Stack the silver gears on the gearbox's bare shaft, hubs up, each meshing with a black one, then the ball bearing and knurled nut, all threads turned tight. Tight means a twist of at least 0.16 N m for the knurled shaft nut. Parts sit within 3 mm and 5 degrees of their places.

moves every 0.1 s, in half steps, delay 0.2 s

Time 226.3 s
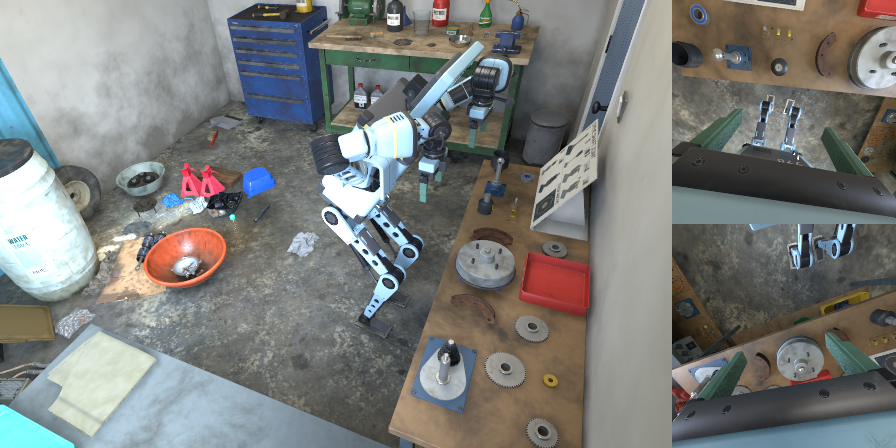C540 R558711530499600500551501586110e483663514 L607704592501600500448501414110e639671658

hold
B500498503
B500494510
B500488520
B500482531
B500477540
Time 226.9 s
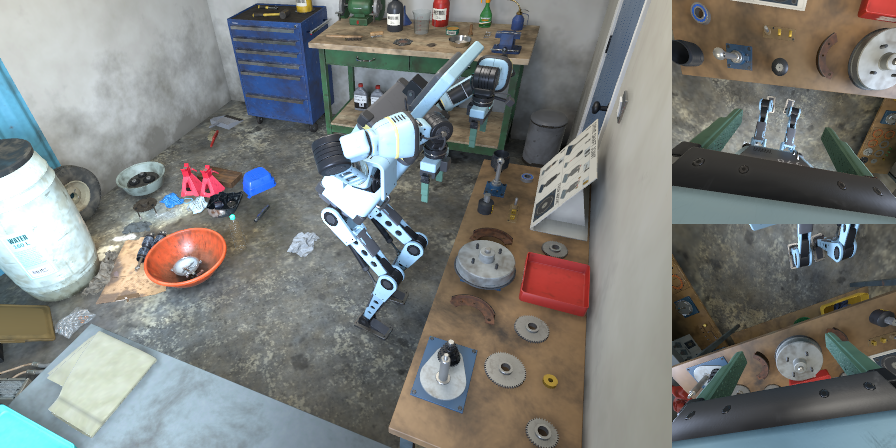C540 R560711529499600499549501587110e485663511 L607704593500600500451500413110e637671660

B501473547
B501470553
B501467557
B501465560
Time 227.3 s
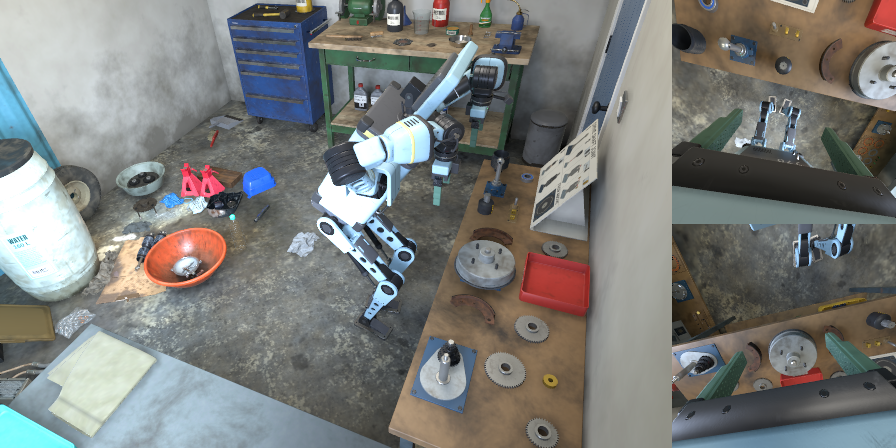C540 R567711525499600499538501592110e493663501 L606704594501600500461500408110e630671663

B501464562
B502465560
B502467557
B501470553
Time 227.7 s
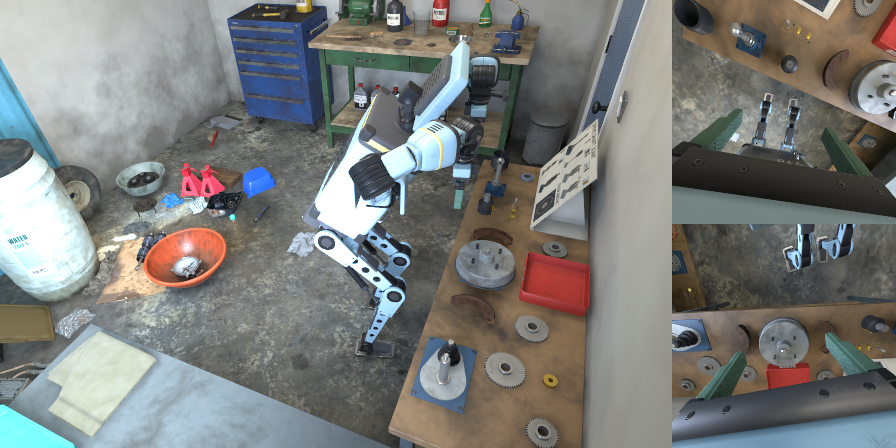C540 R579711520499600499521501598110e511663484 L605704595500600500479501402110e616671668

B500473548
B500477540
B500482531
B501488522
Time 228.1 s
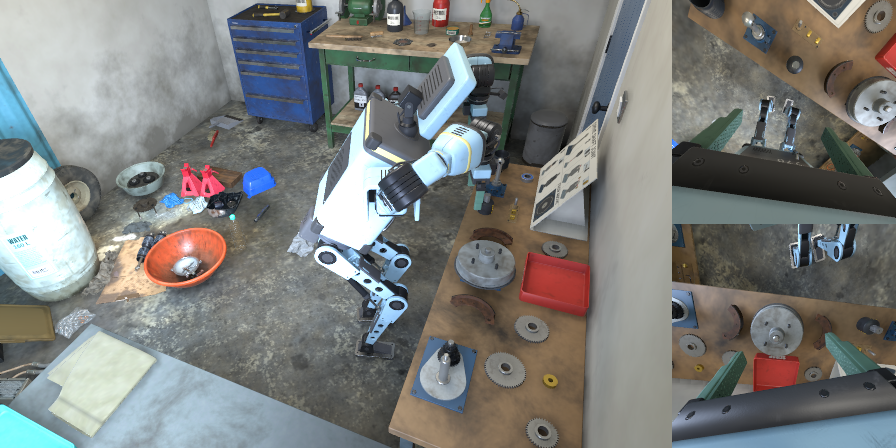C540 R590711519499600499505501600110e529663471 L604704597500600501494501400110e603671671

B500494512
hold
hold
hold
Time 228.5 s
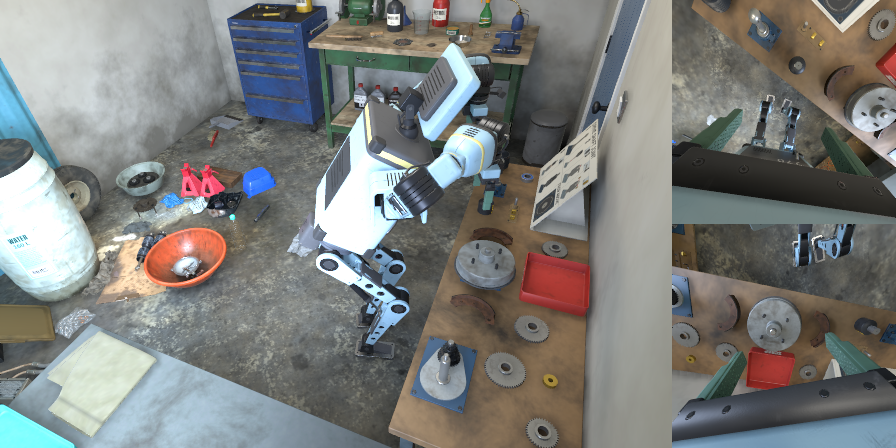C540 R594711519499600499500501600110e538663467 L604704598500600501500501400110e597671671

hold
hold
hold
hold
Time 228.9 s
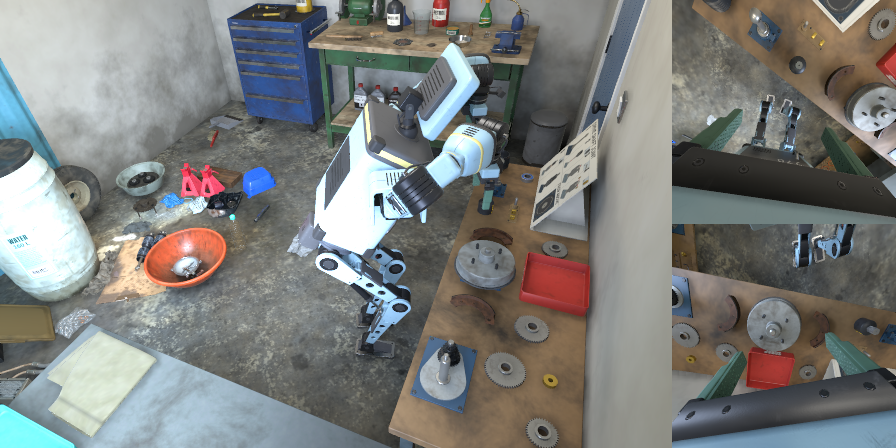C540 R594711519499600499500501600110e537663467 L604704598500600501500501400110e597671671

B500499499
B500497497
B501494493
B501491490
B502488486
B502484483
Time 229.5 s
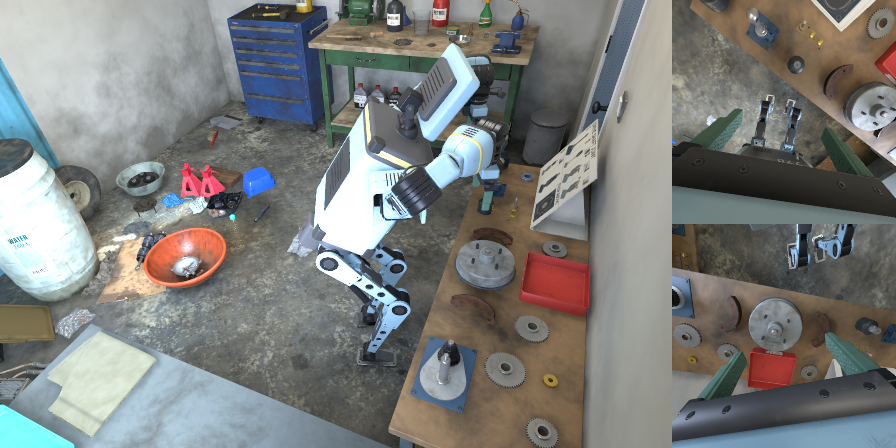C540 R593711516500600499501501600110e535663464 L604704595500600500498500400110e598671667

B502481479
B502479476
B502477473
B503474471
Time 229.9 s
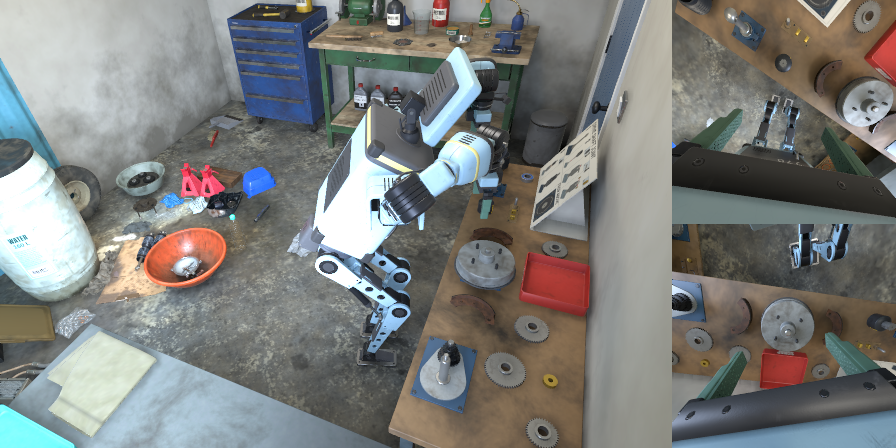C540 R590711506499600499506501600110e531663458 L605704585500600500494500400110e602671658

B503471468
B503469466
B503467463
B503466461
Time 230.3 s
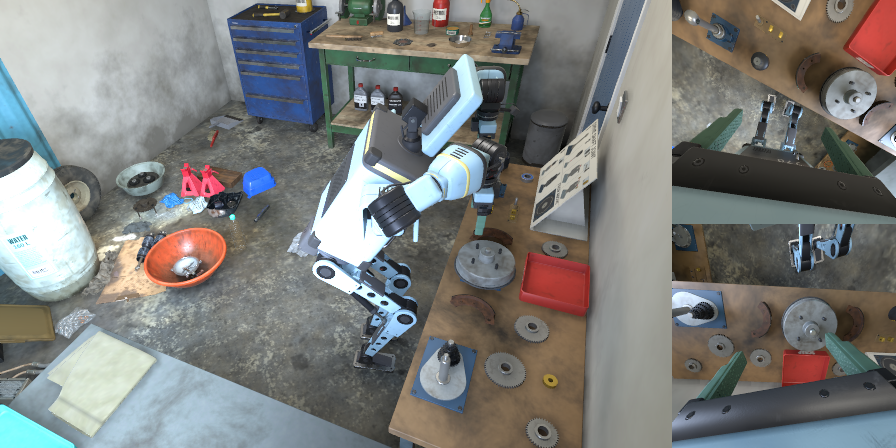C540 R582711486499600499516501599110e516663442 L605704562500600500484501401110e610671633

B504464460
B504463459
B503462458
B503461456
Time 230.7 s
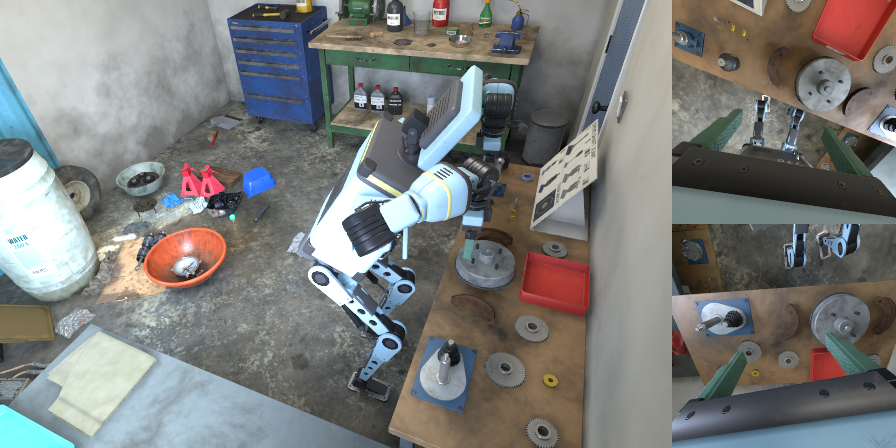C540 R570711463499600499528501596110e499663427 L602704536500600500472501404110e616671605

B504461456
B504461456
B503461456
B503461456
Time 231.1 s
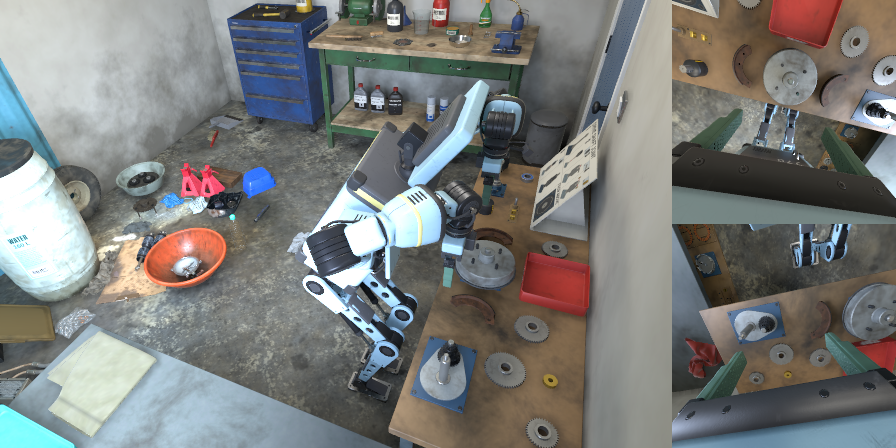C540 R554711439499600500540501592110e479663413 L595704508501600501460501409110e618671574

B504461457
B504463458
B503464459
B503465461
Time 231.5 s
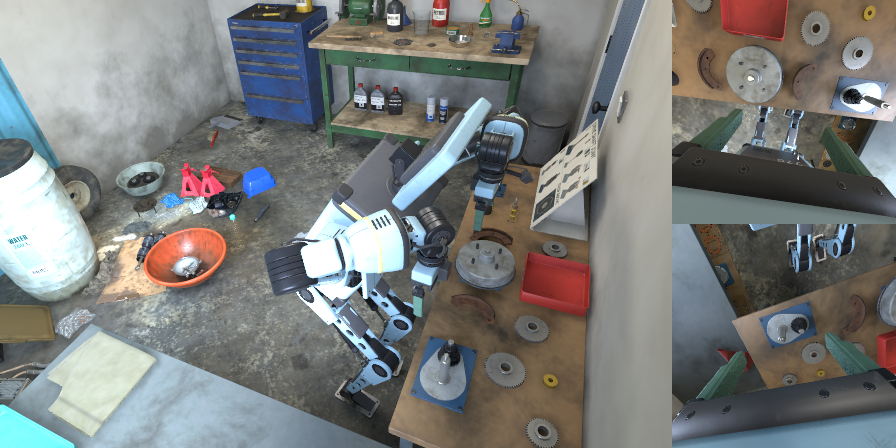C540 R537711421499600500550501586110e462663404 L586704484501600500449501414110e617671550

B503466463
B503468465
B503471467
B503473470
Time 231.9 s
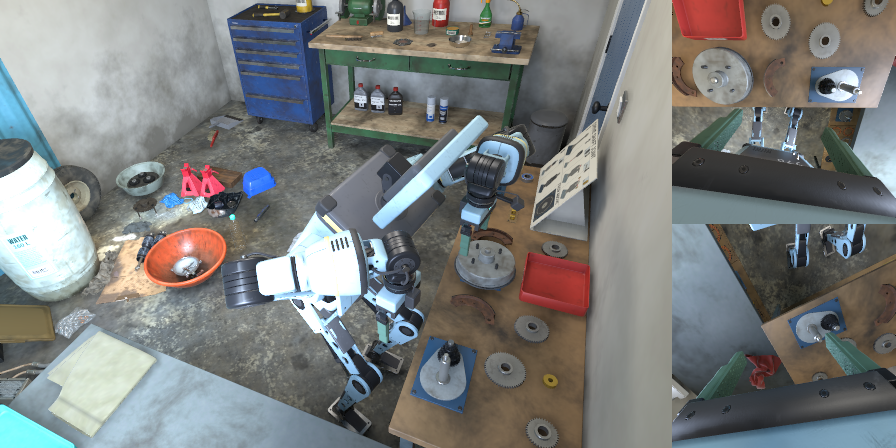C540 R515711402499600500562501579110e436663395 L572704457501600500438501421110e611671517

B503475472
B502478475
B502481478
B502484482
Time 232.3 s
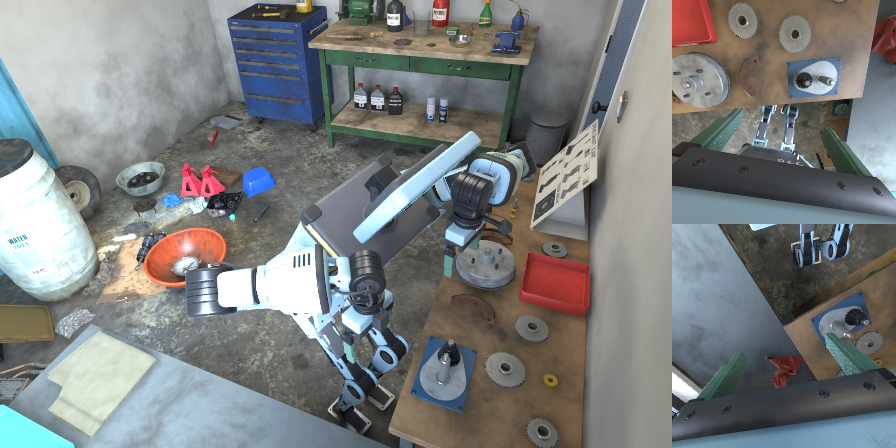C540 R499711390499600500568501573110e421663391 L561704441501600500431501427110e605671497

B502486485
B501489488
B501493491
B501496495
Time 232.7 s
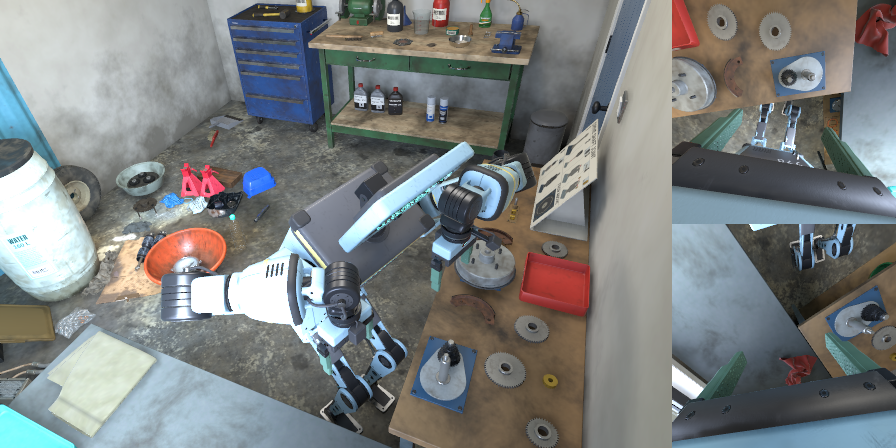C540 R489711385499600500572501569110e412663390 L553704432501600500428501431110e601671487

hold
hold
hold
hold
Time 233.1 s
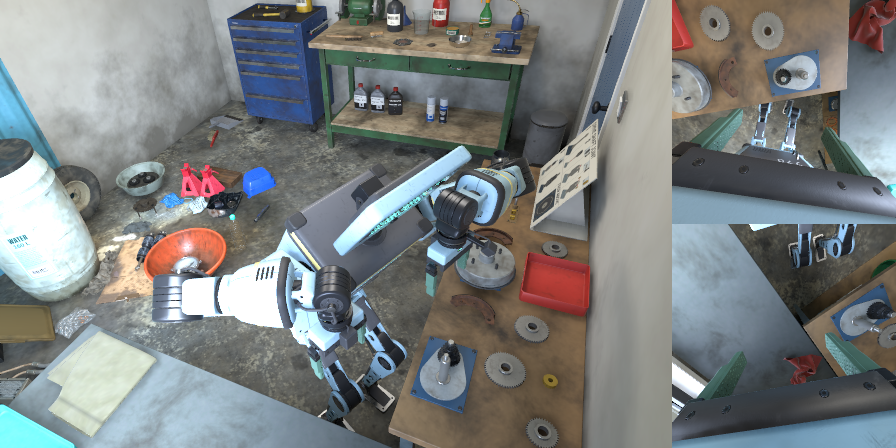C540 R487711383499600500573501568110e411663389 L552704430501600500427501432110e601671485

hold
hold
L512512489500500500460
L525524474500498500460
L542542458503486503460
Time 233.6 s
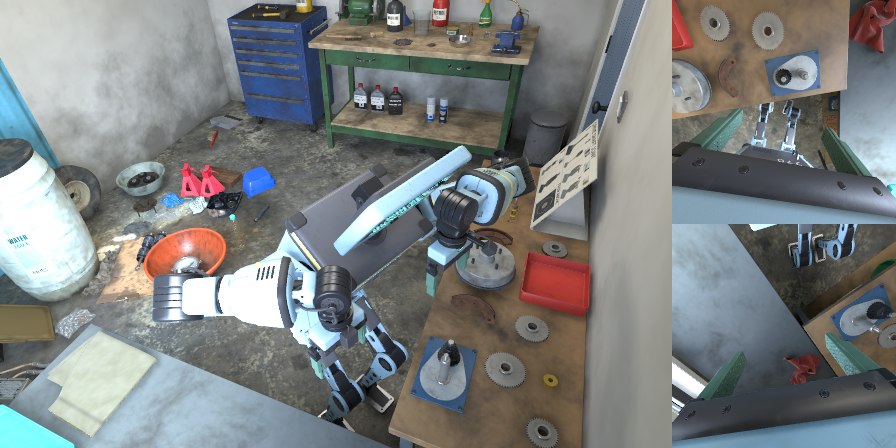C540 R487711383499600500573501568110e411663389 L552704430501600500427501432110e601671485

L554554447506470507470
L557558442508454510500e513534483
L551554445509444512500e509528486
L546552449507440515500
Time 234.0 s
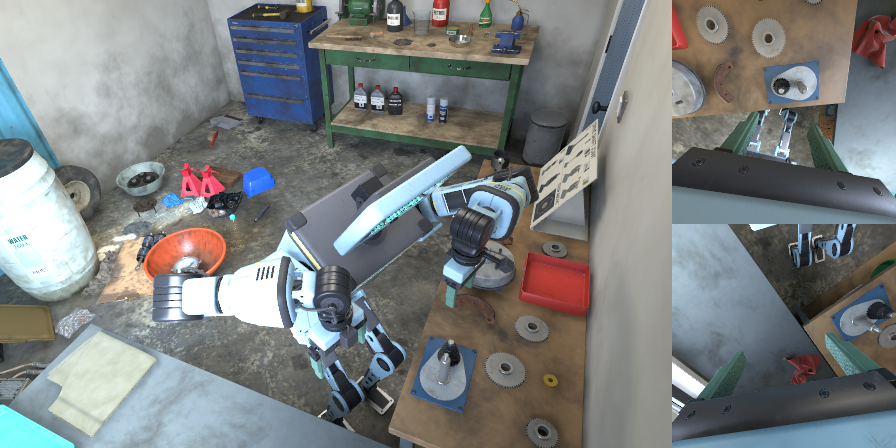C540 R487711383499600500573501568110e411663389 L560712422498600503435500424061e603677482

L546552449505440515500
L547554446503438516500
L547554446502438516500
L547554446498440517500
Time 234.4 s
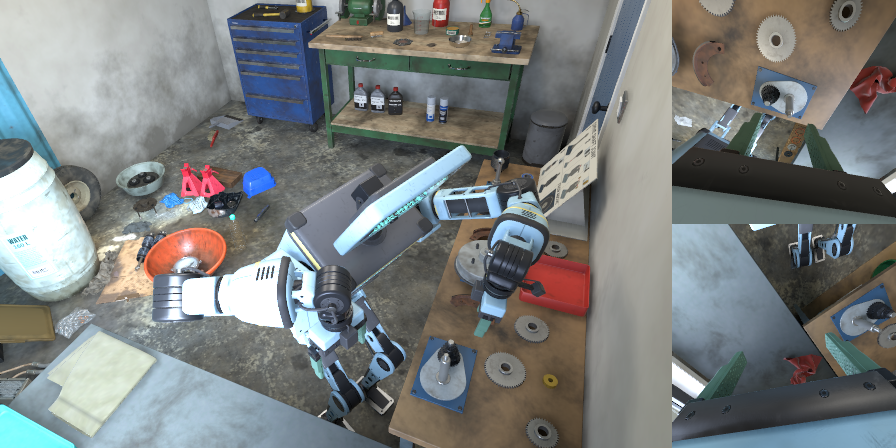C540 R487711383499600500573501568110e411663389 L572726409483598505479501402060e606687477

L547554444496440517500
L549552444496440517500e512534499
L551554444493438516500e513532501
L548554442491438514500e513534503
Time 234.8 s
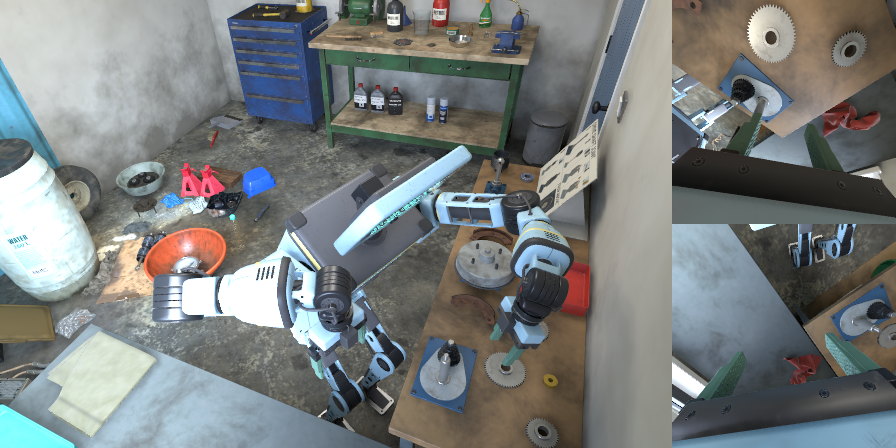C540 R487711383499600500573501568110e411663389 L582738396471595493525501403060e609695476

L549556444489440515500e513534505
L551558444487440513500e513536505
L553560443486442511500
L553566443489454507500
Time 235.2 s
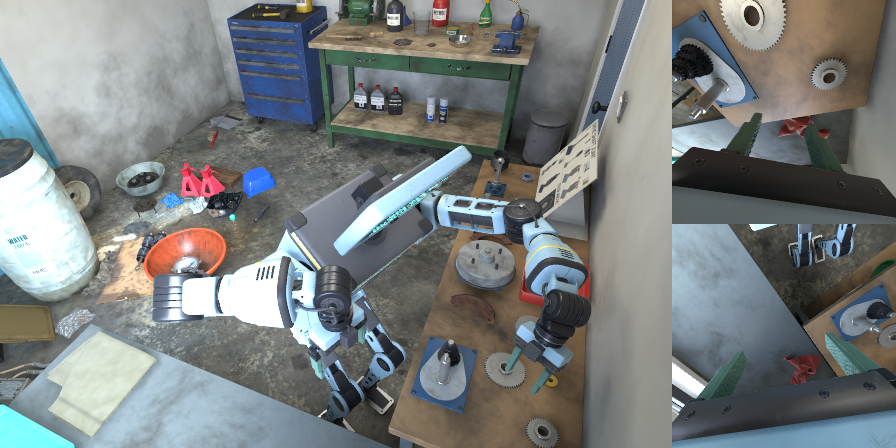C540 R487711383499600500573501568110e411663389 L591748386467591476561501421060e611701476

L550572448493470504500
L534562462494486501500
L520546479
L506524492
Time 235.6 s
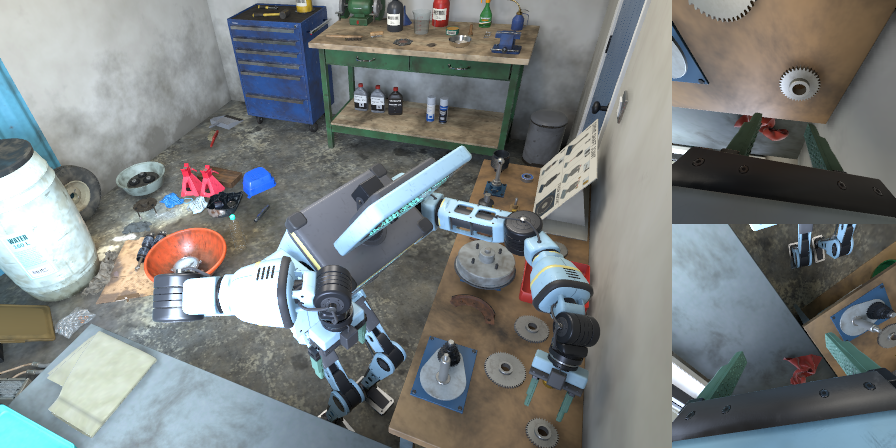C540 R487711383499600500573501568110e411663389 L603765373473587459585501447060e610713472

L502508498500500500500
hold
hold
L496512501500500498492
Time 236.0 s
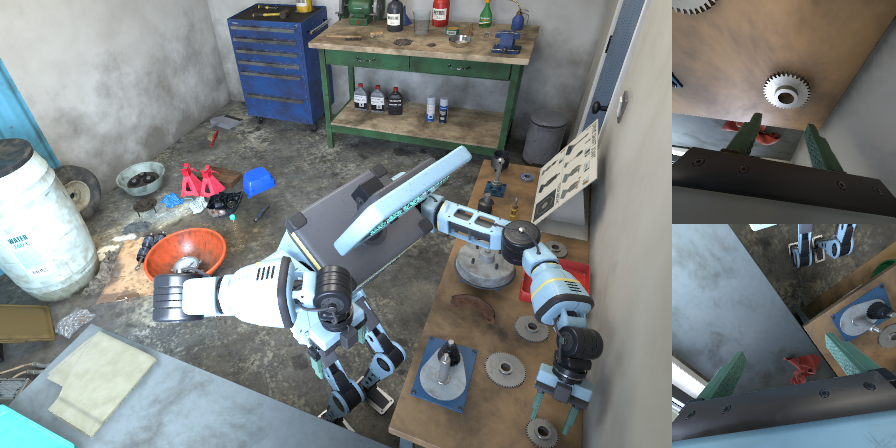C540 R487711384499600500573501568110e411663389 L605769371474587458585500448060e610715471

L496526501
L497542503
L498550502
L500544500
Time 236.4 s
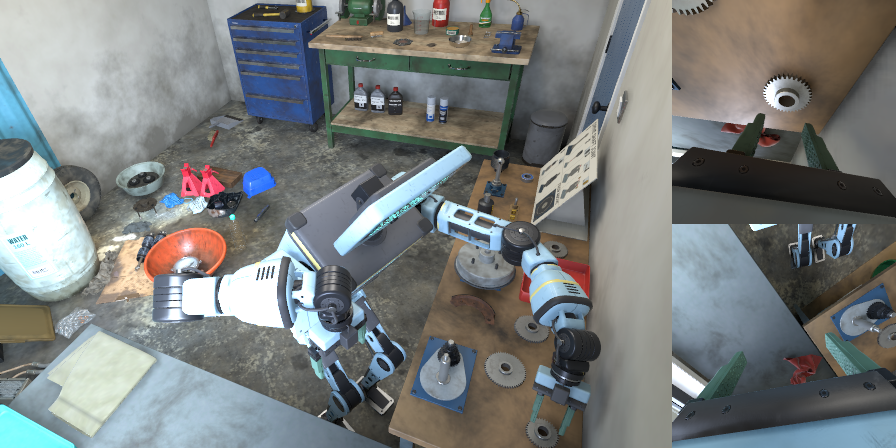C540 R487711383499600500573501568110e411663389 L604772371474587457585500448052e610716471

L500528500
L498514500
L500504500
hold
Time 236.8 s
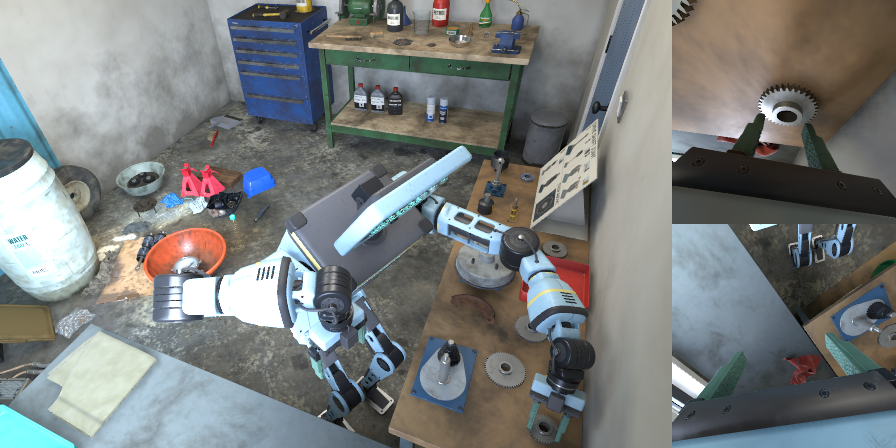C540 R487711383499600500573501568110e411663389 L604781371474587457585500448052e610721471

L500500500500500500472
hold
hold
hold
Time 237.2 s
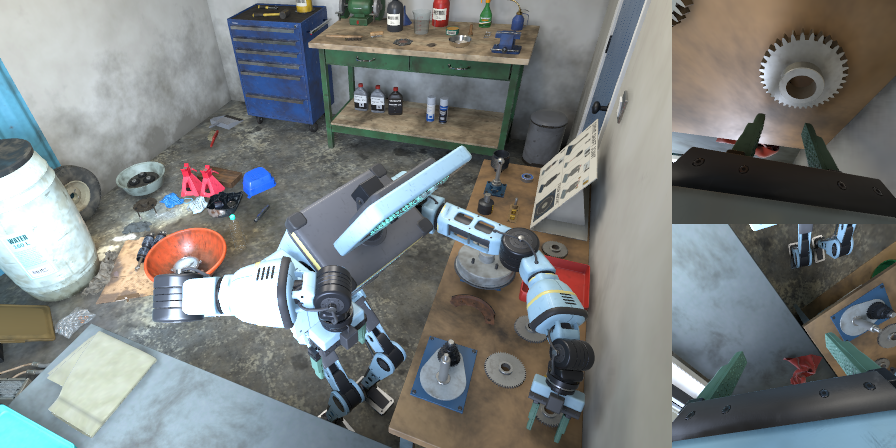C540 R487711383499600500573501568110e411663389 L604781371474587457585500448051e610721471

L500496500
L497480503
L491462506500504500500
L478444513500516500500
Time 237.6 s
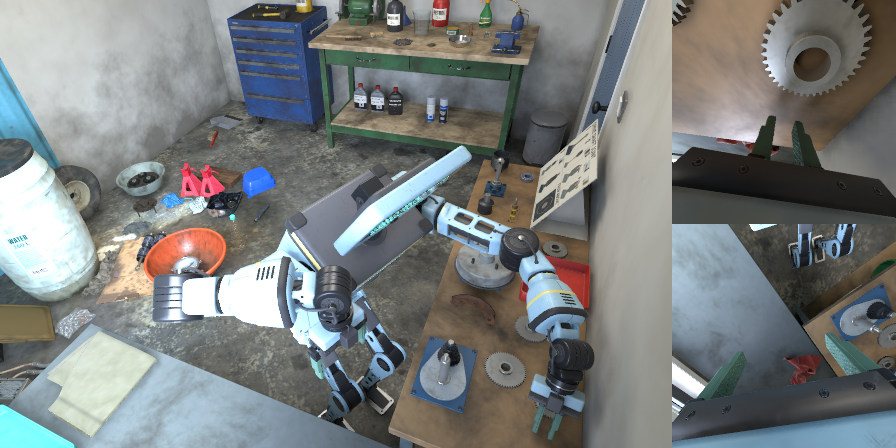C540 R487711383499600500573501568110e411663389 L604781371474587457585500448024e610720471

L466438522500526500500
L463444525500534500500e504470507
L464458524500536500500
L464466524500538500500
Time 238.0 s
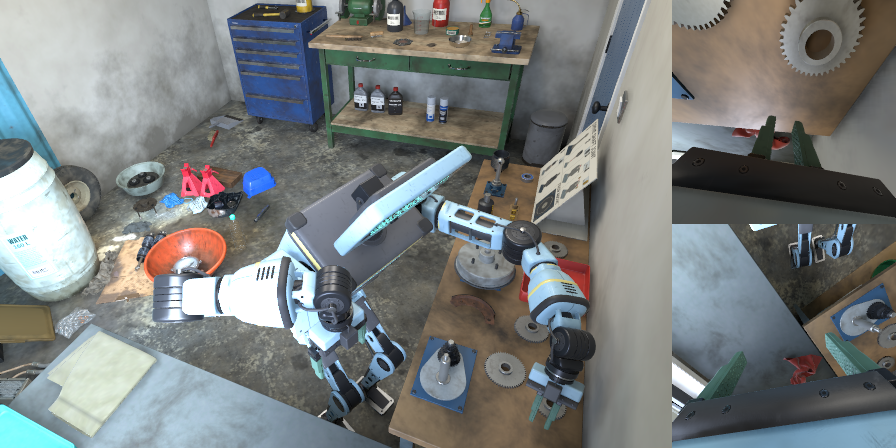C540 R487711383499600500573501568110e411663389 L599769375469587461577499437024e611714473

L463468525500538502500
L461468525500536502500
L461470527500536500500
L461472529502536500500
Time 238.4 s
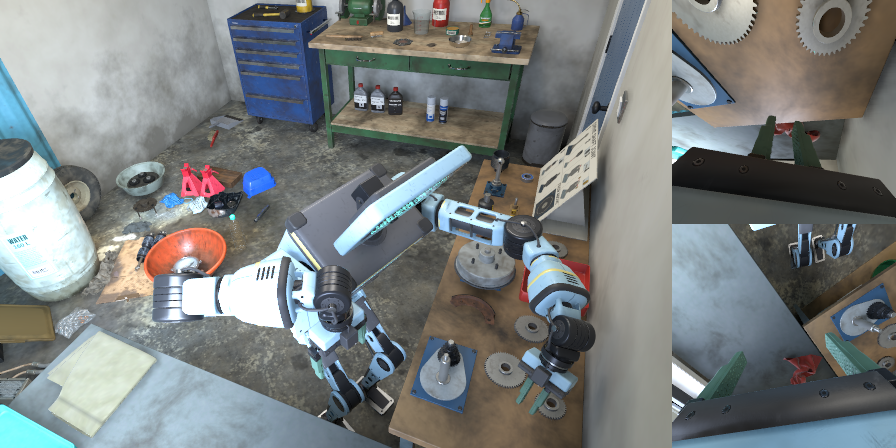C540 R487711383499600500573501568110e411663389 L592762380460587470559499419024e611712473

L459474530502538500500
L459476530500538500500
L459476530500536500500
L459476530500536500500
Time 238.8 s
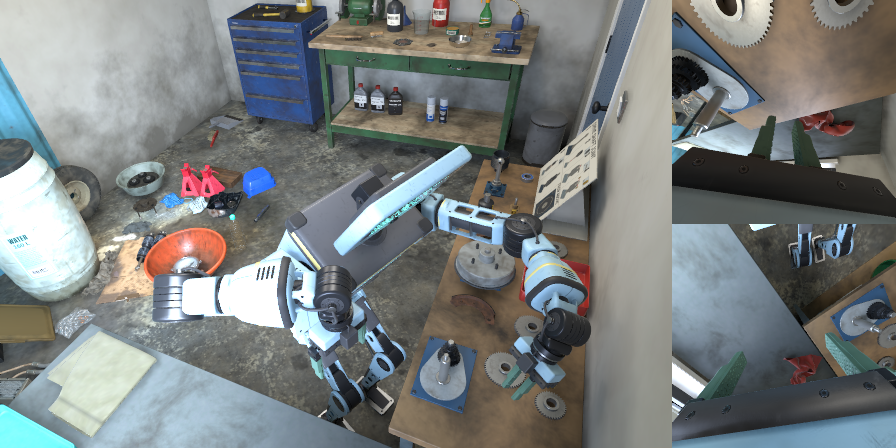C540 R487711383499600500573501568110e411663389 L582755387453587484531500405024e611710473

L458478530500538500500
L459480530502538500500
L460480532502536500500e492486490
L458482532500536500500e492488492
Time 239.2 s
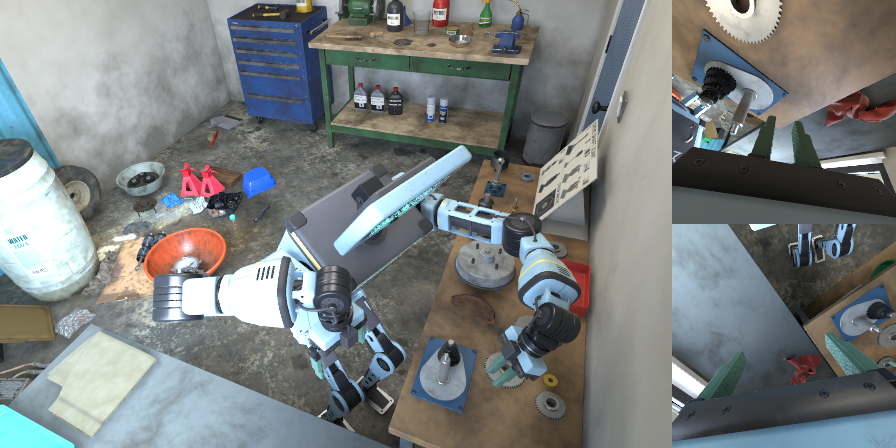C540 R487711383499600500573501568110e411663389 L575750393451587496508499400024e610708472

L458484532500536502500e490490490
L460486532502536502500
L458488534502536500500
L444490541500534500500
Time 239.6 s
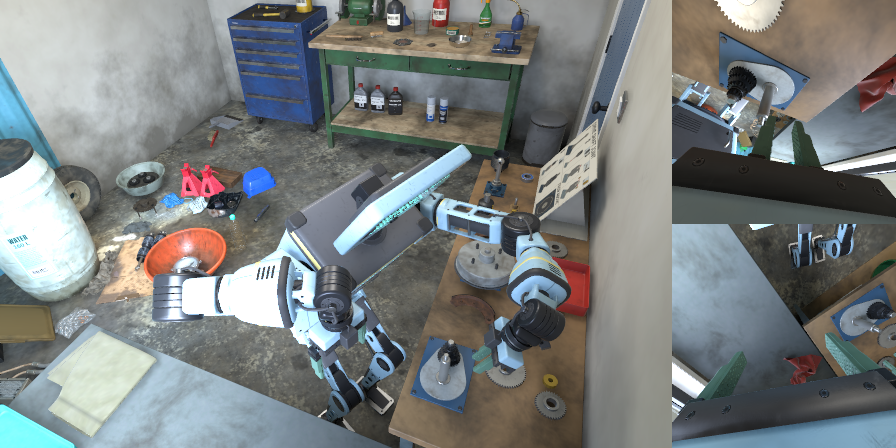C540 R487711384499600500573501568110e411663389 L566746400451587510480500402024e608706470

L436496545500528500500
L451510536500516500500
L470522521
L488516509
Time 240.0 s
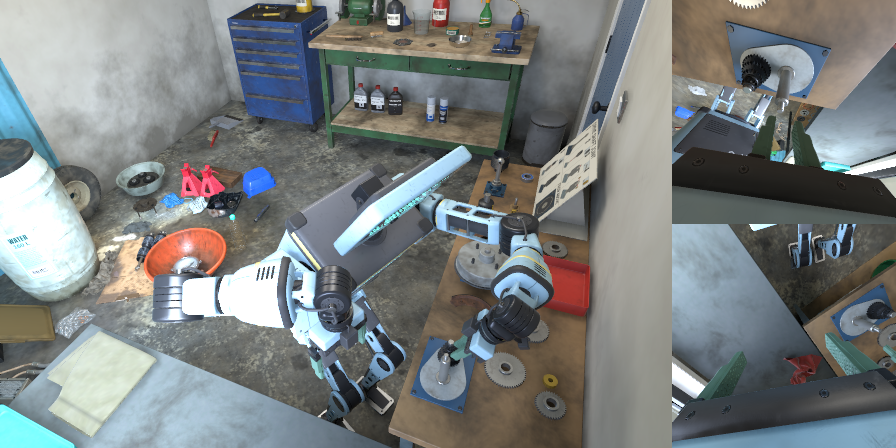C540 R487711383499600500573501568110e411663389 L554744408456587522456500410024e606705468

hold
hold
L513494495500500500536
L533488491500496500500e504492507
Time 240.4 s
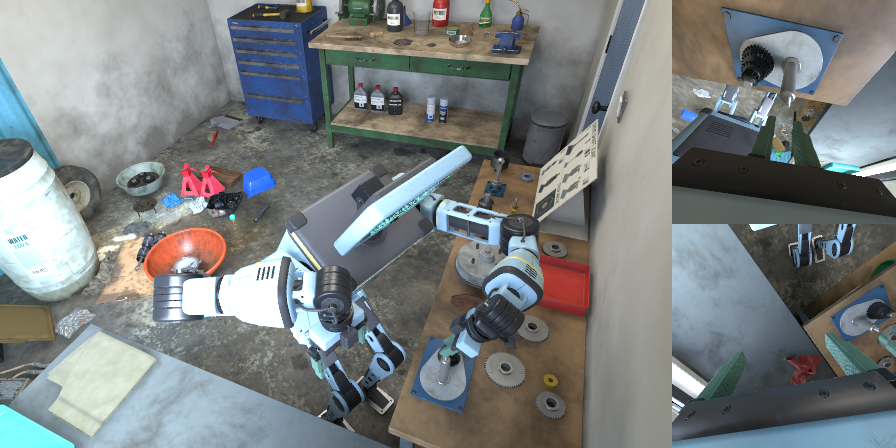C540 R487711383499600500573501568110e411663389 L550747411456587523454500411024e607707469

L555492481500476500500e515492521
L572502476500458500500e526500535
L574510475500446500500e530502542
L568512474500440500500
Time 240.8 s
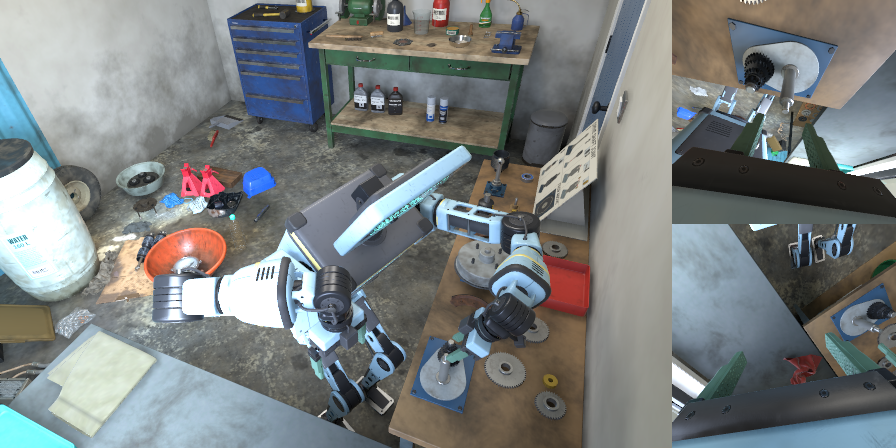C540 R487711383499600500573501568110e411663389 L557746409454587519461500408060e608705471

L564514475500438500500
L564512475500438500500
L564516475500438500500
L564518475500438500500
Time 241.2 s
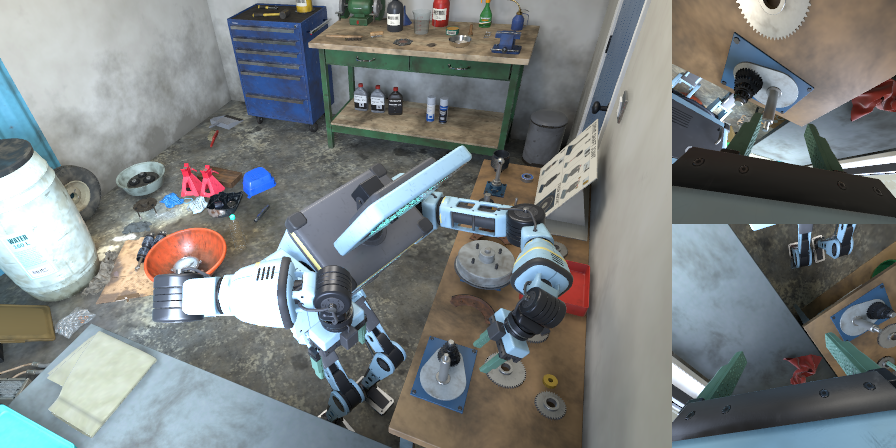C540 R487711383499600500573501568110e411663389 L572748403450587498504500400060e614706480

L565520477500440500500e516498533
L567520477500440500500e511490532
L567522477500438500500
L567524479500438500500
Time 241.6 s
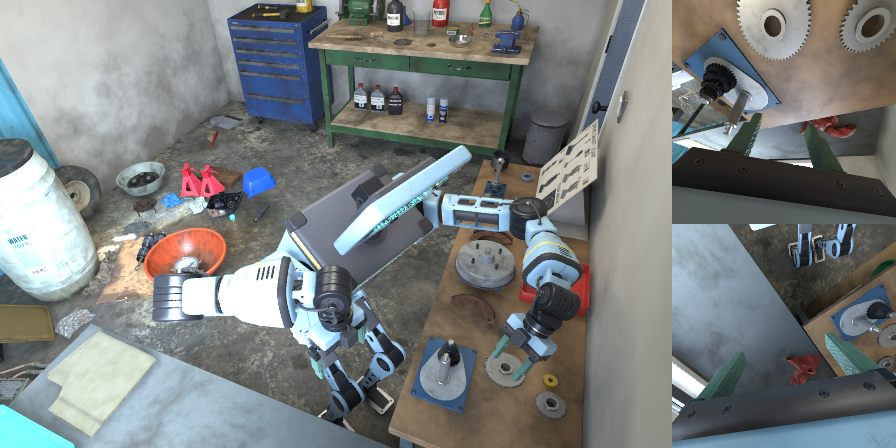C540 R487711383499600500573501568110e411662389 L586752398456587477548501412060e619707488

L565522479498440498500
L565528481500440498500
L571538480500446500500
L573546479500454500500
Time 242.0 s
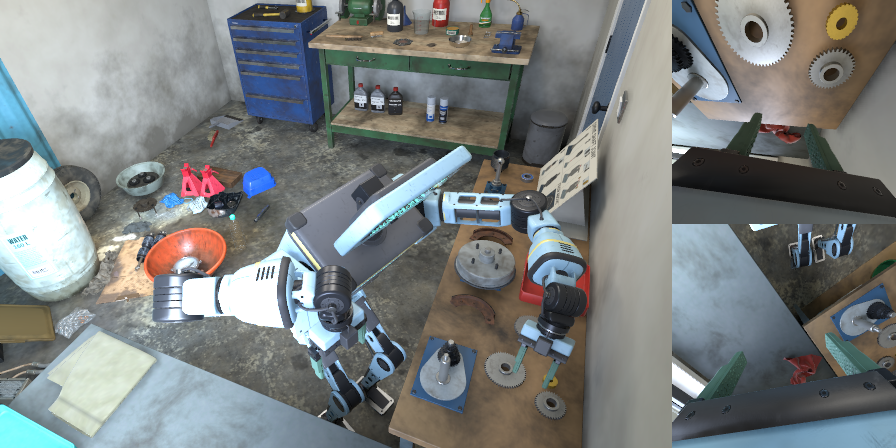C540 R487711383499600500573501568110e411663389 L602758393474587458585500448060e620705493

L552546486500472500500
L529538493
L512522497
L502508500
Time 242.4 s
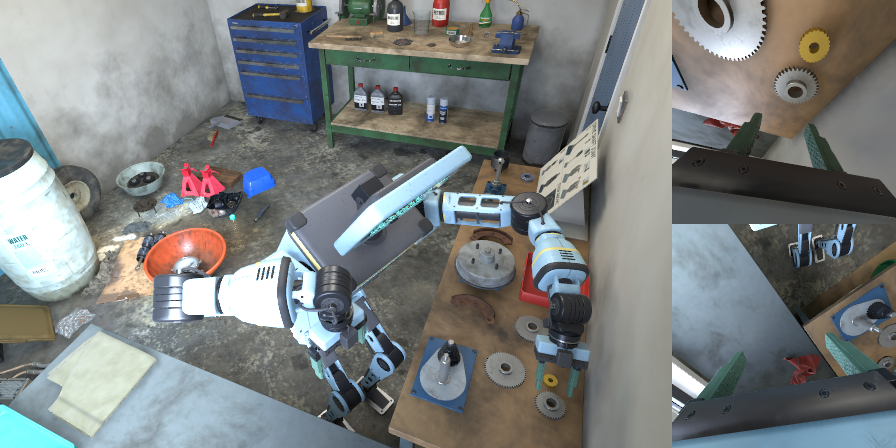C540 R487711383499600500573501568110e411663389 L615767389486587452596501474060e621709492

hold
hold
L500512500500500498492
L500528500
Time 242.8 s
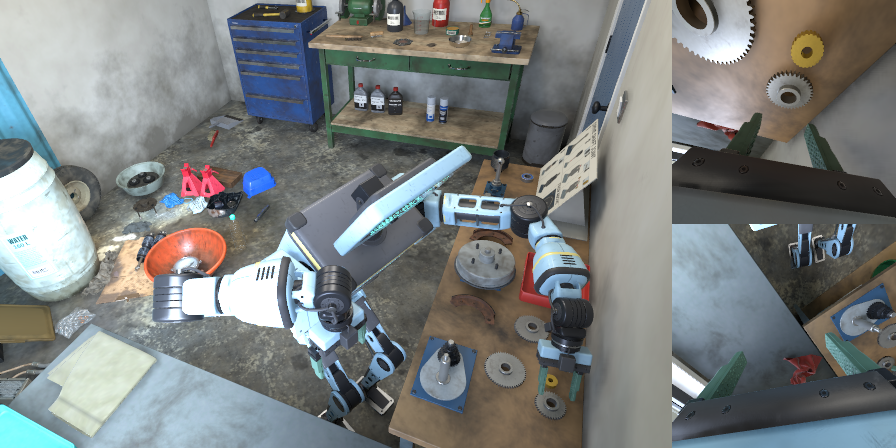C540 R487711383499600500573501568110e411663389 L616769389486587452596500473060e621710491

L500544502
L500552502500502500500
L500544500e499516496
L500530500
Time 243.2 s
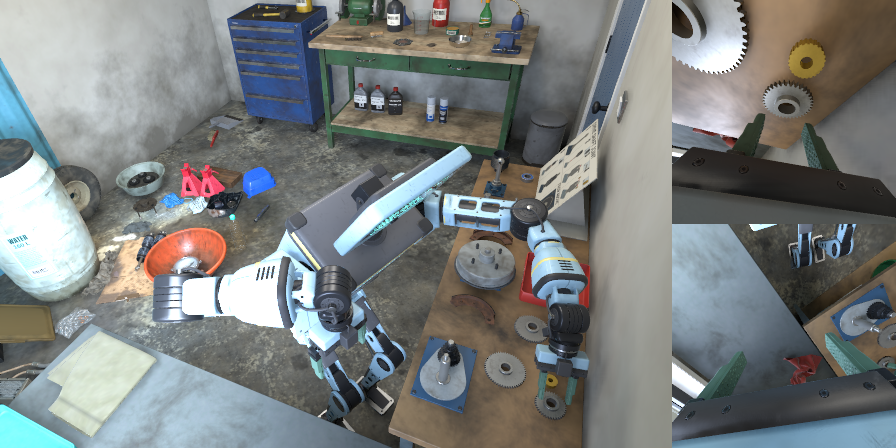C540 R487711383499600500573501568110e411663389 L616776389487587452596500473052e621712491

L500512500
hold
hold
L500502500500500500472
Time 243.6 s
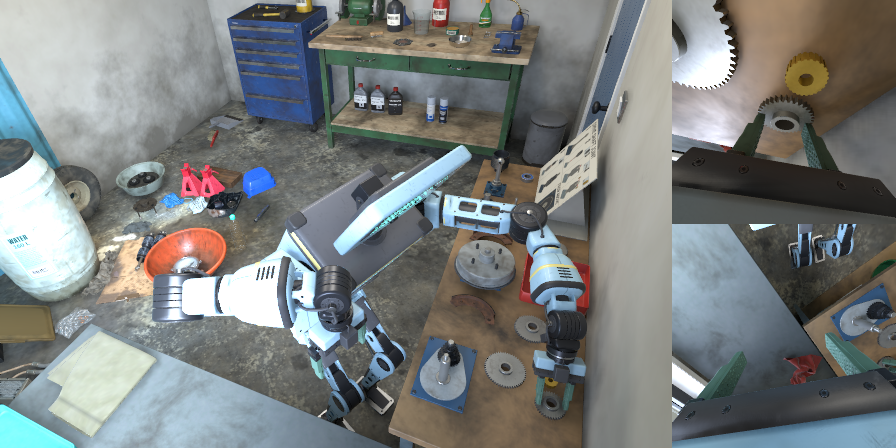C540 R487711383499600500573501568110e411663389 L616781389487587452596500473052e621715490

hold
hold
hold
L500498500
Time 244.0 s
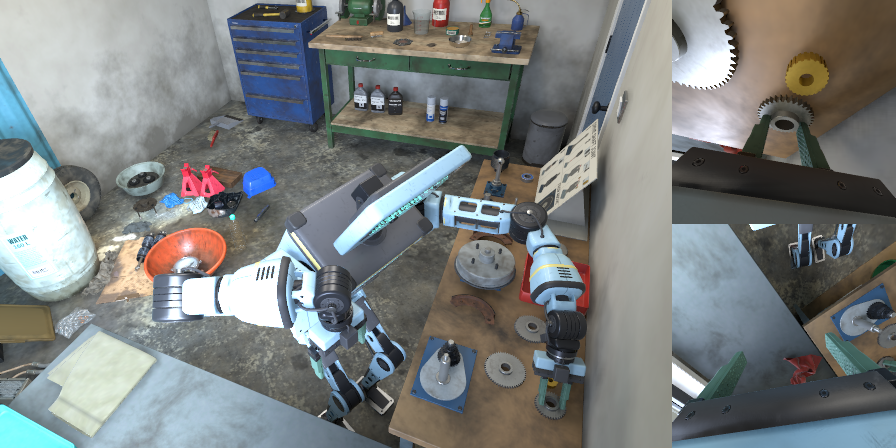C540 R487711383499600500573501568110e411663389 L616781389487587452596500473037e621715490

L498482500
L494460501500502500500
L484436503498514500500
L475428506498528500500
L471438507500534500500
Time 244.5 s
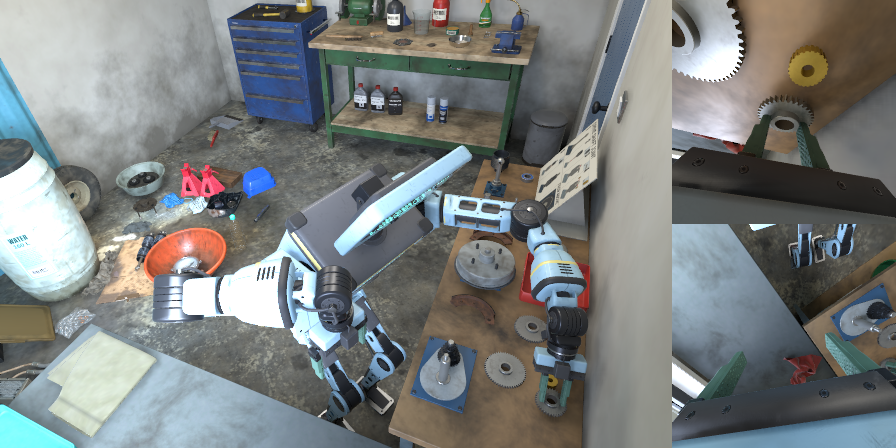C540 R487711383499600500573501568110e411663389 L615776389486587452596500471037e621713491

L471452509500536500500
L469462509500538500500
L469466509500538500500
L466468512500536500500
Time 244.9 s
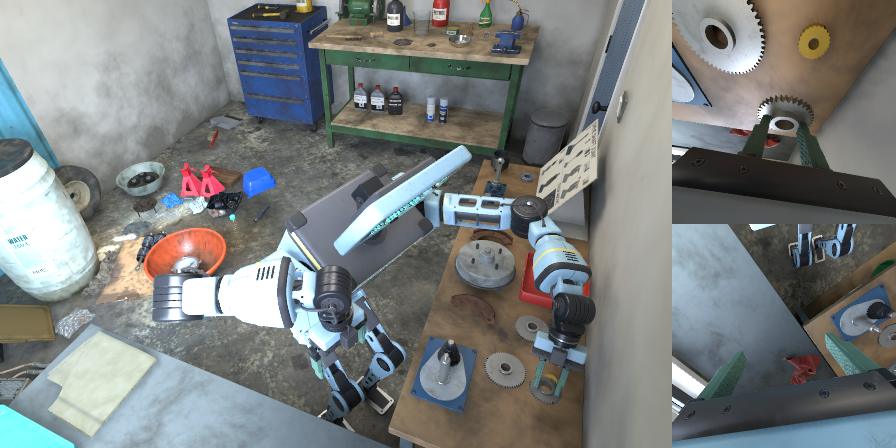C540 R487711383499600500573501568110e411663389 L609764391474587457585500447037e621710492

L464470512500536500500
L464470512500536500500
L464472512500536500500e493488487
L462474513500536500500
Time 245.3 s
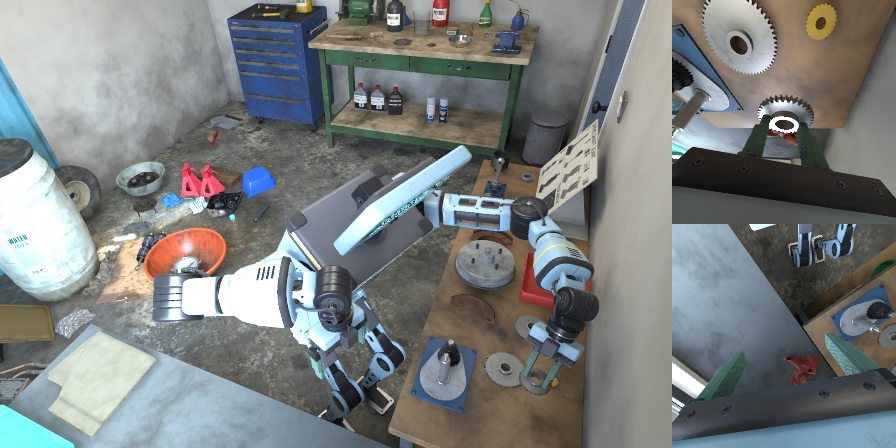C540 R487711383499600500573501568110e411663389 L601757394463587467567500426037e620709490

L460476513500538500500
L460478513500538500500
L460478513500536500500
L460478515500536500500
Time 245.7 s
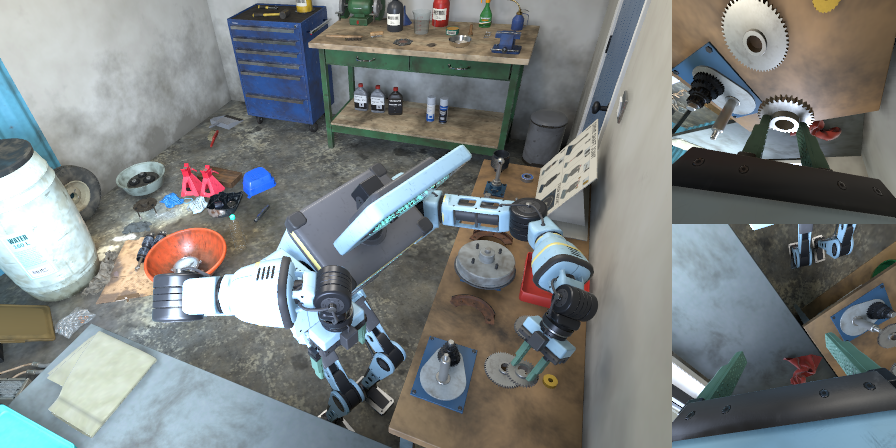C540 R487711383499600500573501568110e411662389 L592751397455587480540499409037e618707485

L458480515500536500500
L460482515500536500500
L460484515500536500500
L458484515500536502500
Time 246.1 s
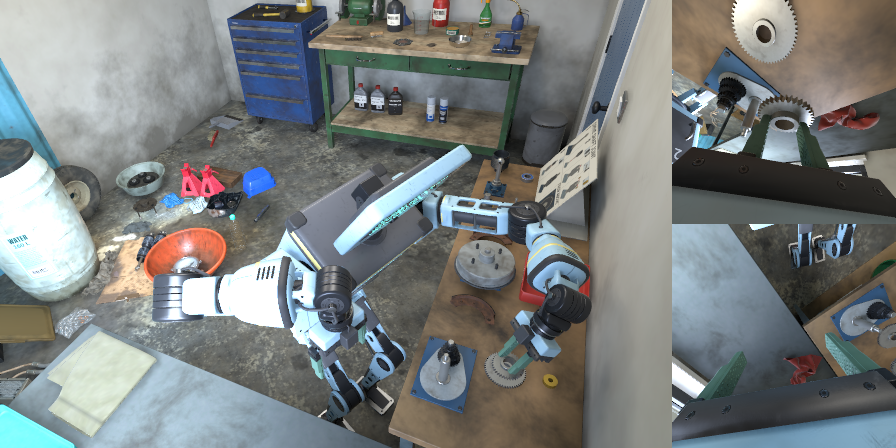C540 R487711383499600500573501568110e411662389 L584748400452587491518500402037e616707482

Re500502500 L458486515502538502500e485490477
L458488515500538500500
L458488515500536500500
L459490517500536500500
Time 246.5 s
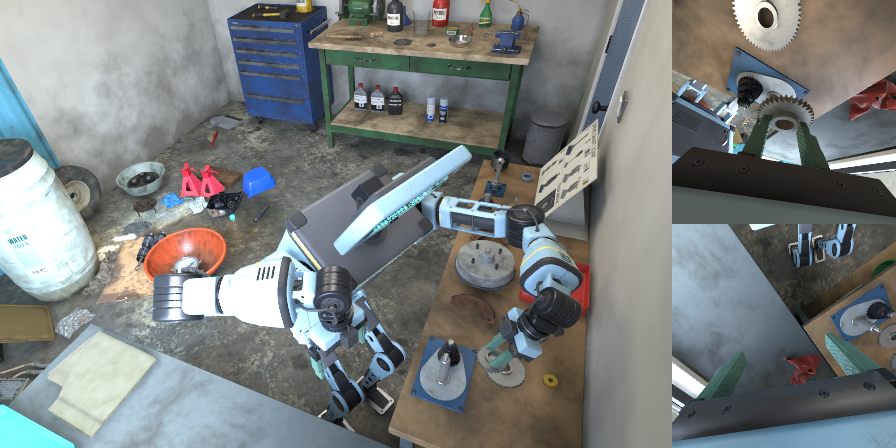C540 R487711383499600500573501568110e411663389 L575745403450587505490500401037e613706477

L460492515500536500500
L458494515500536500500
L454496516500536500500
L441502519502534500500
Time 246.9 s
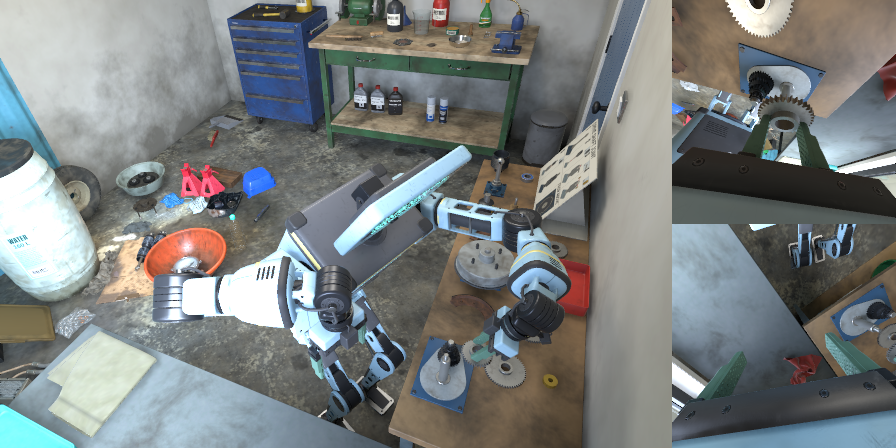C540 R487711383499600500573501568110e411663389 L565743407454587520460500408037e608705471

L431510522502528500500e481498480
L442520517500516500500
L465524510
L487518505
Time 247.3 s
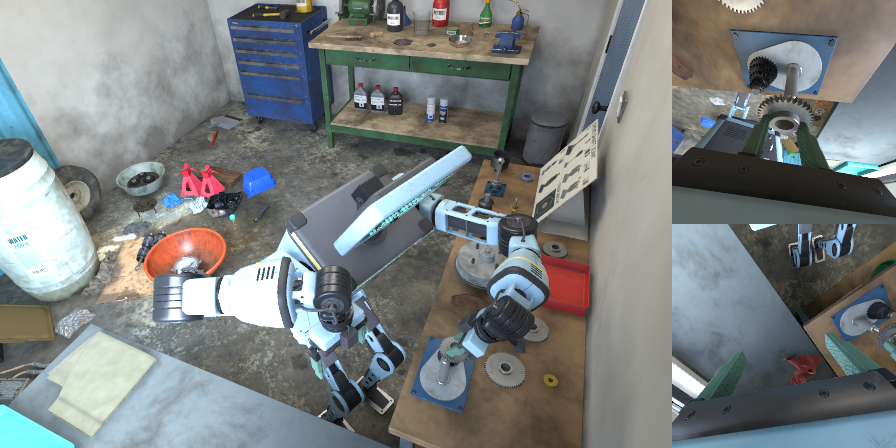C540 R487711383499600500573501568110e411663389 L553745411460587529442500418037e605705467

hold
L500498500
hold
L500500498
L502512498
L502524498
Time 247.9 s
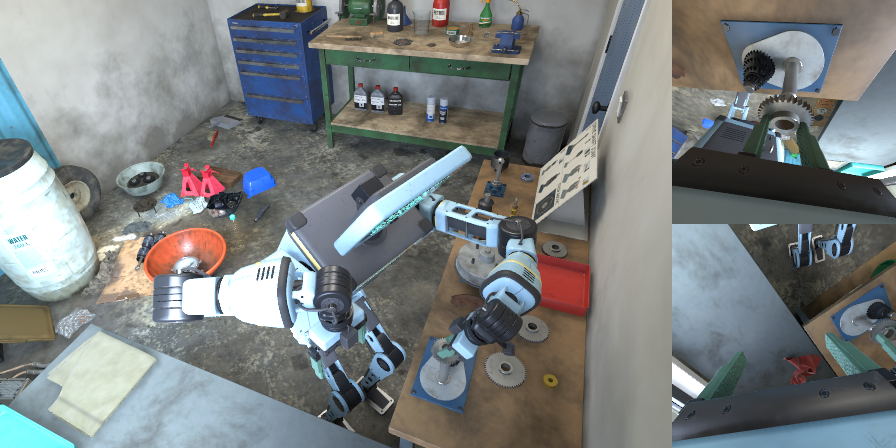C540 R487711383499600500573501568110e411663389 L550748412460587529442500419037e605706466

L502530498
L502532498
L502534500
L500536500
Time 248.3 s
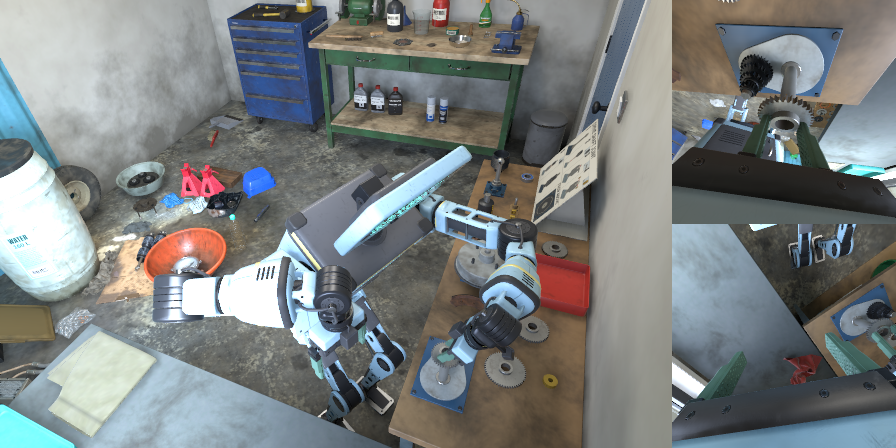C540 R487711383499600500573501568110e411663389 L551753411460587529442500418037e605710466

L500550500
L500560500e502528498
L500564498e499528496
L502560498e500524500
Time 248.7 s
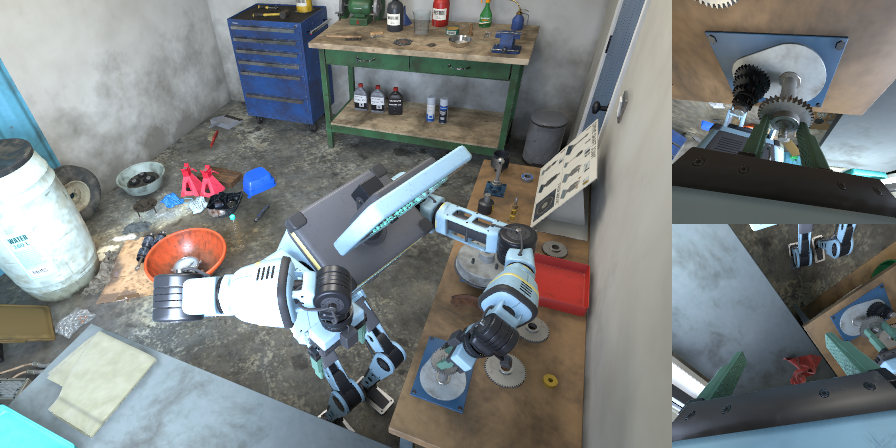C540 R487711384499600500573501568110e411663389 L551763412460587529442500419037e606715466

L502546498e500522500
L502530498
L502520498
L502514498
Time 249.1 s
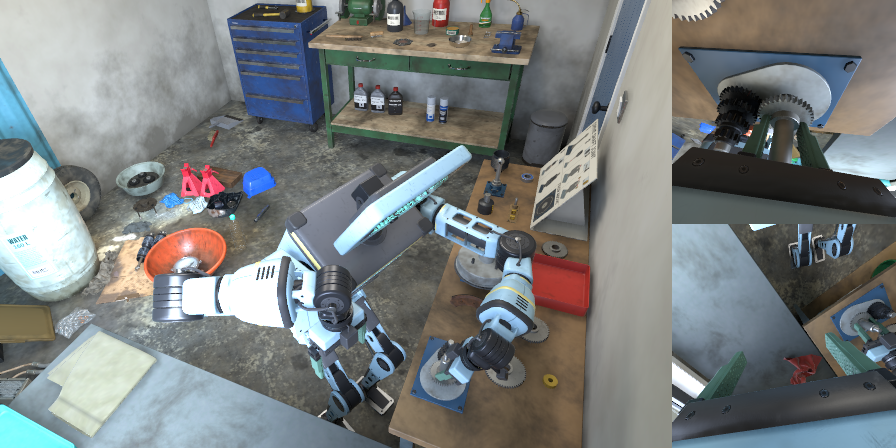C540 R487711384499600500573501568110e411663389 L551775412459587529442500419037e605721465

L502508498
hold
hold
L500506500500500498511
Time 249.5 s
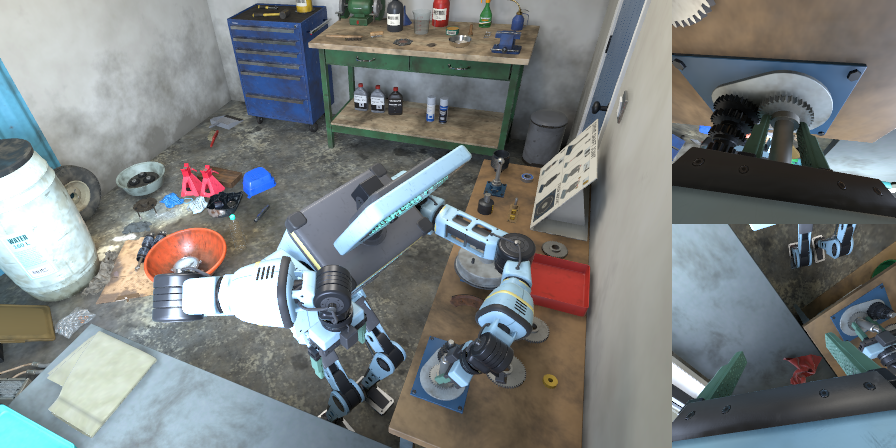C540 R487711384499600500573501568110e411663389 L551777412459587529442500419037e605721465

hold
hold
L502506502
L502502502
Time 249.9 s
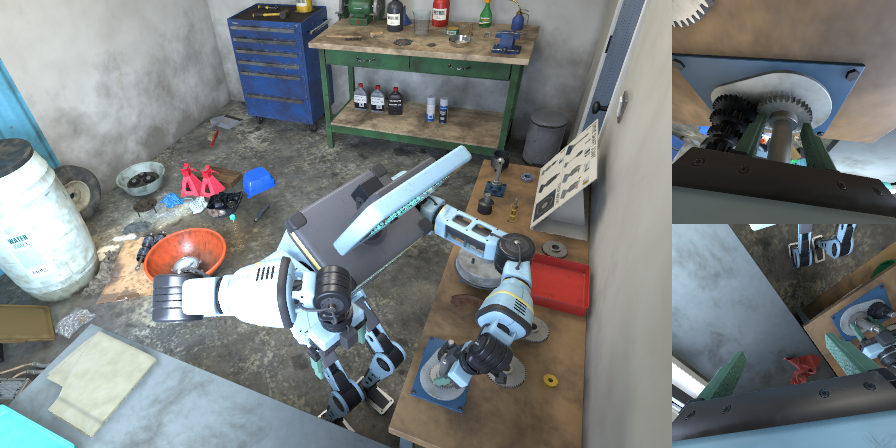C540 R487711383499600500573501568110e411663389 L550777411460587529442500419048e605721465

L502488502
L500468502
L500438500
L500414500
L500404500e499450504
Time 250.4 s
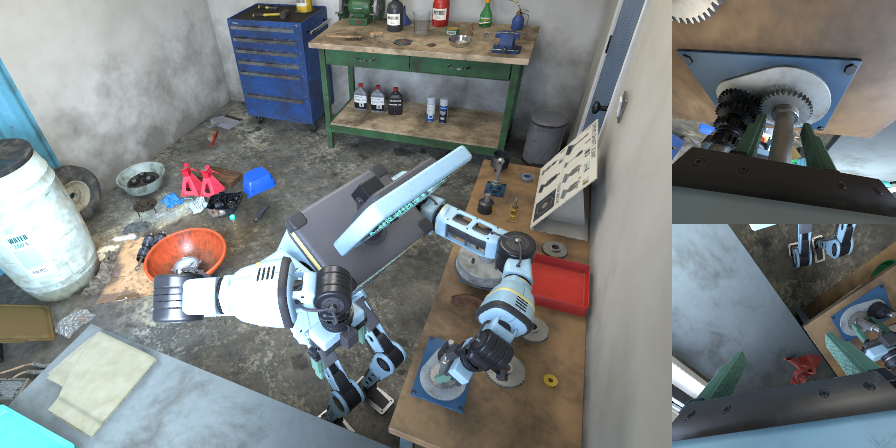C540 R487711383499600500573501568110e411663389 L551770411460587529442500419048e606718465

L498402500500500502511e494446499
Re498500500 L498404500e492448502
L498408500e490454500
L500430500e489462498
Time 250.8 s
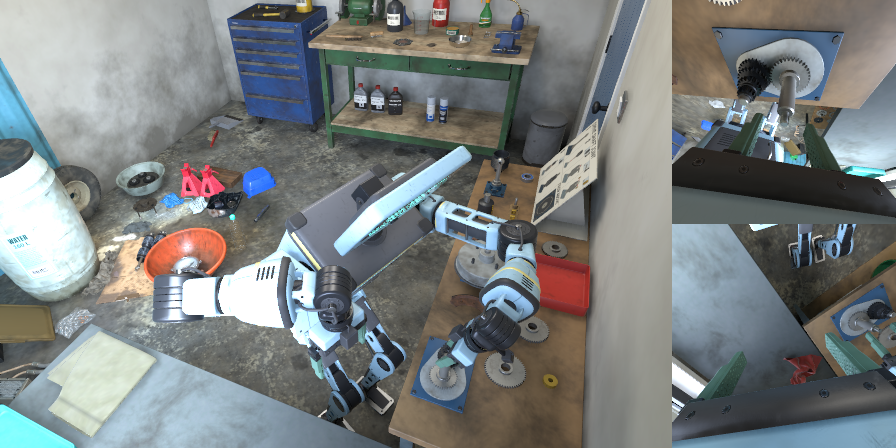C540 R487711383499600500573501568110e411663389 L551749411460587529442500419059e605707466

L500452500e491474498
L500476500
hold
hold
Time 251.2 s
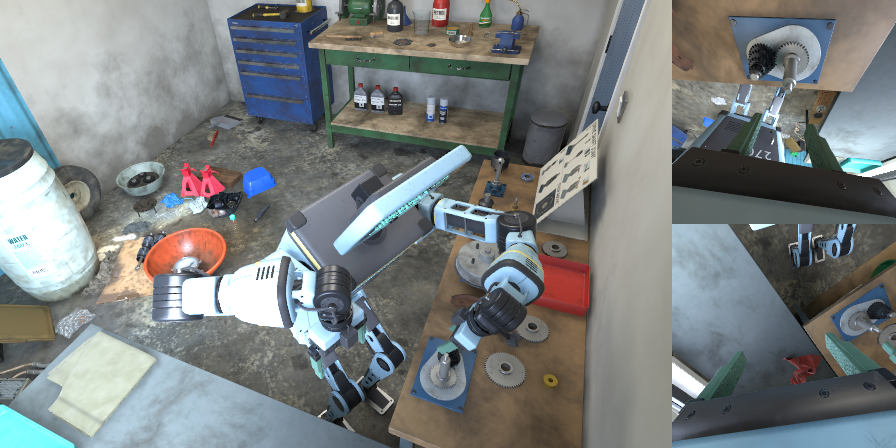C540 R487711383499600500573501568110e411662389 L551738411460587529442500419059e603701466

hold
B500501501
B500503503
B499506506
B498509510
B498512514
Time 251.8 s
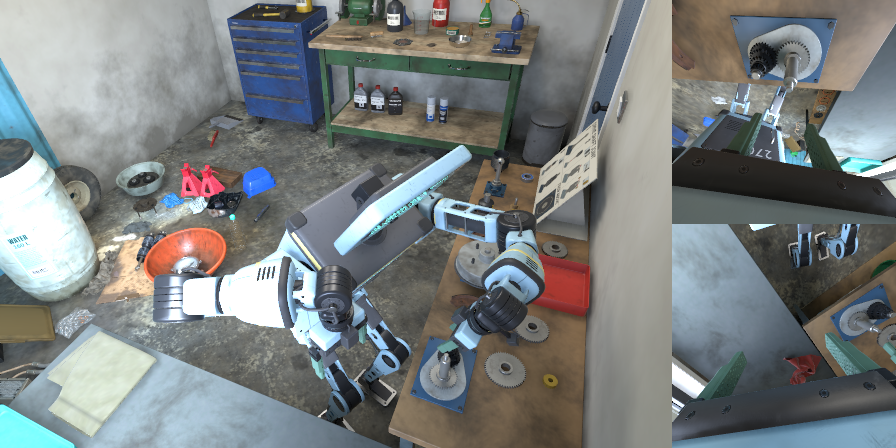C540 R488711384499600500573501569110e412663390 L552738412459587529442500418059e604701468

L500500502 B498515517
B498519520
B497521523
B496523526
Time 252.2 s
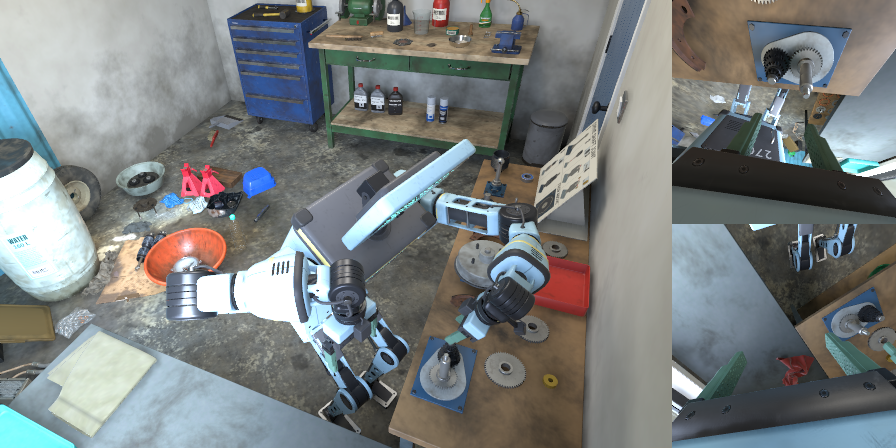C540 R497711389499600500570501572110e422663391 L558738420458587527446500416059e609701479

B496526529
B496529531
B495531534
B495532536
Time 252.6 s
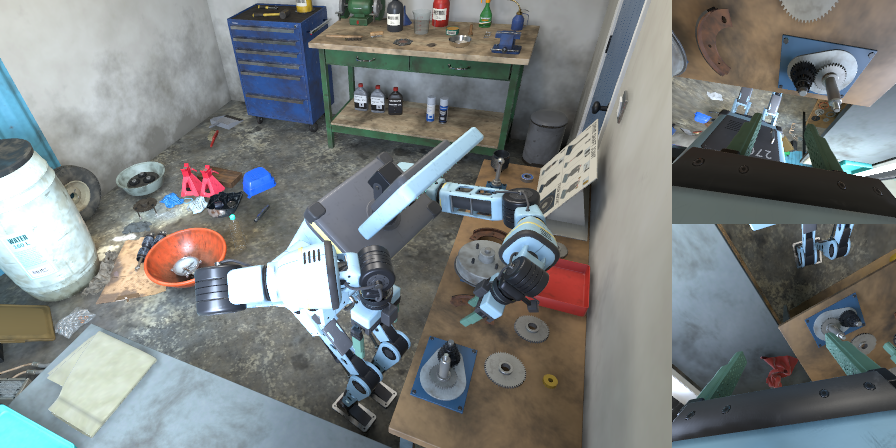C540 R511711399499600500563501577110e437663395 L571738435456587523453500412059e617701499

B495533537
B494535539
B494537541
B494538542
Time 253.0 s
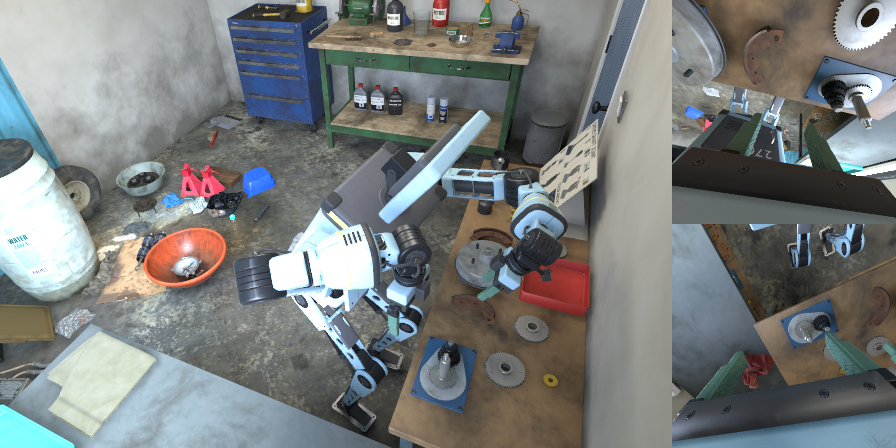C540 R528711412499600500556501583110e452663400 L583738453454587519462500408059e622701518

B494538542
B493539543
B493539544
B493539543
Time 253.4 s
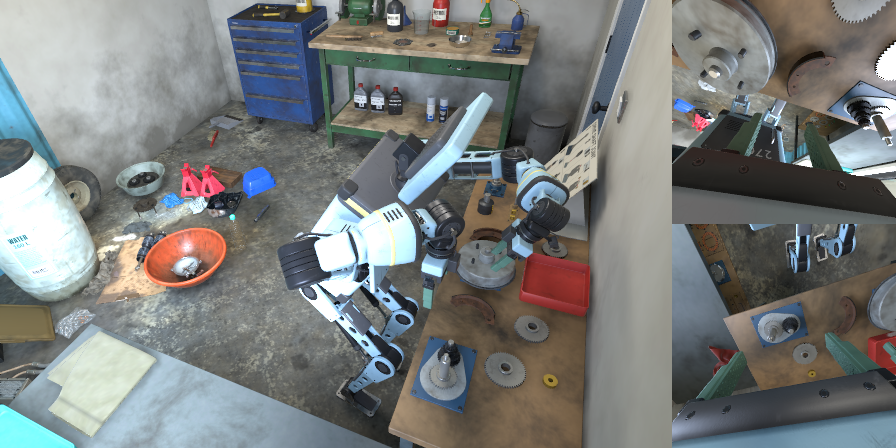C540 R548711431499600500545501589110e474663410 L598738480452587513474500403059e628701549

B494539543
B494538542
B494537542
B494536540
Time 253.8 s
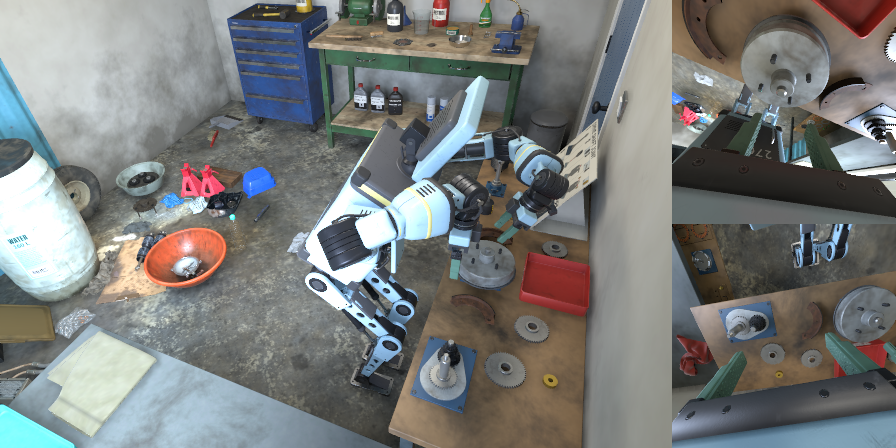C540 R565711454499600499533501595110e495663424 L608738509451587506487500401059e629701582

B494535539
B494534537
B495532535
B496530533
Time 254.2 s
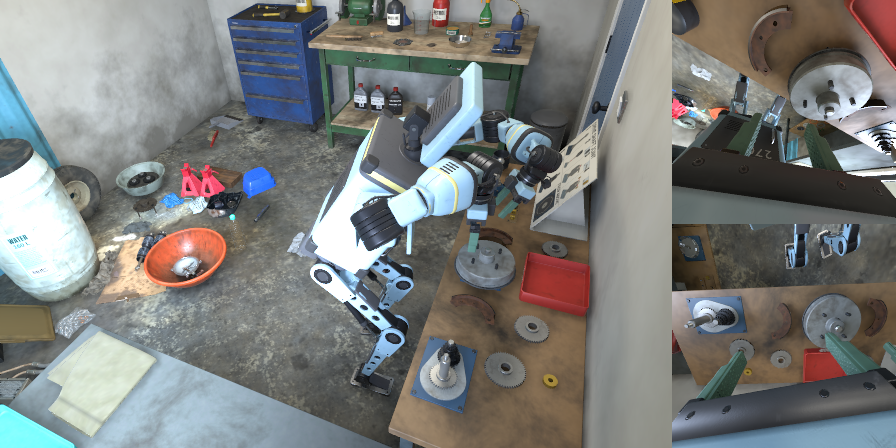C540 R579711478499600499521501598110e513663439 L615738537450587500499500400059e626701612

B496528531
B496526529
B496523526
B497520523
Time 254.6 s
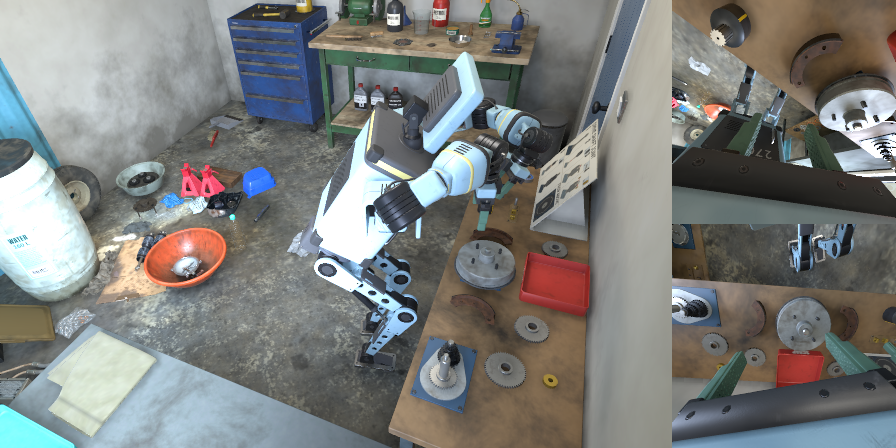C540 R588711498499600499511501599110e526663453 L617738561450587495510500400059e621701636

B498518520
B498515516
B498512513
B499509510
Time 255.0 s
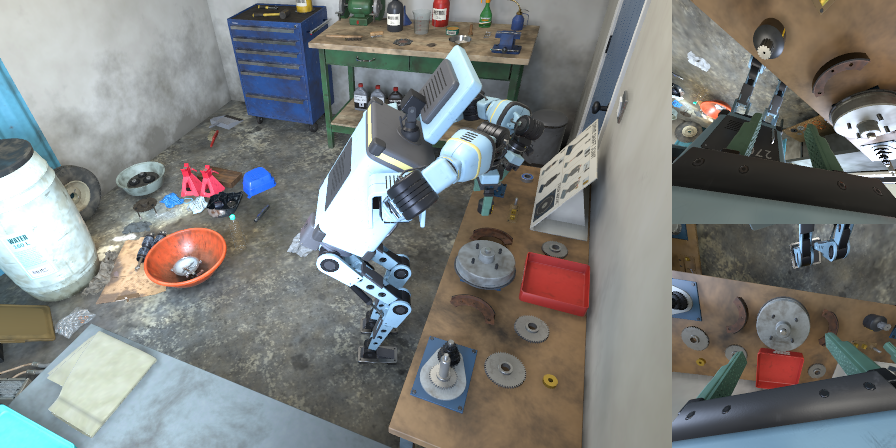C540 R593711513499600499503501600110e535663463 L618738578451587492517500401059e616701653

B499506506
hold
hold
hold
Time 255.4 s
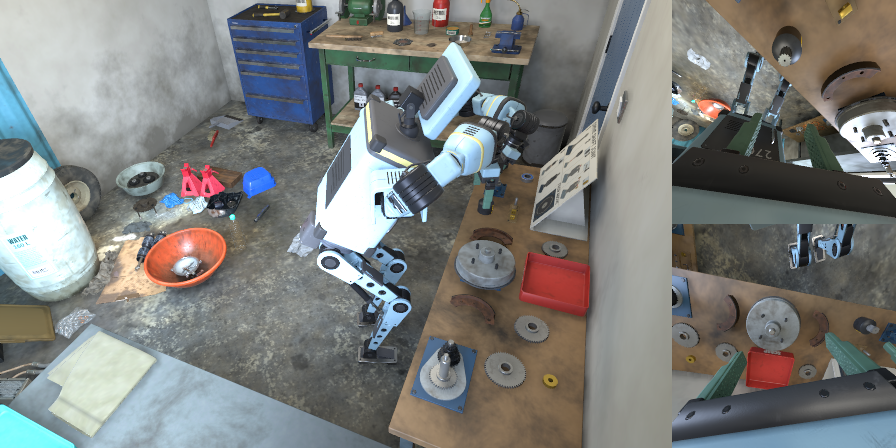C540 R595711520499600499500501600110e538663468 L618738585451587490520500402059e614701661

hold
hold
hold
hold
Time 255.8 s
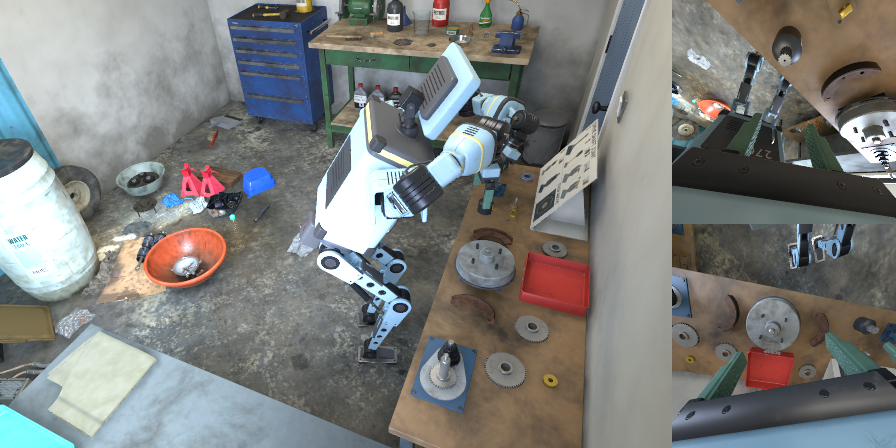C540 R595711520499600499500501600110e538663468 L618738585451587490520500402059e614701661

R501500496502498500500
R504498489503498497500
R507496484503496495500e488508490
R510496479505494495500e481510490
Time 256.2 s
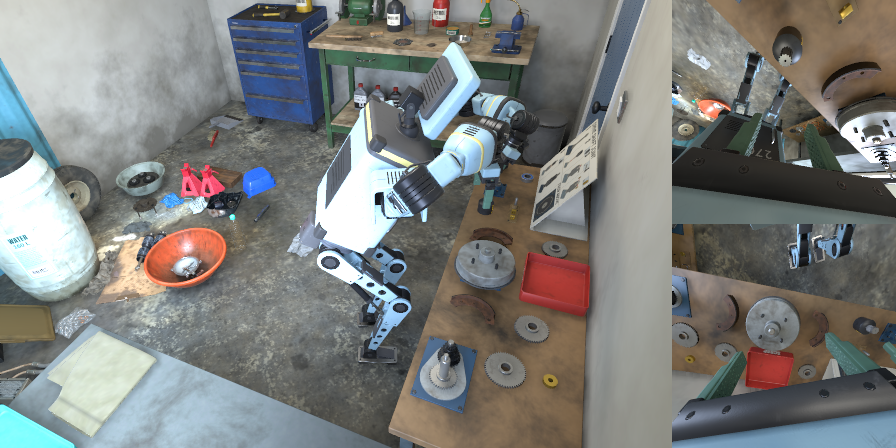C540 R595711519500600500500500600110e538663468 L617738585451587490520500402059e614701661

R510496473506494492500e480516486
R513498466508492490500e477524479
R514498462508488488500e476528477
R516500460508486488500e478534476
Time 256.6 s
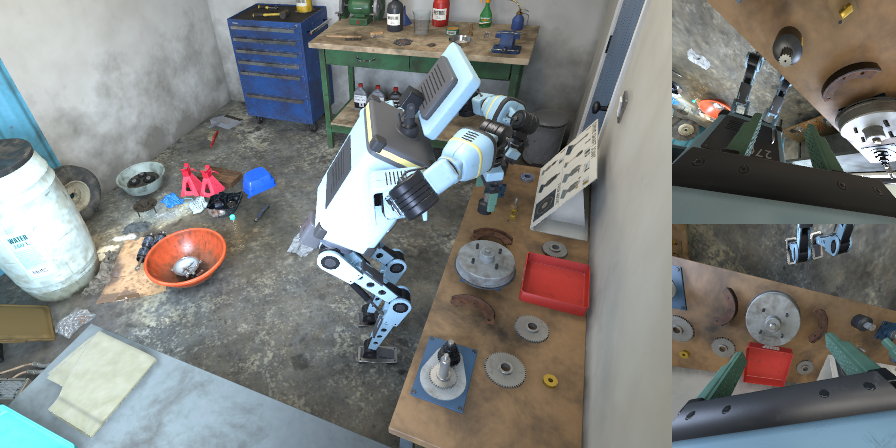C540 R596710515504600504496496600110e534666465 L618738585451587490520500402059e614701661

R517500455510484488500e476538475
R518504451509482486500e475544471
R519508449509480484500e479550470
R520514451508478482500e481556469
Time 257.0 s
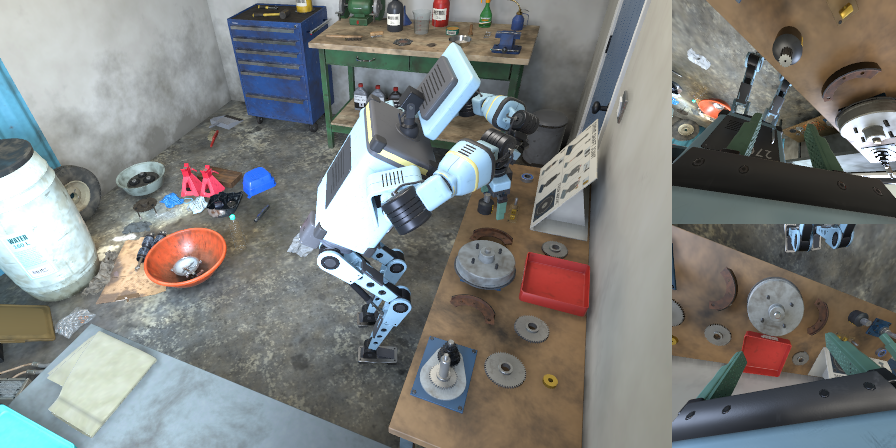C540 R600710505513598513483489598110e528676458 L618738585451587490520500402059e614701661

R522518452508476482500e485560471
R526522453508472480500e492562473
R529528457505470478500e499566476
R533534464503466479500e507566478
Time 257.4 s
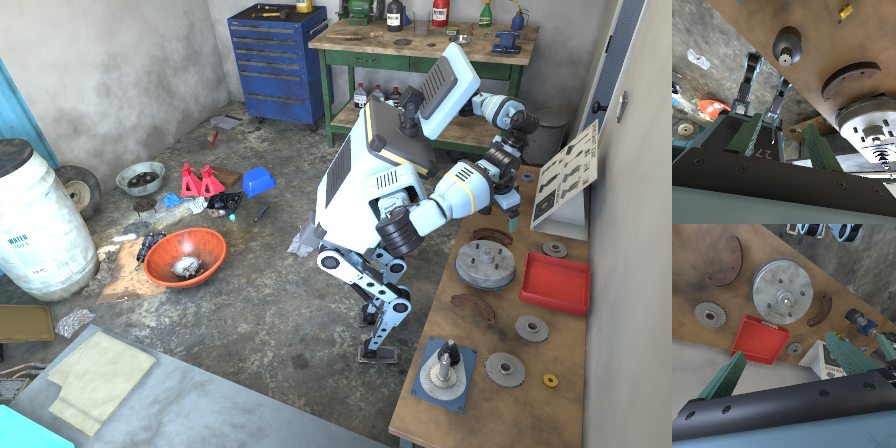C540 R604713495522595522467486593110e525686453 L617738585451587490520500402059e614701661

R539538471501462477500e518570480
R543540480499460478500e527570482
R547544491499458476500e534568486
R552544503494456475500e541562491
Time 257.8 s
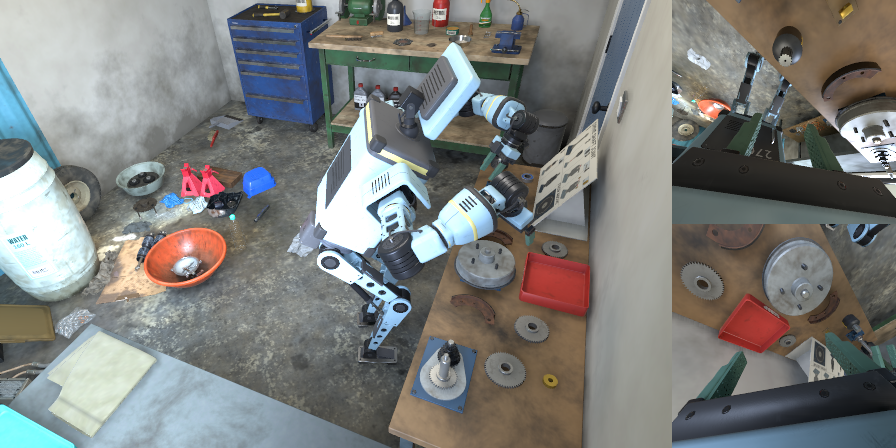C540 R612721486531589533439492579110e529705447 L617738585451587490520500402059e614701661

R556544514490452474500
R559542524488450474500e560552501
R563538533486448474500
R563534543484446473500e574542510
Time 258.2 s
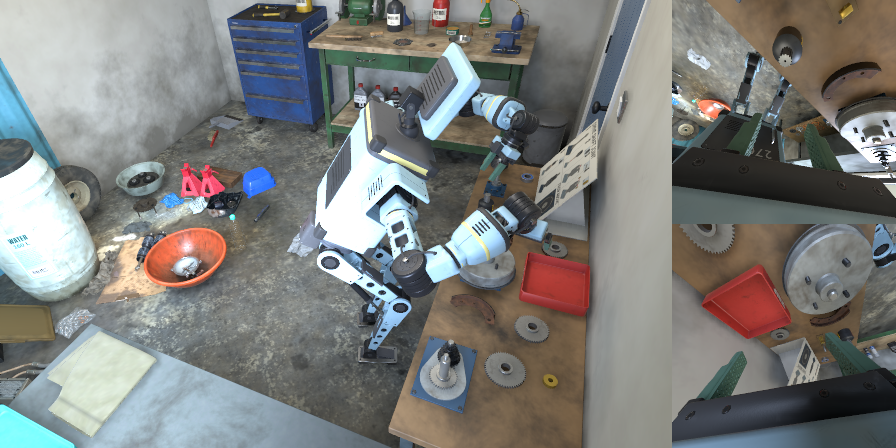C540 R622729487534585540418506557110e536714445 L617738585451587490520500402059e614701661

R565530551479444472500e564506512
R564520557475442469500e569492517
R563518562471442470500e575494522
R559514561469444470500e574492527
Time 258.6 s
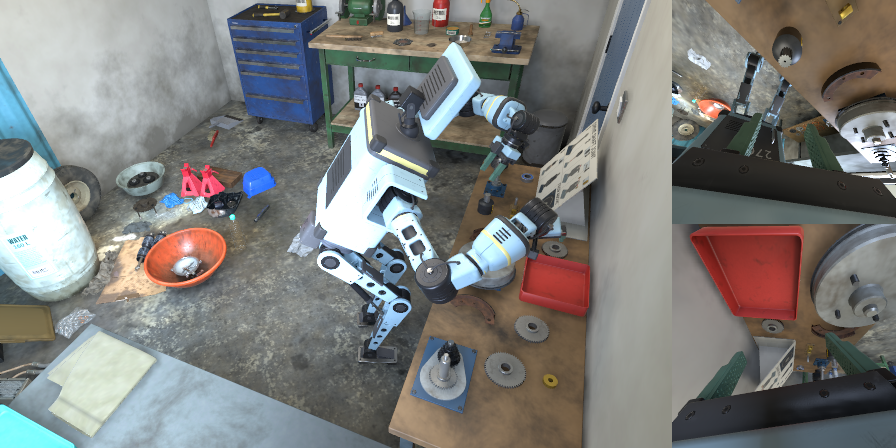C540 R638737497533584544406531512110e556723449 L618738585451587490520500402059e614701661

R554508560469446472500e570484529
R548504559467448473500e564476531
R545498555465448473500e558470532
R542494550463450473500e555464535
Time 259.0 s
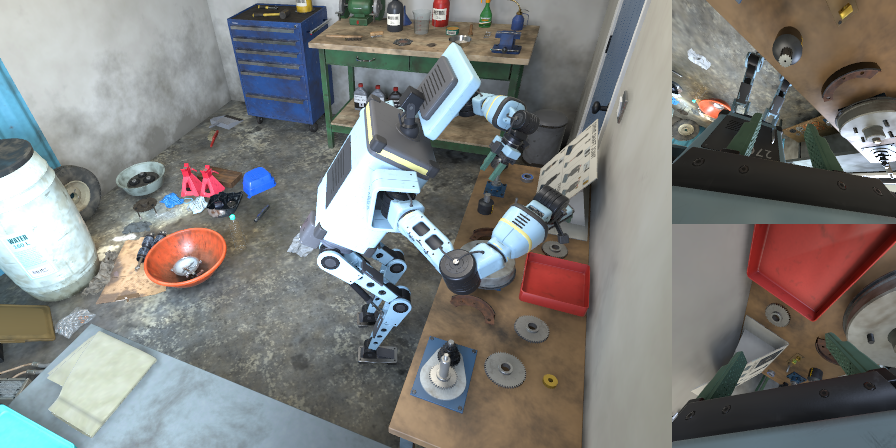C540 R650741510533586538419547464110e571719455 L618738585451587490520500402059e614701661

R539494545462454476500e548458532
R537492539462456478500e540458534 Le500502500
R534488531463460480500e536460533
R528482526465464481500e530454532
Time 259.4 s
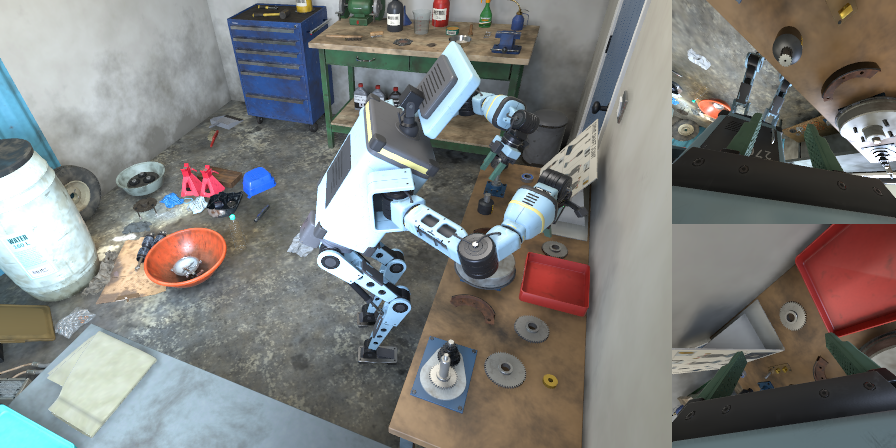C540 R658740520536589528445545429110e580713460 L618738585451587490520500402059e614701661

R528484523465466483500e525456531
R524486517466470485500e521464528
R522484514471474488500e516462527
R518484508475478489500e511466522
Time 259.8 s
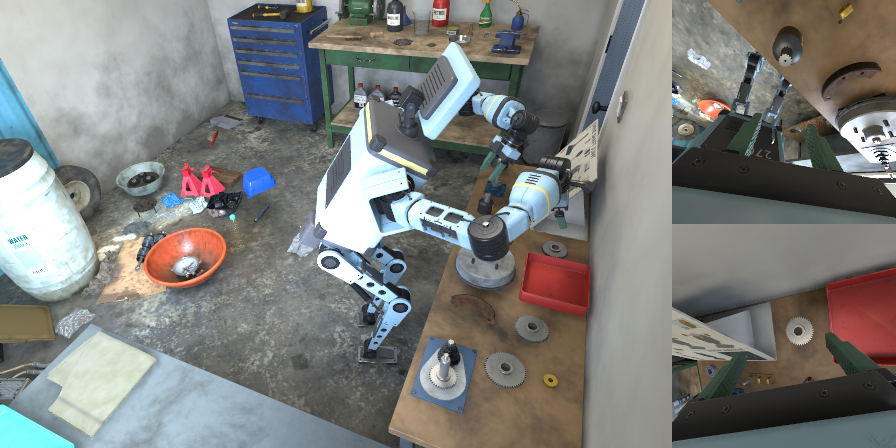C540 R665737526542590515474527407110e587704467 L617738585451587490520500402059e614700661

R516484507477482491500e508472519
R512488506480486492500e508478517
R509490504485488495500e505486511
R507492503489492496500e502488508
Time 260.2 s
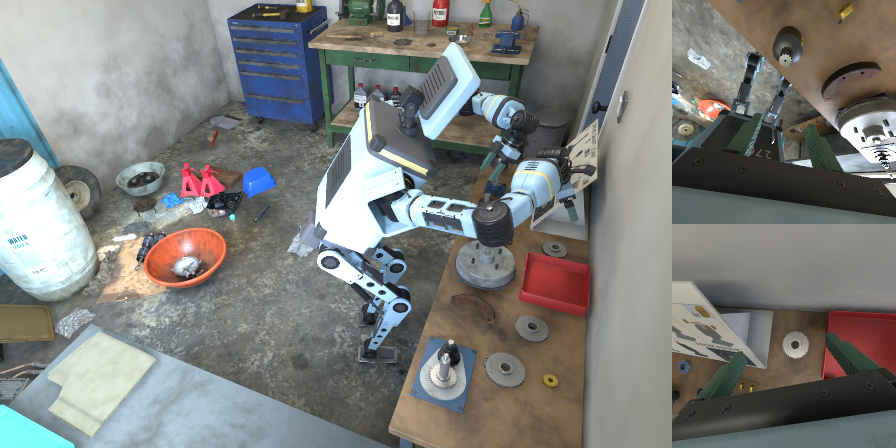C540 R670733528547588504493509401110e589697472 L617738585451587490520500402059e614700661

hold
hold
R500502500500500500500
hold
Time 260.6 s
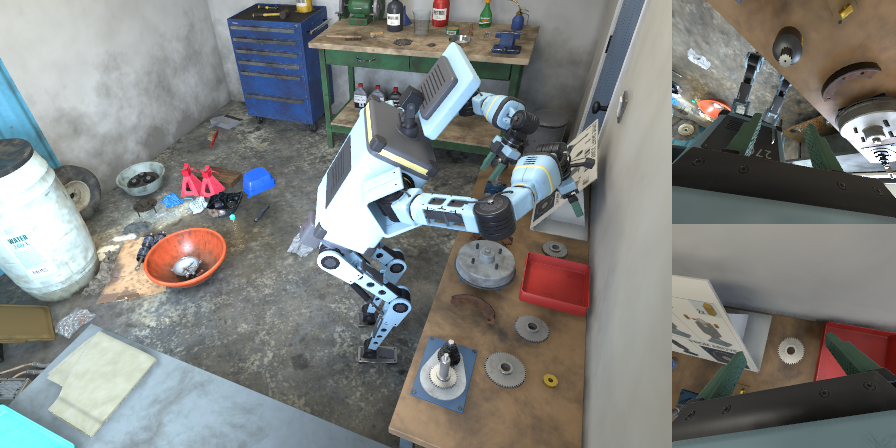C540 R671731529550587500499500400110e590694474 L617738585451587490520500402059e614700661

R500500500
R500502500500500500460
R500514500500500500460
R500532500500500500460
R502558498500500500471
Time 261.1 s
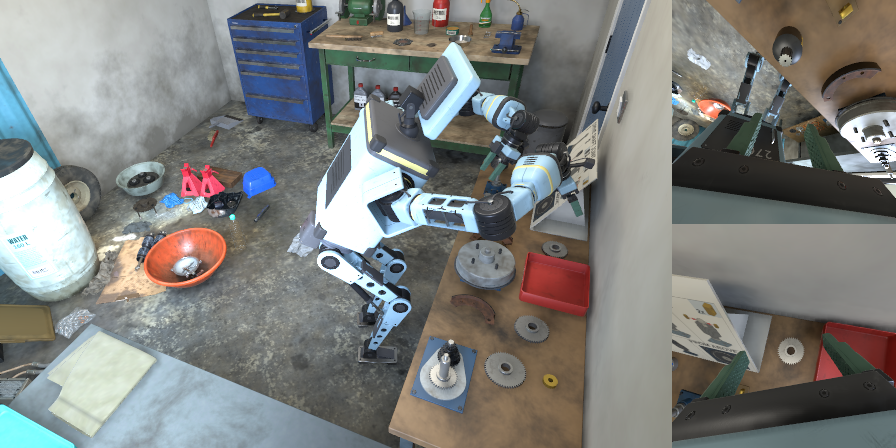C540 R671733529550587500499500400089e590695474 L617738585451587490520500402059e614700661

R502580498
R502592498e502530491
R502592500
R500590500
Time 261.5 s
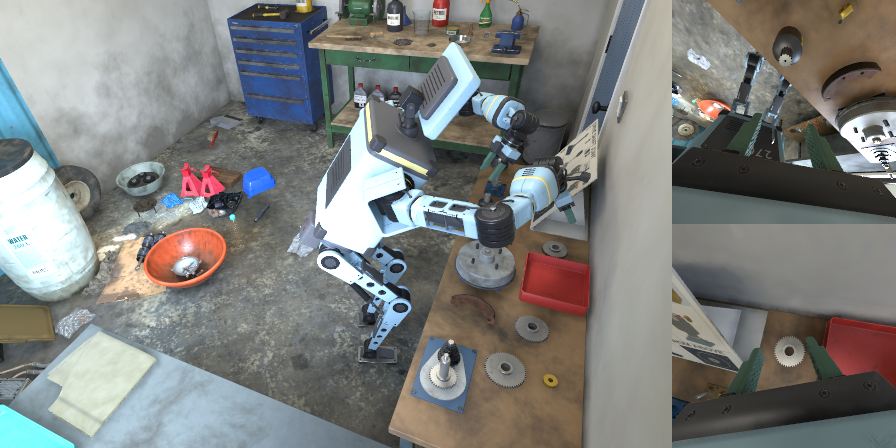C540 R671746529550587500499500400060e591699473 L618738585451587490520500402059e614700661

R500586500
R500566500
R500542500
R500520500
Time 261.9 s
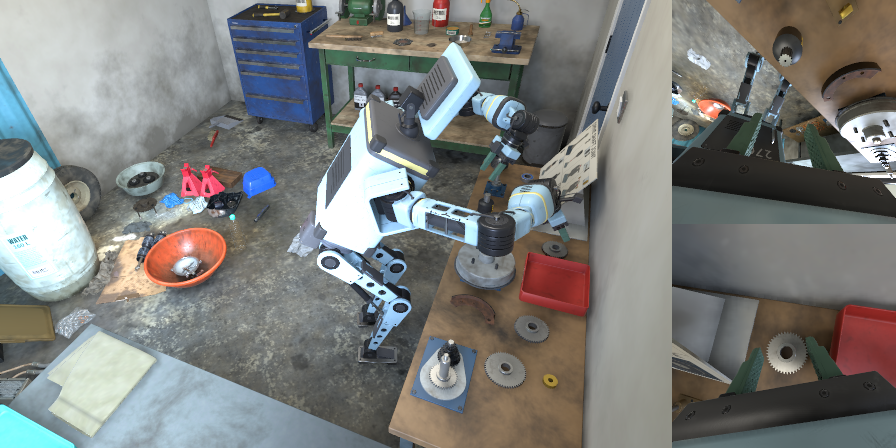C540 R671765528550587500500500400060e592707472 L618738585451587490520500402059e614700661

hold
hold
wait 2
R500512502500500500492
R499528504
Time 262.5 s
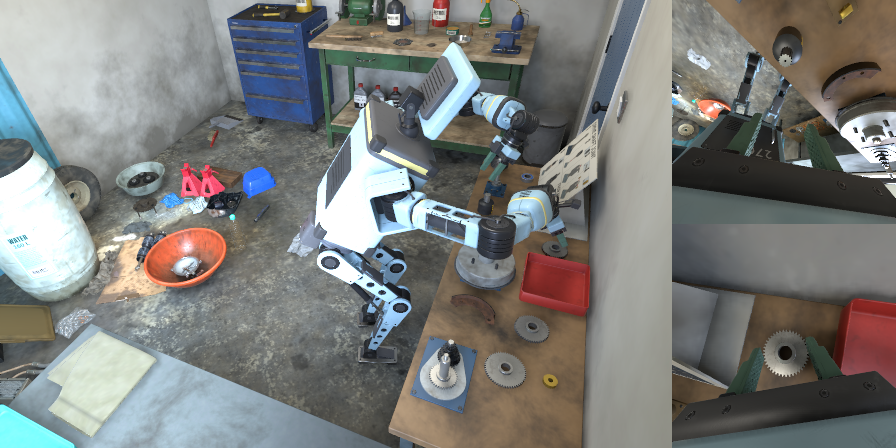C540 R671769529550587500500500400060e593710472 L618738585451587490520500402059e614700661

R499544506
R499550506e508514506
R501544504
R500528500
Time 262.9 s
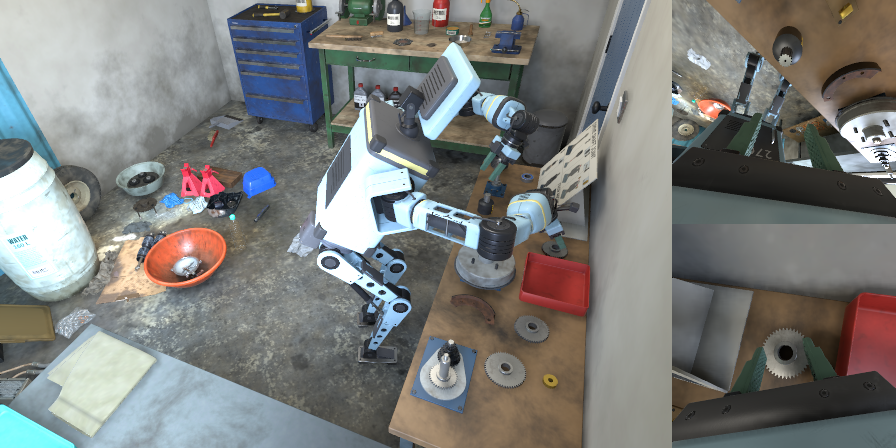C540 R671774529550587500500500400052e594712473 L617738585451587490520500402059e614700661

R498516498
hold
hold
R500500500500500500472
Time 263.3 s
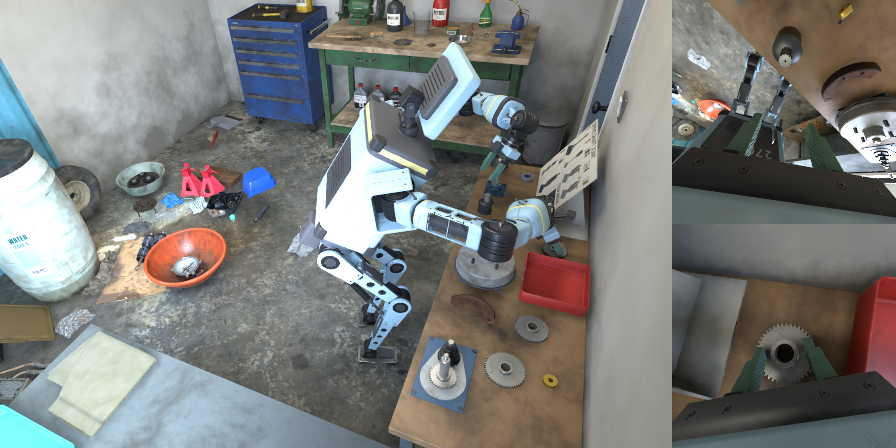C540 R671781530550587500500500400052e595714474 L618738585451587490520500402059e614700661

hold
hold
hold
hold
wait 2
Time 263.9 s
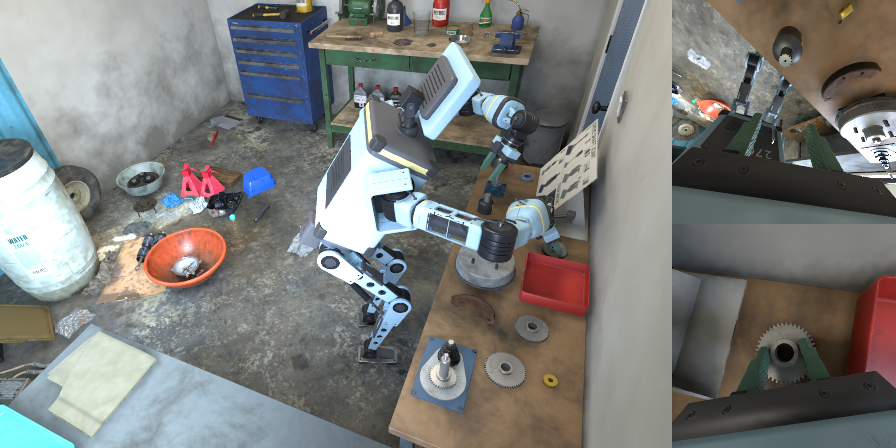C540 R671781530550587500500500400037e595714474 L617738585451587490520500402059e614700661

hold
R500498500
R500482498
R495458497
R484426491
R468406487
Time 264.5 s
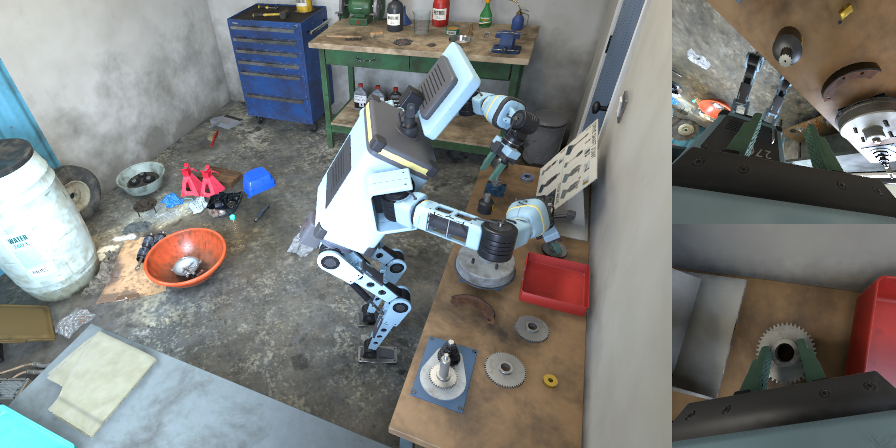C540 R671779529550587500500500400037e594713473 L618738585451587490520500402059e614700661

R455402475
R444410468e445468457
R436422461e439472456
R429430457e433480456
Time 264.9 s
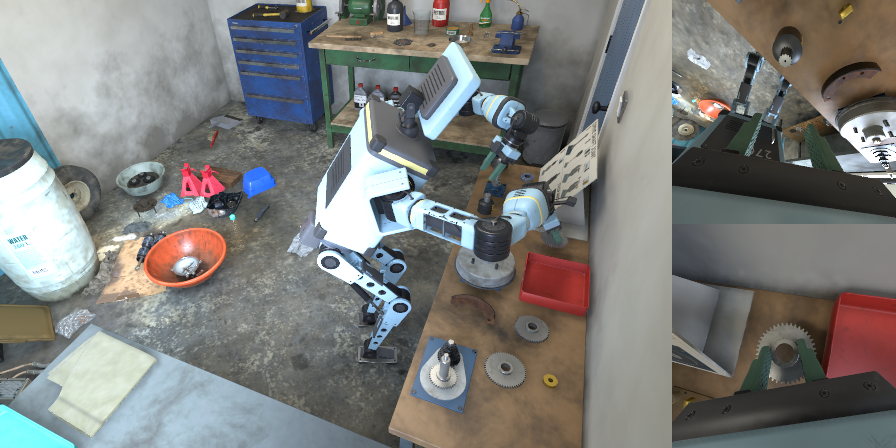C540 R663760525550587500500500400037e585706465 L618738585451587490520500402059e614700661

R424438452
R421444448500502500500
R420452444500506500500
R417456441500512500500
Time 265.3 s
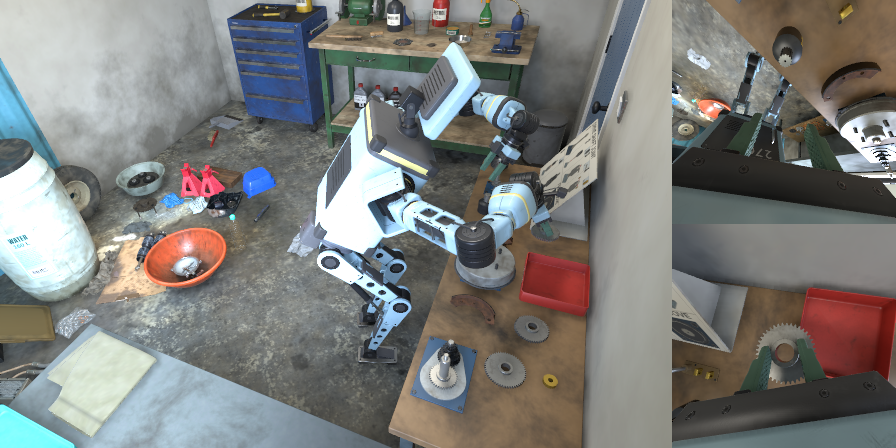C540 R650747517550586500500500400036e573703458 L618738585451587490520500402059e614700661

R417460439500522500500
R418464436500530500500
R417468432500534500500
R414472429500536500500
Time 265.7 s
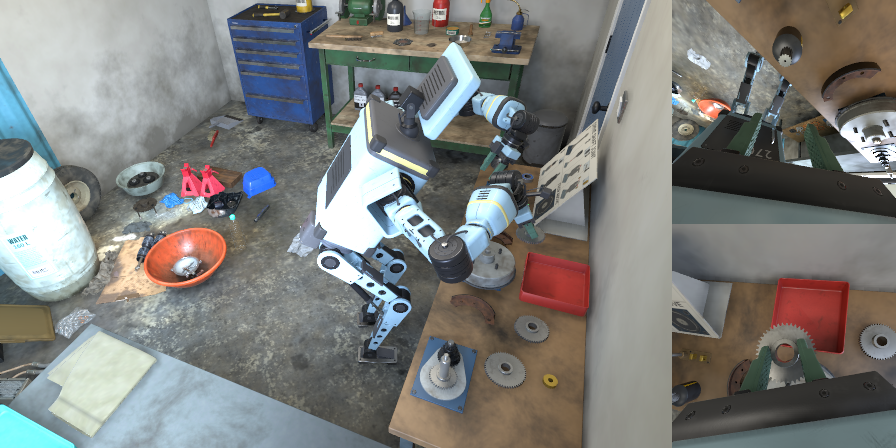C540 R630737503550586494487500401036e552708448 L617738585451587490520500402059e614700661

R416476429500538502500
R418478426500538502500
R418482426500536500500e427534494 Le498500500
R417486422500536500500e422530499 Le498500500
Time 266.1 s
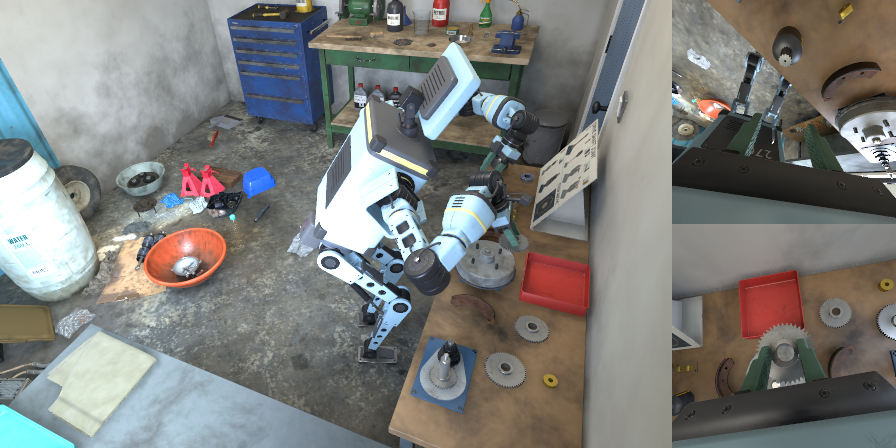C540 R612731488546587481461501408036e538716445 L617738585451587490520500402059e614700661

R419488420500538500500e417524504 Le500500498
R420490419500538500500e410516510 Le500504500
R420492419500538500500e401506516 Le500504500
R422496417500538502500e397494525
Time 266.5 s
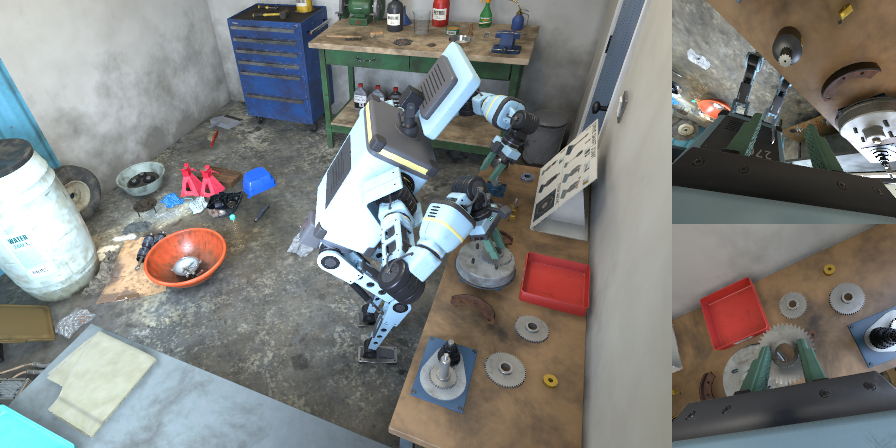C540 R594729471540586470438501422036e519721446 L618738585451587490520500402059e614701661

R423498415500536502500e393484534
R427500414498536500500e387470544
R431506413498536500500e397456552
R433508412500536500500e412452555
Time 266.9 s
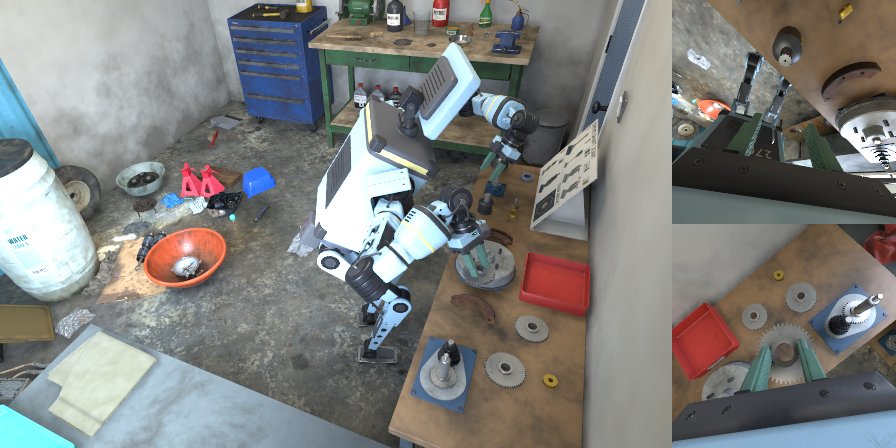C540 R579728455531587461421501439036e502720451 L618738585451587490520500402059e614701661

R437512410500536498500e436470545
R441518409500534498500
R448528407500528500500
R455536410500522500500e486512511
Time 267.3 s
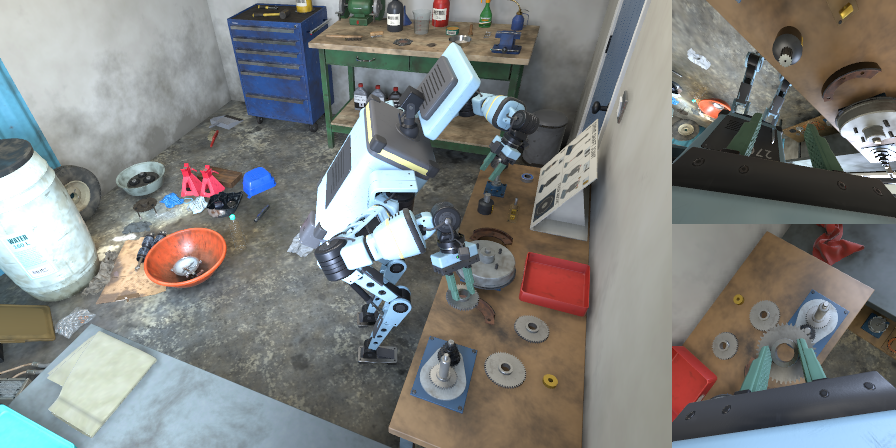C540 R565730436519587454407501462036e483712462 L617738585451587490520500402059e614701661

R467546415498512500500e493530504
R477556423498504500500e496530501
R487556450e495520503
R497546476500500500500e495512503
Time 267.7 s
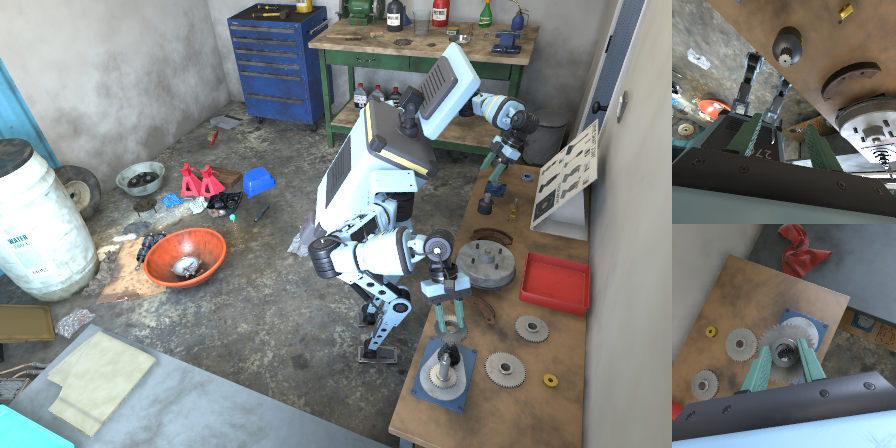C540 R554738416511587451402500478036e478714465 L618738585451587490520500402059e614701661

R503524493e498508500
hold
hold
hold
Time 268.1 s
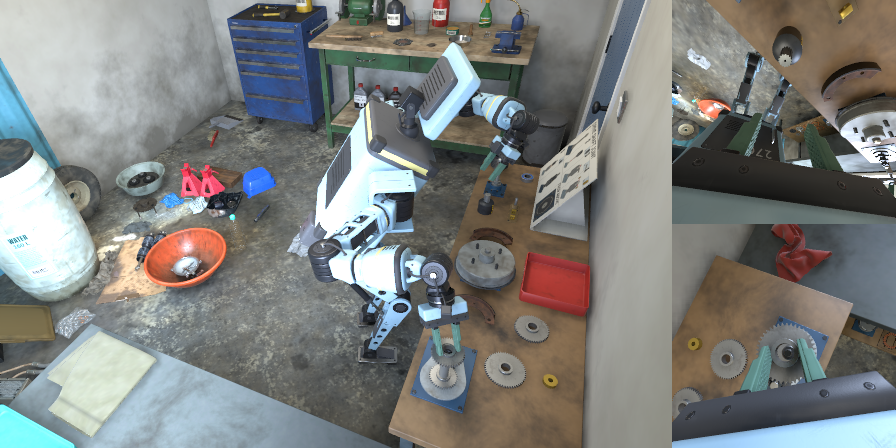C540 R552748408511587451402500479036e478717465 L618738585451587490520500402059e614701661

R499514504
R497528505
R497532503
R498530502
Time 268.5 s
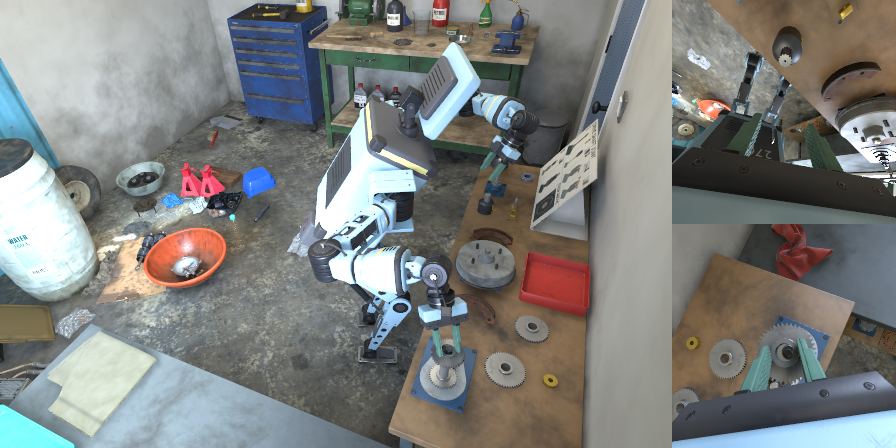C540 R552750409511587451402500478036e477718466 L618738585451587490520500402059e614701661

R500536502e497516503
R500542502500498500500e498516502
R502554502e498516502
R502560502e497514503
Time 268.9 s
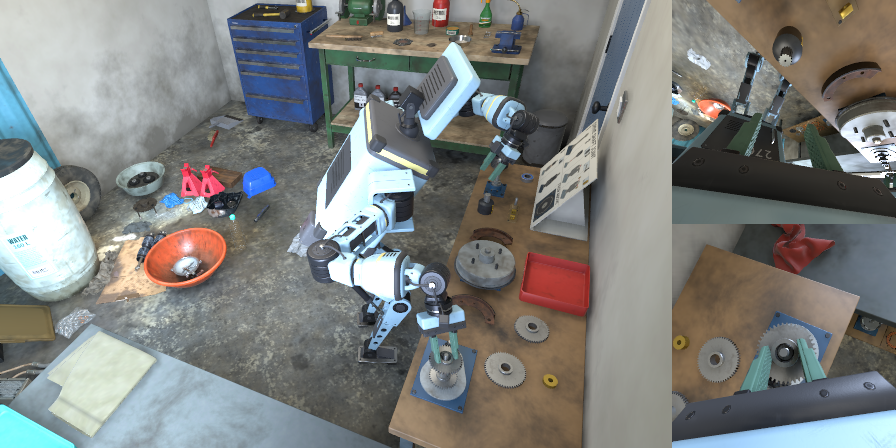C540 R552758409511587451402500478037e476719467 L617738585451587490520500402059e614701661

R502550502e497512503
R502534502e497510503
R502522502e497510503
R502514502
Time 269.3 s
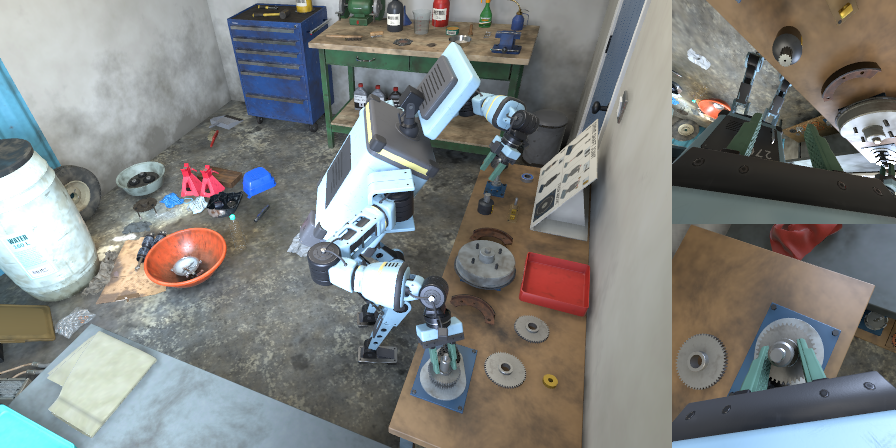C540 R552771409511587451403500478036e476723467 L617738585451587490520500402059e614701661

R502506502
hold
hold
R502506502502500498512
hold
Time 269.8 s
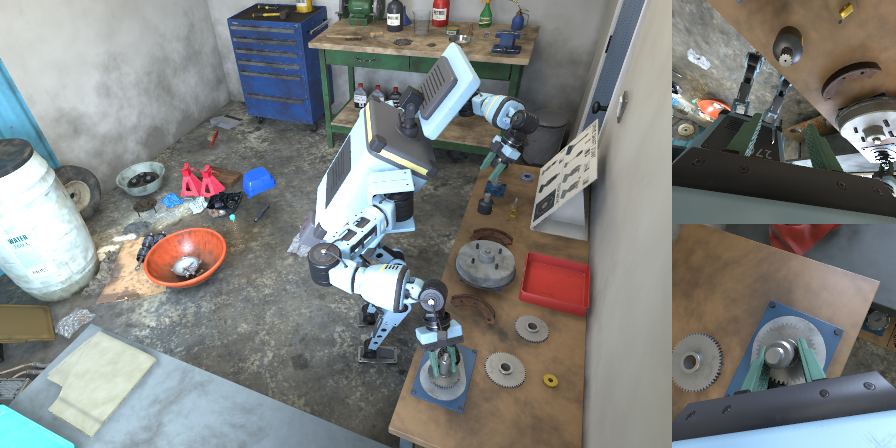C540 R552772409511587451403500478036e476723467 L617738585451587490520500402059e614701661

hold
hold
R496496501
R496476501
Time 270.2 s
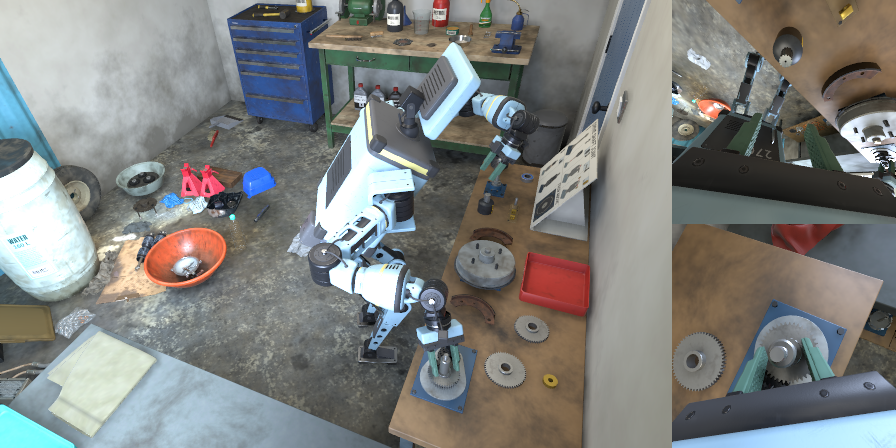C540 R553772409512586451403501477048e476724467 L618738585451587490520500402059e614701661

R498444498e498486500
R498414500e502482498
R502402502500500500511e510478492
R510406506e517476486
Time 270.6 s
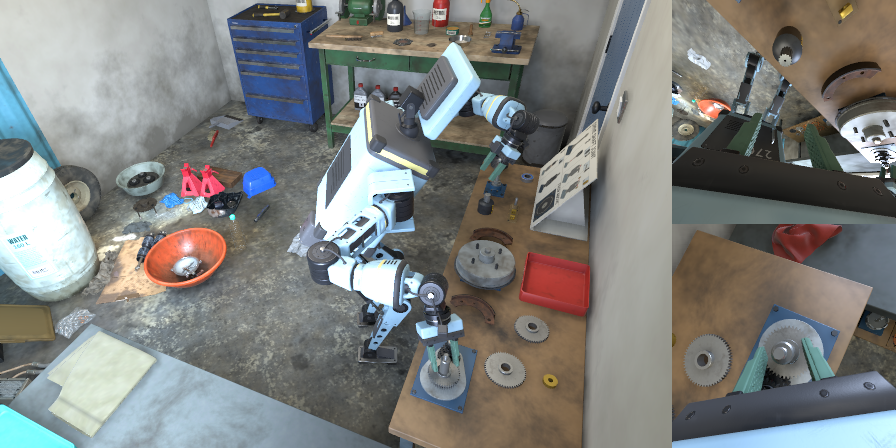C540 R552764409512587451403501478048e475722467 L617738585451587490520500402059e614701661

R533424517500496502500e526478478
R565446533500488502500e544482466
R588468546500478500500e553492462
R597484550500470500500e551496464
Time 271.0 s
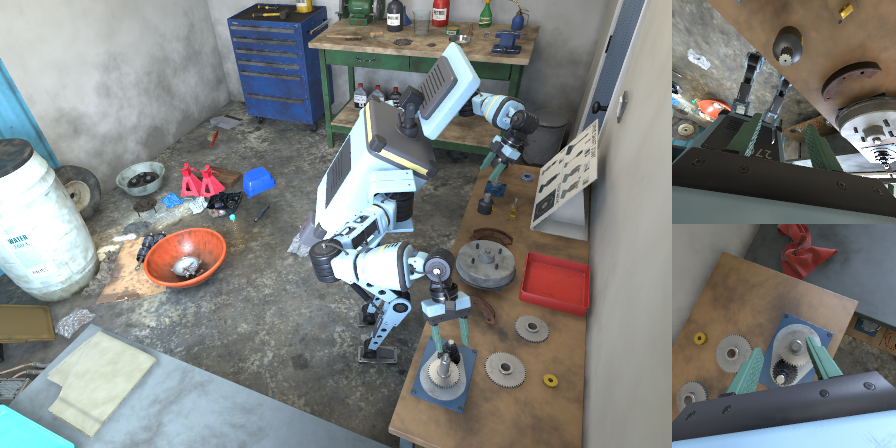C540 R557745412513587452403500475059e479717465 L617738585451587490520500402059e614701661

R600498553500466500500e554498465
R600506553498464500500e556502467
R598512554500464498500
R598518552500464498500
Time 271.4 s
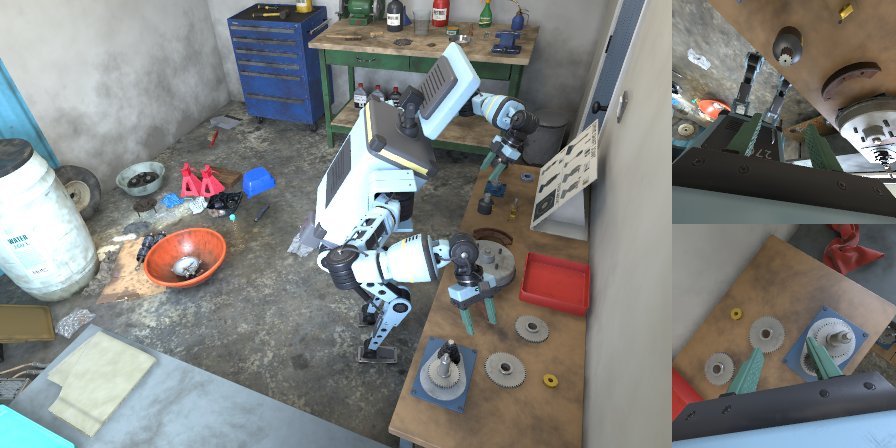C540 R578742423523587456411500454059e490716456 L617738585451587490520500402059e614701661

R598524552500464500500
R596528552500464500500e570506476
R594536553500464500500
R589544550500464498500
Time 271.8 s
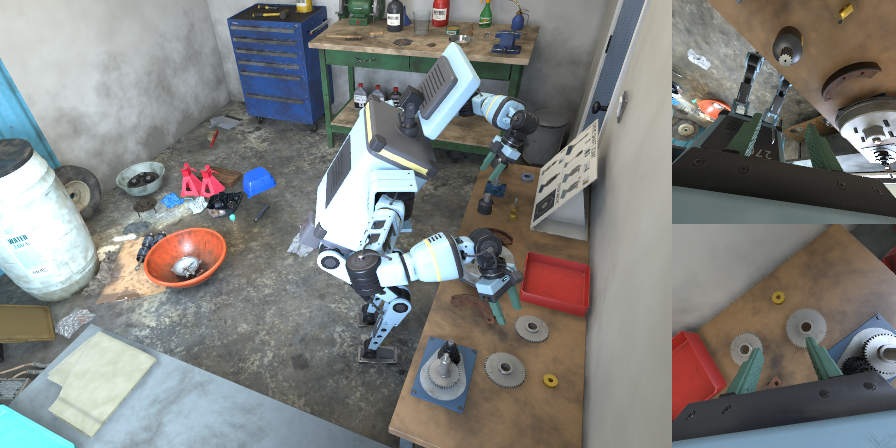C540 R600747434534587464427500432059e504715450 L617738585451587490520500402059e614701661

R582556547500468498500
R573568541500476498500
R554568529500486500500
R528558514
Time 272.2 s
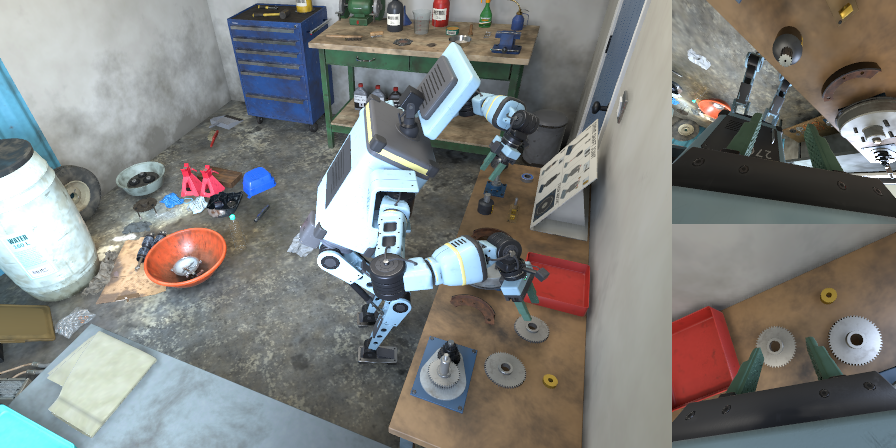C540 R619758445542587473446500416059e518716446 L617738585451587490520500402059e614701661

R509538504
R500516502
hold
hold
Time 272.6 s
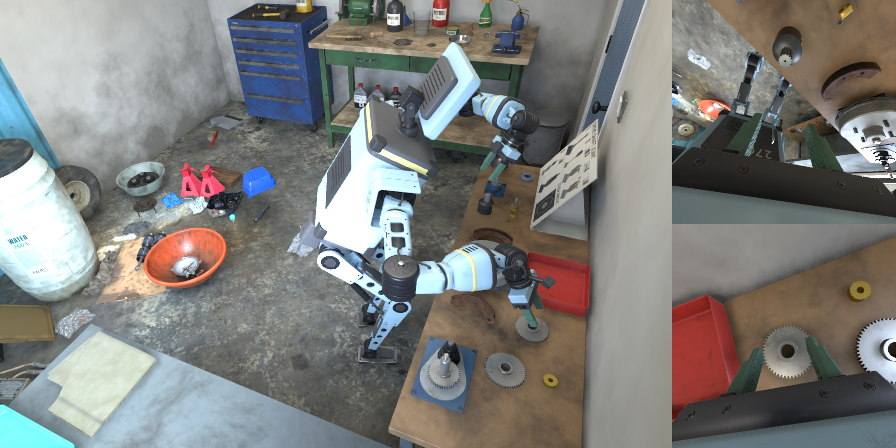C540 R624769448543587475449500414059e526717445 L617738585451587490520500402059e614701661

hold
hold
hold
R500500498
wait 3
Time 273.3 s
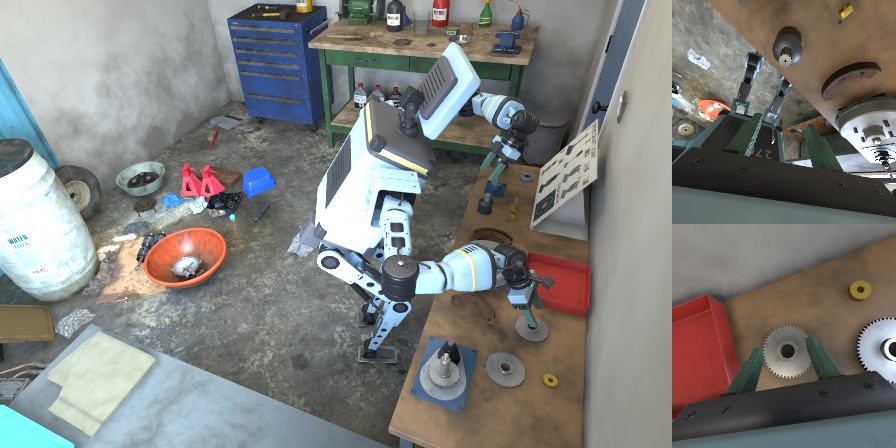C540 R624769448543587475449500414059e525717445 L618738585451587490520500402059e614701661

R500512500500500500493
R502528500
R502544500
R502552498
R502544500
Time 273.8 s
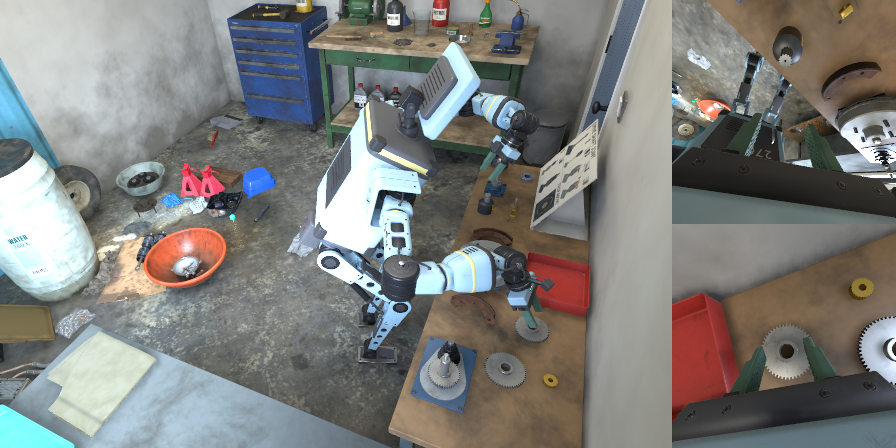C540 R624773448543587475449500414052e526717445 L617738585451587490520500402059e614701661

R500532500
hold
R500504500
hold
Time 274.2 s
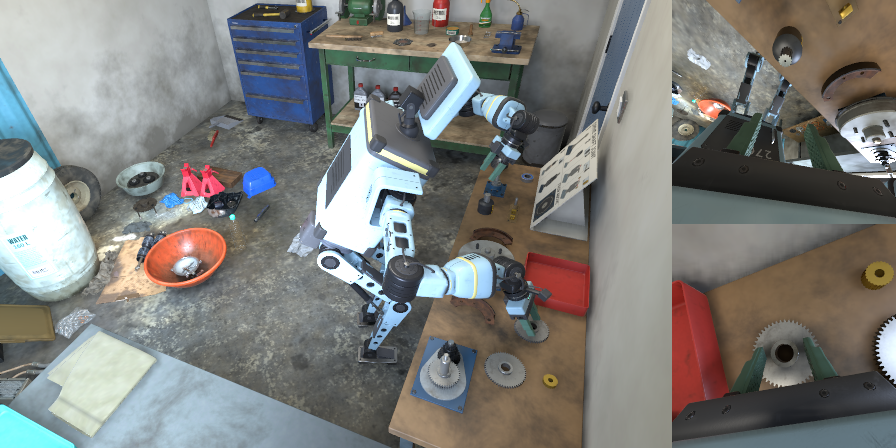C540 R625781448543587475449500414052e527718445 L618738585451587490520500402059e614701661

R500502500500500500471
hold
hold
hold
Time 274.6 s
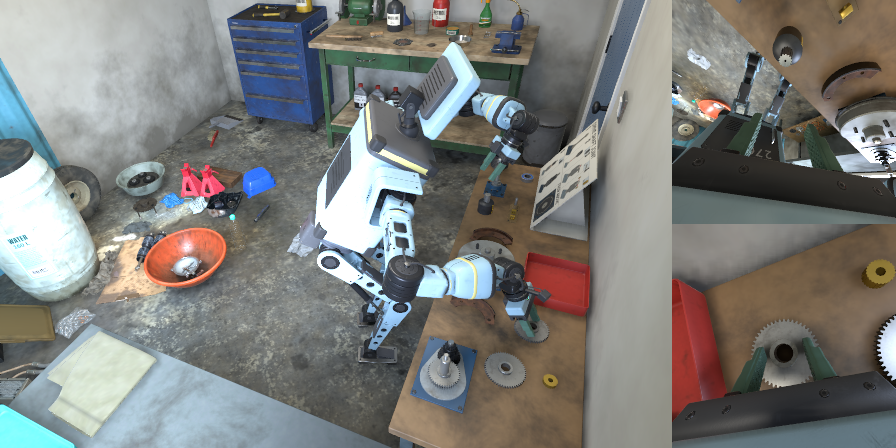C540 R624781448543586474449500414038e527718445 L617738585451587490520500402059e614701661

R500492500
R498476498
R490446492500502498500e480504500
R474420485500508498500e466500504
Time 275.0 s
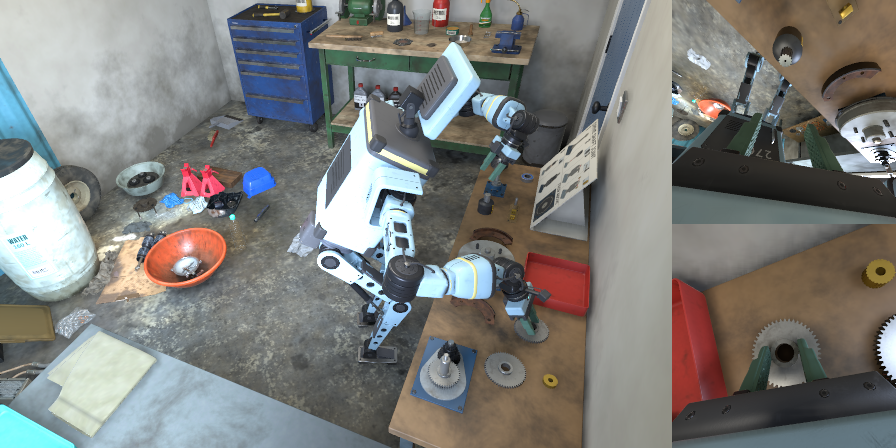C540 R624781448543587475449500414037e527718445 L618738585451587490520500402059e614701661

R456410479500516498500
R442416470500526500500
R432428462500530500500
R425436457500532500500
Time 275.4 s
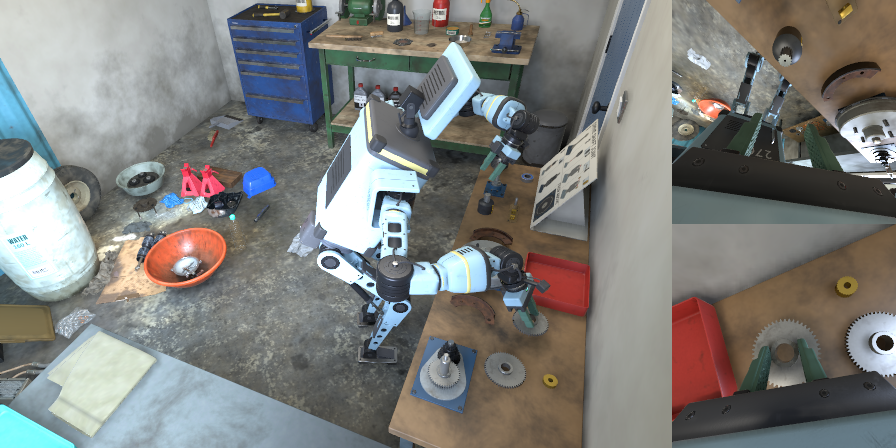C540 R617764444541586471442500419037e518716446 L618738585451587490520500402059e614701661

R420444454500532500500
R416452453500532500500e440500517
R411458452500532500500e441500521
R411464452500532500500e442496523
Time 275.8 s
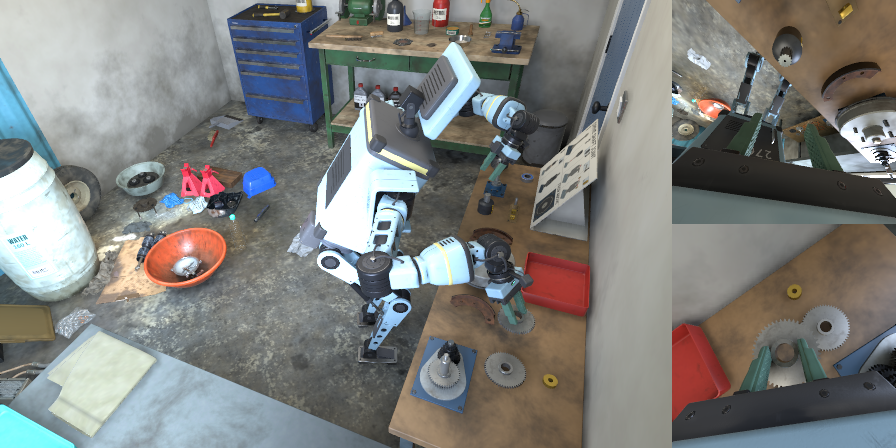C540 R603753436534587463426500432037e508715449 L618738585451587490520500402059e614701661

R409470451500532500500e440498526
R407474451500532498500e441496530
R407480451500532500500e443496531
R407484451500530500500e449502530
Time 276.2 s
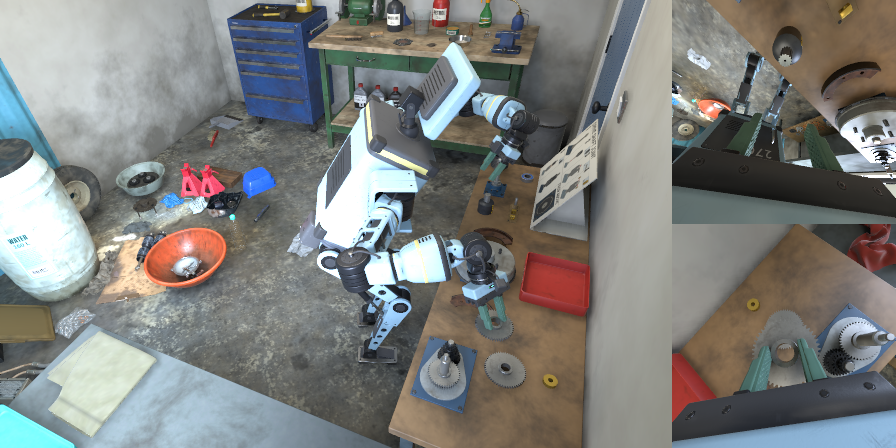C540 R584745425524587457412501452037e495715454 L618738585451587490520500402059e614701661

R407494451498526500500e452506531
R409504451498518500500
R426514461500510500500
R454520478
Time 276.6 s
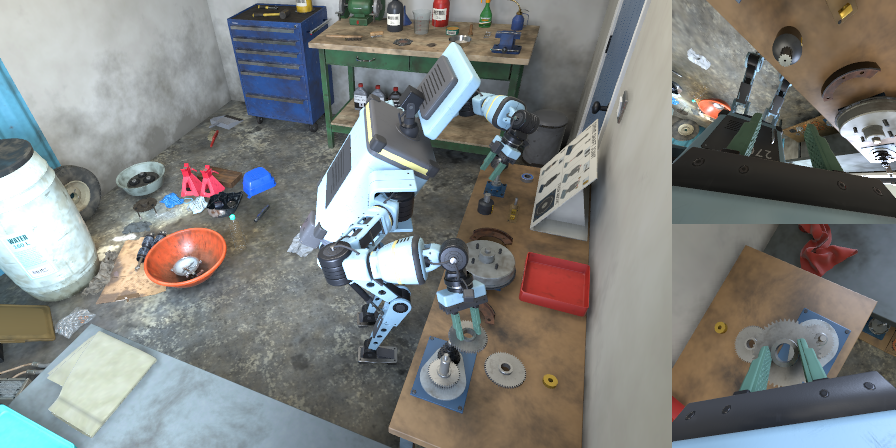C540 R561743413514587452404501474037e481715463 L618738585451587490520500402059e614701661

R477520491
hold
hold
R500496502
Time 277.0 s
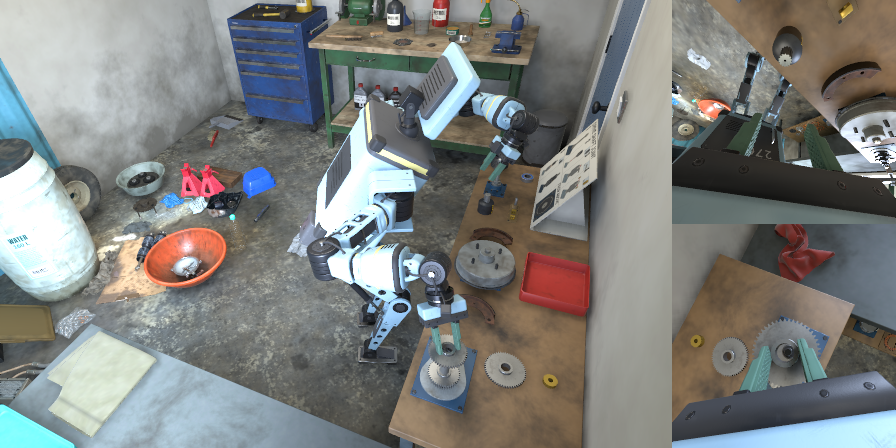C540 R552748409512587452403501476037e476716466 L618738585451587490520500402059e614701661

hold
hold
R500510502
R500522502e497510503
R500528502e497512503
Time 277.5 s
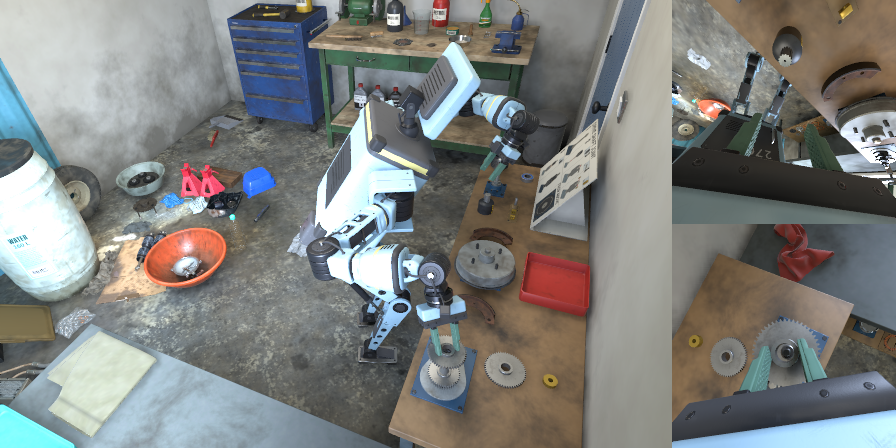C540 R552747409512587452403501476037e476716466 L618738585451587490520500402059e614701661

R500530502e497510503
R500530502e497506503
R498530502e498506502
R500540502e497514503
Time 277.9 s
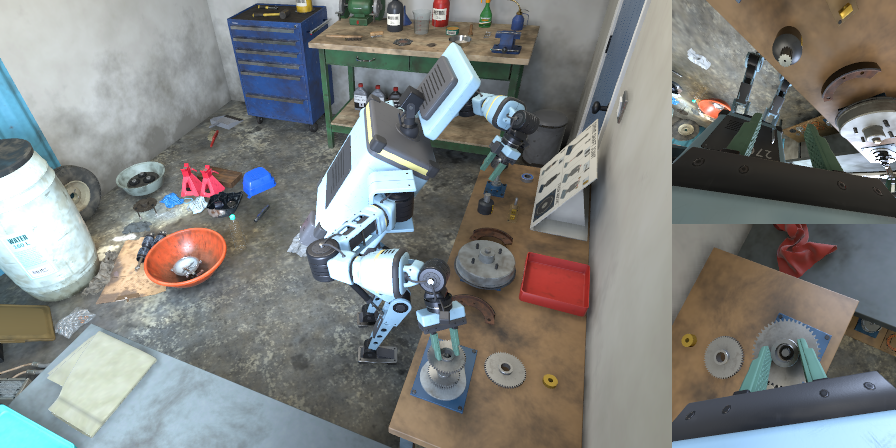C540 R552754409513587452403501476037e476719467 L618738585451587490520500402059e614701661

R500548500e497516503
R500540502
R500526502
R500516502
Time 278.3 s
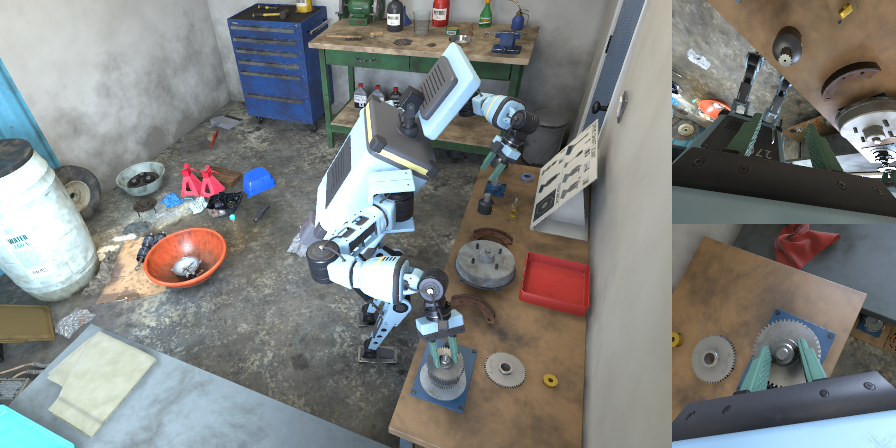C540 R552764409513587452403501476037e475721468 L617738585451587490520500402059e614701661

R500512500
hold
hold
hold
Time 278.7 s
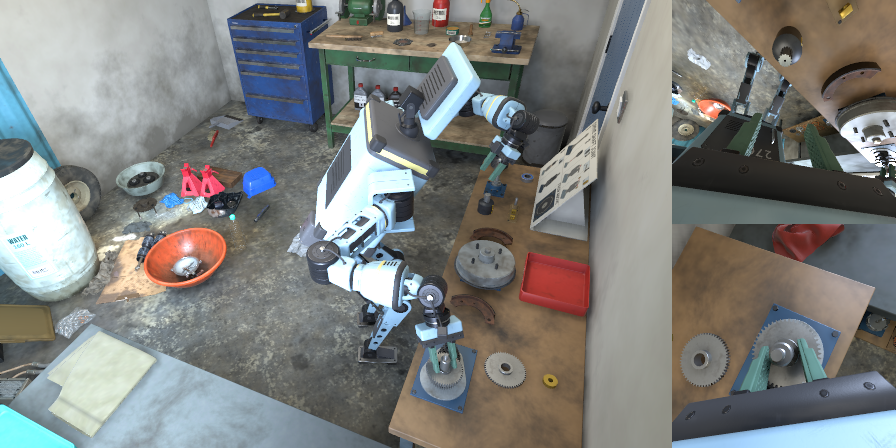C540 R552768409512587452403501476037e475722468 L617738585451587490520500402059e614701661

R500506500500500500511
hold
hold
hold
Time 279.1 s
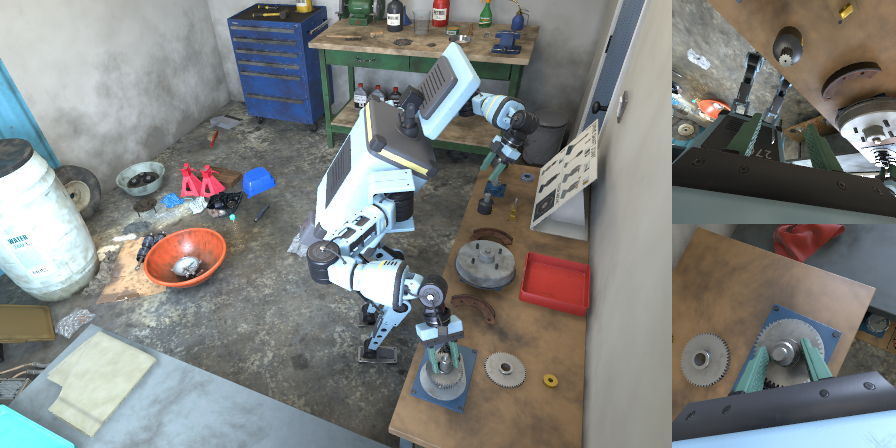C540 R552768409512586451403500476048e475721468 L618738585451587490520500402059e614701661

R498494498
R498476498e500498500
R498446500e500492500
R500416502e507484494
R511404502500498500511e517474486
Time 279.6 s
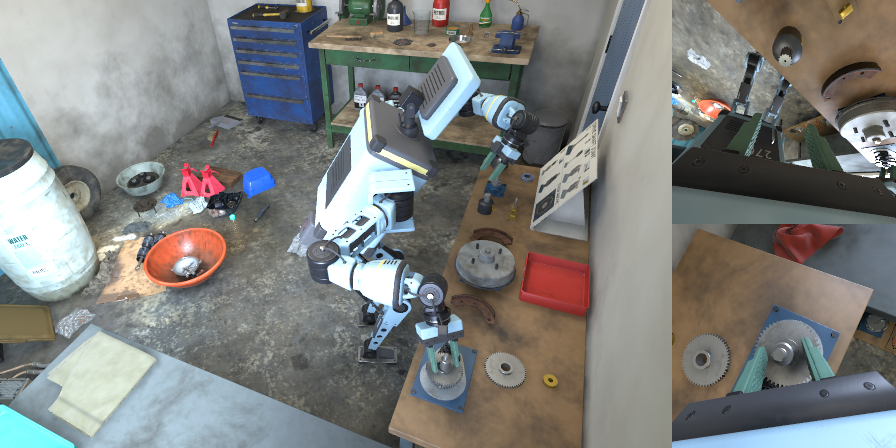C540 R552764409512586451403500476048e475721468 L617738585451587490520500402059e614701661

R525412503500496500500e528476477
R553438507500486500500e542482468
R585468512500474500500e551488462
R604496514500468500500e562496457
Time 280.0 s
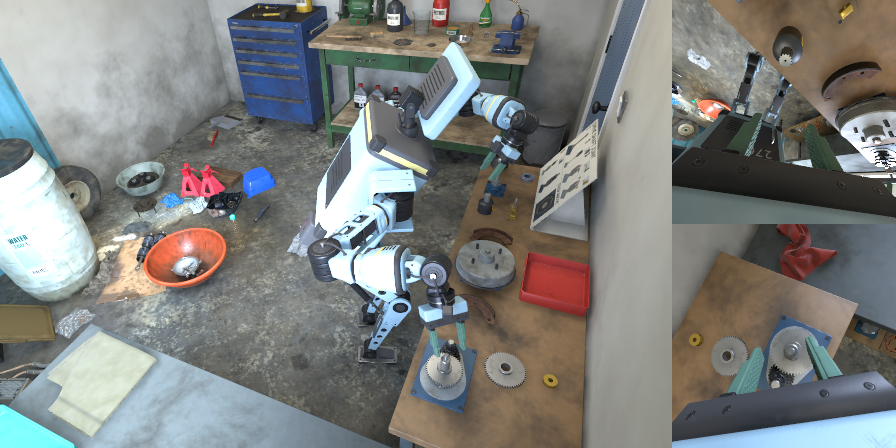C540 R556745410514586452404501474059e480716463 L617738585451587490520500402059e614701661

R607520513500464500500e559502462
R601540512498464500500e553504470
R593554514498464500500e546506475
R579568513500466500500e537508481
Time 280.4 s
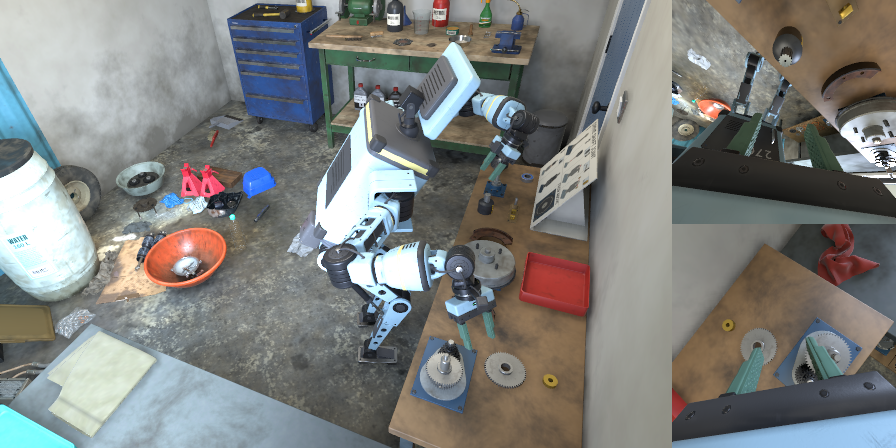C540 R575745412523587456411500454059e490716457 L618738585451587490520500402059e614701661

R564582510500470498500e531512485
R544582506500478498500
R523564503
R504542501500498500500
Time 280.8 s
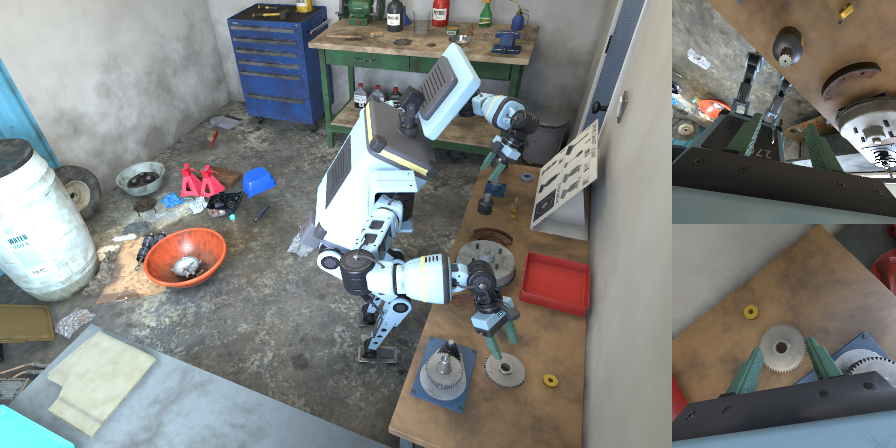C540 R592759415533587463426500433059e499717452 L617738585451587490520500402059e614701661

R498516500
R498504500
hold
hold
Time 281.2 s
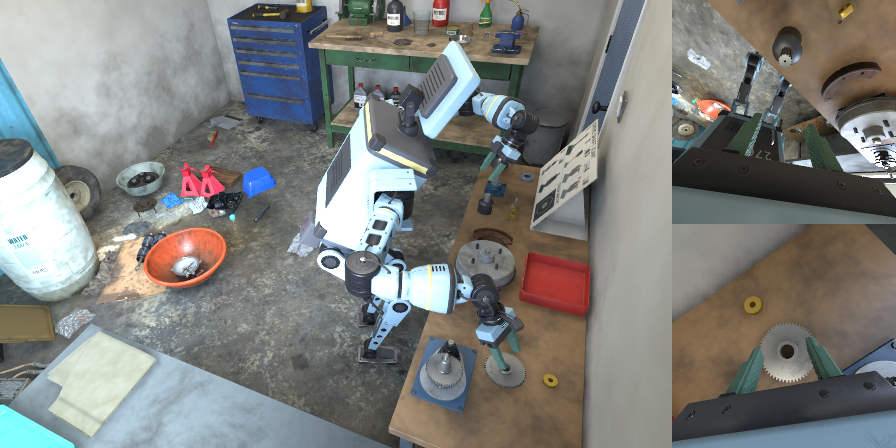C540 R595769415535587464429500430059e501717451 L617738585451587490520500402059e614700661

R500514500500500500493
R502528500
R502544500
R502550500
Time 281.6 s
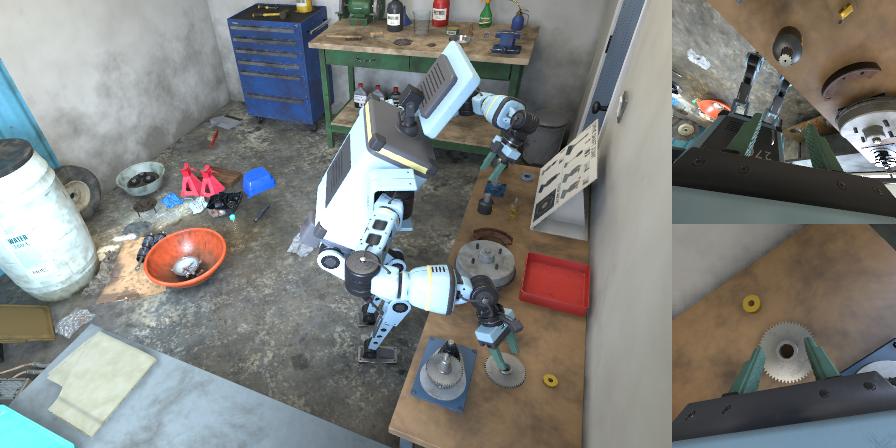C540 R595771415535587464429500430052e501717451 L617738585451587490520500402059e614700661

R500544500
R500530500e504506499
R500514500e498508500
hold
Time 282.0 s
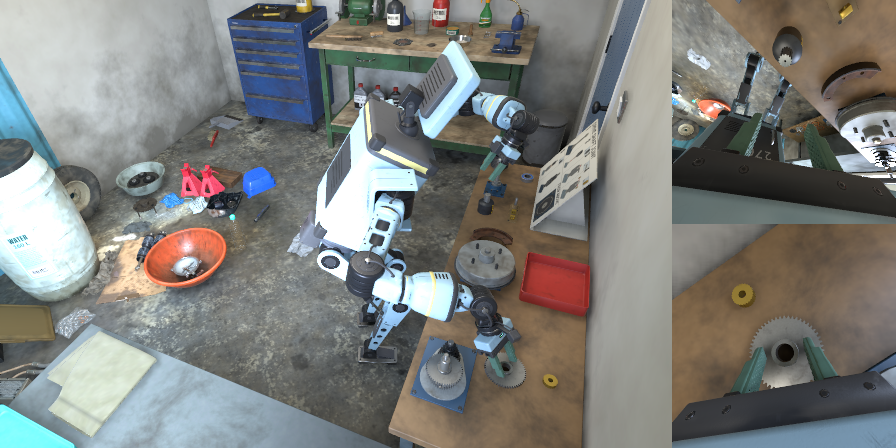C540 R596780415535587464429500430052e503717450 L618738585451587490520500402059e614700661

R500504500500500500471
R500504500
hold
hold
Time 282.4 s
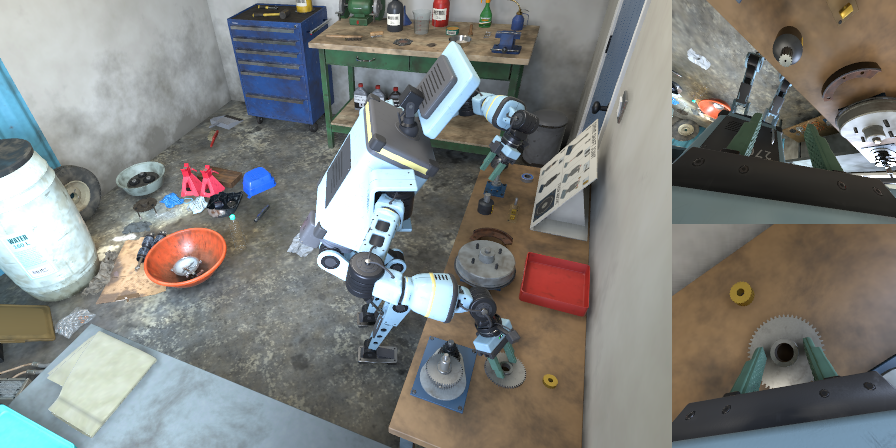C540 R595781415535586464429499430046e503718450 L617738585451587490520500402059e614701661

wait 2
R500494500
R500478500
R498448498500504500500
R491416498500510498500
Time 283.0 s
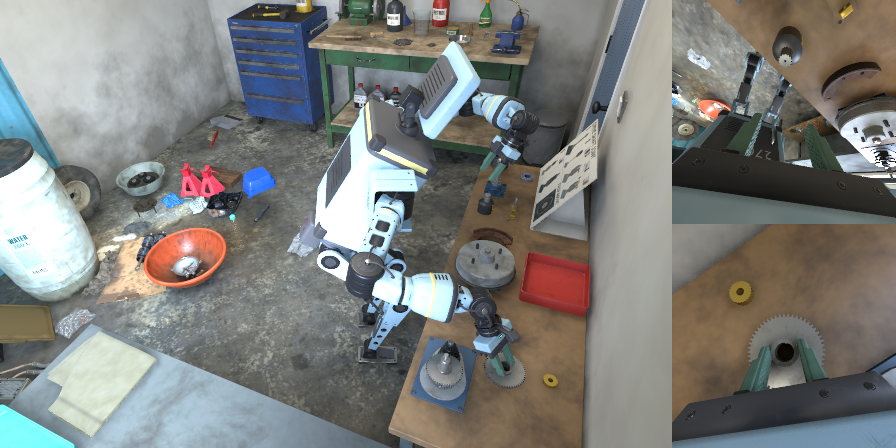C540 R595781415535587464429499430037e503718451 L618738585451587490520500402059e614701661

R481396498500516498500e487500505
R471396498500522498500
R462404494500524498500
R449410493500526500500
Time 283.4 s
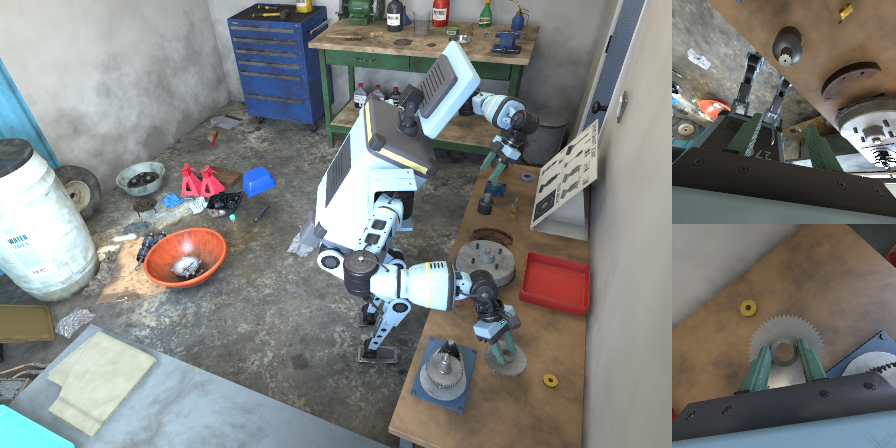C540 R593763415532587462423500436037e500717451 L618737585451587490520500402059e614700661

R434418490500526500500e474500512
R422430489500526500500
R411448487498526498500
R405466487498526500500
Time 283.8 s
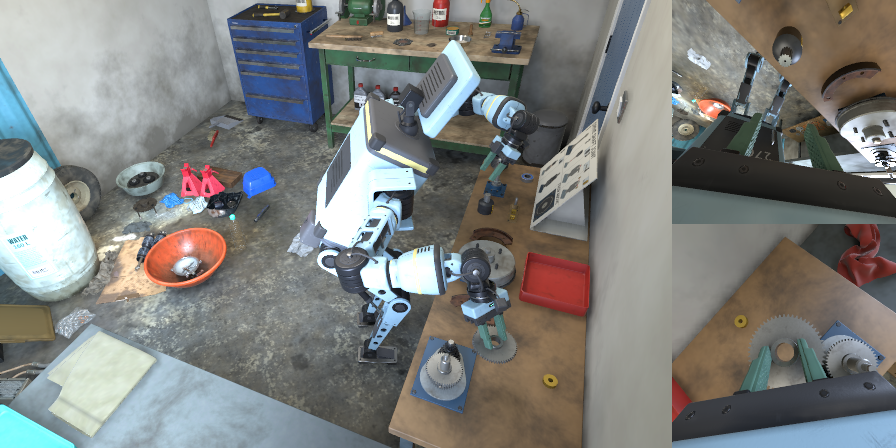C540 R578744412523587456411500455037e494716454 L618738585451587490520500402059e614700661

R401488487500522500500e443506537
R405512488500518500500e442514542
R426528492500512500500e451514538
R458530495e469512525
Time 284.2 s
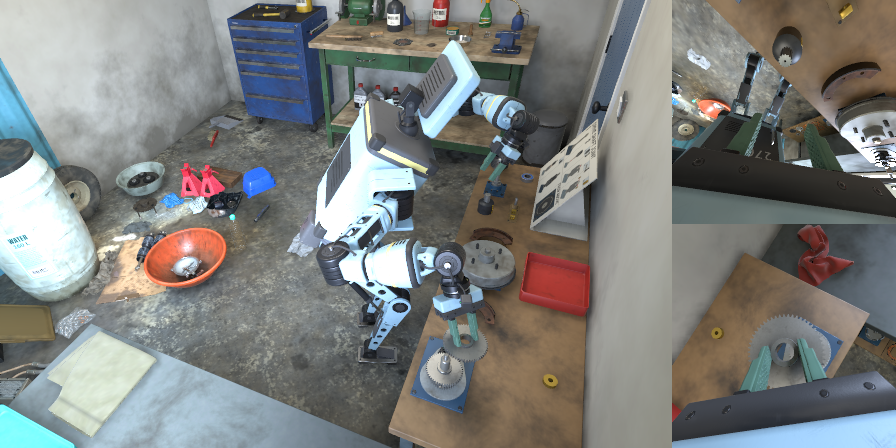C540 R560741410516587453405500468037e484715460 L618738585451587490520500402059e614700661

R484524500
R496510501
hold
R498496502
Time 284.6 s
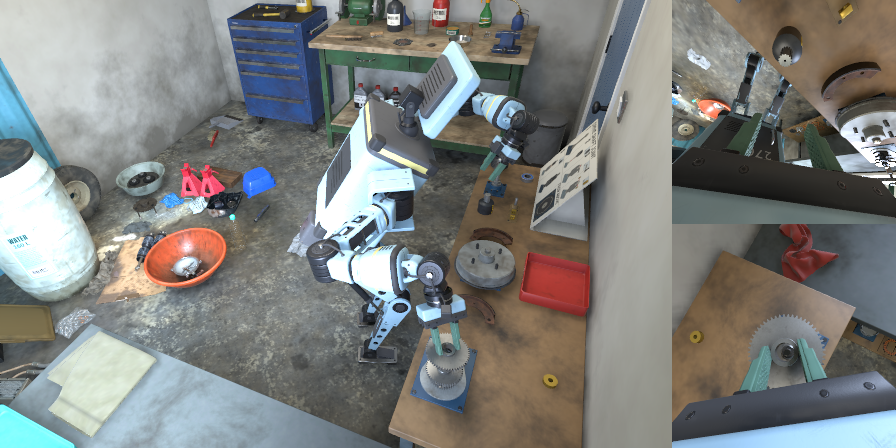C540 R552747409514587452404500472037e477718466 L618738585451587490520500402059e614700661

hold
R500504502
R500518502
R498528502
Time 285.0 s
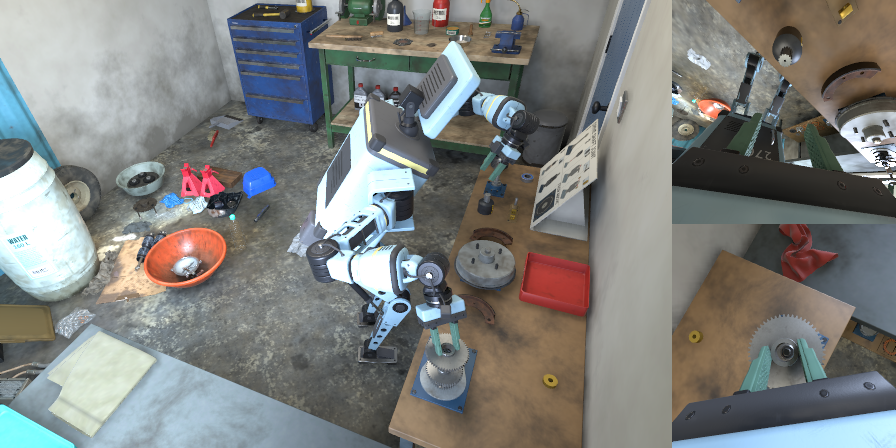C540 R552747409514587452404500472037e476718466 L618738585451587490520500402059e614700661

R498530502
R498530502e493512506
R498532502e498516502
R500532502
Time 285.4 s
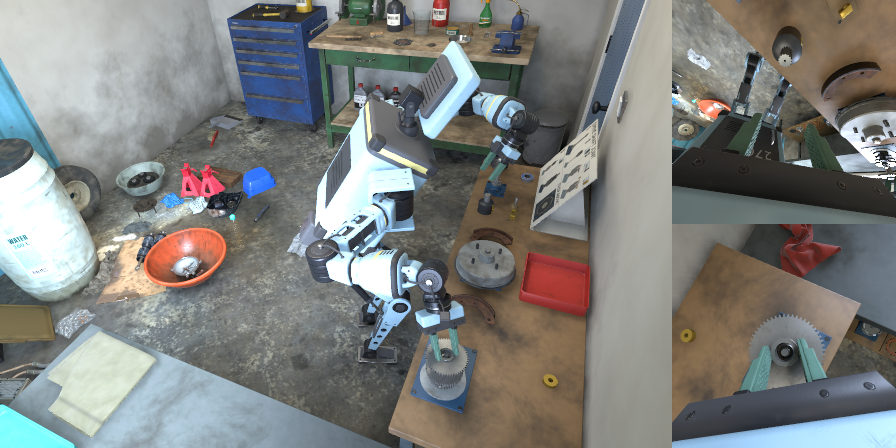C540 R552754409514587452404500472037e475719467 L617738585451587490520500402059e614700661

R500528502
R500522502
R500516502
R500510502
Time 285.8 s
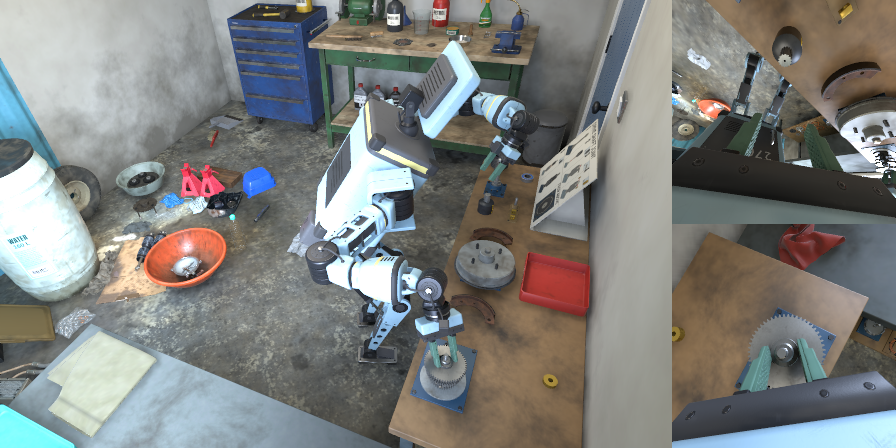C540 R552762409514587452404500472037e475722468 L617738585451587490520500402059e614700661

hold
hold
R500504500500500500512
hold
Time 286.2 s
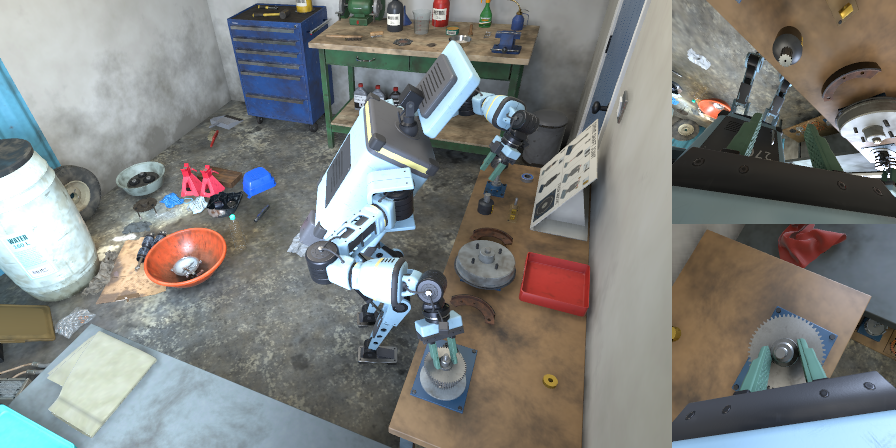C540 R552763409514586452404500472037e475722468 L617738585451587490520500402059e614700661

hold
hold
R498502500 L500496500500500500515
R498488500 L505484505
R498468500502500500511e503498497 L515468513500498500500
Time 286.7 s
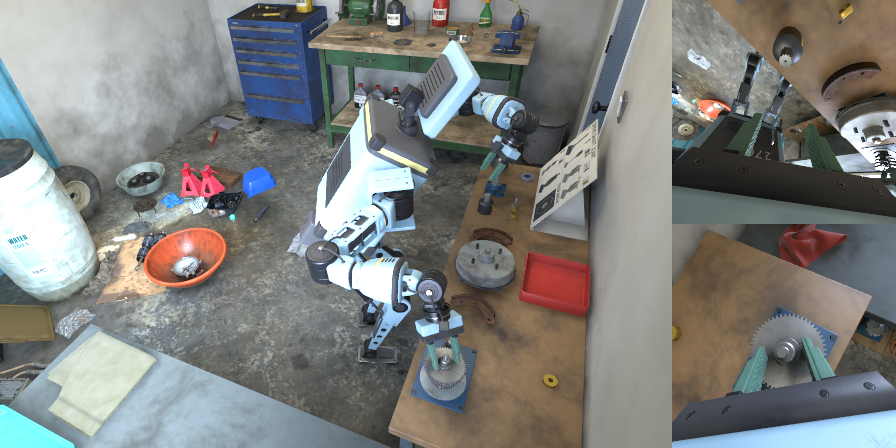C540 R552763409514586451404500472049e475722468 L618738585451587490520500402059e614700661

R498438500e507492494 L538464534500492500500
R498416500e508484492 L562468556500484500500
R500406500 L570480564500474500500
R500402500 L569492560500466500500
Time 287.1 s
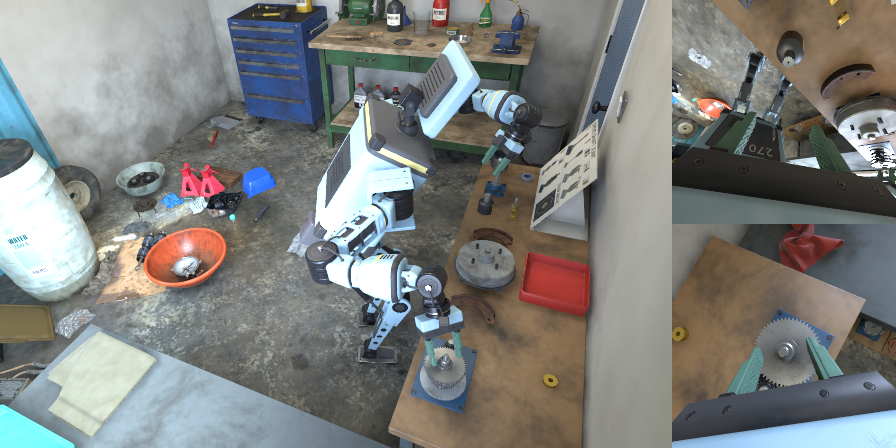C540 R552756409514587452404500472060e475721468 L622732589452587489522500402074e613698662

R500404500e517472486 L568506556500464500500
R500410500e523478483 L568510556500464500500
R500432500 L568516558500464500500
R500454500 L568520558500464500500
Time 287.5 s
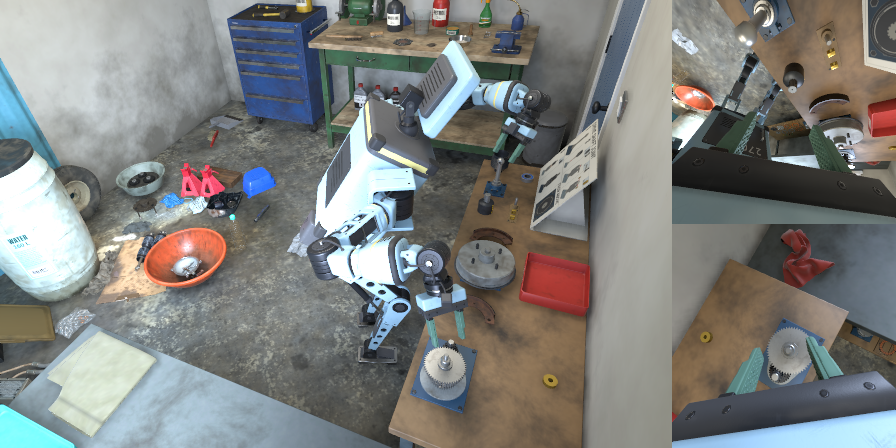C540 R552733409514587452404500472060e479714464 L639730603456587476547500412074e611699673

R500478500 L568526555500464500500
R500494500 L568530555500464500500
L563536553502464500500
L563540552502462498500
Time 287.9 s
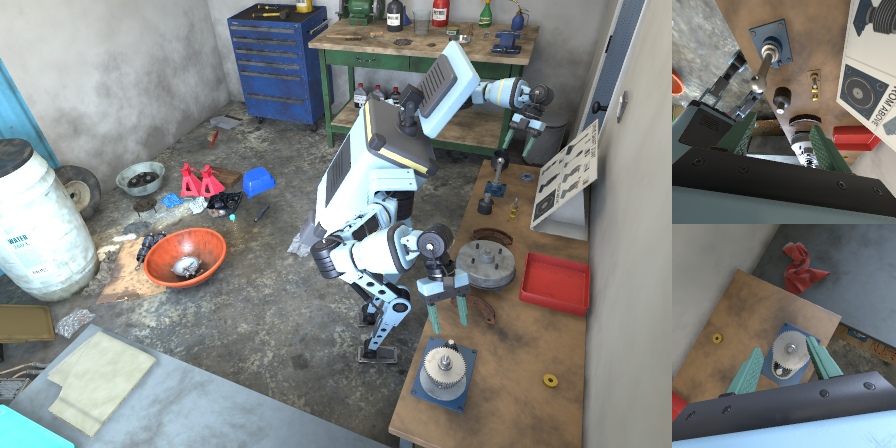C540 R552724410514587452404500472060e481712463 L654735616464586465569500428074e611702678

L560546550500462498500
L558554548500464500500
L555562545500464500500
L550570538500466500500e498530511
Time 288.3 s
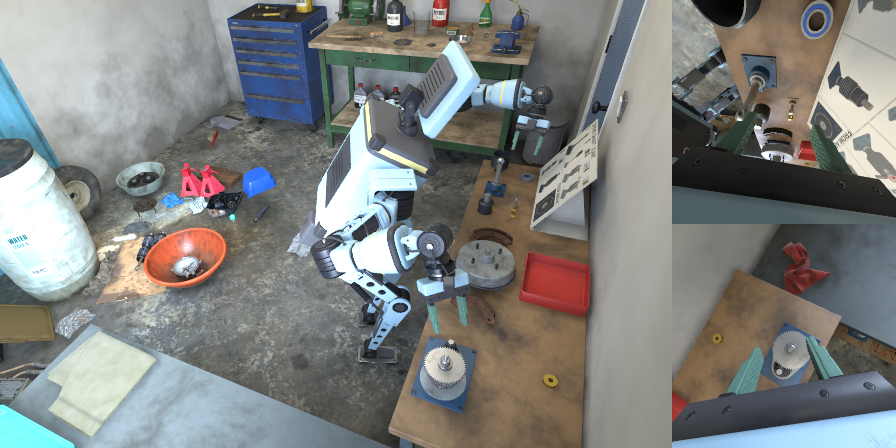C540 R552724409514587452404500472060e481712463 L666743626474587458585500447074e611706681

L540582534500474500500e503532503
L533588527500482498500
L520574516
L508552506
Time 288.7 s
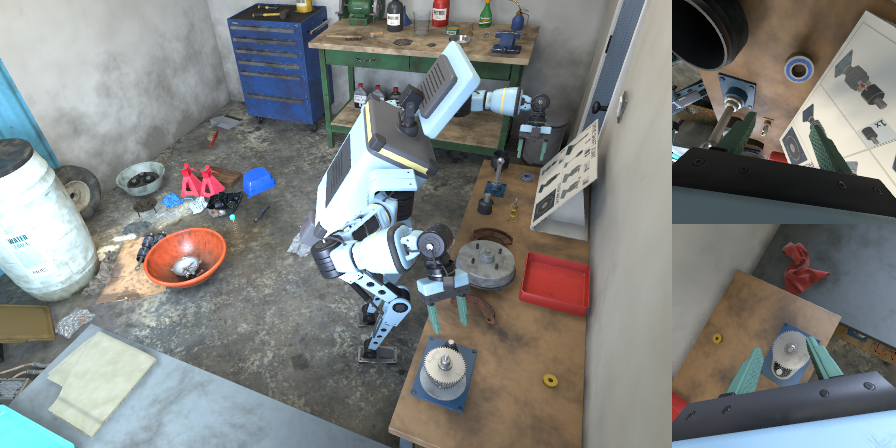C540 R552724410514587452404500472060e481712463 L676758634484586452595501469074e611713682

L500526500502500500500
L500508500
hold
hold
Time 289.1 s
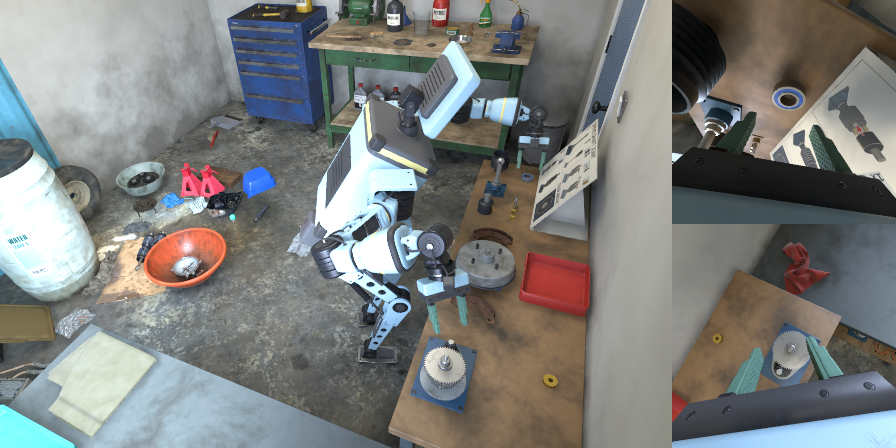C540 R552724410514587452404500472060e481712463 L679771636486587452596500472074e612719681

L500512502500500500491
L503526503
L503544503
L502550502
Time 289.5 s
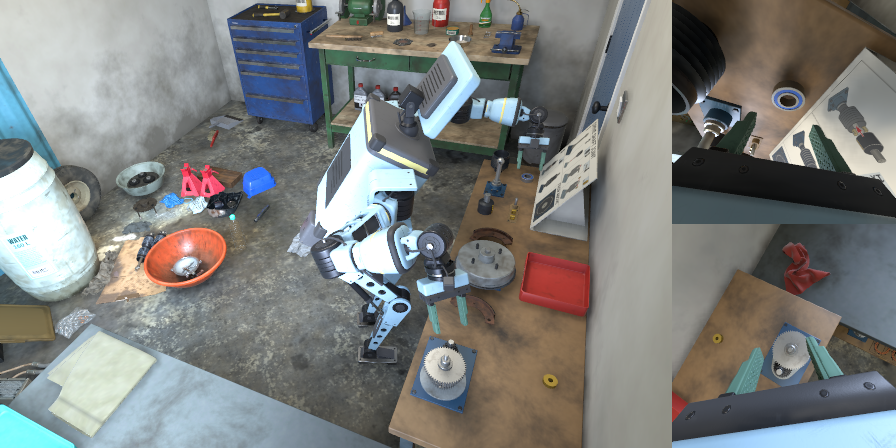C540 R552724409514587452404500472060e481712463 L679772637486587452596500473065e612720681

L500544502
L500530502
L500514500
L500504500
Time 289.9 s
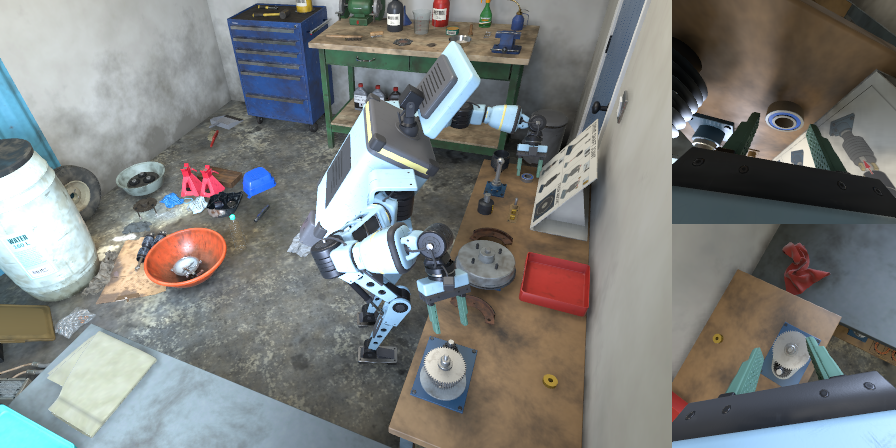C540 R552724410514587452404500472060e481712463 L679781637486587452596500472065e612724679

hold
L500500502500500500472
hold
hold
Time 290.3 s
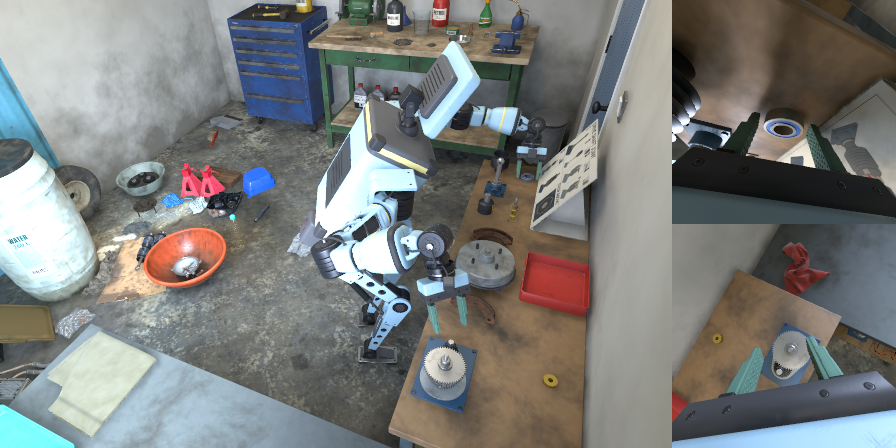C540 R552724409514587452404500472060e481712463 L679783637486587452596500472065e612725679

hold
L500496498
L500482498
L498460500
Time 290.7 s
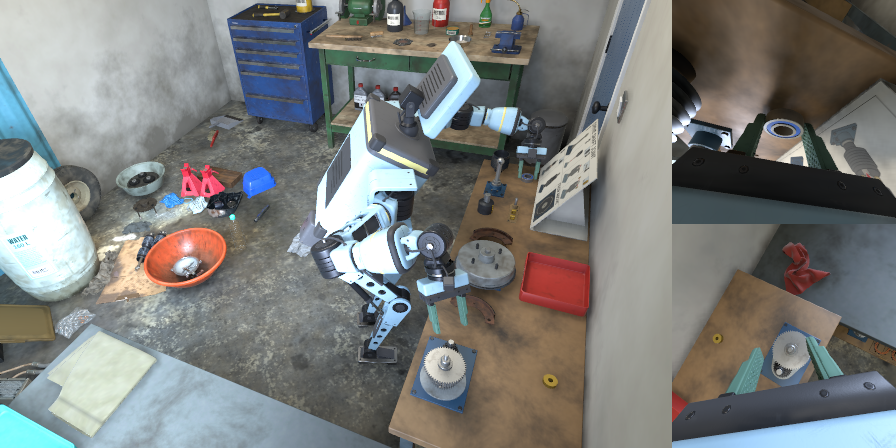C540 R552724410514587452404500472060e481712463 L679783637486587452596500472051e612725679

L494432499
L487410499
L477400497498500500500
L468402495
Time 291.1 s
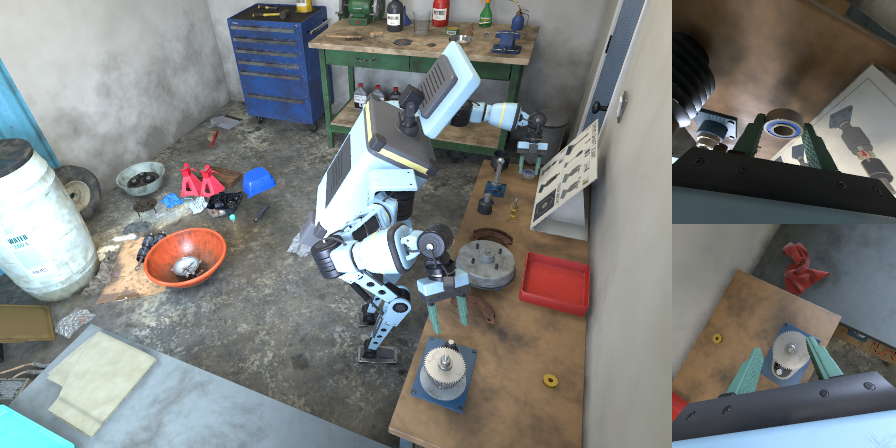C540 R552724410514587452404500472060e481712463 L679775637486587452596500473051e611721682

L459408493
L451414491e473450545
L441420491
L434430490
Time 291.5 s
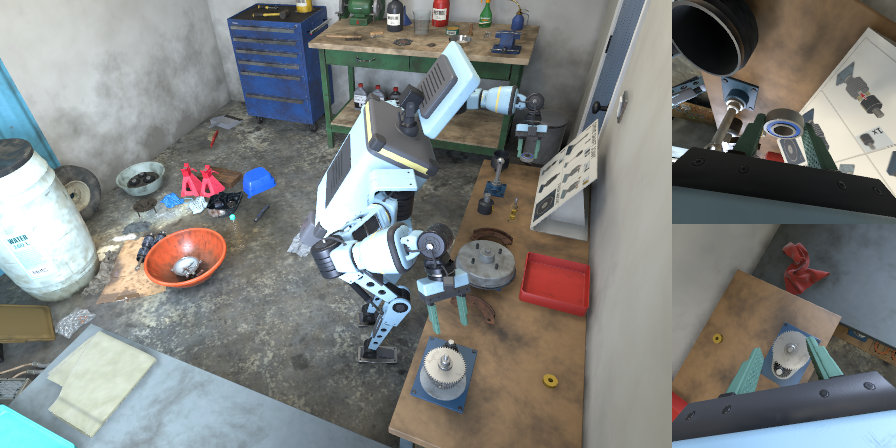C540 R552724410514587452404500472060e481712463 L671752636487587452596500473051e606708693

L445450492
L461470492
L481488496
L494496499
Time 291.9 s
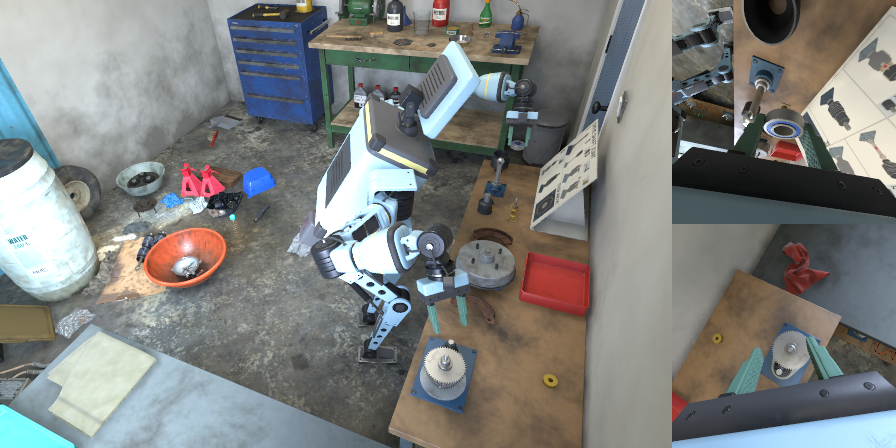C540 R552724410514587452404500472060e481712463 L660739634487587452596499473051e601703700

hold
hold
hold
B500498496
B500494488
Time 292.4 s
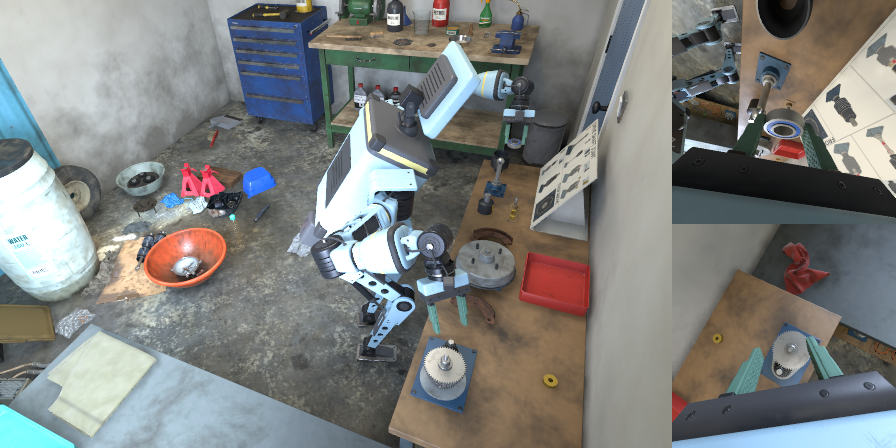C540 R552724410514587452404500472060e481712463 L657738634486586452596500473051e600703701

B500491480
B500487472
B500483464
B500480457
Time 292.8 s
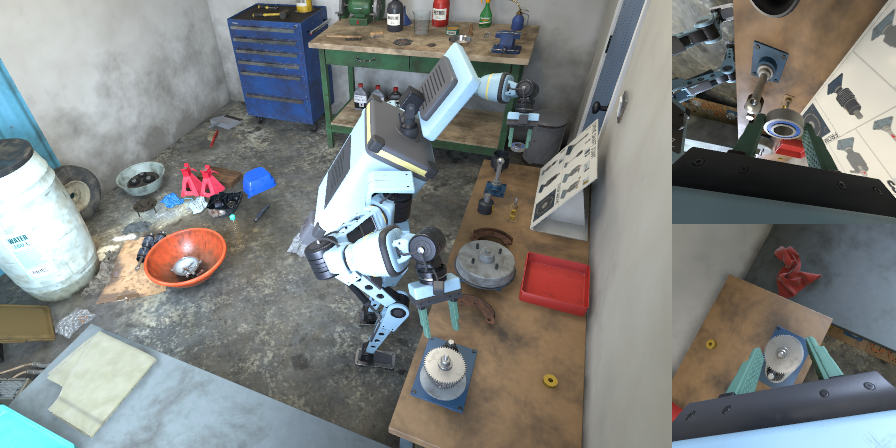C540 R544724405512587452403500476060e477712462 L659738625484586452595500469051e603703696

B499477450
B499474444
B499472438
B499469433
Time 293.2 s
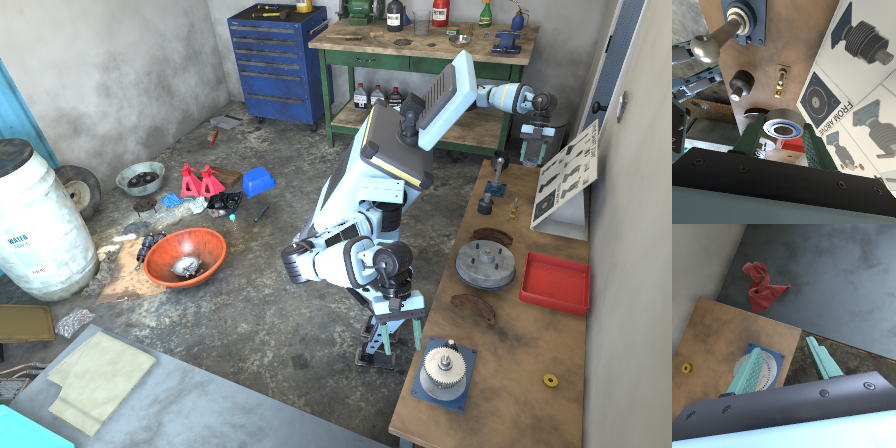C540 R518724394505587450401500490060e460712459 L661738595478586455590500456051e616703675

B498467428
B498465424
B498464421
B498463420
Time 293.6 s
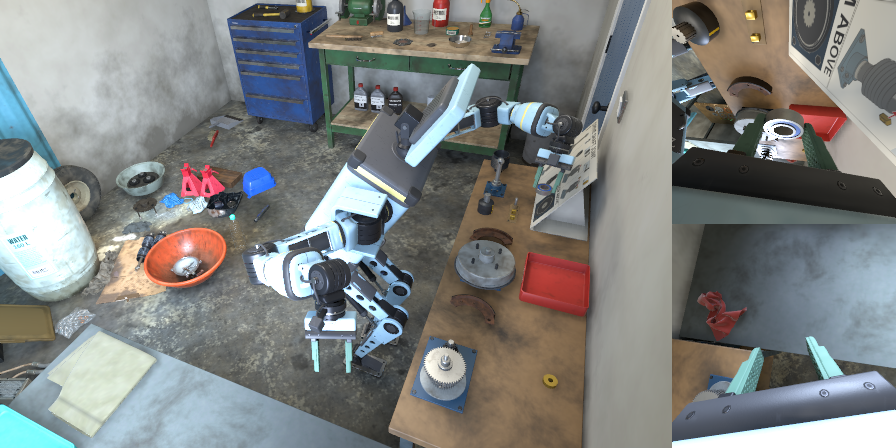C540 R475724384495587450401500511060e434712459 L658738551469586461579500438051e629703640

B498463418
B498463418
B497463418
B497463419
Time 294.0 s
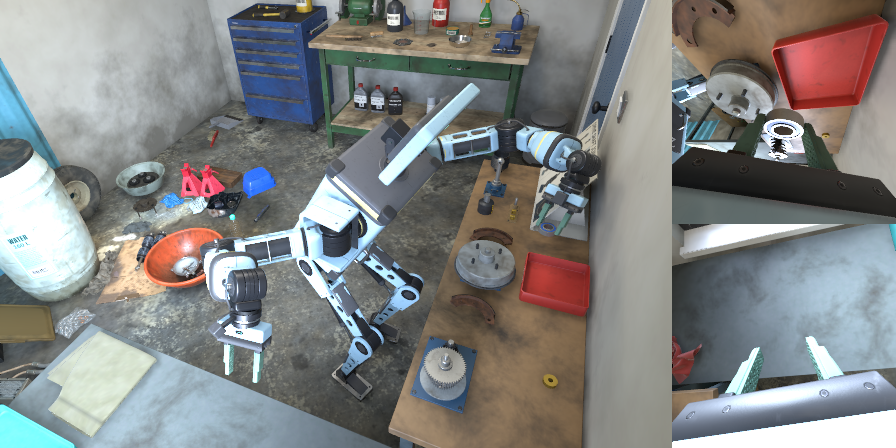C540 R417724384481587454407500538060e395712470 L639738494459586471558500419051e636703583

B498463421
B499465424
B499467428
B498469432
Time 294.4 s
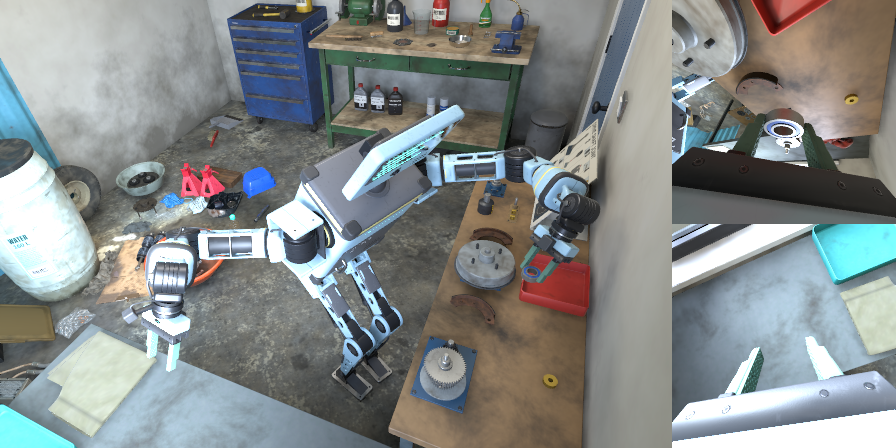C540 R368724397471587460419500559060e367712486 L610738452453587481537500407051e628703538

B498471437
B499474442
B500477448
B500480456
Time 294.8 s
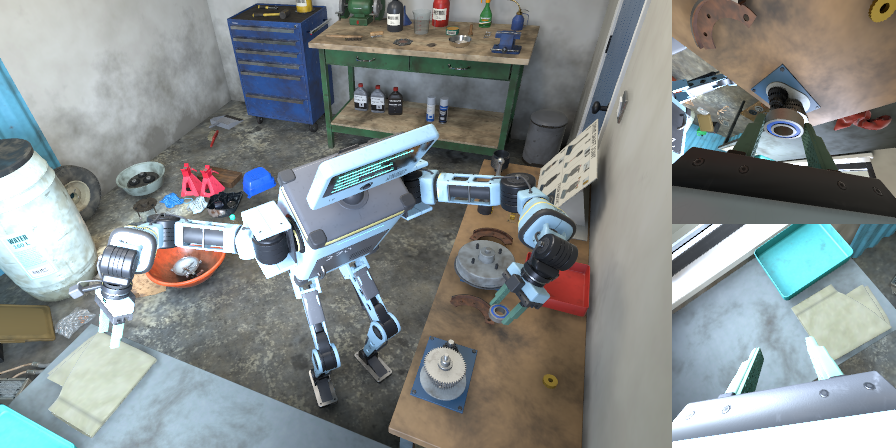C540 R336724414464587465430500572060e352712500 L583738426451587490521500402051e618703511

B500483464
B500486471
B500490478
B500494486
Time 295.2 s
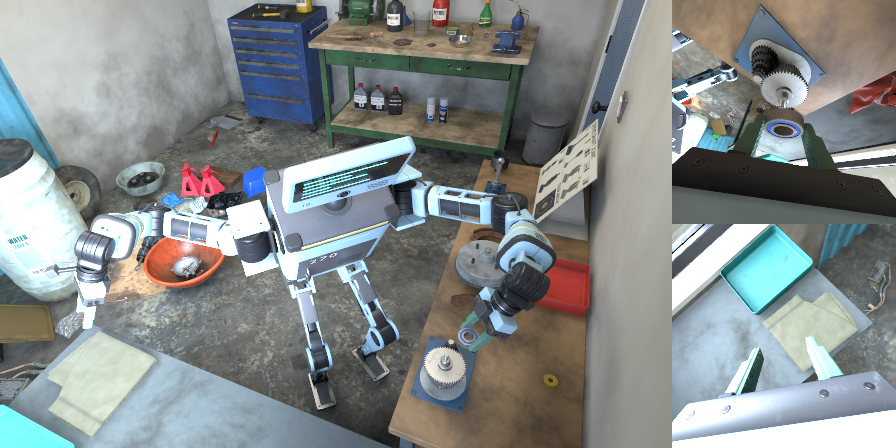C540 R314724430460587470440500580060e340712514 L561738410450587496508500400051e605703488

hold
hold
hold
hold
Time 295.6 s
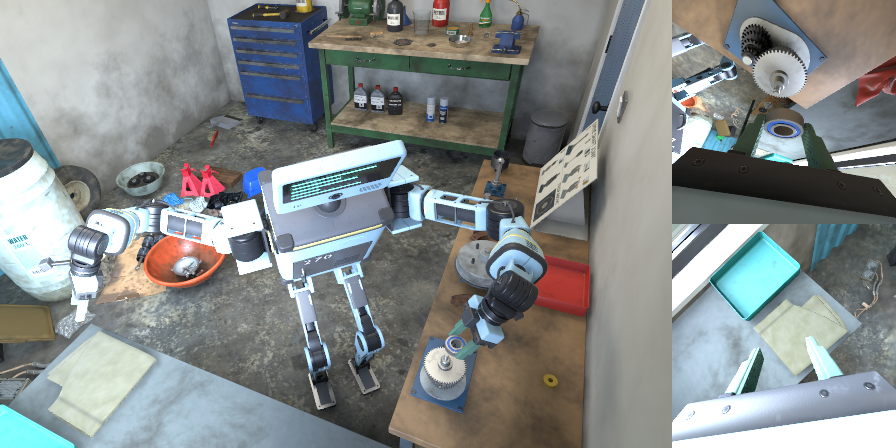C540 R309724435459587471443500582060e337712519 L555738406450587498505500400051e601703481

hold
L492504510500502500500
L484510520500504500500
L482528522500508500500
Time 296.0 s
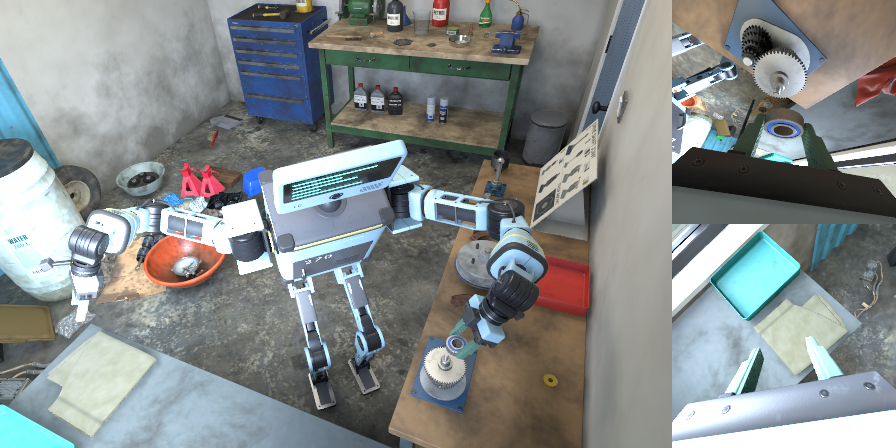C540 R309724435459587472443500582060e337712519 L555738406450586498505500400051e601703482

L484546520500510500500
L490548512
L497536505500502500500
L500520502
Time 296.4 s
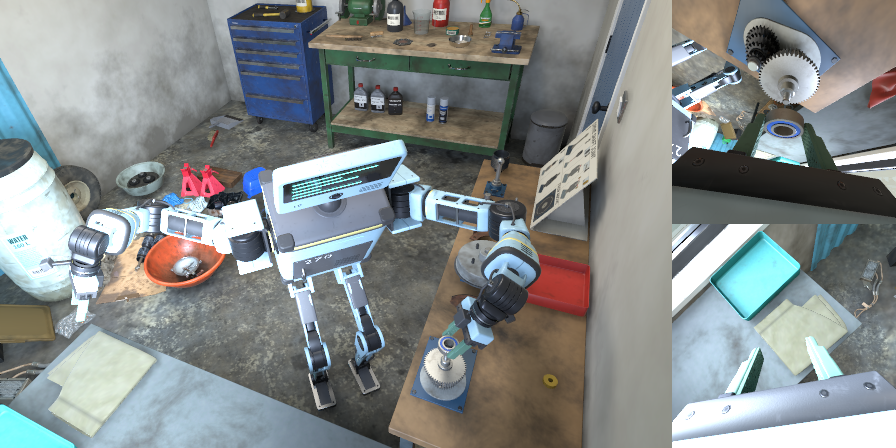C540 R309724435459587472443500582060e337712519 L551745411450587500499500400051e603706483

hold
hold
hold
L500514498
L498530498
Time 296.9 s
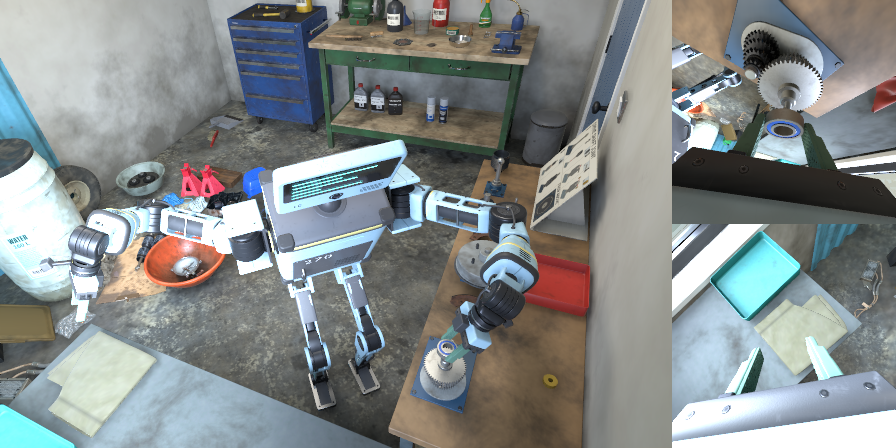C540 R309724435459587472443500582060e337712519 L551749411450587500499500400051e604708484

L498538498
L502536498
L502532500
L500526500e500502498
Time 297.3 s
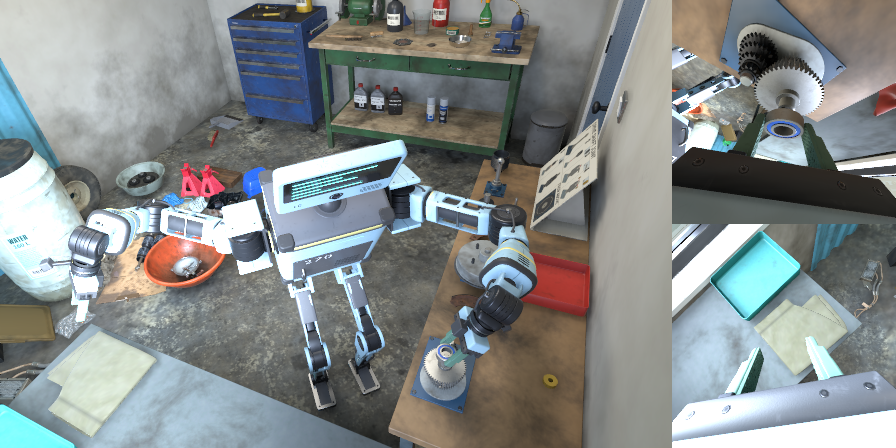C540 R309724435459587472443500582060e337712519 L551755411450587501499500400051e604711483

L500520500
L500516500
L500512500
hold
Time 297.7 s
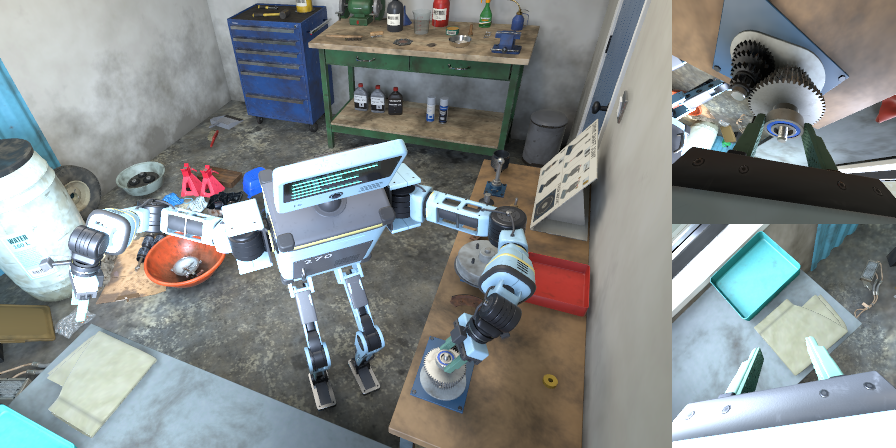C540 R309724435459587472443500582060e337711519 L551761411450587500499500400051e604712484

hold
L500506500502500500512
hold
L500504500
hold
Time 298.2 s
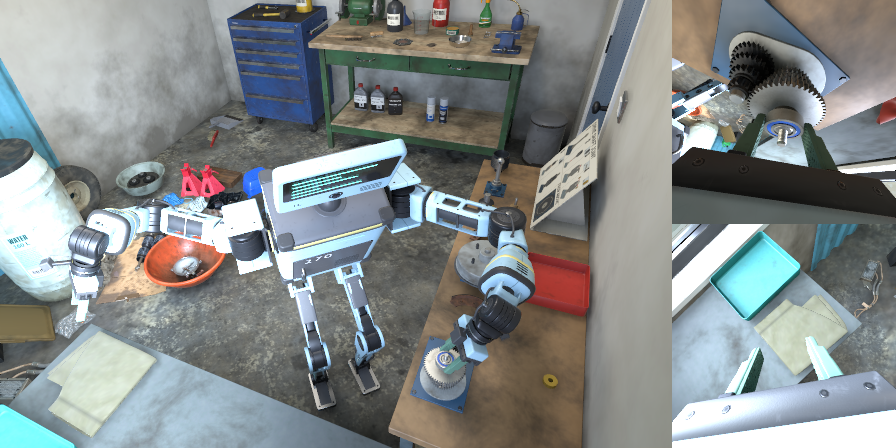C540 R309724435459587471443500582060e337711519 L551761411450586501499500400055e604713483

L500486500
L500466500
L502450500498500500495
L508442500
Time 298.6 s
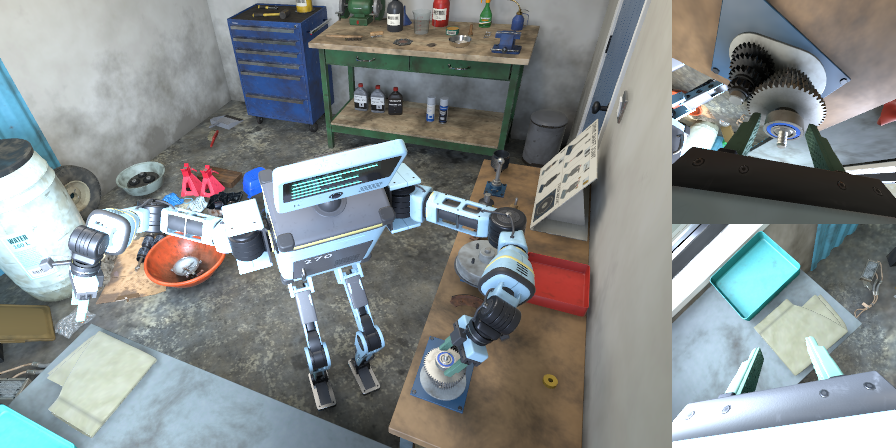C540 R309724435459587472443500582060e337711519 L551761411450586501499501400063e604712483

L533454499501496496500
L569478495500490492500
L590500492501480487500
L593510494502472481500
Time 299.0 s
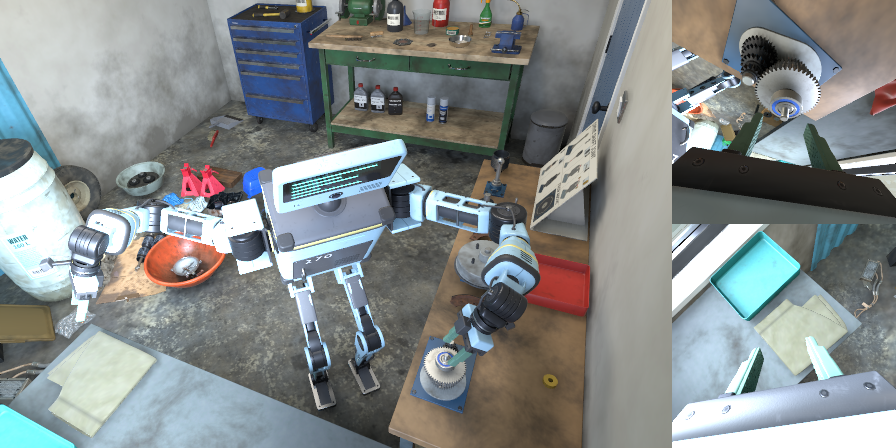C540 R309724435459587472443500582060e337711519 L554750411451587500500500400058e604708484

L587514493503470479500e508486519
L585518493505468478500e505484515
L585520495505468478500
L585520495505468478500
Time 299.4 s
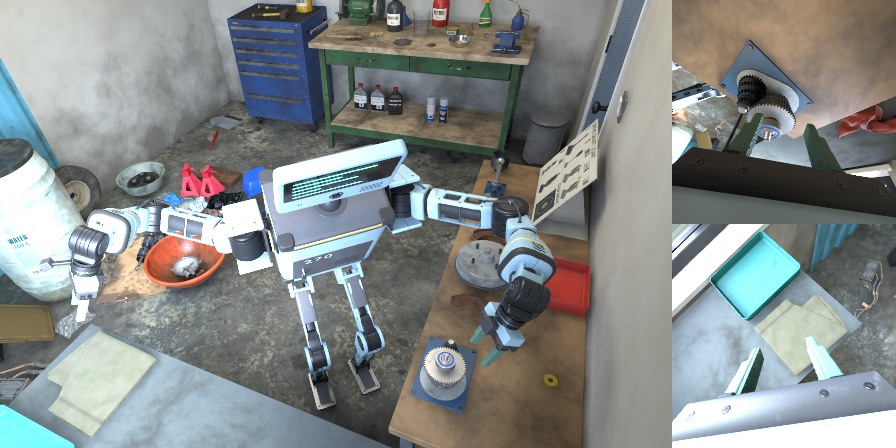C540 R309724435459587471443500582060e337712519 L574751409462592493518500402058e606706489

L585524495510468479500
L583524496510468479500
L581528496510468479500
L582530498512468481500
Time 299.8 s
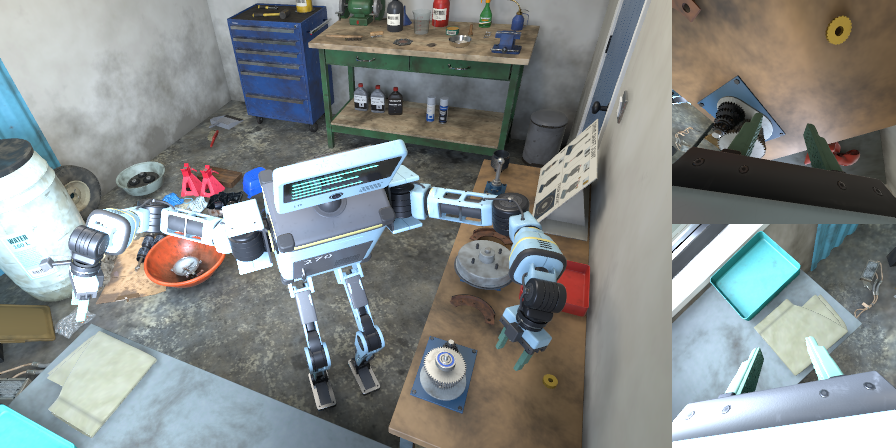C540 R309724435459587471443500582060e337712519 L592756408479597491541501409058e607705490

L584536498513468483500
L585544497511472485500
L571548498510480488500
L549546499
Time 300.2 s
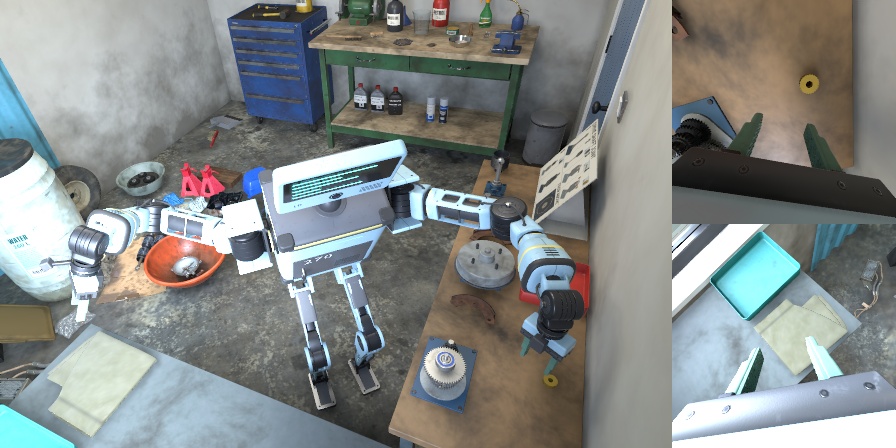C540 R309724435459587472443500582060e337712519 L613764407496600498564501424058e603708484

L524534499500498498500
L510516500
hold
hold
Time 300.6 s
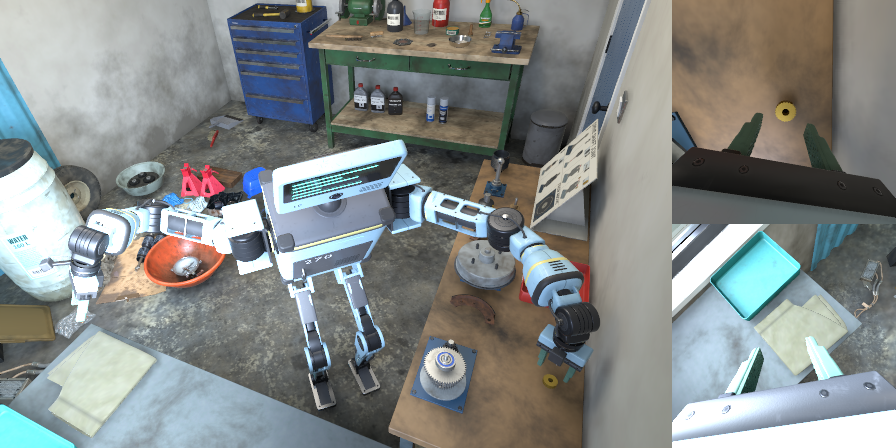C540 R309724435459587472443500582060e337712519 L622772407500600501569500428058e602711481

L500514500500500500492
L500528500
L500544500
L500550498
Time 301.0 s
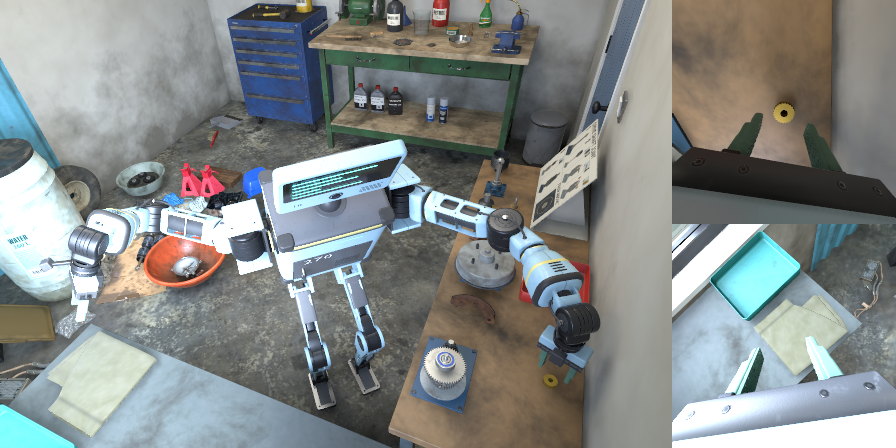C540 R309724435459587472443500582060e337712519 L622773407500600500569500428052e602712481

L500544500
L502530500
L502514500
hold
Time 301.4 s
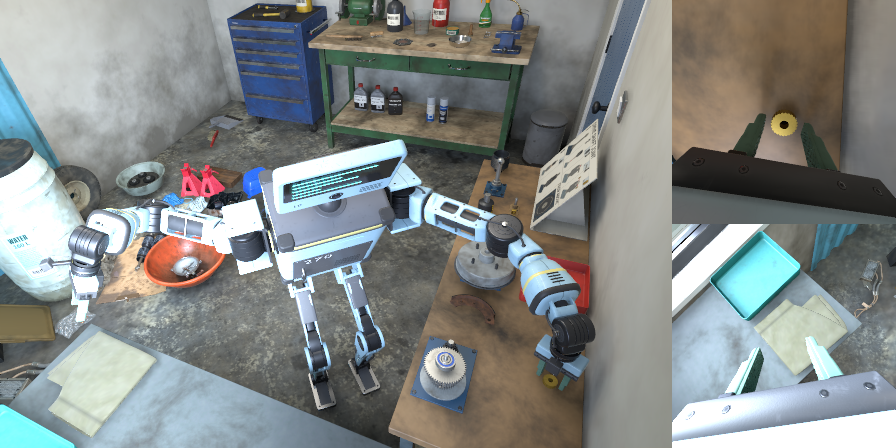C540 R309724435459587472443500582060e337712519 L622783407500600500569500428050e602717480

hold
L500500500500500500472
hold
hold
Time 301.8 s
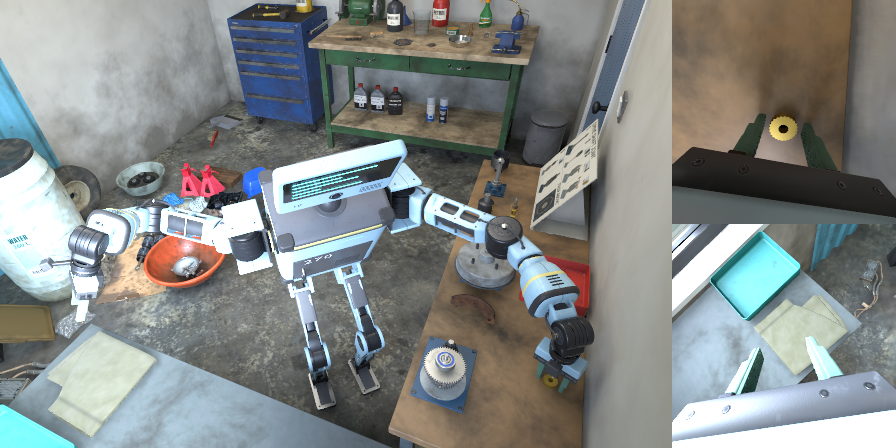C540 R309724435459587472443500582060e337712519 L622784406500600500569500428044e601718480

hold
L496490501
L492470502e504476507
L480446502500494500500
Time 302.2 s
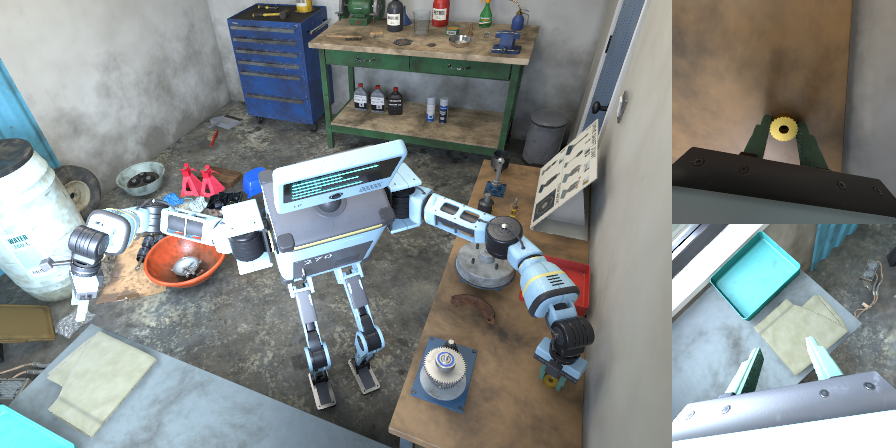C540 R309724435459587472443500582060e337712519 L622784407500600500569500428035e601718480

L458428503500482500500
L442426505500472500500
L436434508500466500500
L434446507500464502500
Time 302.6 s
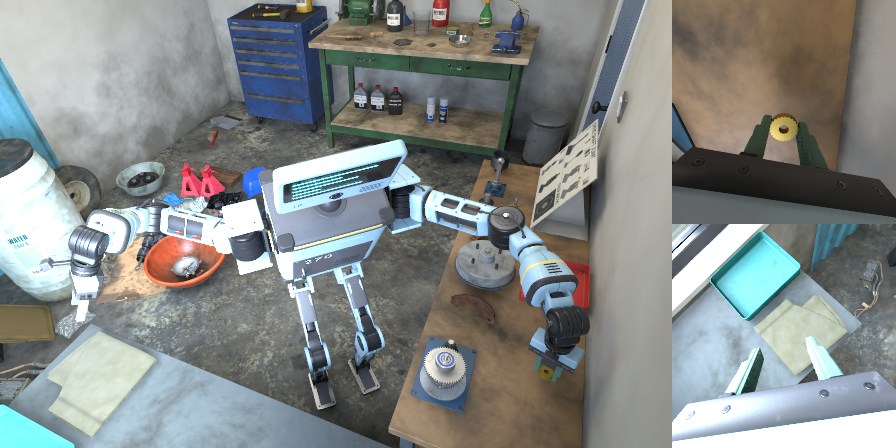C540 R309724435459587472443500582060e337712519 L614770407501600500578499437035e604709484

L432450507500462502500
L428454508502462502500
L426456508502462502500
L424460507500462500500e491470498
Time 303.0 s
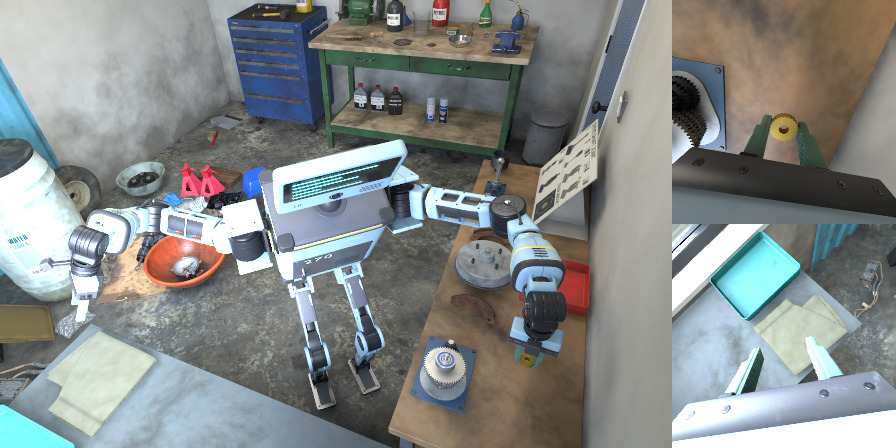C540 R309724435459587472443500582060e337712519 L601760409501600500591499458035e604704486

L424462507500462500500e487464495
L422464507500464502500
L422468507500464502500
L422470507500462500500
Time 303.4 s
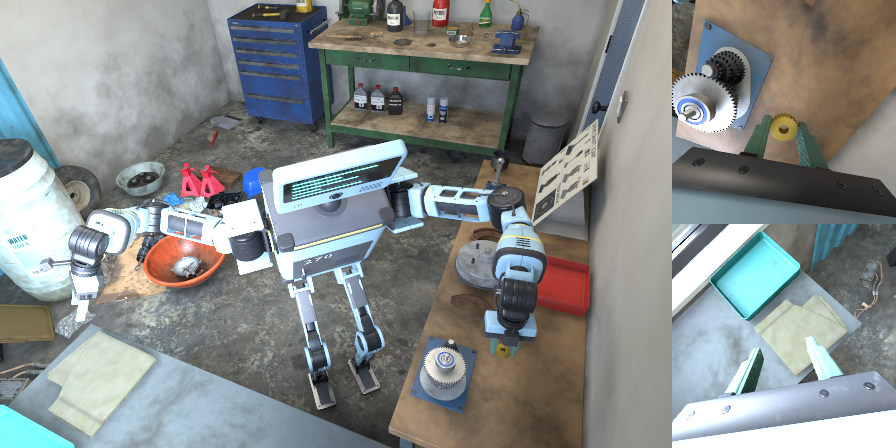C540 R309724435459587472443500582060e337712519 L582751411500600500599500488035e602695486

L420472508500462500500
L413476507500466502500
L404482509500472502500
L414496509500482500500
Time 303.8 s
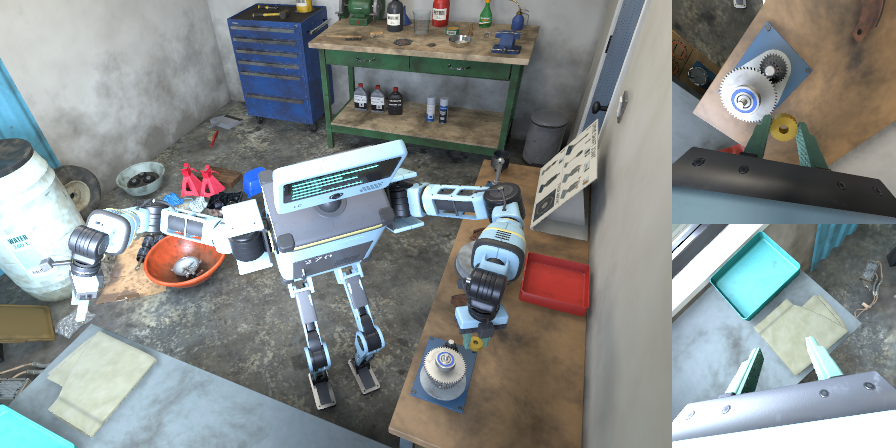C540 R309724435459587472443500582060e337712519 L567745412500600500599500513035e599691484

L442514505500492500500e480490482
L470518503
hold
L498502500
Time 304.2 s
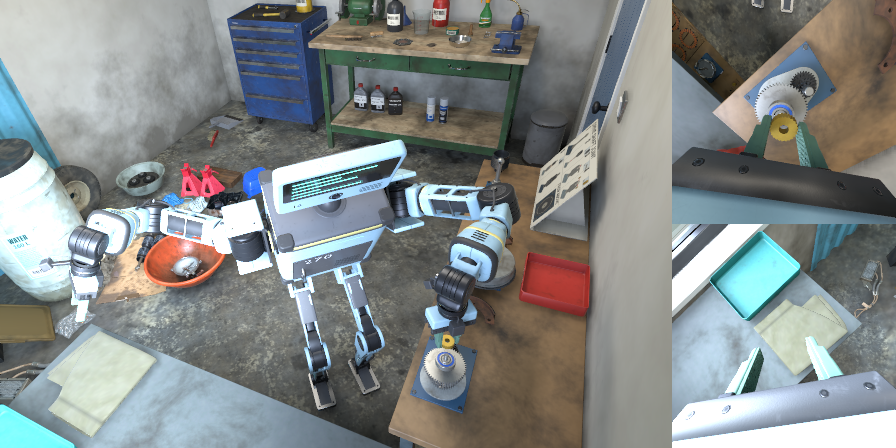C540 R309724435459587472443500582060e337712519 L551746414500600500597500524035e593688479

hold
hold
L504510491
L507520484
L507532484
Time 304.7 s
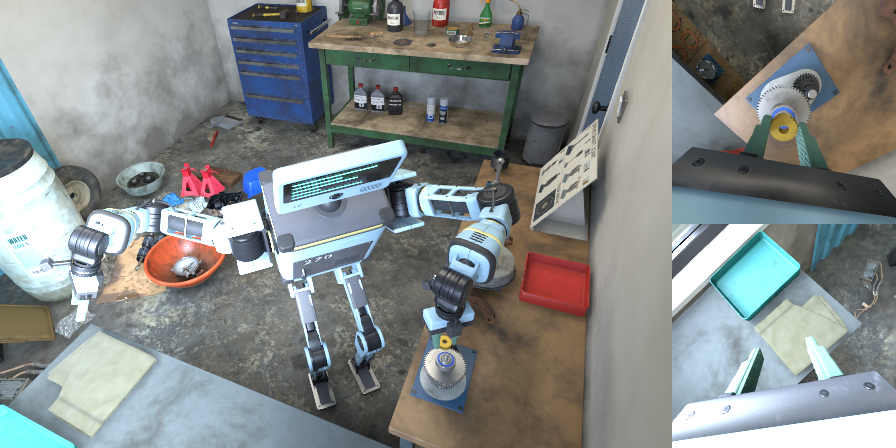C540 R309724435459587472443500582060e337712519 L550747414500600500597500524035e593688479

L506536488
L503530495
L500522500
L500518500
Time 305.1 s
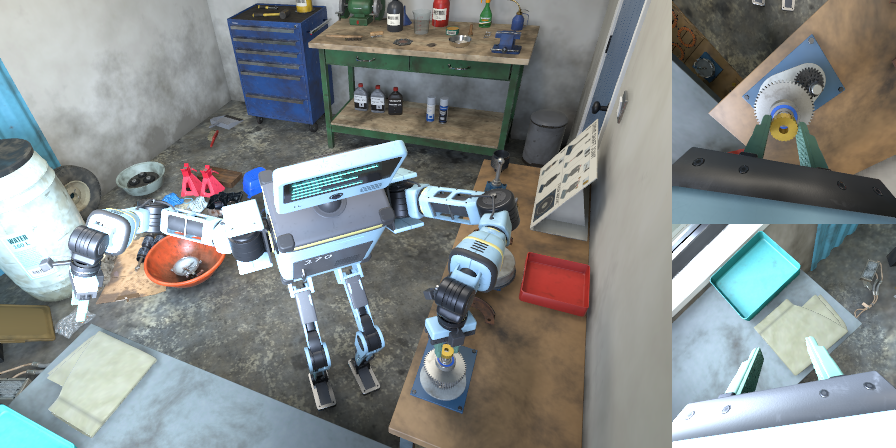C540 R309724435459587472443500582060e337712519 L552753411500600500597500524035e593691477

L502516500
L502510500
hold
hold
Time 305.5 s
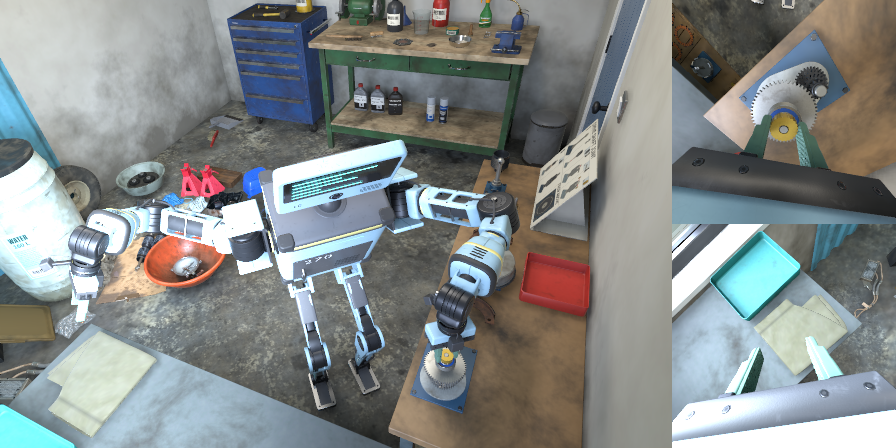C540 R309724435459587471443500582060e337712519 L552757411500600500597500524035e593693476

L500506500500542500500
L500506500500586500500
L502506500500602500500e503514497
L502506500500604500500
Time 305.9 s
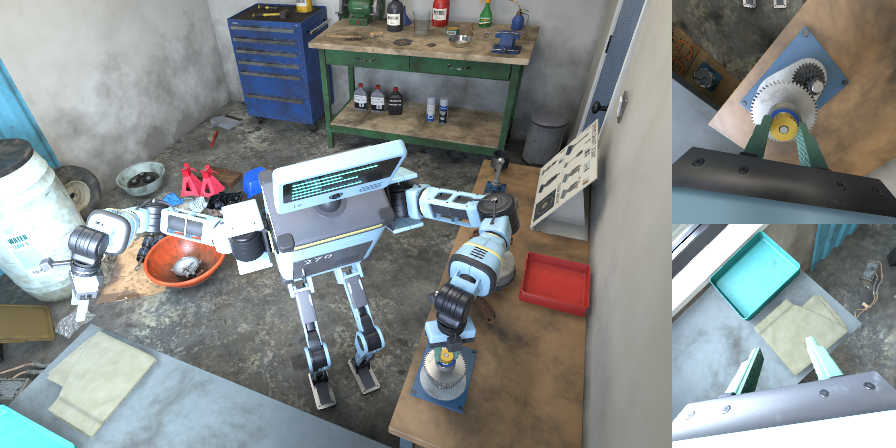C540 R309724435459587471443500582060e337712519 L552757411500600500600500503035e593694476

L500506500500604498500
L500506500500604498500e502510498
L500506500500604500500
L500506500500604500500
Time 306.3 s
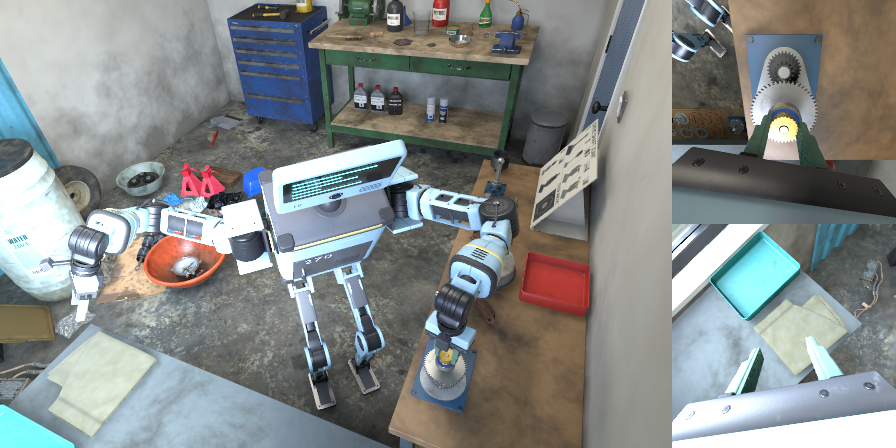C540 R309724435459587472443500582060e337712519 L552757411500600500574500432035e594697476

L500506500500604500500
L500506500500604500500e502508500
L500506500500604500500
L500506500500604500500
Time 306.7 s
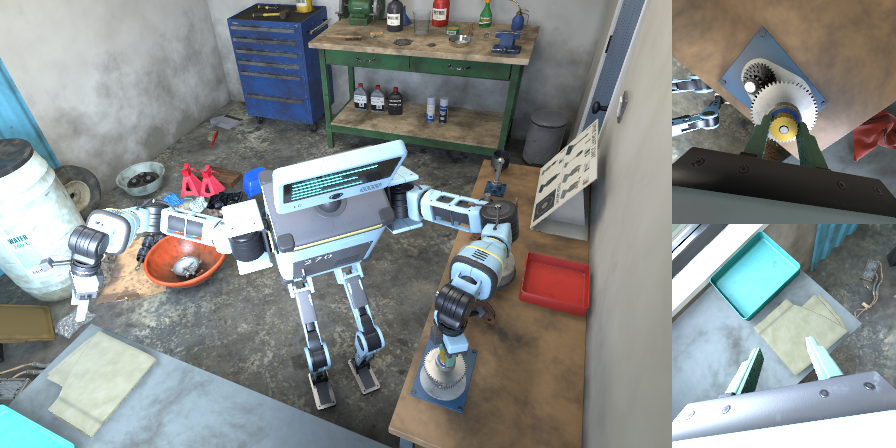C540 R309724435459587472443500582060e337712519 L552757411500600500506500400035e595700475

L500506502500604500500
L498506502500604500500e502508500
L498506502500604500500
L498506502500604500500
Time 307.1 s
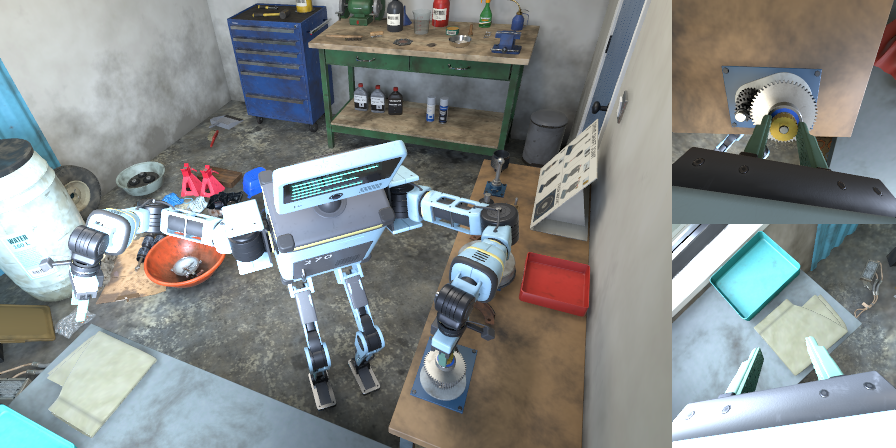C540 R309724435459587472443500582060e337712519 L552757411500600500427500431035e595702475

L500506502500606500500
L500506502500606500500e502508500
L500506502500604500500
L500508502500596500511
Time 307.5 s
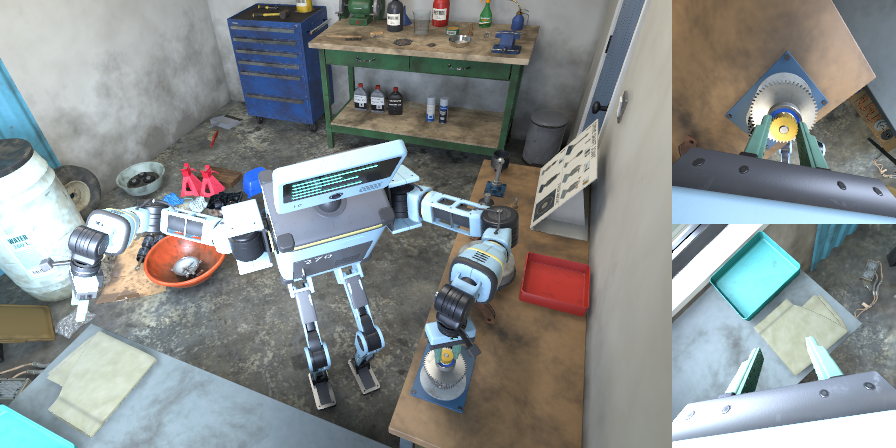C540 R309724435459587472443500582060e337712519 L552757411500600500400500492035e595704474

L501508504500560500500
L500506502500524500500
L500500500
L500500500500492500500
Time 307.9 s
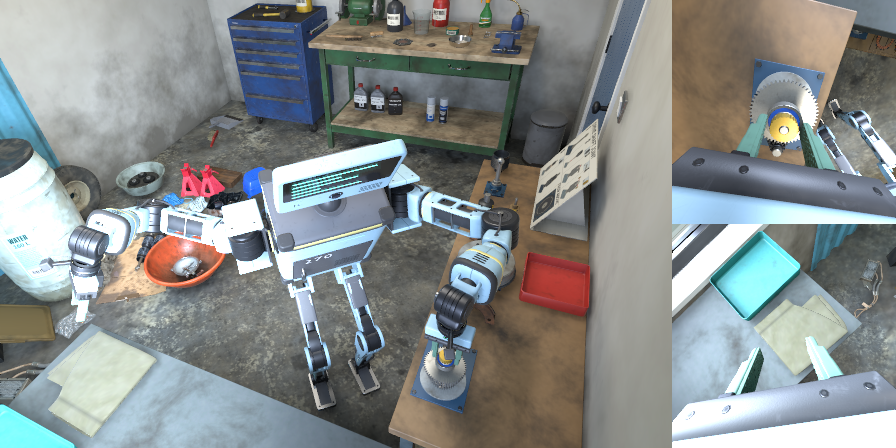C540 R309724435459587472443500582060e337712519 L552758411500600500411500546046e596705475

L500500500500452500500e498490500
L500500500500412500500
L500498500500394500500
L500498500500392500500
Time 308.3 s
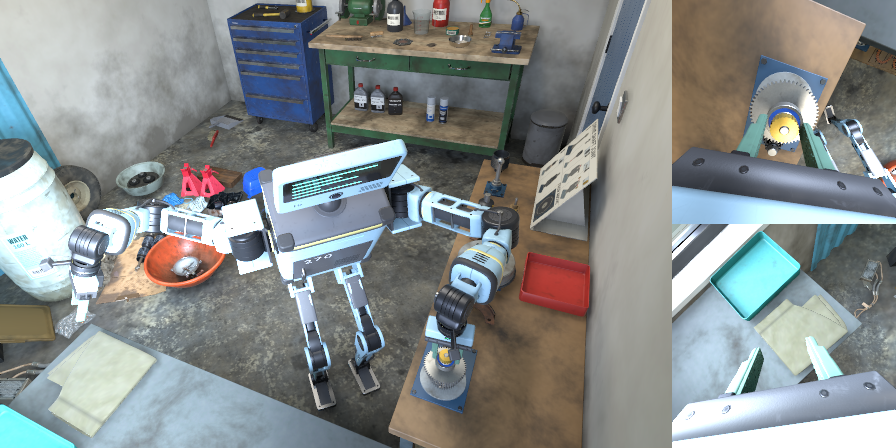C540 R309724435459587472443500582060e337712519 L552758411500600500403500524046e595705475

L500498500500390500500e498488502
L500500500500390502500
L500500500500390502500
L500498498500390500500e498488502
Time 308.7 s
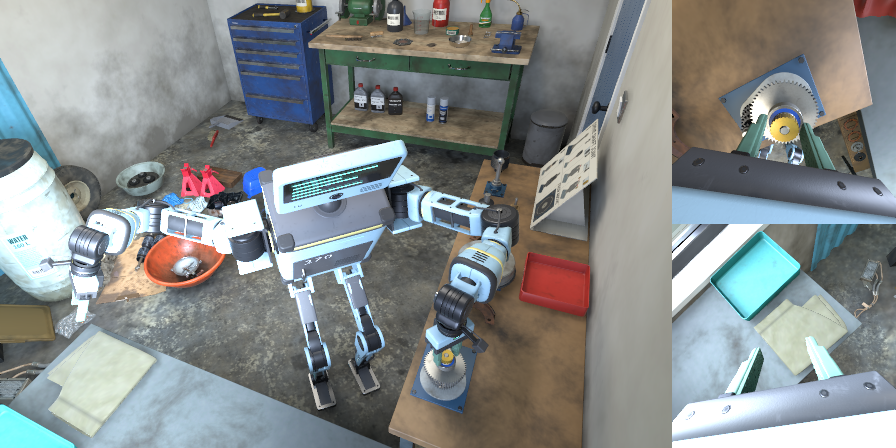C540 R309724435459587472443500582060e337712519 L552758411501600500416501445046e595703475

L500500500500390500500
L500500500500390500500
L500500500500390500500e496486501
L500498500500390500500
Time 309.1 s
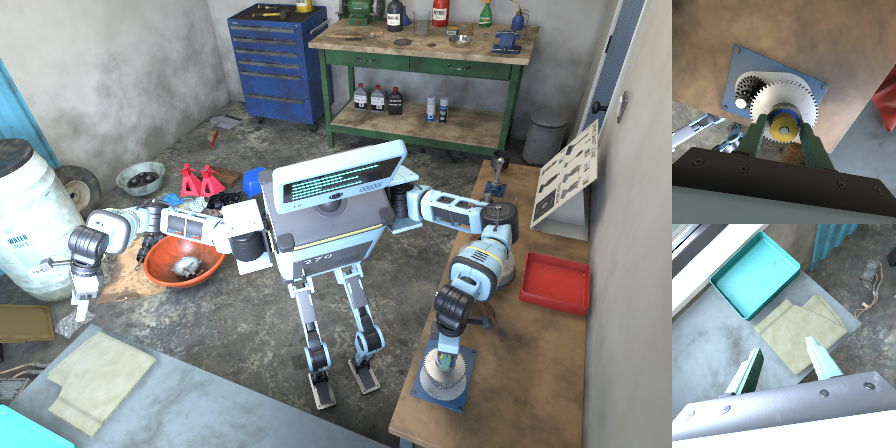C540 R309724435459587472443500582060e337712519 L552758411500600500494500400046e595700475

L500498500500390500500
L500500500500390500500
L500500500500392500500e497484503
L500500500500390502500
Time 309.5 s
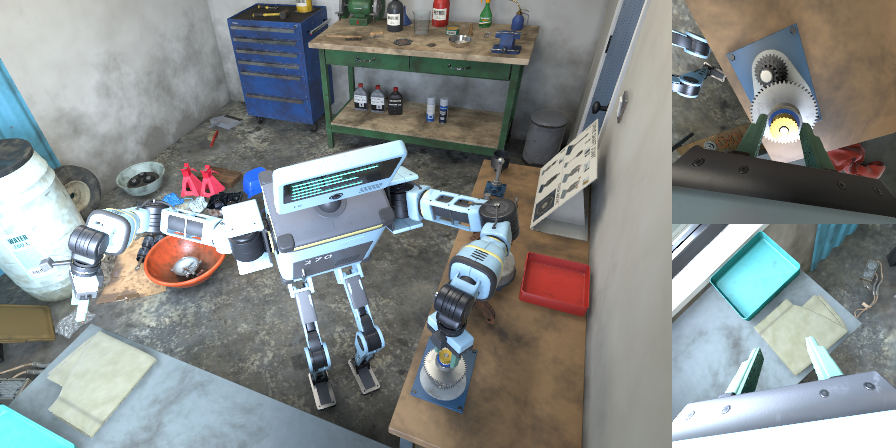C540 R309724435459587471443500582060e337712519 L552757411501600500562500421046e594698475

L500498500500390500500
L500500500500390500500e494482501
L500500500500390500500
L500500500500392500500
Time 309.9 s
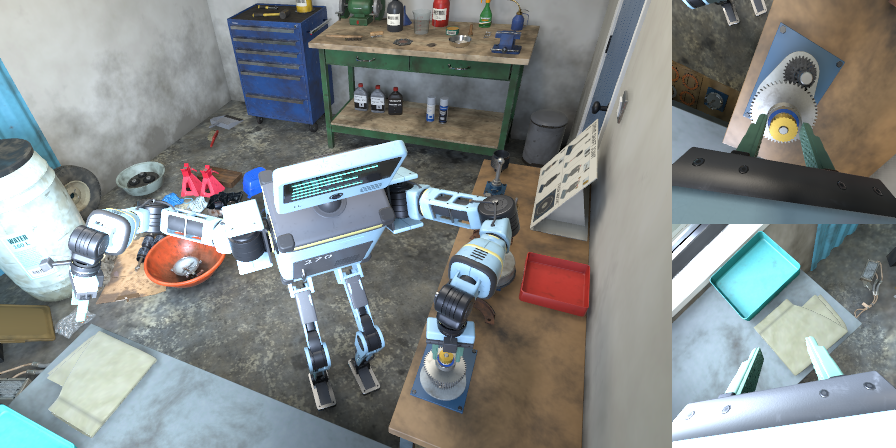C540 R309724435459587472443500582060e337712519 L552757411500600500600500492046e593695476

L498500500500392500500
L500498500500390500500
L500498500500390500500e490478500
L500500500500390500500
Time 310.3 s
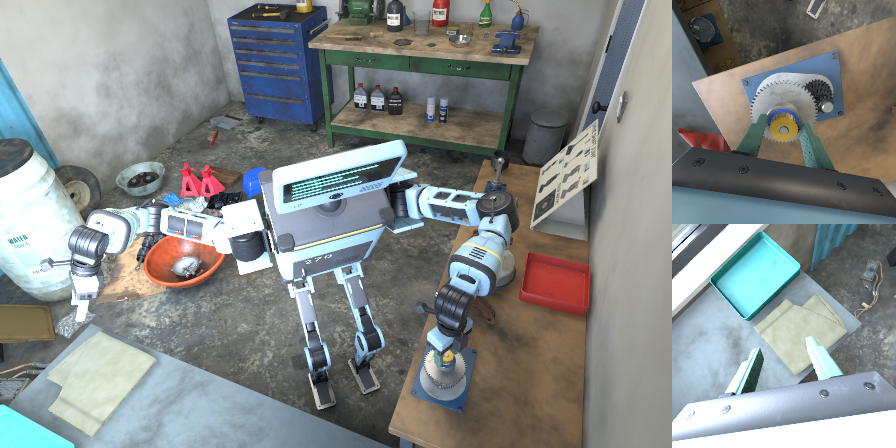C540 R309724435459587472443500582060e337712519 L552757411500600500573500568046e592692476

L500498500500390500500
L500500500500390502500
L500500498500390500500e488478501
L500500500500398500500
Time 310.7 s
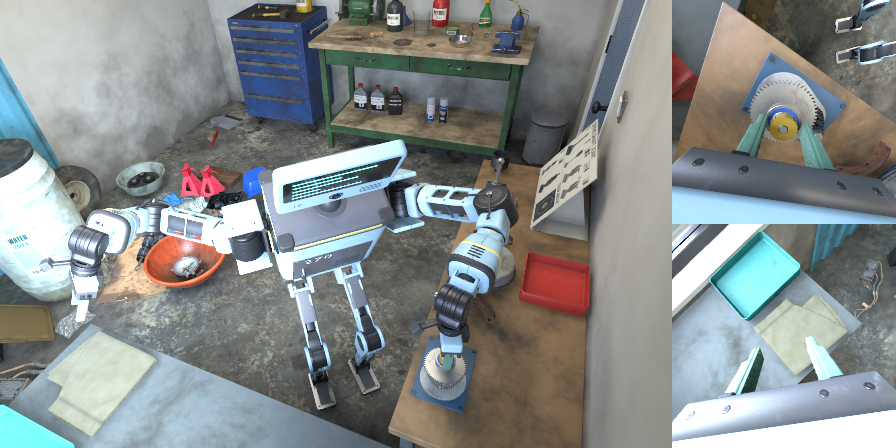C540 R309724435459587472443500582060e337712519 L552757411500600500499500600046e591688476

L498498500500436500500
hold
L502500500500496500500
L502500500500500500476
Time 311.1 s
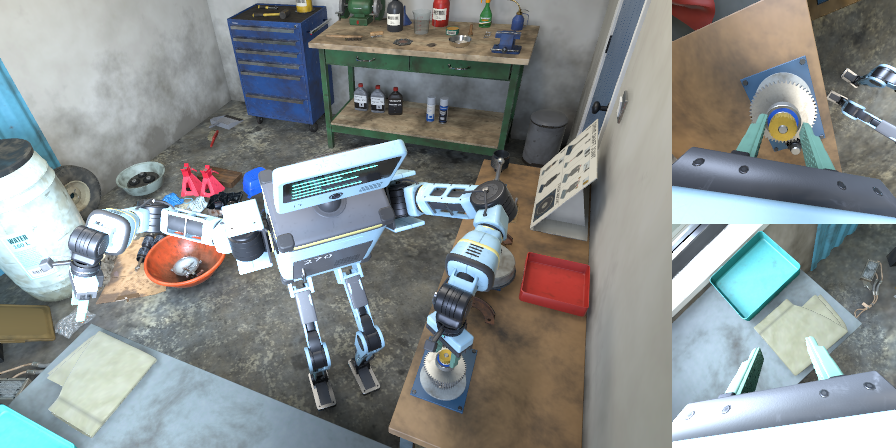C540 R309724435459587472443500582060e337712519 L552757411500600500443500582046e589684476

hold
hold
hold
hold
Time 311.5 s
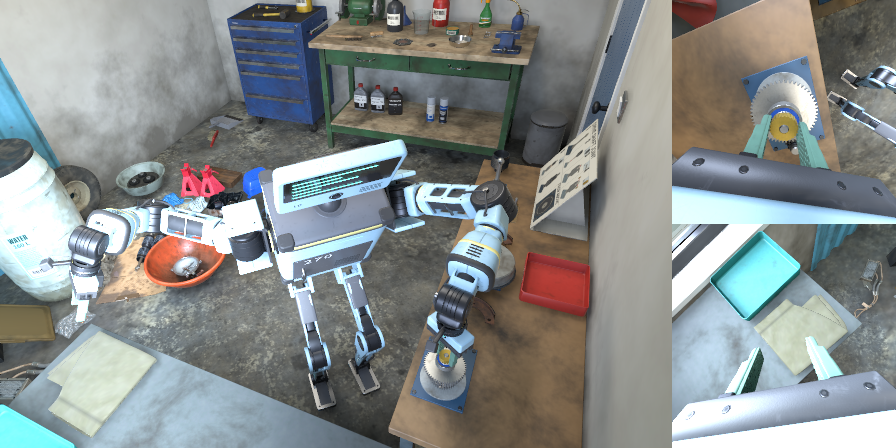C540 R309724435459587472443500582060e337712519 L552757411500600500443500582035e589684477

hold
L498500500500546500500
L498500500500592500500
L498500500500610500500
L498500500500612500500e508518498
L500500500500610500500
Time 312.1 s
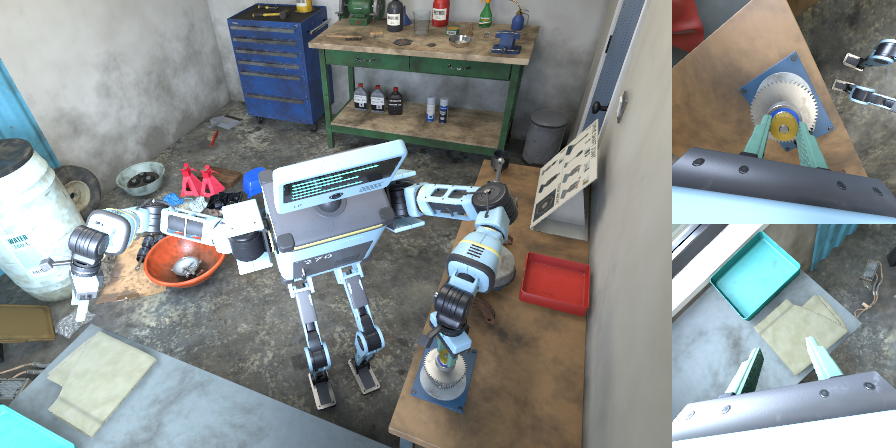C540 R309724435459587472443500582060e337712519 L552757411500600500473500596035e590686476

L500500500500610500500
L500500502500610500500e506514499
L500500502500610500500
L500500502500610500500
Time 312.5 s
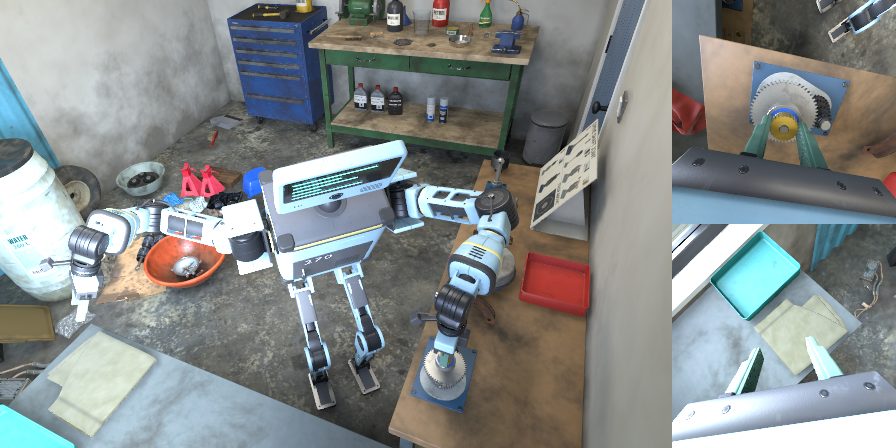C540 R309724435459587472443500582060e337712519 L552757411500600500562500579035e592691476

L500500502500610500500
L500500502500610500500e504510499
L500500502500610500500
L500500502500610500500
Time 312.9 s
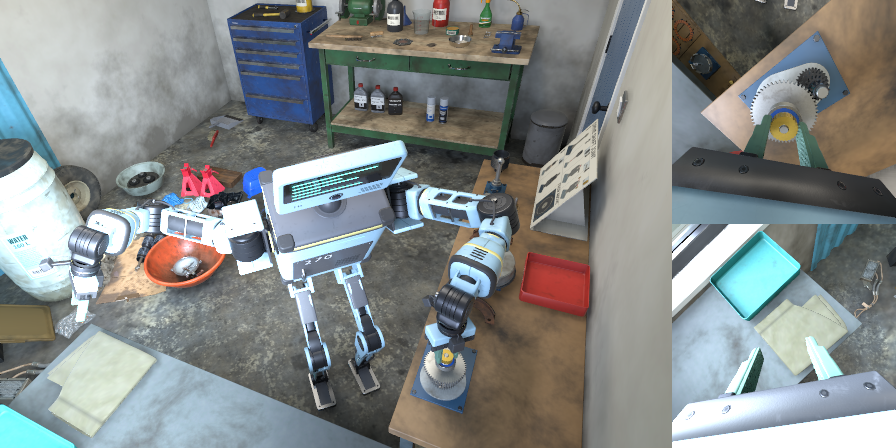C540 R309724435459587472443500582060e337712519 L552757411500600500598500518035e593694476

L500500502498610500500
L500500502498610500500e504508501
L500500502500612500500
L500500502500610498500
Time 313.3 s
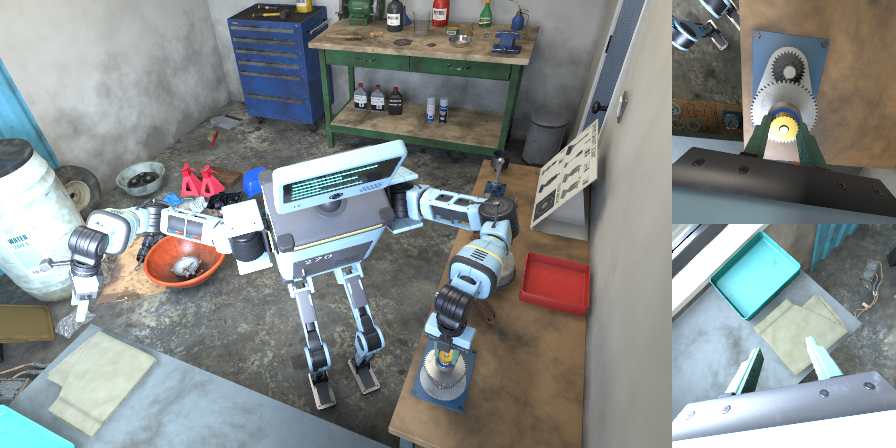C540 R309724435459587472443500582060e337712519 L552757411500600500580500440035e594697475

L500500500500610498500
L500500500500610500500
L500500500500610500500e502506502
L500500500500610500500
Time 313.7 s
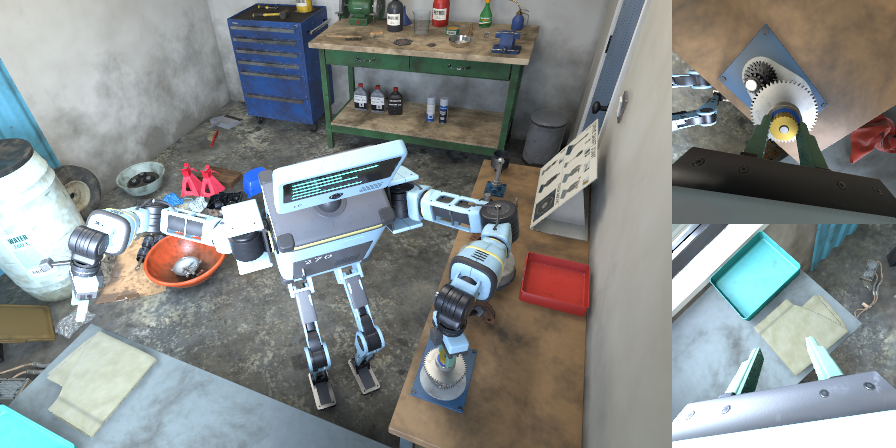C540 R309724435459587472443500582060e337712519 L552757411500600500509500400035e595700475

L500500500500610500500
L500500500500610500500
L500500500500610500500e502506502
L500500500498610500500
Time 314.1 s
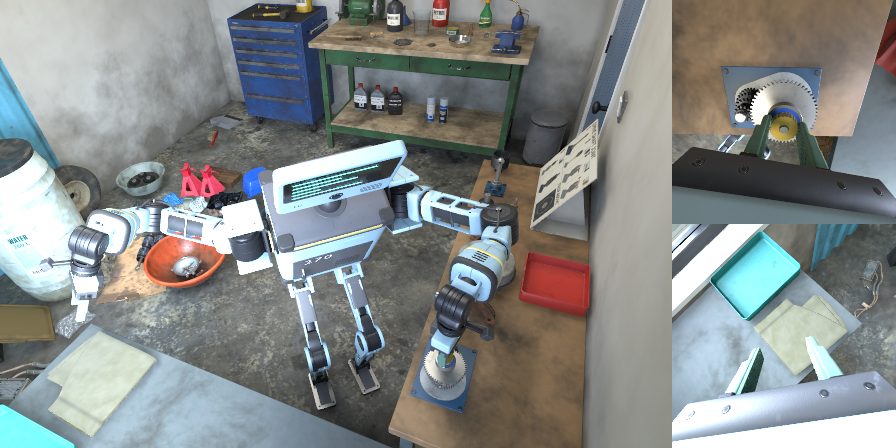C540 R309724435459587472443500582060e337712519 L552757411500600501426500433035e595703475

L500500500498610500500
L500500500500610500500e502506502
L500500500500604500511
L500500500500566500500
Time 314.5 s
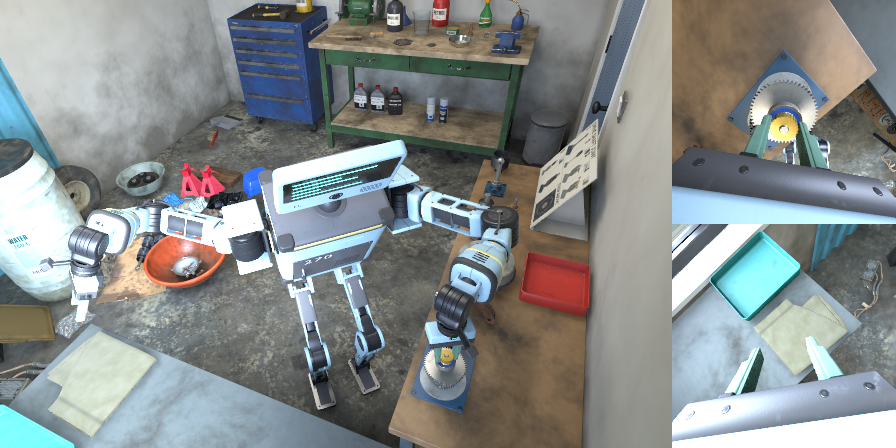C540 R309724435459587472443500582060e337712519 L552757411500600500400500499035e595704475

hold
hold
L500502502500492500500
L500502500500454500500
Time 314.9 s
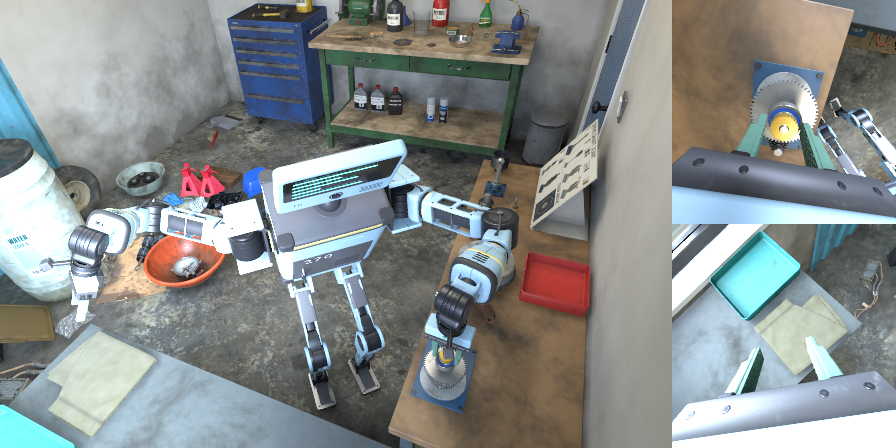C540 R309724435459587472443500582060e337712519 L552757411500600500412500547046e595705474

L500500500500412500500
L500498500500394500500e498486502
L500500500500392500500
L500500500500390500500
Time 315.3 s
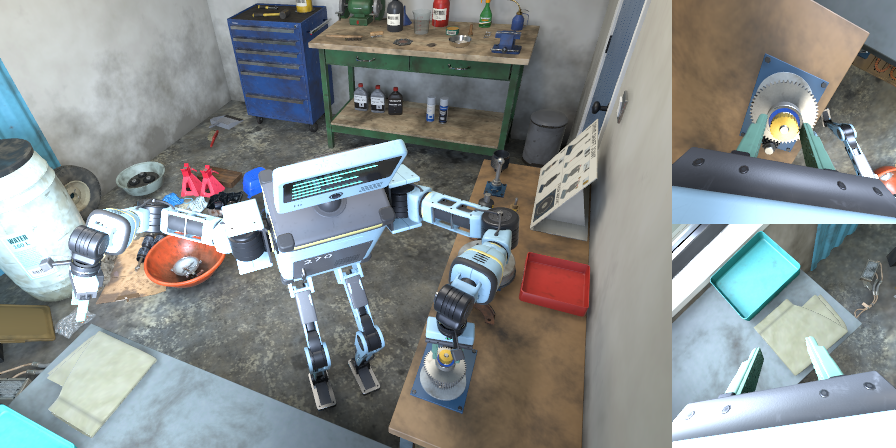C540 R309724435459587472443500582060e337712519 L552757411500600500400500505046e595704475

L500500500500390500500
L500500500500390500500e498488502
L500500500500390500500
L500498500500390500500
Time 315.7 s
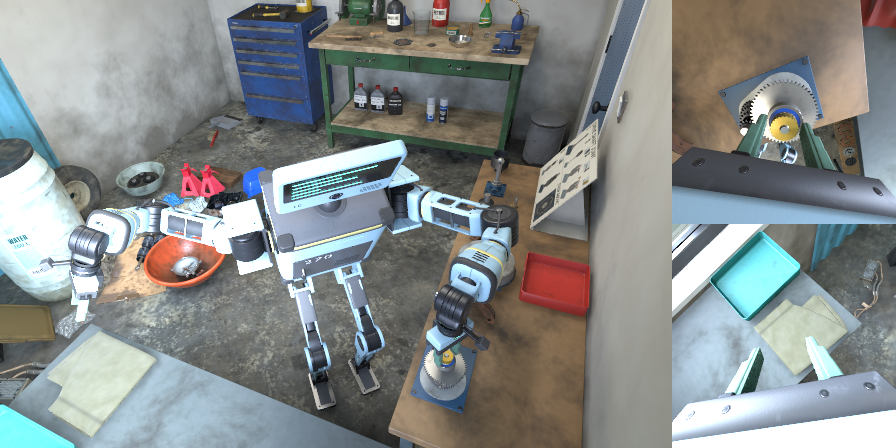C540 R309724435459587472443500582060e337712519 L552757411501600500422501438046e595703475

L500500500500390500500e498488502
L500500500498390500500
L500500500498390500500
L500500500500390500500e496486501
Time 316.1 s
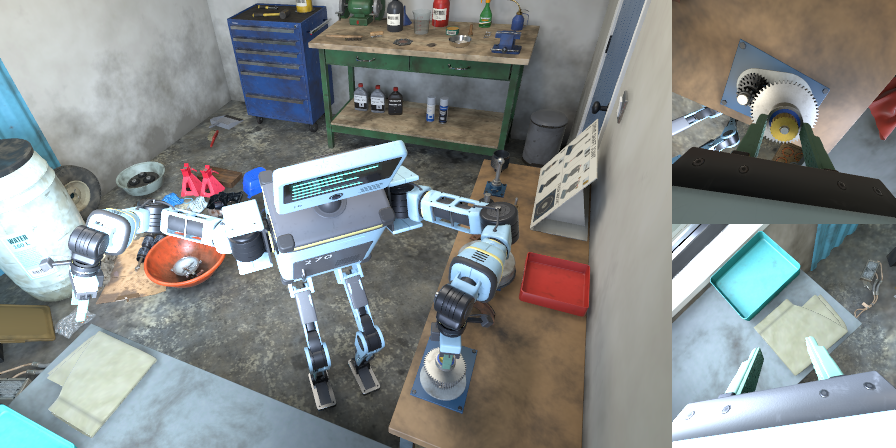C540 R309724435459587472443500582060e337712519 L552757411501600501493501400046e594700475

L500498500500390500500
L500498500500388500500
L500502500500390502500
L500500500500392500500e494482501
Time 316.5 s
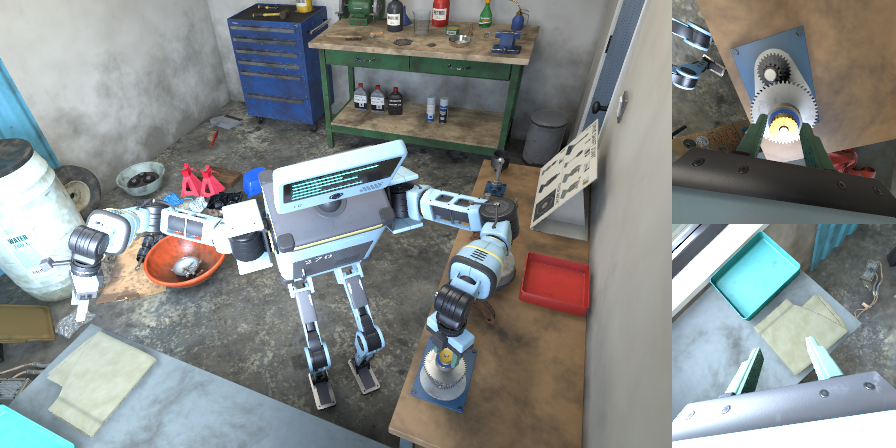C540 R309724435459587472443500582060e337712519 L552757411501600500569500427046e594697475

L500500500500390500500
L498498500500390500500
L500500500500390500500
L500500500500390500500e495482503
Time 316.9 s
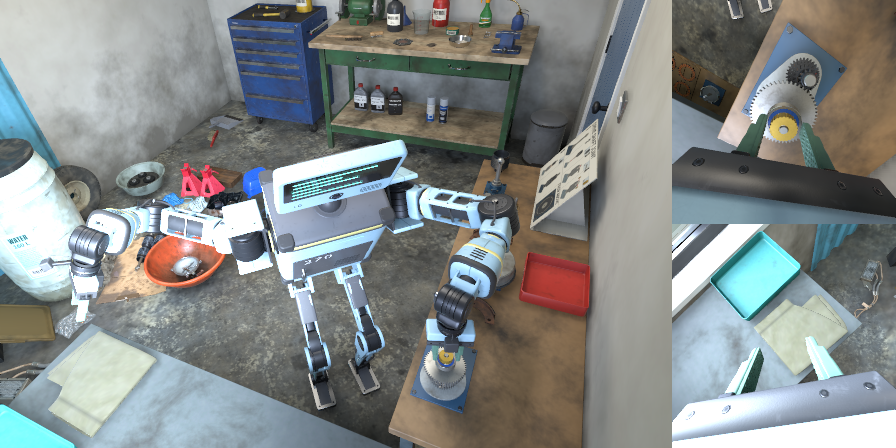C540 R309724435459587472443500582060e337712519 L552757411500600500599500512046e593694476

L500500500500390500500
L500498500500390500500
L500500500500390500500
L500500498500390500500e490480500
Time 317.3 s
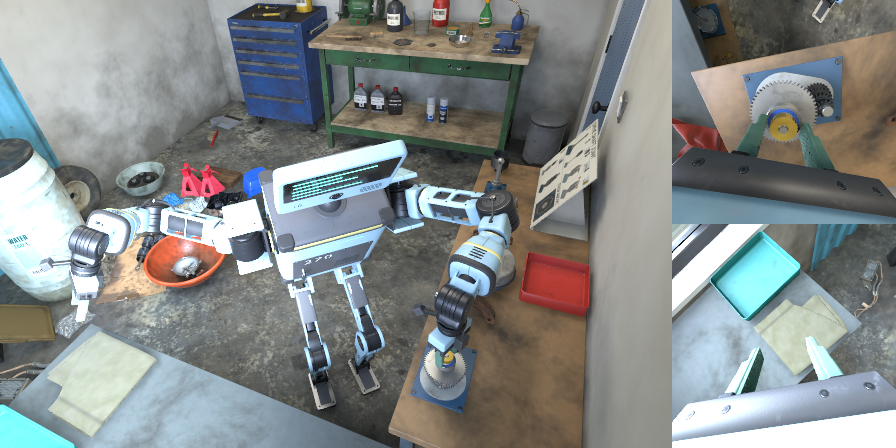C540 R309724435459587472443500582060e337712519 L552757411501600500558500581046e592691476

L500500500500390502500
L500500500500390502500
L500500500500398500500
L500500498500436500500
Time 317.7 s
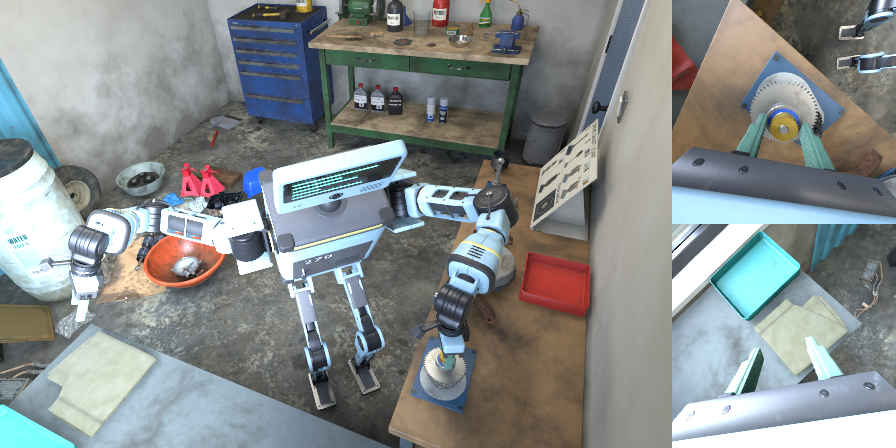C540 R309724435459587472443500582060e337712519 L552757411500600500489500599046e590688476

hold
hold
L500500502500500500476
hold
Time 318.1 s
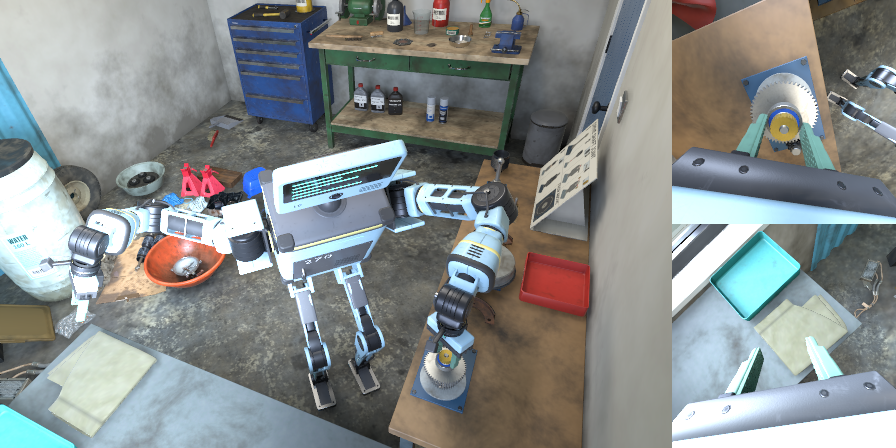C540 R309724435459587472443500582060e337712519 L552757411500600500444500583046e589686476

hold
hold
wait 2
L498500500500546500500e500502498
L498500500500592500500
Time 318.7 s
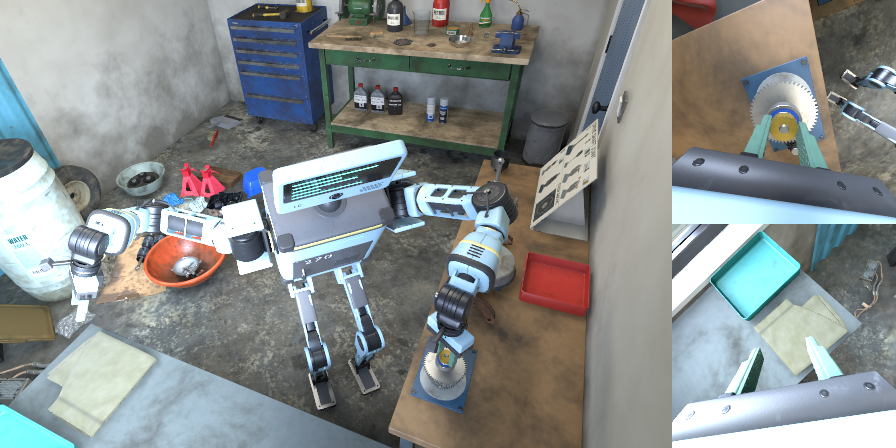C540 R309724435459587472443500582060e337712519 L552757411500600500443500582034e589686477

L500500500500610500500
L500500500500612498500
L500500500500610498500
L500500500500610500500e506512501
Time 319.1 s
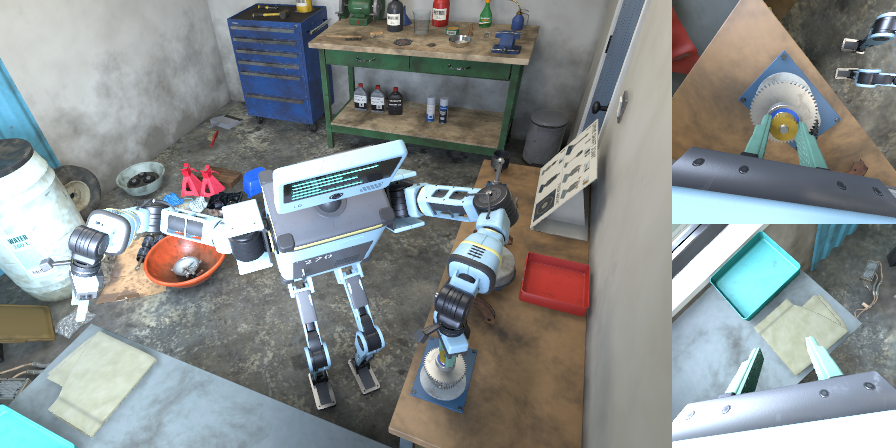C540 R309724435459587472443500582060e337712519 L552757411500600500494500600034e591688476

L500500502500610500500
L500500502500610500500
L500500502500610500500
L500500502500610500500e506514501
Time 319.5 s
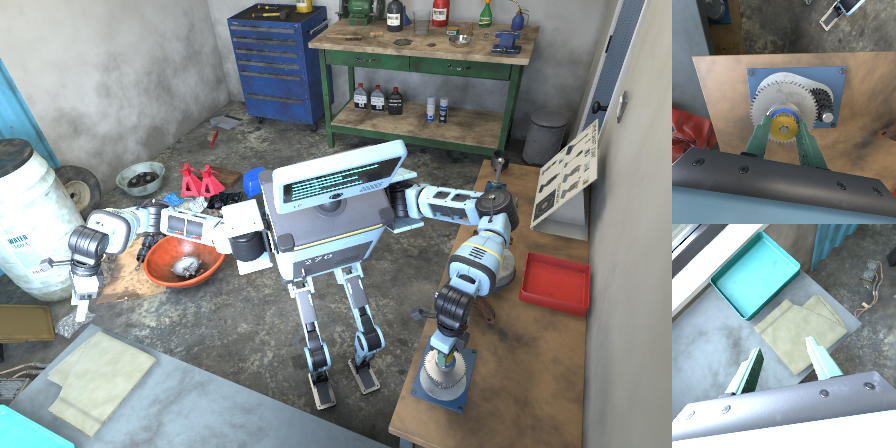C540 R309724435459587472443500582060e337712519 L552757411500600500570499572034e592692476

L500500502500610500500
L500500502500610500500
L500500502500610500500e504512499
L500500502500610500500
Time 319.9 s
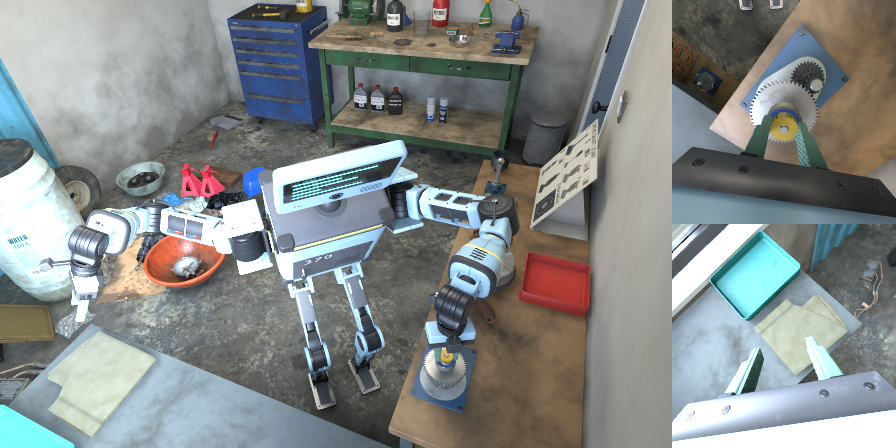C540 R309724435459587472443500582060e337712519 L552757411500600500600500497034e593695476

L500500502500610500500
L500500502500610500500e504510501
L500500500500610500500
L500500500500610500500
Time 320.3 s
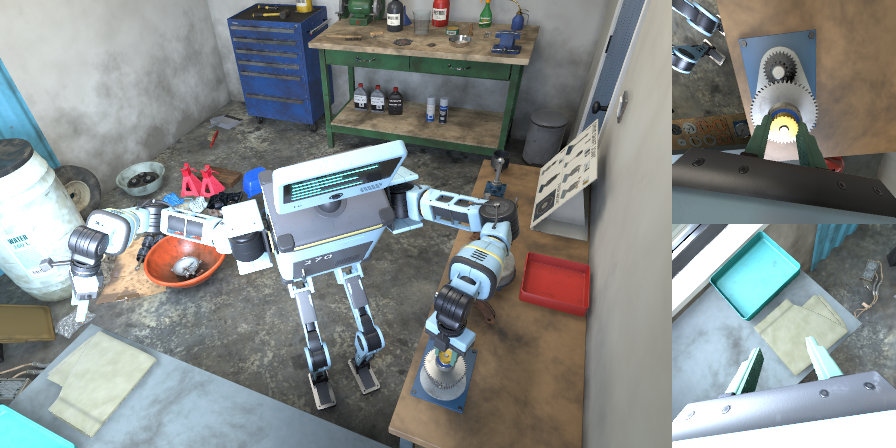C540 R309724435459587472443500582060e337712519 L552757411500600500565500424034e594698475

L500500500500610500500e502508500
L500500500500610500500
L500500500500610500500
L500500500500610500500
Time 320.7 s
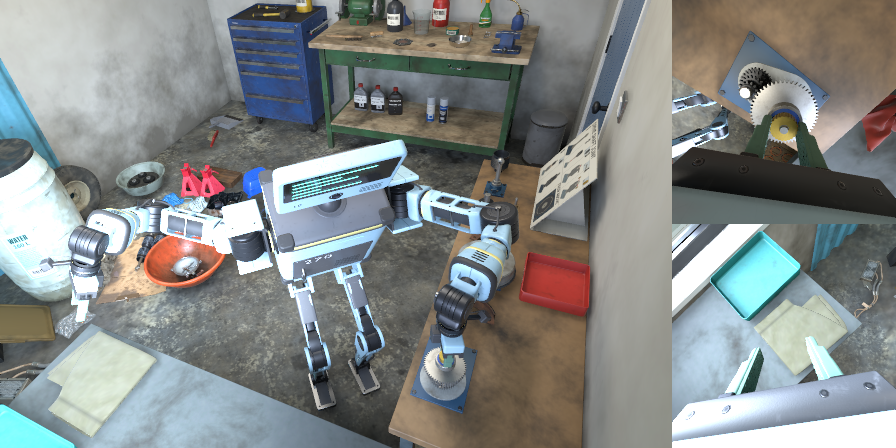C540 R309724435459587472443500582060e337712519 L552757411500600500488500401034e595701475

L500500500500610500500e502506502
L500502500500610500500
L500502500500612500500
L500502500500612500500e502506502
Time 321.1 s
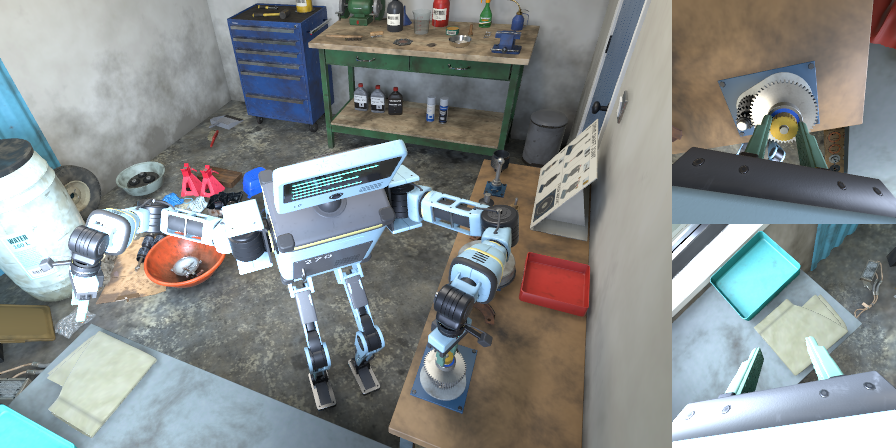C540 R309724435459587472443500582060e337712519 L552757411500600500419501441034e595703475

L500502500500610500500
L500502502500602500512
L500502502500564500500
L500500500500522500500
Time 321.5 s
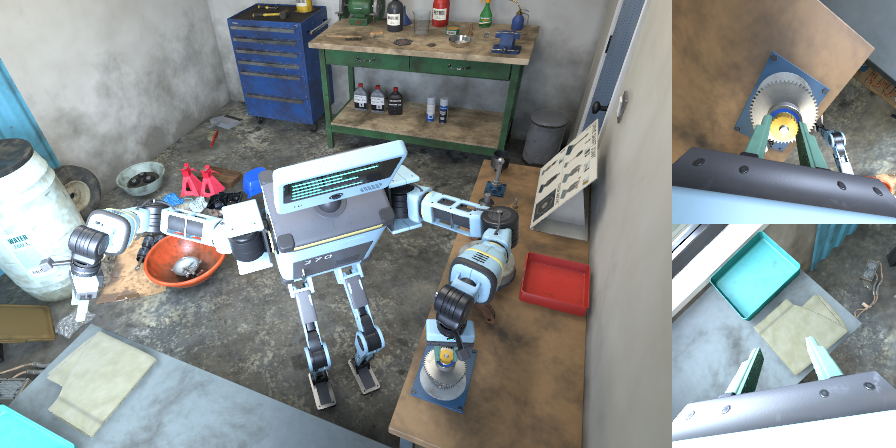C540 R309724435459587472443500582060e337712519 L552757411501600500402500520034e595704474

hold
L500500500500492500500
L500500500500454500500
L500500500500412500500e498490500
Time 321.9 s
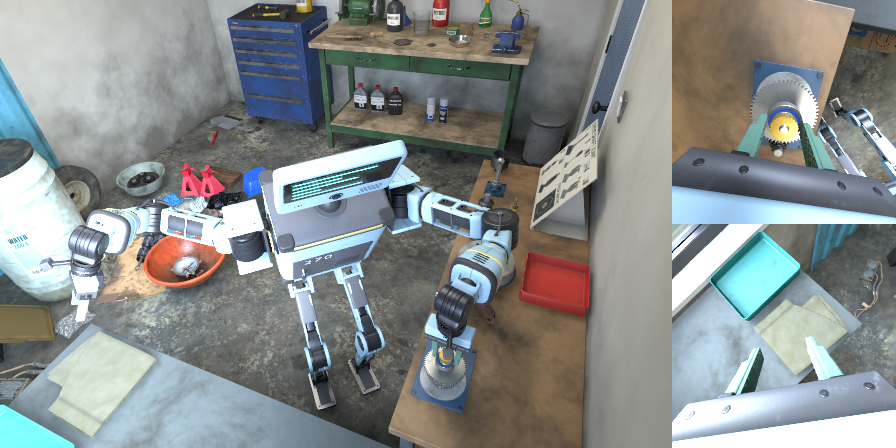C540 R309724435459587472443500582060e337712519 L552758411501600500412500547046e595705474

L500500500500394500500
L500500500500392500500
L500500500500390500500e498490500
L500500500500390500500
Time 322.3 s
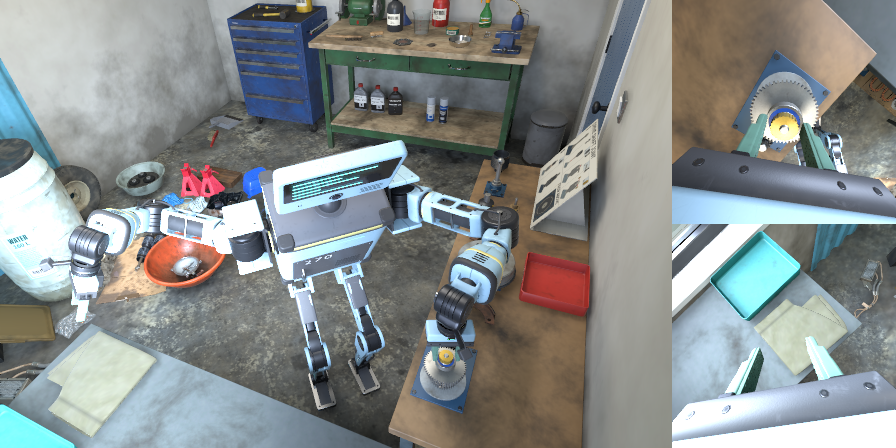C540 R309724435459587472443500582060e337712519 L552758411501600500400501495046e595704475

L500500500500390500500
L500500500500390500500e498488502
L500498498498390500500
L500500500498390500500
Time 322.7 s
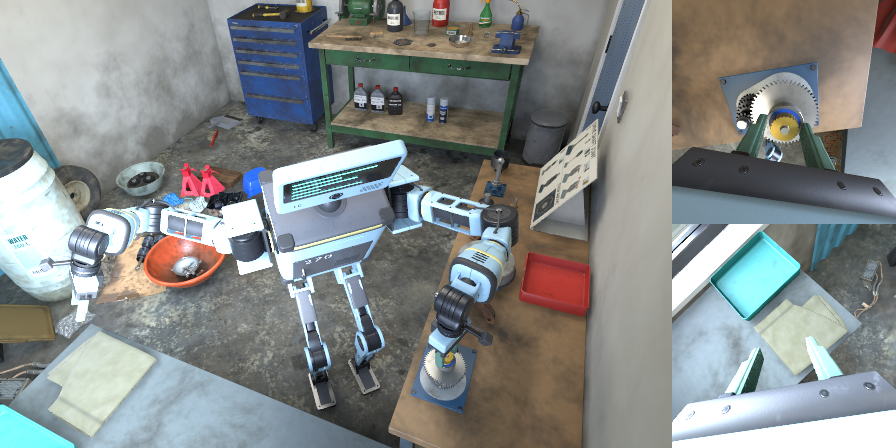C540 R309724435459587472443500582060e337712519 L552758411501600501436501423046e595702475

L500500500500390500500
L500500500500390502500e496484501
L500500500500390500500
L500500500500390500500
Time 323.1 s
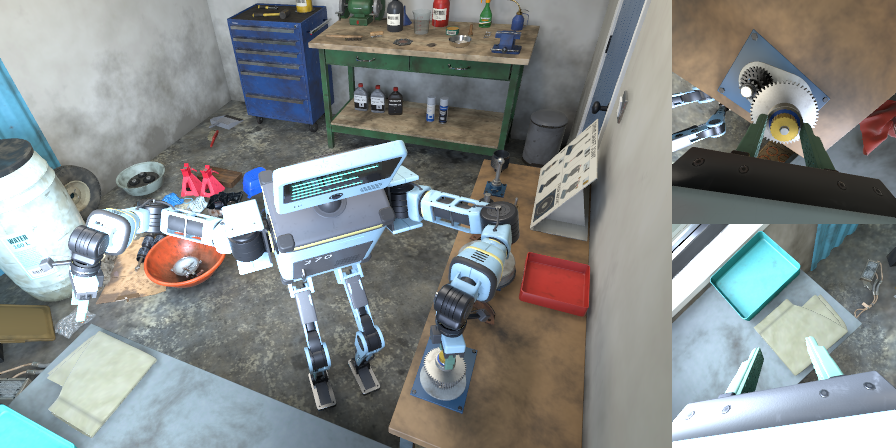C540 R309724435459587471443500582060e337712519 L552758411501600500514500401046e595700475

L500500500500390500500
L500500500500390500500
L500500500500390500500e497484503
L500500500500390500500
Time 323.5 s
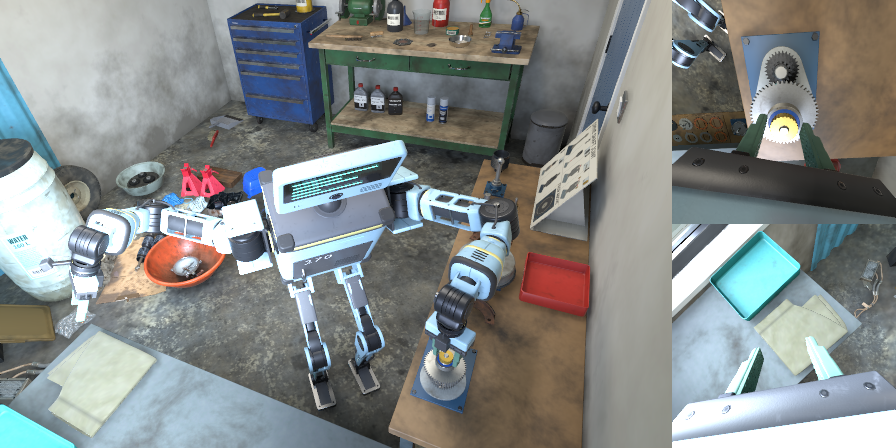C540 R309724435459587472443500582060e337712519 L552758411500600500582500443046e594698475

L500498500500390500500
L500500500500390500500e494484501
L500500500500390500500
L498500500500392500500
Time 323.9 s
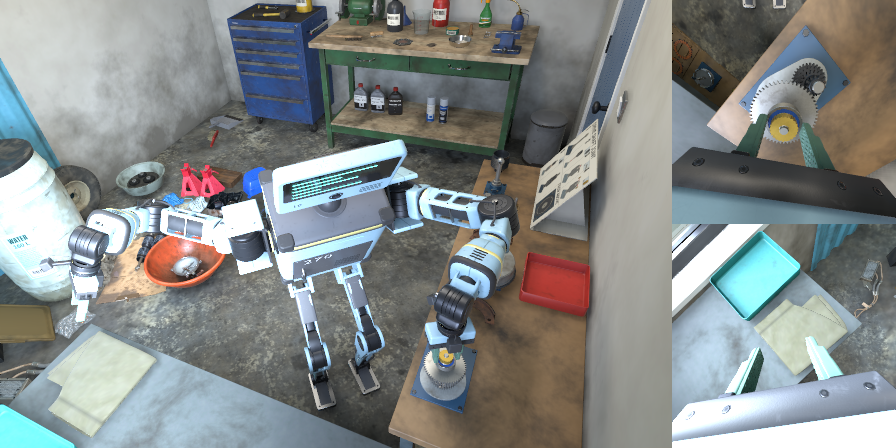C540 R309724435459587472443500582060e337712519 L552758411500600500595500532046e593694476

L500500500500392500500
L500498500500390500500e490476502
L500500500500390500500
L500498500500390500500
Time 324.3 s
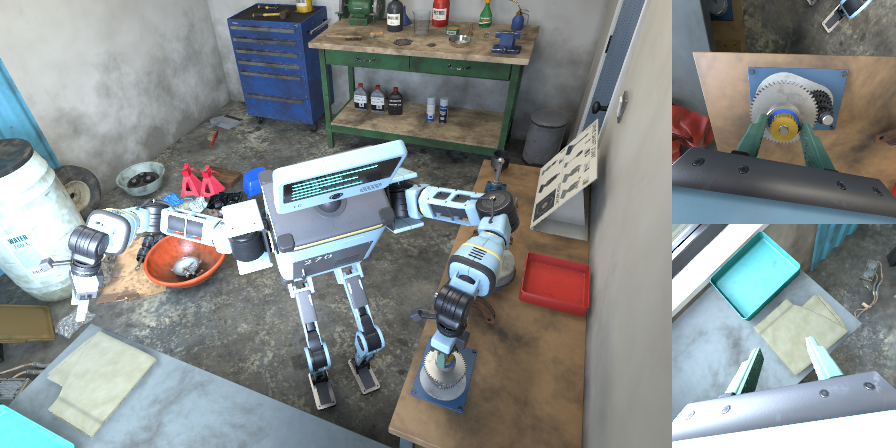C540 R309724435459587472443500582060e337712519 L552758411500600500541500591046e591690476

L500500500500390502500
L500500500500398500500
L500500500500436500500
L500500500500478500500
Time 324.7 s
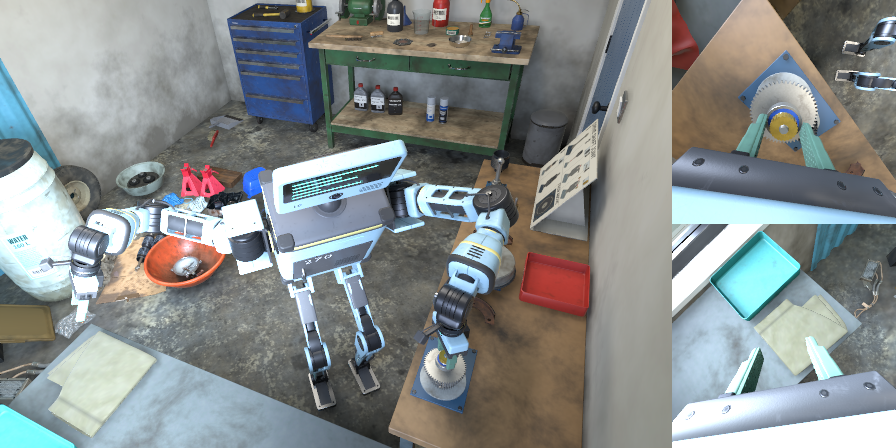C540 R309724435459587472443500582060e337712519 L552758411500600500470500595046e590687476

L500500500
L500500500500500500476
hold
hold
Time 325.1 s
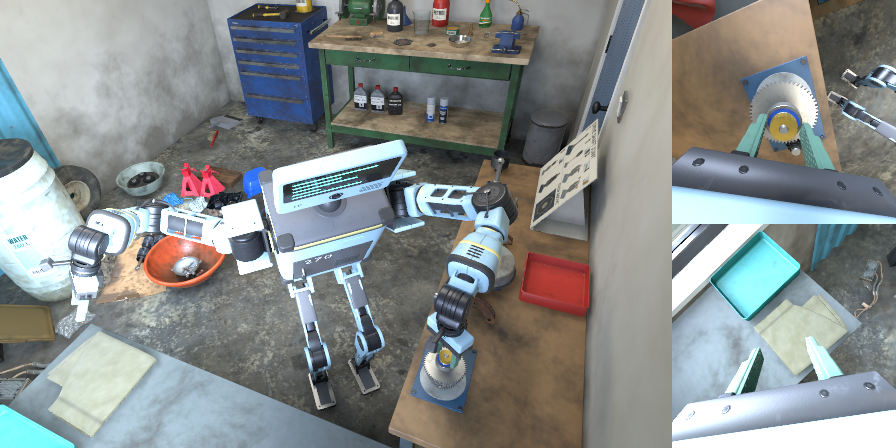C540 R309724435459587472443500582060e337712519 L552758411500600500444500583046e589686476

hold
hold
hold
L500500500500546500500
L500500500500592500500e506512499
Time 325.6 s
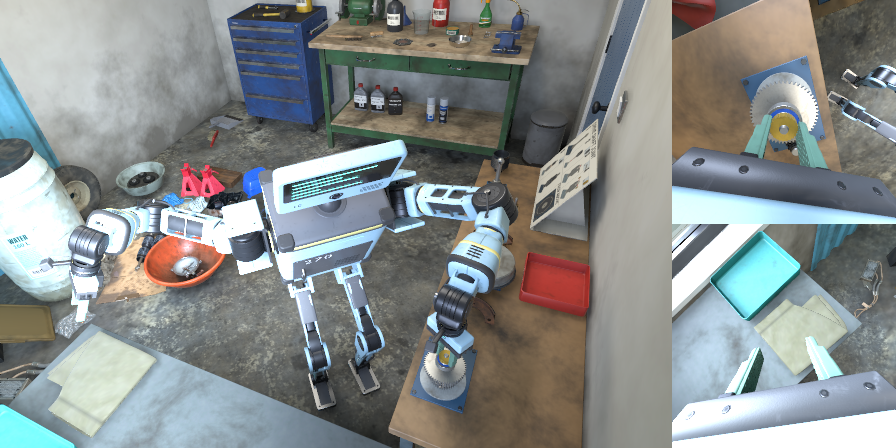C540 R309724435459587472443500582060e337712519 L552758411500600500444500583034e589686476

L500500500500610500500
L500500500500610500500
L500500502500610500500
L500500502500610500500e506514499
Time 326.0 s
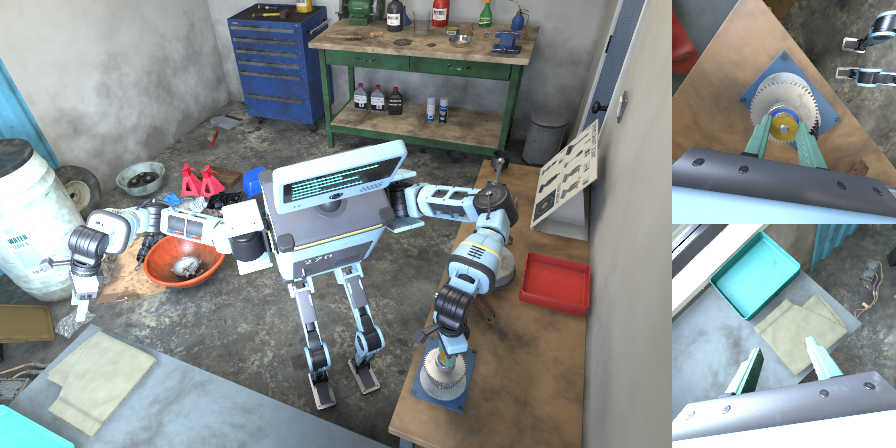C540 R309724435459587472443500582060e337712519 L552758411500600500495500600034e591688476

L500500502500610500500
L500500500500610500500
L500500500500610500500
L500500500498610500500e504508501
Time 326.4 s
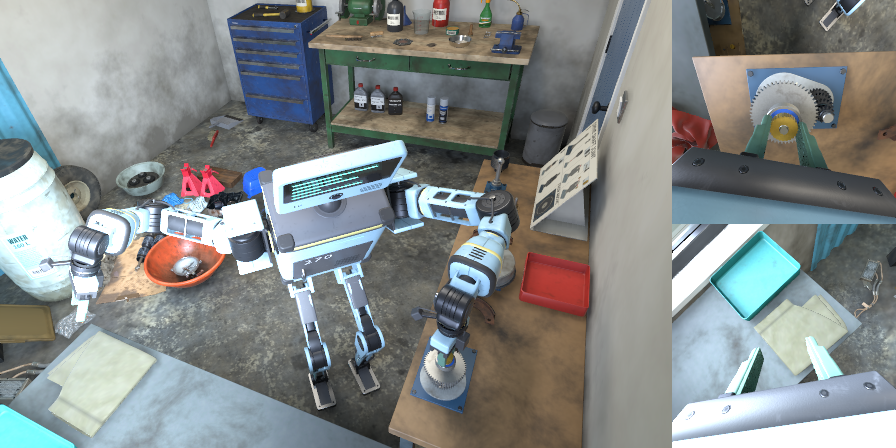C540 R309724435459587472443500582060e337712519 L552758411500600500577500564034e593693476

L500500500500610500500
L500500500500610500500
L500500500498610500500
L500500500498610500500
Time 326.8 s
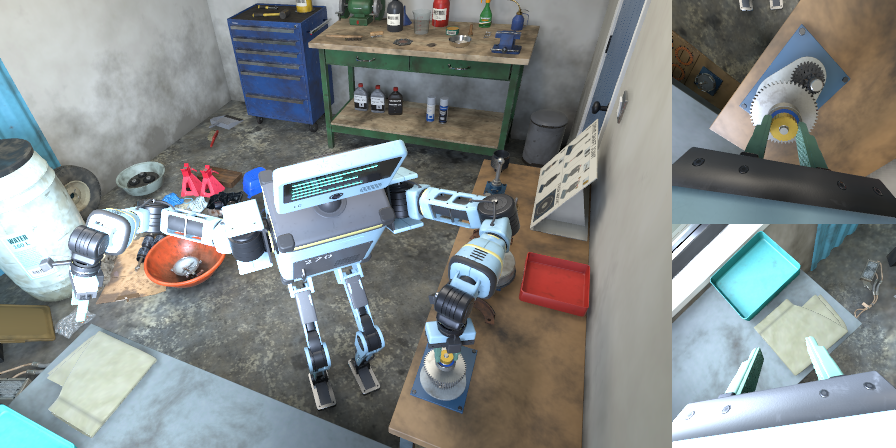C540 R309724435459587472443500582060e337712519 L552758411500600501600500497034e593695475

L500500500500610500500e502510498
L500500500500610500500
L500500500498610500500
L500500500500610500500e502508500
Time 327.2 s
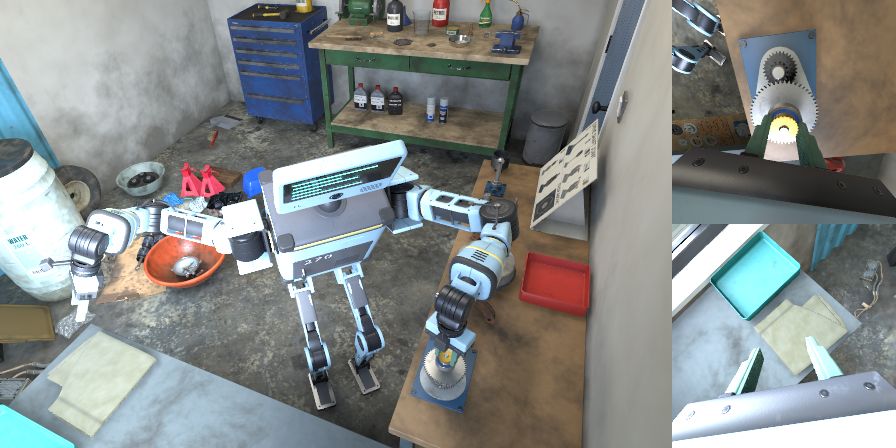C540 R309724435459587472443500582060e337712519 L552758411500600501565500424034e594699475

L500500500500610500500
L500500500498610500500
L500502500498610500500
L500502500500610500500e502506502
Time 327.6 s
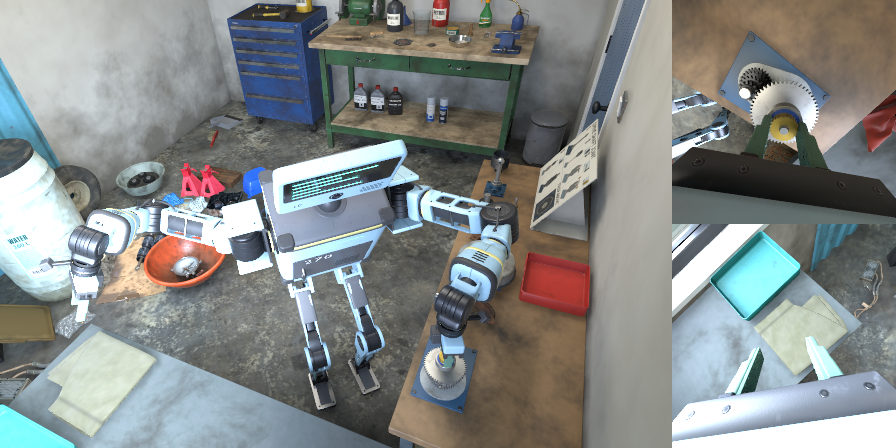C540 R309724435459587472443500582060e337712519 L552758411500600501488501401034e595701475

L500502500500610500500
L500502500498610500500
L500502502500610500500
L500502502500610500500e502504502
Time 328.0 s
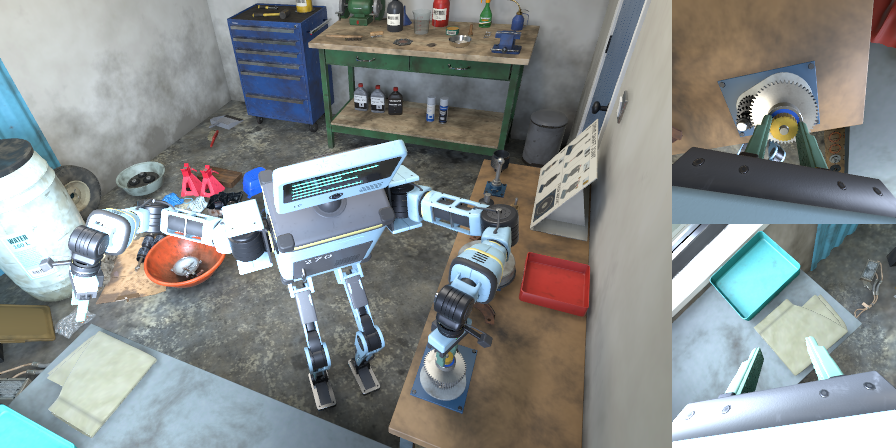C540 R309724435459587472443500582060e337712519 L552758411500600500413501450034e595704475

L500502502500610500500
L500502502500602500512
L500502502500564500500
L500502502500524500500
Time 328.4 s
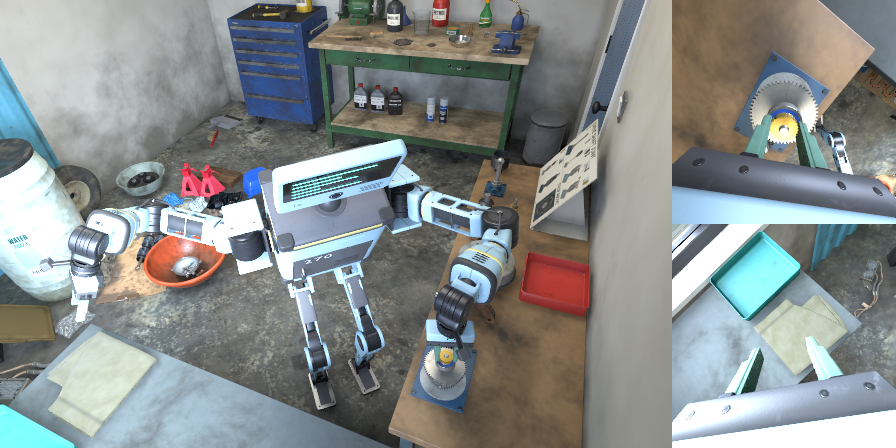C540 R309724435459587472443500582060e337711519 L552758411500600500402500520034e595705475

hold
L500500500500492500500
L500500498500454500500
L500498498500414500500e498490500
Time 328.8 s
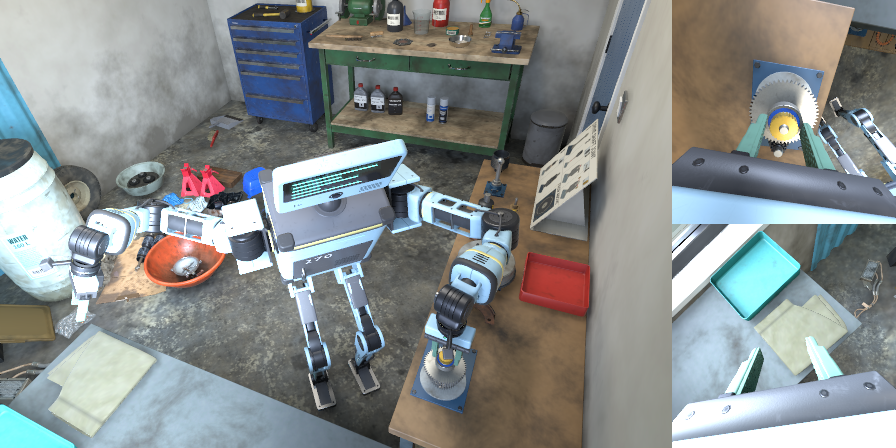C540 R309724435459587472443500582060e337712519 L552758411500600500412500547046e596706475

L500498500500394500500
L500500500500392500500
L500502500500392502500e498490500
L500500500500392502500
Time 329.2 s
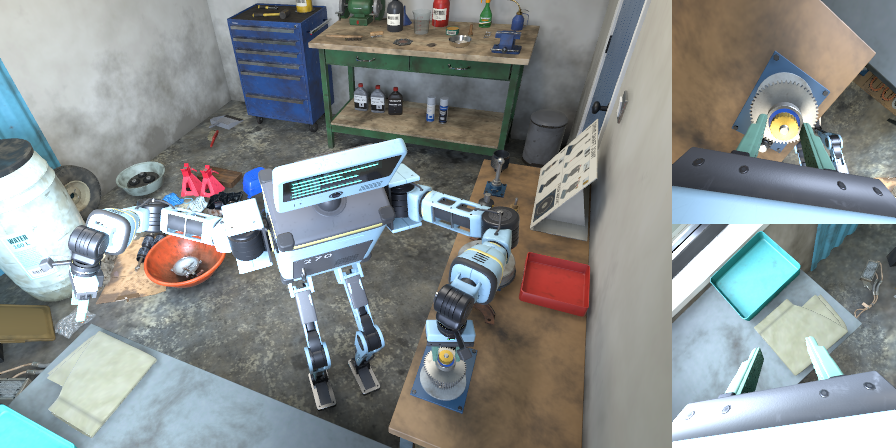C540 R309724435459587472443500582060e337711519 L552758411501600500401501486046e595704475

L500498500500392500500
L500500500500392500500
L500500500500392500500e498488502
L500500500500392500500
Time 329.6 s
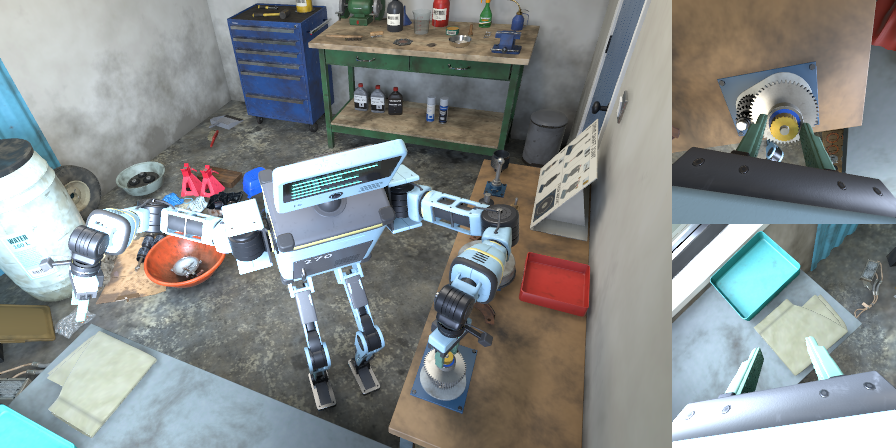C540 R309724435459587471443500582060e337712519 L552758411500600500442500418046e595702475

L500498500500392500500
L500500500500392500500e499486504
L500500500500392500500
L500500500500392500500
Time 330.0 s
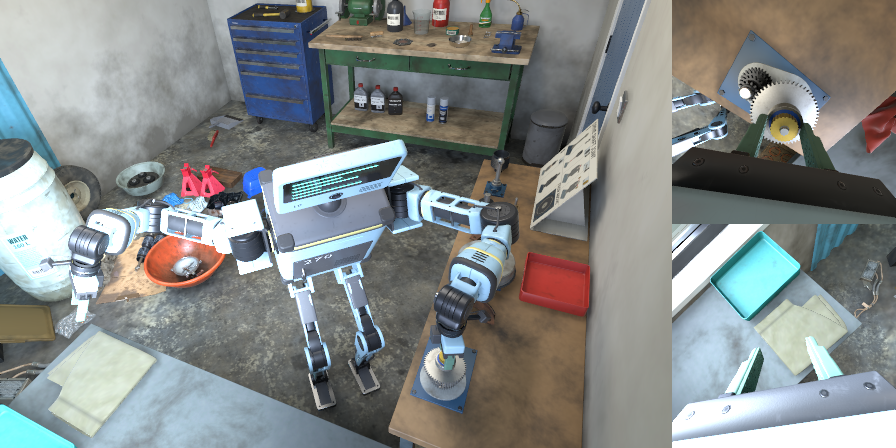C540 R309724435459587472443500582060e337712519 L552758411500600500520500402046e595700475

L500500500500392500500
L500500500500392500500e497484503
L500498500500392500500
L500500500500392500500
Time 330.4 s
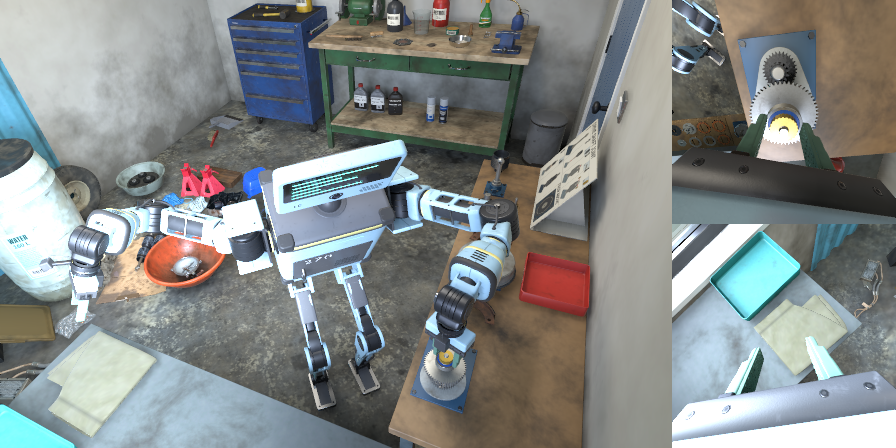C540 R309724435459587472443500582060e337712519 L552758411501600500579500439046e594698475

L500500500500392500500
L500500500500398500500e497486503
L500500500500436500500
L500500500500478500500
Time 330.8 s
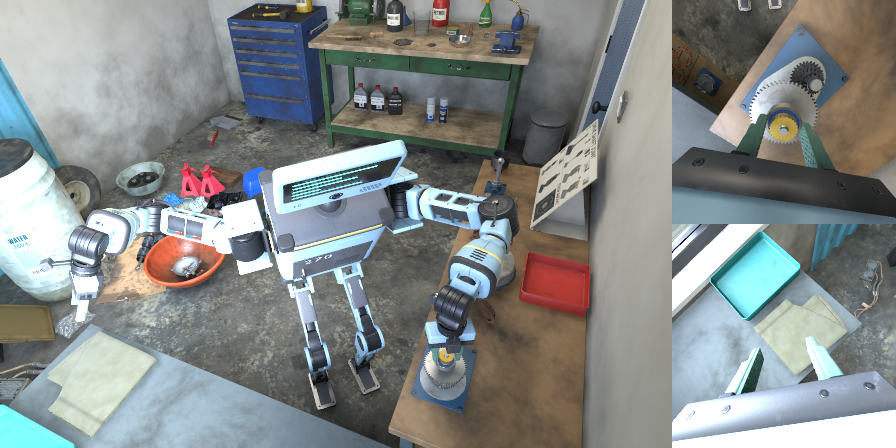C540 R309724435459587472443500582060e337712519 L552758411500600500597499525046e593695476

hold
L500500500500500500476
hold
hold
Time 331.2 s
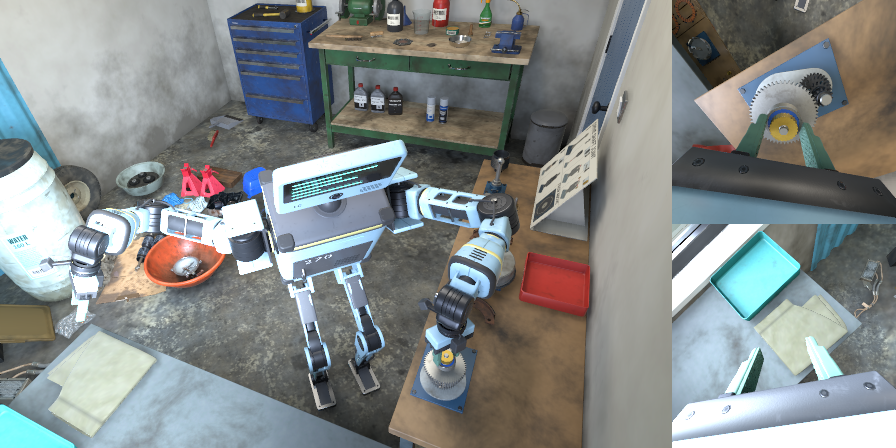C540 R309724435459587472443500582060e337712519 L552758411500600500590499543046e593694476

hold
hold
hold
L500500500500546500500
L500500500500590500500
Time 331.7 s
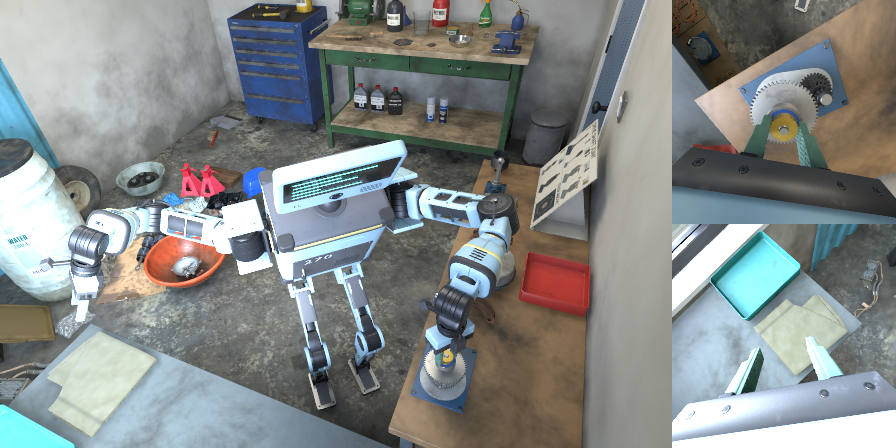C540 R309724435459587472443500582060e337712519 L552758411500600500590500543035e593694476

L500500500500606500500e504510501
L500500500500606500500
L500500500500606500500
L500500500500608500500
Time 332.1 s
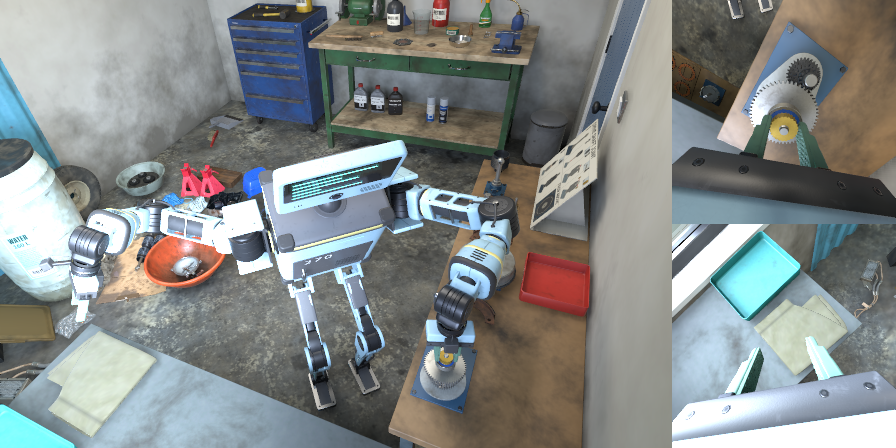C540 R309724435459587472443500582060e337712519 L552758411500600500596500472035e594697475

L500500500500608500500e505508503
L500500500500606500500
L500500500500606500500
L500500500500606500500
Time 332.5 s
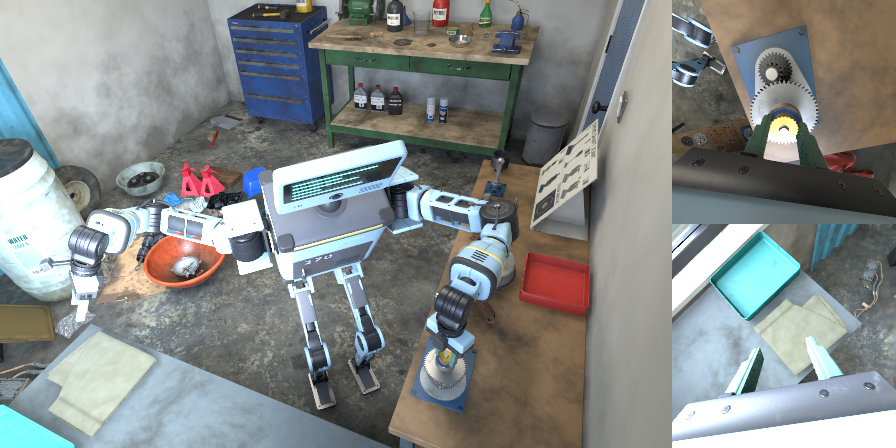C540 R309724435459587472443500582060e337712519 L552758411500600500546500411035e594699475

L500500500500608500500e502508500
L500500500500608500500
L500500500500606500500
L500500500500606500500e502506502
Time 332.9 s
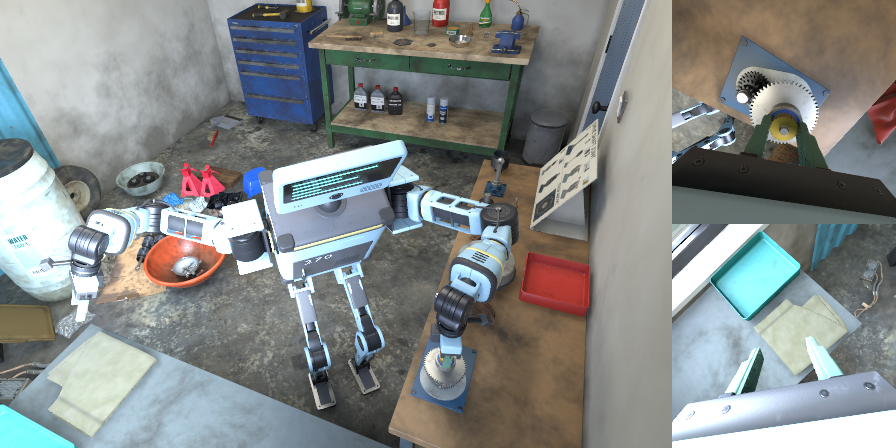C540 R309724435459587472443500582060e337712519 L552758411500600500468501405035e595702475

L500500500500606500500
L500500500500608500500
L500500502500608500500
L500500502500608500500e502504502
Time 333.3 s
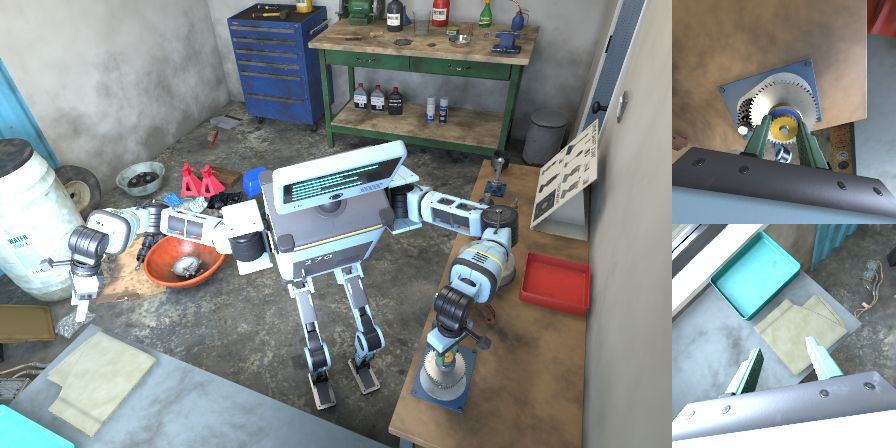C540 R309724435459587472443500582060e337712519 L552758411500600500414501448035e595703475

L500500502500606500500
L500500502500598500500
L500500502500562500500
hold
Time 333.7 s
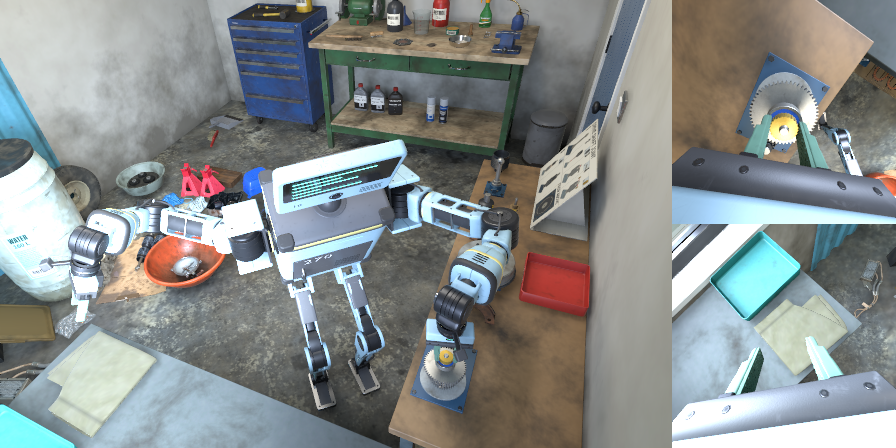C540 R309724435459587472443500582060e337712519 L552758411501600500403501525035e595705474

hold
hold
L500500502500508500500
L500500502500516500500
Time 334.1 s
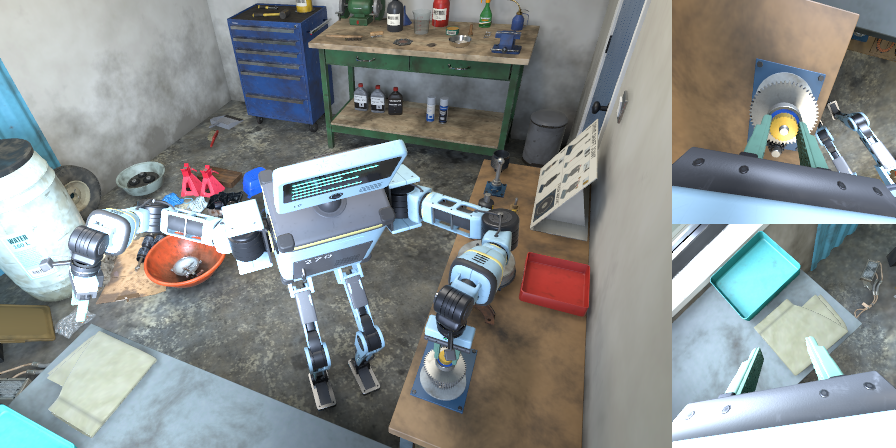C540 R309724435459587472443500582060e337712519 L552758411501600500409500542035e595706474

L500500502500518500500
L498500500500516500500e502510498
L496500501500512500500e500556492
L498500502e500584490
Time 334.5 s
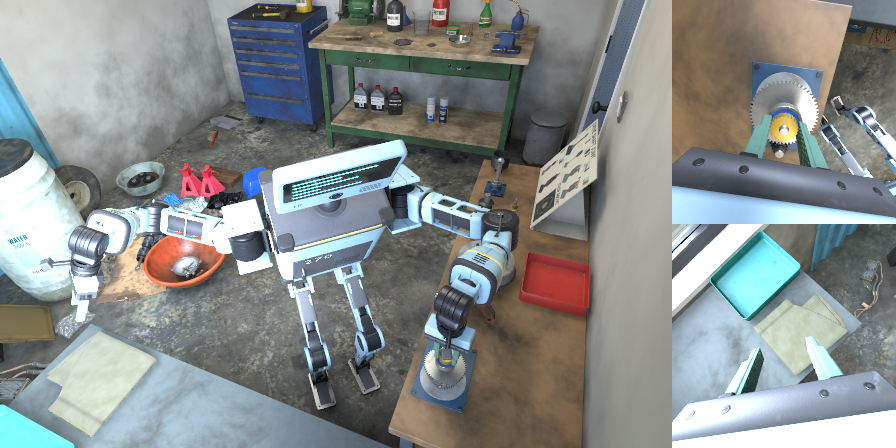C540 R309724435459587472443500582060e337712519 L552758411501600500414500552035e595706474

L501500504e499556494
hold
hold
hold
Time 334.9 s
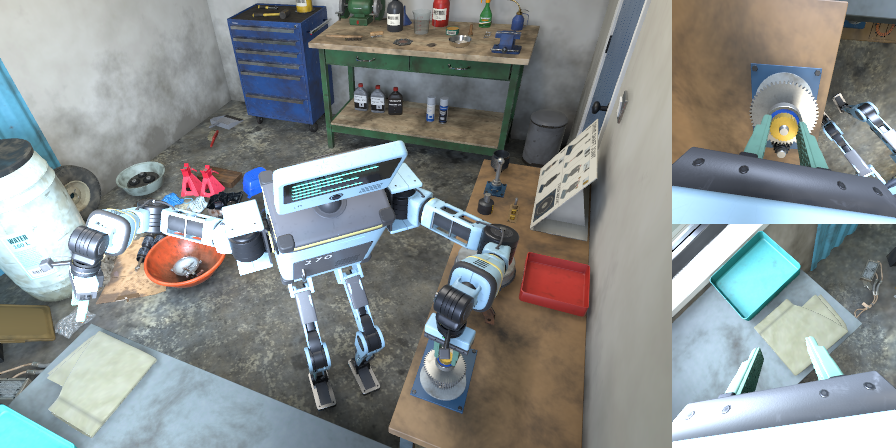C540 R309724434459587472443500582060e337712519 L552758411501600500416501555035e595718473

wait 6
L500502502502500500511
hold
L500500502
hold
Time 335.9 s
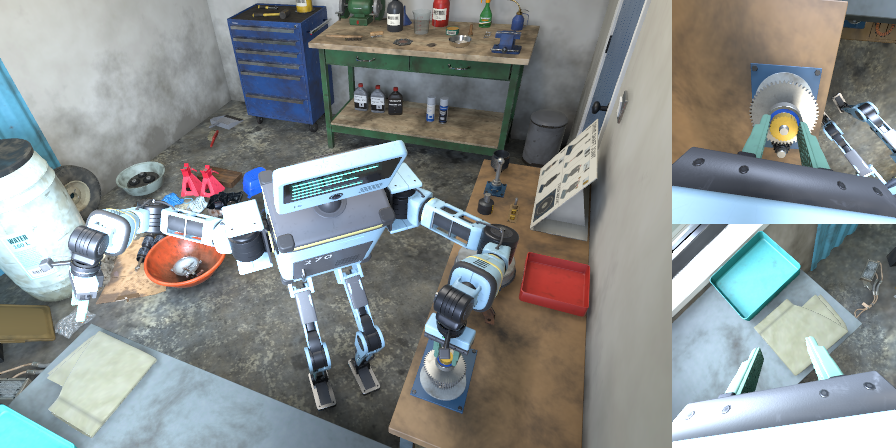C540 R309724435459587472443500582060e337712519 L552758411501600500416501555045e595718473

L500500500500476500500
L500500500500434500500
L498500500500404500500
L498500500500394500500
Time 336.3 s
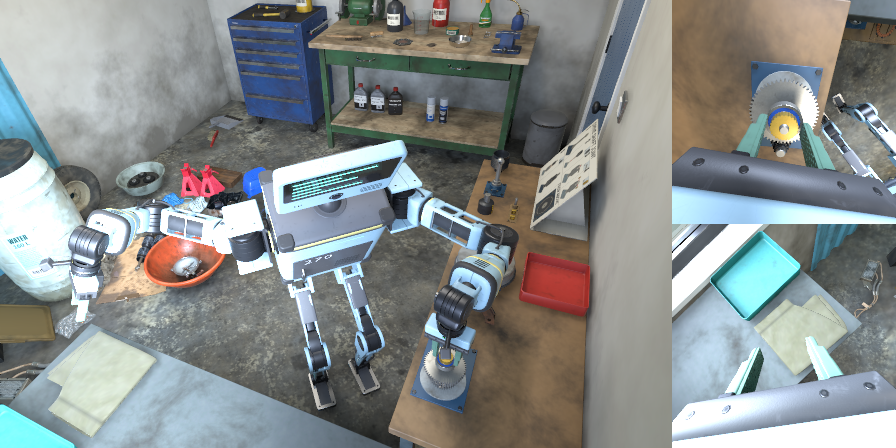C540 R309724435459587472443500582060e337712519 L552758411501600500413500549046e595718473

L500500500500394500500
L500500500500394500500
L500500500500394500500
L500500498500394500500
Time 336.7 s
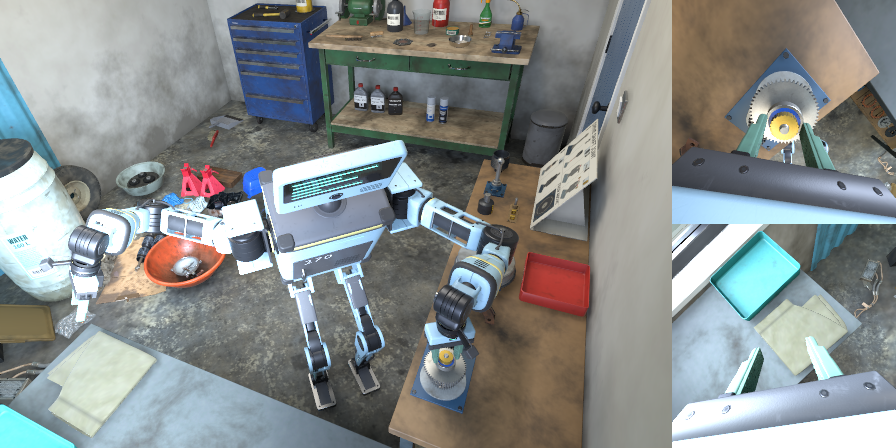C540 R309724435459587472443500582060e337712519 L552758411500600500403501476046e595719473

L500500498500394500500e500494500
L500500500500394500500
L500498500500394500500
L500500500500394500500
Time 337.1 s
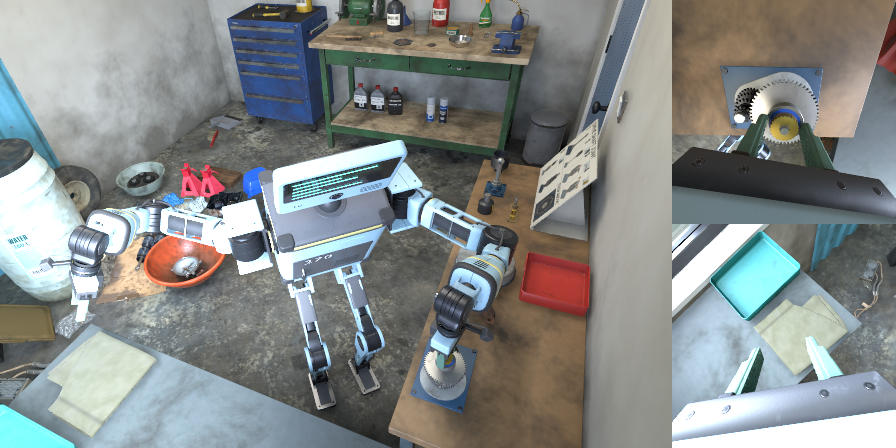C540 R309724435459587472443500582060e337712519 L552758411500600500449501414046e595719472

L500500500500418500500
L500500500500460500500
hold
hold
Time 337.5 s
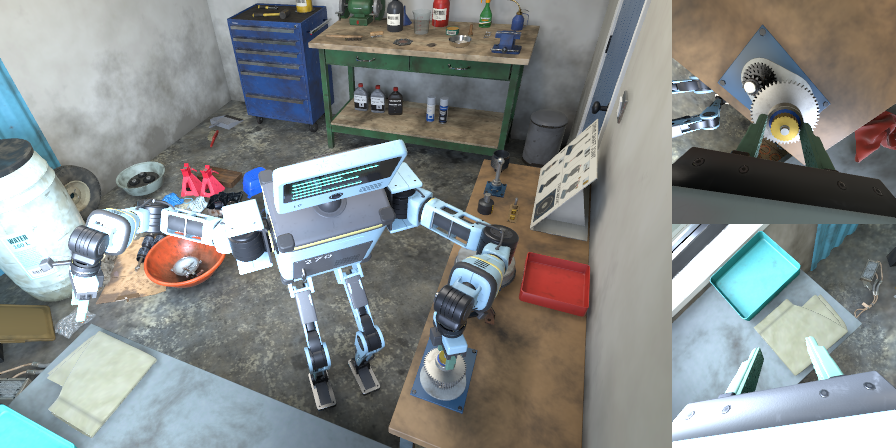C540 R309724435459587472443500582060e337712519 L552758411500600500520500402046e595719473

L500500500500500500476
hold
hold
hold
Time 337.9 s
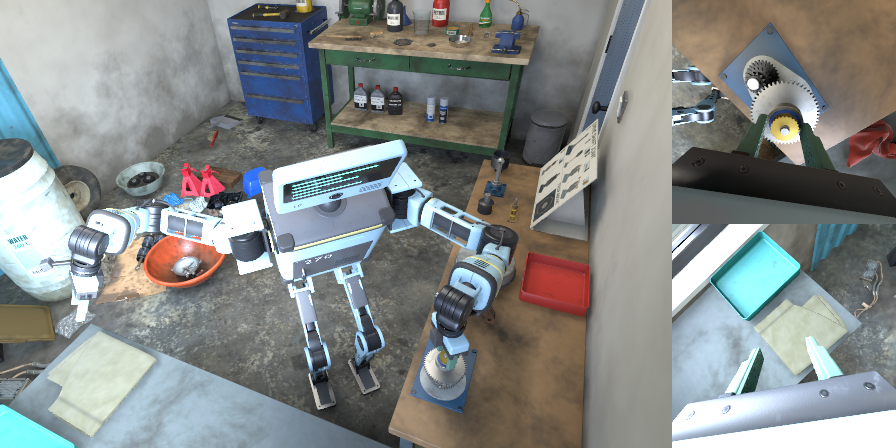C540 R309724435459587472443500582060e337712519 L552758411500600500525500403036e595719472

L500500502500524500500
L500500502500566500500
L498500502500594500500
L498500502500606500500
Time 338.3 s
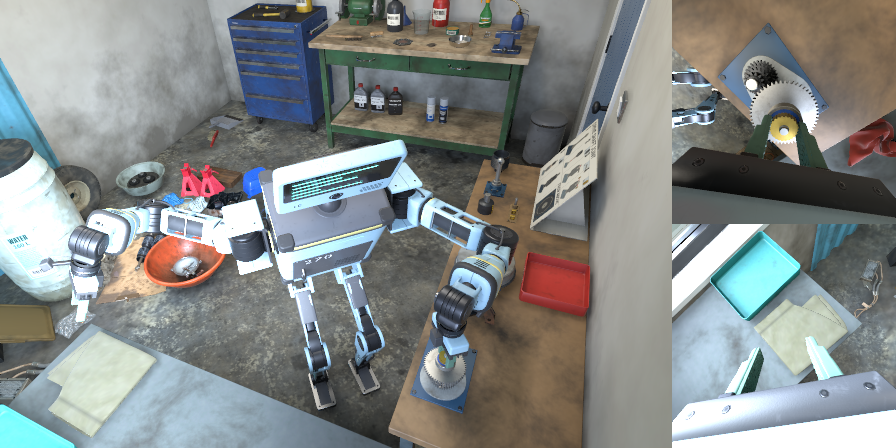C540 R309724435459587472443500582060e337712519 L552758411500600500518500402034e595719473

L498500502500610500500
L500500502500608500500
L500500502500584500500
L500500502500542500500
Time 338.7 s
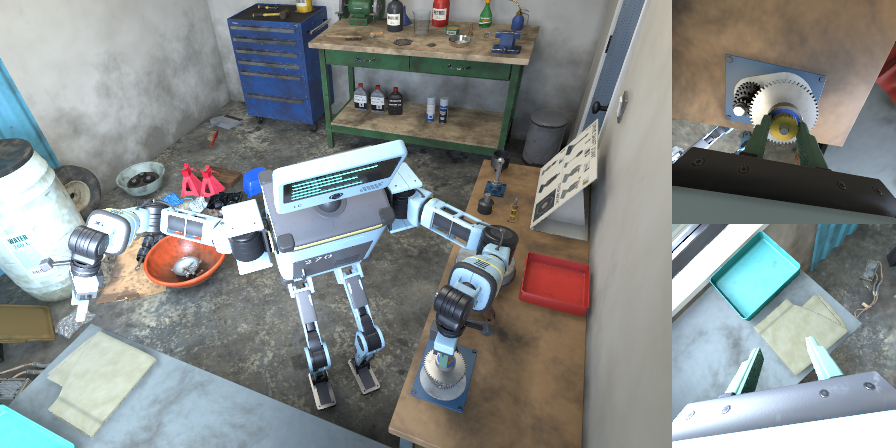C540 R309724435459587472443500582060e337712519 L552758411500600500440500420035e595719473

hold
hold
L500500502500502500513
hold
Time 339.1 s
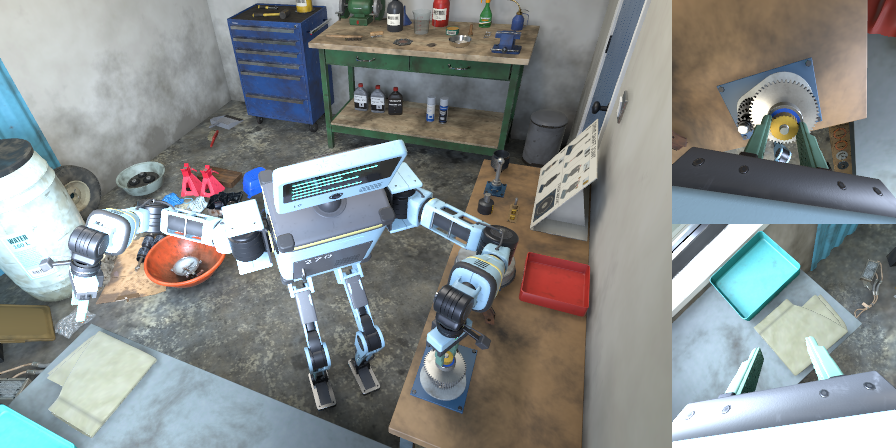C540 R309724435459587472443500582060e337712519 L552758411500600500420500440035e595719473

L500500500
hold
L500496498
L500480500e500480500
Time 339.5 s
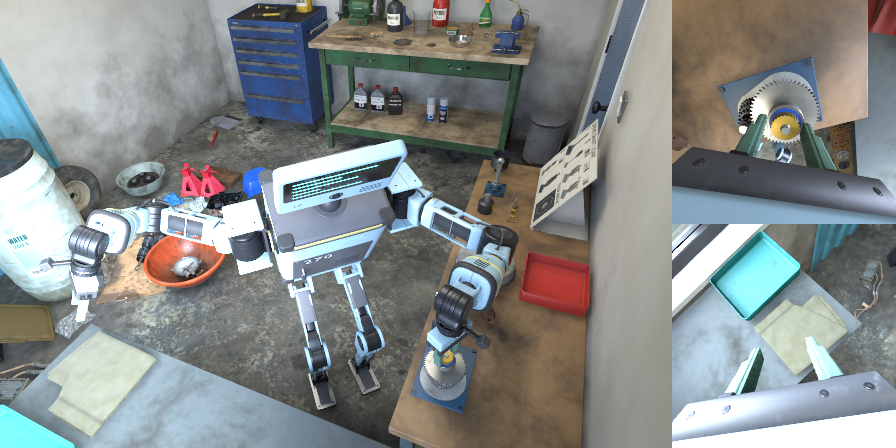C540 R309724435459587472443500582060e337712519 L552758411500600500420500440048e595719473

L498458502500500500540e500460502
L497430513500500500540e502434508
Re500500500 L490412527500500500540e503422516
L482416549500500500539e510430526
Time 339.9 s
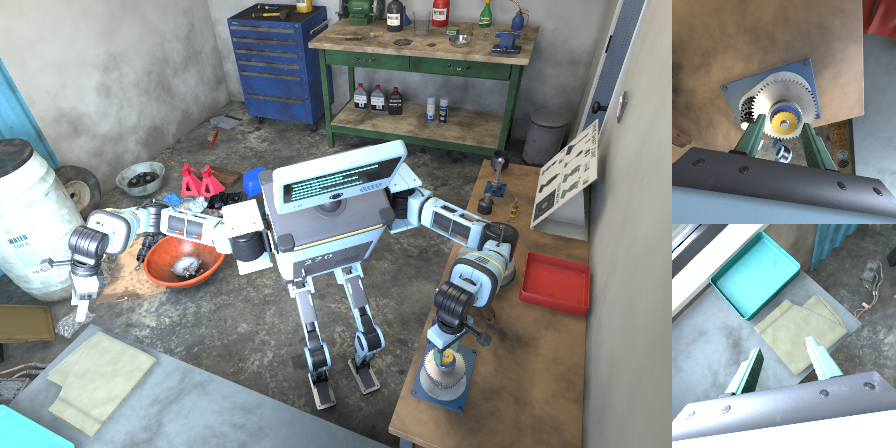C540 R309724435459587472443500582060e337712519 L551752411500600500420500440063e595711473

L476436569e516444535
L480456564e513454532
L486476546e509472523
L493492522e507490513
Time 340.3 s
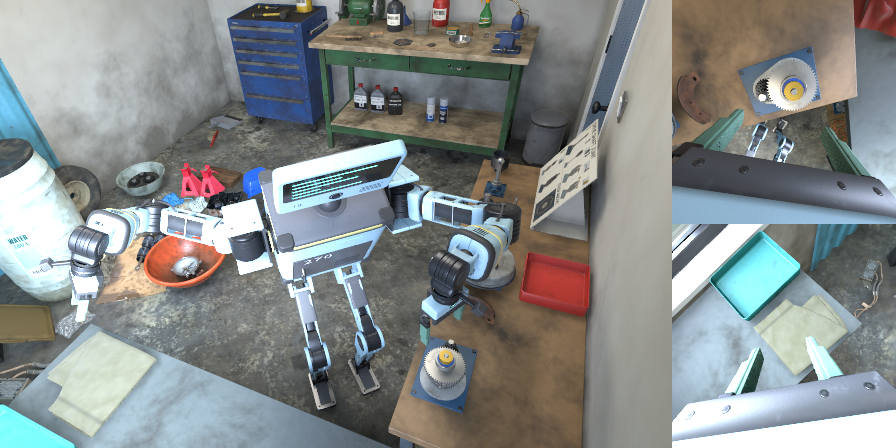C540 R309724435459587472443500582060e337712519 L548737421501600500420500441110e597700478

L497500507e503500503
hold
L500500500
hold
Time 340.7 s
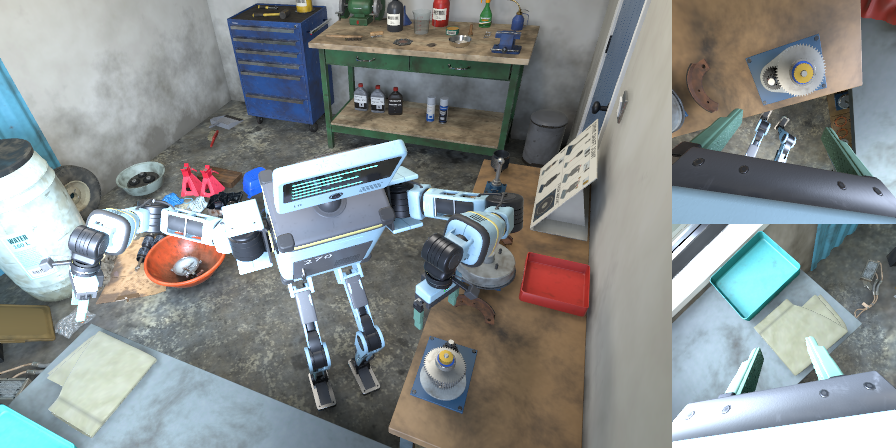C540 R309724435459587472443500582060e337712519 L546734427501600500420500440110e599696481

hold
L500500500
hold
hold
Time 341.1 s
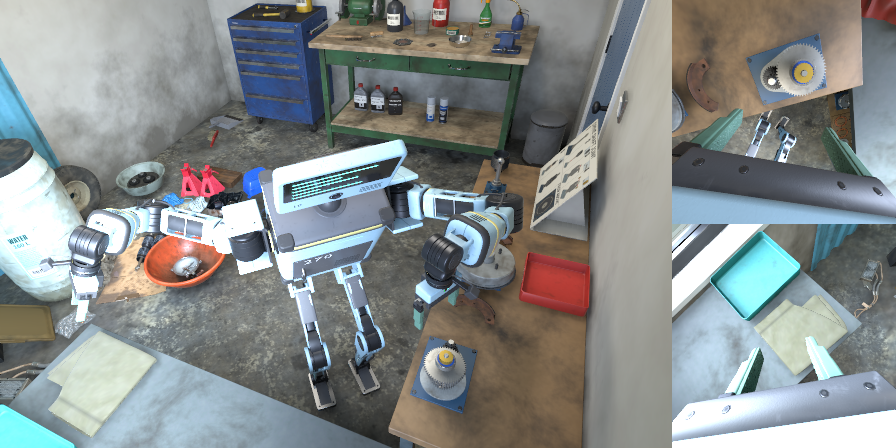C540 R309724435459587472443500582060e337712519 L546734427500600500420500440110e599696481

hold
hold
hold
hold
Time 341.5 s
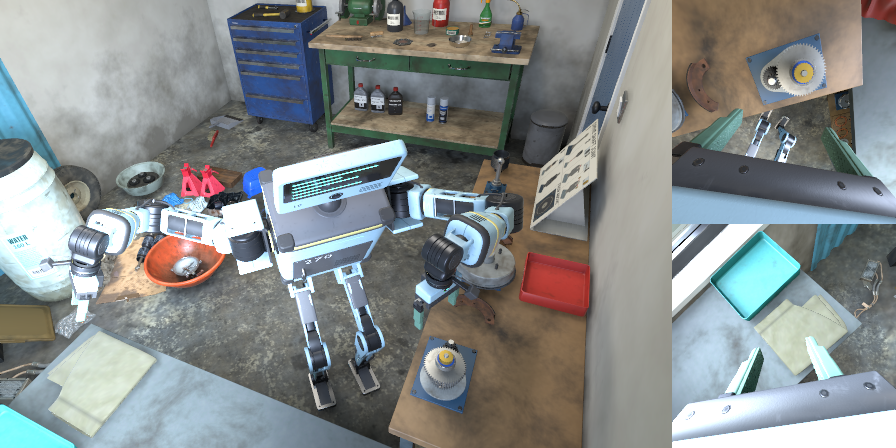C540 R309724435459587472443500582060e337712519 L546734427500600500420501440110e599696481

done
